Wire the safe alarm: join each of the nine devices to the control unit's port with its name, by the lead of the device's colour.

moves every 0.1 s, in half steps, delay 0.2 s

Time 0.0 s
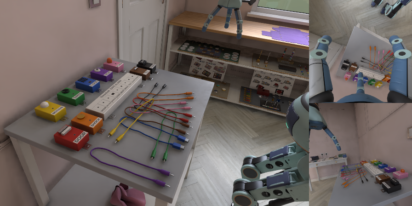C535 R579560481501600500457500410142t500418647i571541647m429541647e631454428

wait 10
B504501501
B515502504
B530504507
B543506510
B552508512
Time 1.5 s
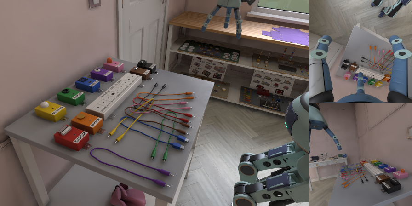C535 R577559481500600500458500409142t500418647i571541647m429541647e628454429

B557509514
B557509514
B554508513
B546506511
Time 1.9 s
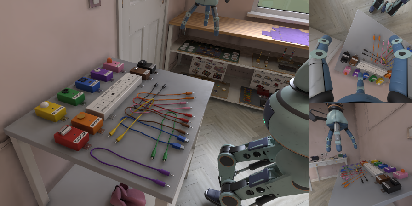C535 R556560485501600500460500408142t500418647i571541647m429541647e607454434

B534505509
B520503505
hold
hold
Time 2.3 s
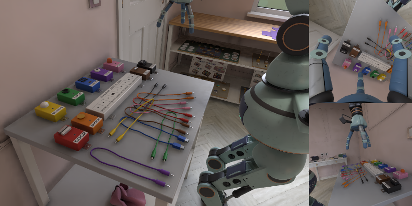C535 R529560488501600500464500407142t500418647i571541647m429541647e586454438

hold
hold
hold
hold
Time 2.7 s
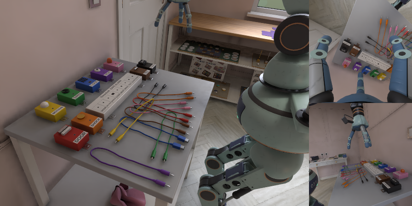C535 R529559488501600500464500407142t500418647i571541647m429541647e585454439

hold
R509516480502508498500t500502500i498499500m502499500
R518534457504516496500t500512500i490494500m510494500
R524556445506526494500i490494500m510494500
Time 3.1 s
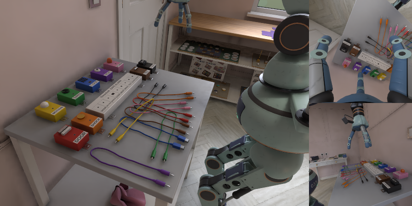C535 R528560488501600500464500407142t500418647i571541647m429541647e585454439

R528574441508536490500t500510499i491495499m509495499
R528584439510542488500t500507499i491495499m509495499
R526588439512544488500t500506500i490495500m510495500
R526588439512546488500t500506500i489494500m511494500
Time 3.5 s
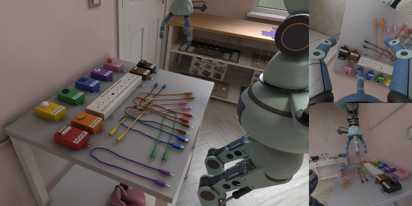C535 R534571477506600504447507415123t500430647i560535647m440535647e584453436

R526590441512550488500t500506500i489494500m511494500
R526590443512550488500t500507500i490494500m510494500
R526592445510548488500t500508500i490494500m510494500
R524592447510544488500t500508500i490494496m510494496
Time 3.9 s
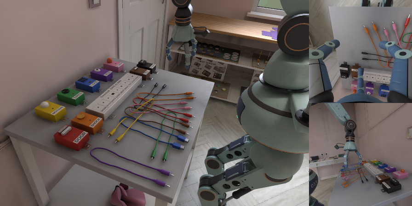C535 R540591464518598509423520439100t500438646i548528647m452528647e573458437

R522590451510540490500t500509500i490494492m510494492
R516578461508530494500t500509500i488493487m512493487
R511564472504520496500t500510498i490494490m510494490
R505536486t500512493i490494494m510494494
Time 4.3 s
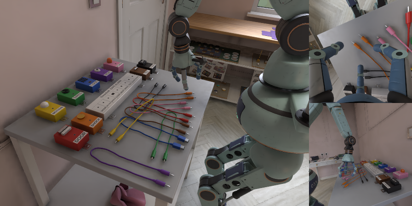C535 R545608454530595509411531466078t500446646i537522645m463522645e556470438

R502510496t500512490i491495498m509495498
R502500500t500512489i490494499m510494499
Rt500511492i495497499m505497499
Rt500508496i495497500m505497500
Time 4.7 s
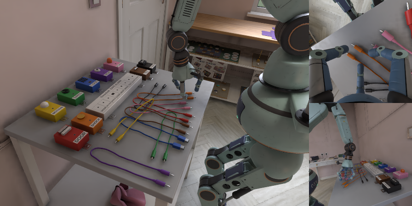C535 R547619449533594508409534478045t500462640i523514633m477514633e549477438

Rt500506499i498499500m502499500
R500508500t500505500i498499500m502499500
R500524498t500505500
R500532498t500503499i499499499m501499499
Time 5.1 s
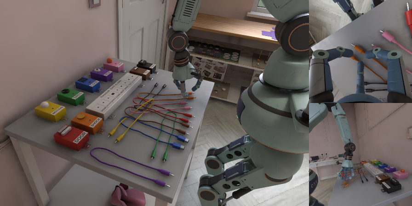C535 R547619449533594508408534478029t500473633i517510633m483510633e549477438

R500530498t500505498i495497497m505497497
R500526500t500504500i500499500m500499500
R500522500t500503499i496499499m504498498
R500522500t500506497i495500498m507496495
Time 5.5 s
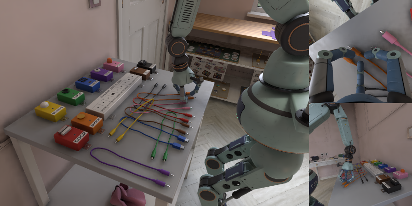C535 R547625448533594508409534478021t500478632i515508632m485509632e545481439

Rt500500501i506507506m498502501
Ri511510510
Ri515513513
Rt500497503i516515513
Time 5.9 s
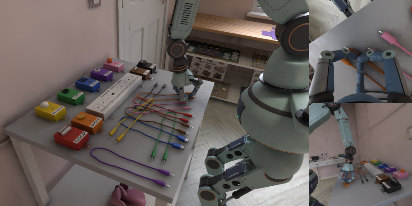C535 R546627448532594506408533478007t500484630i506499623m490506629e544483440

Rt500501503i508511512m502498501
Rt500504502i502506508m504497501
Ri501505506m504497500
Rt500505500i499503504m505497499
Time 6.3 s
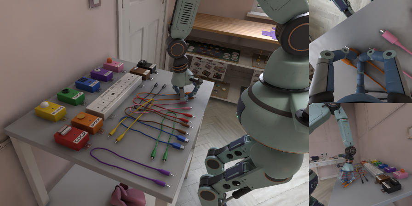C535 R547627448532594506408533478013t500483631i508501627m484509632e544483440

Rt500503501i500503504m505497499
Rt500503502i500503505m505498500
Ri500502504m504498500
Rt500502502m505497499
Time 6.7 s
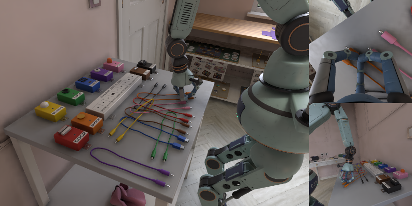C535 R546626448532594506408533478003t500488631i504500628m490506632e544483440

Rt500502503i498499503m501499499
Rt500500503
Rt500497502
Rt500499501m502500499
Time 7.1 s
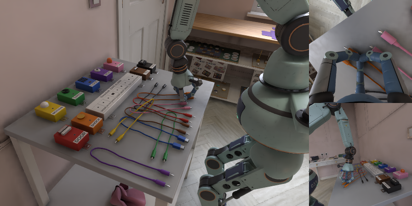C535 R546627448533594508408534478000t500491630i504502630m491504634e544483439

Rt500502499i498499498m505498497
R506502502t500505498i494498496m508497495
R504496502t500507497i492496494m511496493
R502486502
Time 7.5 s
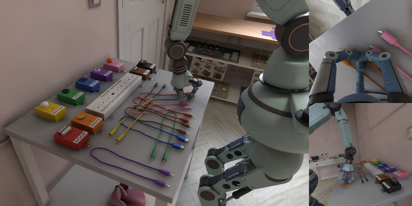C535 R546627448533594508408534478000t500490632i503501632m491504633e543484439

R502476500t500506496m509496494
R500468500t500506496
R500460500
R500472500
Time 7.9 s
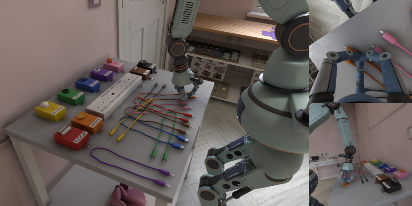C535 R547625448533594508408534478000t500491632i503502632m493503632e545481439

R500490500t500505496m508497494
Rt500501499i498499499m502500499
hold
Rt500501499i499498498
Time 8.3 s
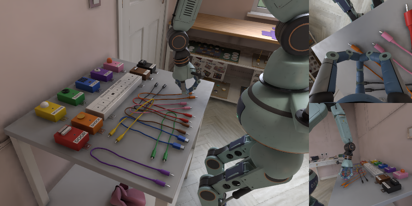C535 R547619448533594508408534478000t500491632i504502632m493503632e549476438

Rt500499499i501500499m500501498
Rt500495500i507503500m495503500
Rt500491500i512506501m491505500
Ri512507501m492505501
Ri508505501
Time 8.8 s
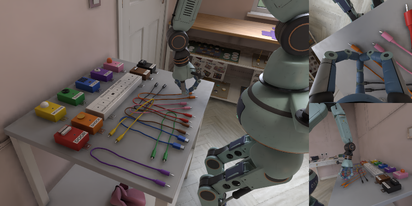C535 R547619448533594508408534478006t500487632i507503632m490505632e549476438

hold
Ri501501500m500501500
hold
R506500504t500501500i499500500
R512502510m501500500
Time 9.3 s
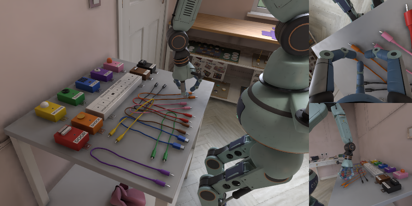C535 R547619448533594508408534478023t500481632i517509633m483509633e549476438

R510502510500498500500
hold
hold
hold
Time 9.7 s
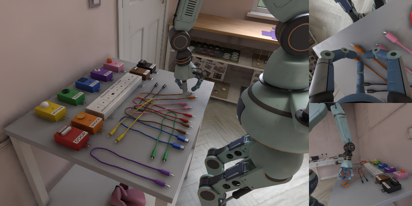C535 R549619450533594508409534478021t500482632i516509633m484509633e550476439

R502516500500498500500
R502532500500496500500
R500534498
R500528498
R500524500
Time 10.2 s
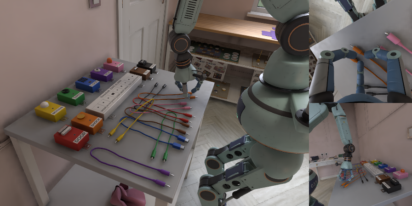C535 R549623450533594509409534476021t500482632i516509633m484509633e547479440

R500520502
R498514500i501503501
Rt500500503i501502501
R498510500500500500500i501502501
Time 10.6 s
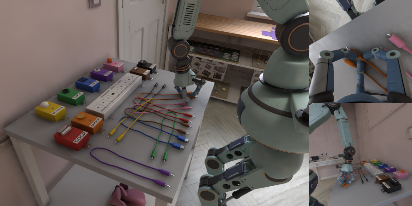C535 R549627450533594509409534476020t500482630i515508632m484509633e544483441

Rt500501504
hold
Rt500502503i496498500m505498500
hold
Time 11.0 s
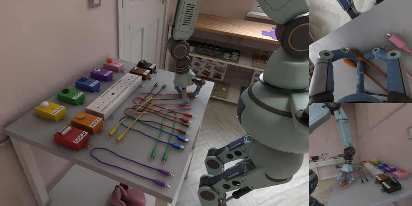C535 R549627450533594509409535476021t500481630i516509632m484509633e544483440

Rt500502502i496497500
Ri496497500m505497500
Ri496497500m505497500
Ri496497500
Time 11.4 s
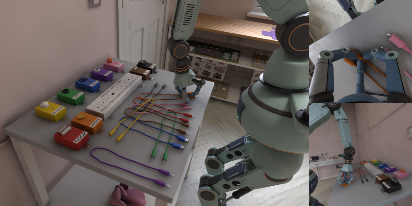C535 R549627450533594509409535476016t500481630i512508633m488507633e544483440

Rt500497503i495497500m500500499
Ri495498500
Rt500498503i498499498m503499498
Rt500501502i495498495m507497496
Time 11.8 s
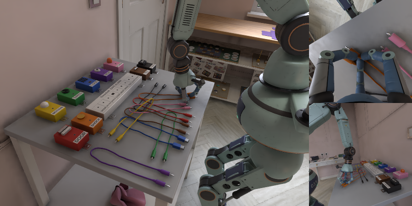C535 R549627450533594509409534476008t500484629i508504633m491504633e544483440

Rt500504501i492496493m510495494
Rt500501502i495498496m506498497
R502506500
R502500500m506498497
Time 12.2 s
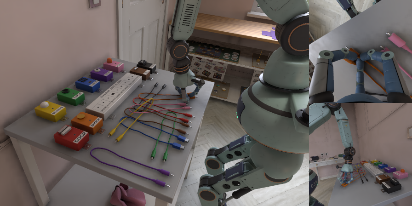C535 R549627450533594509409534476007t500483628i508503632m491504632e544483440

R502492500i495499498m506499498
R502482500t500499502i494499497m507498497
R502472500t500501500i493498496m507498496
R500462500t500503499i492498495m508497495
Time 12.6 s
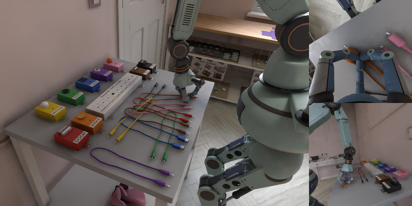C535 R549627450533594509409534476005t500485630i508502632m493503632e544483440

R500464500i491497495m509497495
R500478500t500503499i490497494m510497494
R500494500t500503499i489497493m511497493
Rm511497493
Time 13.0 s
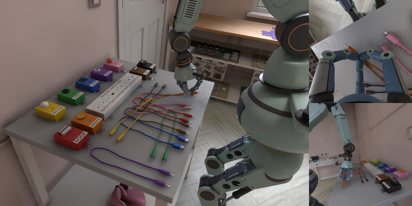C535 R549620450533594509409534476003t500486630i508501632m493502632e549477439

Rt500503500i488497493
hold
R504482498502502500500t500505498i485496490m514495490
R510450496504504500500t500506497i484495489m516495489
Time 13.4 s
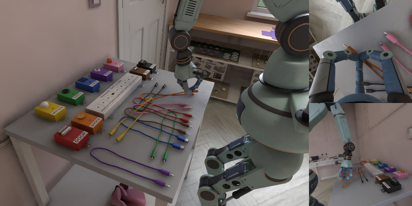C535 R549619450533594509409534476002t500488629i508500633m493500632e550476439

R520420491510506500500i484495488m516494488
R526404487518512499500t500506496i483494487m517494487
R527396483524516501500t500507496
R525394481528516503500
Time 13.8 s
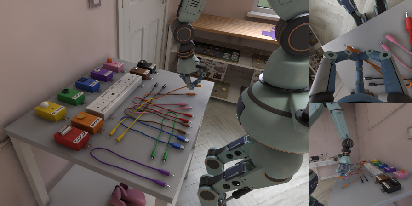C535 R550611449533594510409535479001t500489630i507500633m493500633e558468435

R519392477530518505500
R507394474532518509500
R481402471535518515500i482494486
R451418468535518519500
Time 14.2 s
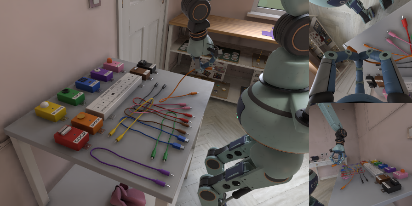C535 R556585445532591527406534499000t500489631i507500634m493500633e580453426

R421444467533520523500
R401478472533518529500m518494486
R393504476533516535500
R393518478530516539500
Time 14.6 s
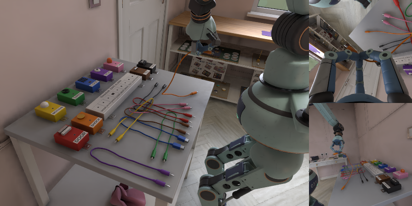C535 R547567439524586546403517519000t500489631i507500634m493500634e589450421

R393528480528514545500
R393536484524512549500t500508495
R395540486520510553500
R397544486516508557500
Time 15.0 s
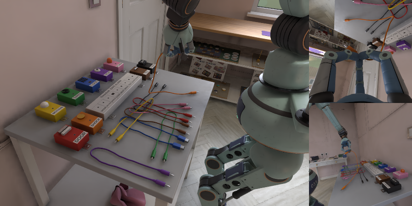C535 R523570435507577563406484531000t500489631i507500634m493500634e573456415

R399548486510506558500m518493486
R401550488506504558500
R400554490502502560500
R402558490498500558500
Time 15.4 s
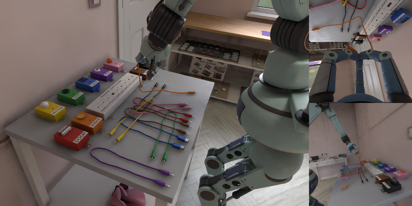C535 R503577433486568572421449533000t500489631i507500634m493500634e558466408

R408560492494498554500
R414564493492496552500
R426566495492494542500
R444564496493496526500
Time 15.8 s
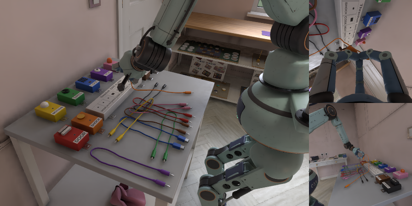C535 R480588431461556573450420535000t500489631i507500634m494500634e544481403

R466546497496496512500
R486524499
R498508500500498502500
hold
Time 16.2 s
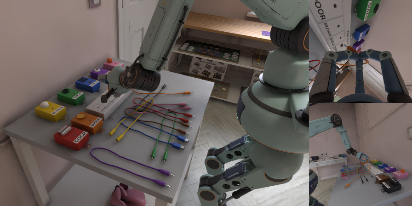C535 R465601429446547569472412538000t500489631i507500634m494500634e535494402

hold
R496512502
R494520506
R496518504
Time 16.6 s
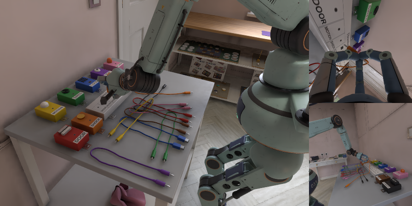C535 R465602429445547569473412538000t500489631i507500634m494500634e534495402

R498512502
R500510500
R500510500
R500512500
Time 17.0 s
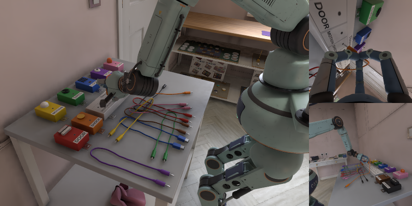C535 R464606430445547569473412538000t500489631i507500634m494500634e533498402

R500514500
hold
Ri481493485
hold
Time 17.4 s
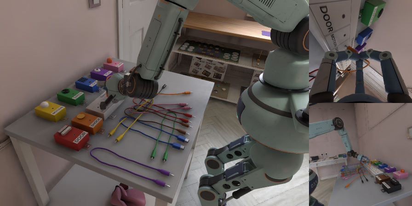C535 R464608430445547569473412538000t500490631i507500634m494501634e532500401

hold
R502508500t500513490i475490477m524489477
R502512500t500518484i470486465m530486465
R502514498t500519483i469486464
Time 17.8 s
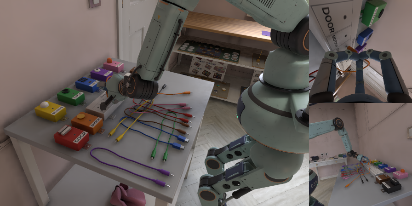C535 R464608430445547569473412538000t500490631i507500634m494500634e532501401

R502518498m531485464
R502520498
R502520500t500518483i468485463
Rt500518483
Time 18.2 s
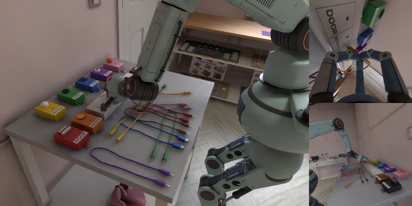C535 R464610430445546569473411538000t500491631i507501635m494501634e531502401

Rt500518483i468484463
Rm532483463
hold
R500516502
R500518502
R500520502
Ri467483462
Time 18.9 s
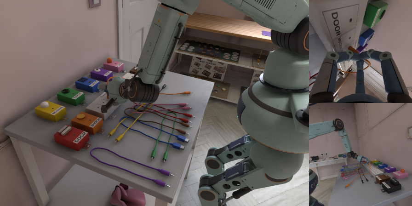C535 R464610429444546569473411538000t500492632i507502635m494502635e531502401

hold
Rt500518482
hold
R500518502t500518484i469484465m530483465
R500508502496500494500t500512489i475487474m524487474
R498500504492500492500t500499497i493497490m507497490
R498498504485500487500t500489501i507506497m492505497
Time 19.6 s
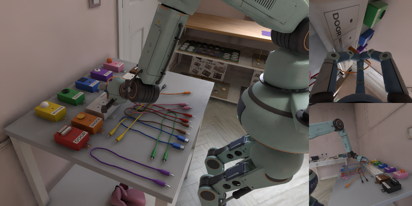C535 R465610429444546569474411538000t500493632i507503635m494503635e531503400

R498496504479500481500t500489502i510508498m490508498
R498490502475500481500t500491502i510509500m488509500
R500488500473500481500t500497500i506504501m494504501
R500484498475500481500i502501500
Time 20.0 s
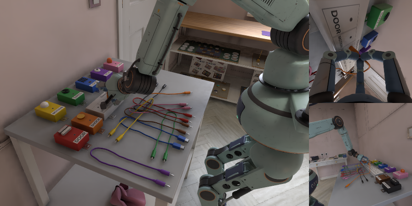C535 R464610430449558564465419546010t500485633i511506632m490506631e533497404

R502478496477500483500
R506466492481500485500i499499500
R510452492485498487500
R524448501489494486500
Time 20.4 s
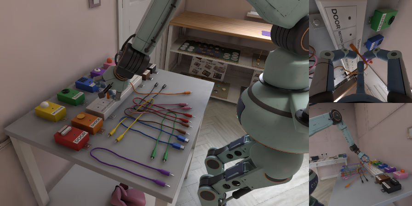C535 R465608429458573553456432559022t500482633i517510632m483510632e538488409

R543452514493488486500
R567470529493478478500
R586490541491468470500
R590502544489464466500
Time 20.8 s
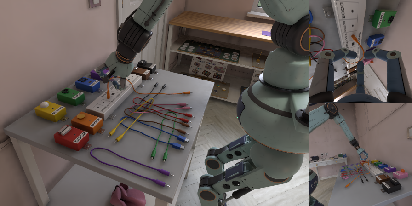C535 R469598428464582544447443563021t500482633i516509632m483510632e546477414

R586510541489464466500
R580516537491466468500
R573518533493468470500
R571520533491466468500
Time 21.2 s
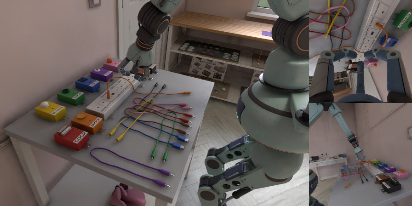C535 R490597437476593528420464548021t500482633i516509632m484510632e556468423

R571524533491464466500
R578528537491462464500
R588532539489458462500
R590536540488456460500
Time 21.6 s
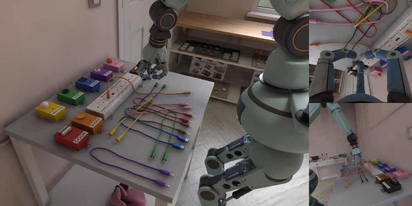C535 R504600443489598519406484531021t500482633i516509632m484510632e558466429

R592540542488458460500
R590544540489460462500
R584546537491464468500
R569546529495472476500
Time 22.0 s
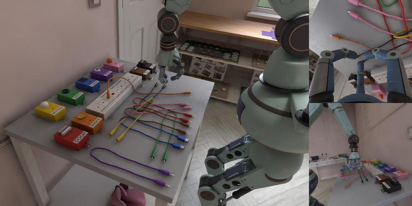C535 R527609453516598510401516496021t500482633i516509632m484510632e556470437

R551542522497482484500
R526524511
R508508504500498498500
R500500500
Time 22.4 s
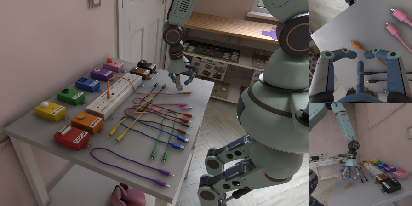C535 R543618459532594509409533475021t500482633i516509632m484510632e550477443

hold
R500502498
R504516496
R506530496
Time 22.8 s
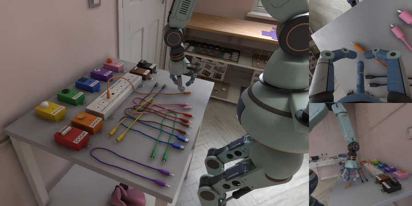C535 R544619460533594509410534474021t500482633i516509632m484510632e550478444

R506532498
R502528498
R500522500
R500518500
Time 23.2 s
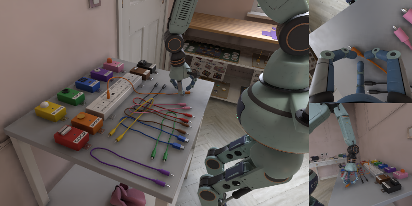C535 R545624459533594509410534474021t500482633i516509632m484510632e547482445

R498512500
hold
Rt500500503
Rt500500504m501500500
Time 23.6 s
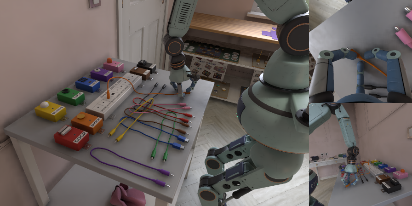C535 R545627459533594510410534474021t500482630i516509632m484510632e545484445

Rt500502503i496498500m504498500
hold
Ri496498500m504498500
Ri496498500m504497500
Ri496498500m504497500
Ri496498500m504497500
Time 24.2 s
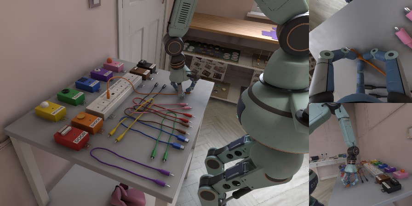C535 R545627459533594510410535474016t500482630i512507632m487508632e545484445

Rt500497502i496497500m502499500
Ri496497500m500501500
Ri496497500
Rt500500502i498499498m503499498
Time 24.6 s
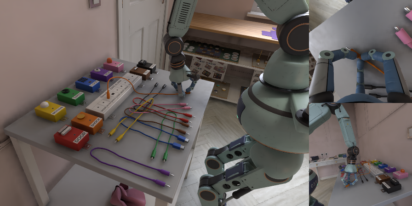C535 R545627459533594510410535474010t500481630i508505633m490505633e545484445

R500508502t500503501i496499496m506497496
hold
hold
R500502502i495498497m506497497
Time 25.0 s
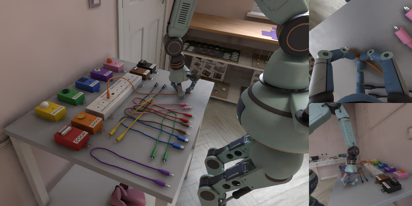C535 R545627459533594510410534474010t500480630i507503632m490505632e545485445

R498494502
R500484500t500503501i493497496m507496496
R500476500t500504500i492496494m508496495
R500466500t500504499i490496494m509496495
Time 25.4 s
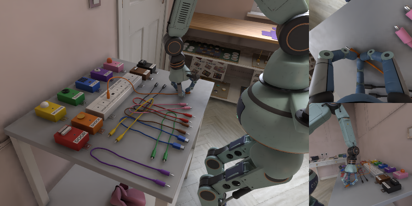C535 R545627459533594510410534474008t500482630i508503633m491504632e545484445

R500460500t500502500i492498495m508497496
R502474500t500501500i491498495m509498496
R500492500t500501500
Rm509498495
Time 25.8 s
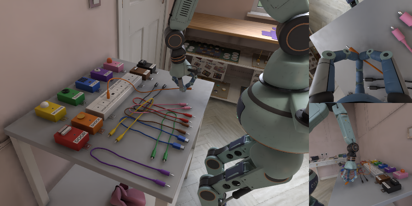C535 R545620459532594510410534474004t500486630i507500633m491502632e549478444

Rt500501500i490498494
R498496500t500502500i489498493m510497494
R482468499500502502500t500503499i487497492m512496492
R462440496500502504500t500503499i487497491
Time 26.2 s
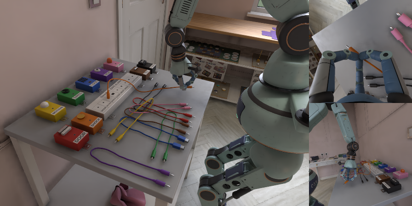C535 R545619459533594509410534474004t500487630i508500633m492501633e550477443

R444424494502504510500t500503499i486497491m513496492
R428420493503508516500t500504498i485496490m514496491
R422422491503510518500t500505498i484496489m515495490
R416424489503512520500t500506497i482495487m516495488
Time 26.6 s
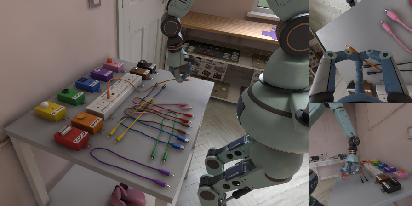C535 R537607458529595510408530476002t500488630i508500633m492501633e556470440

R413426487503512522500t500506496i482494486m517494487
R414428489503512522500t500506496i481494486
R413432487505512522500m518494487
R411434486505512524500t500507496
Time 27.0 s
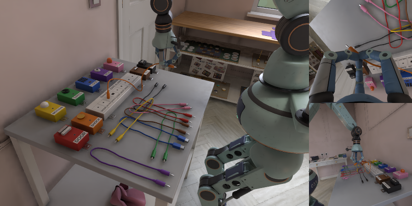C535 R518591456515598510403516485002t500489630i507500634m492501634e564463434

R409434486503512526500
R409436486503512526500m518494486
R407438484505512526500
R407440482505514526500
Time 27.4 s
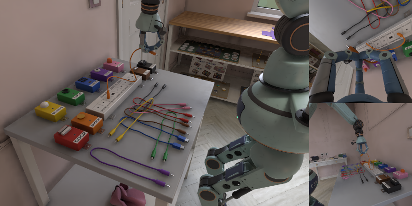C535 R498576453499599513400499494002t500489631i507499634m492500634e567461431

R405442480503514526500
R405446480503512526500
R403450476505512528500
R403456472505514528500
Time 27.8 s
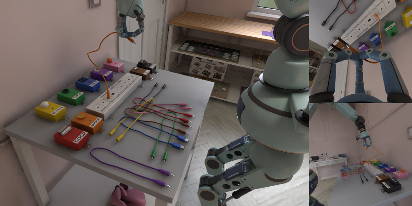C535 R477562450482597517402481504002t500489631i507499635m492500634e565462428

R401464466505514528500
R400472462505512528500
R400488454505512528500
R404506444505514528500
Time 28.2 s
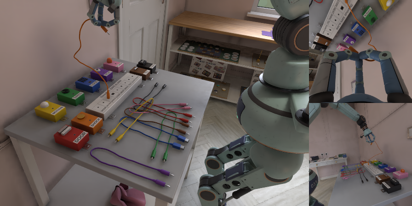C535 R455552444465591524409461513002t500489631i507499635m492500634e558466425

R415530435505514526500
R431552429505512526500
R455570426505512528500
R479582425503512526500
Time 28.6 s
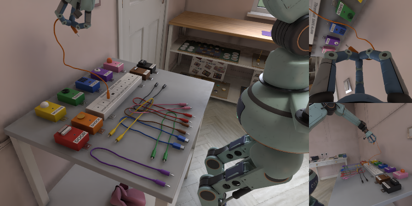C535 R436551434453583530418446519002t500489631i507499635m492500634e547476418

R503588424503512524500
R523588425505512524500
R545576426505512524500
R565568429503512524500
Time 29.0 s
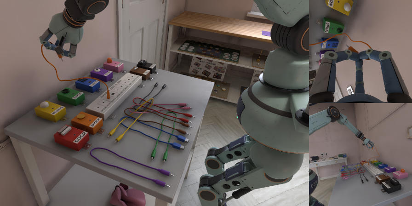C535 R427569416440570539434429525002t500489631i507499635m492500634e540485408

R578556439503512522500
R586554447503512522500
R580564457503510520500
R567576469503510518500
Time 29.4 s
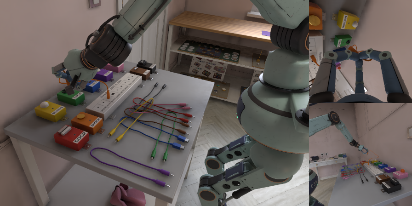C535 R438582402433559545447419527002t500489631i507499635m492500634e540488397

R541576482
R518566493502504504500
R508540500
R502512500500500500500
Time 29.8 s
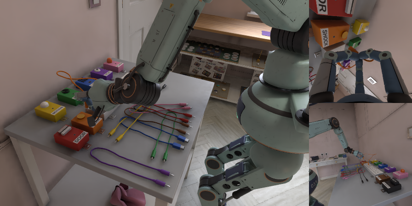C535 R454597394429548551461412529002t500489631i507499635m492500634e538496388

hold
hold
hold
hold
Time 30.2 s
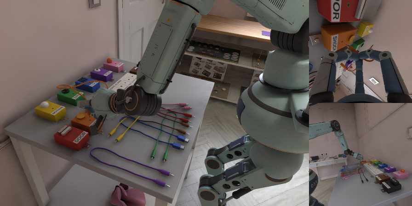C535 R455603393429547552462412528002t500489631i507499635m492500634e537500386

R500510504
R498518506
R498518504
R498512502
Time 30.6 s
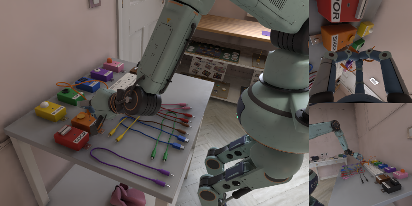C535 R455604394429547552462412528002t500489631i507499635m492500634e536500386

R500508502
R500510500
R500512500
R500512500
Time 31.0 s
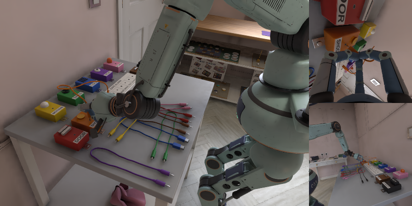C535 R455607394429547552462412528002t500489631i507499635m492500634e535503386

R502510500t500507495i480493485
hold
hold
hold
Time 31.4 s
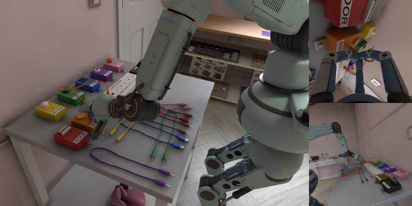C535 R455609394429547552462412528001t500490631i507500635m492501634e535504386

R500508500t500512491i474489476m525489477
R500514500t500518485i469486465m530486466
R500516500t500518484i468486463m531486464
R500520498m531485464
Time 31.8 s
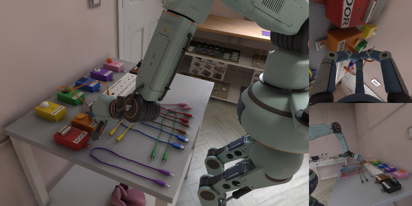C535 R455609394429547552462412528001t500490631i507500635m492501634e535505386

R500524498
R500526500t500517485i467484463
R500520500
Rm532484464
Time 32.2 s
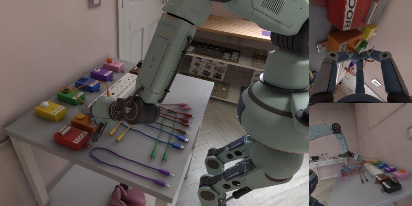C535 R455610394429546552463411528000t500492631i508501635m492502634e534506385

Rt500517484i467483462m532483463
hold
R498516502t500516485i469484465m531484465
R498508502498500494500t500511490i475488474m524487475
R498500502494500490500t500499498i492498490m507497490
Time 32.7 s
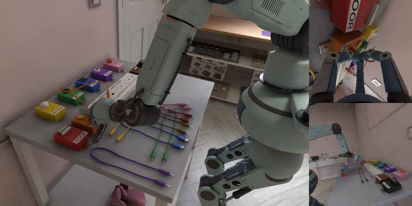C535 R455611394429546552463411528000t500493631i508502635m492503635e534507385

R498498502489500484500t500490502i507506497m493505497
R498496502483500477500t500489502i509508498m491507498
R498490502481500475500i510509500m490508500
R500488500481500475500t500495501i506505501m494504501
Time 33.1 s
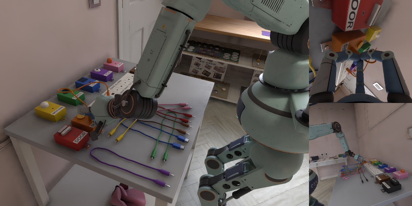C535 R455612394434556550455417533006t500488631i509504632m491504631e535504387

R500486498481500475500t500499500i502501500m498501501
R502478496481498477500i499500500m501500500
R506464494485498483500i499499500
R512452492487500484500m501500500
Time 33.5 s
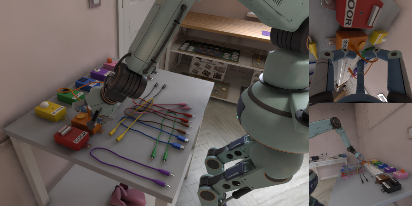C535 R455609394446574540441432544023t500481633i517510633m483510633e537496393

R525446481489500484500
R539450472489496482500
R560470458487492474500
R578492445483492467500
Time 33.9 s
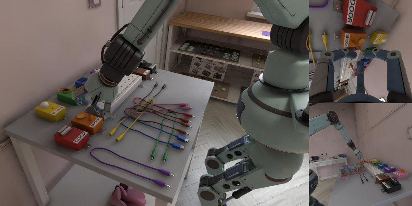C535 R459600391454582534434443549021t500481633i516509633m484510632e542486396

R588510438481490463500
R590522438478490459500
R588530438476488457500
R588536438476488455500
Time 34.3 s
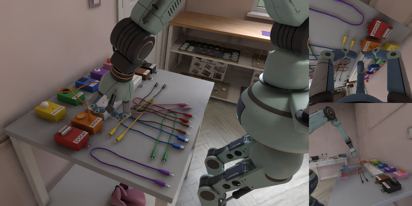C535 R477598378475595518419469549021t500481633i516509632m484509633e548479397

R586542439476488455500
R584546439476488457500
R582550443478490459500
R578552447481492463500
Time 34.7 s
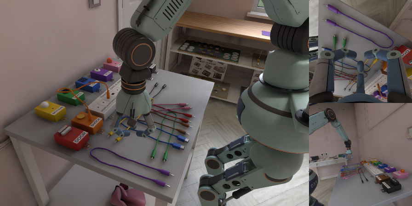C535 R497606364506600500410505544021t500481633i516509632m484509633e547481395

R564556457485494473500
R547552470489496480500
R527532483
R510510496498498496500
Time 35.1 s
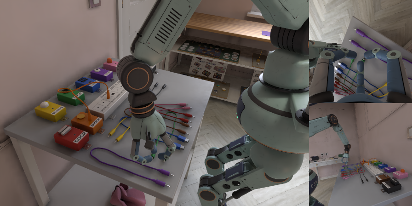C535 R513617353529595489412531537021t500481633i516509632m484509633e542489390

hold
hold
R500516500
R502532498500498500500
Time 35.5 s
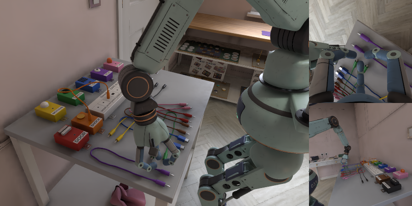C535 R515619352532594487413534535021t500481633i516509632m484509633e540492389

R502534498
R502528500500498500500
R500522502
R500518500
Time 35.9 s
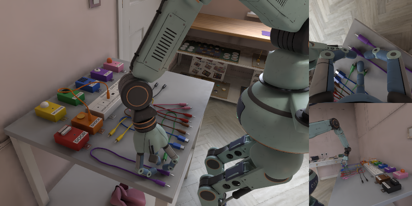C535 R515624351532594488413534534021t500481633i516509632m484509633e538496387

R500514500
hold
hold
Rt500501503
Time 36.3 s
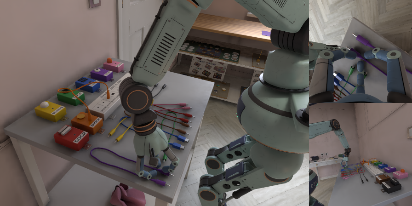C535 R515627351532594488413535534022t500481631i516509632m484509633e537498387

Rt500503502i496498500m504497500
hold
Ri496498500m504497500
Ri495498500m505498500
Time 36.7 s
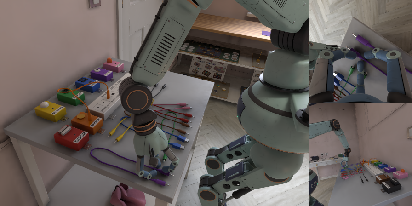C535 R515627351532594487413535534019t500481631i515508633m486508633e537498387

Ri496498500m505498500
Rt500500502i495497500m505498500
Rt500498502i495497500m504497500
Ri495497500m500500499
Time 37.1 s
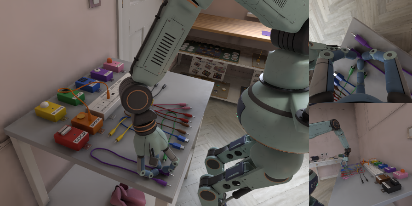C535 R515627351532594487413535534012t500481631i510506633m491506633e537498387

Rt500500501i498499498m503499498
Rt500504500i495498496m506498496
R500506500
R500500500
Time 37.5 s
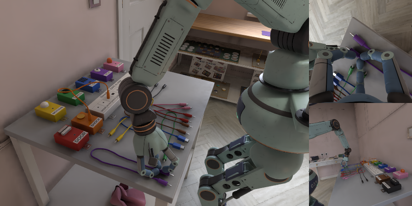C535 R515627351532594487413535534010t500480630i508504633m491504633e537498387

R500492500
R500482500t500502501i494498496m507497496
R500472500t500502500i492497495m508497495
R500462500t500503500m509496495
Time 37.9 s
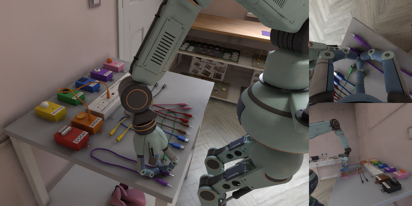C535 R515626351532594488412534534007t500483630i509503633m492503633e538498387

R500464500t500503499i490497494m509496494
R502480500i490497494m510496494
Rt500501500i490498495m509498495
Rm509498495
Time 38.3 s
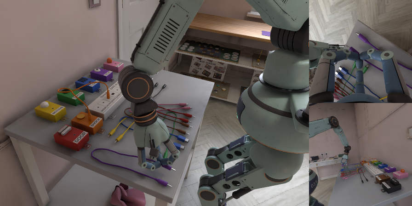C535 R515619352532594488412534534004t500487629i509501633m492501633e540493388

hold
Rt500501501m510498494
Ri490498494
hold
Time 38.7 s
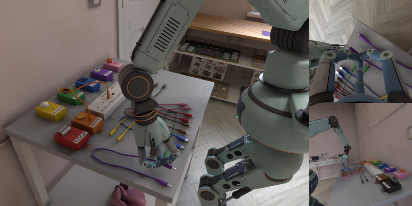C535 R515619351532594488412534534003t500488629i508501633m492501633e540492388

Rt500501500
Rm511497494
Ri489498494
R498498500t500501500i489497493m511497493
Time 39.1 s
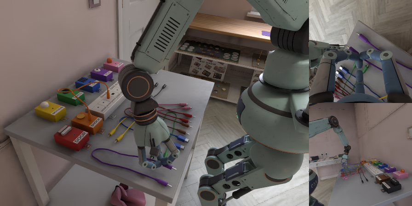C535 R515619351532594488412534534002t500489630i508501634m492501634e540492388

R488474504502502502500t500503499i486496491m513496491
R472442511504502506500t500504498i486496490m514496490
R455422518508504510500
R441414524513508516500
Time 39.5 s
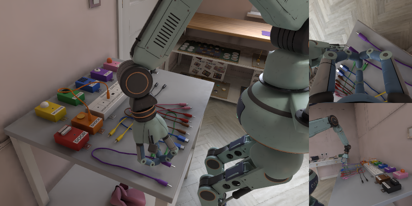C535 R513615352531594489412533535002t500489630i508500634m493500634e541491389

R433414529517510519500t500504498i485496490m515495490
R429416533519510521500
R427420535519510521500t500505497i484495488m516494488
R425424539521510523500t500507496i482494486m518494486
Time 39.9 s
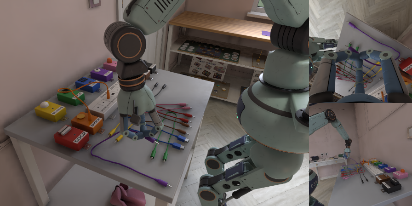C535 R500596358518598497411518543001t500489630i508500634m493500634e546481393

R426426543521512523500i481494485m519493485
R428428545521512523500
R426430551523512525500
R428436557523512527500t500507495
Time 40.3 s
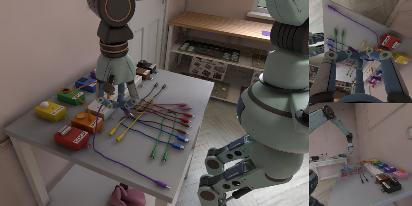C535 R485581366504600509414499550001t500490631i508500634m493500634e550477396

R431440565523512527500
R435448573523512525500
R443462584523512527500
R454476596523512527500
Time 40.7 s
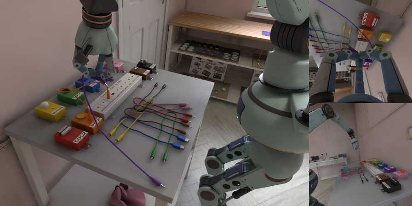C535 R468566379486596526421474556001t500490631i508500634m493500635e550476398

R470494603523512527500
R488516609523512525500
R504538608523510525500
R516552603523510525500
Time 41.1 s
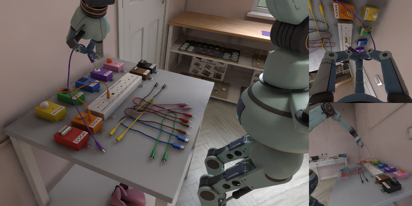C535 R457561404470584545437447556001t500490631i508500634m493500635e550474402

R526564597521512525500
R532572589521512523500
R535582581521510521500
R535588575519510521500
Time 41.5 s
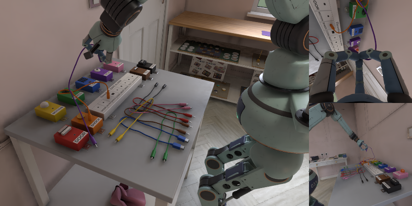C535 R460571426460569561453428551001t500490631i508500634m493500635e550473408

R533592565517510519500
R532598555517510517500
R523590537513506514500
R513576520506504508500
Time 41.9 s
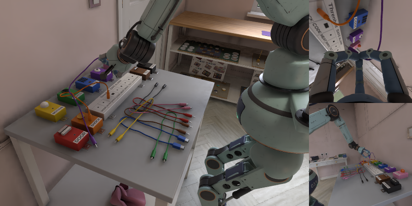C535 R467587440456555571467416544001t500490631i508500634m493500635e542482410

R508548510502502504500
R504518504
hold
hold
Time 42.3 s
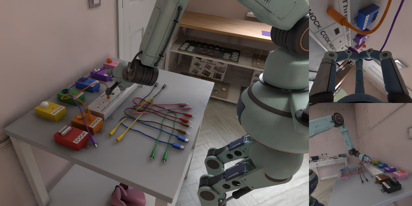C535 R470603446454547576475412539001t500490631i508500634m493500635e533495410

R500508498
R500516498
R500516498
R500512498
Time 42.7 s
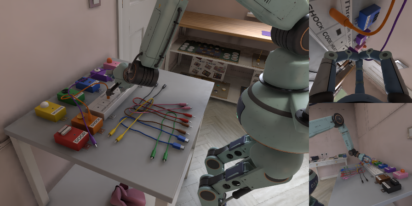C535 R470605446454547576475412540001t500490631i508500634m493500635e533496409

R500510500
R500508500
R500510500
R500514500
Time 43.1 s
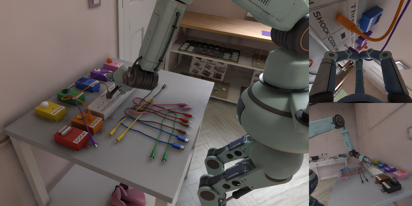C535 R470607446454547576475412540001t500490631i508500634m493500635e532498409

hold
hold
hold
hold
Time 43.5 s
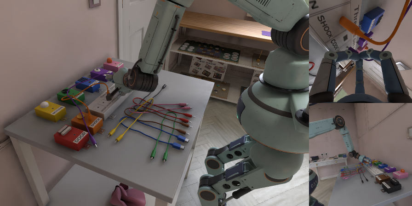C535 R470609446454547576475412539001t500490631i508500635m493500635e531500409

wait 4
R502508500
R502512498t500512491i475490476m525489476
R502516498t500518485i469486465m531486464
R504518498i469486464m531485464
R504520498t500517485i468485463m531484463
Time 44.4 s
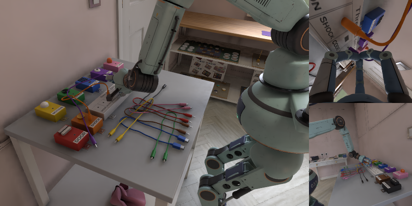C535 R470610446454547576475412539000t500490631i508501635m493501635e531501409

R504524498t500517485m532483463
hold
Ri467483462m532483462
Rt500517484
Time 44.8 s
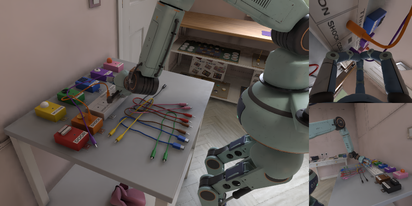C535 R471611445454546576475411539000t500492631i508502635m493502635e530502408

hold
hold
R502518500
R502520500
R502520500
Ri467482461
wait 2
R502510500498500496500t500514486i469483465m530483465
R502502500494500494500t500504494i483491482m516491482
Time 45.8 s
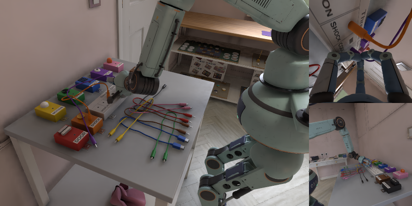C535 R471612445454547575475412540000t500494631i508504636m493504636e530502408

R500498502486500491500t500491501i502502494m497502494
R500498502477500485500t500487501i509507497m490507497
R500494500473500483500i511509498m489508498
R500488498471500483500
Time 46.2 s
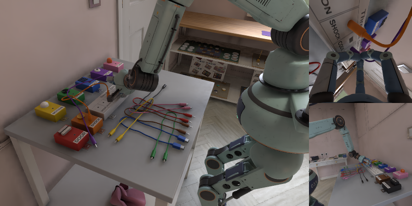C535 R471611445456553572472415545000t500492631i508502634m492503634e532499410

R500484498473500485500i504503501m496502501
R500478498475500485500i500500501
R504466494479500487500
R505452486484498491500i499499500m501500500
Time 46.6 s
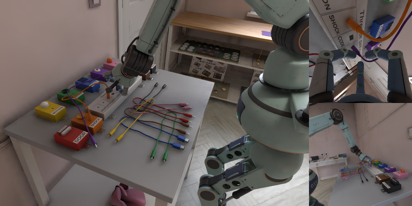C535 R471610445463570562463428559024t500481632i518510632m483510632e536490415

R503444472492494492500
R496446456498488492500
R487460428502478490500
R482478405505470486500
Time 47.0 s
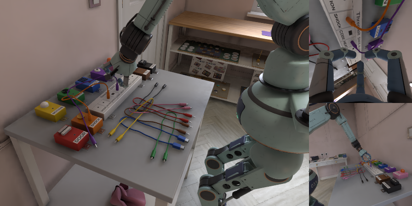C535 R472600441469580550455441567024t500480633i517510633m483510633e543480417

R482496391505464484500
R482510389505462484500
R482518389505462484500
R482526393505460484500
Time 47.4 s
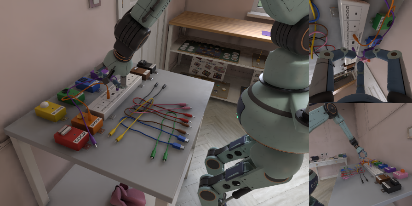C535 R469595422467582546437444554024t500480633i517510633m483510632e545478409

R482532395505460484500
R482540397505462486500
R484548401503464486500
R486556410503468486500
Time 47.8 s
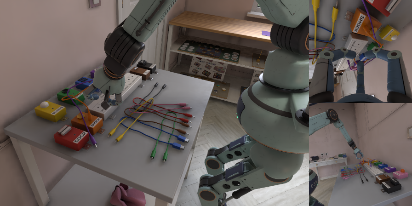C535 R465599400465584540419451533024t500480633i517510633m483510632e542485398

R489560434504476490500
R492558460502484494500
R495536482500490498500
R500512494
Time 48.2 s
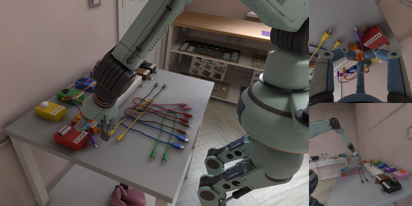C535 R462610380465587535409460509024t500480633i517510633m483510632e538497388

hold
hold
R498520504
R496540506
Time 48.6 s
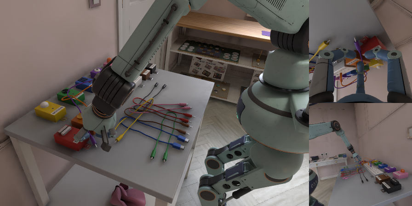C535 R461617376464587533408461503024t500480633i517510633m483510632e536501386

R496540504
R500530502
R502522502
R500516502
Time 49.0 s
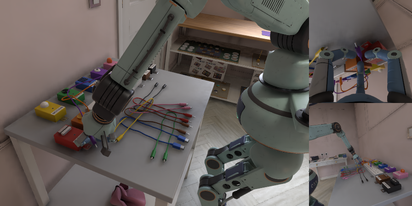C535 R461623377464587533408461504024t500480633i517510633m483510632e534505386

R498510500
hold
hold
Rt500500502i499499500m500499501
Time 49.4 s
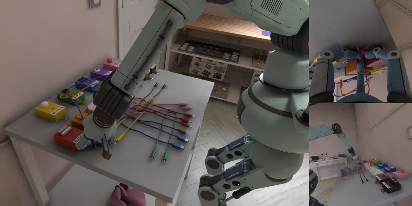C535 R461625377465588533408461503023t500481632i517510633m483510632e534507386

Rt500504501i495497500m503497500
hold
Rt500504500i495497500m504497500
Rt500499500i495497500m504497500
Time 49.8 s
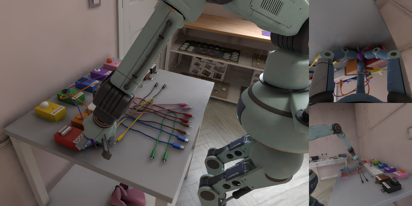C535 R461626377465588533408462503021t500482632i516509633m484510633e534507386

Rt500498500i498499500
Ri500500499m503496500
Rm503496500
Rm504497500
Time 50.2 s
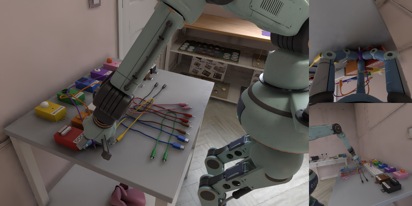C535 R461626377465587533408461503013t500484632i512507634m488508632e534507386

Rt500500501i499499499m500499500
Rt500502500i495497497m502499498
Rt500505498i491495495m505497496
Rt500506497i490493493m507496494
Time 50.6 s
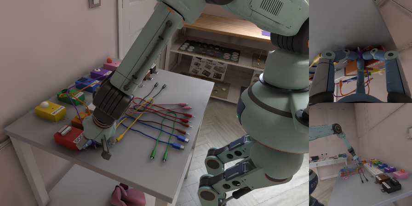C535 R461626377465588533408462504011t500484632i513507633m491506632e534507386

Rm506497496
Rm504498498
Rm501500501
R498504500
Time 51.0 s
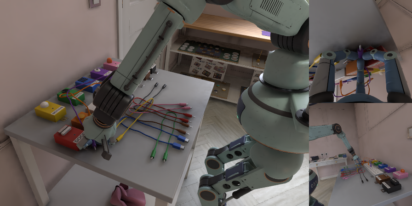C535 R461626377465588533408462504007t500486632i511507633m494504629e534507386

R498500500
R498494500t500505496i492492492
R498486500
R500478500t500504497i494493494m498502503
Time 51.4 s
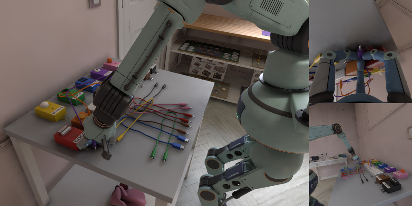C535 R461626377465588533408462504007t500486632i511507633m494504629e534507386

R500472500
R500466500i495493494
R500474500
R500488502
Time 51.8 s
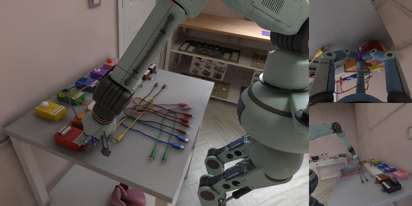C535 R461622377464587533408461504008t500485632i511507633m493505631e535504386

R500498500
R500500500
hold
hold
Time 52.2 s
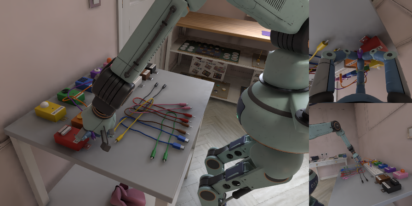C535 R461618377464587533408461504008t500485632i511506632m492505631e536501387

R500494500
R502494498498500498500
R514522487492496488500
R525552477483492479500
R529542471481490475500
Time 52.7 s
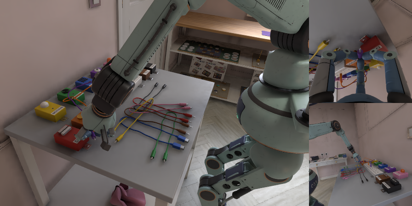C535 R461617377465588533408461504008t500485632i511506632m492505631e536501387

R531516471479488475500t500505496i494492494
R531500471479488475500t500506495m501500500
R531500471479488473500t500507495i493491493m502500500
R531502471479488473500i492491492m502499499
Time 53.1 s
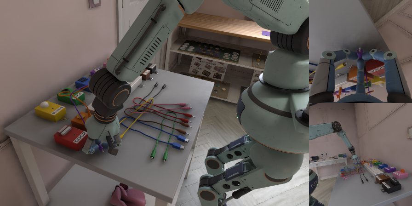C535 R468625369481597516402481500009t500485632i511506632m492505631e534503388

R529504473479490475500
R517508481487494484500i493491493
R508514494t500506496i494492494m500500501
R502510500498500498500t500505496i495493495
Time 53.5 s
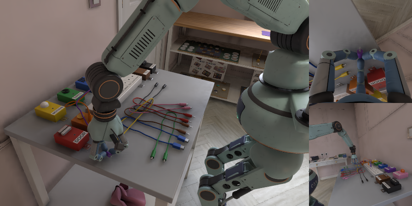C535 R475625364497600502400497495008t500485632i511506633m492505631e533504390

R500504500
Rt500506496i493493494
Rt500507495i492493493
Rt500508494i491492492m501499501
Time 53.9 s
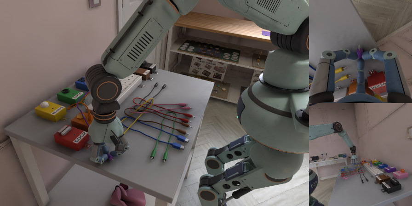C535 R476627363500600500400500494008t500485632i512505633m493505630e533505390

Rt500505497i495495496m501500501
Rt500501499i499499499m501500500
Rt500498500i502501500m498501500
Rt500496500i504502500m496502501
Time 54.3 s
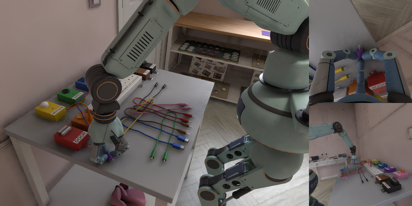C535 R476627363500600500400500494008t500485632i511505633m493505630e533505390

Rt500493500i507504499m491505501
Rt500496500i505504500m489506502
Rm489505502
Rm494503502
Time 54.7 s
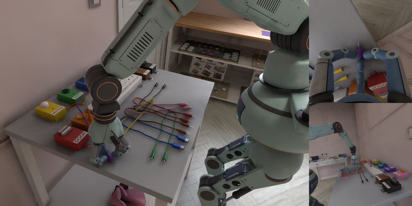C535 R476627363500600500400500494016t500481632i515507633m490507630e533505390

R500498500m499500501
R500494500
R500486500m501499501
R500470500
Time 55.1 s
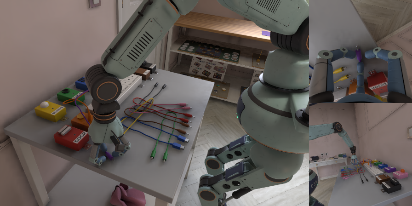C535 R476627363500600500400500494026t500479632i518510633m481511632e533505391

R500464500
R502480500
R500494500
hold
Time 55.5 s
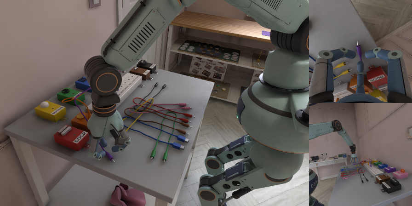C535 R476621363500600500400500494026t500479632i518510633m482510633e534501391

hold
hold
R500488500498512494500t500501500i498499499m502499499
R498474502496526490500t500505498i493496496m507496496
R496470504496534488500t500502499i497498498m504498498
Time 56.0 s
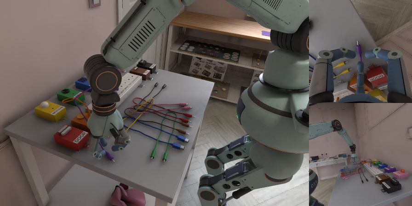C535 R476621363500600500400500494026t500479632i518510633m482510633e534501391

R496470504495538486500t500506497i492496495m508495495
R496472504493540484500t500499502i502502502m498501502
R496474506491544482500t500499502
R494490510491546480500m495503503
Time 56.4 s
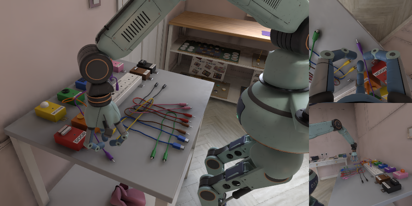C535 R475615363508600496402509518015t500483631i513507630m487507630e534500394

R494508510493546480500
R496522508493544482500
R498528504493542486500
R498530504494536488500
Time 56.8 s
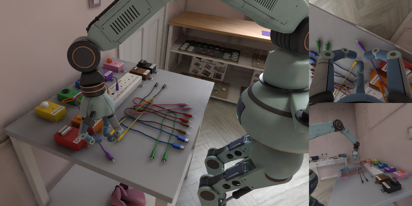C535 R475612365519597486416523549020t500482632i515509632m484509632e531504398

R498530502496528488500
R500520502498516492500
R500506500498506498500
hold
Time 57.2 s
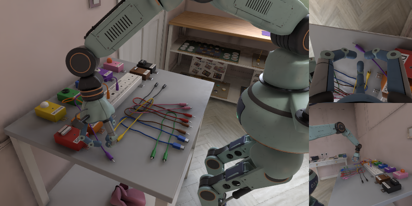C535 R475618365522595477433532567021t500482633i515509632m484509632e528510400

hold
R500516500
R500530500
R500534500
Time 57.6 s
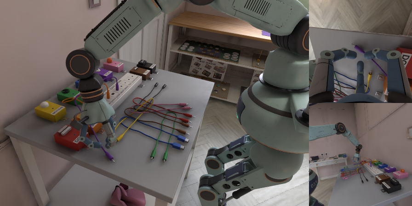C535 R474619365523594474437535570021t500482633i515509632m484509632e528511401

R500530500
R500524500
R500518500
R500512500
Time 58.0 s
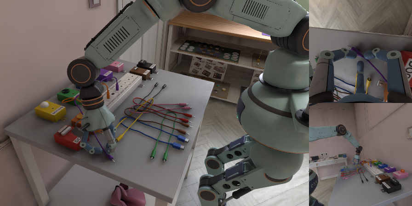C535 R474626365523594475437535570021t500482633i515509632m484509632e527515400

hold
Rt500500502
Rt500500503
Rt500504502i496497500m504498500
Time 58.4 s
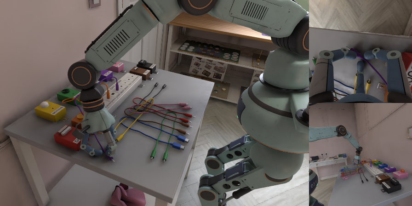C535 R474627365523594474437535569021t500481631i515509632m484509632e526516400

Rt500503502
Rm504498500
Rt500503501i496498500m504498500
Ri496498500m504498500
Ri496498500m504498500
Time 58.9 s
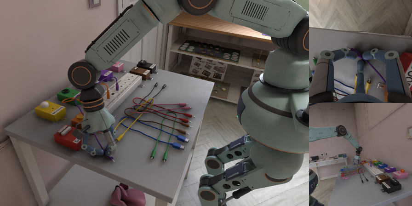C535 R475627365523594474437535569015t500482631i512507632m487507632e526516400

Rt500498501i496498500m504498500
Ri496498500m504497500
Rt500498502i499499499m501499499
Rt500502501i496498497m504498497
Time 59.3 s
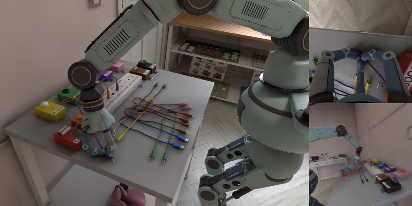C535 R474627365523594474437535569008t500484630i508505633m491505633e526516400

hold
R502502498i495499497m505499497
R502496498t500502501i494498496m506498496
R502486500
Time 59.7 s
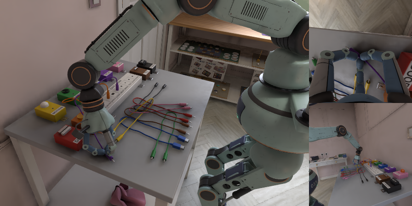C535 R474627365523594474437535570007t500485629i508503632m491504632e526517400

R502474500t500502501i492497495m508497495
R500464500t500503499i491497494m509497494
R500460500t500503499i490497494m510497494
R500474500t500503499i490497494m511497494
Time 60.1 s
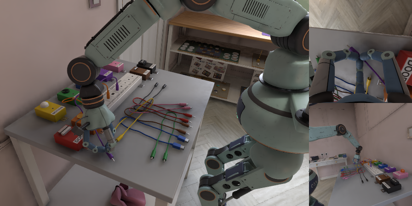C535 R475623365523594474437534570004t500487630i508502632m492502632e527514401

hold
Rt500502499i489497493m511497493
Rt500503500m511497493
R498494500t500504499i487496492m513496492
R488468502498498502500t500505497i485495489m515495489
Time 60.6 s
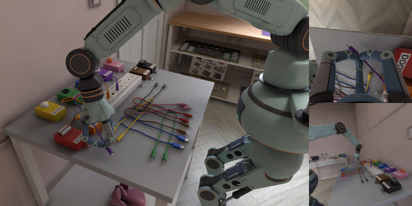C535 R474619365523594475437534570002t500489629i508501632m492501632e528510401

R476438507494492502500t500506497i484494488m516494488
R461418516486484505500
R447410522478478509500
R439412530474476513500t500506496i483494487m517494487
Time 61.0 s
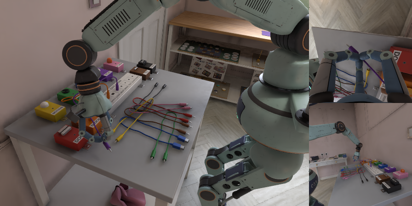C535 R473614365523594474436535568001t500490630i508501633m492501633e529508402

R439416536475474517500
R440420546475472519500
R442424556473472523500t500507496
R447432570473472527500
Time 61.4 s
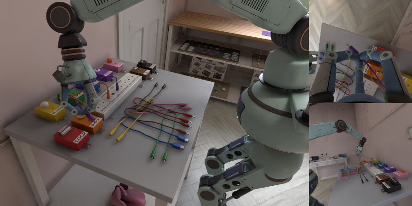C535 R461595371521590463423538551001t500490630i508501633m492501633e528508409

R453442582475474531500
R464454596475474537500
R476466605478474539500
R492482610480476543500
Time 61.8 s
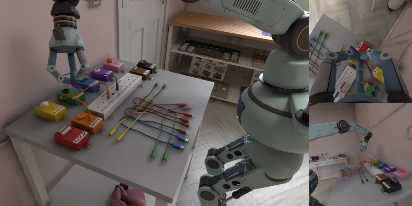C535 R447577386512584448407528523001t500490630i507501633m492501634e526513420

R505498614482476547500
R515508614486478551500
R518518611492480550500
R522524611496480554500
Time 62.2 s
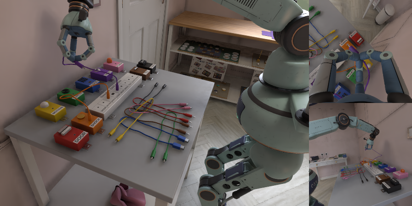C535 R444572409497576435400498502001t500490630i507501633m492501634e530506435

R524530609498482556500
R526536607502484556500
R524538605506486556500
R524542603510486556500
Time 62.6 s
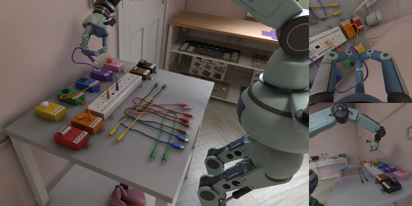C535 R448576430480569430408463490001t500490630i507501633m492501634e536499449

R522544601512488554500
R518548599516492551500
R512554598518494549500
R502558594520494547500
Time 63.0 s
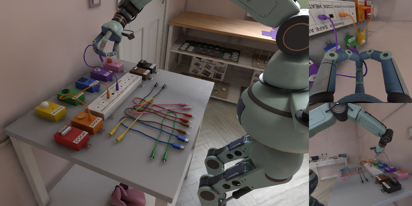C535 R453586456458558430436426478001t500490630i507501633m492501634e541502462

R489560584520496543500
R475554565513498530500
R466542543507500516500
R477522519504502506500
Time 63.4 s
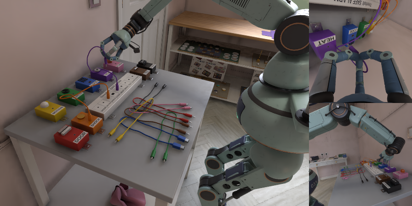C535 R453598477442549435466413464001t500490630i507501633m492501634e543515473

R492506504
hold
hold
R502512500
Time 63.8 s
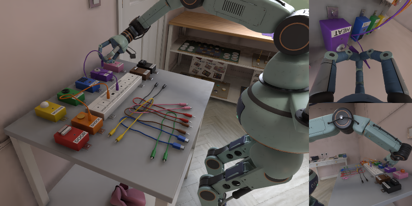C535 R448603483439547437472412461001t500490630i507501633m492501634e542526476

R508524502
R506520502
R502512500
R500510498
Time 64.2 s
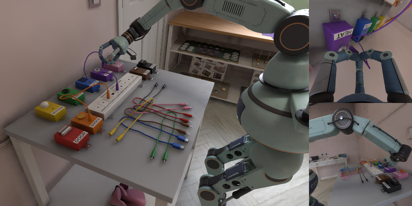C535 R449606483439547437472412461001t500490630i507501633m492501634e542527476

R500510500
R500510500
R500512500
Ri483493487
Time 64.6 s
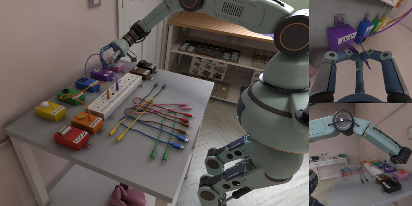C535 R450608483439547437472412461001t500490630i507501633m492501634e542529476

R500508500
hold
hold
hold
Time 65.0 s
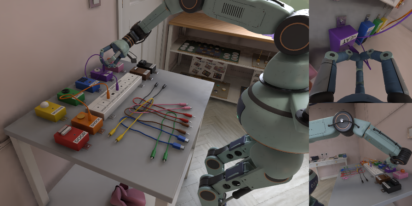C535 R450609483439547437472412461000t500491631i507502634m492501634e542530476

R500508498t500509494i480491483m520491483
R498512498t500515488i473487472m527487472
R498516498t500517485i470485466m530486466
R500520498t500517485
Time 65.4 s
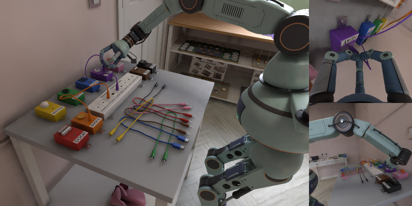C535 R450610483439547437472412461000t500491631i507502634m492502634e542531477

R500524498t500517485
R500526498
R500524498m531484465
Rt500516485i469483465
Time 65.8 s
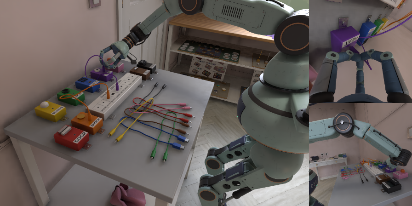C535 R449611483438547437473412461000t500493630i507503634m492503634e542532477

hold
Rm531483465
Ri470483467m530484466
R498508498502500496500t500510491i477487476m524488476
R498500498506500492500t500498498i493497491m507497491
R498498496513500485500t500489502i507505498m494505498
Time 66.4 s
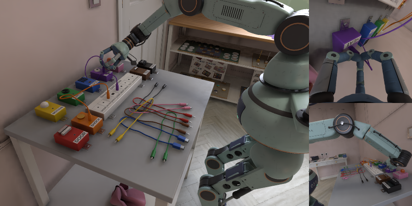C535 R450612483438547437473412461000t500494630i507504634m492503634e542533477

R498496496521500479500t500489502i509507499m491507498
R498492498523500477500i511508500m490508500
R500488500523500477500i506504501m493505501
R502486502521500479500i502501501m498502501
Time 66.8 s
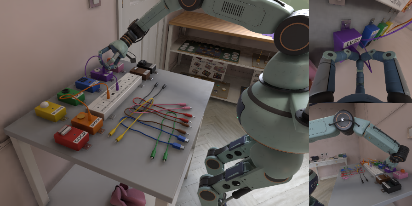C535 R449612483442556440466417455006t500488631i509504631m491504631e541527474

R502478502519500481500m501500500
R506464506517500483500i499499500
R512452508515500485500m501499500
R526450491510504488500
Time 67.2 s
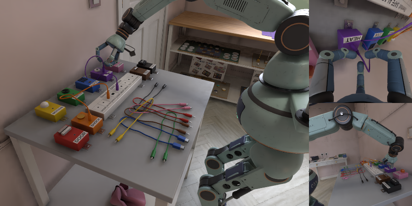C535 R450609483454575452453434442023t500481632i517510633m483510633e540518469

R539454468504510488500
R558468446503518482500
R575484431505526476500
R585496423505532472500
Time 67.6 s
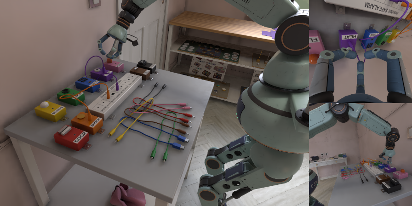C535 R456599481460583460444444439021t500481633i516509632m484509632e543503464

R587504422505534468500
R587512422505534466500
R585516423507536466500
R583518423507538464500
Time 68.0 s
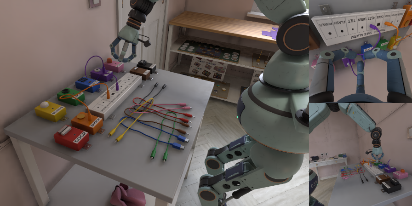C535 R474597466469591472422459453021t500481633i516509632m484509632e549482452

R583520423507538464500
R583524425507538464500
R583526425505538464500
R581526425505538466500
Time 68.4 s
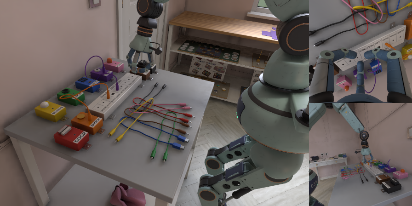C535 R493601449487598483404483476021t500481633i516509632m484509632e553473441

R581528425505538466500
R581532427505536466500
R581534429505534468500
R581536429505532472500
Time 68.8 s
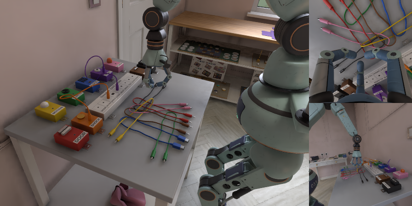C535 R510606435506599488400506501021t500481633i516509632m484509632e553472433

R577538433505530474500
R564540443503522480500
R546536458502514488500
R525522479500506494500
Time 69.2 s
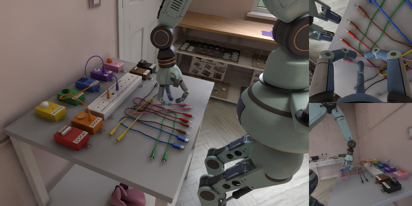C535 R528613419525596489407527526021t500481633i516509632m484509632e548475426

R508508494
hold
hold
R502516500
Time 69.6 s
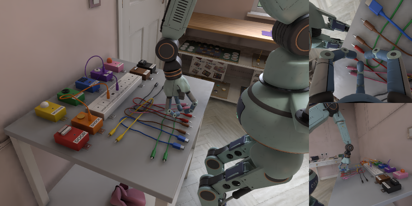C535 R537619412532594488413534534021t500481633i516509632m484509632e545478423

R504530498
R502532498
R500528500
R500522500
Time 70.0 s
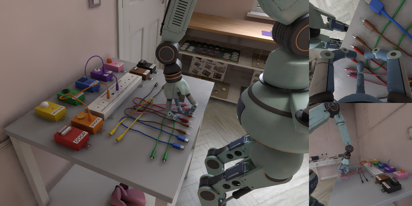C535 R537623411532594487413534534021t500481633i516509632m484509632e542481423

R500518500
R500514500i500501501
Rt500501502
Ri500501502
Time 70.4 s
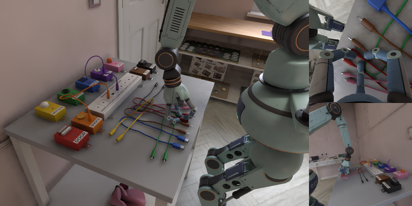C535 R537627411532594487413534534021t500481631i516508631m484509632e540484423

Rt500501503
Rt500503502i497499501m504498500
Ri496499501
Ri496499501m504498500
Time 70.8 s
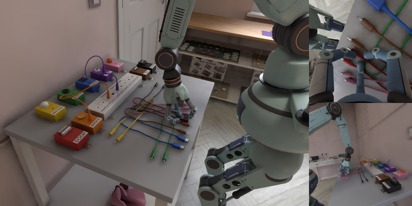C535 R537627411532594487413534534021t500481631i516508632m484509632e540484423

Ri496499501m504498500
Ri496498500m504498500
Ri495498500m505498500
Rt500498502i495498500m505498500
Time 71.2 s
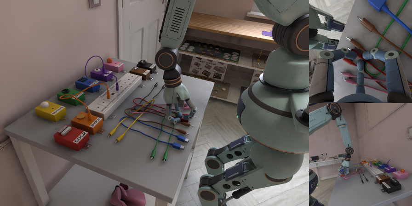C535 R537627411532594487413534534016t500481631i513507633m488507633e540484423

R500512500i495498500m505497500
Ri495498500m502498500
Rt500500502i498500499m502499499
Rt500503500i495499496m506498495
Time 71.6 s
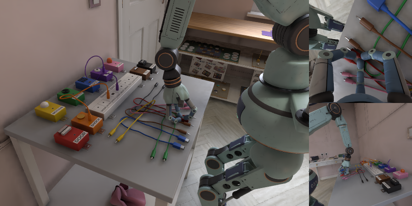C535 R537627411532594487413534534011t500480631i510504633m492505633e540485423

hold
Ri494499497m506497496
R502504500t500503501i493499496m507497496
R502496500
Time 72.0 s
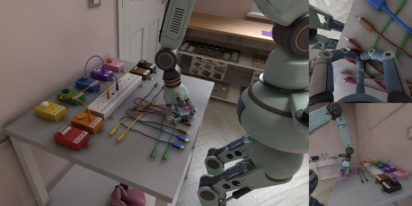C535 R537627411532594487412534534009t500482629i509503632m492504632e540485423

R502486498t500502501i492498495m508497495
R502478498t500503500i490497494m509496493
R500466500i489497494m510496493
R500460500t500503500m511496493
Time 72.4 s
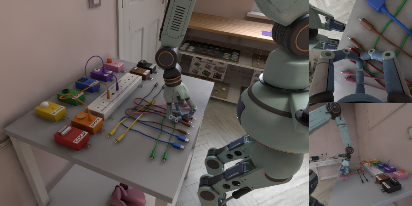C535 R537625411532594487412534534006t500485630i509503632m492503633e541483423

R500472500i489496493
Rt500502501i489497493m512496493
Ri488497492m512496492
hold
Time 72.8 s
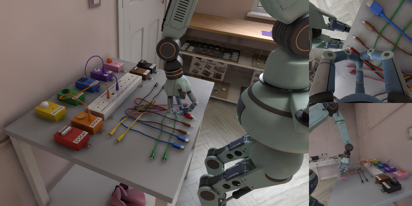C535 R537619411532594487412534534003t500488628i509501633m492501633e545478423

Rt500502500i487496492m513496492
hold
Rm513496491
Rt500502499i486496491
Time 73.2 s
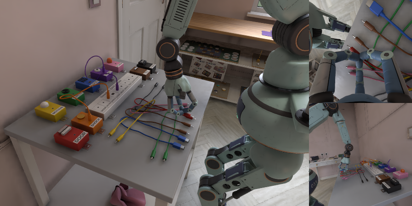C535 R537619411532594487413534534002t500489629i509501634m493501634e545478423

Rt500503499m514496490
hold
hold
hold
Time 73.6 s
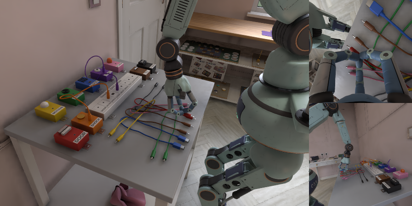C535 R537619411532594487413534534002t500489630i508501634m493501634e545478423

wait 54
R503492524500484500500
R504486548500468500500
R502490562500454500500
R499498568502444500500
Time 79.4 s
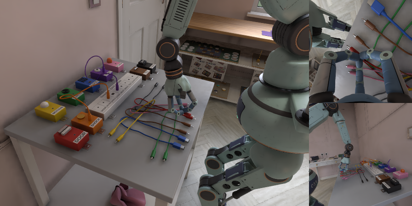C535 R538618413532594489411534530002t500490630i508501634m493501634e546477424

R497504566502438500500
R495506564502436500500
R489506565502434500500
R484506563502434500500
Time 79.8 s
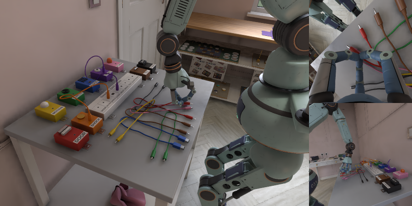C535 R538617428534594502406534493002t500490630i508501634m493501634e546477427

R480508561502436500500
R476510561502436502500
R472514559502436502500
R470520555502440500500
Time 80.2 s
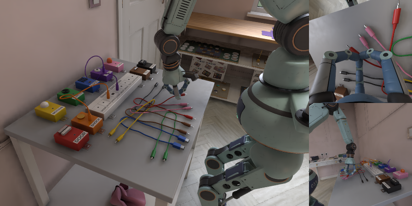C535 R535619442529594518421534449002t500490630i508501634m493501634e546478430

R472532545502450500500
R479538533500464500500
R489524516500480502500
R496508504
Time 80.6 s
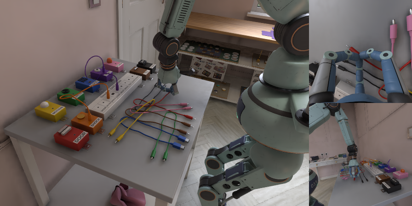C535 R528624455519594529450534421002t500490630i508501634m493501634e543482434

hold
hold
hold
hold
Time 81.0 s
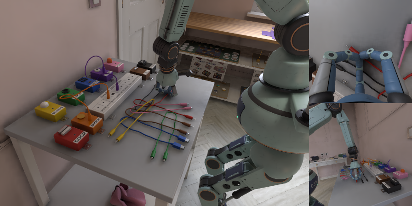C535 R527627457516594530457534417002t500490629i508501634m493501634e541485435

hold
hold
hold
hold
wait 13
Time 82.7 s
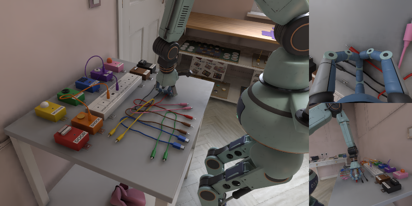C535 R527627457516594530456534417002t500490629i509501634m493501634e541485435

hold
hold
hold
hold
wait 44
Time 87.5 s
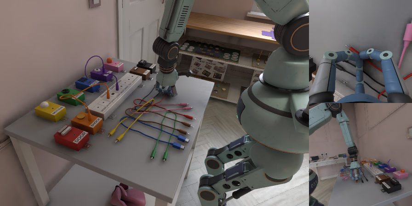C535 R527627457516594530456534417002t500490629i509501635m493501634e541485435

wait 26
Ri488496491m513496491
Rt500498501i495500494m505500494
Rt500494502i504506497m495506497
Rt500492503i508508498m491508498
Rt500492504i508508499m491508499
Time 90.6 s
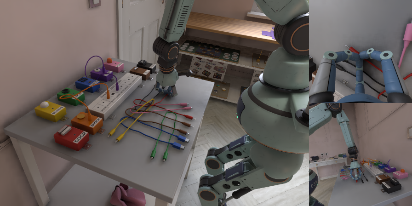C535 R527627457516594530456534417002t500489629i509501634m492501634e541485435

Rt500494503i505505501m494505501
Rt500495503i502502501
hold
R500498500m500500501
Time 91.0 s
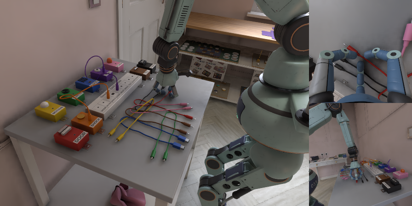C535 R527627457516594530456534417021t500482632i516509632m484509632e541485435

R500494500
R500482502
R500468502t500502499
R502462492500506500500
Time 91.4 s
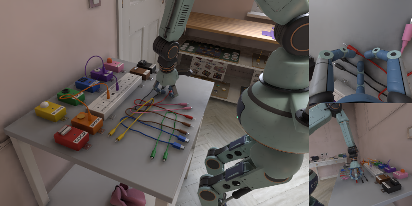C535 R527626457516594530456534417023t500479634i516510633m484510633e542484435

R505464474500518498500t500503499
R508470456500532498500
R510480444500544500500
R512486439500554500500
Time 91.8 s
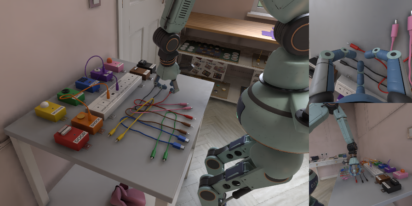C535 R527619454518594529451534420022t500481633i516510633m484510633e546478433

R512490439498560500500
R512494439498562500500
R512498441498560498500
R512500441498560498500
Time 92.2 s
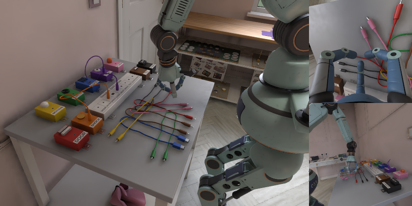C535 R530615440528594519421534449021t500482633i516510633m484510633e547476428

R512500443498560500500
R514500443498560500500
R514502441498560500500
R514506439498560500500
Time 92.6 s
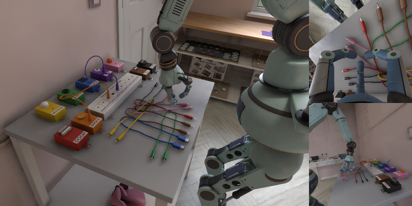C535 R533614426534594505407534489021t500482633i516510633m484510633e547476425

R512510439498558500500
R512516443498550500500
R510522454498538500500
R509522468500526500500
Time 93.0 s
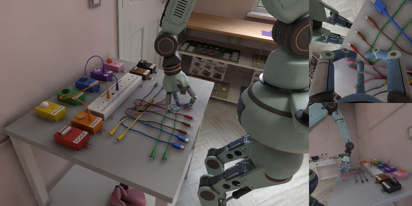C535 R536616414533594491410534526021t500482633i516510633m484510633e547476423

R505512484500512500500
hold
hold
hold
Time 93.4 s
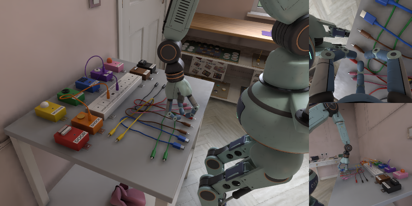C535 R538619406530594485417534544021t500482633i516510633m484510633e545478421

R502516500
R504530498500496500500
R502534498
R500528500
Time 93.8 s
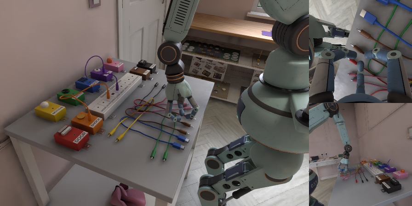C535 R538622406530594485417534544021t500482633i516510633m484510633e544479421

R500524500
R502518500
R500514500
Rt500499503
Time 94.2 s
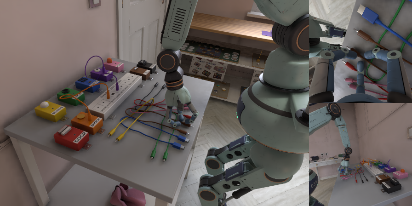C535 R538627406531594485416534542021t500482631i516510633m484510633e540484420

Ri499500500
Rt500500504m499500500
Rt500502503i495498500m504497500
hold
Ri495498500m505498500
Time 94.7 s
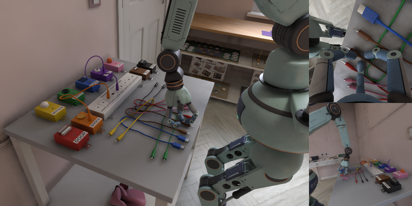C535 R538627406531594485416534542021t500482630i516509633m484509633e540484421

Ri495497500m505498500
Rt500501503i495497500m505498500
Ri495497500m505497500
Rt500497502i495498499m505497499
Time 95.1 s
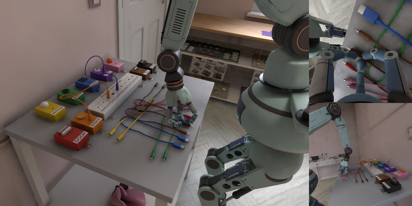C535 R538627406531594485416534542014t500482630i512507633m489507633e540484421

Ri498500499m501499499
Rt500501501i494498496m505497496
Rt500505501i491497494m508496494
Rt500506500i490496493m510495493
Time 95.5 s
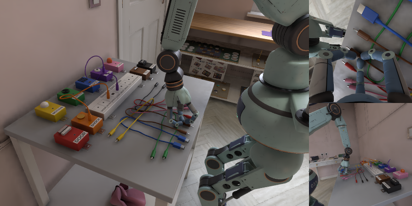C535 R538627406531594485416534542010t500481629i510504633m492504633e540484421

R500504500t500504500i491497494m508496494
R500496500t500499503i495499497m505499497
R502484500t500499503i493499496m506499496
R502474500i492499496m507498496
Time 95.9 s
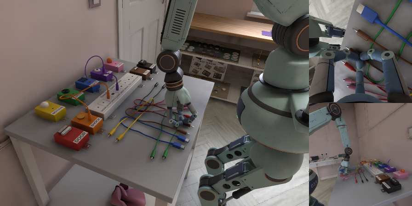C535 R538627406531594485416534542005t500486627i509502632m492502632e540484421

R500464500t500501501i491498495m508498495
R500462498t500502500m510497494
R500476498t500503500i490497494
R500492500i489497493m512496493
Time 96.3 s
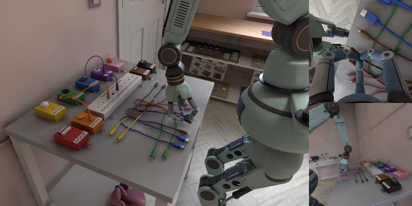C535 R538621406530594485416534542004t500486629i508502633m492502633e543480421

Ri488496492m512496492
Rt500502500
R500498504500498500500i487497492m512496492
R503492520500488500500
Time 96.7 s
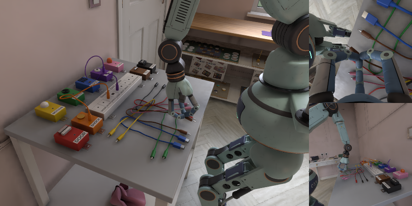C535 R538619406531594485416534542003t500488629i509501633m493501633e545478421

R506486538500474500500i487497492m513496492
R504490552500462500500t500503499
R502500558500452500500
R500506560500446500500i486497491
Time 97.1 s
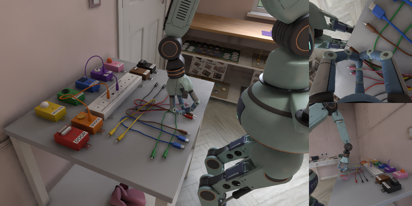C535 R539617410532594488412534534002t500489630i508500633m493500634e547476422

R498506560502442500500m514496491
R494506558502442500500
R488508557502442500500i486496491
R484510557502442500500
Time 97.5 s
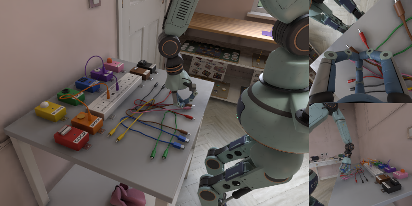C535 R539618426534594502406534492002t500489630i508500634m493500634e546477426

R484510557502442500500t500503498m514496490
R482514555502444500500t500504498
R480520551502448500500
R482530539502458502500
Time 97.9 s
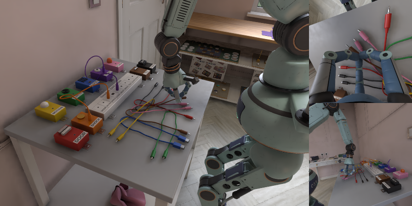C535 R536620439530594516419534453002t500489630i508500634m493500634e545479428

R487536527502468502500i485496490
R495524514500484500500
R498508504500496500500
hold
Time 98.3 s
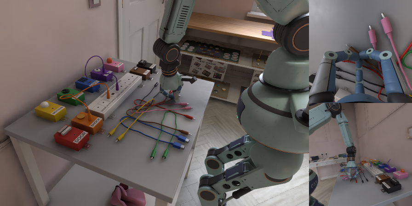C535 R532627446524594525435534432001t500489630i508500635m493500635e541484430

hold
hold
hold
hold
hold
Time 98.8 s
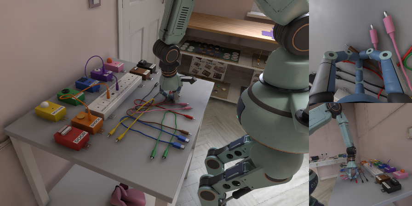C535 R532627447524594525435534432002t500489630i508500635m493500635e541484431

hold
hold
hold
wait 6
Rm515496490
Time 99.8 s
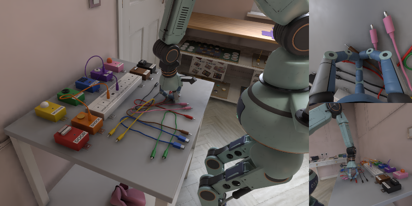C535 R532627447524594525435534432002t500489630i508500635m493500635e541484431

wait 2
Ri486495490m514495490
Rt500501499i491498492m509498492
Rt500496501i501504496m499504496
Rt500493502i508508498m492508498
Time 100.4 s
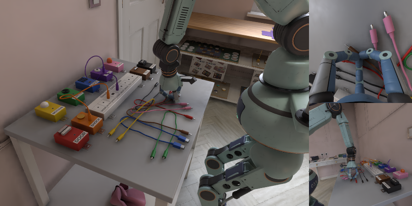C535 R532627447524594525435534432002t500489631i508500635m493500635e541484431

Rt500492503i509509499m491509499
Ri507507501
Rt500495502m496503501
hold
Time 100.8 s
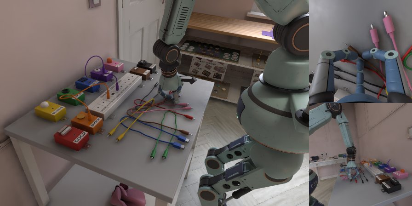C535 R532627447524594525435534432016t500483632i515507632m486507632e541484431

hold
R500496500
R500488500t500499501
R500474502t500501500
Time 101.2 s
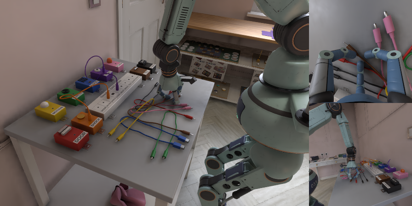C535 R532627447524594525435534432022t500480633i516510633m484509633e541484431

R500462498
R489460484500512500500t500502499
R475466469500528500500
R466474459500542500500
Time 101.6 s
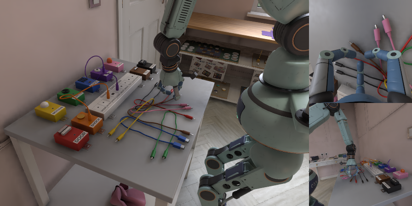C535 R532620446524594524434534433022t500480633i516510633m484509633e544480430

R462480455500554500500
R462484455498562498500
R462486455498564498500
R464488457498564500500
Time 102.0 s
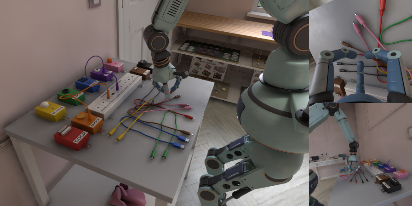C535 R525615438529594517418534455021t500481633i516510633m484509633e545478427

R466490457498562500500i500499500
R466492459500562500500
R466494459500564500500
R468494461498564502500
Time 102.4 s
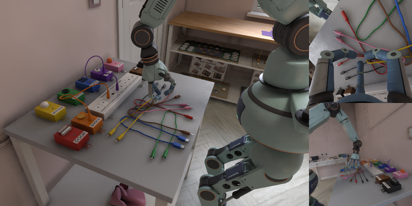C535 R517612427535594499406535504021t500481632i516509633m484509633e543481427

R468494461498566502500
R468494461498564500500
R468496461498564500500
R468498461498564500500
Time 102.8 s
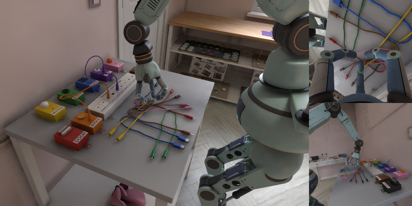C535 R510611419530594485416534543021t500481632i516509633m484509633e542482427

R468498459500564500500
R470498459500562500500
R470500459498564502500
R468502457498564502500
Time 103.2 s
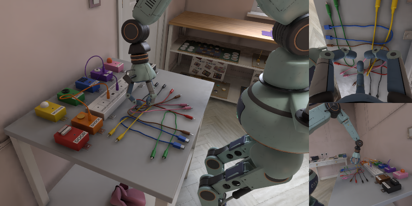C535 R502610408518594471452534581021t500481632i516509633m484509633e542482426

R468502455500564500500
R466506453500564500500
R466510453498562502500
R466516455498560502500
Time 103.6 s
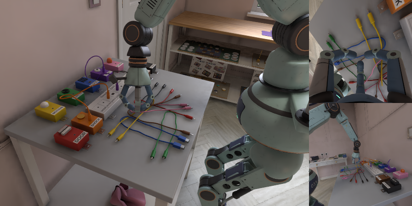C535 R495611399504594466490534594021t500481632i516509633m484509633e543481423

R468522457500556500500
R477532465500544500500
R483538475500532502500
R492526488500516502500
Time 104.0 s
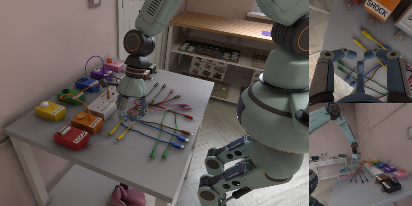C535 R487614390489594468532534588021t500481632i516509633m484509633e541482417

R498508496500504500500
hold
hold
R500516500
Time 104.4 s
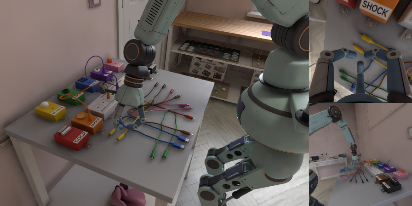C535 R485620386484594470545534583021t500481632i516509633m484509633e539486414

R500530500
R500534500
R500528500
R500524500
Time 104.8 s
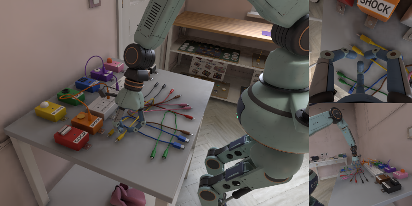C535 R485624386484594470545534583021t500481632i516509633m484509633e537488414

R500518500
R502512500
Rt500500502
hold
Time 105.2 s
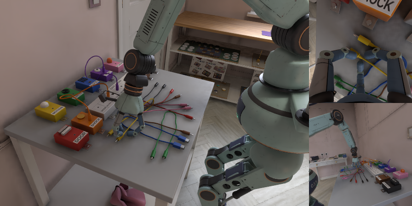C535 R485627386483594470545534583021t500481631i516509633m484509633e535492414

Rt500500503i500501500
Rt500503503i495498500m505498500
Rt500503502
Rm505497500
Ri495497500m505497500
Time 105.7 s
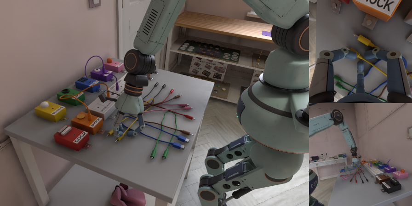C535 R485627386483594470545535583021t500481631i516509633m484509633e535492414

Ri496497500m505497500
Rt500503502i496497500m505497500
Rt500498501i495497499m501500499
Rt500498502i499499499m502499499
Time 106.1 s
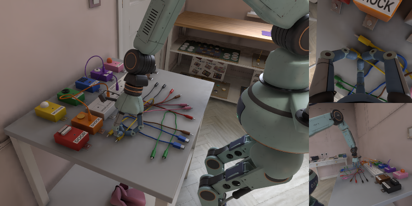C535 R485627386483594470545535583011t500482631i510506633m490506633e535492414

Rt500500501i495498496m505497496
Rt500502501i495498496m506497496
hold
R502504498i494498496m507497496
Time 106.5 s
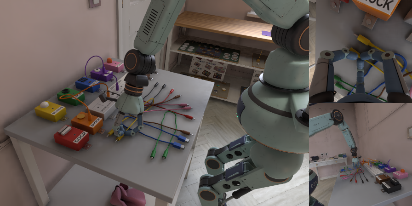C535 R485627386483594470545535583008t500483630i508503633m492504633e535492414

R502496498t500503501i493497496
R500486500i492497495m508496495
R500476500t500502500i491497494m509496494
R500464500t500503499i490497493m510496493
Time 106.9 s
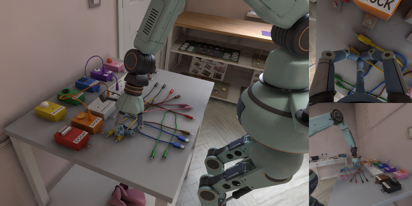C535 R485627386484594470545534583005t500486630i509503633m492503633e535492414

R500460500t500503499i489497493m511496493
R500474500
Rt500502500i488497493m512497493
hold
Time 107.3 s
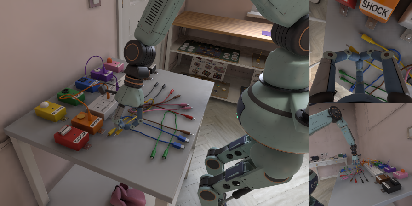C535 R485619386484594470545534583002t500489629i509501632m492501633e538486414

R500500500t500502499m512497492
R504498500500498500500t500503499i487497492m512496492
R522492499500488500500
R542488500500474500500m513496492
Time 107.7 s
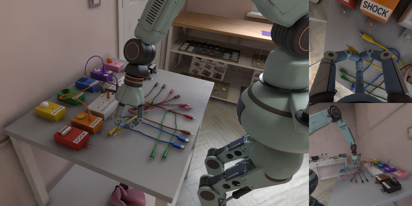C535 R485619386484594470545534583002t500489630i508501633m493501633e539486414

R554492504500458500500
R558498506500446500500
R560502510500440500500t500503498
R559504512500438500500i486497491
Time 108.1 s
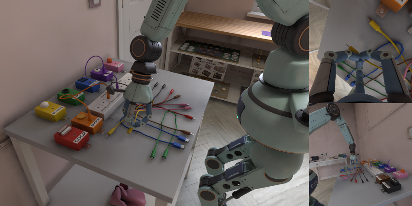C535 R495617387491594467523534591002t500489630i508500634m493501634e541483415

R557504514500438498500m513496491
R555504516500438498500
R553504520500438500500t500504498
R549504524502438500500
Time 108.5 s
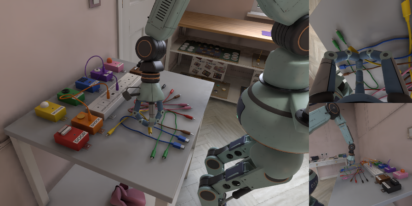C535 R508618389507594466479534592002t500489630i508500634m493500634e542481417

R547506530502436498500
R545506534500436498500m514496491
R543506536500438500500i486496491
R542508540502438500500
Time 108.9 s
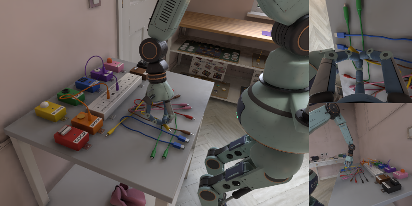C535 R520619395522594474439534571001t500490631i508500634m493501634e542481418

R540512542502442500500
R538518543502446498500
R529528535502456498500
R519534525500468500500
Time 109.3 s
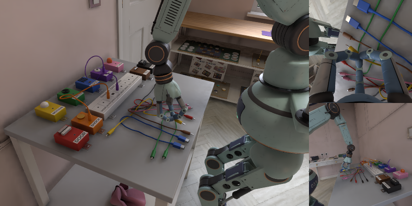C535 R528620404530594485415534541001t500489631i508500634m493500634e542481419

R511522514500482500500
hold
R500500500
hold
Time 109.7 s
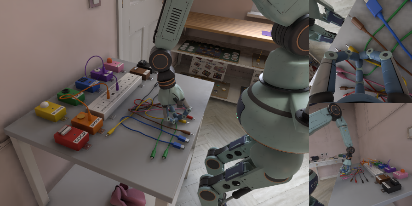C535 R533626410534594493408535518001t500489631i508500634m493500634e539485420

Rm514496490
Rt500501499i492499493m508498493
Rt500496501i501504497m499504497
Rt500493501i508508498m492508498
Rt500492502i509508499m491509499
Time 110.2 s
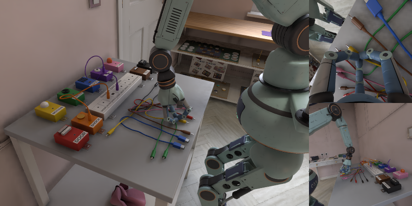C535 R533626410534594493408535518002t500489631i508500634m493500634e539485419

Ri507507501
Ri503503501m496503501
hold
hold
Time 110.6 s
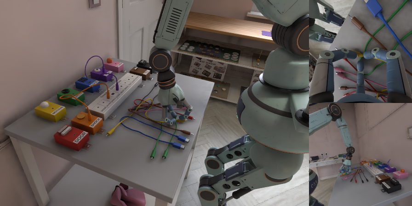C535 R533626410534594493408535518019t500482632i516508632m485509632e539485419

R500494500
R500486500t500501500
R500474500
R502464498
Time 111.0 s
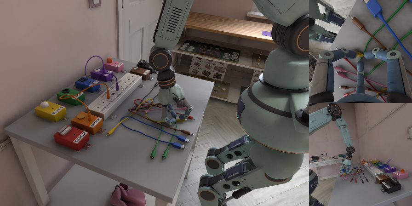C535 R533625410534594493408534518022t500481633i516509633m484509633e540485419

R504458488500504500500
R507458472500510500500
R512474449500514500500
R518494437500516500500
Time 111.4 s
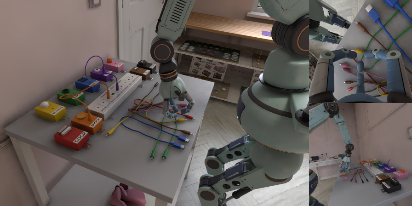C535 R533617408533594492408534520021t500482633i516509633m484509633e544479419

R514516445500514500500
R510532462500512500500
R505524482
R502508496
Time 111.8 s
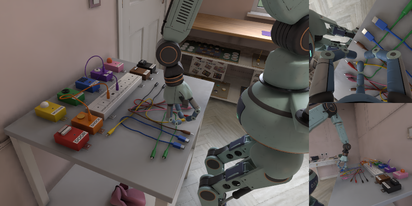C535 R536617396532594490411534530021t500482633i516509633m484509633e546477413

R500500500498500500500
hold
hold
R498516500
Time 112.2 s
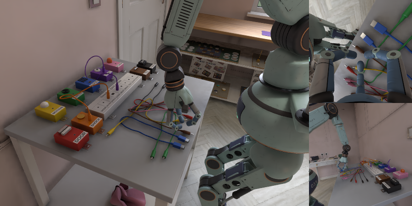C535 R537619395532594488412534532021t500482633i516509633m484509633e544479412

R498532502500498500500
R498534502
R498528500
R500522500
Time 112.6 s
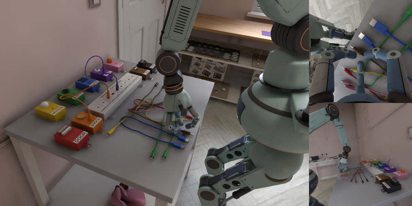C535 R537624395532594489411534531021t500482633i516509633m484509633e542482412

R502518500
R502514500t500499501i500501500
hold
R502512500t500498504
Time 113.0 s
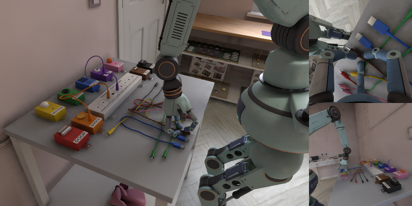C535 R536627395532594488411534531020t500483630i516508632m484509633e540485411

hold
Rt500501504i496499501m505498500
Rt500502503
Rm505497500
Ri499500500m504497500
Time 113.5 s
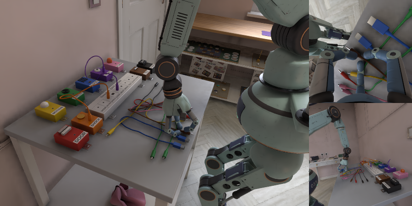C535 R536627395532594488411534531018t500483630i515508633m486509633e540485411

Rm504497500
Rm505497500
Rt500497502m505497499
Rt500498502i497499499m502499499
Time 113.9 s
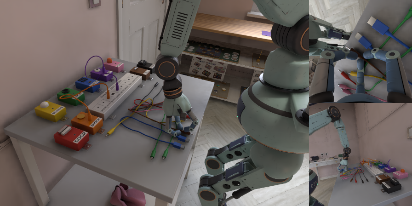C535 R536627395532594488411534531013t500484630i515508633m491505633e540485411

Rt500501501i494497497m505498496
Rt500502501i494498497
R502510500
R502506500t500502501i495499498m505498496
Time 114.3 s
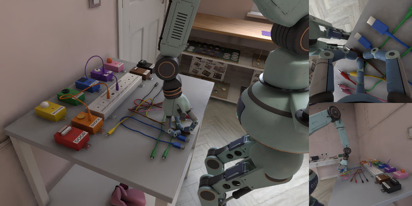C535 R536627395532594488411534531012t500483630i514506632m492504633e539485411

R502498500
R502488500t500502501i495499497m506497495
R504476500t500503500i494498497m506496496
R502466500
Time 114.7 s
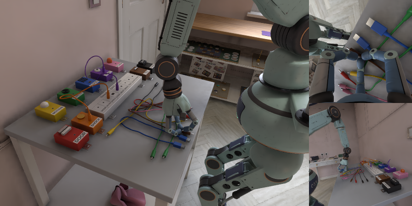C535 R536626395532594488411534531006t500485630i511505630m495503630e540485411

R500460500t500503499i495498498m505498498
R500474500t500502503i498501503m501500504
Rt500502503i498501503m500501504
Rt500503502i497500502m500501502
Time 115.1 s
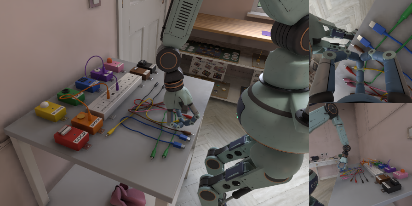C535 R536620395532594489411534531001t500487630i509504630m497501629e544479412

Rt500505500i495498500
Rt500506499i495497499
Rt500506499i495498499
Rt500502498i496498497m503498498
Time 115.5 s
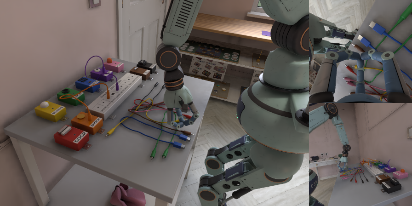C535 R536619395532594489411534531000t500490633i508504634m495503633e545479412

Rt500503497i495497496m505497497
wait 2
Rm504498497
Rt500500499i499500498m499500498
Rt500494499i506504498m492504499
Rt500490500i509506499m489506500
Rt500492500m490505500
Rt500495500
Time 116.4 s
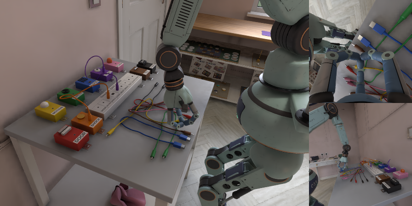C535 R536619395532594489411534531002t500490633i508504633m493504632e545479412

Rm498502500
hold
hold
R502502498500502500500
R504504498500506500500
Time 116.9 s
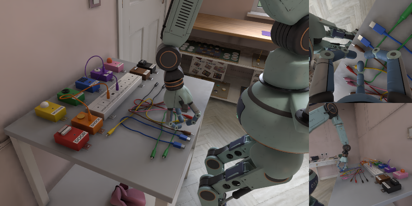C535 R536619395532594489411534531021t500481633i516509633m484509632e545479412

hold
hold
R500502500
R500516500
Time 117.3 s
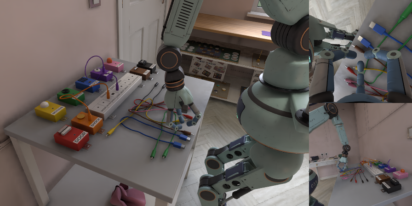C535 R537620394532594488412534533021t500481633i516509633m484509632e544479412

R500530500
R502534500
R500530500
R500524500
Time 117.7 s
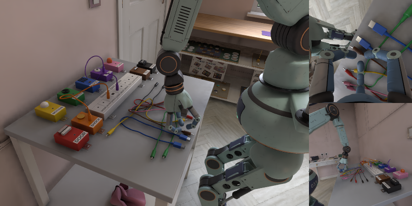C535 R537624394532594488412534533021t500481633i516509633m484509632e542482412

R500518500
R502516500
Rt500501502
Ri501501502
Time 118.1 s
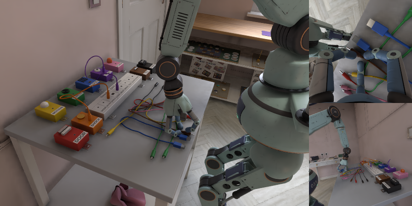C535 R537627394532594487412534533021t500481631i515508631m484509632e540485411

Rt500501503i501502503
Rt500504502i498499502m504497500
Rt500503502
Ri497498501m504497500
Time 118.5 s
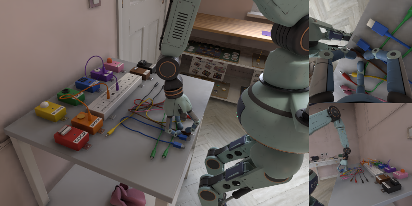C535 R537627394532594487412534533021t500481631i515509631m484509632e540485412

Ri497498501m504497500
Ri501501501m504498500
Rt500503502m504498500
Rt500498502m505498500
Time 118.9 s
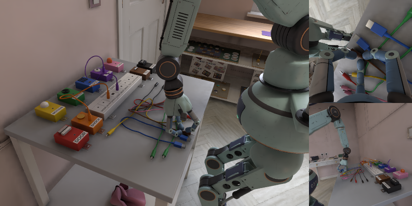C535 R537627394532594487412534533014t500482631i513506632m489506633e540485411

Rm504497500
Rm505497500
Rt500500502i499501500m502499498
Rt500503501i496500499m504498496
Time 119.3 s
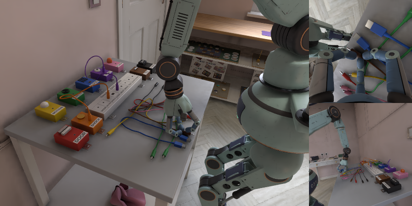C535 R537627394532594487412534533012t500481630i513506631m493504633e540485411

R500506500i495499498m505498495
R500500500i496500499m505498496
R500490500t500502501i496499499m505498496
R502478500t500502501i494499498m506497496
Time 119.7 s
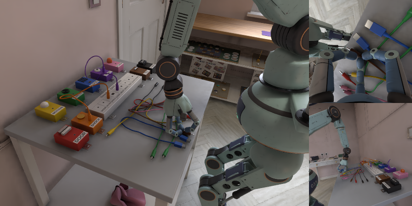C535 R537627394532594487412534533010t500483629i513505630m494503632e540485411

R502466500t500503499i494498497m507497495
R500460500t500501500i496499499m505498497
R500474500t500502500i495499498m507498496
Rt500500501i496500500m505499498
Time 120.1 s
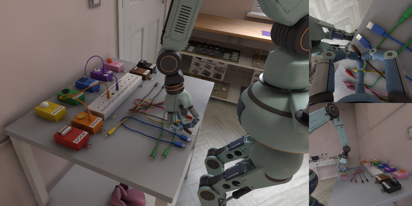C535 R537621394532594488412534533005t500486630i511504630m495501631e543481412

Ri496500499
Rt500500501
Rt500501500i495499498m506498496
Rm506498497
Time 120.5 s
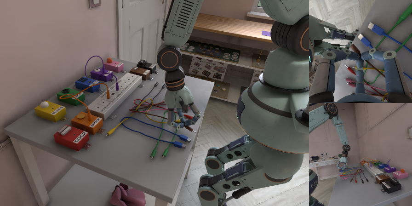C535 R537619394532594488412534533004t500486631i511504631m495501633e545479412

R498488502500498502500t500502499i494499497m507497495
R490460506498494506500t500503499i493498497m508497495
R478434513494486512500t500504498i491497495m510496493
R463420523493476522500t500504498i490497494m512496492
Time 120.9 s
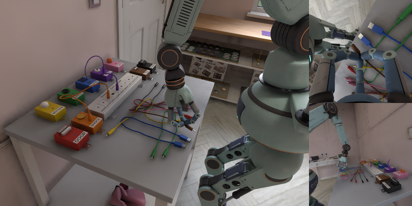C535 R537617395531594488411533532003t500487631i511503632m495501633e545478412

R451418536491470528500t500502499i492499496m509497494
R440424542489466532500t500503499i491498495m510497493
R434432549487462535500t500504498i490497494m511496492
R432438553487460537500t500502499i492499496m509497494
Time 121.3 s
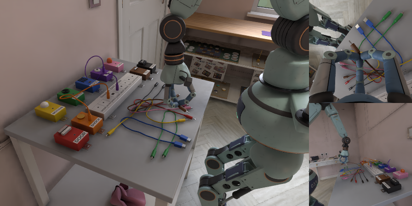C535 R527600401516598486402518513002t500488631i510503632m495500633e558465417

R432444557489460536500t500503499i491498495m510496493
R436454557489462536500t500504498i490497494m512496492
R438464558489464534500i491498495m511496493
R442474560491464532500i489497493m512495491
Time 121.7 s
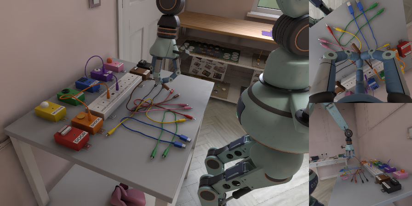C535 R514588410497598479401494487002t500489631i510503632m495500634e569459424

R444484562491464532500t500505497i488496493m513495490
R445494568489466534500
R447504574489464534500
R447516582489462536500
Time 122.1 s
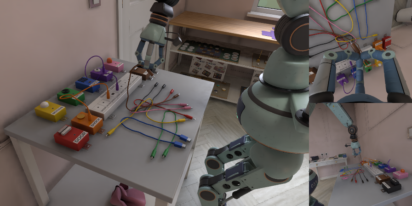C535 R500582423480593468413468463002t500489631i510503633m495500634e569459431

R449528588489460536500t500506497
R452540592489460536500t500507496i487496491m515494488
R457548588489464536500t500506496m515494489
R461556584489466534500t500507496m515494488
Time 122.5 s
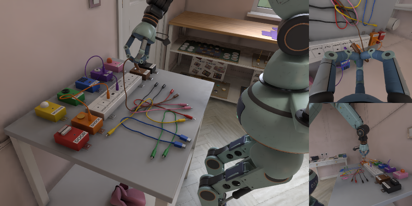C535 R487586443468580450441442444001t500489632i510503633m495500634e560469444

R469558569491472528500t500508495i485495490m516493487
R478560553495480520500t500507496i487495491m515494488
R487548531498490510500
R494526512t500506496i487496492m514494489
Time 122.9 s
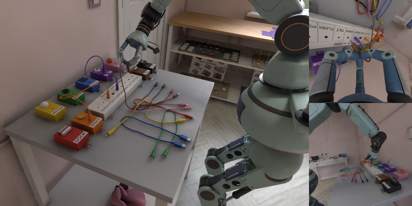C535 R479596458464569437469427439001t500489632i510503633m496500634e549490462

R498506502500500502500
hold
hold
R502504500498496510500
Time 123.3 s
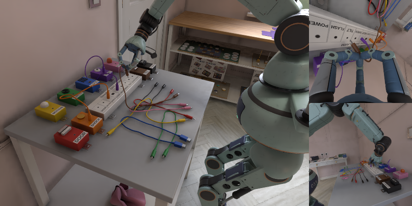C535 R477602462464566434475425438001t500489632i510503633m495500635e547498466

R502510498495490520500
R502512500495486522500
R502512500495486522500
R502512498493488524500
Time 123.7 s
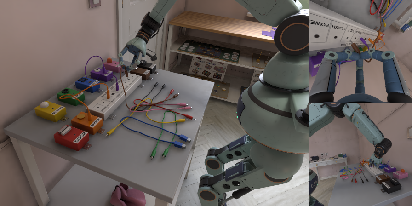C535 R478603462461562432483423439001t500489632i510503633m495500635e547500468

R502512498493488522500
R500510500497492514500
R500510500
R500508500
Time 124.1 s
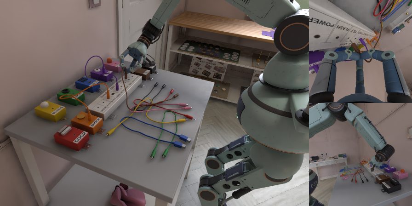C535 R478606461459551425504418442001t500489632i510503633m495500635e546506472

R500510500
R500512500
R500512500
R502510500t500507495i487495490m515494488
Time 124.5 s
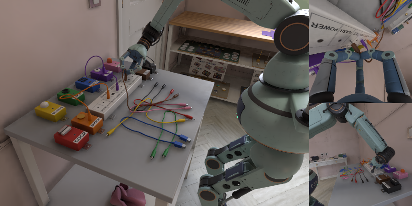C535 R478607461459551424506418442001t500489632i510503633m495500635e545509472

Ri486494490m516493487
R500504500t500508494i484493488m518492485
Rt500509493m518492484
R500504500t500511492i481492484m521490481
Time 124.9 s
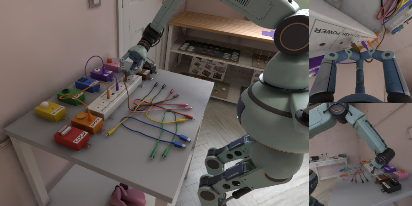C535 R478609461458550424506418442001t500490632i510503634m495501635e545510473

R500508500t500517486i474487474m528486469
R500512500t500520482i471486468m530485463
R500516498
R500520498
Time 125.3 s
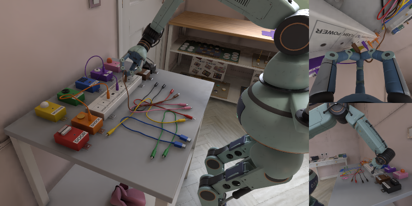C535 R478609462458550424506418442001t500490632i510503633m495501635e545510473

R498522498
R500524498t500519482
R500524496i470483467
Rm531482462
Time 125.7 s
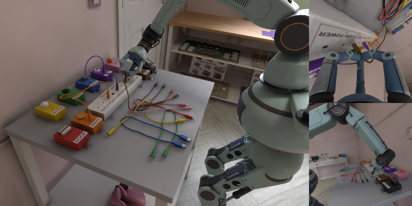C535 R478611462458550424506418442000t500492632i509505634m495503635e545512473

hold
hold
R502508498504500496500t500516485i473484471m528484467
R502500498510500494500t500506493i484491485m515491483
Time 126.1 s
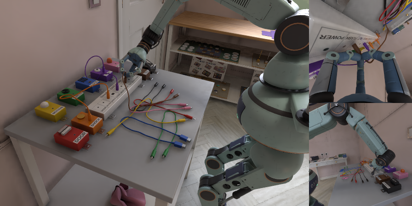C535 R478611461458550424506418442000t500492632i509505634m495503635e544512473

R500498498518500489500t500494500i500500496m496502495
R500496498523500485500t500490502i507505499m489507498
R500492500527500485500t500491502i508506500m488509498
R500488500527500485500t500494501
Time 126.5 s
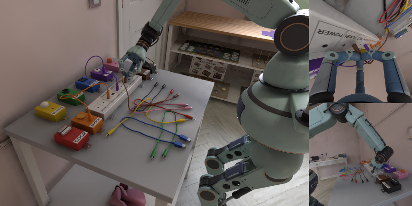C535 R478611461462560430501424435003t500490631i509504632m493502633e544508471

R500486500527500485500i503502500m496503500
R502480502526500487500i501500500m500500501
R504464508522500489500
R508452510518502489500
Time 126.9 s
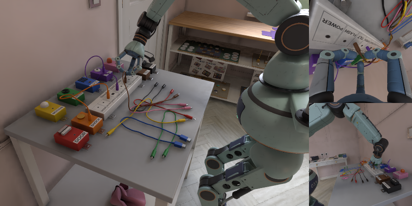C535 R478609462469577444493439421022t500482633i516510632m483510632e545498464

R522446497514508487500
R539450478511518484500
R565468461515532477500
R584492449519542469500
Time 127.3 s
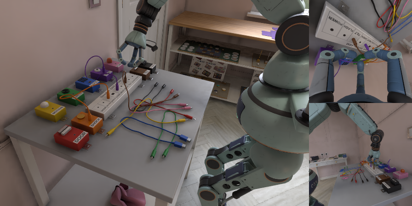C535 R481600463474585454487449415021t500481633i516509632m484509633e549487458

R588508444521546465500
R584518449521548465500
R574522455519544467500
R566524457519540469500
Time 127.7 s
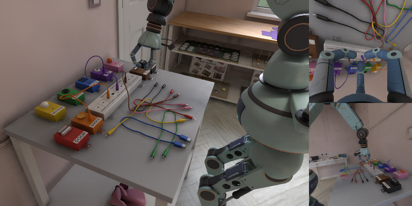C535 R500598452483595475449470420021t500482633i516509632m484509633e558471446

R560526460519538471500
R561526462517540471500
R565530461517542471500
R570536457519544469500
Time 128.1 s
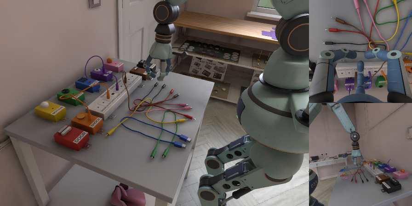C535 R515603444500600492422495437021t500482633i516509632m484509633e559467437

R574544453521546467500
R576550455521544467500
R565552463515536473500
R547548472509524484500
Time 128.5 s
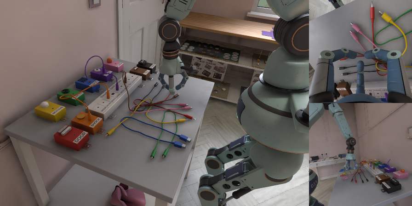C535 R529610436519598503409519463021t500482633i516509632m484509633e554470430

R527530485506512492500
hold
hold
hold
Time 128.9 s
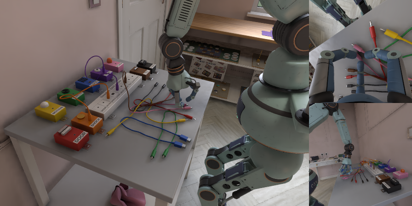C535 R540619430533594507408534482021t500482633i516509632m484509633e546478427

R502516500500504500500
R504530500500508500500
R502532502
R500528502
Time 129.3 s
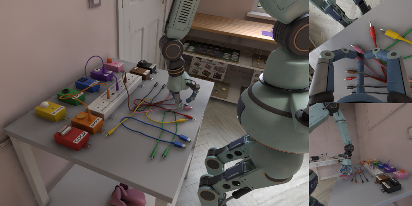C535 R541622430534594506407534485021t500482633i516509632m484509633e545479427

R500524500
R500518500
R502516500
Rm498501502
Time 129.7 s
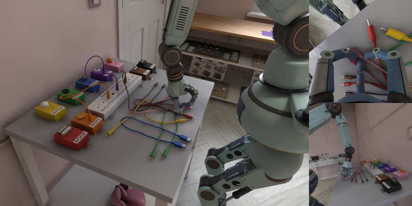C535 R541627430534594506407534486020t500482631i516509632m486509631e541484428

Rt500499503i499500500m497501502
Rt500498504m496502503
Rt500498505i499501501
Rt500501503i496498500m502499502
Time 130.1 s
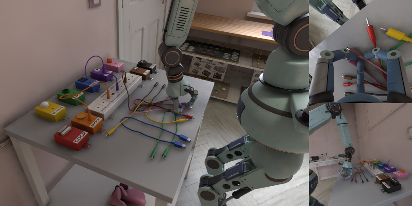C535 R541627430533594506407534486019t500483630i516509632m486508631e541484428

Rt500502503
Ri495498500
Ri496498500m503498501
Ri496498500m503498501
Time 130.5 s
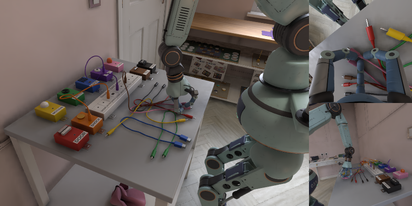C535 R541627430534594506407534486015t500484630i513507632m488508632e541484428

Rt500498503i495498500m503498501
R500512500t500496503i495498500m504497500
Ri500500499m504497500
Ri500501499m504497500
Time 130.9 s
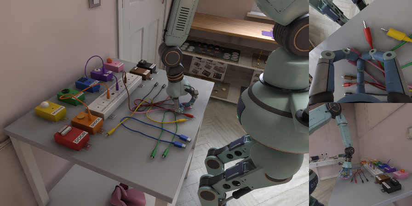C535 R541627430534594506407534486010t500484629i510505633m491506633e541484428

Ri498500499m501500499
Rt500500502i494498497m503498497
Rt500501502m504498496
R502508500i494498497
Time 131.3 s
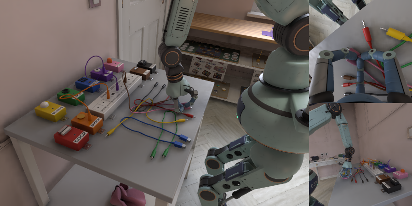C535 R541627430534594506407534486008t500482629i510504632m493504633e541484428

R502502500i494498497
R502494500i493498496m505498496
R502484500t500502501i492497496m506497496
R502474500t500503500i491496495m508496495
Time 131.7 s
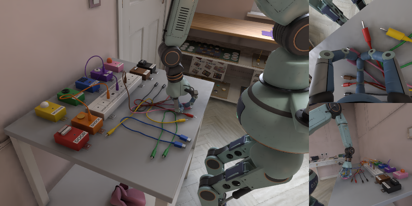C535 R541627430534594506407534486008t500483630i509504632m492504632e541484428

R502462500i492497496
R500462500t500502500
R500480500m508499496
Rt500500501i493499497m507499497
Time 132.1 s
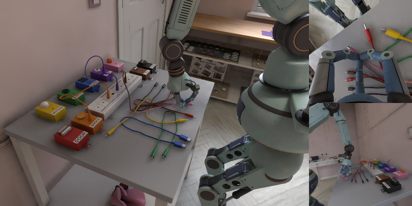C535 R541621430533594506407534486005t500486630i508502632m492501633e544479427

hold
hold
Rt500501500
Rm508499496
R498480500498498502500t500502500i491498495m509498495
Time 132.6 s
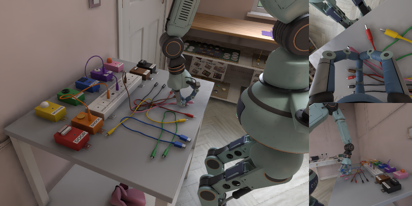C535 R541619430534594506407534486004t500486631i508501633m492501633e546477427

R494446498494494506500i490498494m510498494
R484420493487490515500t500503499i488497493m511497493
R467406485481484523500t500502499i490498494m510498494
R445410478477480527500t500502499i488497493m512497493
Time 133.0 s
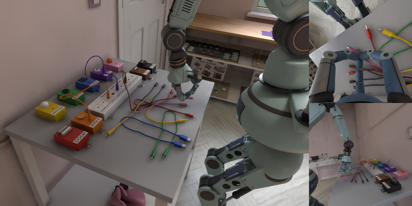C535 R540611429530595503406530482003t500488631i508501634m492501634e551472427

R423426475473476531500t500503498i487496491m514496491
R405446480471474533500t500504498i485496490m515496490
R396462492471474535500t500505497i484495488m516495488
R392474510471474535500t500506496i483495487m517495487
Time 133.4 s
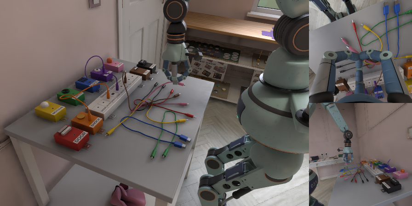C535 R528595425512599491406508466002t500489630i508500634m492500634e567460427

R395480532469474537500t500507496i482494486m518494486
R402484554469474537500
R411488574469474537500
R423492589469474537500
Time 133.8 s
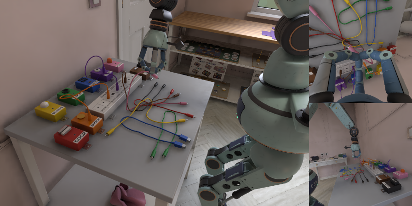C535 R505588426490595469417475450002t500489630i508500634m492500634e565462432

R434496601470472539500
R450504608471474537500
R464516613471476535500m519494486
R478538603473478533500
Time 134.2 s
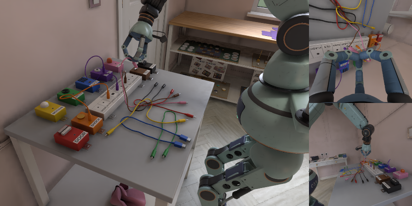C535 R485585446473577442443439445002t500490631i508500634m492500634e556474448

R490566588475478533500i481494486
R497582564479482527500
R499582534487490517500t500507495
R500562510494496508500t500506496i483495487m517495487
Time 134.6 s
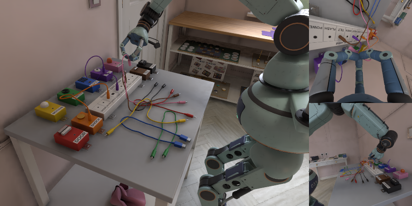C535 R481592465469559425466420451001t500490631i508500634m492500634e549497469

R500526500498498504500t500505497i484495489m516495489
Ri485496489m515496489
R500500500
hold
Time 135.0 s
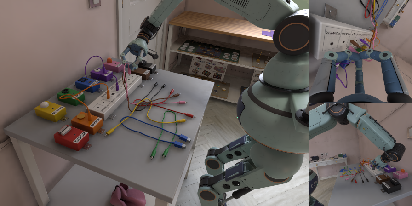C535 R481604469469551420476414455002t500489631i508500635m492500635e546513476

hold
R500508496500500502500
R500518492498496508500
R500520494
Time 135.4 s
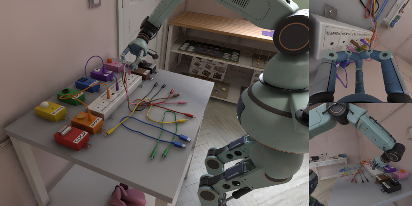C535 R481604469469551420476414455002t500489631i508500635m492500635e546513476

R500514498498498502500
R500508500
R502510500
R500510500
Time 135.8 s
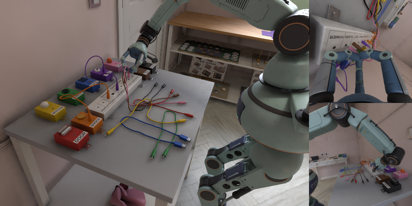C535 R481608468469549418480413455002t500489631i508500635m492500635e546517477

R500510500
R500510500i484495488m517495488
R500506500t500506496i482494487m518494487
Rt500507495i481493485m519493485
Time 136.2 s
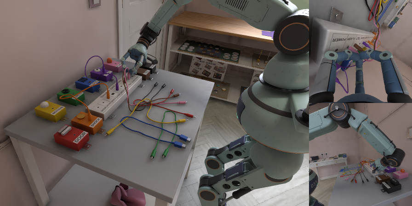C535 R481610468469549418480413456001t500490631i508500635m492500635e545518477

hold
Rt500508494i480492484m520492484
R500506500t500514489i473488473m527488473
R500510502t500518484i468486464m532485464
R502514504i468485463m532485463
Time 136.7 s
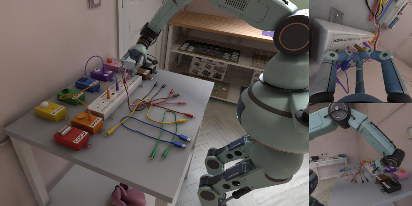C535 R481610468469549418480413456001t500490631i508501635m492501635e545519477

R502516504t500518484
R500516502
R500518502
R500518502i467484462m533484462
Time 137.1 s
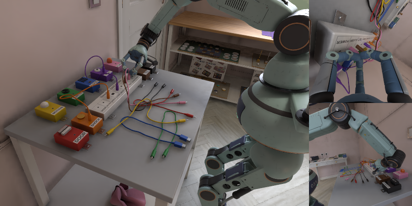C535 R481611469469549418481413455000t500492631i508502635m493502635e545520478

Rt500517483m533483462
R500518500
Rt500517483
hold
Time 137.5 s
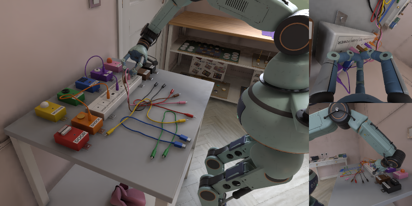C535 R481611469468549419480413455000t500493632i508503635m493503635e545520478

R500510500500500500500t500513487i471485469m529485469
R500502498504500498500t500501496i487494486m513494486
R500498498514500493500t500489500i505505496m495505496
R500496498524500491500t500487501i510508497m489508497
R500492500528500489500i512510498m488510498
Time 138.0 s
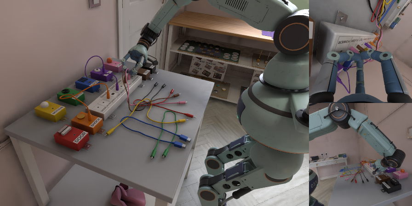C535 R481611469468550419480413454000t500493632i508503636m493503635e545519477

R500490500530500489500i509506501m491506501
R498488500530500489500i503502501m497502501
R500482502528500489500
R502468506524500489500
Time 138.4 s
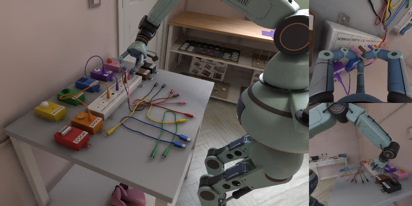C535 R481611469472565429474424440023t500481633i517510632m483510632e545508472

R504456512520500491500
R510452494514504491500
R517454465508512490500
R524460437507524484500
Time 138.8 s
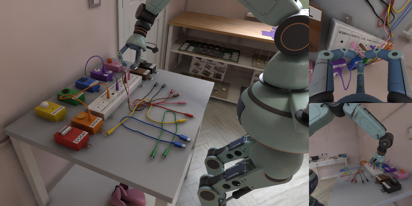C535 R482606471478579443469439427026t500479633i518510633m482511633e547497466

R531468415509536476500
R534474403509544470500
R536480400511548468500
R534484407511546468500
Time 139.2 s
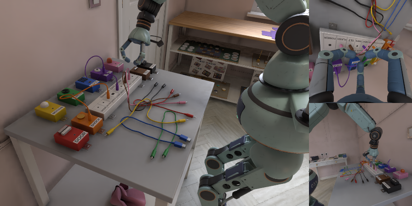C535 R487596459480587454449451429026t500479633i518510633m482510633e552481455

R530488409509546468500
R529490413509546470500
R529492417509546470500
R529492421509544470500
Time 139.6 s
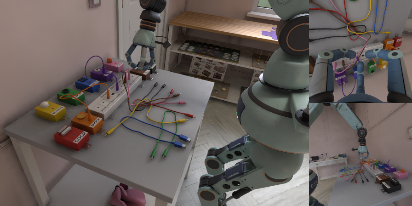C535 R494593441486593467421469447026t500479633i518510633m482510633e557469439

R529494419509544470500
R529494415511548470500
R530494411511550468500
R532496405509550468500
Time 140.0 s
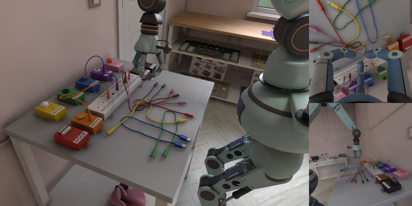C535 R501591423498597477403493476026t500479633i518510633m482510633e560465429

R534496403509550466500
R534496403509548468500
R534498403509544470500
R531498413507536476500
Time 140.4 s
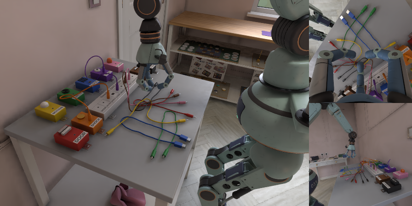C535 R509589400517597484404520518026t500479633i518510633m482510633e558466419

R525500429503524486500
R518500455502512492500
hold
hold
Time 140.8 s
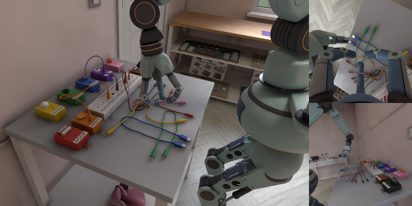C535 R516589381529594484416533544026t500479633i518510633m482510633e556468410

hold
hold
B499499500
B495494500
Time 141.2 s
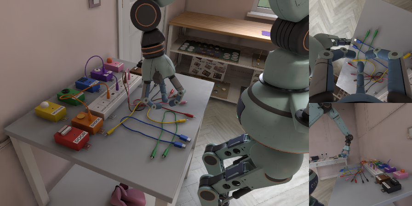C535 R517589379530594484418534545026t500479633i518510633m482510633e556468409

B488485500
R504498502 B481478499
B478474499
B480475499
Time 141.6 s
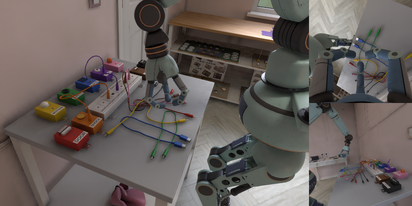C535 R521589382531594484418534545026t500479633i518510633m482510633e559468411

B484481500
B491489500
hold
hold
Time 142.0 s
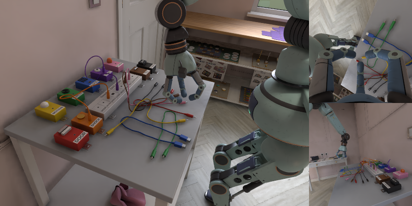C535 R533589389530594484418534545026t500479633i518510633m482510633e571468418

hold
hold
hold
hold
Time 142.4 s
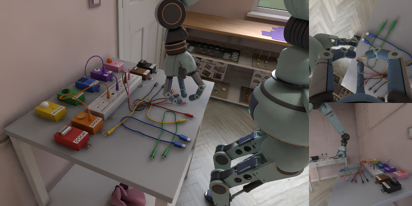C535 R533589388530594484418534545026t500479633i518510633m482510633e571468418

hold
R500516500t500497500i503502500m498501500
R500534500
R498558498i502501500m498501500
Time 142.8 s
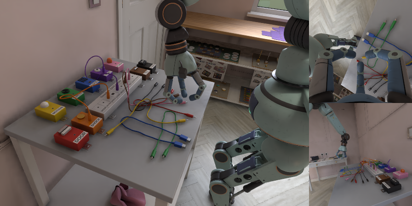C535 R533589389530594484418534545026t500479633i518510633m482510633e571468418

R498576498
R500588500
R500590500
R500580500
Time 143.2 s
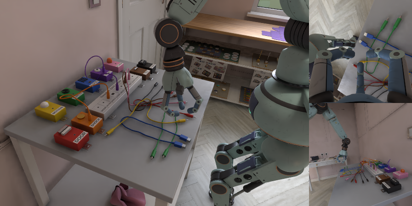C535 R533603388531594484418535545031t500477633i520512633m480512633e565475417

R500562500
R500536502
hold
hold
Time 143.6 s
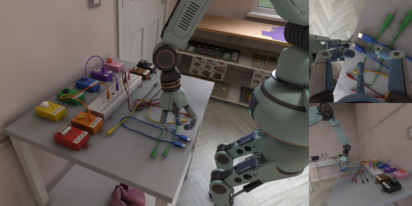C535 R533619388531594484418535545031t500477633i520512633m480512633e556485414

hold
R514516493
R526532489
R520536491
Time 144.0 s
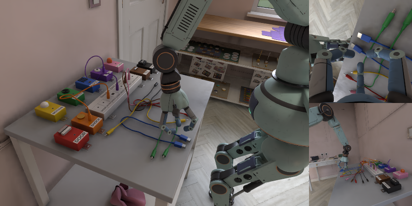C535 R533620388530594484418534545031t500477633i520512633m480512633e555486414

R504528496
R498520500
R494512504
R486506509
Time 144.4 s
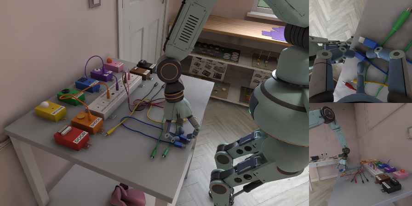C535 R536627387530594484418534545031t500477633i520512633m480512633e553490412

R480506511i500502501m499502501
R484506509i501503501m499503501
Ri501504501
Rm498504502
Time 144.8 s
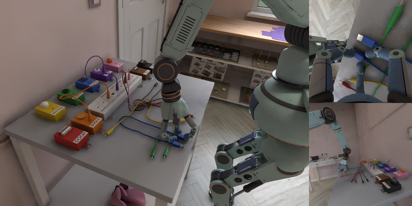C535 R534627388530594484418534545030t500475633i520509632m480510631e552492413

Ri501505501
Rt500502500i501505502
R496498502i501506502m498504503
R496484500t500503499m498505503
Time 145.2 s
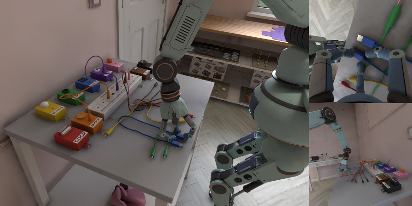C535 R533627388530594484418534545030t500475633i520510632m480510631e552492413

R498470500t500501499
R502464500i500499500m500499500
R500468500t500499500i500497499m501498498
R500482500
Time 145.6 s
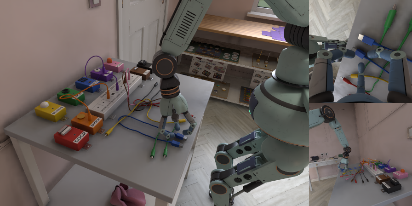C535 R533623389530594484418534545034t500477632i521515634m479515634e553489414

hold
Rm500499500
hold
R498492500i499499499m501499500
R494472502500498500500t500507496i490494494m510494494
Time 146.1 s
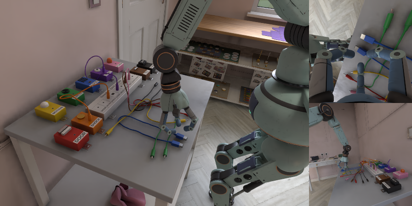C535 R533620388530594484418534545032t500477632i521512633m480513632e555486414

R492470504500496500500t500501500i498499499m502499499
R490504506500496500500t500509496i488493493m512493493
R490530504t500498502i501501502m499501502
R494524502500498500500t500506497i491495496m509495496
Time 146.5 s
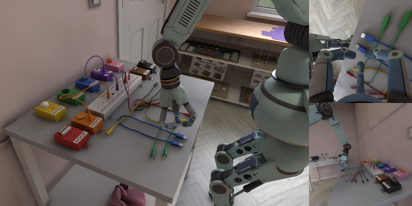C535 R532616389530594484417534544023t500480631i517510630m484509630e557484415

Rt500498503i505503505m495503505
hold
Ri506503504m494503504
R500506498
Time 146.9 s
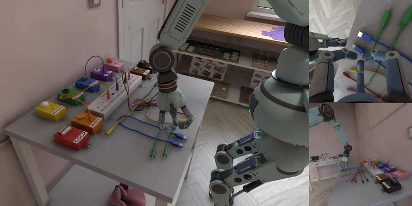C535 R530620390531594485416534543012t500484630i511506629m489506629e555487415

R500522498500496500500
R500532500500494500500
R498532500
R498526500
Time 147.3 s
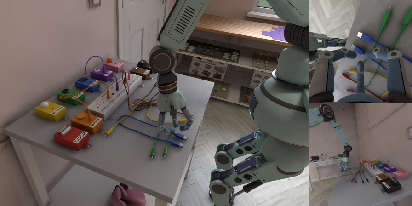C535 R531622390531594485416534542022t500481633i517509632m484509633e554489414

R500522500
R500516500
hold
R500514500
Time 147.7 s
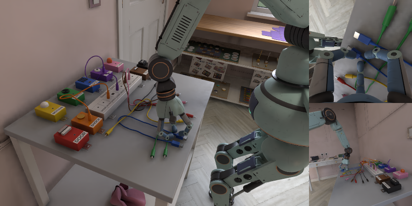C535 R530627390531594485415534540022t500480631i517509632m484509632e551493414

Rm499501501
Rt500501503i500501501
Rt500504502i496498501m504498501
Rt500503502
Ri496498500m504498500
Rt500503501i495498499m505498499
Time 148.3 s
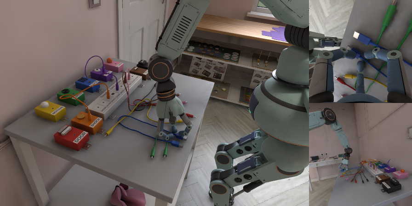C535 R530627390531594485415534540022t500480631i517509632m484509632e551493414

Ri494498499m501500499
Rt500500501i495498499
Rt500498502i495498500
Ri495498500m500501500
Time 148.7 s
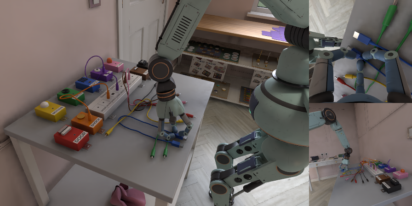C535 R530627390531594485415534540017t500480631i512506633m486507633e551493414

hold
R502512500i498500499m501502500
Rt500502501i495498496m504500498
Rt500504500i492497494m508498496
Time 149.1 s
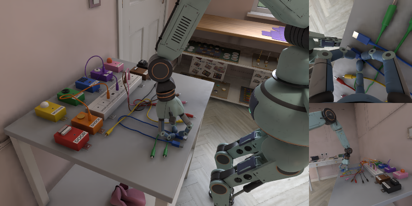C535 R530627390531594485415534540016t500479630i510505634m485506632e551493414

Rt500506499i490495493m510496495
hold
R502508502
R502502502t500504501i490496493
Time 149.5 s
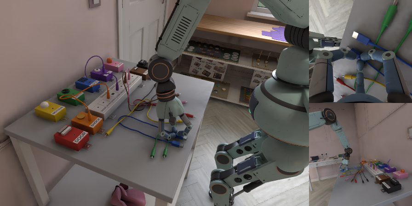C535 R530628390531594485415534540011t500482628i509504632m489505630e551493414

R504494500i491496494m506498496
R504484500m507498496
R502472500
R500462500t500502501i490496494m508497496
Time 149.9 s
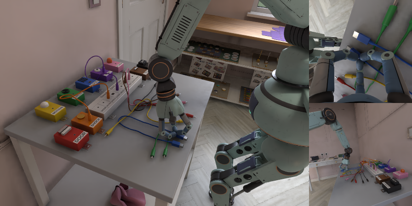C535 R530627390531594485415534540006t500486628i507503632m490504631e551493414

R500464500
R500480500t500503500m509497495
Rt500503500i489496493
Rm510497494
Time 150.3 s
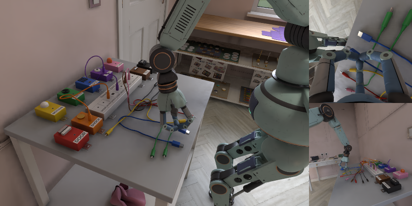C535 R531619390531594485415534540004t500487629i506501632m490503631e555487415

Rt500502500
R496486502502500502500t500502500i489496492m511497494
R488456508504500508500i488496492
R479430519507500518500
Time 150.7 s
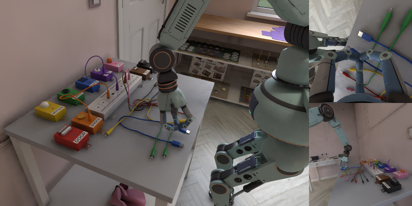C535 R530619390531594486415534540003t500489629i506501633m490503632e555487415

R461420536513498530500t500503499m511497493
R446420548517500537500
R436430555520500541500
R432438561522500545500i487496491m512497493
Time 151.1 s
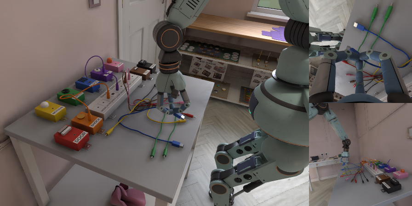C535 R525606394518598491411520541003t500489630i506501634m490503633e563476417

R431444565524500547500
R431452565524500547500
R434462561522500543500t500504498
R440474554520500539500i487495490
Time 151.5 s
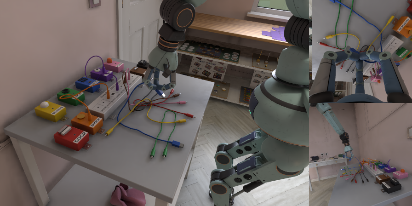C535 R507591410480598509412478541002t500489630i506501634m490502633e574466421

R444482550517500535500m512496492
R448492546515500531500
R446500544515500531500
R440510544515500531500
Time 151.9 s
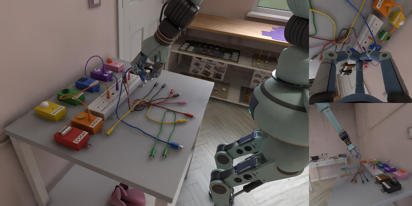C535 R494585422454586521422449536002t500489630i506501634m490502633e576464423

R430526545517500535500
R422544545520500539500
R423566537520500541500
R435578527515500537500
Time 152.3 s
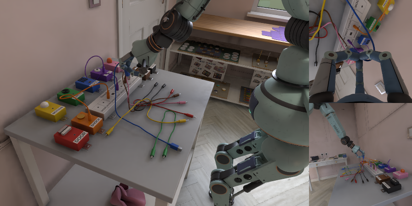C535 R481587431437572529434431530002t500489630i506500634m490502633e569470424

R459578516511500528500
R482564507507500518500
R494536502
hold
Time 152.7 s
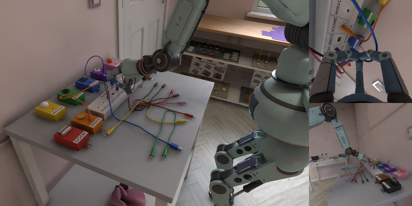C535 R467603437421549536455413521002t500489630i506500634m490502633e552490423

hold
R502512500502492500500
R502520500500488502500
R500518502500492502500
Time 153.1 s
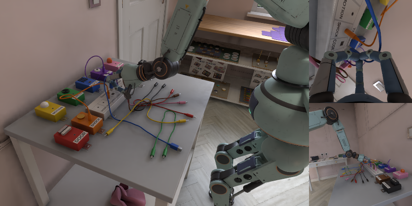C535 R466605437419547536457412520002t500489630i506500634m490502633e549495423

R500512502500496500500
R500510500
R502512500
R502516500
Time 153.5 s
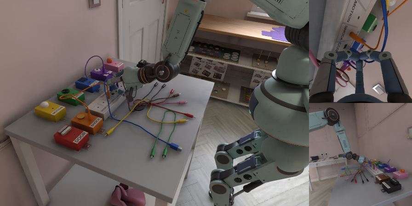C535 R466608437417546531457411517002t500489630i506501634m490502633e547498424

R500518500
hold
Rt500502499
Ri487492490
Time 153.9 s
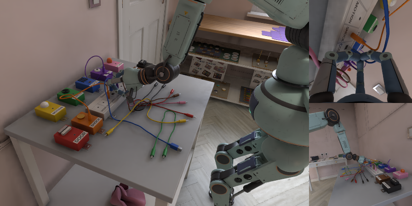C535 R466609437417546531457411517002t500491630i506503634m490505634e547499424

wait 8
Rm513493491
hold
hold
R500502500
R500494500
R500494498
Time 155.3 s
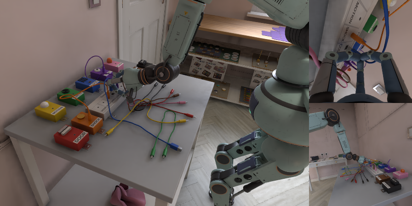C535 R466609437417546531457411517002t500492630i506504634m490505634e547499424

R502498496t500503498
R502502498i486494490
R502504500
R500506500
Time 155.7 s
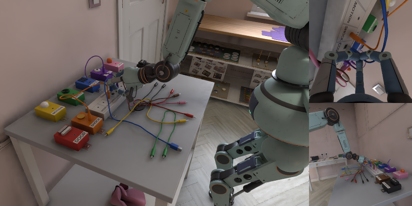C535 R466608437417547531457412517002t500490630i506501634m490502634e548498424

R500510500
R500514500
R502516500
R502516500
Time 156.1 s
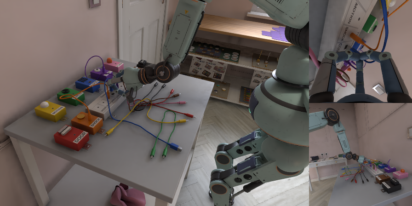C535 R466609437417546531457411517002t500490630i506502635m490503634e547498424

hold
hold
hold
hold
hold
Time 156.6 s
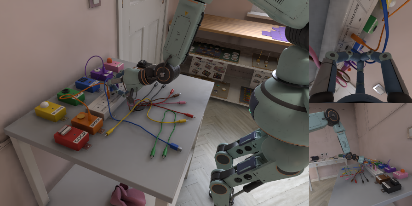C535 R466609437417546531457411517002t500492630i505504635m490505634e547499424

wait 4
R500502500
R500492500
R500492500
hold
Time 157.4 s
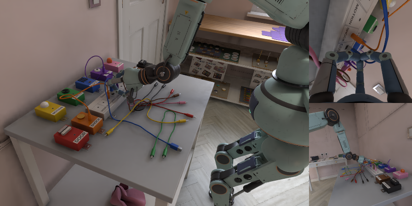C535 R467609437417547531457412517001t500491630i505502635m490503634e547499424

Rt500504498
hold
hold
R502498498500502500500
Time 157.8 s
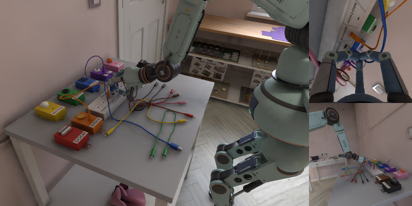C535 R467608437417547531457412517001t500490631i505501635m490502634e548497424

R504496496
R502500496
R500506498
R500510500
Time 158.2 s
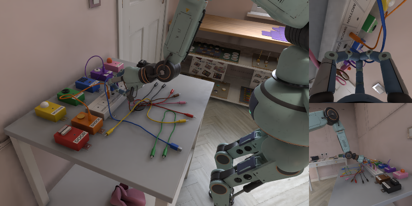C535 R467607436418547532457412518001t500490631i505501635m490502634e548497424

R500510500
R500510500
R500512500
hold
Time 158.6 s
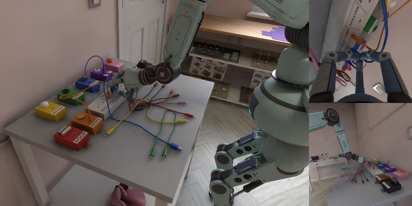C535 R467609436418547532457412518001t500490630i505501635m490503634e547498423

R500508500502500498500
hold
hold
hold
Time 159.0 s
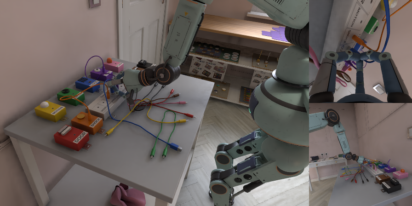C535 R467610436418547532457411517001t500491630i505502635m490503634e547499423

hold
hold
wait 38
R502512502
R502518502t500508494i480489481m520491483
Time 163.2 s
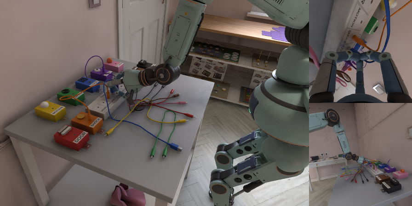C535 R467610436418547532457412517001t500491630i505502635m490504634e547499423

R502520502t500515488i473485468m528486471
R504522500t500517486i470483463m530485466
R504526500m530484466
R504528502t500516486i470482462
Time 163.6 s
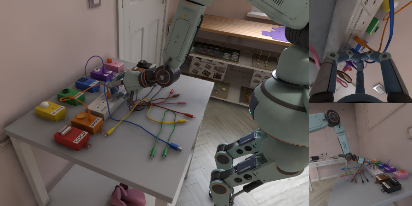C535 R467611436417546533457411517000t500492630i505503635m490504634e546500423

R502522502m531483465
Rt500516486
Rm532482465
hold
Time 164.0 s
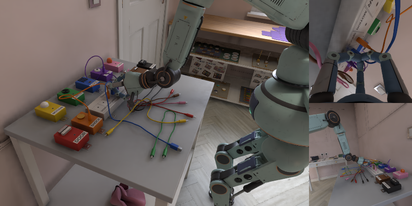C535 R468612436418546532457411517000t500495630i505504635m490505635e546501423

Rt500516485
R500518502500500498500t500515486i471481463m531483466
R500508502498500494500t500507492i480487477m522487478
R498500502496500488500t500494499i499497492m505497492
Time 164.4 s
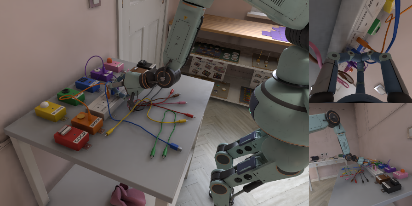C535 R468613436418546532457411517000t500495630i505505635m490506635e546501423

R498498502493500480500t500488502i510504497m495504497
R500496502489500472500t500487503i512506498m493506498
R500492500489500470500t500488504i512507500m492506500
R500488498489500470500t500495502i510507501
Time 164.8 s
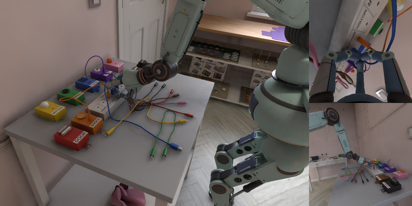C535 R468613436424557530447418521007t500487630i509505631m489506631e548498424

R500484498489500472500t500500501i508506501m496502501
R502474496489500474500t500502499
R508462496491500478500t500502499i503502501m500500501
R512452492491502484500i501501501m502499500
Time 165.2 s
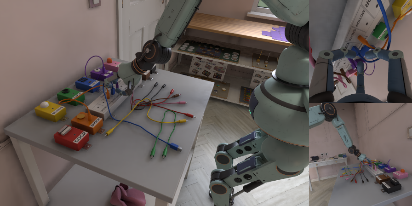C535 R468610436438574525431433527026t500480633i519511631m482510632e552490426

R508450490488510490500i500500501m502499500
R503456484486520493500i497498501
R501466472482530493500i496497500
R504476460476538491500
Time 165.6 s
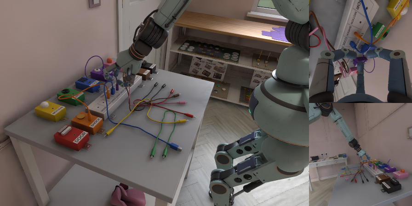C535 R470601435446581522426442534025t500482632i521512632m483510632e557482427

R506488450470544491500
R506498446468548489500i499499500
R506506444466550489500
R504510446466550489500i499500500
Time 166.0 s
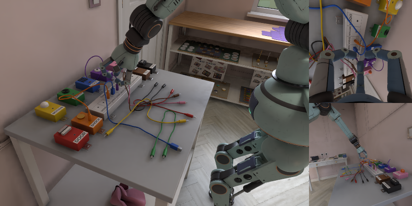C535 R471596426457588520436454562022t500482632i517510632m484509632e559480424

R504514450468550489500
R504518452466550489500
R504520454466550491500
R504524456466550491500
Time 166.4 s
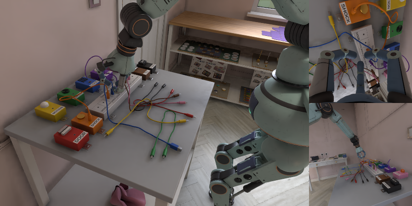C535 R473598414470595511463478590021t500482632i516509632m484509632e557483421

R504528456466550489500
R504530458468550489500
R504534460468550489500
R504538462466548491500
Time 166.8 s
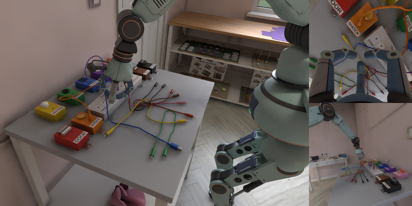C535 R474603404479598496500504600021t500482632i516509632m484509632e554488420

R505544468468546491500
R505546474472542491500
R501548480478534493500
R502544488484524497500
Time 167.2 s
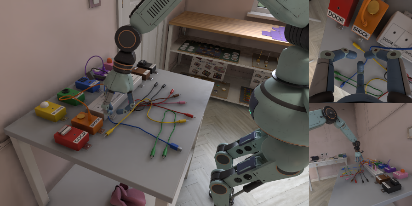C535 R475613394482596478541528587021t500482632i516509632m484509632e550493420

R502524496
R500506500498502500500
hold
hold
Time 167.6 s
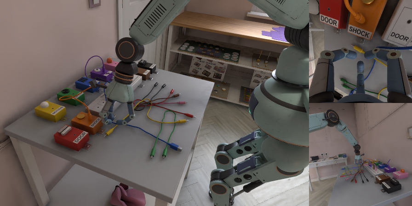C535 R475620392480594472554534577021t500482632i516509632m484509632e547499420

R500514500500502500500
R498530500500504500500
R498534500
R498528500
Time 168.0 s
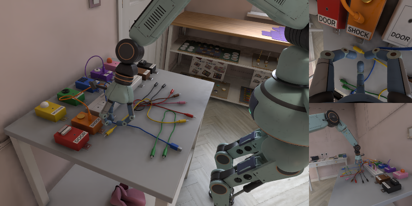C535 R475622392480594472555534576021t500482632i516509632m484509632e547500420

R500524500
R500518500
R500512500
hold
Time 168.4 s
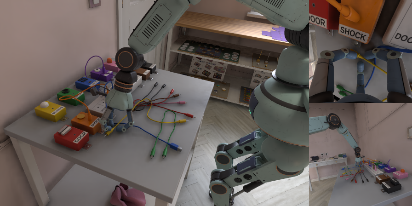C535 R475627392480594472555534576021t500482632i516509632m484509632e545504420

Rt500500502
Rt500500503
Rt500503502i496498500m504498500
hold
Ri496498500m504498500
Rt500503501i496497500m504498500
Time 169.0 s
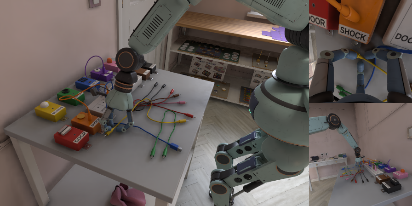C535 R475627392479594472555535576021t500482631i516509632m484509632e545504420

Ri496497500m504498500
Ri496498500m504497500
Rt500498501i495498500m504497500
Ri495498500m504497500
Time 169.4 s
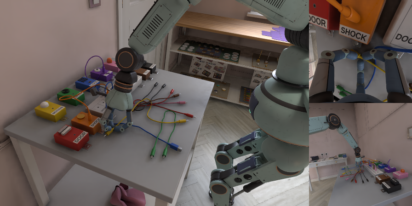C535 R475627391479594472555535576013t500483631i512506633m489507632e545504420

Ri498499500m500500499
Rt500502500i497499497m504499497
R502510500t500505499i493497495m507497495
Ri494498495
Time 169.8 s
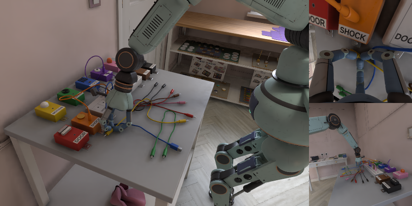C535 R475627392479594472555535576009t500482631i508503633m491504633e545504420

R502508500i493498495
R500502500t500502501i492498495m508497495
R500494500t500502501i491497494m509497494
R500484498t500502501i490497494m510497494
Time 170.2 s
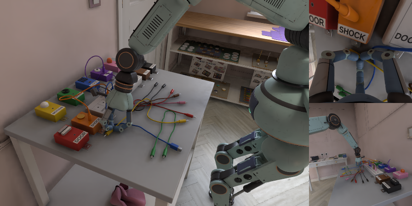C535 R475628392480594472555535576006t500486628i508503632m491503632e545505420

R500474498t500502500i489497493m510496493
R500464500t500502500i489497493m511497493
R500460500m511497493
R500474500t500502500i489497493
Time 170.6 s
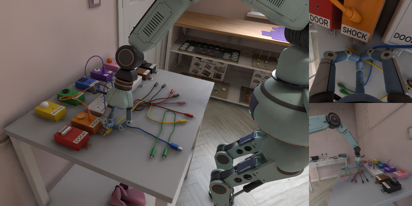C535 R475624392480594472555534576002t500489629i508501632m492502632e546502420

hold
Ri488497493m512497493
hold
hold
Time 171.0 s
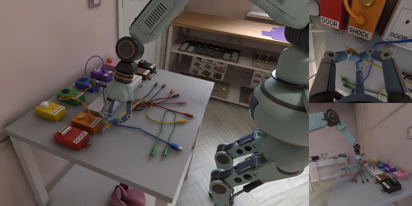C535 R475619392480594472555534576002t500490629i508501633m492501633e547498420

Rt500503499m512496492
R506488504502498500500i488497492
R521460513504490502500
R537434523510476504500i487496492
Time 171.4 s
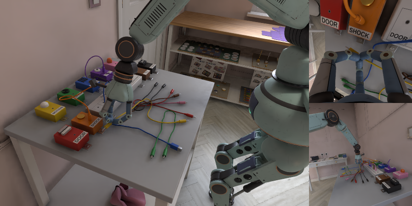C535 R475619392480594472555534576002t500490630i508501633m492501633e547498420

R551420532518460505500
R562418538524448505500i487496491m513496491
R568422541524440503500
R570432543524438501500t500504498
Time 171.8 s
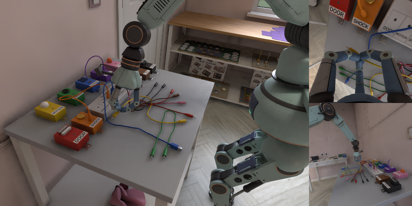C535 R481609395481595475544531584002t500490630i508501634m492501634e555486422

R572442545524438501500
R572450547524436499500
R572458547522436497500
R572466549520436495500
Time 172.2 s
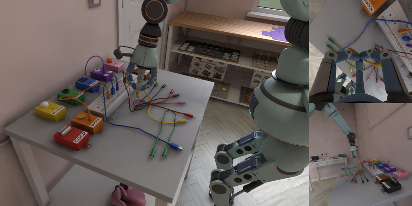C535 R497591406487598486496513599001t500490630i508501634m492501634e568471425

R572474551520438493500
R570482555518436493500
R568490559516436491500
R565496563516436489500
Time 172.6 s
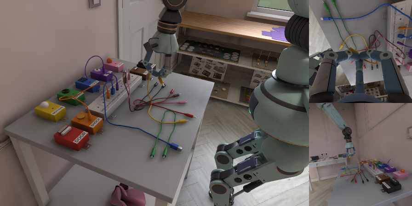C535 R514584417493600497451500587001t500490630i508501634m492501634e580461428

R557502568516436487500
R551508572514436487500
R541516576511436486500
R531524581511436486500
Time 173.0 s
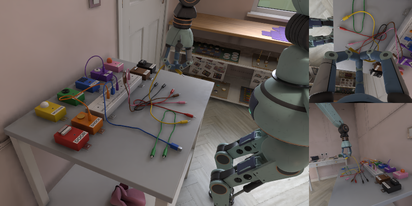C535 R528582431500600506416497554001t500490630i508501634m492501634e588457431

R521530581509436484500
R513534582509438484500
R507542582507438484500
R503548582507438482500
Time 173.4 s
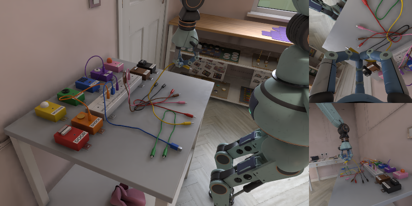C535 R535586446505599513401503514001t500490630i508501634m492501634e587458436

R501556580505438480500
R501564578505438480500
R501570576503438480500
R501578572501438480500
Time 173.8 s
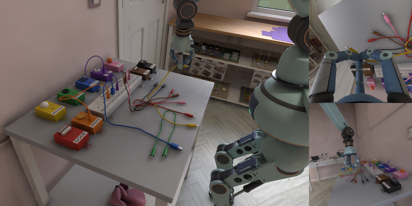C535 R537597466511597521409518462001t500490630i508501634m492501634e577465442

R503588568501440478500
R500588556501450482500
R500582538502466488500
R501562522502482494500
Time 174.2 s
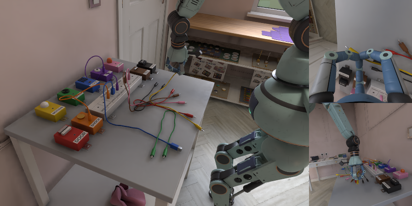C535 R538614482515595527440531426001t500490630i508501634m492501634e566477451

R500532510
hold
R500502500
hold
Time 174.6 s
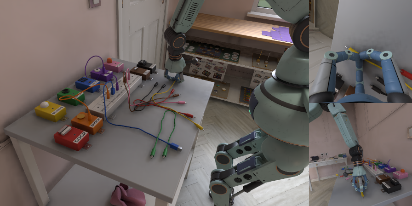C535 R538626488517594530455535417001t500490630i508501634m492501634e559488456

hold
hold
hold
hold
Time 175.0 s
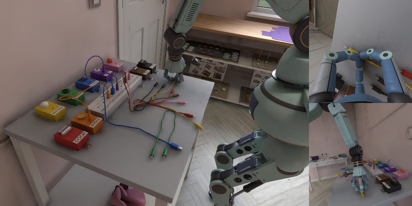C535 R538627488516594531455535418001t500490630i508501634m492501634e559488456

hold
hold
hold
hold
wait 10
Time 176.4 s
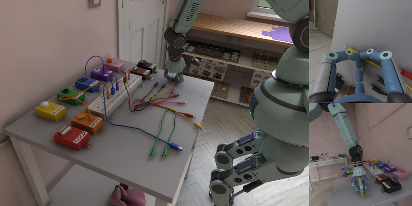C535 R538627488516594531455535418001t500490630i508501634m492501634e559488456

hold
hold
hold
hold
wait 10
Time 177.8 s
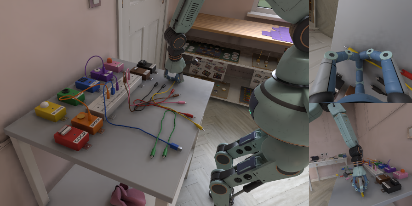C535 R538627488516594530455535418001t500490630i508501634m492501634e559488456

hold
hold
Ri487496491
Ri488496491
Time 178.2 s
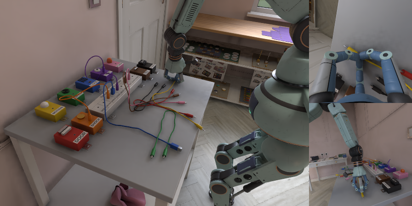C535 R538627488516594530455535418000t500490630i508501634m493501634e559488456

Rt500500499i493500494m506499494
Rt500494502i503505498m497505498
Rt500490502i509509499m490508499
Rt500490503i510509500m489509500
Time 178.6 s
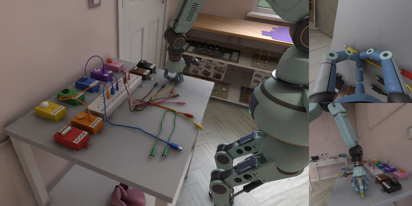C535 R538627488516594530455535418001t500490630i508501633m493502633e559488456

Rt500492502m492506501
Rm496502500
Rt500497501i501501500m499500500
hold
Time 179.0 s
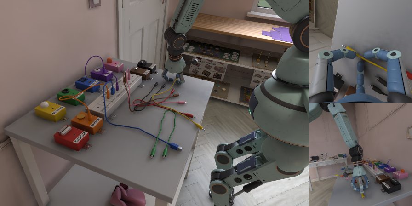C535 R538627488516594530455535418024t500479633i517510632m483510632e559488456

R500494500
R500486500t500501500
R500472500
R500460494498502502500t500502499
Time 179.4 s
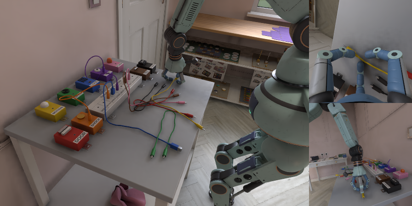C535 R538626488516594530455535418026t500477633i517510633m483510632e559488456

R497458472490508508500
R494460446483516515500
R491470422473528525500t500501500
R492482410465534529500
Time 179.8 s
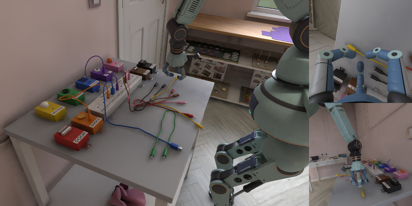C535 R537619485514595527452531418025t500479633i517510633m483510632e563481454

R493490418467532529500
R493496434473528525500
R494500446479522521500
R494504456483516517500
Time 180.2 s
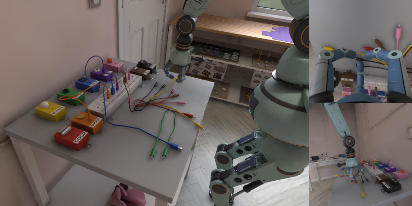C535 R535614465496600502429499429024t500480633i517510633m483510632e570473451

R497504464484514513500
R497504468486512511500
R497506468488512510500
R497510468488512508500
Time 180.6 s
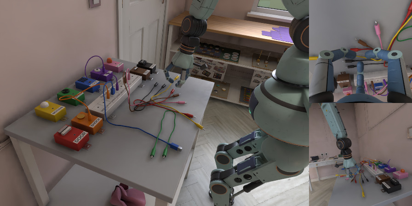C535 R534615455484598491422482440024t500480633i517510633m483510632e571472450

R497518468490510508500
R497522474492508508500
R497514486
hold
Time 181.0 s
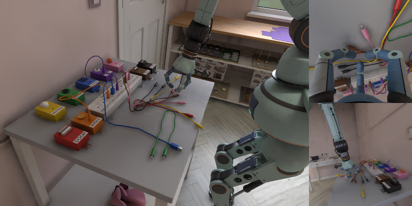C535 R533618448477596486419473448024t500480633i517510633m483510632e569473450

R500500500
hold
R500504500
R500520500
R500534500
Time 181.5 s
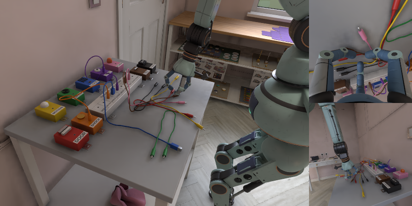C535 R533619447475596485419471449024t500480633i517510633m483510632e568475450

R500534502
R500524502
R496512504500496500500
R494506508500490500500
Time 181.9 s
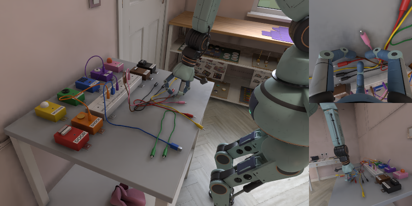C535 R533624447476596485419471449024t500480633i517510633m483510632e564480451

R492502512500486500500
R491500514500484500500
R491500514500484502500
R492496512500486502500
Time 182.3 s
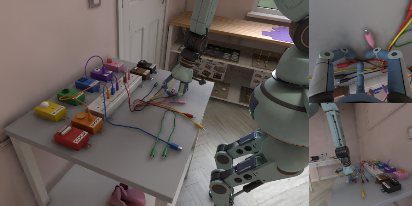C535 R532627448476596484421471445024t500481632i517510633m483510632e563481453

R496478506500496500500
R500462500
R502474498500502500500
R500492498
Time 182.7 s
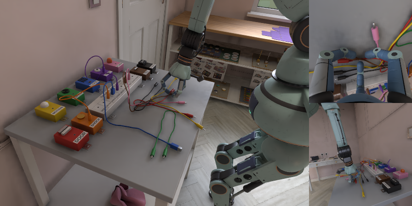C535 R530624451478596481427471438024t500480632i517510633m483510632e564480454

hold
hold
R501496516494492506500
R501494530488484510500
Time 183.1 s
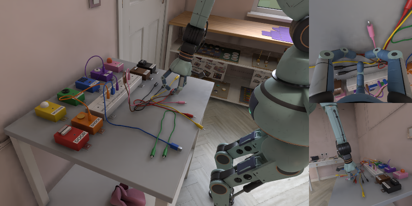C535 R530621451478596482427471438024t500480632i517510633m483510632e566478453

R501494536486480513500
R501494532488482512500
R503496520492488508500
hold
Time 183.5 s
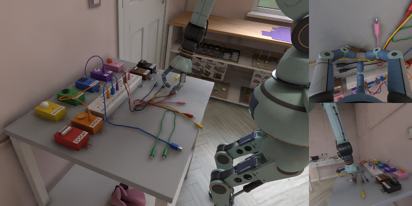C535 R530620455474593473435462434024t500480633i517510633m483510632e568479460

R500500500500500500500
hold
R500502500
R502514500
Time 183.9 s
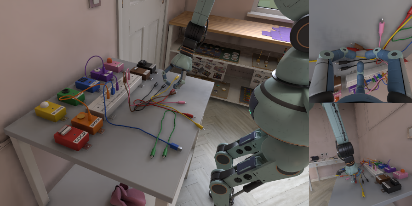C535 R531619458472591468440457432024t500480633i517510633m483510632e569480463

R504526498
R504528498
R502524500
R502516498
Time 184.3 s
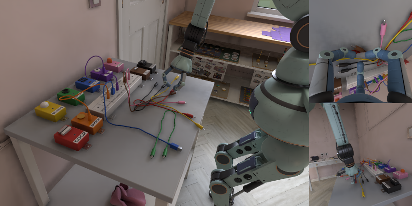C535 R531622458472591468440458432024t500480633i517510633m483510632e567482464

R502508496
R506506488
R509506482
R509504478t500497502
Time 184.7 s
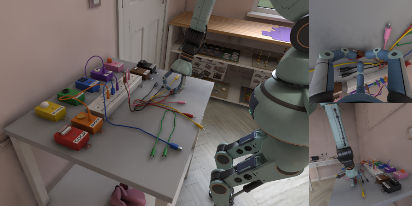C535 R532625457472591469440458432023t500482631i517510633m483510632e566484465

R509504476498502500500
Rt500496502
Rt500496502
R502504496t500496503
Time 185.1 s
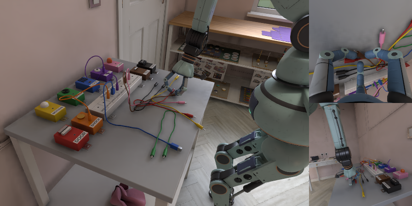C535 R533625454472591469440459432023t500482631i517510633m483510632e565483463

hold
Rt500496503
R500506498
hold
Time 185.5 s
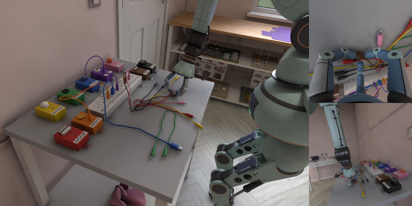C535 R534625453472591470440459432024t500481632i517510633m483510632e565483462

R496506498498502502500
R484506501498508502500t500496502
R472506499496514502500t500496502
R466506493496516502500
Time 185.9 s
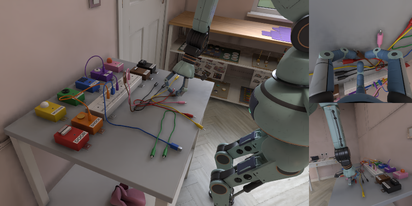C535 R533625453472591470439459432024t500480633i517510633m483510632e565483462

R470506489498516502500
R484508489498516502500
R498508490496514502500
R510506488496514502500t500500501
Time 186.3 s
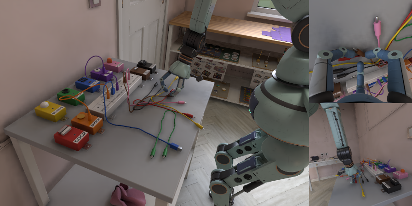C535 R528625452469591474431459440026t500478633i517510633m483510632e564483460

R513506485496512502500
R510506490496508502500
R504504494
R502504496498504500500
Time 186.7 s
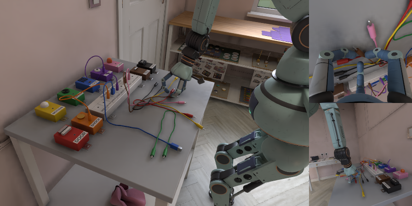C535 R529625450467591476426459447024t500481632i517510633m483510632e564483458

R502504496498502500500
hold
Rt500497502
R500502500t500496502
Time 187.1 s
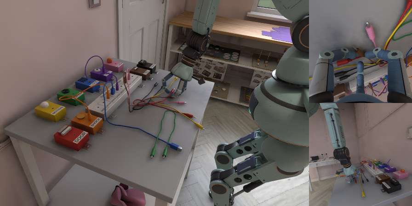C535 R530625450467591476425459448024t500481633i517510633m483510632e564482458

R500494502
R500488502496504500500
R498488500488510492500t500499500
R498490500481514485500t500502498
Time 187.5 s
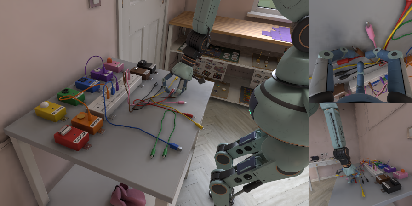C535 R530624450466591476425459449026t500478634i517510633m483510632e564482458

R498492502483516479500t500503498
R498494500485518475500
R498494498489520472500
R500494500493522472500
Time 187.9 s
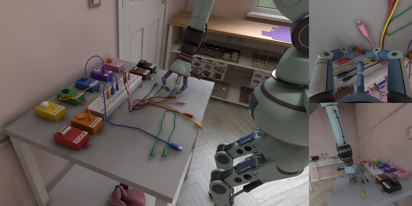C535 R530622450475592469415464462025t500479633i517510633m483510632e565481459

R502494498497522470500
R502494496501524470500
R502496494507526470500
R502498494511526472500
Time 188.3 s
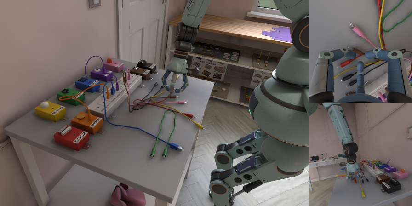C535 R530621449490594467404482478024t500480632i517510633m483510632e565481457

R504500494513528475500
R504502494517528479500
R504504494521528483500
R504504492522526487500
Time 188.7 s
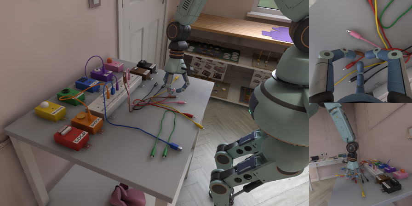C535 R531621449502597475400501494024t500480632i517510633m483510632e563481452

R504504492524526491500
R502506494524526495500
R502506496522526501500
R504506498518522503500
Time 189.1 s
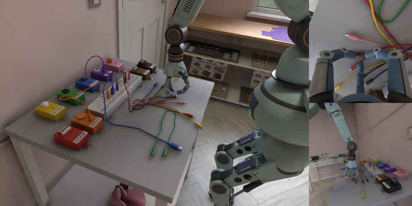C535 R532621448509599490402510515024t500480632i517510633m483510632e562480446

R502504498510512502500
hold
hold
R500516502
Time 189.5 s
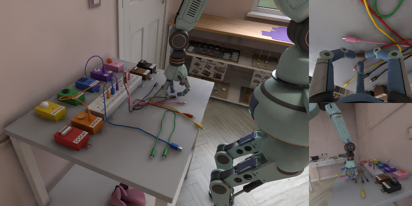C535 R532623448507600502405506530024t500480632i517510633m483510632e561480442

R502530502
R502530502
R500524500
R502514500
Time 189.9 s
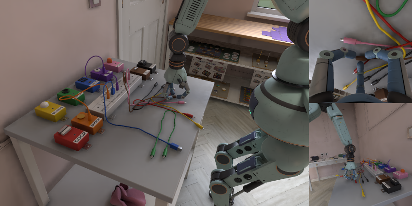C535 R533627448508600502405507530024t500480632i517510633m483510632e559483443

Rm499501501
Rm499501502
Ri501500502
hold
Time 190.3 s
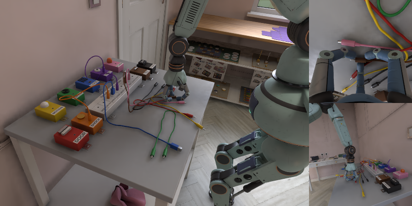C535 R532628448507600503405506530023t500480632i517510631m484510631e557484443

Rt500502500i500499502m500499501
Rt500505501i498498502m503498501
Rt500505500i497498501
Rt500504500i497498501m504498500
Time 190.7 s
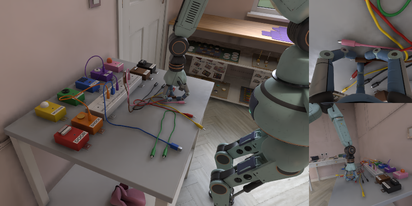C535 R532628448507600503405506530022t500481632i516510631m484509632e557484443

Rt500500499i500500501m501499499
Rt500502498i497498498m504497497
Rt500505496i494496496m507495495
Rt500506496i492496496m508495495
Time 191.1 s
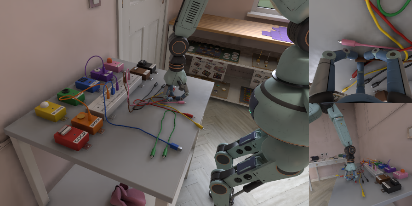C535 R533628448507600502405506530017t500484633i515509632m486508632e557484443

hold
Rt500504498
hold
Ri494499497
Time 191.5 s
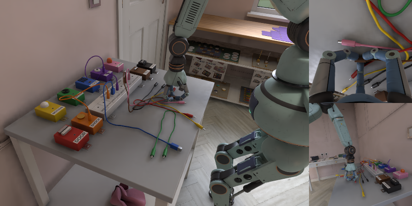C535 R533629448507600503405506530013t500486631i514506630m487507631e557484443

R500502500
R500498500
R502494500
R514494505500500498500i493499497m509496495
R533494513500496496500
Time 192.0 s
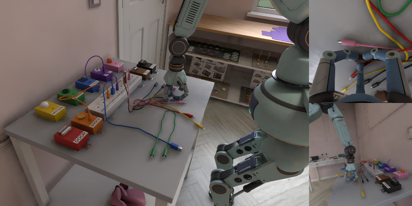C535 R533628448507600503405506530013t500486631i513506630m486507632e557484443

R545496514500496496500m509496494
R545498516500496496500
R530502511i493500496
R512506506502498498500
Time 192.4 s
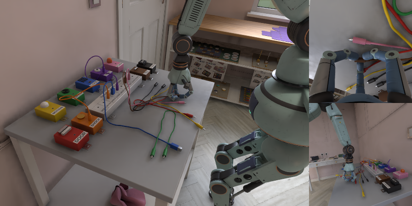C535 R539627450509600503405508529013t500487631i513506631m486507632e559482444

R502506502
hold
Rt500502499
hold
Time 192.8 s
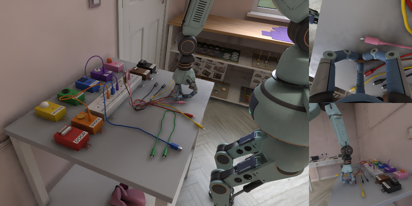C535 R543628452511599504404509527013t500487631i513507630m486507632e560482445

Ri494500497m509496495
Rt500501500i497500499m504498498
Rt500499500i501500500m500501500
Rt500497500i502501500m498501500
hold
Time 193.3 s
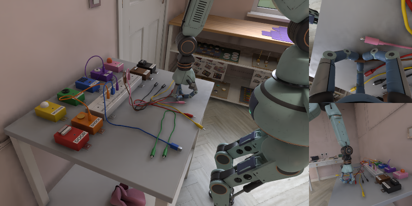C535 R543628452511599504404509527013t500486631i513507630m486507632e560482445

hold
hold
R500498500
R500494500
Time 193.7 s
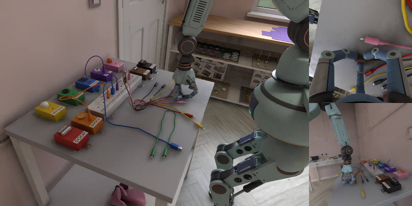C535 R543628452511599504404509527018t500484631i515508631m484508632e560482445

R500480500
R500462500
R500458498498492496500t500499500i500501501
R496464498496480490500t500498500i501501501m500501500
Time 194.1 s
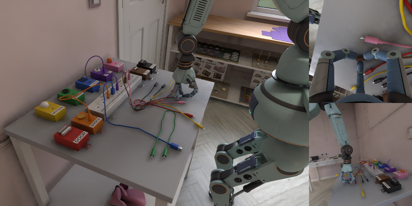C535 R543626452511599504404509527018t500483631i515508631m484508632e561481445

R490470498495470484500t500498501i501501502
R486476497497464482500i501501501
R482488495497462482500i501501501
R478502493495462480500
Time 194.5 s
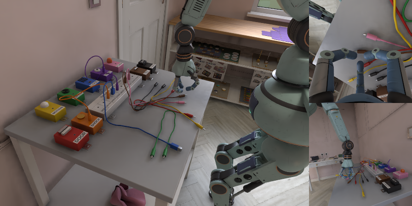C535 R542618451517599503402516514020t500482632i515509632m484509632e565476444

R480516495495466482500
R488526496495470486500
R496520498498480490500
R500508500500492496500
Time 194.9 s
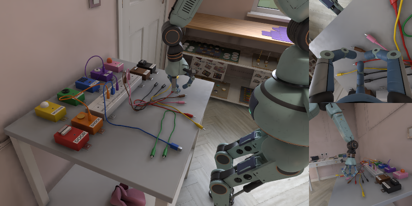C535 R538617450529596506405529486021t500481632i516509632m484509632e560481441

R500502500
hold
hold
hold
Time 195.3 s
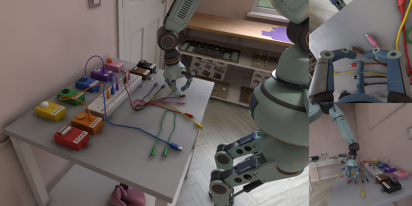C535 R538620450532594508409533477021t500481632i516509632m484509632e557484441

R500508500500490500500
R502516502500478500500
R504518502500476500500
R504518502500478500500
R502522500500486500500
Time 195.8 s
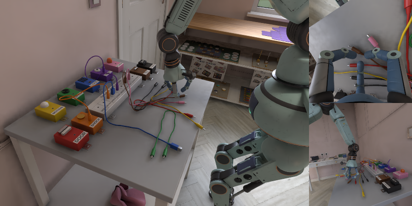C535 R538622450531594511412533467021t500481632i516509632m484509632e556485440

R502524500
R500524500
R502522500i502501501
R500516500m499500501
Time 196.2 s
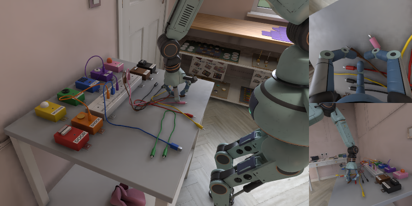C535 R538626451530594514415533460021t500481632i515509632m484509632e554488440

Rt500498505
Rm499501501
Rt500497506i502501501m499502501
Rt500496507i502501502
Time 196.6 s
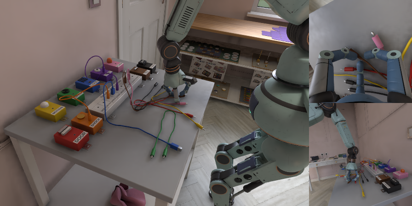C535 R538627451530594514415533460020t500483629i516509632m484508632e554489440

Rt500500505i497499501m504499501
Rt500500504
Ri496498501
Rt500500504i496498500m505498500
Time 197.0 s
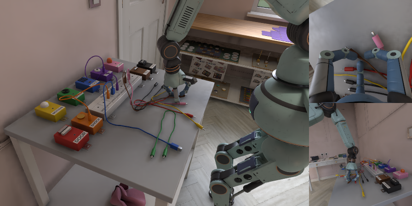C535 R538627451530594514415533460019t500483629i515508632m485508633e554489440

Ri496498500m505498500
Rt500497504i495498500m505498500
Rt500495504i496497500m505498500
Ri496497500m501500500
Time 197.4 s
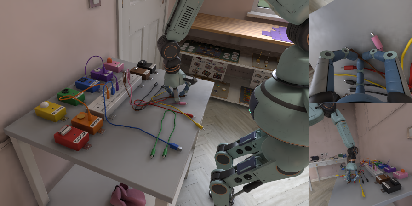C535 R538627451530594514415533460012t500484629i511506633m489506633e554489440

Ri496497500
Ri495498500
Rt500498504i498499499m503500499
Rt500501502i495498495m507498496
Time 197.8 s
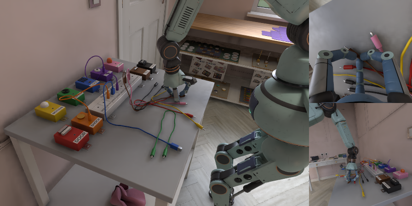C535 R538628451530594514415533460009t500482628i507504633m489504633e553489440

Rt500503501i492496493m511496493
Rt500504501i491495493m511496493
R502508502t500503502i492496494
R504502502t500499504i495498497m506499497
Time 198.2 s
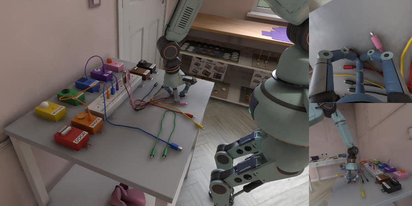C535 R538628451530594514415533460007t500483627i507503632m490503632e553489440

R504494502
R504484500t500498504i494498497m506499498
R502474500t500499502i493498496m507498497
R500464500t500501500i492497495m508498496
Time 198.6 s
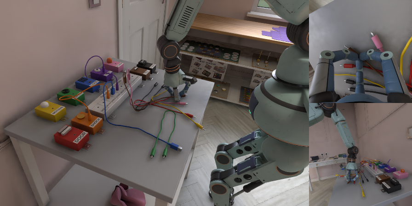C535 R538627451530594514415533460005t500485629i507502633m491502632e554489440

R500464500t500501500i493498496m507499497
R500480500
R500494500
Rt500501500i492498496m508499496
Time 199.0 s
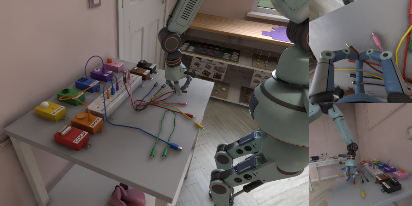C535 R538620451530594514415533460005t500485630i507501633m492502633e558483439

Rt500502499i490498494m509498495
Rt500503499i489497494m510498494
Ri489497493m511497494
Rt500503499i488497492m512497493
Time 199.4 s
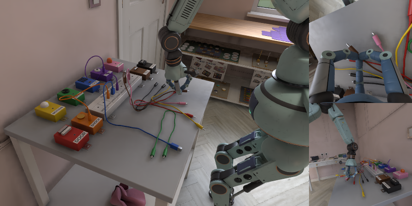C535 R538619451530594514415533460004t500486630i507500633m492501633e558483439

Rt500503499i487496491m513497492
Rt500503499i486496491m513497492
R494480508496500508500t500506497i483494487m517495488
R489458516493500516500i482494486m518494487
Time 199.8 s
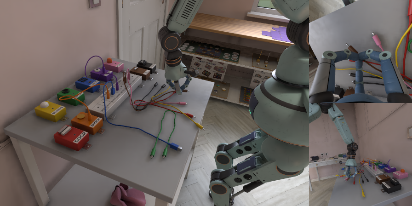C535 R538619451530594514415533460002t500488630i507500634m492500633e558483439

R492466512t500506496
Rt500506496
R500500500500500500500i481494486
hold
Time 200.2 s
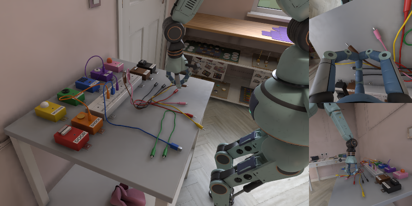C535 R537614453523597511412525459002t500488630i507499634m492500634e563477441

Rt500507496
R500500500m518494486
R492482508496498506500
R485456523489494518500
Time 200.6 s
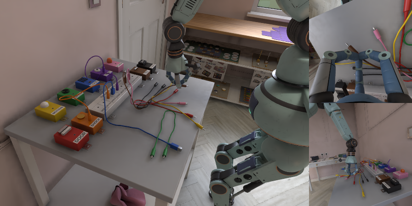C535 R537614453523597511412525459001t500488631i506499634m492500634e563477441

R475450537481490529500m519494486
R466464547477486533500
R462480552477486535500
R462488550479488533500t500508495i480493485
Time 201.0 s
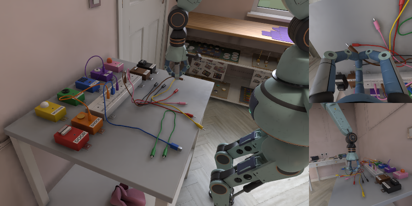C535 R532606458507600501412507453001t500488631i507499635m492500634e571471444

R466490545481488531500
R468494541481488531500
R464494543477486535500i480493484
R456492548474484539500
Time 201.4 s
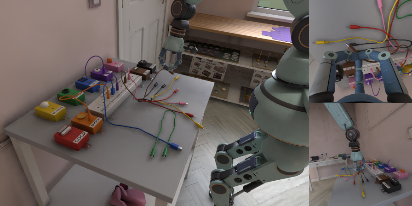C535 R523603468484598485419478446001t500489631i506499635m492500635e575469454

R448488556470482545500
R440486560468482551500
R432488563466482555500
R429492565466480553500
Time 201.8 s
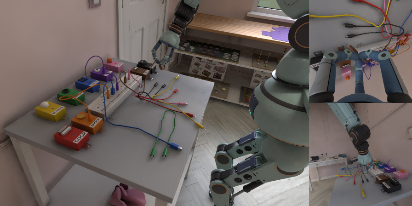C535 R512601478460583462437445446001t500489632i506499635m492500635e575476467

R438508556472484545500
R454530542477488535500
R471530521485492523500
R488516506
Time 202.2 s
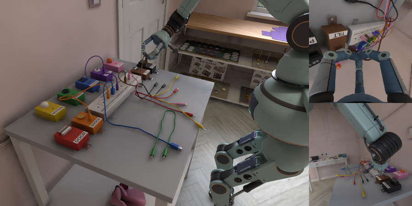C535 R499599490442557442465418454001t500489632i506499635m492500635e571496484

R498504498
hold
hold
hold
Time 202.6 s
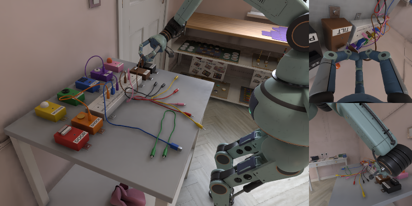C535 R495603493439547437475412459001t500489632i506499635m492500635e569507489

hold
R504510498
R506520498
R504518498
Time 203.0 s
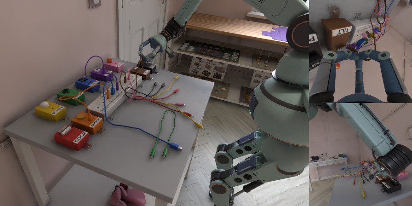C535 R495603493439547437475412459001t500489632i506499635m492500635e569507489

R500512500
R500510500
R500510500
R500512500
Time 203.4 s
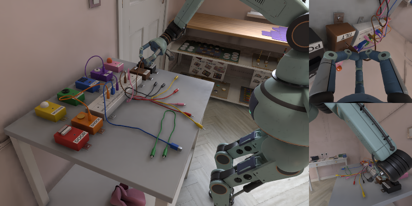C535 R496606492439547437475412459001t500489632i506499635m492500635e569509490

R500512500
R500510498m519493485
hold
hold
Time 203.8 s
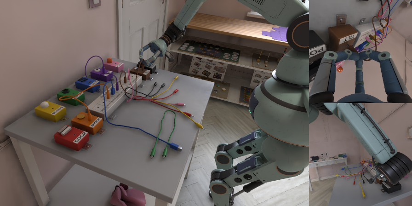C535 R496608492439547437475412459001t500489631i506499635m492500635e568511491

hold
R500508500t500513490i474489475m526489476
R500512500t500519484i469486463m531486464
R500516500i468486462m532486463
R500520500
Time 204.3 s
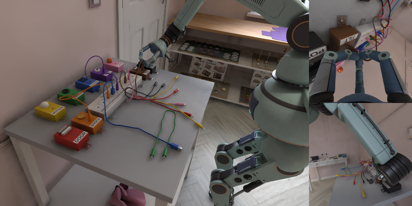C535 R496609492439547437475412459001t500489631i506499635m492500635e568512491

R500522498t500518484
R500522498t500518483
Rt500518483m533484462
Rt500518483
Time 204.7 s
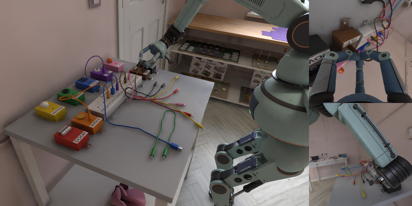C535 R496611493439547437475412459000t500491631i506501635m492501635e568513491

hold
hold
R500508498502500496500t500516486i471485466m530485466
R500500496506500492500t500506494i484493482m517492482
R498498496512500488500t500494500i502504494m499503494
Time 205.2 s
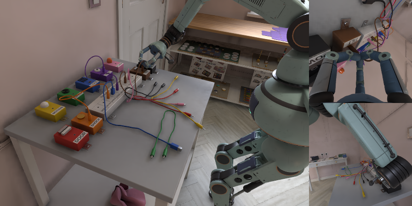C535 R496611493439547437475413458000t500492632i506502636m492502635e568513491

R498496496519500481500t500490502i510508497m492507497
R500490498523500477500t500490502i511509498m490509498
R500488500523500477500i511509501m491508501
R500486502521500479500t500498500i504503501m496503501
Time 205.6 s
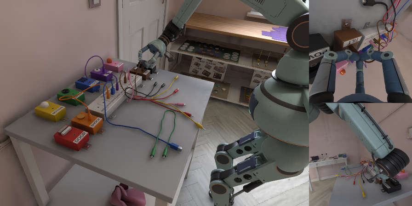C535 R495611492444559442467420451005t500487631i508503631m491504631e567507487

R502480502519500481500i500500501
R506464506517500483500
R510450508515498485500m501499500
R510442498517496485500
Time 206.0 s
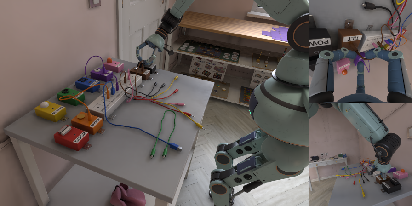C535 R496608493454575453455435439024t500481633i517510632m483510632e567498481

R509446484523492485500
R518464459533488481500
R528490441539484474500
R529514435543482470500
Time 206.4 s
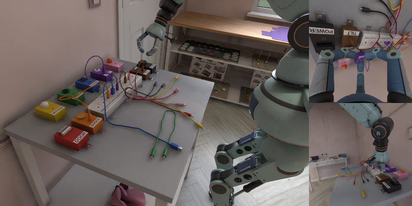C535 R499597493464586464451450429022t500481633i516509633m484510632e570485473

R528534439545484470500
R524546447543484472500
R520550453541484474500
R518558457541484474500
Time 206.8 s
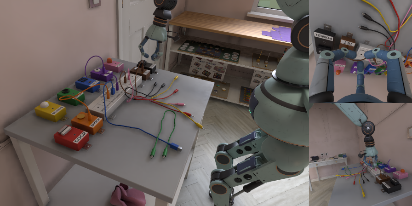C535 R506599481486599490454485412022t500481633i516509633m484509632e569477458

R515564465541484474500
R511566476535486479500
R505560486527490485500
R504536494
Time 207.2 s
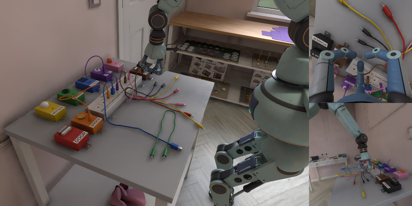C535 R510610473502599516464516408022t500481633i516509633m484509632e560482447

R502512498504500498500
hold
hold
R502516502500496500500
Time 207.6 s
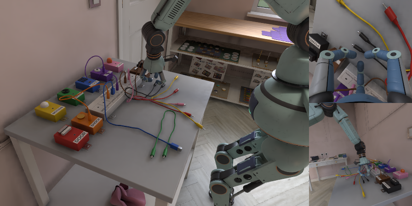C535 R511619471510594532472534410022t500481633i516509633m484509632e554489443

R502530504500494500500
R502532504
R500528502
R500524500
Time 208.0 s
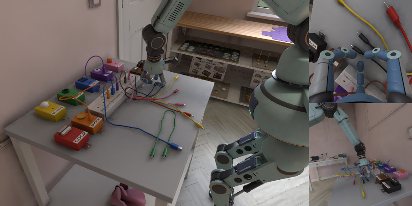C535 R511623471509594533474534410022t500481633i516509633m484509632e553491444

R500518500
R500512498
hold
Rt500501502
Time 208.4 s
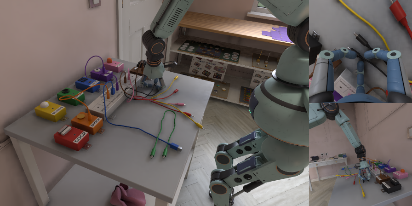C535 R511627471509594533474534410022t500481631i516509633m484509632e551495444

Rt500502502
Rt500503502i496498500m504498500
hold
Rt500503501i496498500m504497500
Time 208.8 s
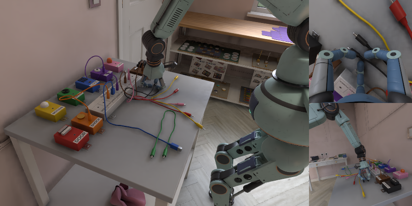C535 R511627471509594533474534410022t500480631i516509633m484509632e551495444

Rt500503501i495498500m504497500
Ri496498500m504497500
Ri496498500m504498500
Rt500498501i495497500m504498500
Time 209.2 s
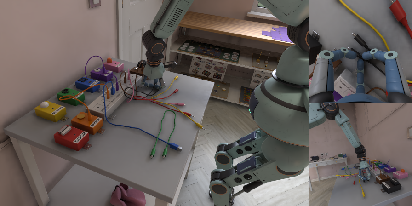C535 R511627471509594533474534410014t500481631i511506633m489506633e551495444

Rm504498500
Rt500498502i499500499m501500499
Rt500502501i496499497m504499497
Rt500503500i495499496m505499496
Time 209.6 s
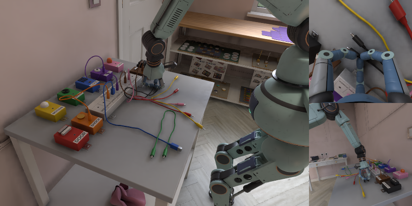C535 R511627471509594533475534410009t500481630i508503633m492503633e551495444

R502502502t500503501
R502496502i494498496m506498496
R500486502t500502502i493498496m507498496
R500474500t500502501i492497495m508497495
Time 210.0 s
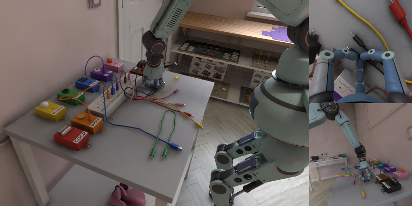C535 R511627471509594533475534409007t500484629i508503632m491503632e551495444

R500464500t500503499i491496494m509496494
R500460500t500504498i490496493m510496493
R500474500i489496493m511496493
hold
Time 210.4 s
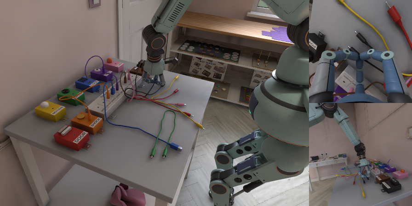C535 R511621471509594533474534409004t500487630i508502632m492502632e553491444

Rt500502500m512497493
Ri488498493
R500494500t500503499i487497491m514497491
R498474502492506508500t500505498i484495489m516495489
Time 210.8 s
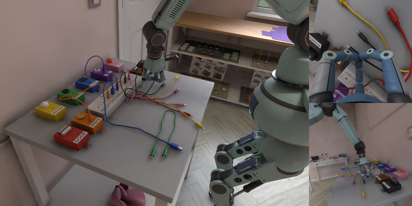C535 R511619471509594533474534409003t500489629i508500632m492500632e554489443

R494452502483514517500t500505497
R490442506473520525500t500505497i483495488m517495488
R486438509467526531500t500506497
R482442509465528533500
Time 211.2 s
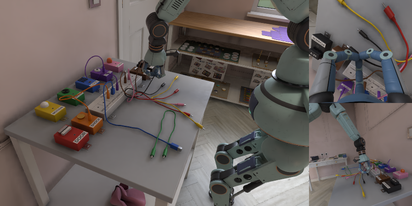C535 R510612471503597524466523409002t500489630i508500633m492500633e558483445

R478446509465528535500
R476454509467526533500i482494487m518494487
R476460509469524529500t500506496
R474466509469522529500
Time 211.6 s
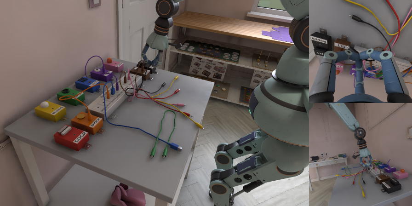C535 R506600472480598501446489417002t500490630i508500634m492500633e569473451

R470468509469524531500t500507496
R462474511467526533500
R456482512465528535500
R451500514463528537500i481494486
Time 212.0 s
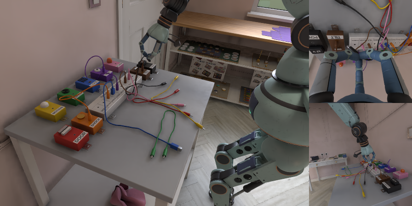C535 R499592474457589485438459434001t500490631i508500634m492500634e575471455

R451518514461528538500t500507495
R458538512463528537500
R470554507465528535500m519494485
R484560505471524529500
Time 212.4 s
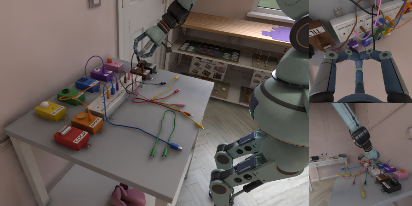C535 R488593476432568475442428462001t500490631i508500634m492500634e572477463

R492556504479518521500
R498534500488510512500
R500514498
hold
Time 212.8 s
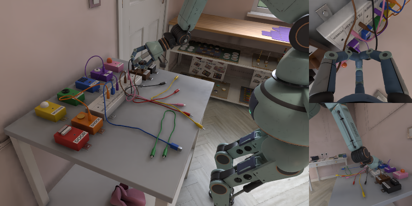C535 R484604477417550476452413486001t500490631i508500634m492500634e564492471

hold
R500500498
hold
hold
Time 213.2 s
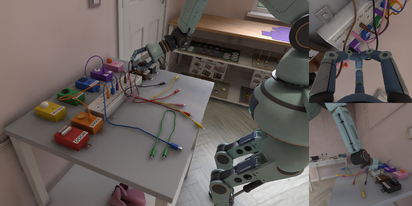C535 R484605477416548476454412487001t500490631i508500634m492500634e563494472

R500500498
hold
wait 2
R500510498
R498520498
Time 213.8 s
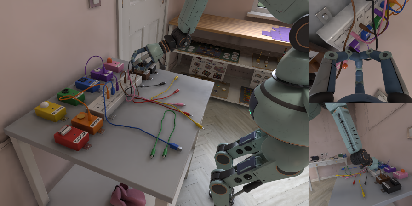C535 R484605477416548476454412487001t500490631i508500634m492500634e563494472

R498518498
R500512498
R500510500
R500510500
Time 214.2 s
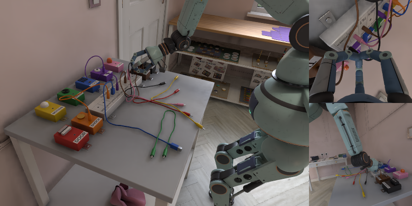C535 R484608476416548476454412487001t500490631i508500634m492500634e561496472

R500510500
R500510500
R500510500t500507495
hold
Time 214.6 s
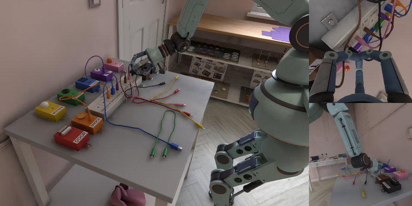C535 R484609476416548476454412487001t500490631i508500634m492500634e561498473

Ri481493485
hold
Rt500509493i478491482m522491482
R502508500t500516487i471487470m529487470
R502512500t500518485i469486465m531486465
R500516500t500518484i468486464m531486464
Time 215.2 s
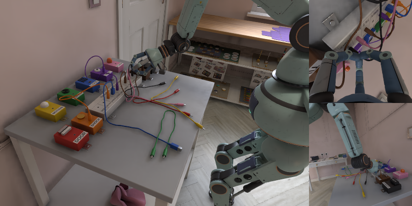C535 R484610477416548476454412487001t500490631i508500635m492501634e560499473

R500518500t500518484m532485464
R500518500i468485463
R502518500
Rm532484463
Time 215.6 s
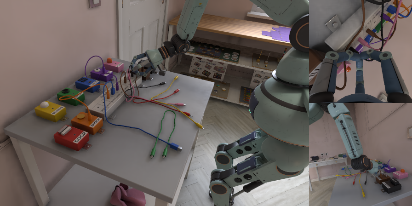C535 R484611477415548476454412487000t500492631i508502635m492502635e560500473

Rt500517484
hold
hold
hold
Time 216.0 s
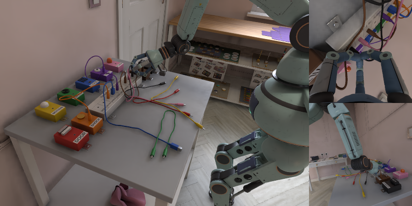C535 R484612477415547476455412487000t500493631i508502635m492502635e560500474

hold
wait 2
R498518498
R498520498
hold
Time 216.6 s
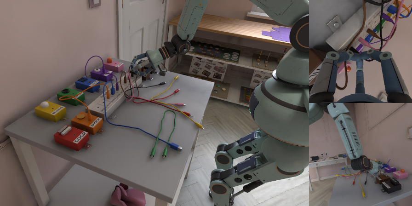C535 R484612477415547476455412487000t500493631i508502635m492502635e560500474

hold
Rt500517484
hold
Ri467483463
R498520498m533483463
hold
Ri467483462
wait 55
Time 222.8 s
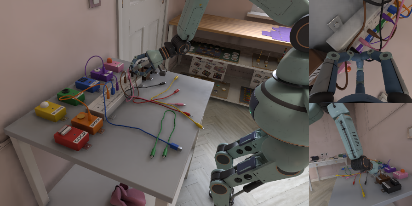C535 R484612477415547476455412487000t500494631i508503635m492503635e560501474

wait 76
R498508498500500494500i469483465m531483465
R498500498502500488500t500512488i472486471m527486471
R496496496505500480500t500501495i489495487m511495487
R496496496507500472500t500491500i505505496m495505496
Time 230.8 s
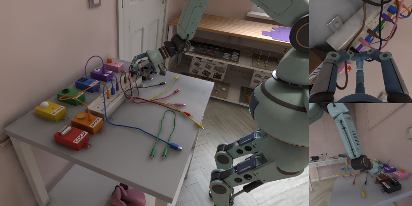C535 R484612477416549476453413487000t500493631i508502635m492503635e560500473

R498494498509500470500t500490502i509508498m491508498
R500490498509500470500t500491503i510510499m490509499
R502484500509500470500i508507501m493505501
R504478502509500472500i503502500m498502500
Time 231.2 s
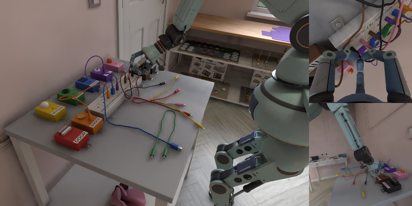C535 R484611477426564479438423483008t500486631i510504631m490505631e561493469

R508466504507500478500i500499501m500500501
R512452504505500482500
R514446501505496482500
R516450497509494480500i499500500
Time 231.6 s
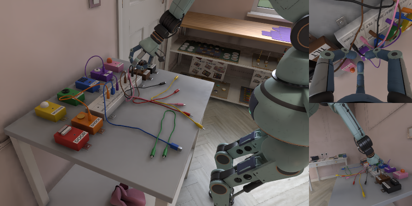C535 R486605477442580483423440478022t500482633i517510632m483510632e564485463

R530462495513490473500
R546478492515488467500
R558500492519486463500
R564520489520482457500
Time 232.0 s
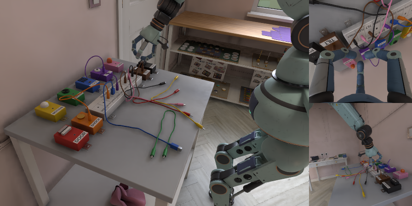C535 R490596477455588487417453471022t500481633i516509633m483509633e570476458

R564540489522480451500
R564554489526480445500
R558566490528480445500
R552576490528480447500
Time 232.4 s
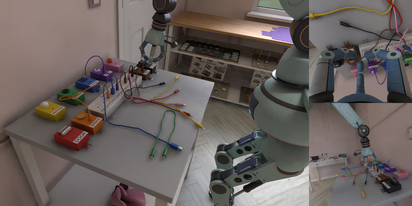C535 R506601475489599499412490453022t500481633i516509633m483509633e569475453

R536578493522484457500
R522570495517488467500
R512544498509492482500
hold
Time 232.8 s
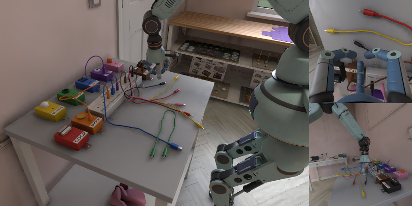C535 R516616475522596518423529444022t500481633i516509633m483509633e557487449

hold
hold
R502518502
R504532504
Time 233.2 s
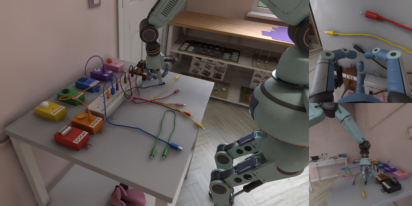C535 R517619475527594521426534443022t500482633i516509633m483509633e553493449

R502534504
R500528502
R500524500
R500518500
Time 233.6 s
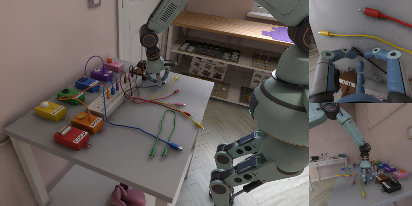C535 R517624475527594521426534443022t500482633i516509633m483509633e551496449

hold
R500512498
hold
Rt500501503
R500510500t500503503i496497500m505497500
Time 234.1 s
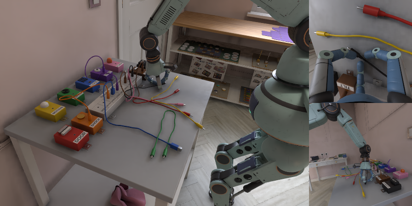C535 R517627475527594522426534443022t500481631i516509633m483509633e550498450

Rt500503502
Ri496497500
Ri495498500m505497500
Ri495498500m505497500
Ri495498500m505497500
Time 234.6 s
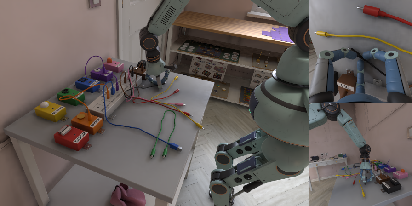C535 R518627475527594522426535443016t500481631i513507633m488507633e550498450

Rt500498502i495497500m505497500
Rt500499502i499499499m502499499
Rt500502500i495497496m505497496
Rt500504500m506498495
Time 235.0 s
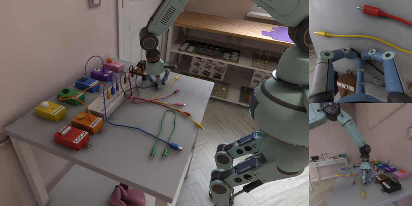C535 R517627475527594522426534443010t500481631i508505633m491504634e550498450

hold
R502504500
R502496500
R502486500t500500502i494498496m507498496
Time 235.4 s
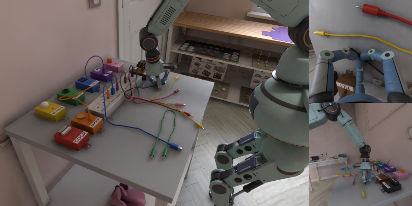C535 R517627475527594522426534443007t500484629i508503632m492503633e550499450

R502476500t500501501i492497495m508497495
R500464500t500502500i491497495m509497495
R500460500t500503499i490497494m510497494
R500474500t500504499i489496493m511496493
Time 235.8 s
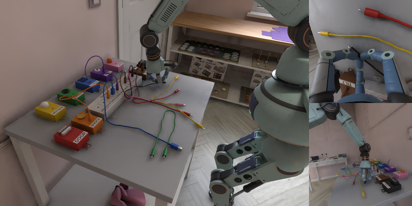C535 R518623475527594521426534443006t500485630i509503633m492502633e551496449

Ri488496492m512496492
Rt500503499
R500500500
Ri487497492m513497492
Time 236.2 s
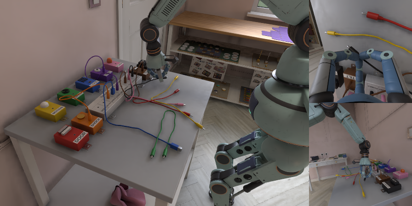C535 R517619475527594521426534443003t500488629i508501633m492500633e553492449

hold
hold
R500500502t500503500
Rt500503499
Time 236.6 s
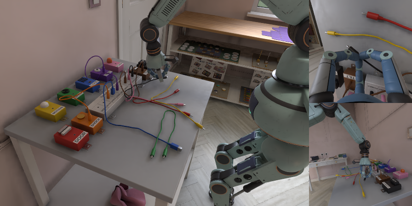C535 R517619475527594521426534443002t500489629i508500633m492500633e553492449

hold
Rm514496491
hold
Ri486496491
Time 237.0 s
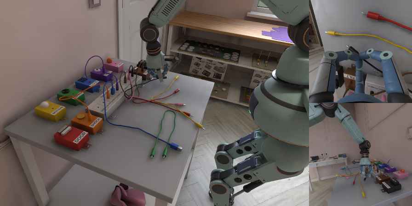C535 R517619475527594521426534443002t500489630i508501633m492500634e553492449

Rt500503498m515496490
R500482506492498508500t500506496i483494487m517494487
R501458516483496519500i482494486m518494486
R503450530475496527500
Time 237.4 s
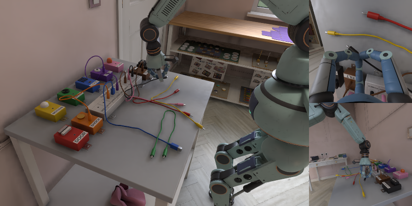C535 R517619475526594521426533442002t500489630i508500634m492500634e553492449

R502456542469496533500
R498466548467494537500
R498476550469494535500
R496482548471494533500
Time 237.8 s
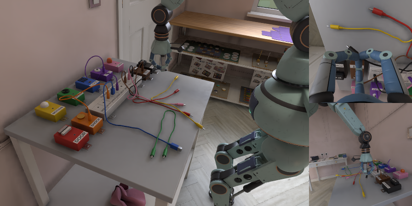C535 R517609482504600501423504436002t500489630i508500634m492500634e564481456

R494484548471494535500
R490486552468494539500
R484486557462492544500
R478486557460492546500
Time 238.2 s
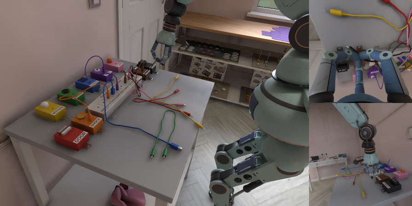C535 R515605492478595479429470436002t500489630i508500634m492500634e572479467

R472486555462492546500
R468490553462492546500
R466498549464492543500
R468514541469494535500
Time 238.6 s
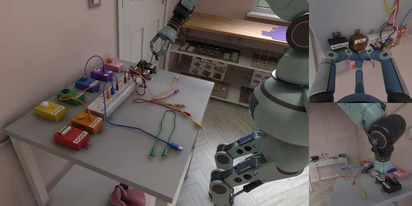C535 R509601503452573452449432447002t500489630i508500634m492500634e576490484

R473530527477496527500
R484526513485498517500
R494512502
R500502498
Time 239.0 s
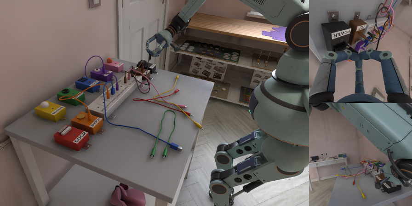C535 R502604511440549437470413461002t500489630i508500634m492500634e575512497

hold
hold
hold
hold
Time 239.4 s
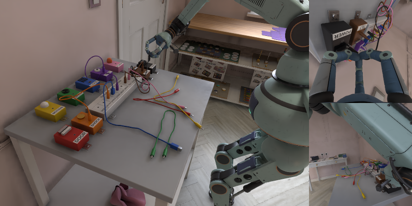C535 R502604511439547436471412463002t500489630i508500634m492500634e575515498

hold
hold
hold
R500510498496504496500
R502518498492506492500
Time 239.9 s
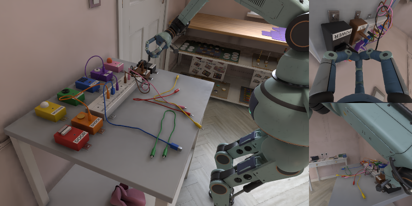C535 R502604511439547436471412463002t500489630i508500634m492500634e575515498

R502518498494504494500
R500512500
R500510500
R500510500
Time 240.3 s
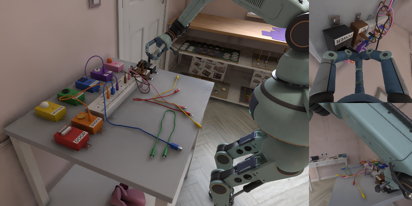C535 R502607511439547436467412467002t500489630i508500634m492500634e575517499

R500510500
R500510500t500506496
R500510500t500506496
hold
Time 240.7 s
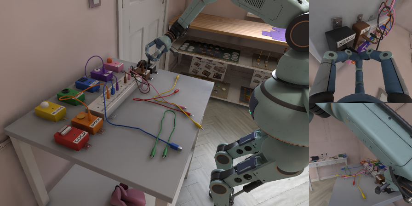C535 R502609511439547436467412467001t500490630i508500634m492500634e574519499

R500506500t500506496m519493486
hold
Rt500508494i479492482m521492482
R502508500t500515488i472488471m528488470
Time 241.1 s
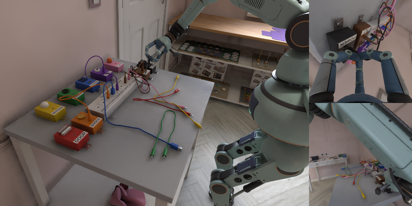C535 R502610510439547436467412467001t500490630i508501634m492500634e574519499

R502514502t500517486i469486466m531486465
R502516502i469486465
R502518502t500517486i469485465m531485464
R502518502m532485464
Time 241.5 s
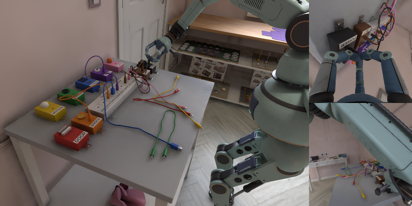C535 R502610511439547436467412467000t500492630i508502634m492501634e574520499

R502518502
R502518500t500516485i468484464
Rt500516485i468483464m532483463
hold
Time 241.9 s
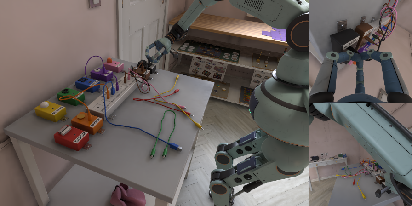C535 R503612511438546436467411467000t500493630i507503634m492503635e574522500

hold
R500508498502500494500t500514487i471484468m530484467
R500500498506500492500t500503495i484492483m516492483
R500498496513500485500t500491502i503503495m497503495
R500496496521500479500t500487502i510508498m490508498
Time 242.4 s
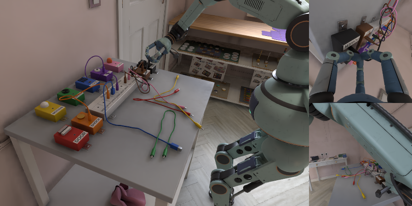C535 R503612511439548437466412466000t500493631i507503635m493503635e574521500

R500492498523500477500i512510499m489510499
R500488500523500477500m490508501
R500484502521500479500i504503501m496503500
R502478504521500481500i500500501
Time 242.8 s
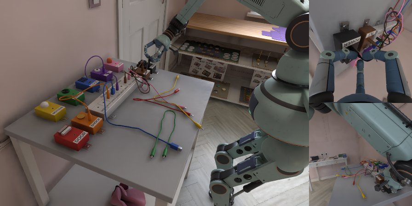C535 R503611511446563444455422456018t500482633i514508632m486508632e573512495

R506466506517500483500m501499500
R510454504513500485500
R517450481505508486500
R522454451497520486500
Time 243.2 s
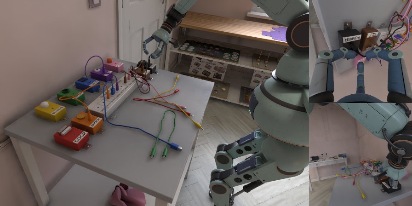C535 R504607512456578455445437445026t500480633i518511633m482511632e572501489

R529464423489536482500
R534474409485550477500
R534480407485556473500
R534484407483556471500
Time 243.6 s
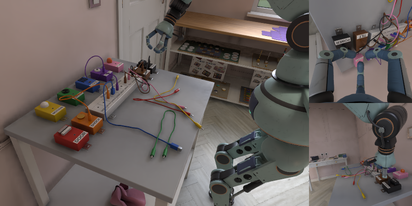C535 R509597503459582461430444455025t500480633i518511633m482510632e576486480

R533488413483554471500
R531490415483556473500
R531490417483558473500
R531492417483556471500
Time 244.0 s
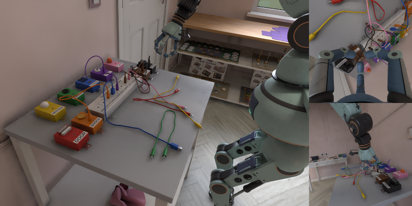C535 R516593483461587469409458496025t500480633i518511633m482510632e580471466

R529492419485554471500
R529494419485556473500
R527494421483556473500
R529494421483558473500
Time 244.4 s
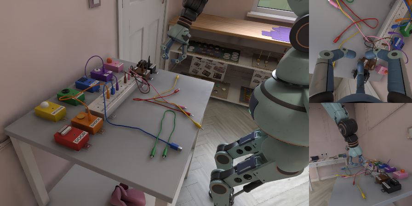C535 R523592464468591474411480540025t500480633i518511633m482510632e584463454

R529494421483558473500
R529496419483556473500
R529496417483558471500
R531496415483558471500
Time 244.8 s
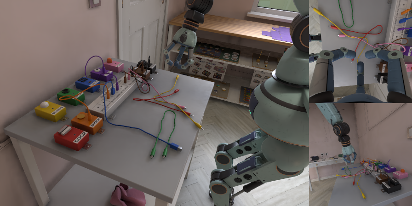C535 R530590447476594476434503575025t500480633i518511633m482510632e588458445

R533496413483556473500
R534496409483558473500
R534496405483558473500
R534496405483554473500
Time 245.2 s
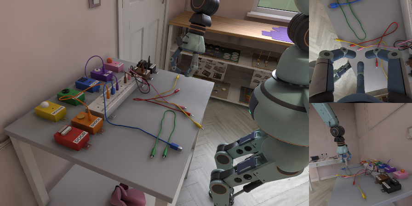C535 R537590428485595473474522594025t500480633i518511633m482510632e591456438

R531498417487540480500
R527498431492524488500
R514498461496512494500
R506500488
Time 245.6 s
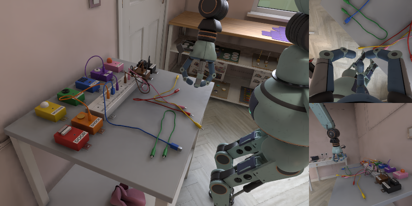C535 R544589410491594469513532594025t500480633i518511633m482510632e593454432

R500500500
hold
hold
B502503500
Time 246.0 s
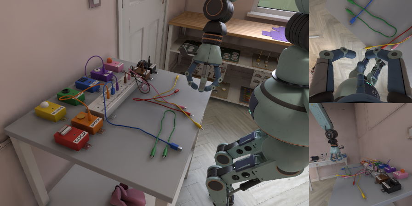C535 R547589403492594467522534592025t500480633i518511633m482510632e594454430

B504509500
B507515500
B510521500
B512526500
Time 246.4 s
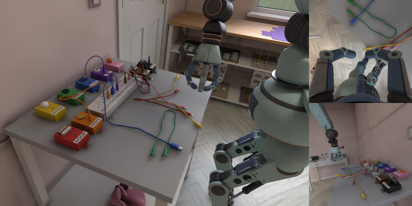C535 R546589402492594467522534591025t500480633i518511633m482510632e592454429

B514530500
B516532500
B517533500
B516534500
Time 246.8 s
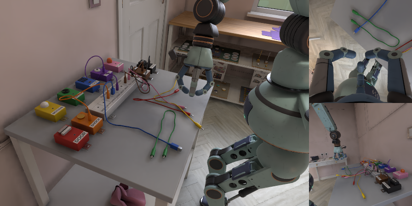C535 R537589394492594467522534591025t500480633i517511633m482510632e584454421

B516534500
B516533500
B514529500
B512525500
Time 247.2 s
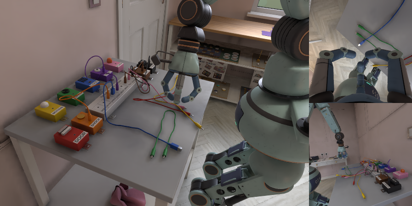C535 R526589384492594467522534591025t500480633i518511633m482510632e571454410

B510521500
B508516500
B505510500
hold
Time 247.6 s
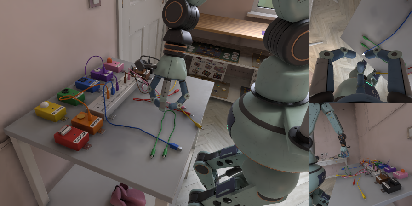C535 R515589373492594467522534592025t500480633i518511633m482510632e562454401

hold
hold
hold
hold
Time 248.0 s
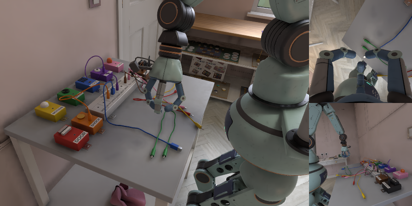C535 R513589371492594467522534592025t500480633i518511633m482510632e560454399

R498516500i499499499
R498536500t500503498i496497497m504498498
R496562498t500500499i499499499m500499500
R496580498t500504498i495497497m505497497
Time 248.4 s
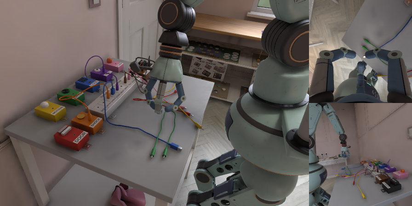C535 R513589372492594467522534592025t500480633i517511633m482510632e558455399

R498586500t500507497i491495495m509495495
R498584500t500509496i489493493m511494493
R498578500t500498502i504502503m497502503
R498566500
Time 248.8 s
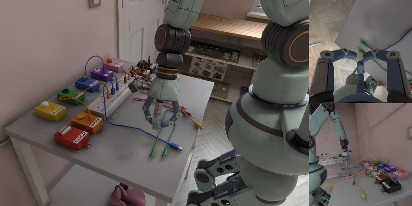C535 R512606371492594467522534591015t500484631i512507630m487508630e542464398

R498536500
R500510500
Ri501501501
hold
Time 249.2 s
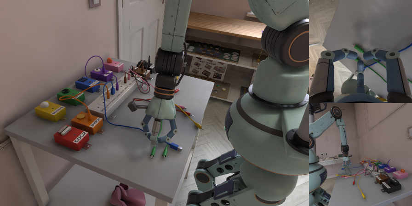C535 R512620371492594467522534591019t500482632i515508632m485509632e530475397

R500502500
R498514500500504500500
R498528500500506500500
R500532500
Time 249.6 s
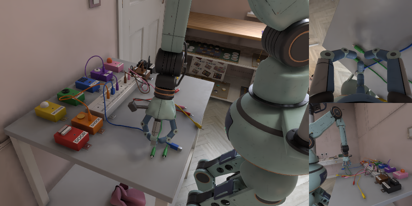C535 R512620371492594467522534591021t500482633i516509633m484509633e529475397

R500528500
R498524500
R500518500
R500514500
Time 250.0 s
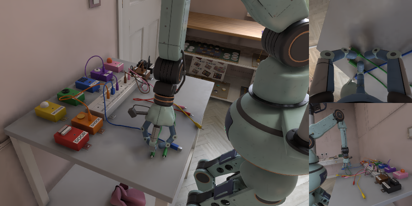C535 R512625371491594467524534591021t500482633i516509633m484509633e525481397

hold
Rt500501503
hold
Rt500503503i496498500m503498501
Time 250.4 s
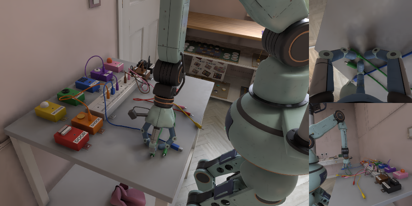C535 R512627371491594466524535591021t500481630i516509633m485509632e524482397

Rt500503502
Ri495497500m503498501
Ri495497500m504498500
Ri495497500m504498500
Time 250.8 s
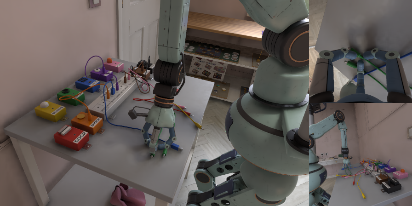C535 R512627371491594466524535591017t500481631i513508633m487507632e524482397

Ri495497500m504498500
Rt500497502i500500499m504498500
Rm504498500
Rt500496504i499499499m501501500
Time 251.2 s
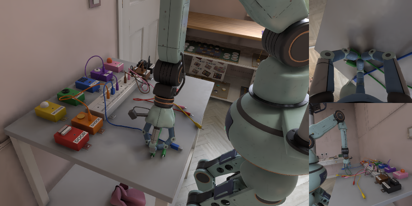C535 R512627371491594466524535591010t500483629i509505633m490505632e524482397

Rt500500503i495497498m504500498
Rt500503502i491495495m506498495
Rt500502502
Rt500500503i495497497m504500498
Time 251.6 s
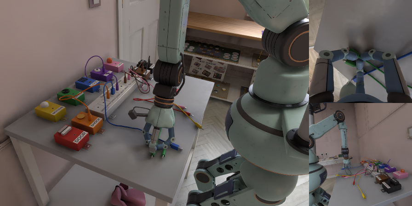C535 R512627371491594467524535591008t500483628i508504632m491503632e523482397

R498504498t500501502m505499497
R498496498i494497496
R498486498t500502501i493496495m507498496
R500476498t500503501i492496495m508497495
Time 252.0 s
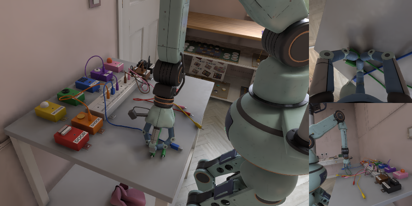C535 R512627371491594467524535591007t500484629i508504632m491504632e524482397

R500466500t500503500i491496494m509497495
R500460500t500503500i489496494m510497494
R500474500t500503499i489496493m511497493
R500492500
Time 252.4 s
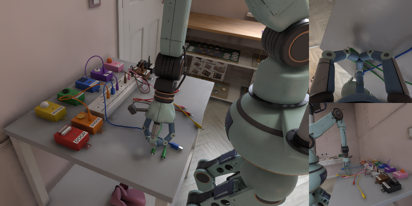C535 R512621371491594467524534591004t500487629i507502632m491502632e527478397

Rt500502500i488496493m512497493
hold
Rt500502500
Rt500503499i488496492m513497492
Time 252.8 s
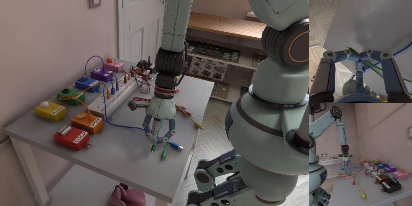C535 R511619371491594467524534591002t500489629i507500633m491501633e530475397

Ri487496492
hold
Ri487496491
hold
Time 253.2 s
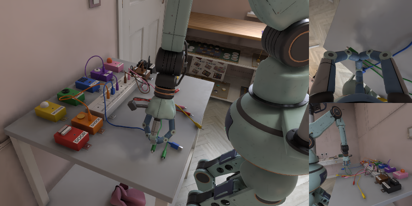C535 R512619371491594467524534591002t500489630i507500634m491500633e530475397

hold
hold
hold
hold
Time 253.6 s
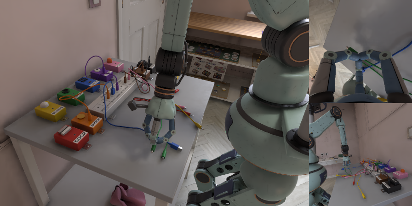C535 R512619371491594467524534591002t500489630i507500634m491500633e530475397

hold
hold
hold
hold
hold
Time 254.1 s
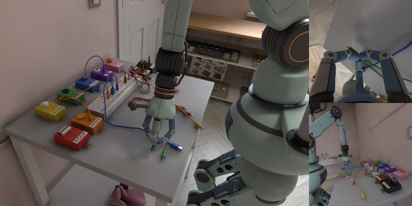C535 R512619371491594467524534591002t500489630i507500634m491500633e530475397

hold
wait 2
Rm513497492
hold
Rt500504498
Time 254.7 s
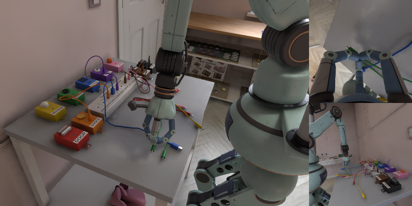C535 R512619371491594467524534591002t500489630i507500634m491500633e530475397

hold
Ri486496491m513497491
Rm514497491
hold
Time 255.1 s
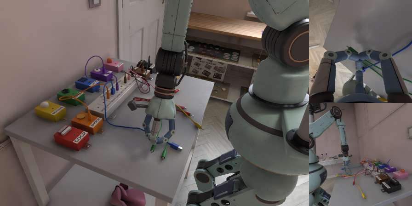C535 R512619371491594467524534591002t500489630i507500634m491500634e530475397

hold
Ri486496490
hold
hold
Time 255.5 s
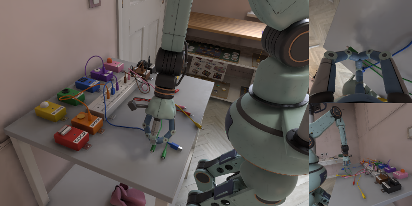C535 R512619371491594467524534591002t500489631i507500634m491500634e530475397

hold
hold
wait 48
R496474512502502498500t500505497i484495489m515496489
R493450526504502496500t500507496i482494486m518495487
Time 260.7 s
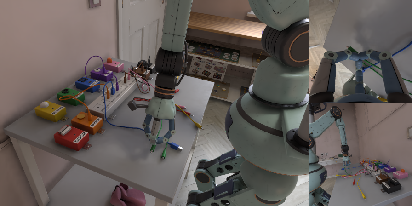C535 R512619371491594467524534591002t500489631i507500634m491500634e530475397

R493448534508502496500m518494486
R492456538512504496500t500507495i482493485
R490460540512504494500t500508495
R490458544514504491500
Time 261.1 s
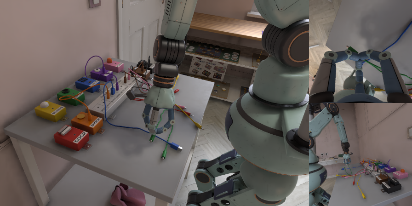C535 R511611376493595470526531591001t500489631i507500634m492500634e538468399

R486450557518506489500
R483442569522508487500
R481436581527510485500i481493485
R479434587531510483500
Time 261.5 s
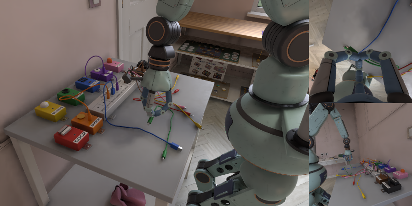C535 R509603385496598478530522593001t500489631i507500634m492500634e547461401

R476434591533512483500
R476436593533512481500m519494485
R474438593533512481500
R472440593533512481500
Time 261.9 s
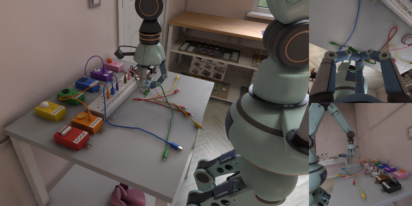C535 R504587406508600501539496592001t500490631i507500635m492500634e554457403

R472444595535512481500
R472448595535510481500
R468452595533510481500
R464460596533512481500
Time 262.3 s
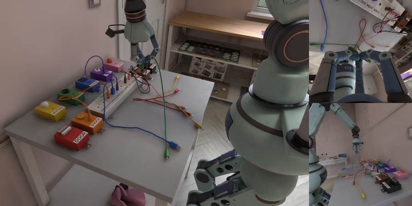C535 R498573428522594524545468583001t500490631i507500635m492500635e551459405

R456474598533512481500
R450496592533510481500
R445538566531510481500
R445580534531510481500
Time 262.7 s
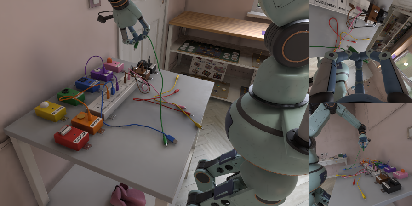C535 R491563450538582543546443568001t500490631i507500635m492500635e540467409

R454606502531508483500
R463618479529508483500
R475618471525508485500
R483614471522508487500
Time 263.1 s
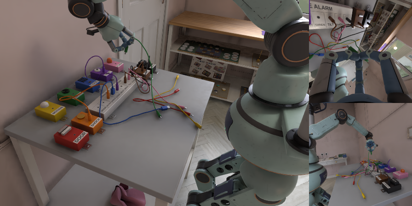C535 R479576459552564557542423549001t500490631i507500635m492500635e520490412

R489598478516504491500
R495576486510502496500
R500544492
R504518496
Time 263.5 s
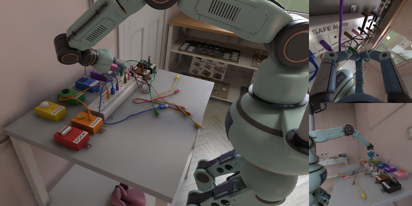C535 R475597454560550562536413534001t500490631i507500635m492500635e507518408

hold
hold
hold
R502510502494494490500
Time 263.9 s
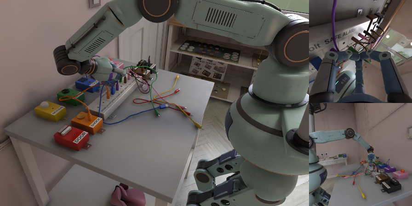C535 R474605453561547563537412530001t500490631i507501635m492500635e506524407

R500516506487490486500
R502516504492492490500
R504512500
R502512500
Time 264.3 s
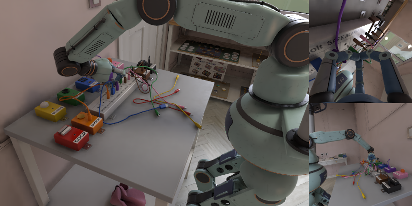C535 R474607454561547563531412536000t500490631i507501635m492501635e505526407

R502512500m519493485
R504514500
R504514498
Rt500507495
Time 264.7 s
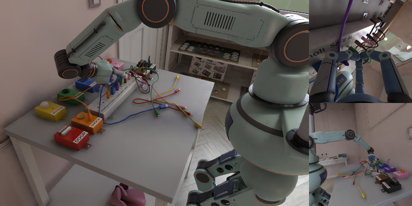C535 R474608454561547564530412536000t500491631i507501635m492501635e505527408

hold
Ri480490484
hold
hold
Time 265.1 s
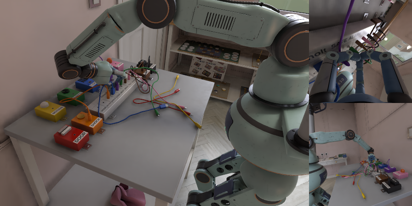C535 R474609454561547564530412536000t500492631i507502635m492502635e505528407

Rm520491484
hold
hold
Rt500506495
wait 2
R500502500
R500494498
R502492498t500507494
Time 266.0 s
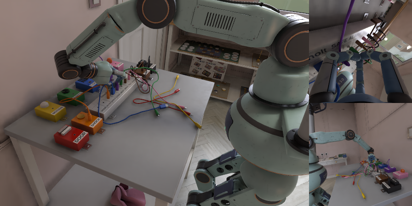C535 R474609454561547564530412536000t500492631i507502635m492502635e505528407

R504496500
R504500500
R504504500
R504506500
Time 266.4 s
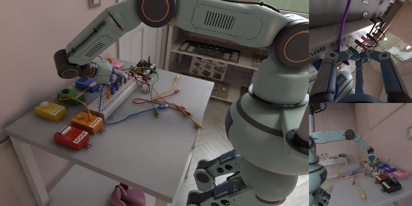C535 R474608454561547564530412536000t500490632i507501635m492500635e505527407

R504508500
R504512500
R504514500
R504514500
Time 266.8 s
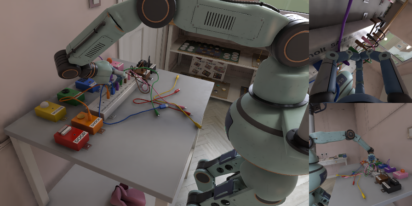C535 R474608454561547564530412536000t500491632i507501635m492501635e505527407

hold
hold
hold
hold
hold
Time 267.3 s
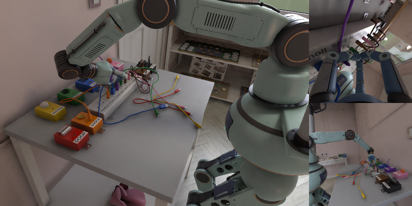C535 R474609454561547564530412536000t500492631i506502636m492502636e505528407

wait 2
R500502500
R500494498
R502494500
R504496502
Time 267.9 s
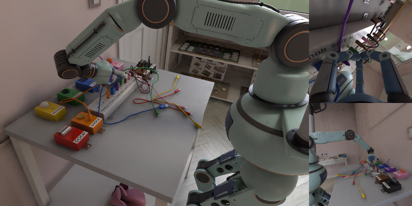C535 R474608454561547564530412536000t500491632i507501636m492501635e505528407

R506500502
R504504500
R504506500
R504508500
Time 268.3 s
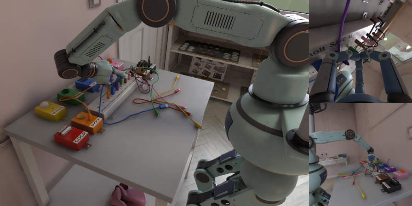C535 R474608454561547564530412536000t500491632i507501636m492500635e505527407

R504512500
R504516500
hold
hold
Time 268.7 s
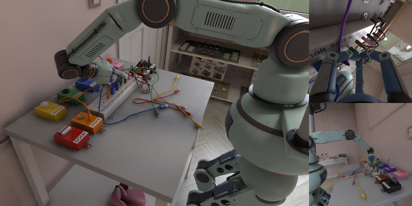C535 R474609454561547564530412536000t500492631i506502636m492502636e505527407

hold
hold
hold
hold
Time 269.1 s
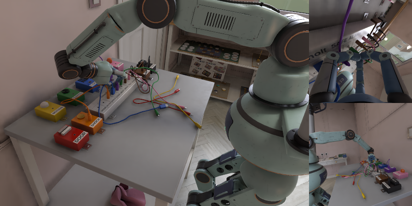C535 R474609454561547564530412536000t500492631i506503636m492502636e505528407

hold
R500500500
R498490498
R500490498
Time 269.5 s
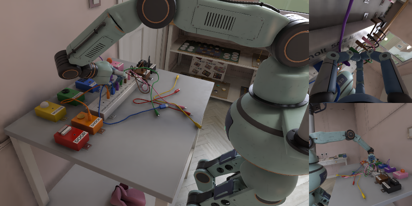C535 R474609454561547564530412536000t500492631i506502636m492502636e505528407

hold
hold
hold
hold
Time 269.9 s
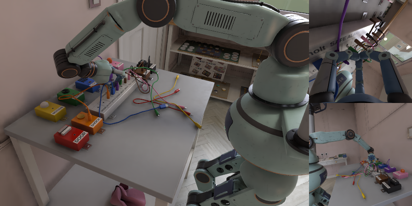C535 R474608454561547564530412536000t500490632i507500636m492500635e505527407

hold
hold
hold
hold
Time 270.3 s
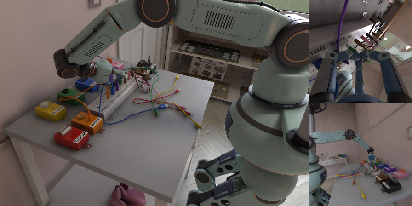C535 R474607454561547564530412536000t500490632i507500636m492500635e505527407

hold
hold
R502496502
R504494504500500500500
R504498504t500509494
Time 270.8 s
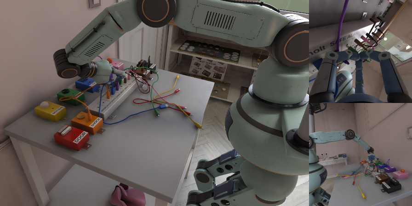C535 R474607454561547564530412536000t500490632i507500636m492500635e505527407

R502504502
R502508500
R502510500
R502510500
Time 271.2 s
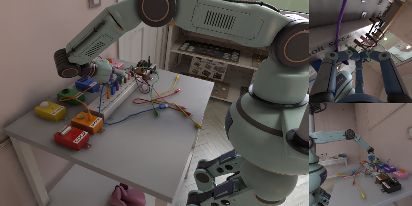C535 R474608454561547564530412536000t500490632i507500636m492500635e505527407

R502512500
R502512500
hold
hold
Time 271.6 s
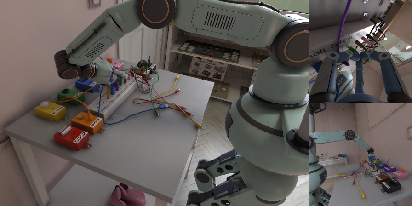C535 R474609454561547564530412536000t500492632i506502636m492501636e505528407

hold
hold
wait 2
R502514500
R502518500t500513489i474487473m527488474
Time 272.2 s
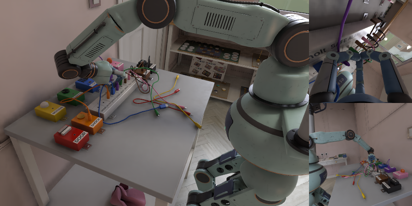C535 R474609454561547564530412536000t500492632i506502636m492502636e505528407

R500520498t500517484i468483462m532484463
R500524498t500517483i468482460m533483461
R500528498t500517484
R500530498
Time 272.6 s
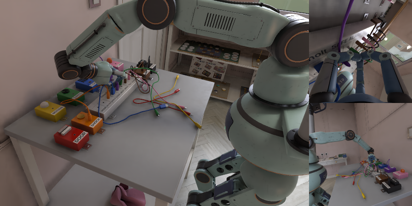C535 R474609454561547564530412536000t500494631i506504636m492503636e505529407

hold
R502526498m534479460
hold
hold
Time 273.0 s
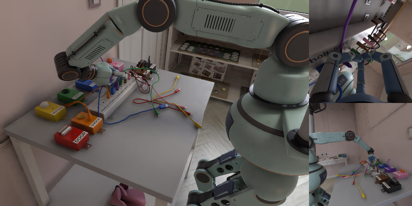C535 R474610454561547564530412536000t500497630i506507636m492506636e505530407

hold
hold
R500516496t500513486i469479462m533479462
R498508494498498500500t500510489i472480469m530481469
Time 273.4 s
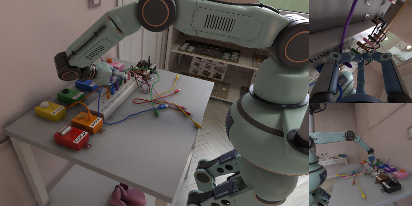C535 R474610454561547564530412536000t500497630i506507636m492506637e505530407

R498506496488498508500t500507492i476483476m526484476
R500508498479498519500t500504495i480487483m522487483
R500508500475500525500t500503496i482488485m519489485
R500506498473500525500t500503497i484489487m518490487
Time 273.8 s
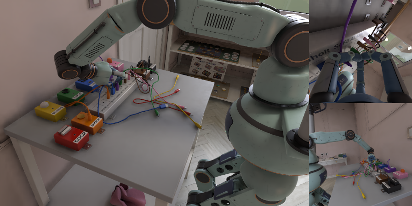C535 R474610453560551562532414539000t500495631i506505636m492505637e505526408

R500506500471500525500t500502497i485489488m517490488
R500506500471500525500t500502498i486490489m516491489
R500506500471500527500t500502498i487491490m515491489
R500506500471500527500t500502498
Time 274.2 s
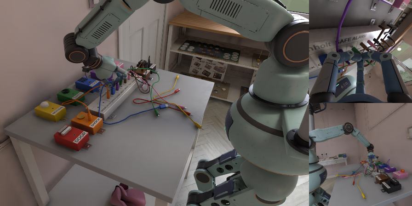C535 R474610453549571551546429553000t500494631i506506637m491505637e510511412

R500504500471500527500m515492490
R502504502471500527500t500502499i488492491
R502504504471500525500
R502504502473498525500m515494491
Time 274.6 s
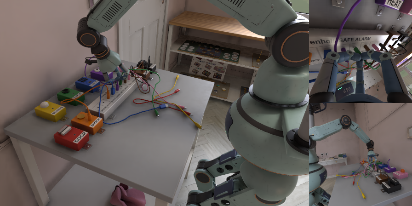C535 R474610453536585537557448564001t500493632i507504637m491503637e516498417

R502504502473498527500
R500504502471500527500
R500506502471500527500t500502498
R500506504475500525500m515495491
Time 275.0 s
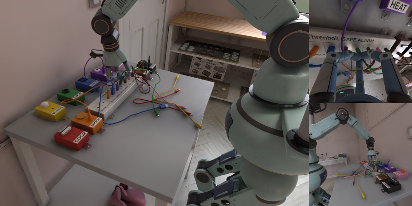C535 R474610453516597517564476573001t500492632i508503637m491502637e523489422

R500506504485500515500
R498506500494500506500
hold
hold
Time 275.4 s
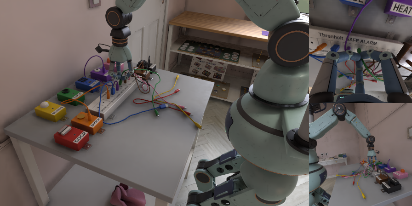C535 R474610454501600501566499575002t500492632i508502637m491502637e528485427

hold
hold
hold
hold
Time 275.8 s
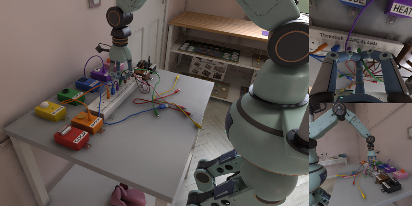C535 R474610453500600500566500575002t500492632i508502637m491502637e528485427

hold
hold
R498504500t500502498i488496492m513496491
R498502500t500497499i496501494m505500494
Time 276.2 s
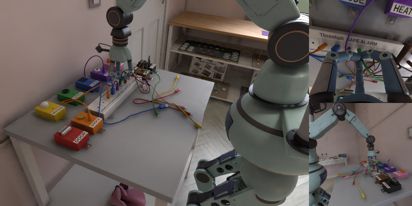C535 R474610453500600500566500575002t500491632i508502637m491502637e528485427

Rt500492501i505506496m496506496
R500498500t500490501i509508496m492508496
Ri509508498m492509497
Rm494505499
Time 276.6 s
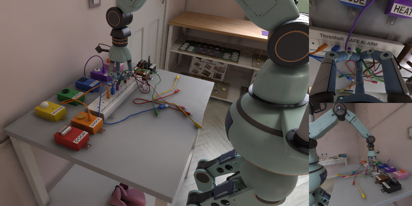C535 R474610453500600500566500575005t500489632i509503634m490502635e528485427

R502512498i502502500m498502500
R502526498
R502534498
R502532498
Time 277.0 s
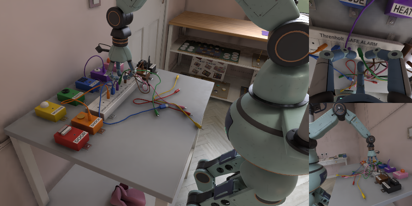C535 R474611453500600500566500575023t500481633i517510632m483510632e528486428

R504522498
R502512498
hold
hold
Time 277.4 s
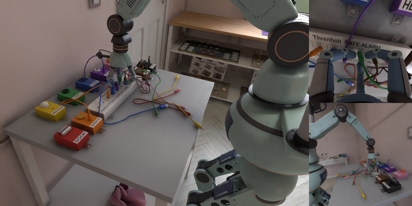C535 R474617453500600500566500575023t500481632i517510632m483510632e526489428

R498492502t500506500i496498500m504498500
R494486504
R494490502i496498501
Rt500505499i496497500m504497500
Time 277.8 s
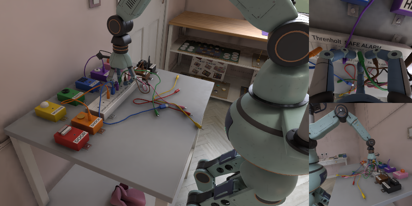C535 R474617453500600500566500575022t500481633i516510632m484510632e526489428

Rt500505499i496497500m504497500
R502498500i496497500
Rt500501499i499499500m501500500
Rt500505497i494496496m506497496
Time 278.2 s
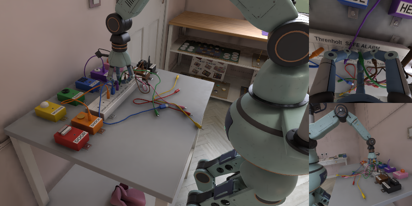C535 R473616453500600500566500575012t500486633i512507633m488507632e526489428

Rt500509494i489493492m511494492
Rt500512492i486492489m514492489
R500496500
R500492500
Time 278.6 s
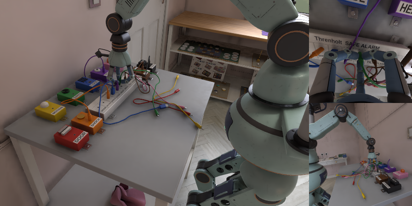C535 R473615453500600500566500575008t500487633i510506632m490505632e526488428

R502492500
R502496500
hold
hold
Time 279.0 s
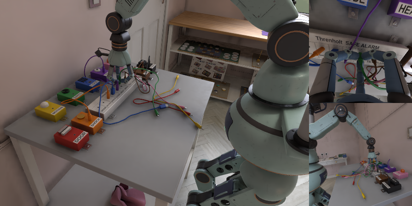C535 R473615453500600500566500575007t500488633i510505632m491505631e526488428

R506496500
R508496500
R510498500
R510500500
R508502498
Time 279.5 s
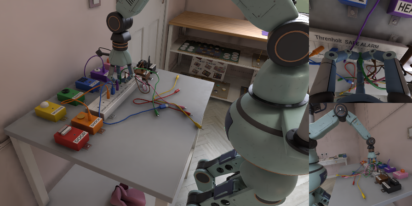C535 R474614453500600500566500575007t500488633i510505632m491505631e527488428

R504504498
R504508498
R504508498
R502506498
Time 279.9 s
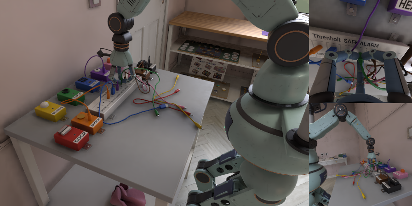C535 R475615454500600500566500575007t500488633i510506632m491505631e527487428

hold
hold
R500500498500508500500
R498498498500516500500
R500498498500522500500
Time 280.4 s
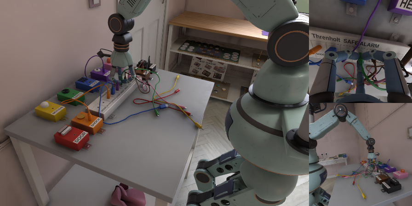C535 R475616454500600500566500575007t500488633i510506632m491505631e527488429

R504500496500524500500
R504500498500514500500
hold
hold
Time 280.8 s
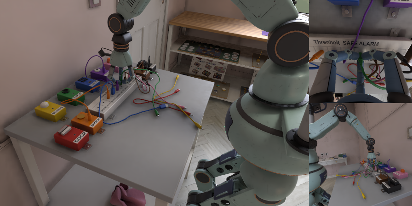C535 R475615453500600500577500564007t500488633i510506632m491505631e527488428

R502496500
R504496502
hold
R502502500
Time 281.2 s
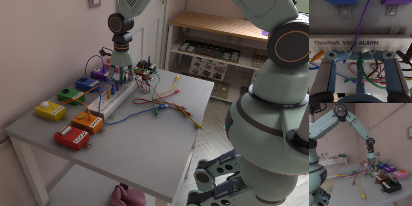C535 R475615453500600500578500562007t500488633i510506632m491505631e527487428

R502504500
R500506500
R500508500
R502510500
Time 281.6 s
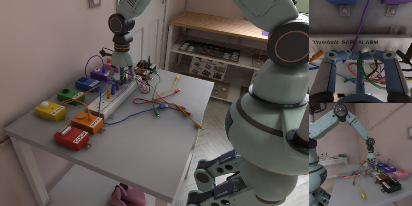C535 R476616453500600500578500562007t500488633i510506632m491505631e527487428

hold
hold
hold
R498506498t500516488i480489483m519489484
R494506496t500522481i474485473m525486474
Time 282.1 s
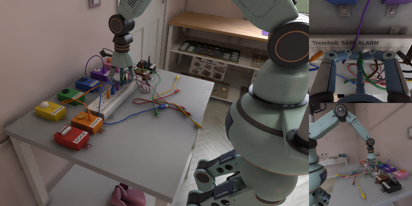C535 R475616453500600500578500562007t500488633i510506632m491505631e527488429

Ri474485472
R498508498
R498512498i473484472
R498516498
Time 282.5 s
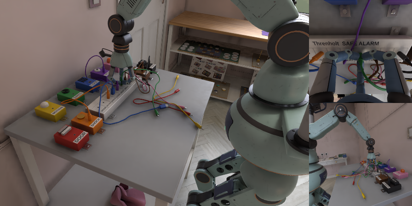C535 R475616453500600500578500562007t500489633i510506632m490505631e526488428

R498520498
R498522498
R498522498
R498522498
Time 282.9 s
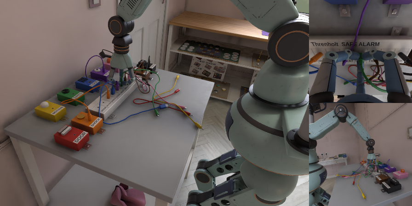C535 R475617453500600500578500562007t500489633i510506632m490505631e526489429

hold
hold
R500510498i474484474m526485474
R500502498t500515487i480488482m520489482
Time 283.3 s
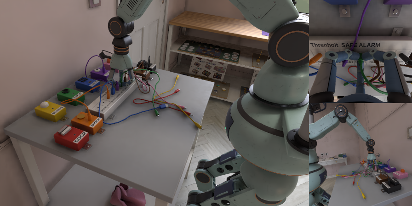C535 R475618453500600500578500562007t500489632i510506631m490506631e525490429

R500498498t500502496i494496495m505497495
R500492498t500492500i506503500m494504500
R498476498t500490501i508504501m492505501
R498460498t500491501i509505501m491506502
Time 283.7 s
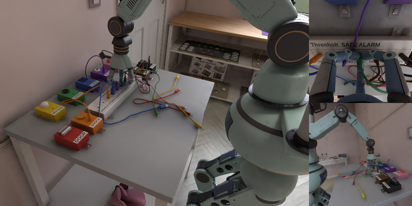C535 R475618453500600500578500562007t500488632i510506632m490505631e526489429

R500448500t500494500i505503501m495503501
R502442500i501501500
R506448498496488498500t500500499m501500500
R514462493494474494500t500502500
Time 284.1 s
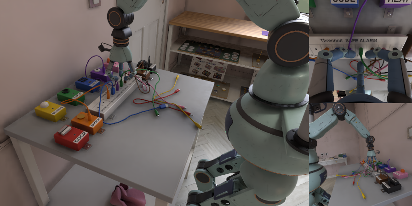C535 R475609453500600500578500562027t500478633i518511633m482511633e529485427

R520474489492462492500
R525484485488456492500t500502500
R529490483486450493500
R531496481486444491500
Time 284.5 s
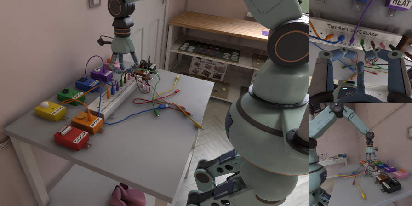C535 R478601451504600495563501578025t500479633i518510632m483510633e532479426

R533502481486442489500
R531504481486442489500
R531504481486440491500
R531506481486438491500
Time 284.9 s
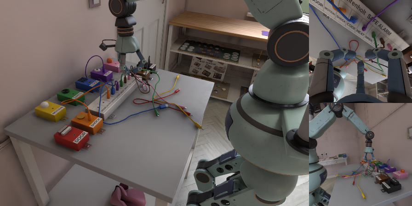C535 R485600447515598488526508596024t500480632i518510632m483510633e533479426

R529508481486440489500
R527508483486440489500
R527510483486440491500
R529512481486440491500
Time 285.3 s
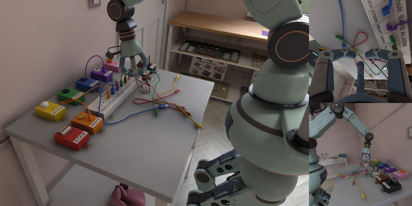C535 R492601442528595487482518597024t500480632i518510632m483510633e531480425

R527512481486442491500
R527512481486442489500
R529512481486440489500
R529512481486440491500
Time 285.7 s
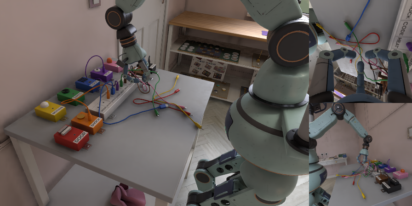C535 R498603439538592491447529580024t500480632i518510632m483510633e529482423

R527514481486440491500
R527516481486440491500
R529518481486442491500
R529518481486442491500
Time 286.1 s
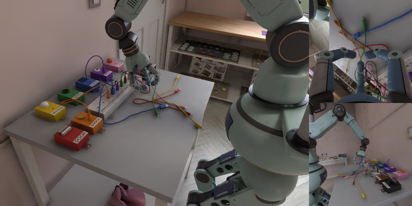C535 R506606435548588503418543538024t500480632i518510632m483510633e527483419

R529518481488442490500
R529520481488444490500
R527522483488448490500
R523524485490454492500
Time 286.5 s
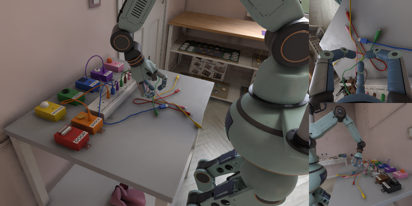C535 R512610431550585515414551495024t500480632i518510632m483510633e525483414

R522528487492462494500
R518530489492472494500
R508520494496484496500
R502506498
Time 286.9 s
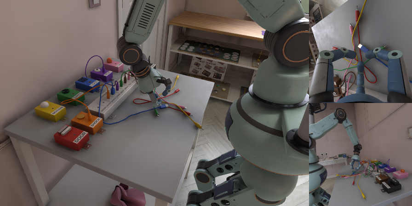C535 R517616428548584525424554464024t500480632i518510632m483510633e523484410

hold
hold
R500500500
hold
R500510500
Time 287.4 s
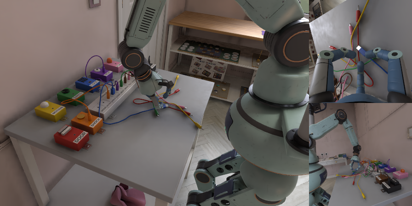C535 R518617428548584526426555460024t500480632i518510632m483510633e522485409

R500526502500502500500
R500534504
R500532502
R498524498
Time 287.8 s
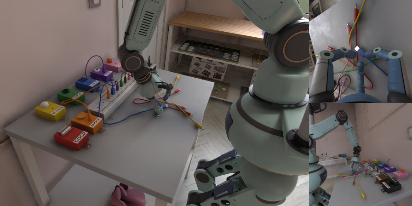C535 R518621428549584526426555461024t500480632i518510632m483510633e521488409

R498514498
R494506496
R488504492
R482502491
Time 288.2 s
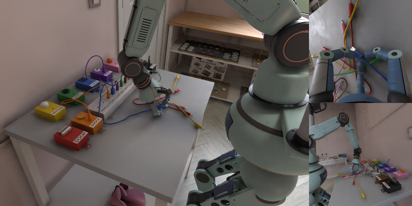C535 R518625428548584526426555461024t500480632i518509632m483510633e518492410

R480502489i500503501
R486500493498500502500i500502501
R496498498496500506500
R506496504496502510500i500501501
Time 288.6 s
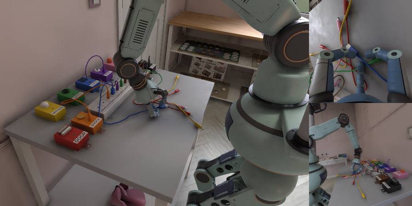C535 R514626426548584525426554461023t500480632i517510632m483510632e517493408

R512494508494502512500m499500500
R510494508494500512500i500499500m499500500
R506496504
hold
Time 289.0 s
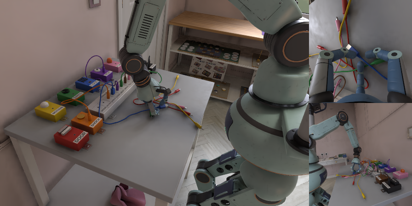C535 R515625427542588522422547459024t500480632i517511633m483510632e520489410

hold
R498502502498510502500
R498506504496520506500
R500506504496524508500
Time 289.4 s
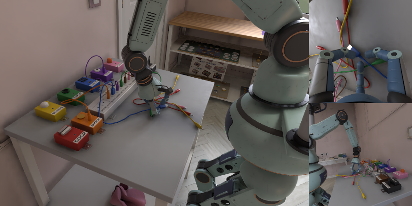C535 R515625427540589521420545460024t500480632i517510633m482510632e521488410

R500506504496522508500
R500508502498512506500
R500510500
R500512500
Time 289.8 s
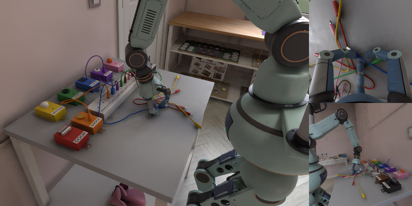C535 R515626427538592513413540471024t500480632i517510633m483510632e522487414

R500514500
Rt500499502i500501500m501501501
R502512500
Rt500499503i500502501
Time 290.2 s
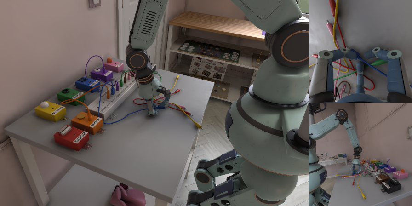C535 R515627427537592512412539473023t500480631i517508632m482509632e521488414

Rm501502501
Rt500502503i496500501m505499501
Rt500503502i496499501m504499501
Ri496499501m505499501
Ri496498501m505498500
Ri496498500m505498500
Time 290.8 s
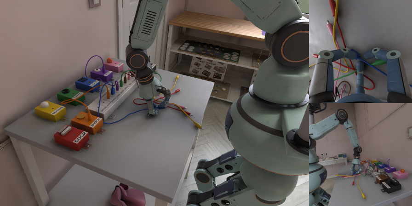C535 R515627427537592512412539473020t500481631i515508632m484508633e522488414

Ri496498500m505498500
Rt500497502i495498500m501501500
R500512500498500500500i496497500
Ri496497500
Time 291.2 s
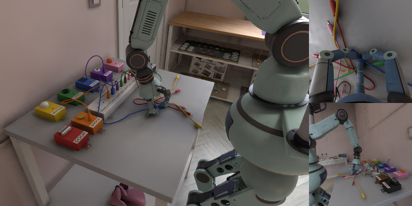C535 R515627427537592512412539473014t500482631i510506633m487506633e522488414

Ri495497500
R502510500i495498500
Ri499500499m501502500
Rt500502501i496498496m505499497
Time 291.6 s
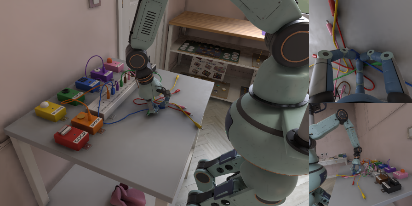C535 R515627427537592512412539473011t500480630i506503633m487505632e521488415

Rt500505500i493496494m509498496
Rt500506499i491495492m510496494
Rt500503501i494497496m506499497
Ri495498497m505500498
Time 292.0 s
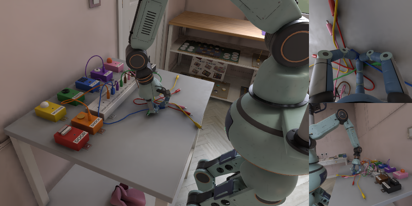C535 R515627427537592512412539473010t500480630i505503632m488505632e521488415

R504504500m505500498
R504496500
R502488500
R502476500t500501501i493497496m507499497
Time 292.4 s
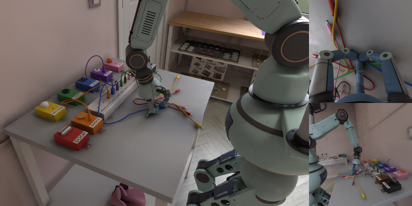C535 R515627427537592512412539473007t500483628i505502632m488504632e521488415

R500466500t500502500i492497495m508498497
R500460500t500503499i492496494m508498496
R500474500t500503499i490496493m509497495
R500492500t500503499i489495492m510497494
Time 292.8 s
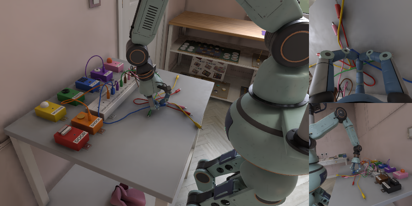C535 R515622427537592512412539472006t500484630i505502633m489504632e524484414

Rt500503499m511497493
Rt500503499i488495491m512497493
Rm512497493
Rt500502500i487496491
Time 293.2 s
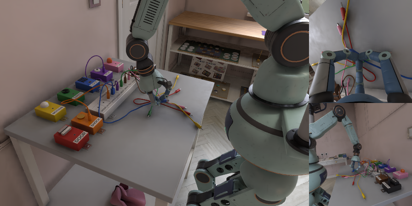C535 R515619427537592512412539472004t500487629i505500633m489502632e526482414

hold
Rt500503500
Rt500503499m512497493
hold
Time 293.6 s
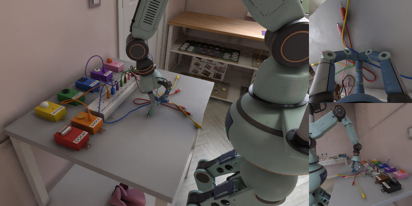C535 R515619427537592512412539472003t500487630i505499634m489502633e526482414

hold
R500460500t500503499i486495490m513497492
R500422500
R502408500
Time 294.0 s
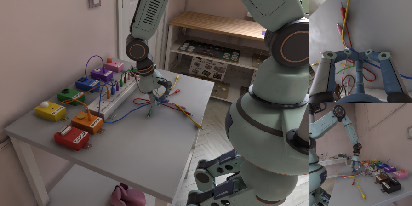C535 R515619427537592512412539472003t500488630i505500634m489502633e526482414

R500414500t500504498
R498448500m513496492
R500484500
R500500500
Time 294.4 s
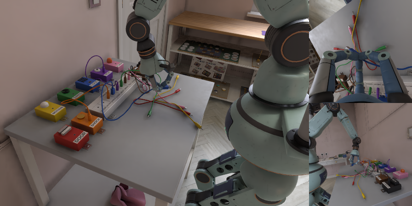C535 R515601427537592512412538472003t500488630i505499635m489502633e537470411

hold
hold
B499504500
B497510500
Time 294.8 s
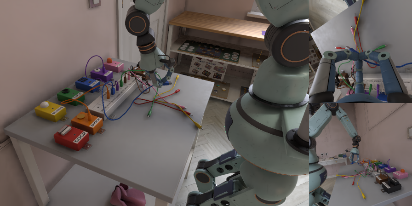C535 R515599427537592512412539472003t500488631i505499635m490502634e539468411

B494518500
B492524500
B492529500
B491532501
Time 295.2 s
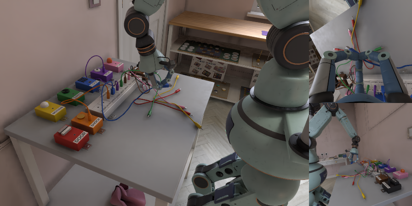C535 R515599422537592512412539472003t500488631i505499635m490502634e538468407

B491532501
B491531500
B492527500
B493522500
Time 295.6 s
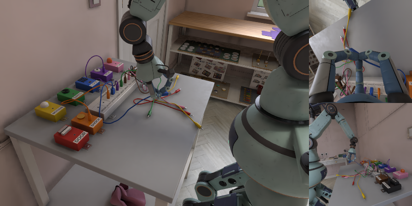C535 R514599407537592512412539472003t500488631i505499635m490502634e537468393

B496515500
B498508500
hold
hold
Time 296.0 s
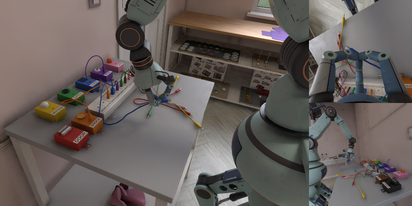C535 R513599398537592512412539472003t500488631i505499635m490502634e536468382

hold
hold
hold
R493470516496502500500
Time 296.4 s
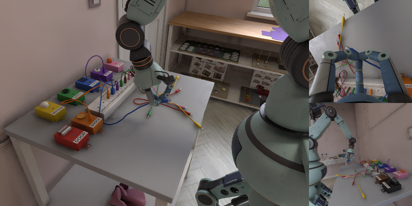C535 R513599398537592512412539472003t500488631i505499635m490502634e536468382

R483440537490504500500
R474426557478506503500
R467426571470508507500
R461426582466510511500
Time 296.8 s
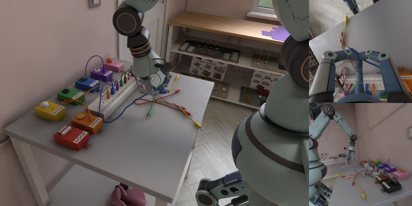C535 R510590403537593506411537472003t500488631i505499635m490502634e540466383

R461432584465512513500
R459436586465514517500
R459438588465514521500
R459440588467514525500
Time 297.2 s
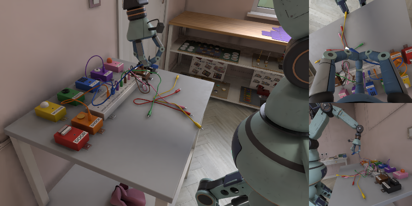C535 R502574420527594478406521472003t500488631i505499635m490502634e544466394

R457446588471516529500
R455450588475518535500
R454452590479520537500m513496491
R452456590484522539500
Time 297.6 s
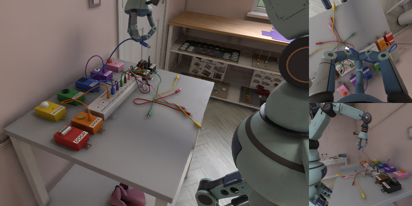C535 R493563436508590457402499480002t500488631i505499635m490502634e545472408

R450462590488524541500
R445472588494526540500
R439482588498528542500
R433504581502530540500
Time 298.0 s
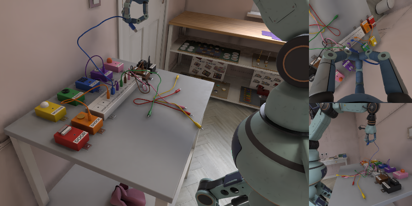C535 R480551458471580447406466499002t500488631i505499635m490502634e547480421

R429526575508532538500
R428554555511532534500
R431578533515534531500
R438594510517536527500
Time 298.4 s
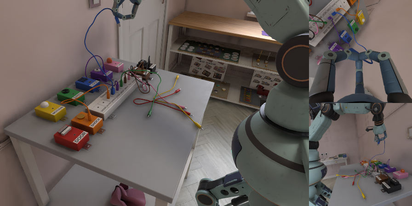C535 R466552473443570456419443514002t500488631i505499635m490502634e548489429

R448602490519536523500
R455606476521536517500
R461608464523536513500
R466600455520534507500
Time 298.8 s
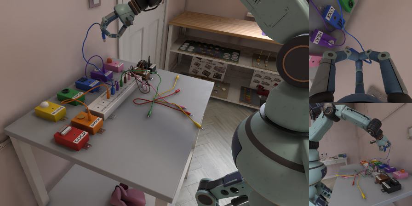C535 R451572477419557485441423524002t500488631i505499635m490502634e544490428

R470594447516530503500
R472586441516528501500
R473578437514526499500
R478562439510518498500
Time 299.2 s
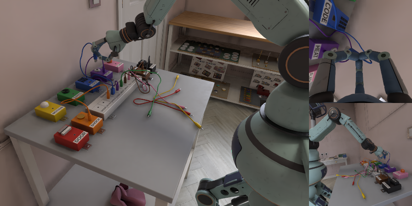C535 R443592469415552512452416525002t500488631i505499635m490502634e535492421

R482548447506510498500
R489526468
hold
hold
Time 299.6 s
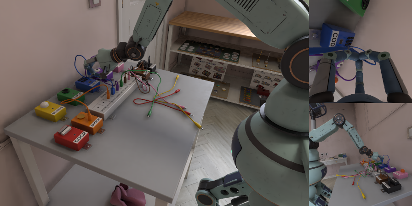C535 R438604457418551525454415524002t500488631i505499635m490502634e526498414

hold
R500512500500502500500
R498522500500504500500
R498520500
R498512500
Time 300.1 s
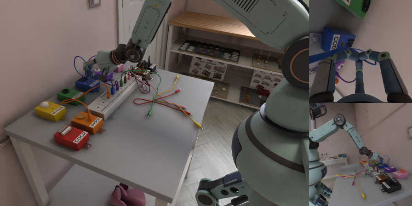C535 R438605457418551525454415525002t500488631i505499635m490502634e525499413

R500510498
R500510498
R500510500
R500512500
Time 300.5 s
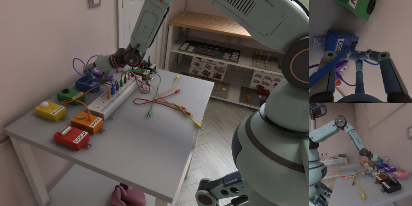C535 R438608457418551527455415525002t500488631i505499635m490502634e523502414

hold
R500508500
hold
hold
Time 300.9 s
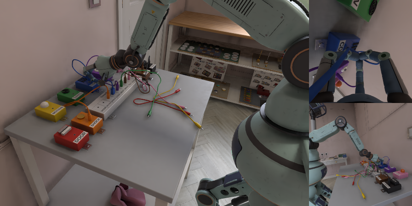C535 R438610457418551527455414525002t500489630i505500635m490503634e523503414

hold
R502510500t500505497i483493486m516494488
R502516500t500512492i475489475m524490478
R502520500t500517486i470485463m530486467
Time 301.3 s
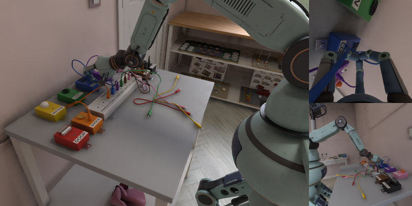C535 R438610457418551527455415525002t500489630i505500635m490503634e523503414

R504522500
R504526500t500516487m530485467
R504528500
R502524500m531484467
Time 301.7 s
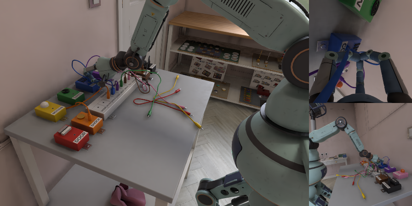C535 R438611457418550527455414525000t500491629i505502635m490504634e523504414

hold
Rt500516487
hold
R500522500
R498524502i470483462m531483466
R498528502
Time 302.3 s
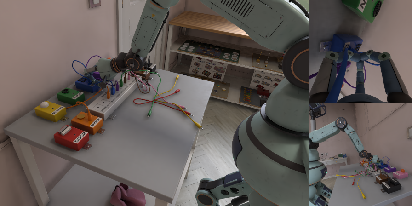C535 R438612457418550527456414525000t500492630i505502635m490505634e522505415

hold
hold
R498514500498500494500i470482464m530483468
R496502500496500488500t500509492i477486474m524486476
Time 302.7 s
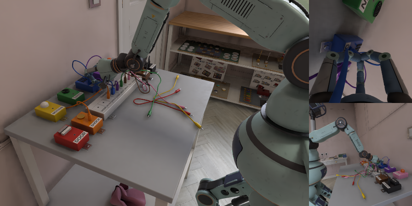C535 R438612457418550527456414525000t500493630i505503635m490505634e522505415

R496498500491500478500t500498499i495497490m508496491
R494498500489500472500t500490503i509506497m495504498
R496496498489498470500t500490503i511508498m493506499
R498490498491498470500t500491503i512509500m493507501
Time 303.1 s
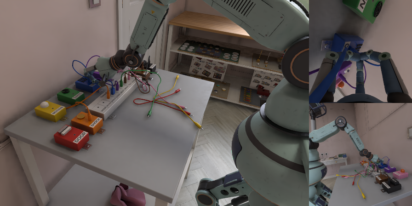C535 R438612457422557525449419528000t500491630i505502635m490503634e523502414

R500490500493500474500t500494502i507505501
R502488500495502482500t500498500i502501500m499501500
R504488500495500484500
R504482500495500486500t500501500i499499500
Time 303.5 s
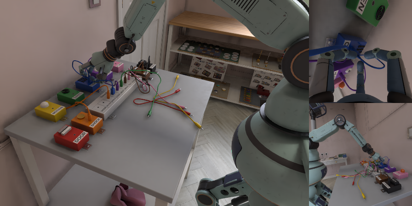C535 R438611456434573521434432532021t500482633i516509632m484509632e524498412

R508472500495500486500
R510462496495500486500
R520456491494506488500
R531452485490512490500
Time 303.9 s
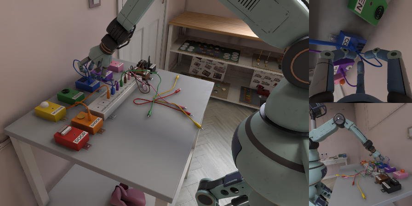C535 R439607456444581518426442534022t500481633i516509632m484510632e525495410

R553458472482522489500
R577472461475534483500
R588488454471542479500
R594502450467546477500
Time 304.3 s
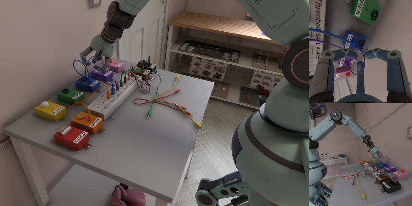C535 R445598454451586516425449543021t500482633i516509632m484510632e530485406

R592512452465546475500
R590518454463548475500
R590524454463548475500
R588530454463548475500
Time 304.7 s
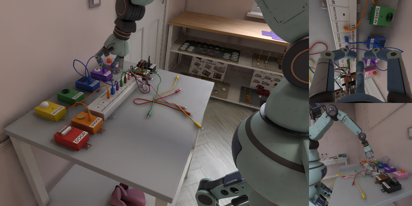C535 R467596442471595507440476577021t500482633i516509632m484510632e536476402

R584536457465546475500
R586542457465546477500
R584550457465546477500
R579556461469542479500
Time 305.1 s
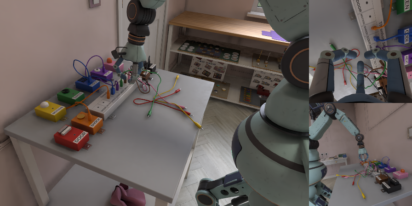C535 R487602432488599489471507595021t500482633i516509632m484510632e539475404

R563560469475532483500
R543560480484522489500
R522544491492512494500
hold
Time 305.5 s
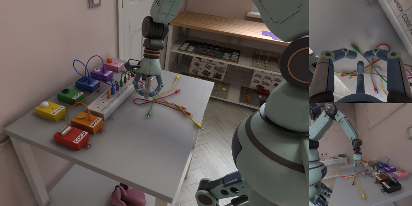C535 R503612424495596471501529596021t500482633i516509632m484510632e538480411

R500502498
hold
hold
R498506500500496500500
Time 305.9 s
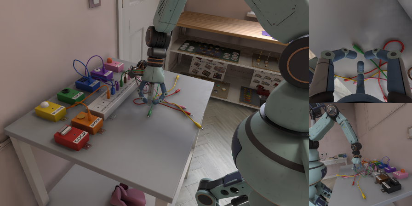C535 R507619422496594466509534594021t500482633i516509632m484510632e537484414

R498514498500490500500
R496518496500484500500
R496518496500484500500
R498520498500490500500
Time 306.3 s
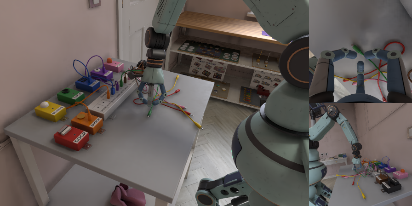C535 R506621421498594466506534594021t500482633i516509632m484510632e536485414

R500522500
R500520500
R500516500
hold
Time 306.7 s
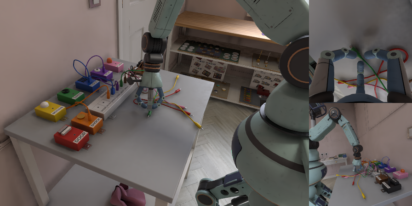C535 R506625421500594466498534594021t500482633i516509632m484510632e533489415

hold
R500506500
hold
R500502500
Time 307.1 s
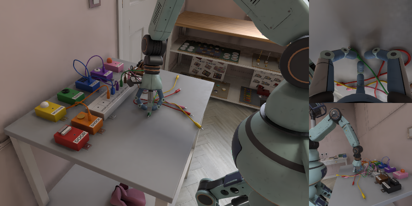C535 R506627421500594466498534594021t500482632i516509632m484509632e533490416

R502498500t500500502
R504496500500510500500
R506498500500520500500
R506500500500526500500
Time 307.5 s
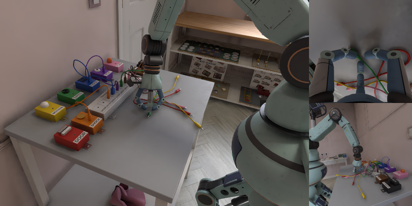C535 R506627421500594466498534594021t500482632i516509632m484509632e533490415

R506500500500526500500
R504500500500516500500t500500499
hold
hold
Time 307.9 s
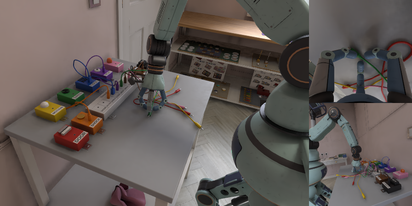C535 R507626421494594466515534593021t500482633i516509632m484509632e534488416

hold
hold
hold
R500508498500498500500
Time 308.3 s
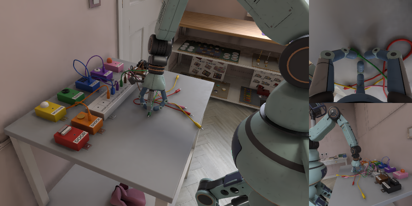C535 R507626421494594466517534592021t500482632i516509632m484509632e535488416

R500516498500496500500
R500514498
Rt500500503
hold
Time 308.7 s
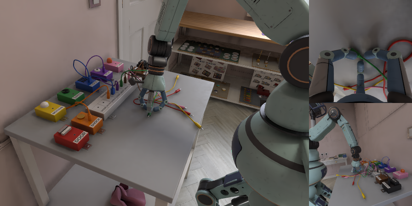C535 R507627420494594466516534593021t500482631i516509632m484509632e534489416

Rt500499505m500500501
Rt500501504i496498501m504498501
Rt500501503i496498500
Ri496498500m504497500
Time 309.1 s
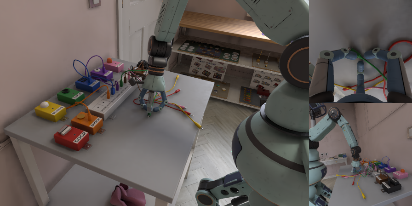C535 R507627420494594466515535593021t500482630i516509632m484509632e534489416

Rt500501503i495497500m505497500
Rm505497500
Rt500501503i496497500m505497500
Rt500496503i495497500m505497500
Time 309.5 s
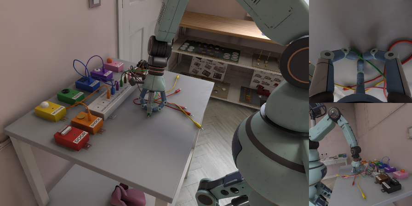C535 R507627420494594466515535593015t500483630i512507633m488507633e534489416

Rt500498502i498499498m502499498
Rt500501501i494497496m506497496
Rt500503501
R498508500
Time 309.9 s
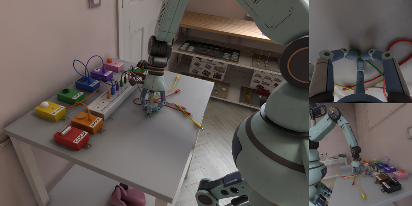C535 R507627420494594466515535593009t500481630i509504633m492504634e534489417

R498504500
R500496500
R500486500
R500476500t500501501i493498495m508497495
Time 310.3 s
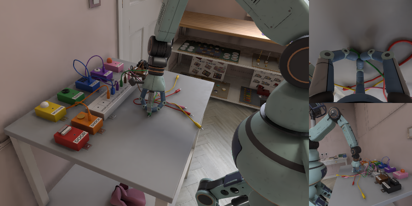C535 R507627421494594466515535593007t500484629i508503632m492503633e534489416

R500466500t500502500i492497495
R500460500t500503499i491497494m509496494
R500474500t500503499m510496493
R500492500t500503499i489496493m511496492
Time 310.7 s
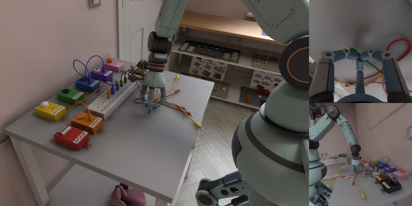C535 R507624420494594466515534593006t500485630i509503633m492503633e536485415

Rt500503500i488496493m512496492
hold
R498496500t500503500i487496491m514496491
R488468502504500500500t500504499i486496490m515495490
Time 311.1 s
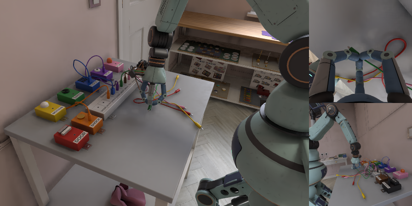C535 R507619421494594466515534593003t500488629i508501633m492501633e537482413

R476436507508498500500t500504498i485495489m516495488
R464414509516498499500t500505497i484495488m517494487
R452404512524498497500i483494487m518494487
R444402512528496497500t500506497
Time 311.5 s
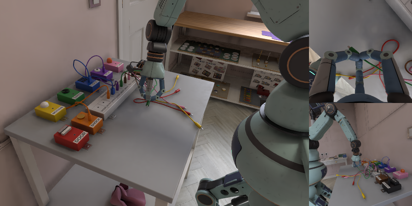C535 R505614421494595468515532593002t500490630i508501633m492500634e539478410

R441404514530496497500m518494486
R441408514530496497500i482494487
R437408515532496497500
R433410515534496499500t500506496
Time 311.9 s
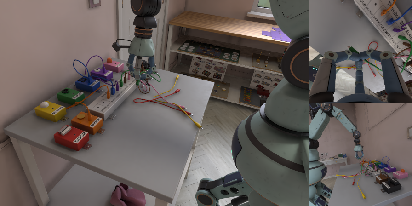C535 R493591425497599489513511599001t500490630i508500634m492500634e545467397

R431414517536496499500i482494486m519494486
R429416517536496497500
R427420517536496497500
R423426517536496497500t500507496
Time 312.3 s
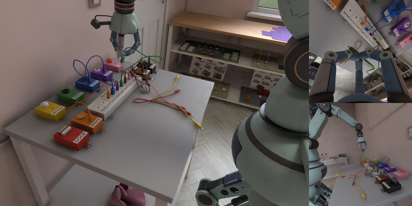C535 R479571429499599515510486599001t500490630i508500634m492500634e546463389

R417436517536496499500
R409464516536496499500
R404496512536496497500i481494486m519493485
R418544505538494496500
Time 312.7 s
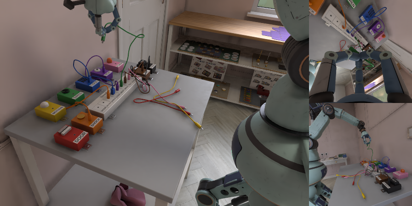C535 R462554434500591540506460591001t500490631i508500634m492500635e539467385

R438586496536494497500
R456608490536496499500
R468616489534496499500t500507495i481493485
R473620487532494497500
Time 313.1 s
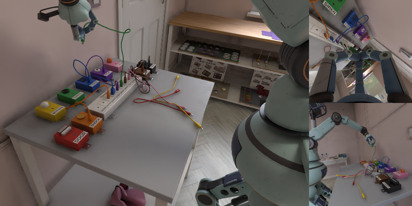C535 R445558437501579561503439579001t500490631i508500635m492500635e523481382

R475618487530494497500
R473616487530496499500
R474608489526496499500
R472590491518496497500
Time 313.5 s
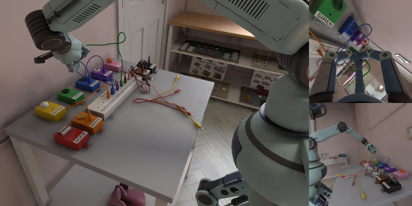C535 R437585434500559580499420559001t500490631i508500635m492500635e510501377

R472568493510498498500
R482538497
hold
R500500500500498502500
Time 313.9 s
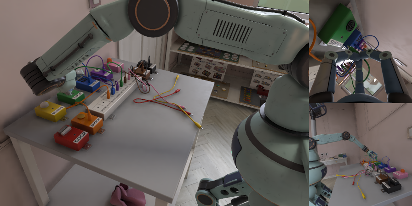C535 R431602433499548588497412548001t500490631i508500635m492500635e503525374

hold
hold
hold
hold
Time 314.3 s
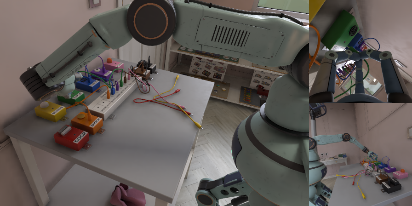C535 R429605432498547588497412547001t500490631i508500635m492500635e502527374

hold
R502470508
R507436518
R511414530
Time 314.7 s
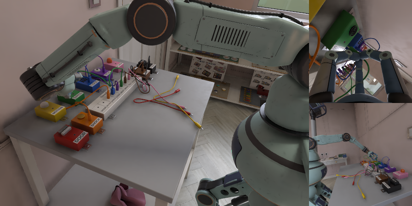C535 R429605432498547588497412547001t500490631i508500635m492500635e502527374

R513406537500500498500
R514402541
R516404543
R518402547
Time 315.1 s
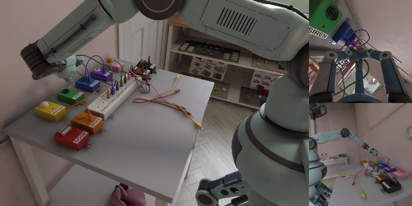C535 R431588438498547588497412547001t500490631i508500635m492500635e506512377

R518404547
R518404551500500498500
R518406551
R520410553
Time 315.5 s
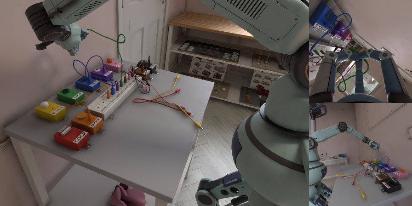C535 R435567448498547588496412547001t500490631i508500635m492500635e513497381

R520418551
R516458543
R511512528502500498500
R498558500
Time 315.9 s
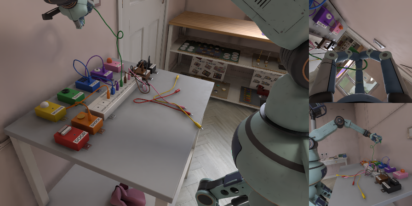C535 R439549459498547588495412547001t500490631i508500635m492500635e520487386

R489588474
R484600461
R484602457500498498500
R484598455
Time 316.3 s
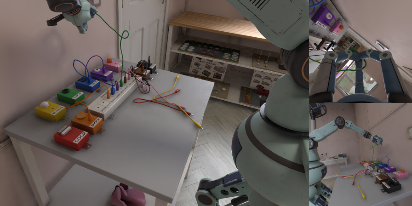C535 R440557461499547588495412546001t500490631i508500635m492500635e517491387

R482596453
R482596449
R480592447
R480586445
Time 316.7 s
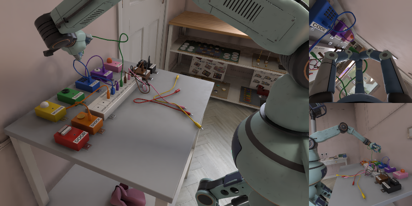C535 R436579451499546589493412546001t500490631i508500635m492500635e510504383

R480580443
R480568447498498500500
R482552455
R491526474
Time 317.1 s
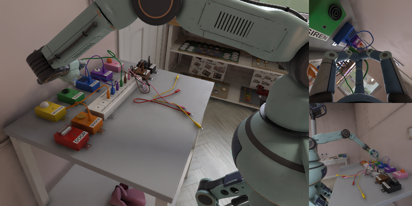C535 R432596440498546589493412546001t500490631i508500635m492500635e504520377

hold
R500500500
hold
hold
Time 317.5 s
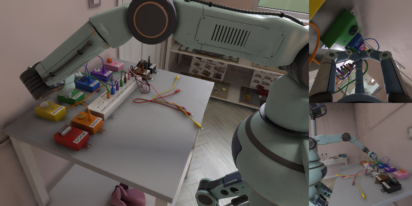C535 R429605432498547588493412547001t500490631i508500635m492500635e502526374

hold
hold
hold
hold
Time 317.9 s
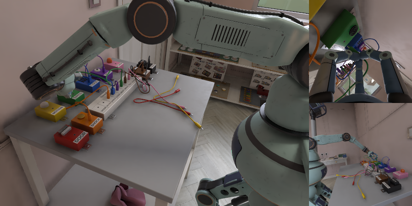C535 R429605432498547588493412547001t500490631i508500635m492500635e502527374

hold
hold
R498510502
R496518504
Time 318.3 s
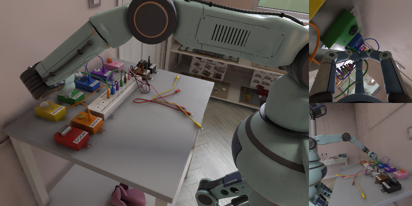C535 R429605432498547588493412547001t500490631i508500635m492500635e502527374

R498518502
R500512500
R500510500
R500508500
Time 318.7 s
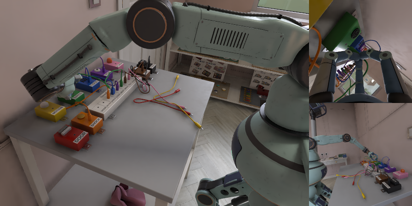C535 R429607433498547588493412547001t500490631i508500635m492500635e502530374

R500510500
R500512500
hold
Rm520493484
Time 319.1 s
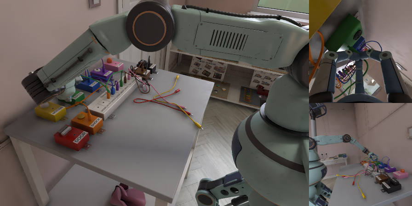C535 R429609433498547588493412547001t500490631i508500635m492500635e502531374

hold
hold
R500512500t500512491i475489476m526489475
R502516500t500518485i469486465m531486464
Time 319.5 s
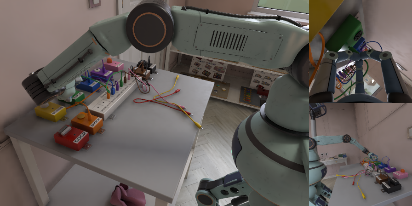C535 R429610433498547588493412547001t500491631i508501635m492501635e502532374

R502518500i469485464m532485463
R502520500t500517485
R502524500t500517485i468484463m533484462
R502526500
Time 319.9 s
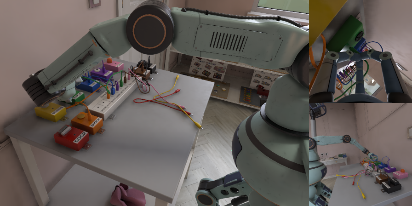C535 R429611433497547588494412546000t500493630i507502635m492502635e502532374

hold
Rm533483461
R502518502
hold
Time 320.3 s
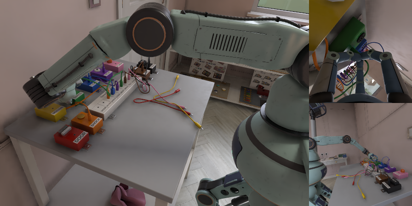C535 R429612433497547588494412546000t500493630i507503635m492503636e502534374

R502516502i469483464m531484464
R502508502494500498500t500510490i476487474m525487473
R502500502490500498500t500497499i494498490m507498490
R500498504480500499500t500487503i509506497m492507496
R500496502472500499500t500487504i511509498m489509498
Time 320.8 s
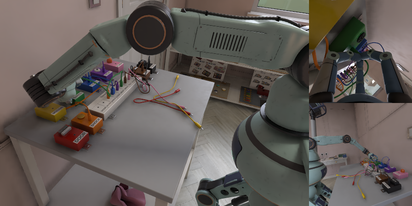C535 R429612433497548588493412548000t500493631i507503635m492502636e502533374

R500490500468500499500t500488504i512509500m488510500
R500490500468500499500t500493501i507505501m493505501
R500486500468500499500t500499499i502501500m498501500
R500478496470500499500
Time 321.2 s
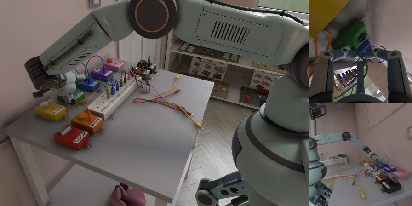C535 R429611433498565576493424565025t500479634i518510632m482510632e503525378

R500464490476500499500i499499500m501499500
R503454484480500499500
R521452475486498499500
R545456466490498498500
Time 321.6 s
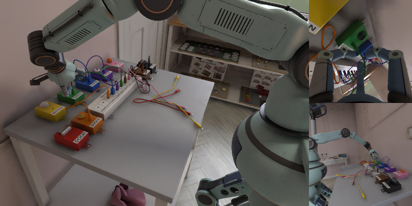C535 R429606431498579561492439579026t500479633i518510632m482510632e505516381

R566462451486494497500
R582470441480492493500
R590478438476490491500
R592484438474488491500
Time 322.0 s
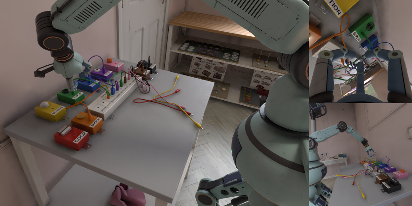C535 R438597423497584554489446583025t500479633i518510632m482510632e512498380

R590486438474488491500
R590488436474490489500
R592488436472488489500
R592490436470488489500
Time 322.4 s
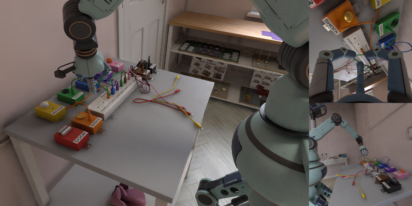C535 R460593407499593536477465591025t500479633i518510632m482510632e524479378

R592492436470488489500
R590494436470486489500
R592494436470486489500
R590494436470488491500
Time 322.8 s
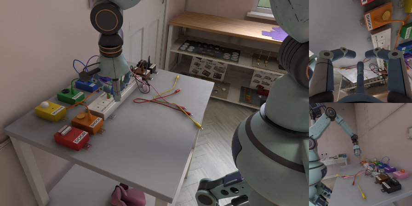C535 R480591392503599515467487593025t500479633i518510632m482510632e536467377

R590496436472488491500
R590496436472486489500
R590496436472486489500
R590498436474488491500
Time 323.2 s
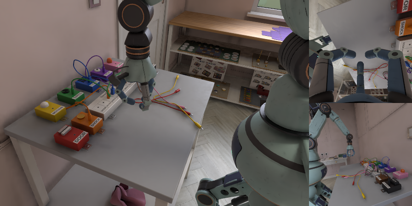C535 R501590378508599494457509590025t500479633i518510632m482510632e547460376

R590498436476490491500
R586498439478490493500
R574498445482492495500
R558500458490496494500
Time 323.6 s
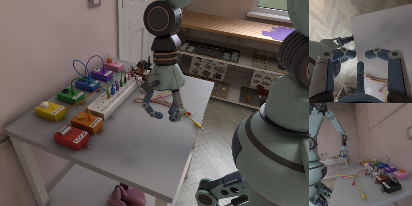C535 R521589363515596477451527583025t500479633i518510632m482510632e555455375

R533500477496498496500
R510500492
hold
hold
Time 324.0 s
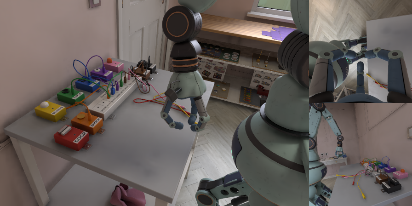C535 R531589355518594472449533579025t500479633i518510632m482510632e560453373

hold
B500497500
R500500500 B500492500
B500487500
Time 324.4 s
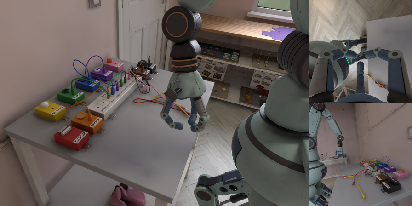C535 R531589355519594472449534579025t500479633i518510632m482510632e560453373

B501482500
B501478500
B501474499
B501471499
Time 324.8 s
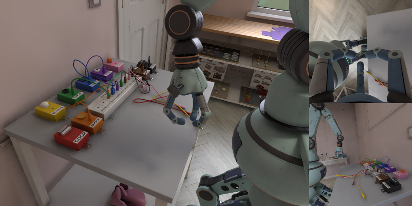C535 R533589361519594472449534579025t500479633i518510632m482510632e562453378

B501468500
B501466500
B501464499
B501464499
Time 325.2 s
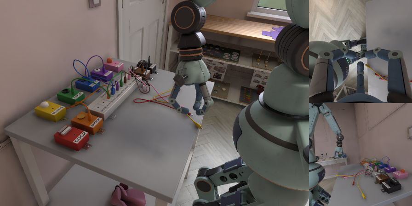C535 R538589374519594472449534579025t500479633i518510632m482510632e566453390

B501464500
B501465500
B501467499
B501469499
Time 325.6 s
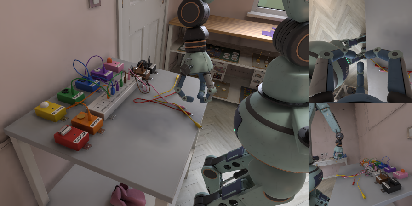C535 R543589389518594472450534579025t500479633i518510632m482510632e571453405

B500472500
B500476500
B501480500
B501485500
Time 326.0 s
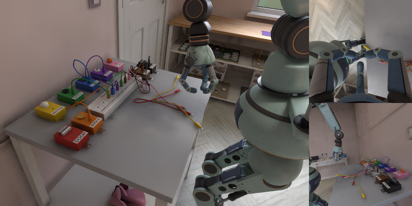C535 R548589402518594471450534579025t500479633i518510632m482510632e576453418

B500490500
hold
hold
hold
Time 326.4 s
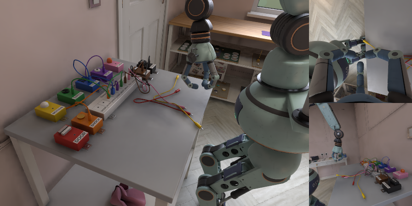C535 R550589408518594471450534579025t500479633i518510632m482510632e578453425

hold
hold
hold
hold
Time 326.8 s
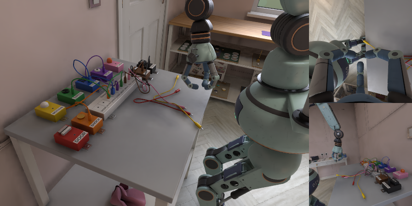C535 R549589407518594472450534580025t500479633i518510632m482510632e578453425

R500516500
R500534502t500503498i495498497m505498497
R500558502t500502500i498499500m502499500
R500578502t500504498i494497497m506497497
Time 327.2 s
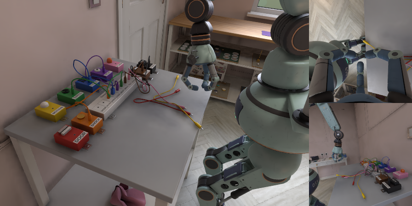C535 R550591407518594471450534579025t500479633i518510632m482510632e577454425

R500590502t500499501i501501502m499501502
R500588504t500504499i495497498m505497498
R502580504t500499501i502501502m498501502
R502564502
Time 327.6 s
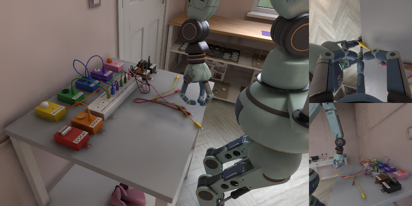C535 R550608408519594471450535579018t500482632i514508631m486508631e560463427

R502534500t500498501
R500510500m498501501
hold
hold
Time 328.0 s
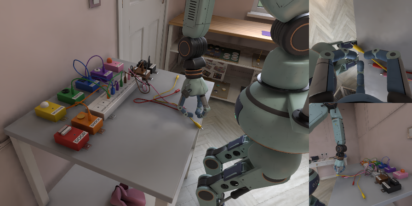C535 R550620408519594471450534579020t500482632i515509632m485509632e547474428

hold
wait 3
R502514496500498500500
R502530494500496500500
R500534494500496500500
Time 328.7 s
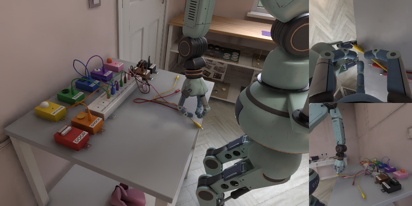C535 R550620408518594471449534579021t500482632i516509632m484509633e547474428

R500528498
R502522500
R502518502
R498514502
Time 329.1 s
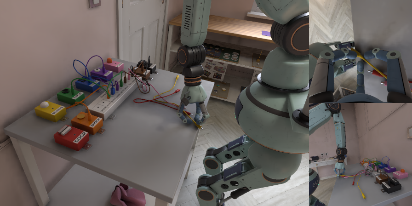C535 R550626407519594472448534578021t500482632i516509632m484509633e542480428

Rt500500504
R496510500
Rt500500505
Rt500502504i496498501m503498501
hold
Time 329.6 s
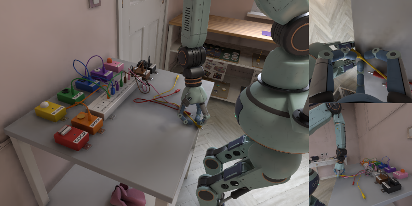C535 R551627407519594471448535578020t500481629i515509632m485509632e541482428

Rt500502503i496498500m504498500
Ri495498500m504498500
Ri495498500m504498500
Ri496497500m504498500
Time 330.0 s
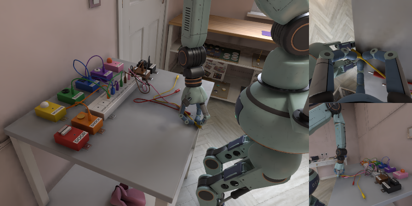C535 R551627407519594471448535578015t500482630i512507633m488507633e541482428

Rt500496503i500500499m504497500
Rt500497503i499499499m501500499
Rt500500502i495498497m504498497
Rt500504501i492496495m507497495
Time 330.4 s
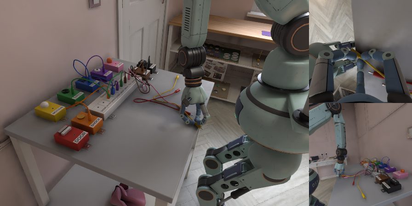C535 R551627407519594471448535578010t500481629i510505633m491504633e541482428

Rt500505500i490495493m509496493
R496502500t500505501
R498494500i491496494
R498484500m509497494
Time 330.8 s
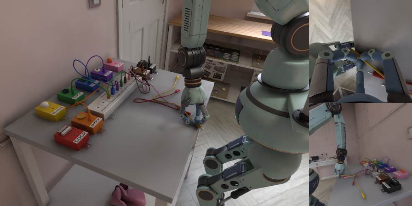C535 R550628407519594471448535578006t500484627i508503632m492503632e540482428

R498474500i491497495m509498495
R500464500t500500502m509498495
R502460500
R500474500t500501501i490497494m510498494
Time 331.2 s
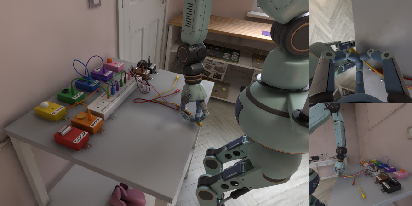C535 R550623407519594472448534578004t500487628i508501632m491502632e543479428

hold
Rt500501501m511497494
Ri490497494
R498496498t500502500i488496492m512497492
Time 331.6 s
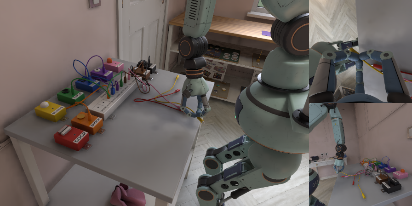C535 R550619407519594472448534578003t500488629i508501633m491501633e548474427

R482476497504500504500t500503499i486495490m514496490
R462456494510500508500t500504499i485495490m515495490
R443452488517500513500
R431460487523498517500i485495489
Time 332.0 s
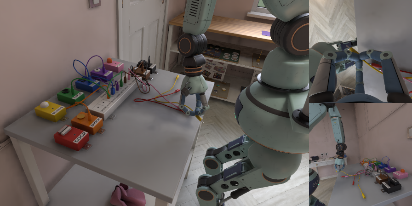C535 R547615407517595474447531579002t500489629i508500633m492501633e550472426

R429468489525498517500t500504498i484495489m516495489
R433474489523500515500
R435480489523500515500
R438484490523498517500t500505497
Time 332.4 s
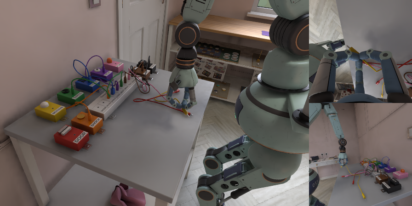C535 R534608405507599488444514582002t500489630i508500634m492500634e558464419

R434484491525498519500i483495488
R428484491527500521500
R414484491533498525500i483494487m517495487
R404484492539498528500t500507496i482494485m519494485
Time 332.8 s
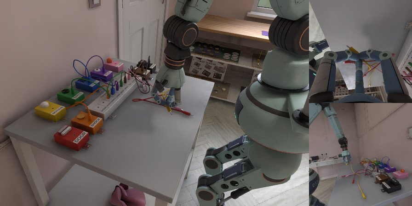C535 R517603403493599509443489581002t500489630i507500634m492500634e559464413

R398486494541498530500
R396488496539498530500
R396492502539498530500m519494486
R398496508539498528500
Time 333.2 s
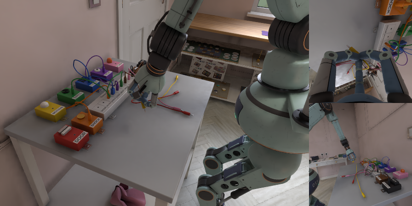C535 R495600402473589535447455572001t500490630i507500634m492500634e554469404

R399502518539498528500i481493485
R401508530537498529500
R416518545535496525500m519494485
R434524561531498523500
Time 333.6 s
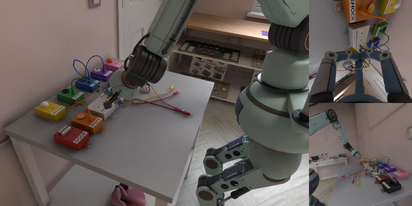C535 R472599405455568558459427554001t500490630i507500634m492500635e543482395

R469528567523498517500
R498526562514498509500
R508516538
R507508514
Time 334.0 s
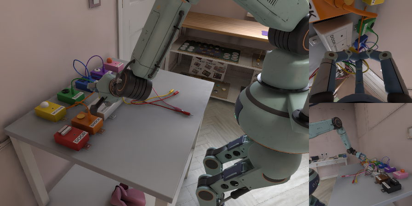C535 R460603418446549568469413538001t500490630i507500635m492500635e534497395

R502502502502500500500
hold
R500500502
hold
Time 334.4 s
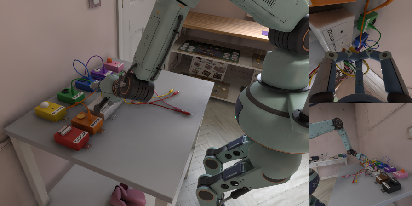C535 R461604421445547569470412536001t500490631i507500635m492500635e532498396

hold
hold
R502502502
hold
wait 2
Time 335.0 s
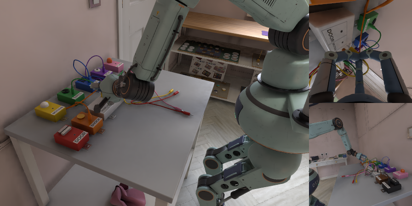C535 R461604421445547569470412536001t500490631i507500635m492500635e532498397

R500508500
R500516500
R500514502
R500510502
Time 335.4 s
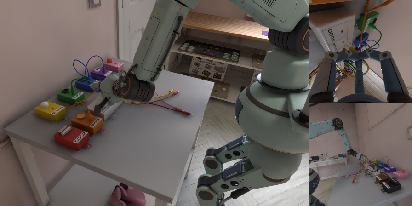C535 R461605421445547569470412536001t500490631i507500635m492500635e532499397

R500510500
R500510500
R500512500
R500512500
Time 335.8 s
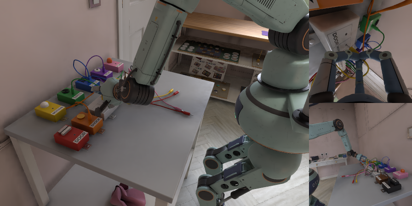C535 R461608421445547569470412536001t500490631i507500635m492500635e531501396

R502510500
hold
hold
hold
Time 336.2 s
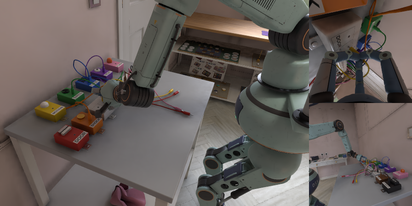C535 R461610421445547569470412536001t500490630i507500635m492500635e530503396

R500508500t500512491i475489476m525490476
R500514500t500517486i469486465m531486465
R500516500t500517485i469486464m531486464
R500520500t500517486i468485464m532485464
R500522500i468484463m532485463
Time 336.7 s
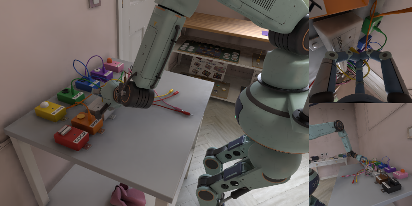C535 R461610421445547569471412536000t500491630i507501635m492501635e530504396

R500522500
R498520500t500516485m532484462
Rt500516485i467483462m533483462
Rt500516485i467482462
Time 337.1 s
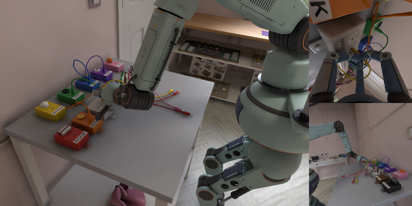C535 R461612421445547569471412536000t500493630i507503635m492503635e529505396

hold
Rt500516484m533482461
R498520502i467482461
R498522500
hold
Rt500516484
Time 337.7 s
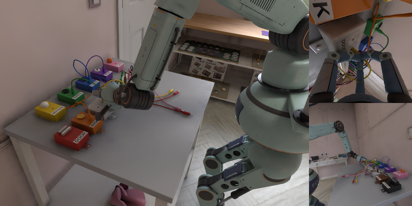C535 R461612421445548568470412537000t500494631i507503636m492503636e529505396

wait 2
R498510502498500498500t500514486i470483466m531483465
R498502502494500494500t500504494i483490482m518491482
R496498502488502488500t500492500i502501494m499502494
R498498504479502483500t500488502i509506497m492506497
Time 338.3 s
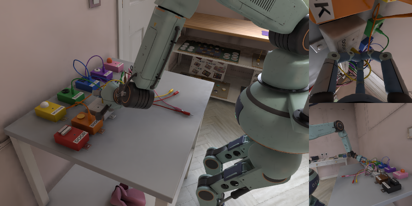C535 R461612421445550567468413538000t500494631i507503636m492503636e530504396

R498494502475500481500i510508498m490508498
R500488500475500481500t500492502i509508500m491508500
R500484498475500481500i504503501m496503501
R502478494477498483500t500499500i501500501
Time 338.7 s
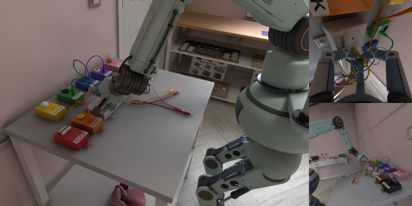C535 R461611421453566559458424551018t500483633i515508632m485508632e532497400

R506466492481500487500i499499501
R510452492485498487500m501499500
R524446503491490484500
R541450520497478482500
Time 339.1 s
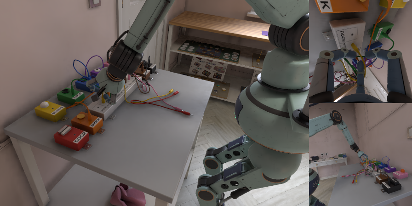C535 R462607420461578549451437560023t500481633i517510633m483510633e536489405

R563468536499464474500
R578488545499454464500
R580502547500450460500
R578510545500448460500
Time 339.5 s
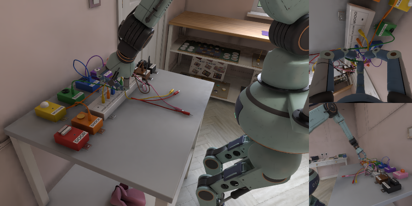C535 R473597424467586538429451550022t500481633i516509633m484509633e545476412

R574514543498448462500
R570518541498448462500
R568520539500448462500
R568522539500448460500
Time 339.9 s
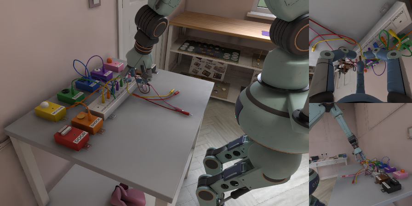C535 R491599434480594527405475517022t500481633i516509633m484509633e552469420

R568526537500448460500
R568528537500446460500
R570530539500446460500
R572534539500446460500
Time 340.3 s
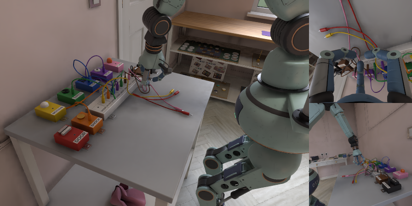C535 R506605442499597523403504478022t500481633i516509633m484509633e552469426

R576538541500446460500
R574542539501450464500
R563546534501462472500
R549544526501474480500
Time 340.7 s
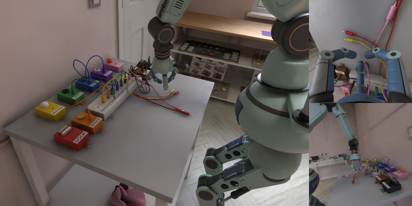C535 R523612451518595526425530442022t500481633i516509633m484509633e549473431

R529526513502486488500
R508508504
hold
hold
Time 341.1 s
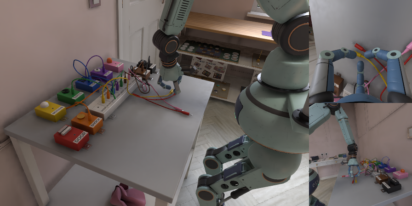C535 R532619455526592529440539430022t500481633i516509633m484509633e544479434

hold
hold
hold
R500500498
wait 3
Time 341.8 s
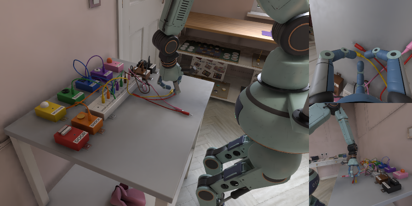C535 R532619455526592530440539430022t500481633i516509633m484509633e543480433

R506516500500496500500t500501499i498499499m502499499
R514530497500490500500t500505497i492496495m507496495
R510534498t500502499i497498498m503498498
R504528498t500506497i492496495m507496495
R500524500t500500501i500500501m500500501
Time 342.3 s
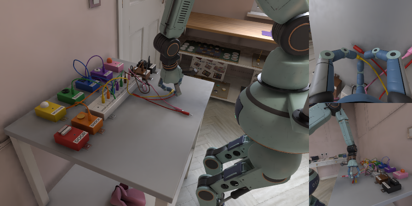C535 R533623455525592531443539428018t500482632i514508632m486508631e542482434

R500518500t500504498i495497498m505497498
R500512500t500497504i505502504m495503505
Rt500496505m493504506
Rt500494507i505503503m491505507
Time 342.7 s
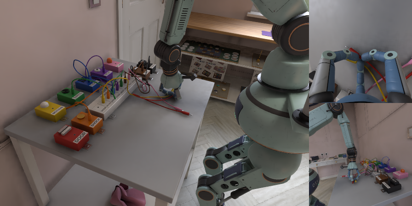C535 R534627455524592531443539428008t500487629i510506629m490506628e539485434

Rt500493507m492505506
Rt500493508i503502502m492506506
Rt500500505i497499501m501500503
Rt500502503m503499502
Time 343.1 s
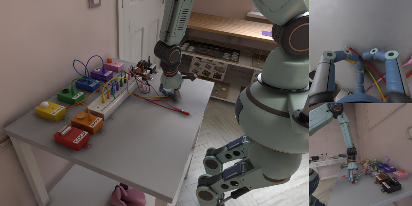C535 R533627454524592531443539428011t500487629i513507631m488506631e539485434

Rt500505500
Rt500505499i497499501m503499501
Rt500505500i497499501m503499501
Rt500504500i497499501m503499501
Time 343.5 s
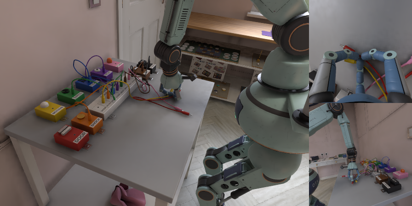C535 R533628455524592531443539428006t500488633i510505631m491504631e539486434

Rt500504500i497499501m503499501
Rt500504500i497499501m504499501
Rt500500501i501501501
Rt500502499i497499499m503500499
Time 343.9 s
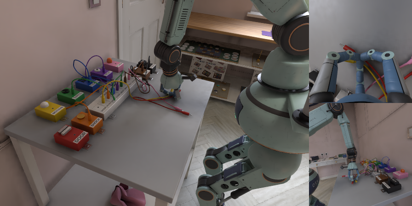C535 R533628455524592531443539428000t500493632i507503631m493502632e539486434

Rt500505496i494497496m507498496
Rt500508495i490496494m509496493
R504504504
R504498504t500507495
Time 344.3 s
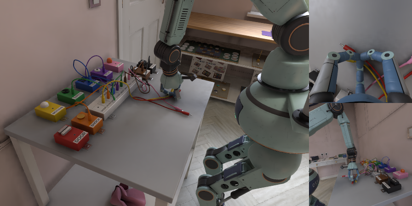C535 R533628455524592531443539428000t500493633i507503632m494502632e539486434

R502490502m510496493
R500482500
R500472500t500505497i494497496m508497496
R500460500t500506496i493496495m509497495
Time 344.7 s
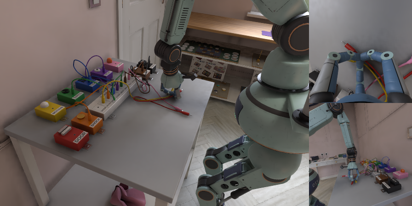C535 R534627455524592531443539428000t500494633i507503632m493502632e539485434

R502464500i492496494m510496494
R500482500t500508495i491495493m510495493
hold
hold
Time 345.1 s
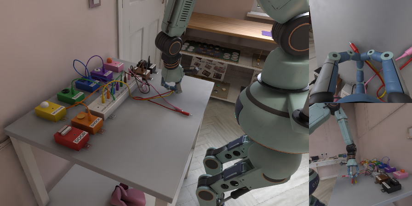C535 R534619455524592531443539428000t500494633i507504633m493503633e544479433

Rt500507494m511495492
hold
R501490486500508500500
R501472466500522502500
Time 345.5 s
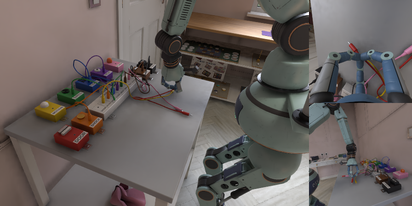C535 R534619455524592531443539428000t500494633i507504633m493503633e544478433

R498466446498538502500i490495493
R495470436498550502500
R491478432498560502500
R489484428498564500500
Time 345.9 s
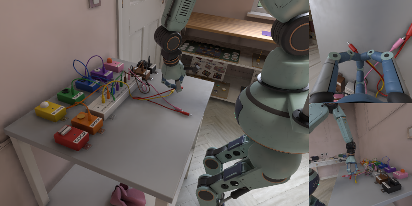C535 R534614448528592527432538438000t500494633i507504633m493503633e547475430

R485492431498564500500
R481500435498564502500
R478506439498564502500
R474512441498564502500
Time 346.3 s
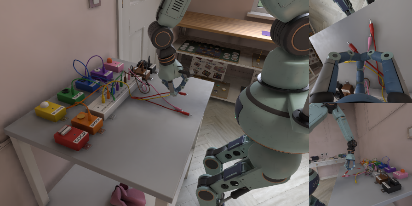C535 R532610434535593514412538470000t500494633i507504633m493503633e547474426

R470520443498564502500
R468528445498564502500
R464536447498562502500
R464542451498560502500
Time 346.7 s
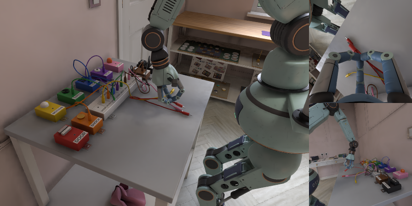C535 R526613419535593494409536519000t500494633i507504633m493503633e544477424

R468548461498554504500
R475554471500542504500
R483540485500524502500
R494518494
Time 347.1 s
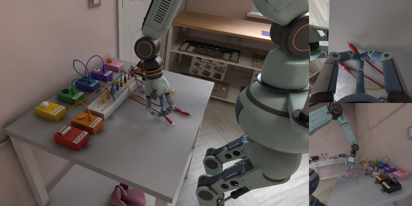C535 R519622407528594480425535556000t500494633i507504633m493503633e538484423

hold
R502500502500502500500t500506496i492496494m509496494
Rt500504497i494497496m507497496
Ri495498497m506498497
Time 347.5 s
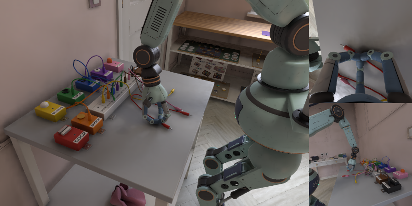C535 R516627405525594477431534564000t500494633i507503633m493503633e535489423

Rt500504497
hold
Rt500502497i497498497m504498497
Rt500496498i502501498m498502498
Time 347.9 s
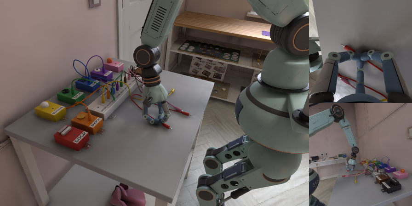C535 R516627405525594477432534565000t500494633i507504633m493503633e535488423

Rt500490500i508504500m493505500
Rt500489500i509505500m491506500
hold
hold
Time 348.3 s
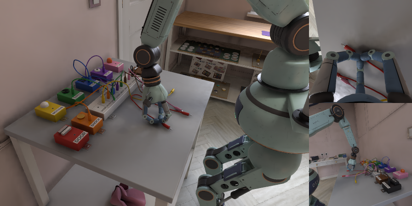C535 R516627405525594477432534565004t500490632i509505632m491505632e535488423

hold
hold
R500496500
R500490500
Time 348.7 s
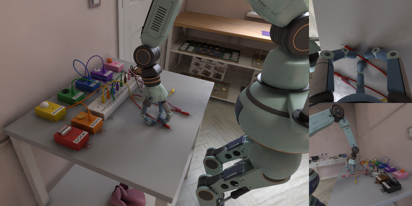C535 R516627405525594477432534565021t500481633i516509632m484509633e535488423

R500480500
R500468498
R502456496
R508450494500498500500
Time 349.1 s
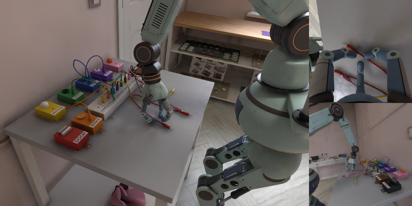C535 R517624405525594477432534565021t500481633i516509632m484509633e536487423

R512472492
R514512489500498500500
R510528492
hold
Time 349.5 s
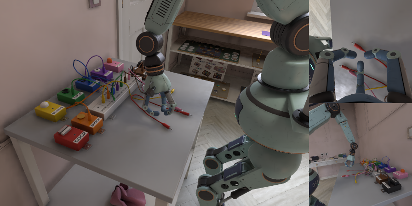C535 R518617404525594477431534564021t500481633i516509632m484509633e541480422

hold
R500502500
R500516500500498500500
R500530500
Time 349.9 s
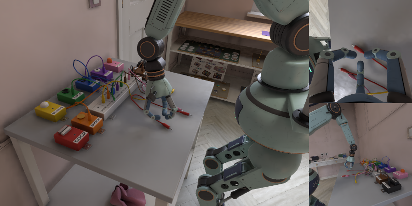C535 R519620403525594477431534564021t500481633i516509632m484509633e540482421

R500532500500498500500
R500528500
R500524500
R500518500
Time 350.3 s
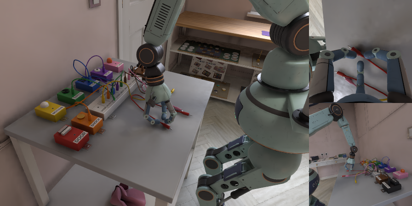C535 R519625403526594477430534563021t500481633i516509632m484509633e537486421

R500514500
hold
R500510500t500499504
Rt500498506i500501501
hold
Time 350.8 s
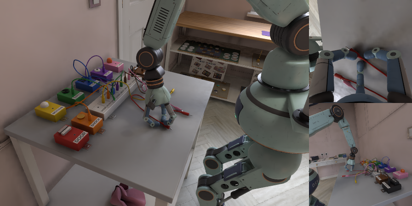C535 R519627403526594477430534563020t500483629i516508632m484509632e535488421

Rt500501505i496498501m504498501
Rt500501503
Ri495498500m504498500
Rt500501503i495497500m505497500
Ri495497499m505497499
Rt500498503i495497499
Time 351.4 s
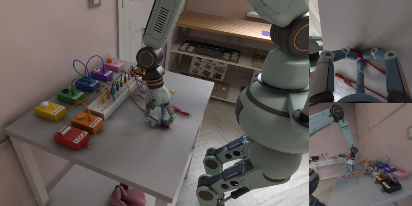C535 R519627403526594477430534563015t500484630i513507633m487507633e535488421

Rt500496503i495497499m501500499
Rt500497503i499500499m502499499
Rt500500502i496498497m505498497
Rt500502502i495498496m507497496
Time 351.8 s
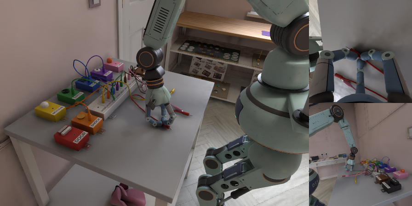C535 R519627403526594477430534563009t500483629i508504633m491505633e535488421

R502506500
R500500500t500501502i496499497m505498497
R500494500t500501502
R500484500i495498496m506498496
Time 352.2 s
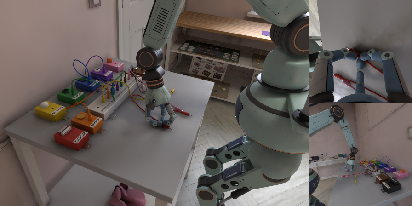C535 R519627403526594477430534563008t500482628i508503632m491504632e535488421

R502472500t500502501i493497496m507497496
R502462498t500503499i492497495m508497495
R500462498t500503499i491497495
R500480500t500504499i490497494m510497494
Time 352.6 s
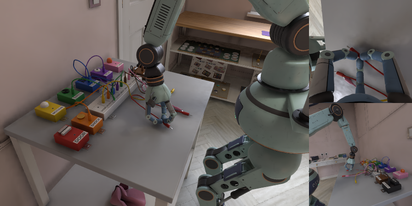C535 R519624403526594477430534563007t500484630i508503632m492503632e537485421

Ri489497493m511497493
R498500500t500503500i489497493m511497493
Ri488497493m512497493
R494490496502500502500t500503499i486496491m514496491
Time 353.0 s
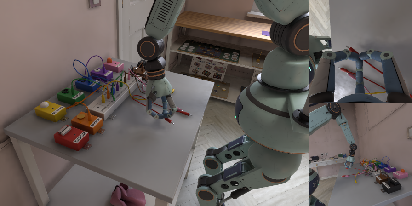C535 R519619403526594478430534563003t500488629i508501633m492501632e540482421

R480466489508500510500t500504498i485495490m515495490
R459448478517500519500t500505498i484495489m516495489
R435448467527500529500t500505497i483495488m517495488
R420456461533502535500t500506496i483494487m517494487
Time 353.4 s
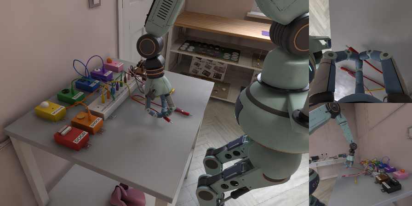C535 R517616402523595480429530564002t500489630i508500633m492501633e542479420

R418464461533502537500t500506496i482494487
R421472465533502537500
R421478471533502537500m518494487
R419482477536502539500
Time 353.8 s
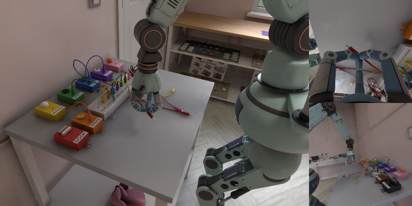C535 R503607396502600500426502567002t500489630i508500634m492500633e549473410

R409482486540502542500t500507496i482494486
R402482500542500546500
R401484524544500548500
R412492552544502546500
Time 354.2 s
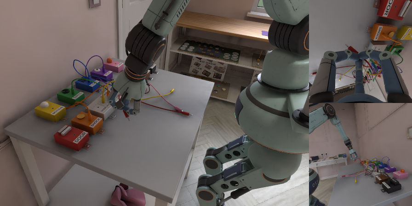C535 R481601391471591529433459562002t500489630i507500634m492500634e547476399

R429504577542502544500
R451518584536502539500
R475534575525500529500
R492536558517500517500
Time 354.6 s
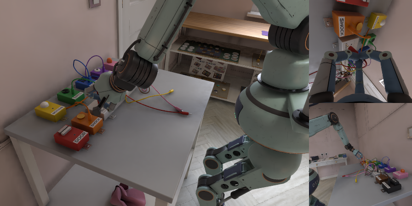C535 R461598401444563554454423543001t500489631i507500634m492500634e539488393

R499522532
hold
hold
R502502502
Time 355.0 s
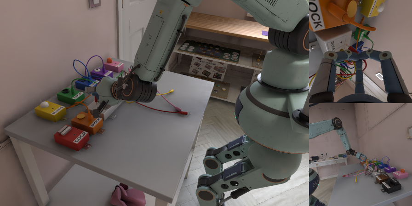C535 R457604413436548561466412533001t500489631i507500634m492500634e533497395

hold
hold
R502502504
hold
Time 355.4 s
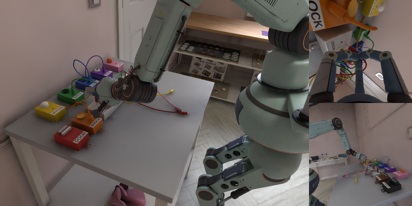C535 R457604413436547561466412533001t500489631i507500634m492500634e533498395

hold
hold
R500508498508496496500
R498516498512492492500
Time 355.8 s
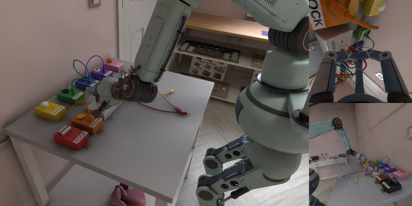C535 R457604414437547561466412533001t500489631i507500634m492500634e533498395

R498516498508494492500
R500510500
R500508500
R500510500
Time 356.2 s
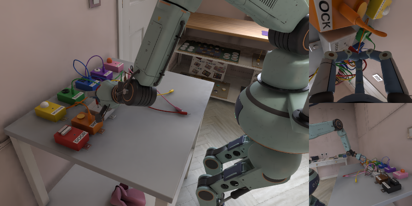C535 R457607413437547561460412526001t500489631i507500634m492500634e532500394

R500512500
R500512500
R500510500
Rm519494486
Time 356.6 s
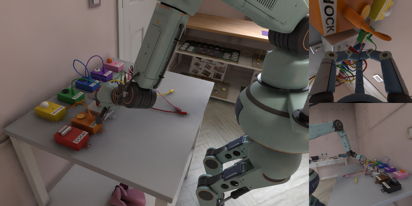C535 R457609413436547561460412526001t500490631i507500634m492500634e531502394

hold
hold
R502508500t500512491i475490477m525490477
R502514500t500518486i470486466m530487466
R502518500t500518485i469486465m531486465
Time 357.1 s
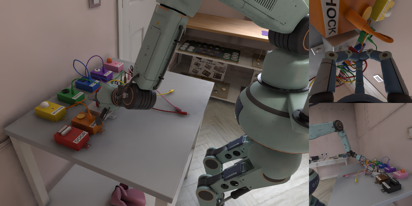C535 R457609413436547561460412526001t500490631i507500634m492500634e531502394

R504520500i469485464m531485464
R504522500t500517485i468484464m532485464
R502522500
R500520500
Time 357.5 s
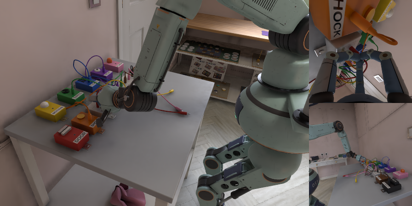C535 R458611413436547561461412526000t500492631i507502634m492502635e530504393

Rt500517484i468483463m532484463
hold
hold
R500520502
R500522502
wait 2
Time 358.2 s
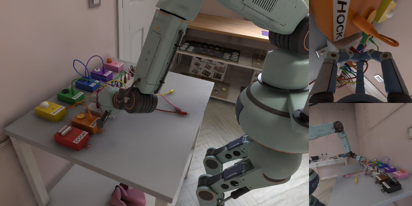C535 R458611413436546561461412526000t500493631i507503635m492503635e530505393

R498512502498498494500t500516485i469483465m531483465
R498502502494498490500t500510490i475486474m525487474
R498500504485500485500t500498498i493497490m508497490
R498500504479500479500t500489502i507506497m494506497
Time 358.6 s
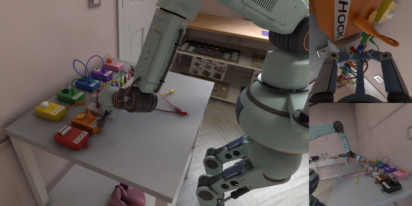C535 R458611413436548560459413527000t500493631i507503635m492503635e530504393

R498496502477500477500i509508498m491508498
R498490500477500477500i510508500m490508500
R500484498479500479500i506504501m493505501
R502478496481500479500t500499500i502501501
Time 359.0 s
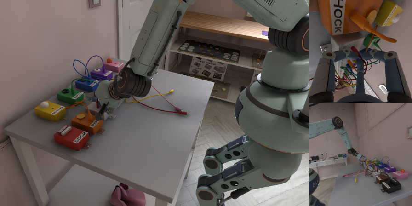C535 R458612413444563554449423537011t500485632i511506631m489506632e532497398

R506464494483500483500
R512452494485498485500i499499500
R526448507493490484500
R539450524499480482500m501499500
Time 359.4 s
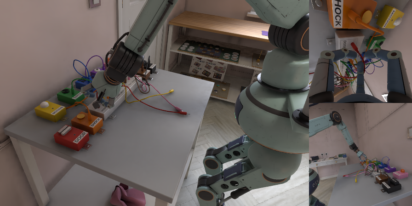C535 R459605412456579543437439548023t500482633i517510633m482510632e536489403

R560468544503464476500
R576488557505454468500m502499500
R580502559505450464500
R576510555504448462500
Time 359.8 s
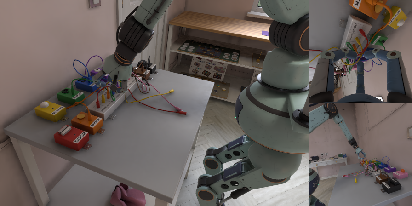C535 R468597416460585535423448537022t500482633i516509633m483510632e545476410

R568516551505450464500
R564520548505452466500
R566522547507450464500
R566522547507450464500
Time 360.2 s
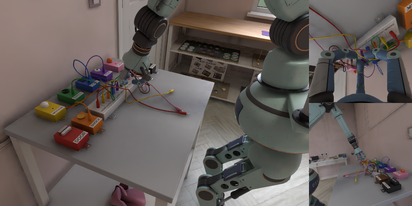C535 R487599430475594524403474498021t500482633i516509633m484509632e551470419

R568524547504448462500
R568528549504446462500
R570532551506444462500
R572536551506446462500
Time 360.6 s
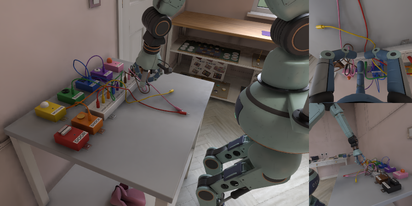C535 R500604438490597521406498465021t500482633i516509633m484509632e552469425

R574540551506446462500
R574542549505450464500
R564546544505462472500
R547544534503476482500
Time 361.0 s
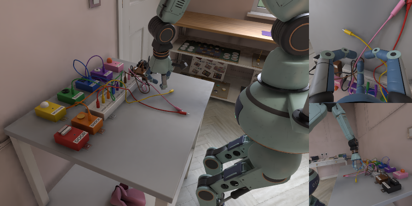C535 R519613451511596525436526428021t500482633i516509633m484509632e549473431

R525526517502488490500
R508508506
hold
hold
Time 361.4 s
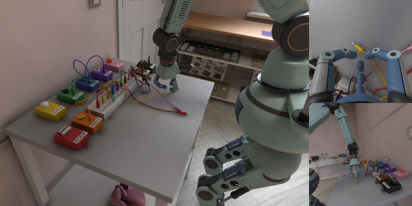C535 R527620457518594529452534419021t500482633i516509633m484509632e544479435

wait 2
R498500498
hold
R498498498
hold
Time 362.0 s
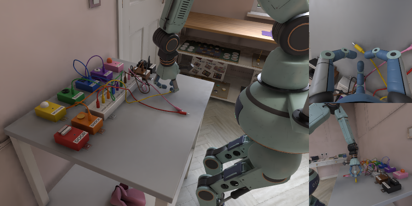C535 R527620457518594529451534420021t500482633i516509633m484509632e544479435

R500500500
hold
R502504500500498500500
R504512498500496500500
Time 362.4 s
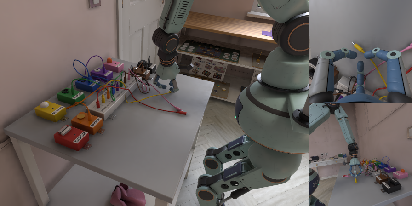C535 R527620457518594529451534420021t500482633i516509633m484509632e544479434

R504518496500496500500
R504518498500496500500
R504518498
R504522500
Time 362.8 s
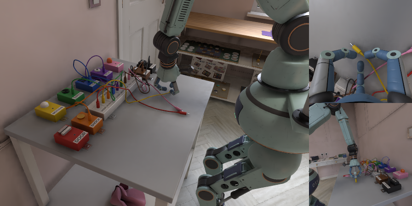C535 R528622456517594530454534418021t500482633i516509633m484509632e543480434

R500520500
R498516500
R500512500
hold
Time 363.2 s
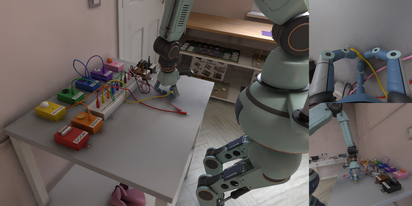C535 R528626456517594530454534418021t500482632i516509633m484509632e540484435

hold
R498510500500502500500t500500502
R496512500500504500500
R496512498t500500503
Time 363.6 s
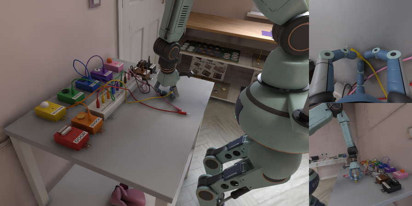C535 R528627456517594530454535418021t500482631i516509633m484509632e540484435

Rt500500504
Rt500501504
hold
Rt500503503i496498500m504497500
Rt500503502
Ri496498500
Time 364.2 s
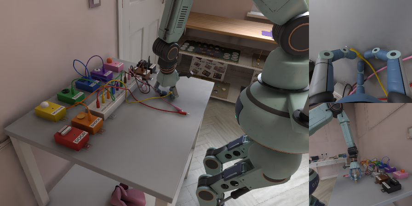C535 R528627456518594530453535419021t500481631i516509632m484509632e539485435

Ri496498500m504498500
Ri496498500m504498500
Ri496498500m504498500
Rt500498502i496497500m504497500
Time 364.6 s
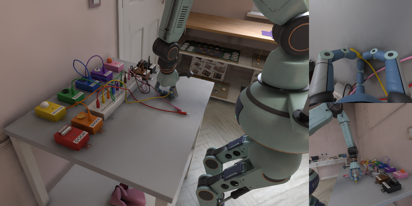C535 R528627456518594530453535419015t500481631i512507632m488507632e539485435

Ri500499500m504497500
Rt500499502i498499499m501499499
Rt500503500i495498496m504498496
Rt500504501
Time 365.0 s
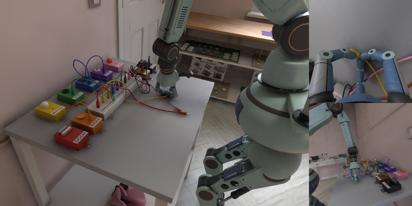C535 R528627456518594530453535419010t500480630i509505633m492504633e539485435

R500504500
R500496500m504499498
R500486502
R500476500t500501501i493497496m507498496
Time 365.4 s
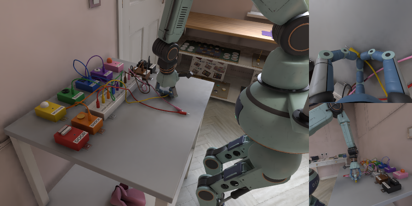C535 R528627456518594530453535419007t500483629i509503632m492503632e539485435

R500466500t500503500i492497496m508497496
R500462500t500503499i491497495m509497495
R500474500t500504498i490497494m510497494
Rt500504498i489497493m511497493
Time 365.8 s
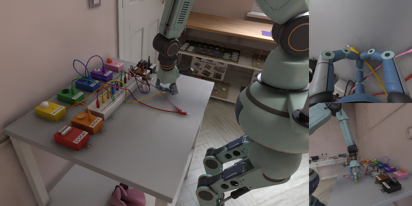C535 R528622456517594530453534419006t500484631i508502632m492502632e543481434

Rt500503499i488497493m511497493
Ri488497493
Rt500502500m512497493
Ri488497493
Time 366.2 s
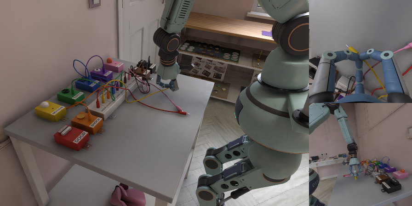C535 R528619456518594530453534419002t500488629i508501632m492500632e545478434

hold
R502500500t500503499i487497492m513497492
hold
hold
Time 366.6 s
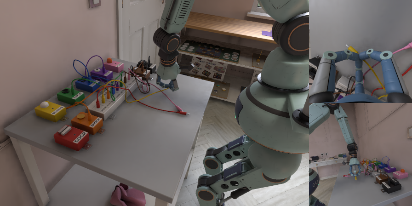C535 R528619456518594530453534419002t500488630i508500633m492500633e545478434

R500496498500502502500t500503498i487496491
R491472482498506506500t500506496i484494488m517495488
R478448461498510510500i483494487m517495487
R465440437497520520500t500507496m518495487
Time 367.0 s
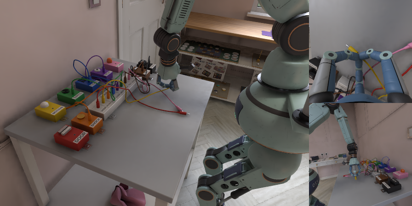C535 R528619456517594530452534419002t500489631i508500633m492500633e545478434

R455446422495528528500i482494487
R444450412493534532500
R440456410493536534500i482494486m518494486
R436462412493536536500t500507495
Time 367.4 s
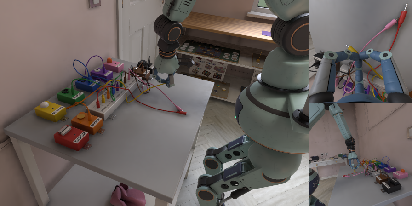C535 R521607444507596526437525427001t500489631i507500634m493500634e553468427

R433466415494538538500
R429470419494540540500
R425474425492540540500
R419476429492540540500
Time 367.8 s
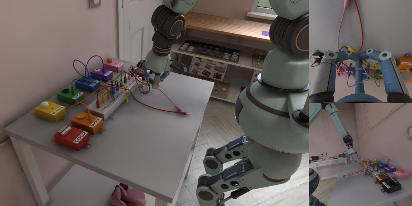C535 R506598424487596523415501447001t500489631i507500634m493500634e559464418

R413480437494540542500
R404482446494542542500
R398486456494542542500
R391492466494542544500
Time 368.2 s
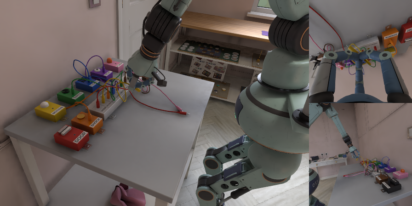C535 R487593409465590526407471475001t500489631i507500634m493500634e556466410

R389496476494542542500
R387502488494540542500
R386508499496538542500
R384516507496538540500
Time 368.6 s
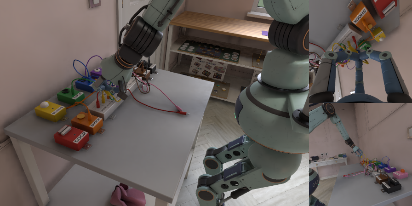C535 R466590401450579535416446502001t500489631i507500634m493500634e547476402

R386524513496536538500
R393534520495534534500
R399542526495530532500
R419546525497520524500
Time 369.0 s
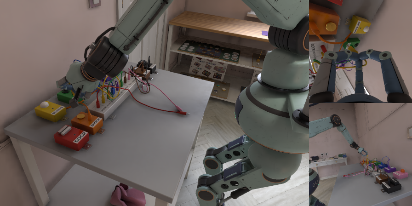C535 R438593402440563550443423529001t500489631i507500634m493500634e534495396

R443546522499512514500
R471528515
hold
hold
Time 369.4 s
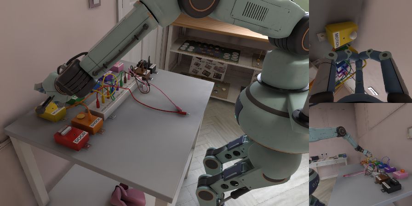C535 R420601406440554558463416539001t500489631i507500634m493500634e525519394

hold
hold
hold
R498510498
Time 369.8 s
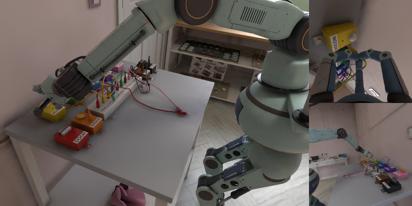C535 R419603407439554559463416539001t500489631i507500634m493500634e525521394

R498520498
R500518498
R500510500
R500510500
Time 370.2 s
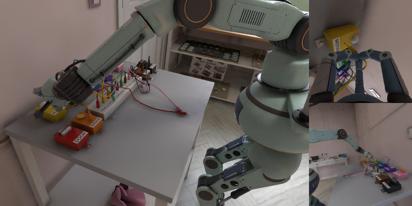C535 R418605407439554559463416539001t500489631i507500634m493500634e524523394

R500510500
R500512500
R500512500
R500510500
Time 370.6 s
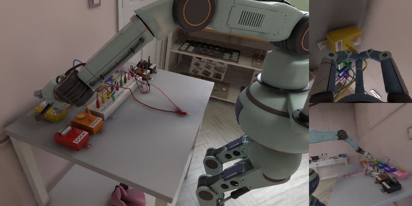C535 R418607407439554559463416539001t500489631i507500634m493500634e524525394

hold
Ri482493486
hold
Rt500510493i479492482m521492482
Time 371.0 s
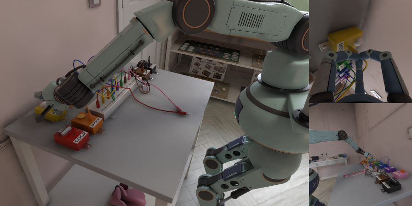C535 R418609407439554559463416539001t500489631i507500634m493500634e524526394

R500508500t500516488i472488471m528488471
R500514500t500518485i470486466m531487466
R500516502i470486465m531486465
R500520502t500518484i469485464
R500524502
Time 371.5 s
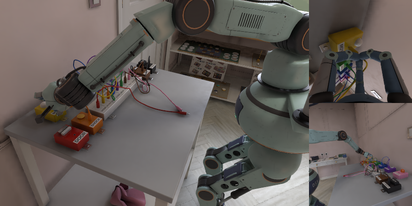C535 R418609407439553559464415539000t500491631i507501634m493501634e524526394

R500526502m532485464
R500520502t500518484
hold
hold
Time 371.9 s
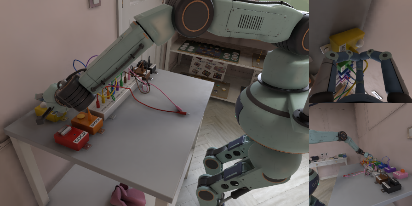C535 R418611407439553559464415539000t500492631i507502634m493501634e524528394

R500510502498500496500t500517485i470484465m531485466
R498502502494500492500t500511489i476488475m524488475
R498498502487500484500t500500497i493498491m507499491
R498496502481500479500t500491501i507506497m493507497
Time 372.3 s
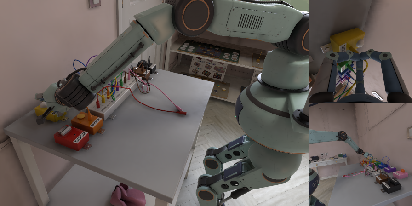C535 R419611407440555558462416540000t500492631i507502635m493501635e524527394

R498494502477500477500t500491501i510508498m491509498
R498486500477500479500i511509500m490510500
R500482498479500479500i506504501m491508501
R504478498481500479500t500499501m494506501
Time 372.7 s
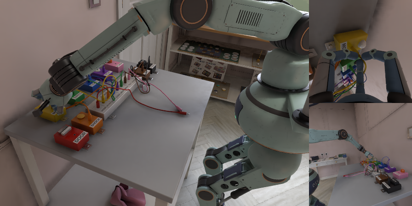C535 R418610407449571549451430551014t500484632i513507632m487506631e523524397

R508466494483500483500m496504501
R512452492485500487500
R528450499490500490500i499500500m500500501
R546454510492500492500m503497500
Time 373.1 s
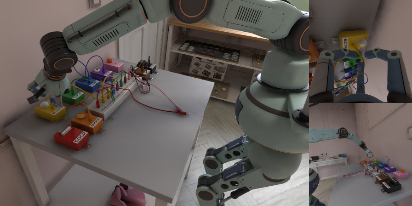C535 R420604406460583539442445560025t500482633i517510632m481513632e523521400

R571468519490502490500
R591484524485504487500m503497500
R601496528483504485500
R605504528483504483500
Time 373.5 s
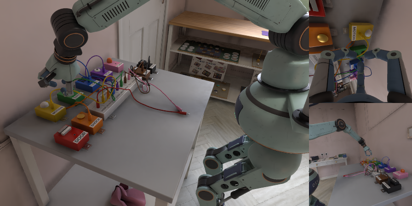C535 R432596408466588532439453564022t500482633i516510632m483510632e528504404

R603508528481504481500
R603512526479504481500
R603516528479504481500
R603520528479504479500
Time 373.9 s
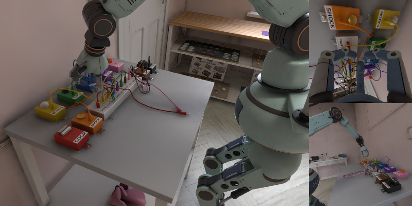C535 R453597413476595522436468570021t500482633i516510632m484509633e537486412

R601522528479504479500
R599522528479504481500
R601524528479504481500
R601526528479504479500
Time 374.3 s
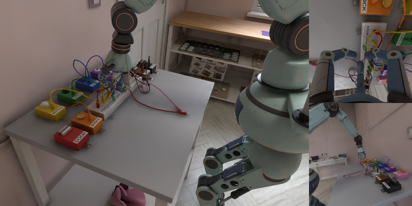C535 R478601419491599505436490576021t500482633i516510632m484509633e544477419

R601528528481504479500
R599530528481504481500
R599532528481504483500
R599532528481502483500
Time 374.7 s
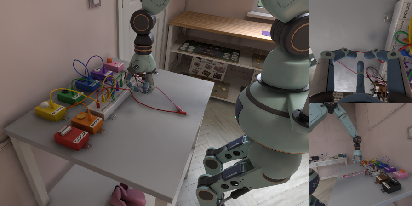C535 R499606423504600492438509578021t500482633i516510632m484509633e548474427

R597534526483502485500
R591536524485502487500
R575538521490502488500
R555534516496502492500
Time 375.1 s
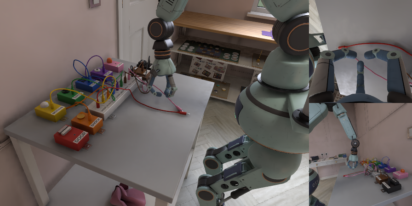C535 R523614429516596476442529576021t500482633i516510632m484509633e549474435

R532522507
hold
hold
hold
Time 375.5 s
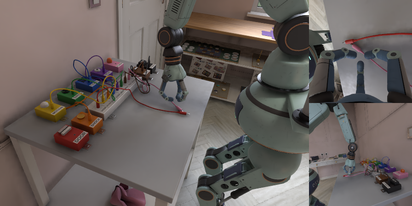C535 R534620432520594473444534576021t500482633i516510632m484509633e547478441

R504516496
R508530492498498500500
R506534494
R502528500
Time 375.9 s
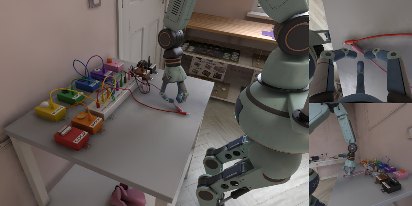C535 R534622431520594473444534576021t500482633i516510632m484509633e546479441

R500524500
R500518500
R500514500502500500500
hold
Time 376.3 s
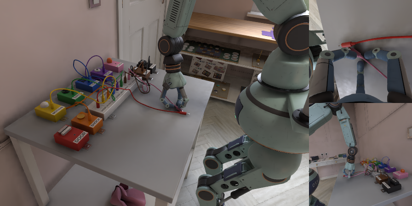C535 R535627431521594472444535575021t500482631i516510632m484509633e542484442

hold
Rt500501503i497497500m504498500
hold
Ri496498501
Ri496498500m504498500
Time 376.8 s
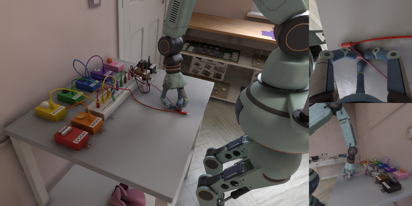C535 R535627431521594473444535575020t500482630i515509632m485509632e542484442

R498510502t500501503i496498500m504498500
Ri496498500m504498500
Rt500496503i496498500m504498500
Ri501500500m504497500
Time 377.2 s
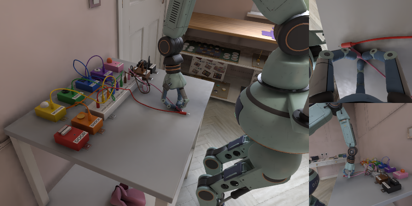C535 R535627431521594472444535575013t500482629i511506633m489506632e542484442

Rt500497503i501501499m502499500
Rt500501502i496499497m503499497
Rt500504501i492497495m506498495
Rt500506500i489495493m508496493
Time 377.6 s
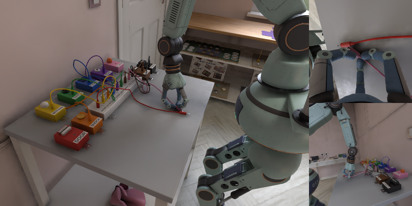C535 R535627431521594473444534575011t500480629i510504633m492504633e542484442

Ri490495494
R500502500t500502502i493497496m505498496
R500494500m506498497
R500484498t500499503i492497496m508498496
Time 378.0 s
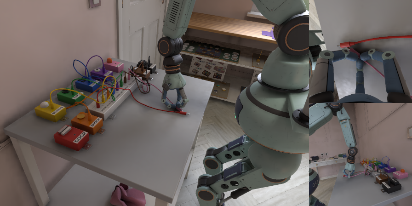C535 R535628431521594473444534575006t500484627i509504631m492503631e542485442

R500474498t500500502i491497495m509498495
R500466500t500501501m509498495
R500460500t500501501i492498495m508498495
R500474500m509499495
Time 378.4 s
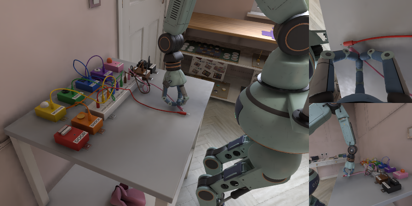C535 R535623431521594473444534575005t500486629i508502632m492501632e544482441

Ri491498495
Rt500500501m509498495
R500500500
R500494502t500502500i490497494m511498494
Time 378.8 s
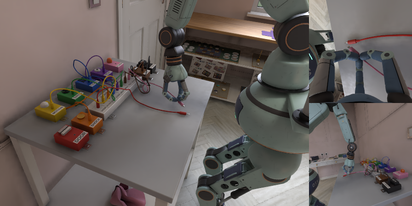C535 R535619431521594473444534575004t500487629i508502632m492501633e547477440

R500468508496498502500t500503499i488496492m512497492
R501438518494494506500m513497492
R500426542490488512500t500503499i487496491m513497491
R499428566485482519500i486496491m514496491
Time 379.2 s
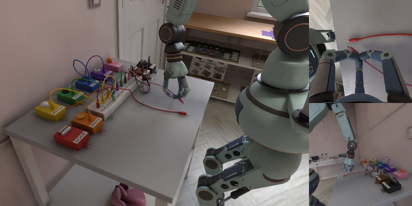C535 R534614432520594472442534574003t500488629i508501633m492500633e549475440

R492440590483478523500t500504499i485495490m515496490
R486458601483476527500t500505498i483494488m517495488
R478472605483474531500t500506497m518494487
R470482605485474535500i482494487
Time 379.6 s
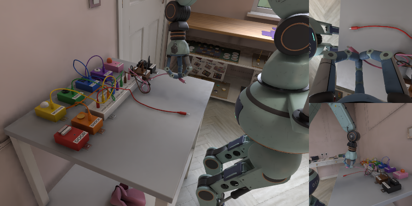C535 R533600447510593463428532561002t500489630i508501633m492500634e562466445

R460486604488474539500
R452488596492472542500t500506496i482494486m519494486
R442488590494472548500
R431488581496474550500
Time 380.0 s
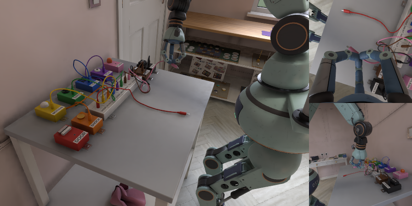C535 R527596467495589454413519545002t500489630i508500634m492499634e565470458

R423486573500474554500t500507496
R416486563506474556500
R410488556510476558500i481494486
R408490548512478558500
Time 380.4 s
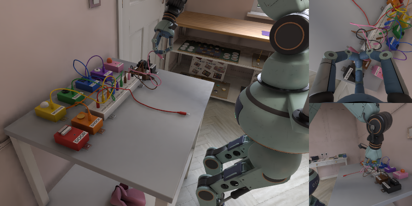C535 R509592487471580447405480523002t500489631i508500634m492499634e564479470

R406496544516480557500
R404504540520480557500i481493485m520494485
R401514536524482557500t500507495
R403524532526486555500
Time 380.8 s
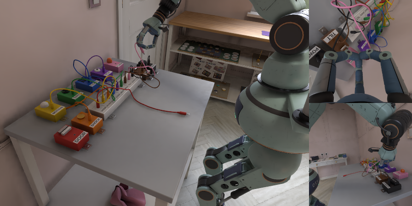C535 R488590498448567448420440503001t500489631i507500635m492499635e560490477

R409540530526488551500
R417554527526490545500
R435558521519494533500
R455554514513498520500
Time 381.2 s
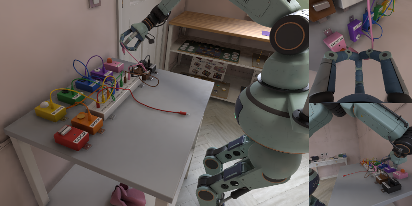C535 R467596506430553452450416480001t500489631i507500635m492499635e554506482

R476534507506502510500
hold
hold
hold
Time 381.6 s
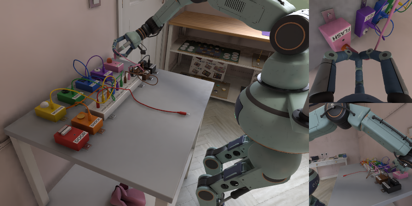C535 R459605509424547454462412472001t500489631i507500635m492499635e550522485

hold
hold
hold
hold
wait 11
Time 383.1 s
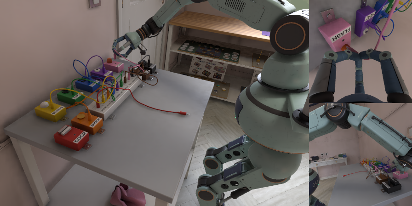C535 R459605509424547455462412473001t500489631i507500635m492499635e550522485

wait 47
Rt500505497i484496489m516496489
hold
hold
hold
Ri484495489
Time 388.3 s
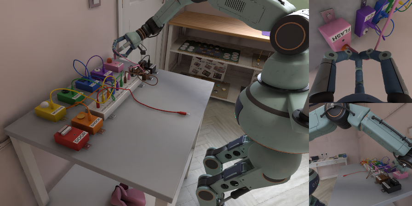C535 R459605509424547455462412473001t500489631i507500635m492499635e550522485

hold
hold
hold
hold
hold
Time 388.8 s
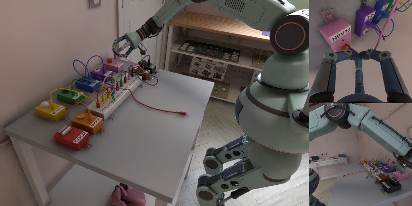C535 R459605509424547455462412473001t500489631i507500635m492499635e550522485

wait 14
R502510496492504496500
R502518492486508493500
R502518494490506494500
R500512498
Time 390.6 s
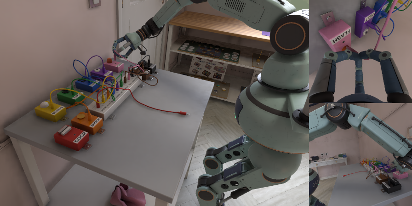C535 R459606508424547454461412475001t500489631i507500635m492499635e550522485

R500510500
R500508500
R500510500
R500512500
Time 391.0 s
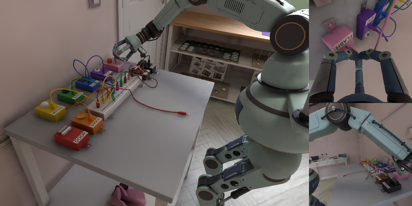C535 R459609508424546454458412480001t500489631i507500635m492499635e550524485

R500510500500500498500i484495488m517495487
Rt500506496i482493487m519494486
Rt500507495i481493485m520493484
Rt500508495i480492484
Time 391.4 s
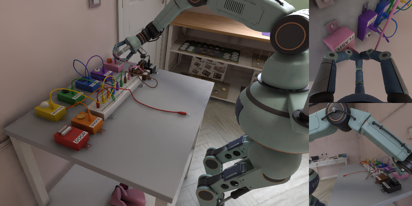C535 R459610508424547454458412480001t500490631i507501635m492500636e550526485

hold
R500506500t500512491i475489477m526489476
R500510500t500518484i469485464m532485463
R502514500t500518483i468485462m533485461
R502518502t500518484
R502522502i468484462
R502522502
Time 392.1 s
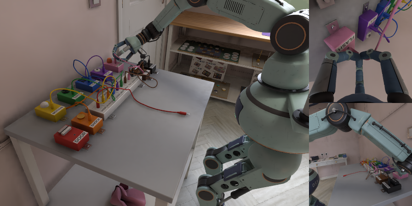C535 R459611508424547454458412480000t500492631i507501635m492501636e549526485

R502520500
R502520500t500518484
hold
Ri467482461
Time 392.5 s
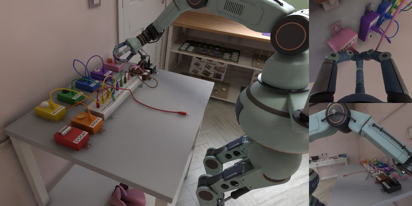C535 R459612508424546454458411480000t500493631i507502635m492502636e550528486

Rt500517483
hold
Ri469483463m532484463
R500512498502500496500t500514486i471484467m530485466
R500504498504500492500t500504494i485492483m516493483
R498498498507500486500t500492501i503503495m498504495
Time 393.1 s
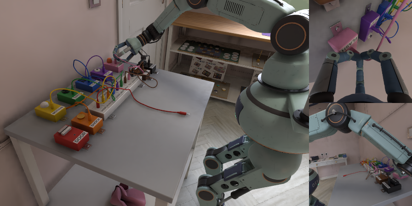C535 R460612508424546454458411480000t500493631i507503636m492502636e550528486

R496498498513500477500t500489502i509507497m492507497
R498494498515500473500t500490502i510508498m490509498
R500488500515500471500t500493502i510508500
R500486500517500473500i508506500m496502500
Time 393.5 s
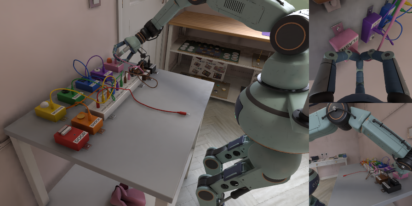C535 R459612508429556457449417475006t500488631i509504632m491504632e549523484

R502482500515500475500i505504501m500500501
R506472504513500477500t500501500
R510456506511500482500t500501500i501501502
R518450491507502486500
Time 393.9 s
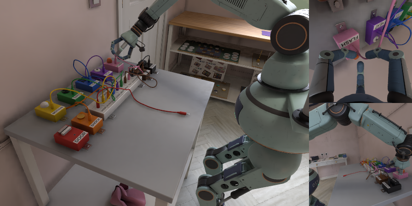C535 R460610508442574465435432466024t500481633i519511631m483510632e547515479

R529450471506504488500i498498501
R546462446503508484500i496497500
R561478426503514478500
R569492411505516474500
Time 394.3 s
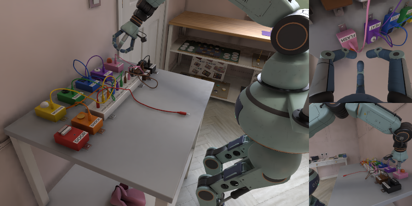C535 R465600506451582471427443463024t500482633i520512633m484509633e548502474

R572502407505516470500
R572510409505518468500
R572514409505520468500
R570518409505520468500
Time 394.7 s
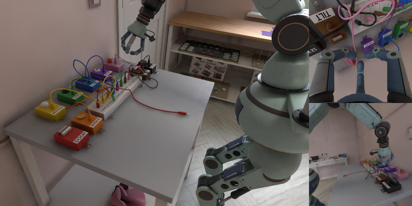C535 R479597489463591479414458471021t500482633i516509633m484509633e553483461

R570520407505520466500
R570522407505520464500
R571524411505520466500
R571528411505520466500
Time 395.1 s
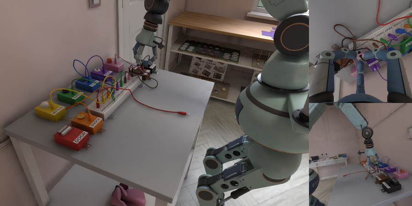C535 R494600472480597487404478482021t500482633i516509633m484509633e555473449

R569528411505520466500
R569530411505520468500
R571532411505520468500
R567534415503518472500
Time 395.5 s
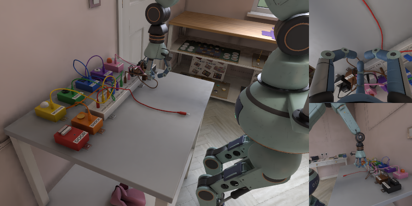C535 R510606452504600492400503496021t500482633i516509633m484509633e553471439

R565538417503516474500
R559540428503514478500
R548540442501510486500
R529528465500504492500
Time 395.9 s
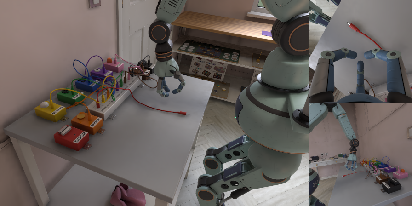C535 R528614431527596495405527512021t500482633i516509633m484509633e547475431

R511512486
hold
hold
R500504500
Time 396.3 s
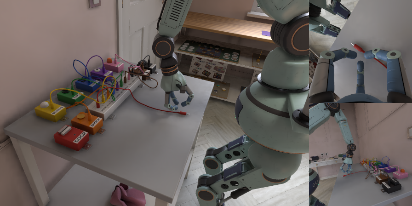C535 R535620422534594495408534517021t500482633i516509633m484509633e543479427

R504516498
R506528496500498500500
R504532498
R500528500
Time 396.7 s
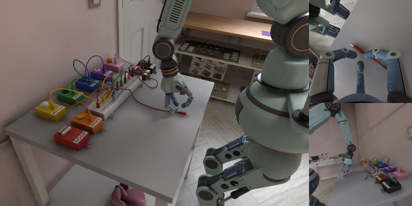C535 R535622422534594494408534516021t500482633i516509633m484509633e542480427

R500524500
R500518500
R498514500
hold
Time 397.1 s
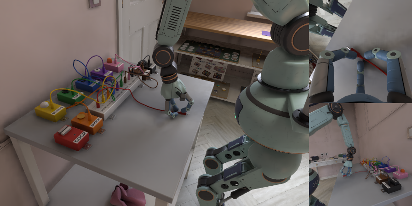C535 R536627422534594494408535516021t500482631i516509633m484509633e538485427

R498512500t500500503
hold
Rt500501503i496498500m504498500
hold
Ri496498500m504498500
Ri496498500m505498500
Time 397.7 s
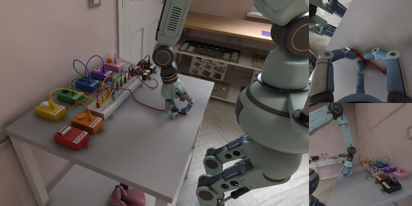C535 R536627422534594494408535516019t500481630i514508633m486508633e538485427

Rt500501503i496498500m504498500
Ri496498500m504497500
Rt500497503i496498500m504497500
Ri499500500m501500500
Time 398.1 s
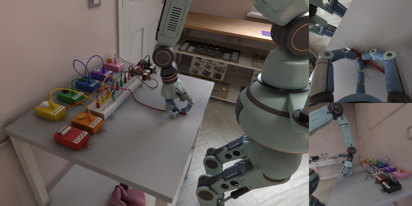C535 R536627422535594494408535516011t500482630i510506633m490506633e538485427

Rt500500502i496498497m504498497
Rt500504500i493497494m507497494
Rt500506500i491496493m510495493
R498504500m509496493
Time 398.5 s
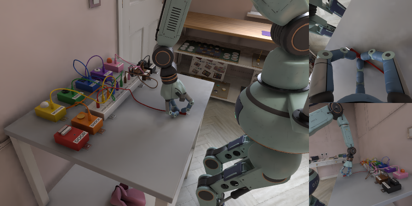C535 R536627422534594494408535516010t500480629i509504632m491504633e538485427

R498496500t500503502i492497495m508497495
R500486500t500500503i493498496m507498496
R502474500t500500502i491497495m509497495
R500464500t500501501i490497494m510497494
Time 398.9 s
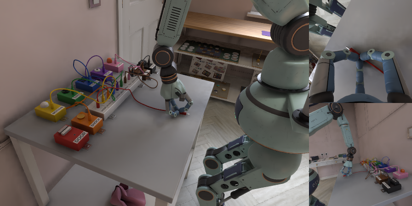C535 R536627422534594494408535516004t500487628i508502632m492502632e538485427

R500460500t500502500i489496493m511496493
R500474500t500502500
Rt500502500i488497493m512497493
hold
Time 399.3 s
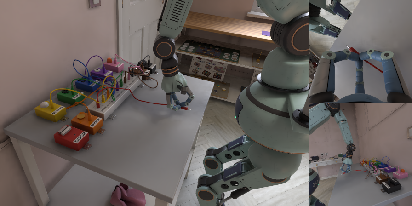C535 R536619422534594495407534516003t500488629i508501632m492501632e542479426

Ri488497493
Rt500502500m513497492
R496490494500500502500t500504498i485495489m515495489
R481468479502502508500t500505498i483495488m517495488
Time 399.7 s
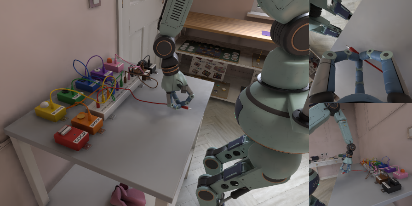C535 R536619422534594495407534516003t500488629i508501633m492500633e543478426

R464452461509506518500t500506497i483494487m517494487
R448454440513512528500
R435464427517514533500i482494487m518494487
R431474427517514535500
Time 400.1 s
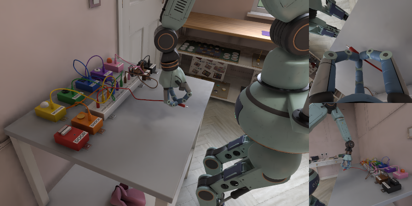C535 R530612416524597498405524520002t500489630i508500633m492500634e548473423

R431480433517514535500
R436484439515514535500t500506496m518494486
R440488444515514533500t500507496
R438490448515516533500
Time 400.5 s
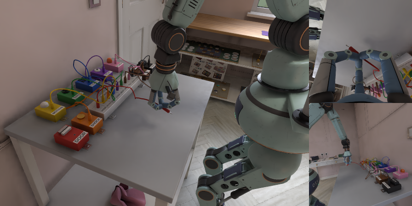C535 R514606401499599511405495531002t500489630i508500634m492500634e553468411

R432490449517516535500m519494486
R422488443520516541500
R412488443522518545500
R404488446522518547500i481494485m519494485
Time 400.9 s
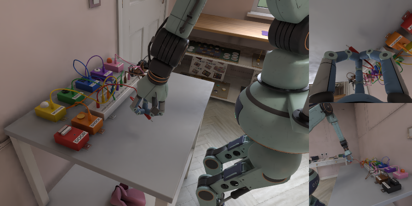C535 R500604391478595523412471538001t500490630i508500634m492500634e553471401

R398488452522518547500
R396488462522518545500
R395494470522516543500
R393502478520516541500
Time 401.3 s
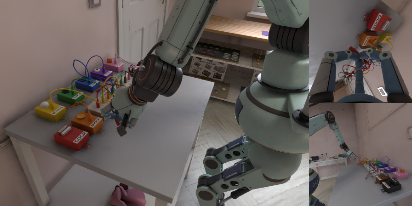C535 R479601380453578541433438541001t500490631i508500634m492500635e547482386

R399512488517514535500
R418524499513508524500
R444528508509504514500
R474518509504502508500
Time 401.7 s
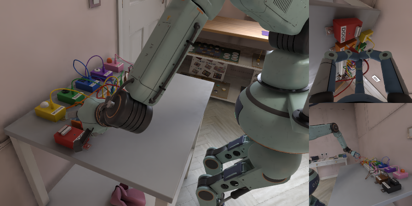C535 R453601374439553559461415536001t500490631i508500634m492500635e539502376

hold
hold
hold
hold
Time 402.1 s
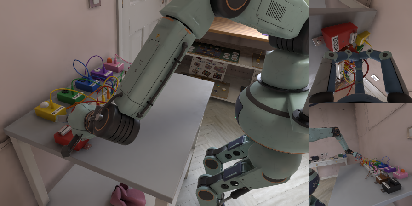C535 R448604375437548561466413535001t500490631i508500634m492500635e535511374

hold
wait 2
R498510506
R496518508
R496518506
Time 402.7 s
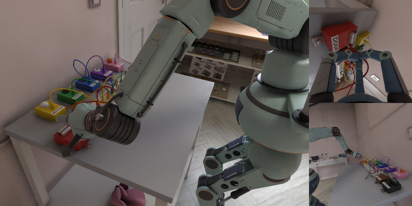C535 R448604375437548561466412534001t500490631i508500634m492500635e535511375

R498512502
R500510500
R500508498
R500510500
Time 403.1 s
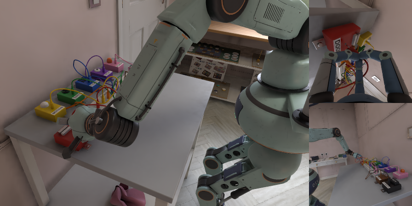C535 R447607377437548561466413535001t500490631i508500634m492500635e534514375

R500512500
R500510500
hold
hold
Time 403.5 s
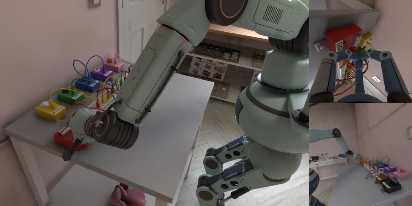C535 R447609376437548561466412535001t500490630i508500634m492500635e534515374

hold
hold
hold
hold
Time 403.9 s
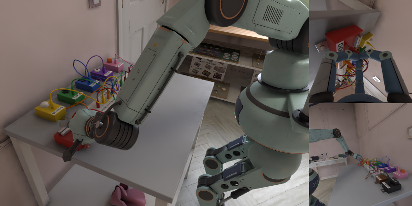C535 R447609376437548561466412535001t500490630i508500634m492500635e534516374

hold
hold
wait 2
R502506500
R502510500t500512491i475490476m525490476
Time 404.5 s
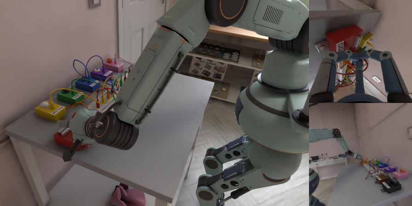C535 R447609376437548561466412535001t500490630i508500634m492500635e534516374

R500514498t500517486i469486466m531486465
R500518498t500518485i469486464m531486464
R502520498
R502522496i468485464m532485463
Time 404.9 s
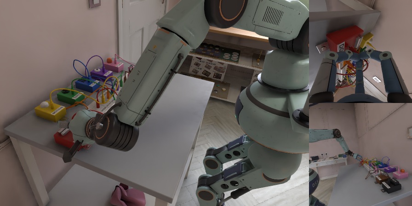C535 R447610376437548561467412535000t500491630i508501634m492501635e534516374

R502524496m532484463
R500520500t500517485i468484463
hold
hold
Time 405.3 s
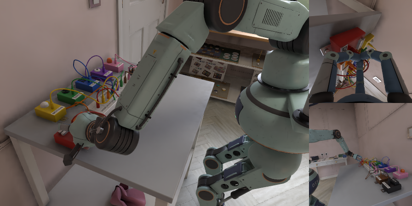C535 R448612375437548561467412534000t500493630i507502635m493502635e534518373

R500508502496500496500t500513488i471485468m529485467
R500502502494500492500t500501495i486494484m514494484
R498498502487500484500t500486501i508506496m493506496
R498498502481500479500t500481503i516512498m484512498
R500492500477500477500t500483504i518514499m482514499
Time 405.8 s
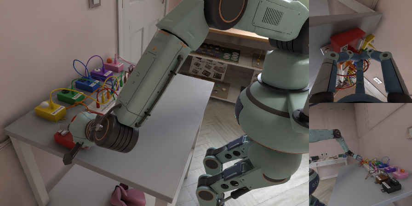C535 R448612375438550560465414536000t500492630i508502635m492502635e534517374

R500488500477500477500t500490503i513509501m487509501
R500486500477500479500t500497500i505503501m495503501
R502480496479500481500i500500501
R508464494483498483500
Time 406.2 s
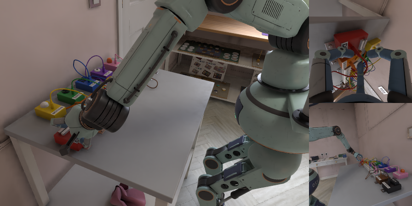C535 R448611376448569551451427549037t500474633i523514632m477513632e534509379

R510450490487498486500
R510438492492500492500
R512428494
R524418491500500498500
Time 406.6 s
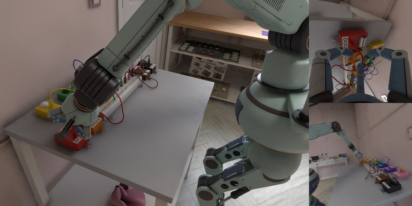C535 R449605374456580541443440556039t500473633i524514633m476514633e535501384

R541412484
R559420476
R573436469
R573456471
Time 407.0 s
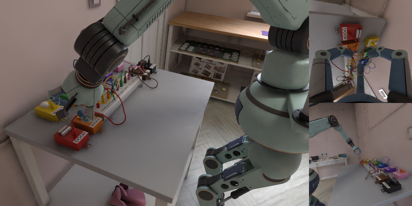C535 R455586372458582539442442557038t500473633i523514633m476514633e543487386

R561474476
R535490487
R512498496
hold
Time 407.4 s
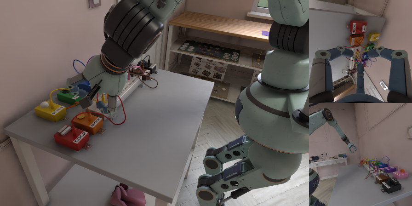C535 R470575365458582539442442557038t500473633i523514633m476514633e553476386

hold
hold
hold
hold
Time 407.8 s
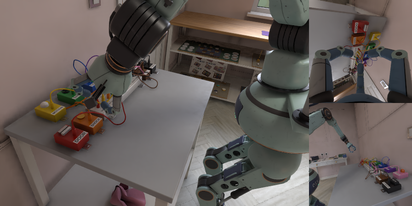C535 R471575365458582539442442557038t500473633i523514633m476514633e553475386

hold
hold
hold
hold
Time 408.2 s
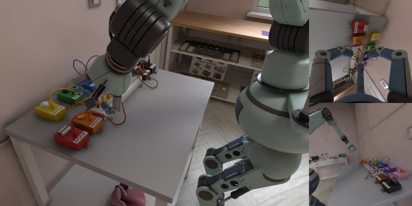C535 R471575365458582540442442557038t500473633i523514633m476514633e553476386

hold
hold
hold
hold
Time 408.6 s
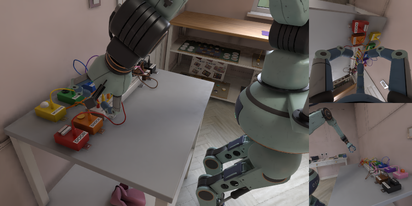C535 R471575365458582540442442557038t500473633i523514633m476514633e553476386

done
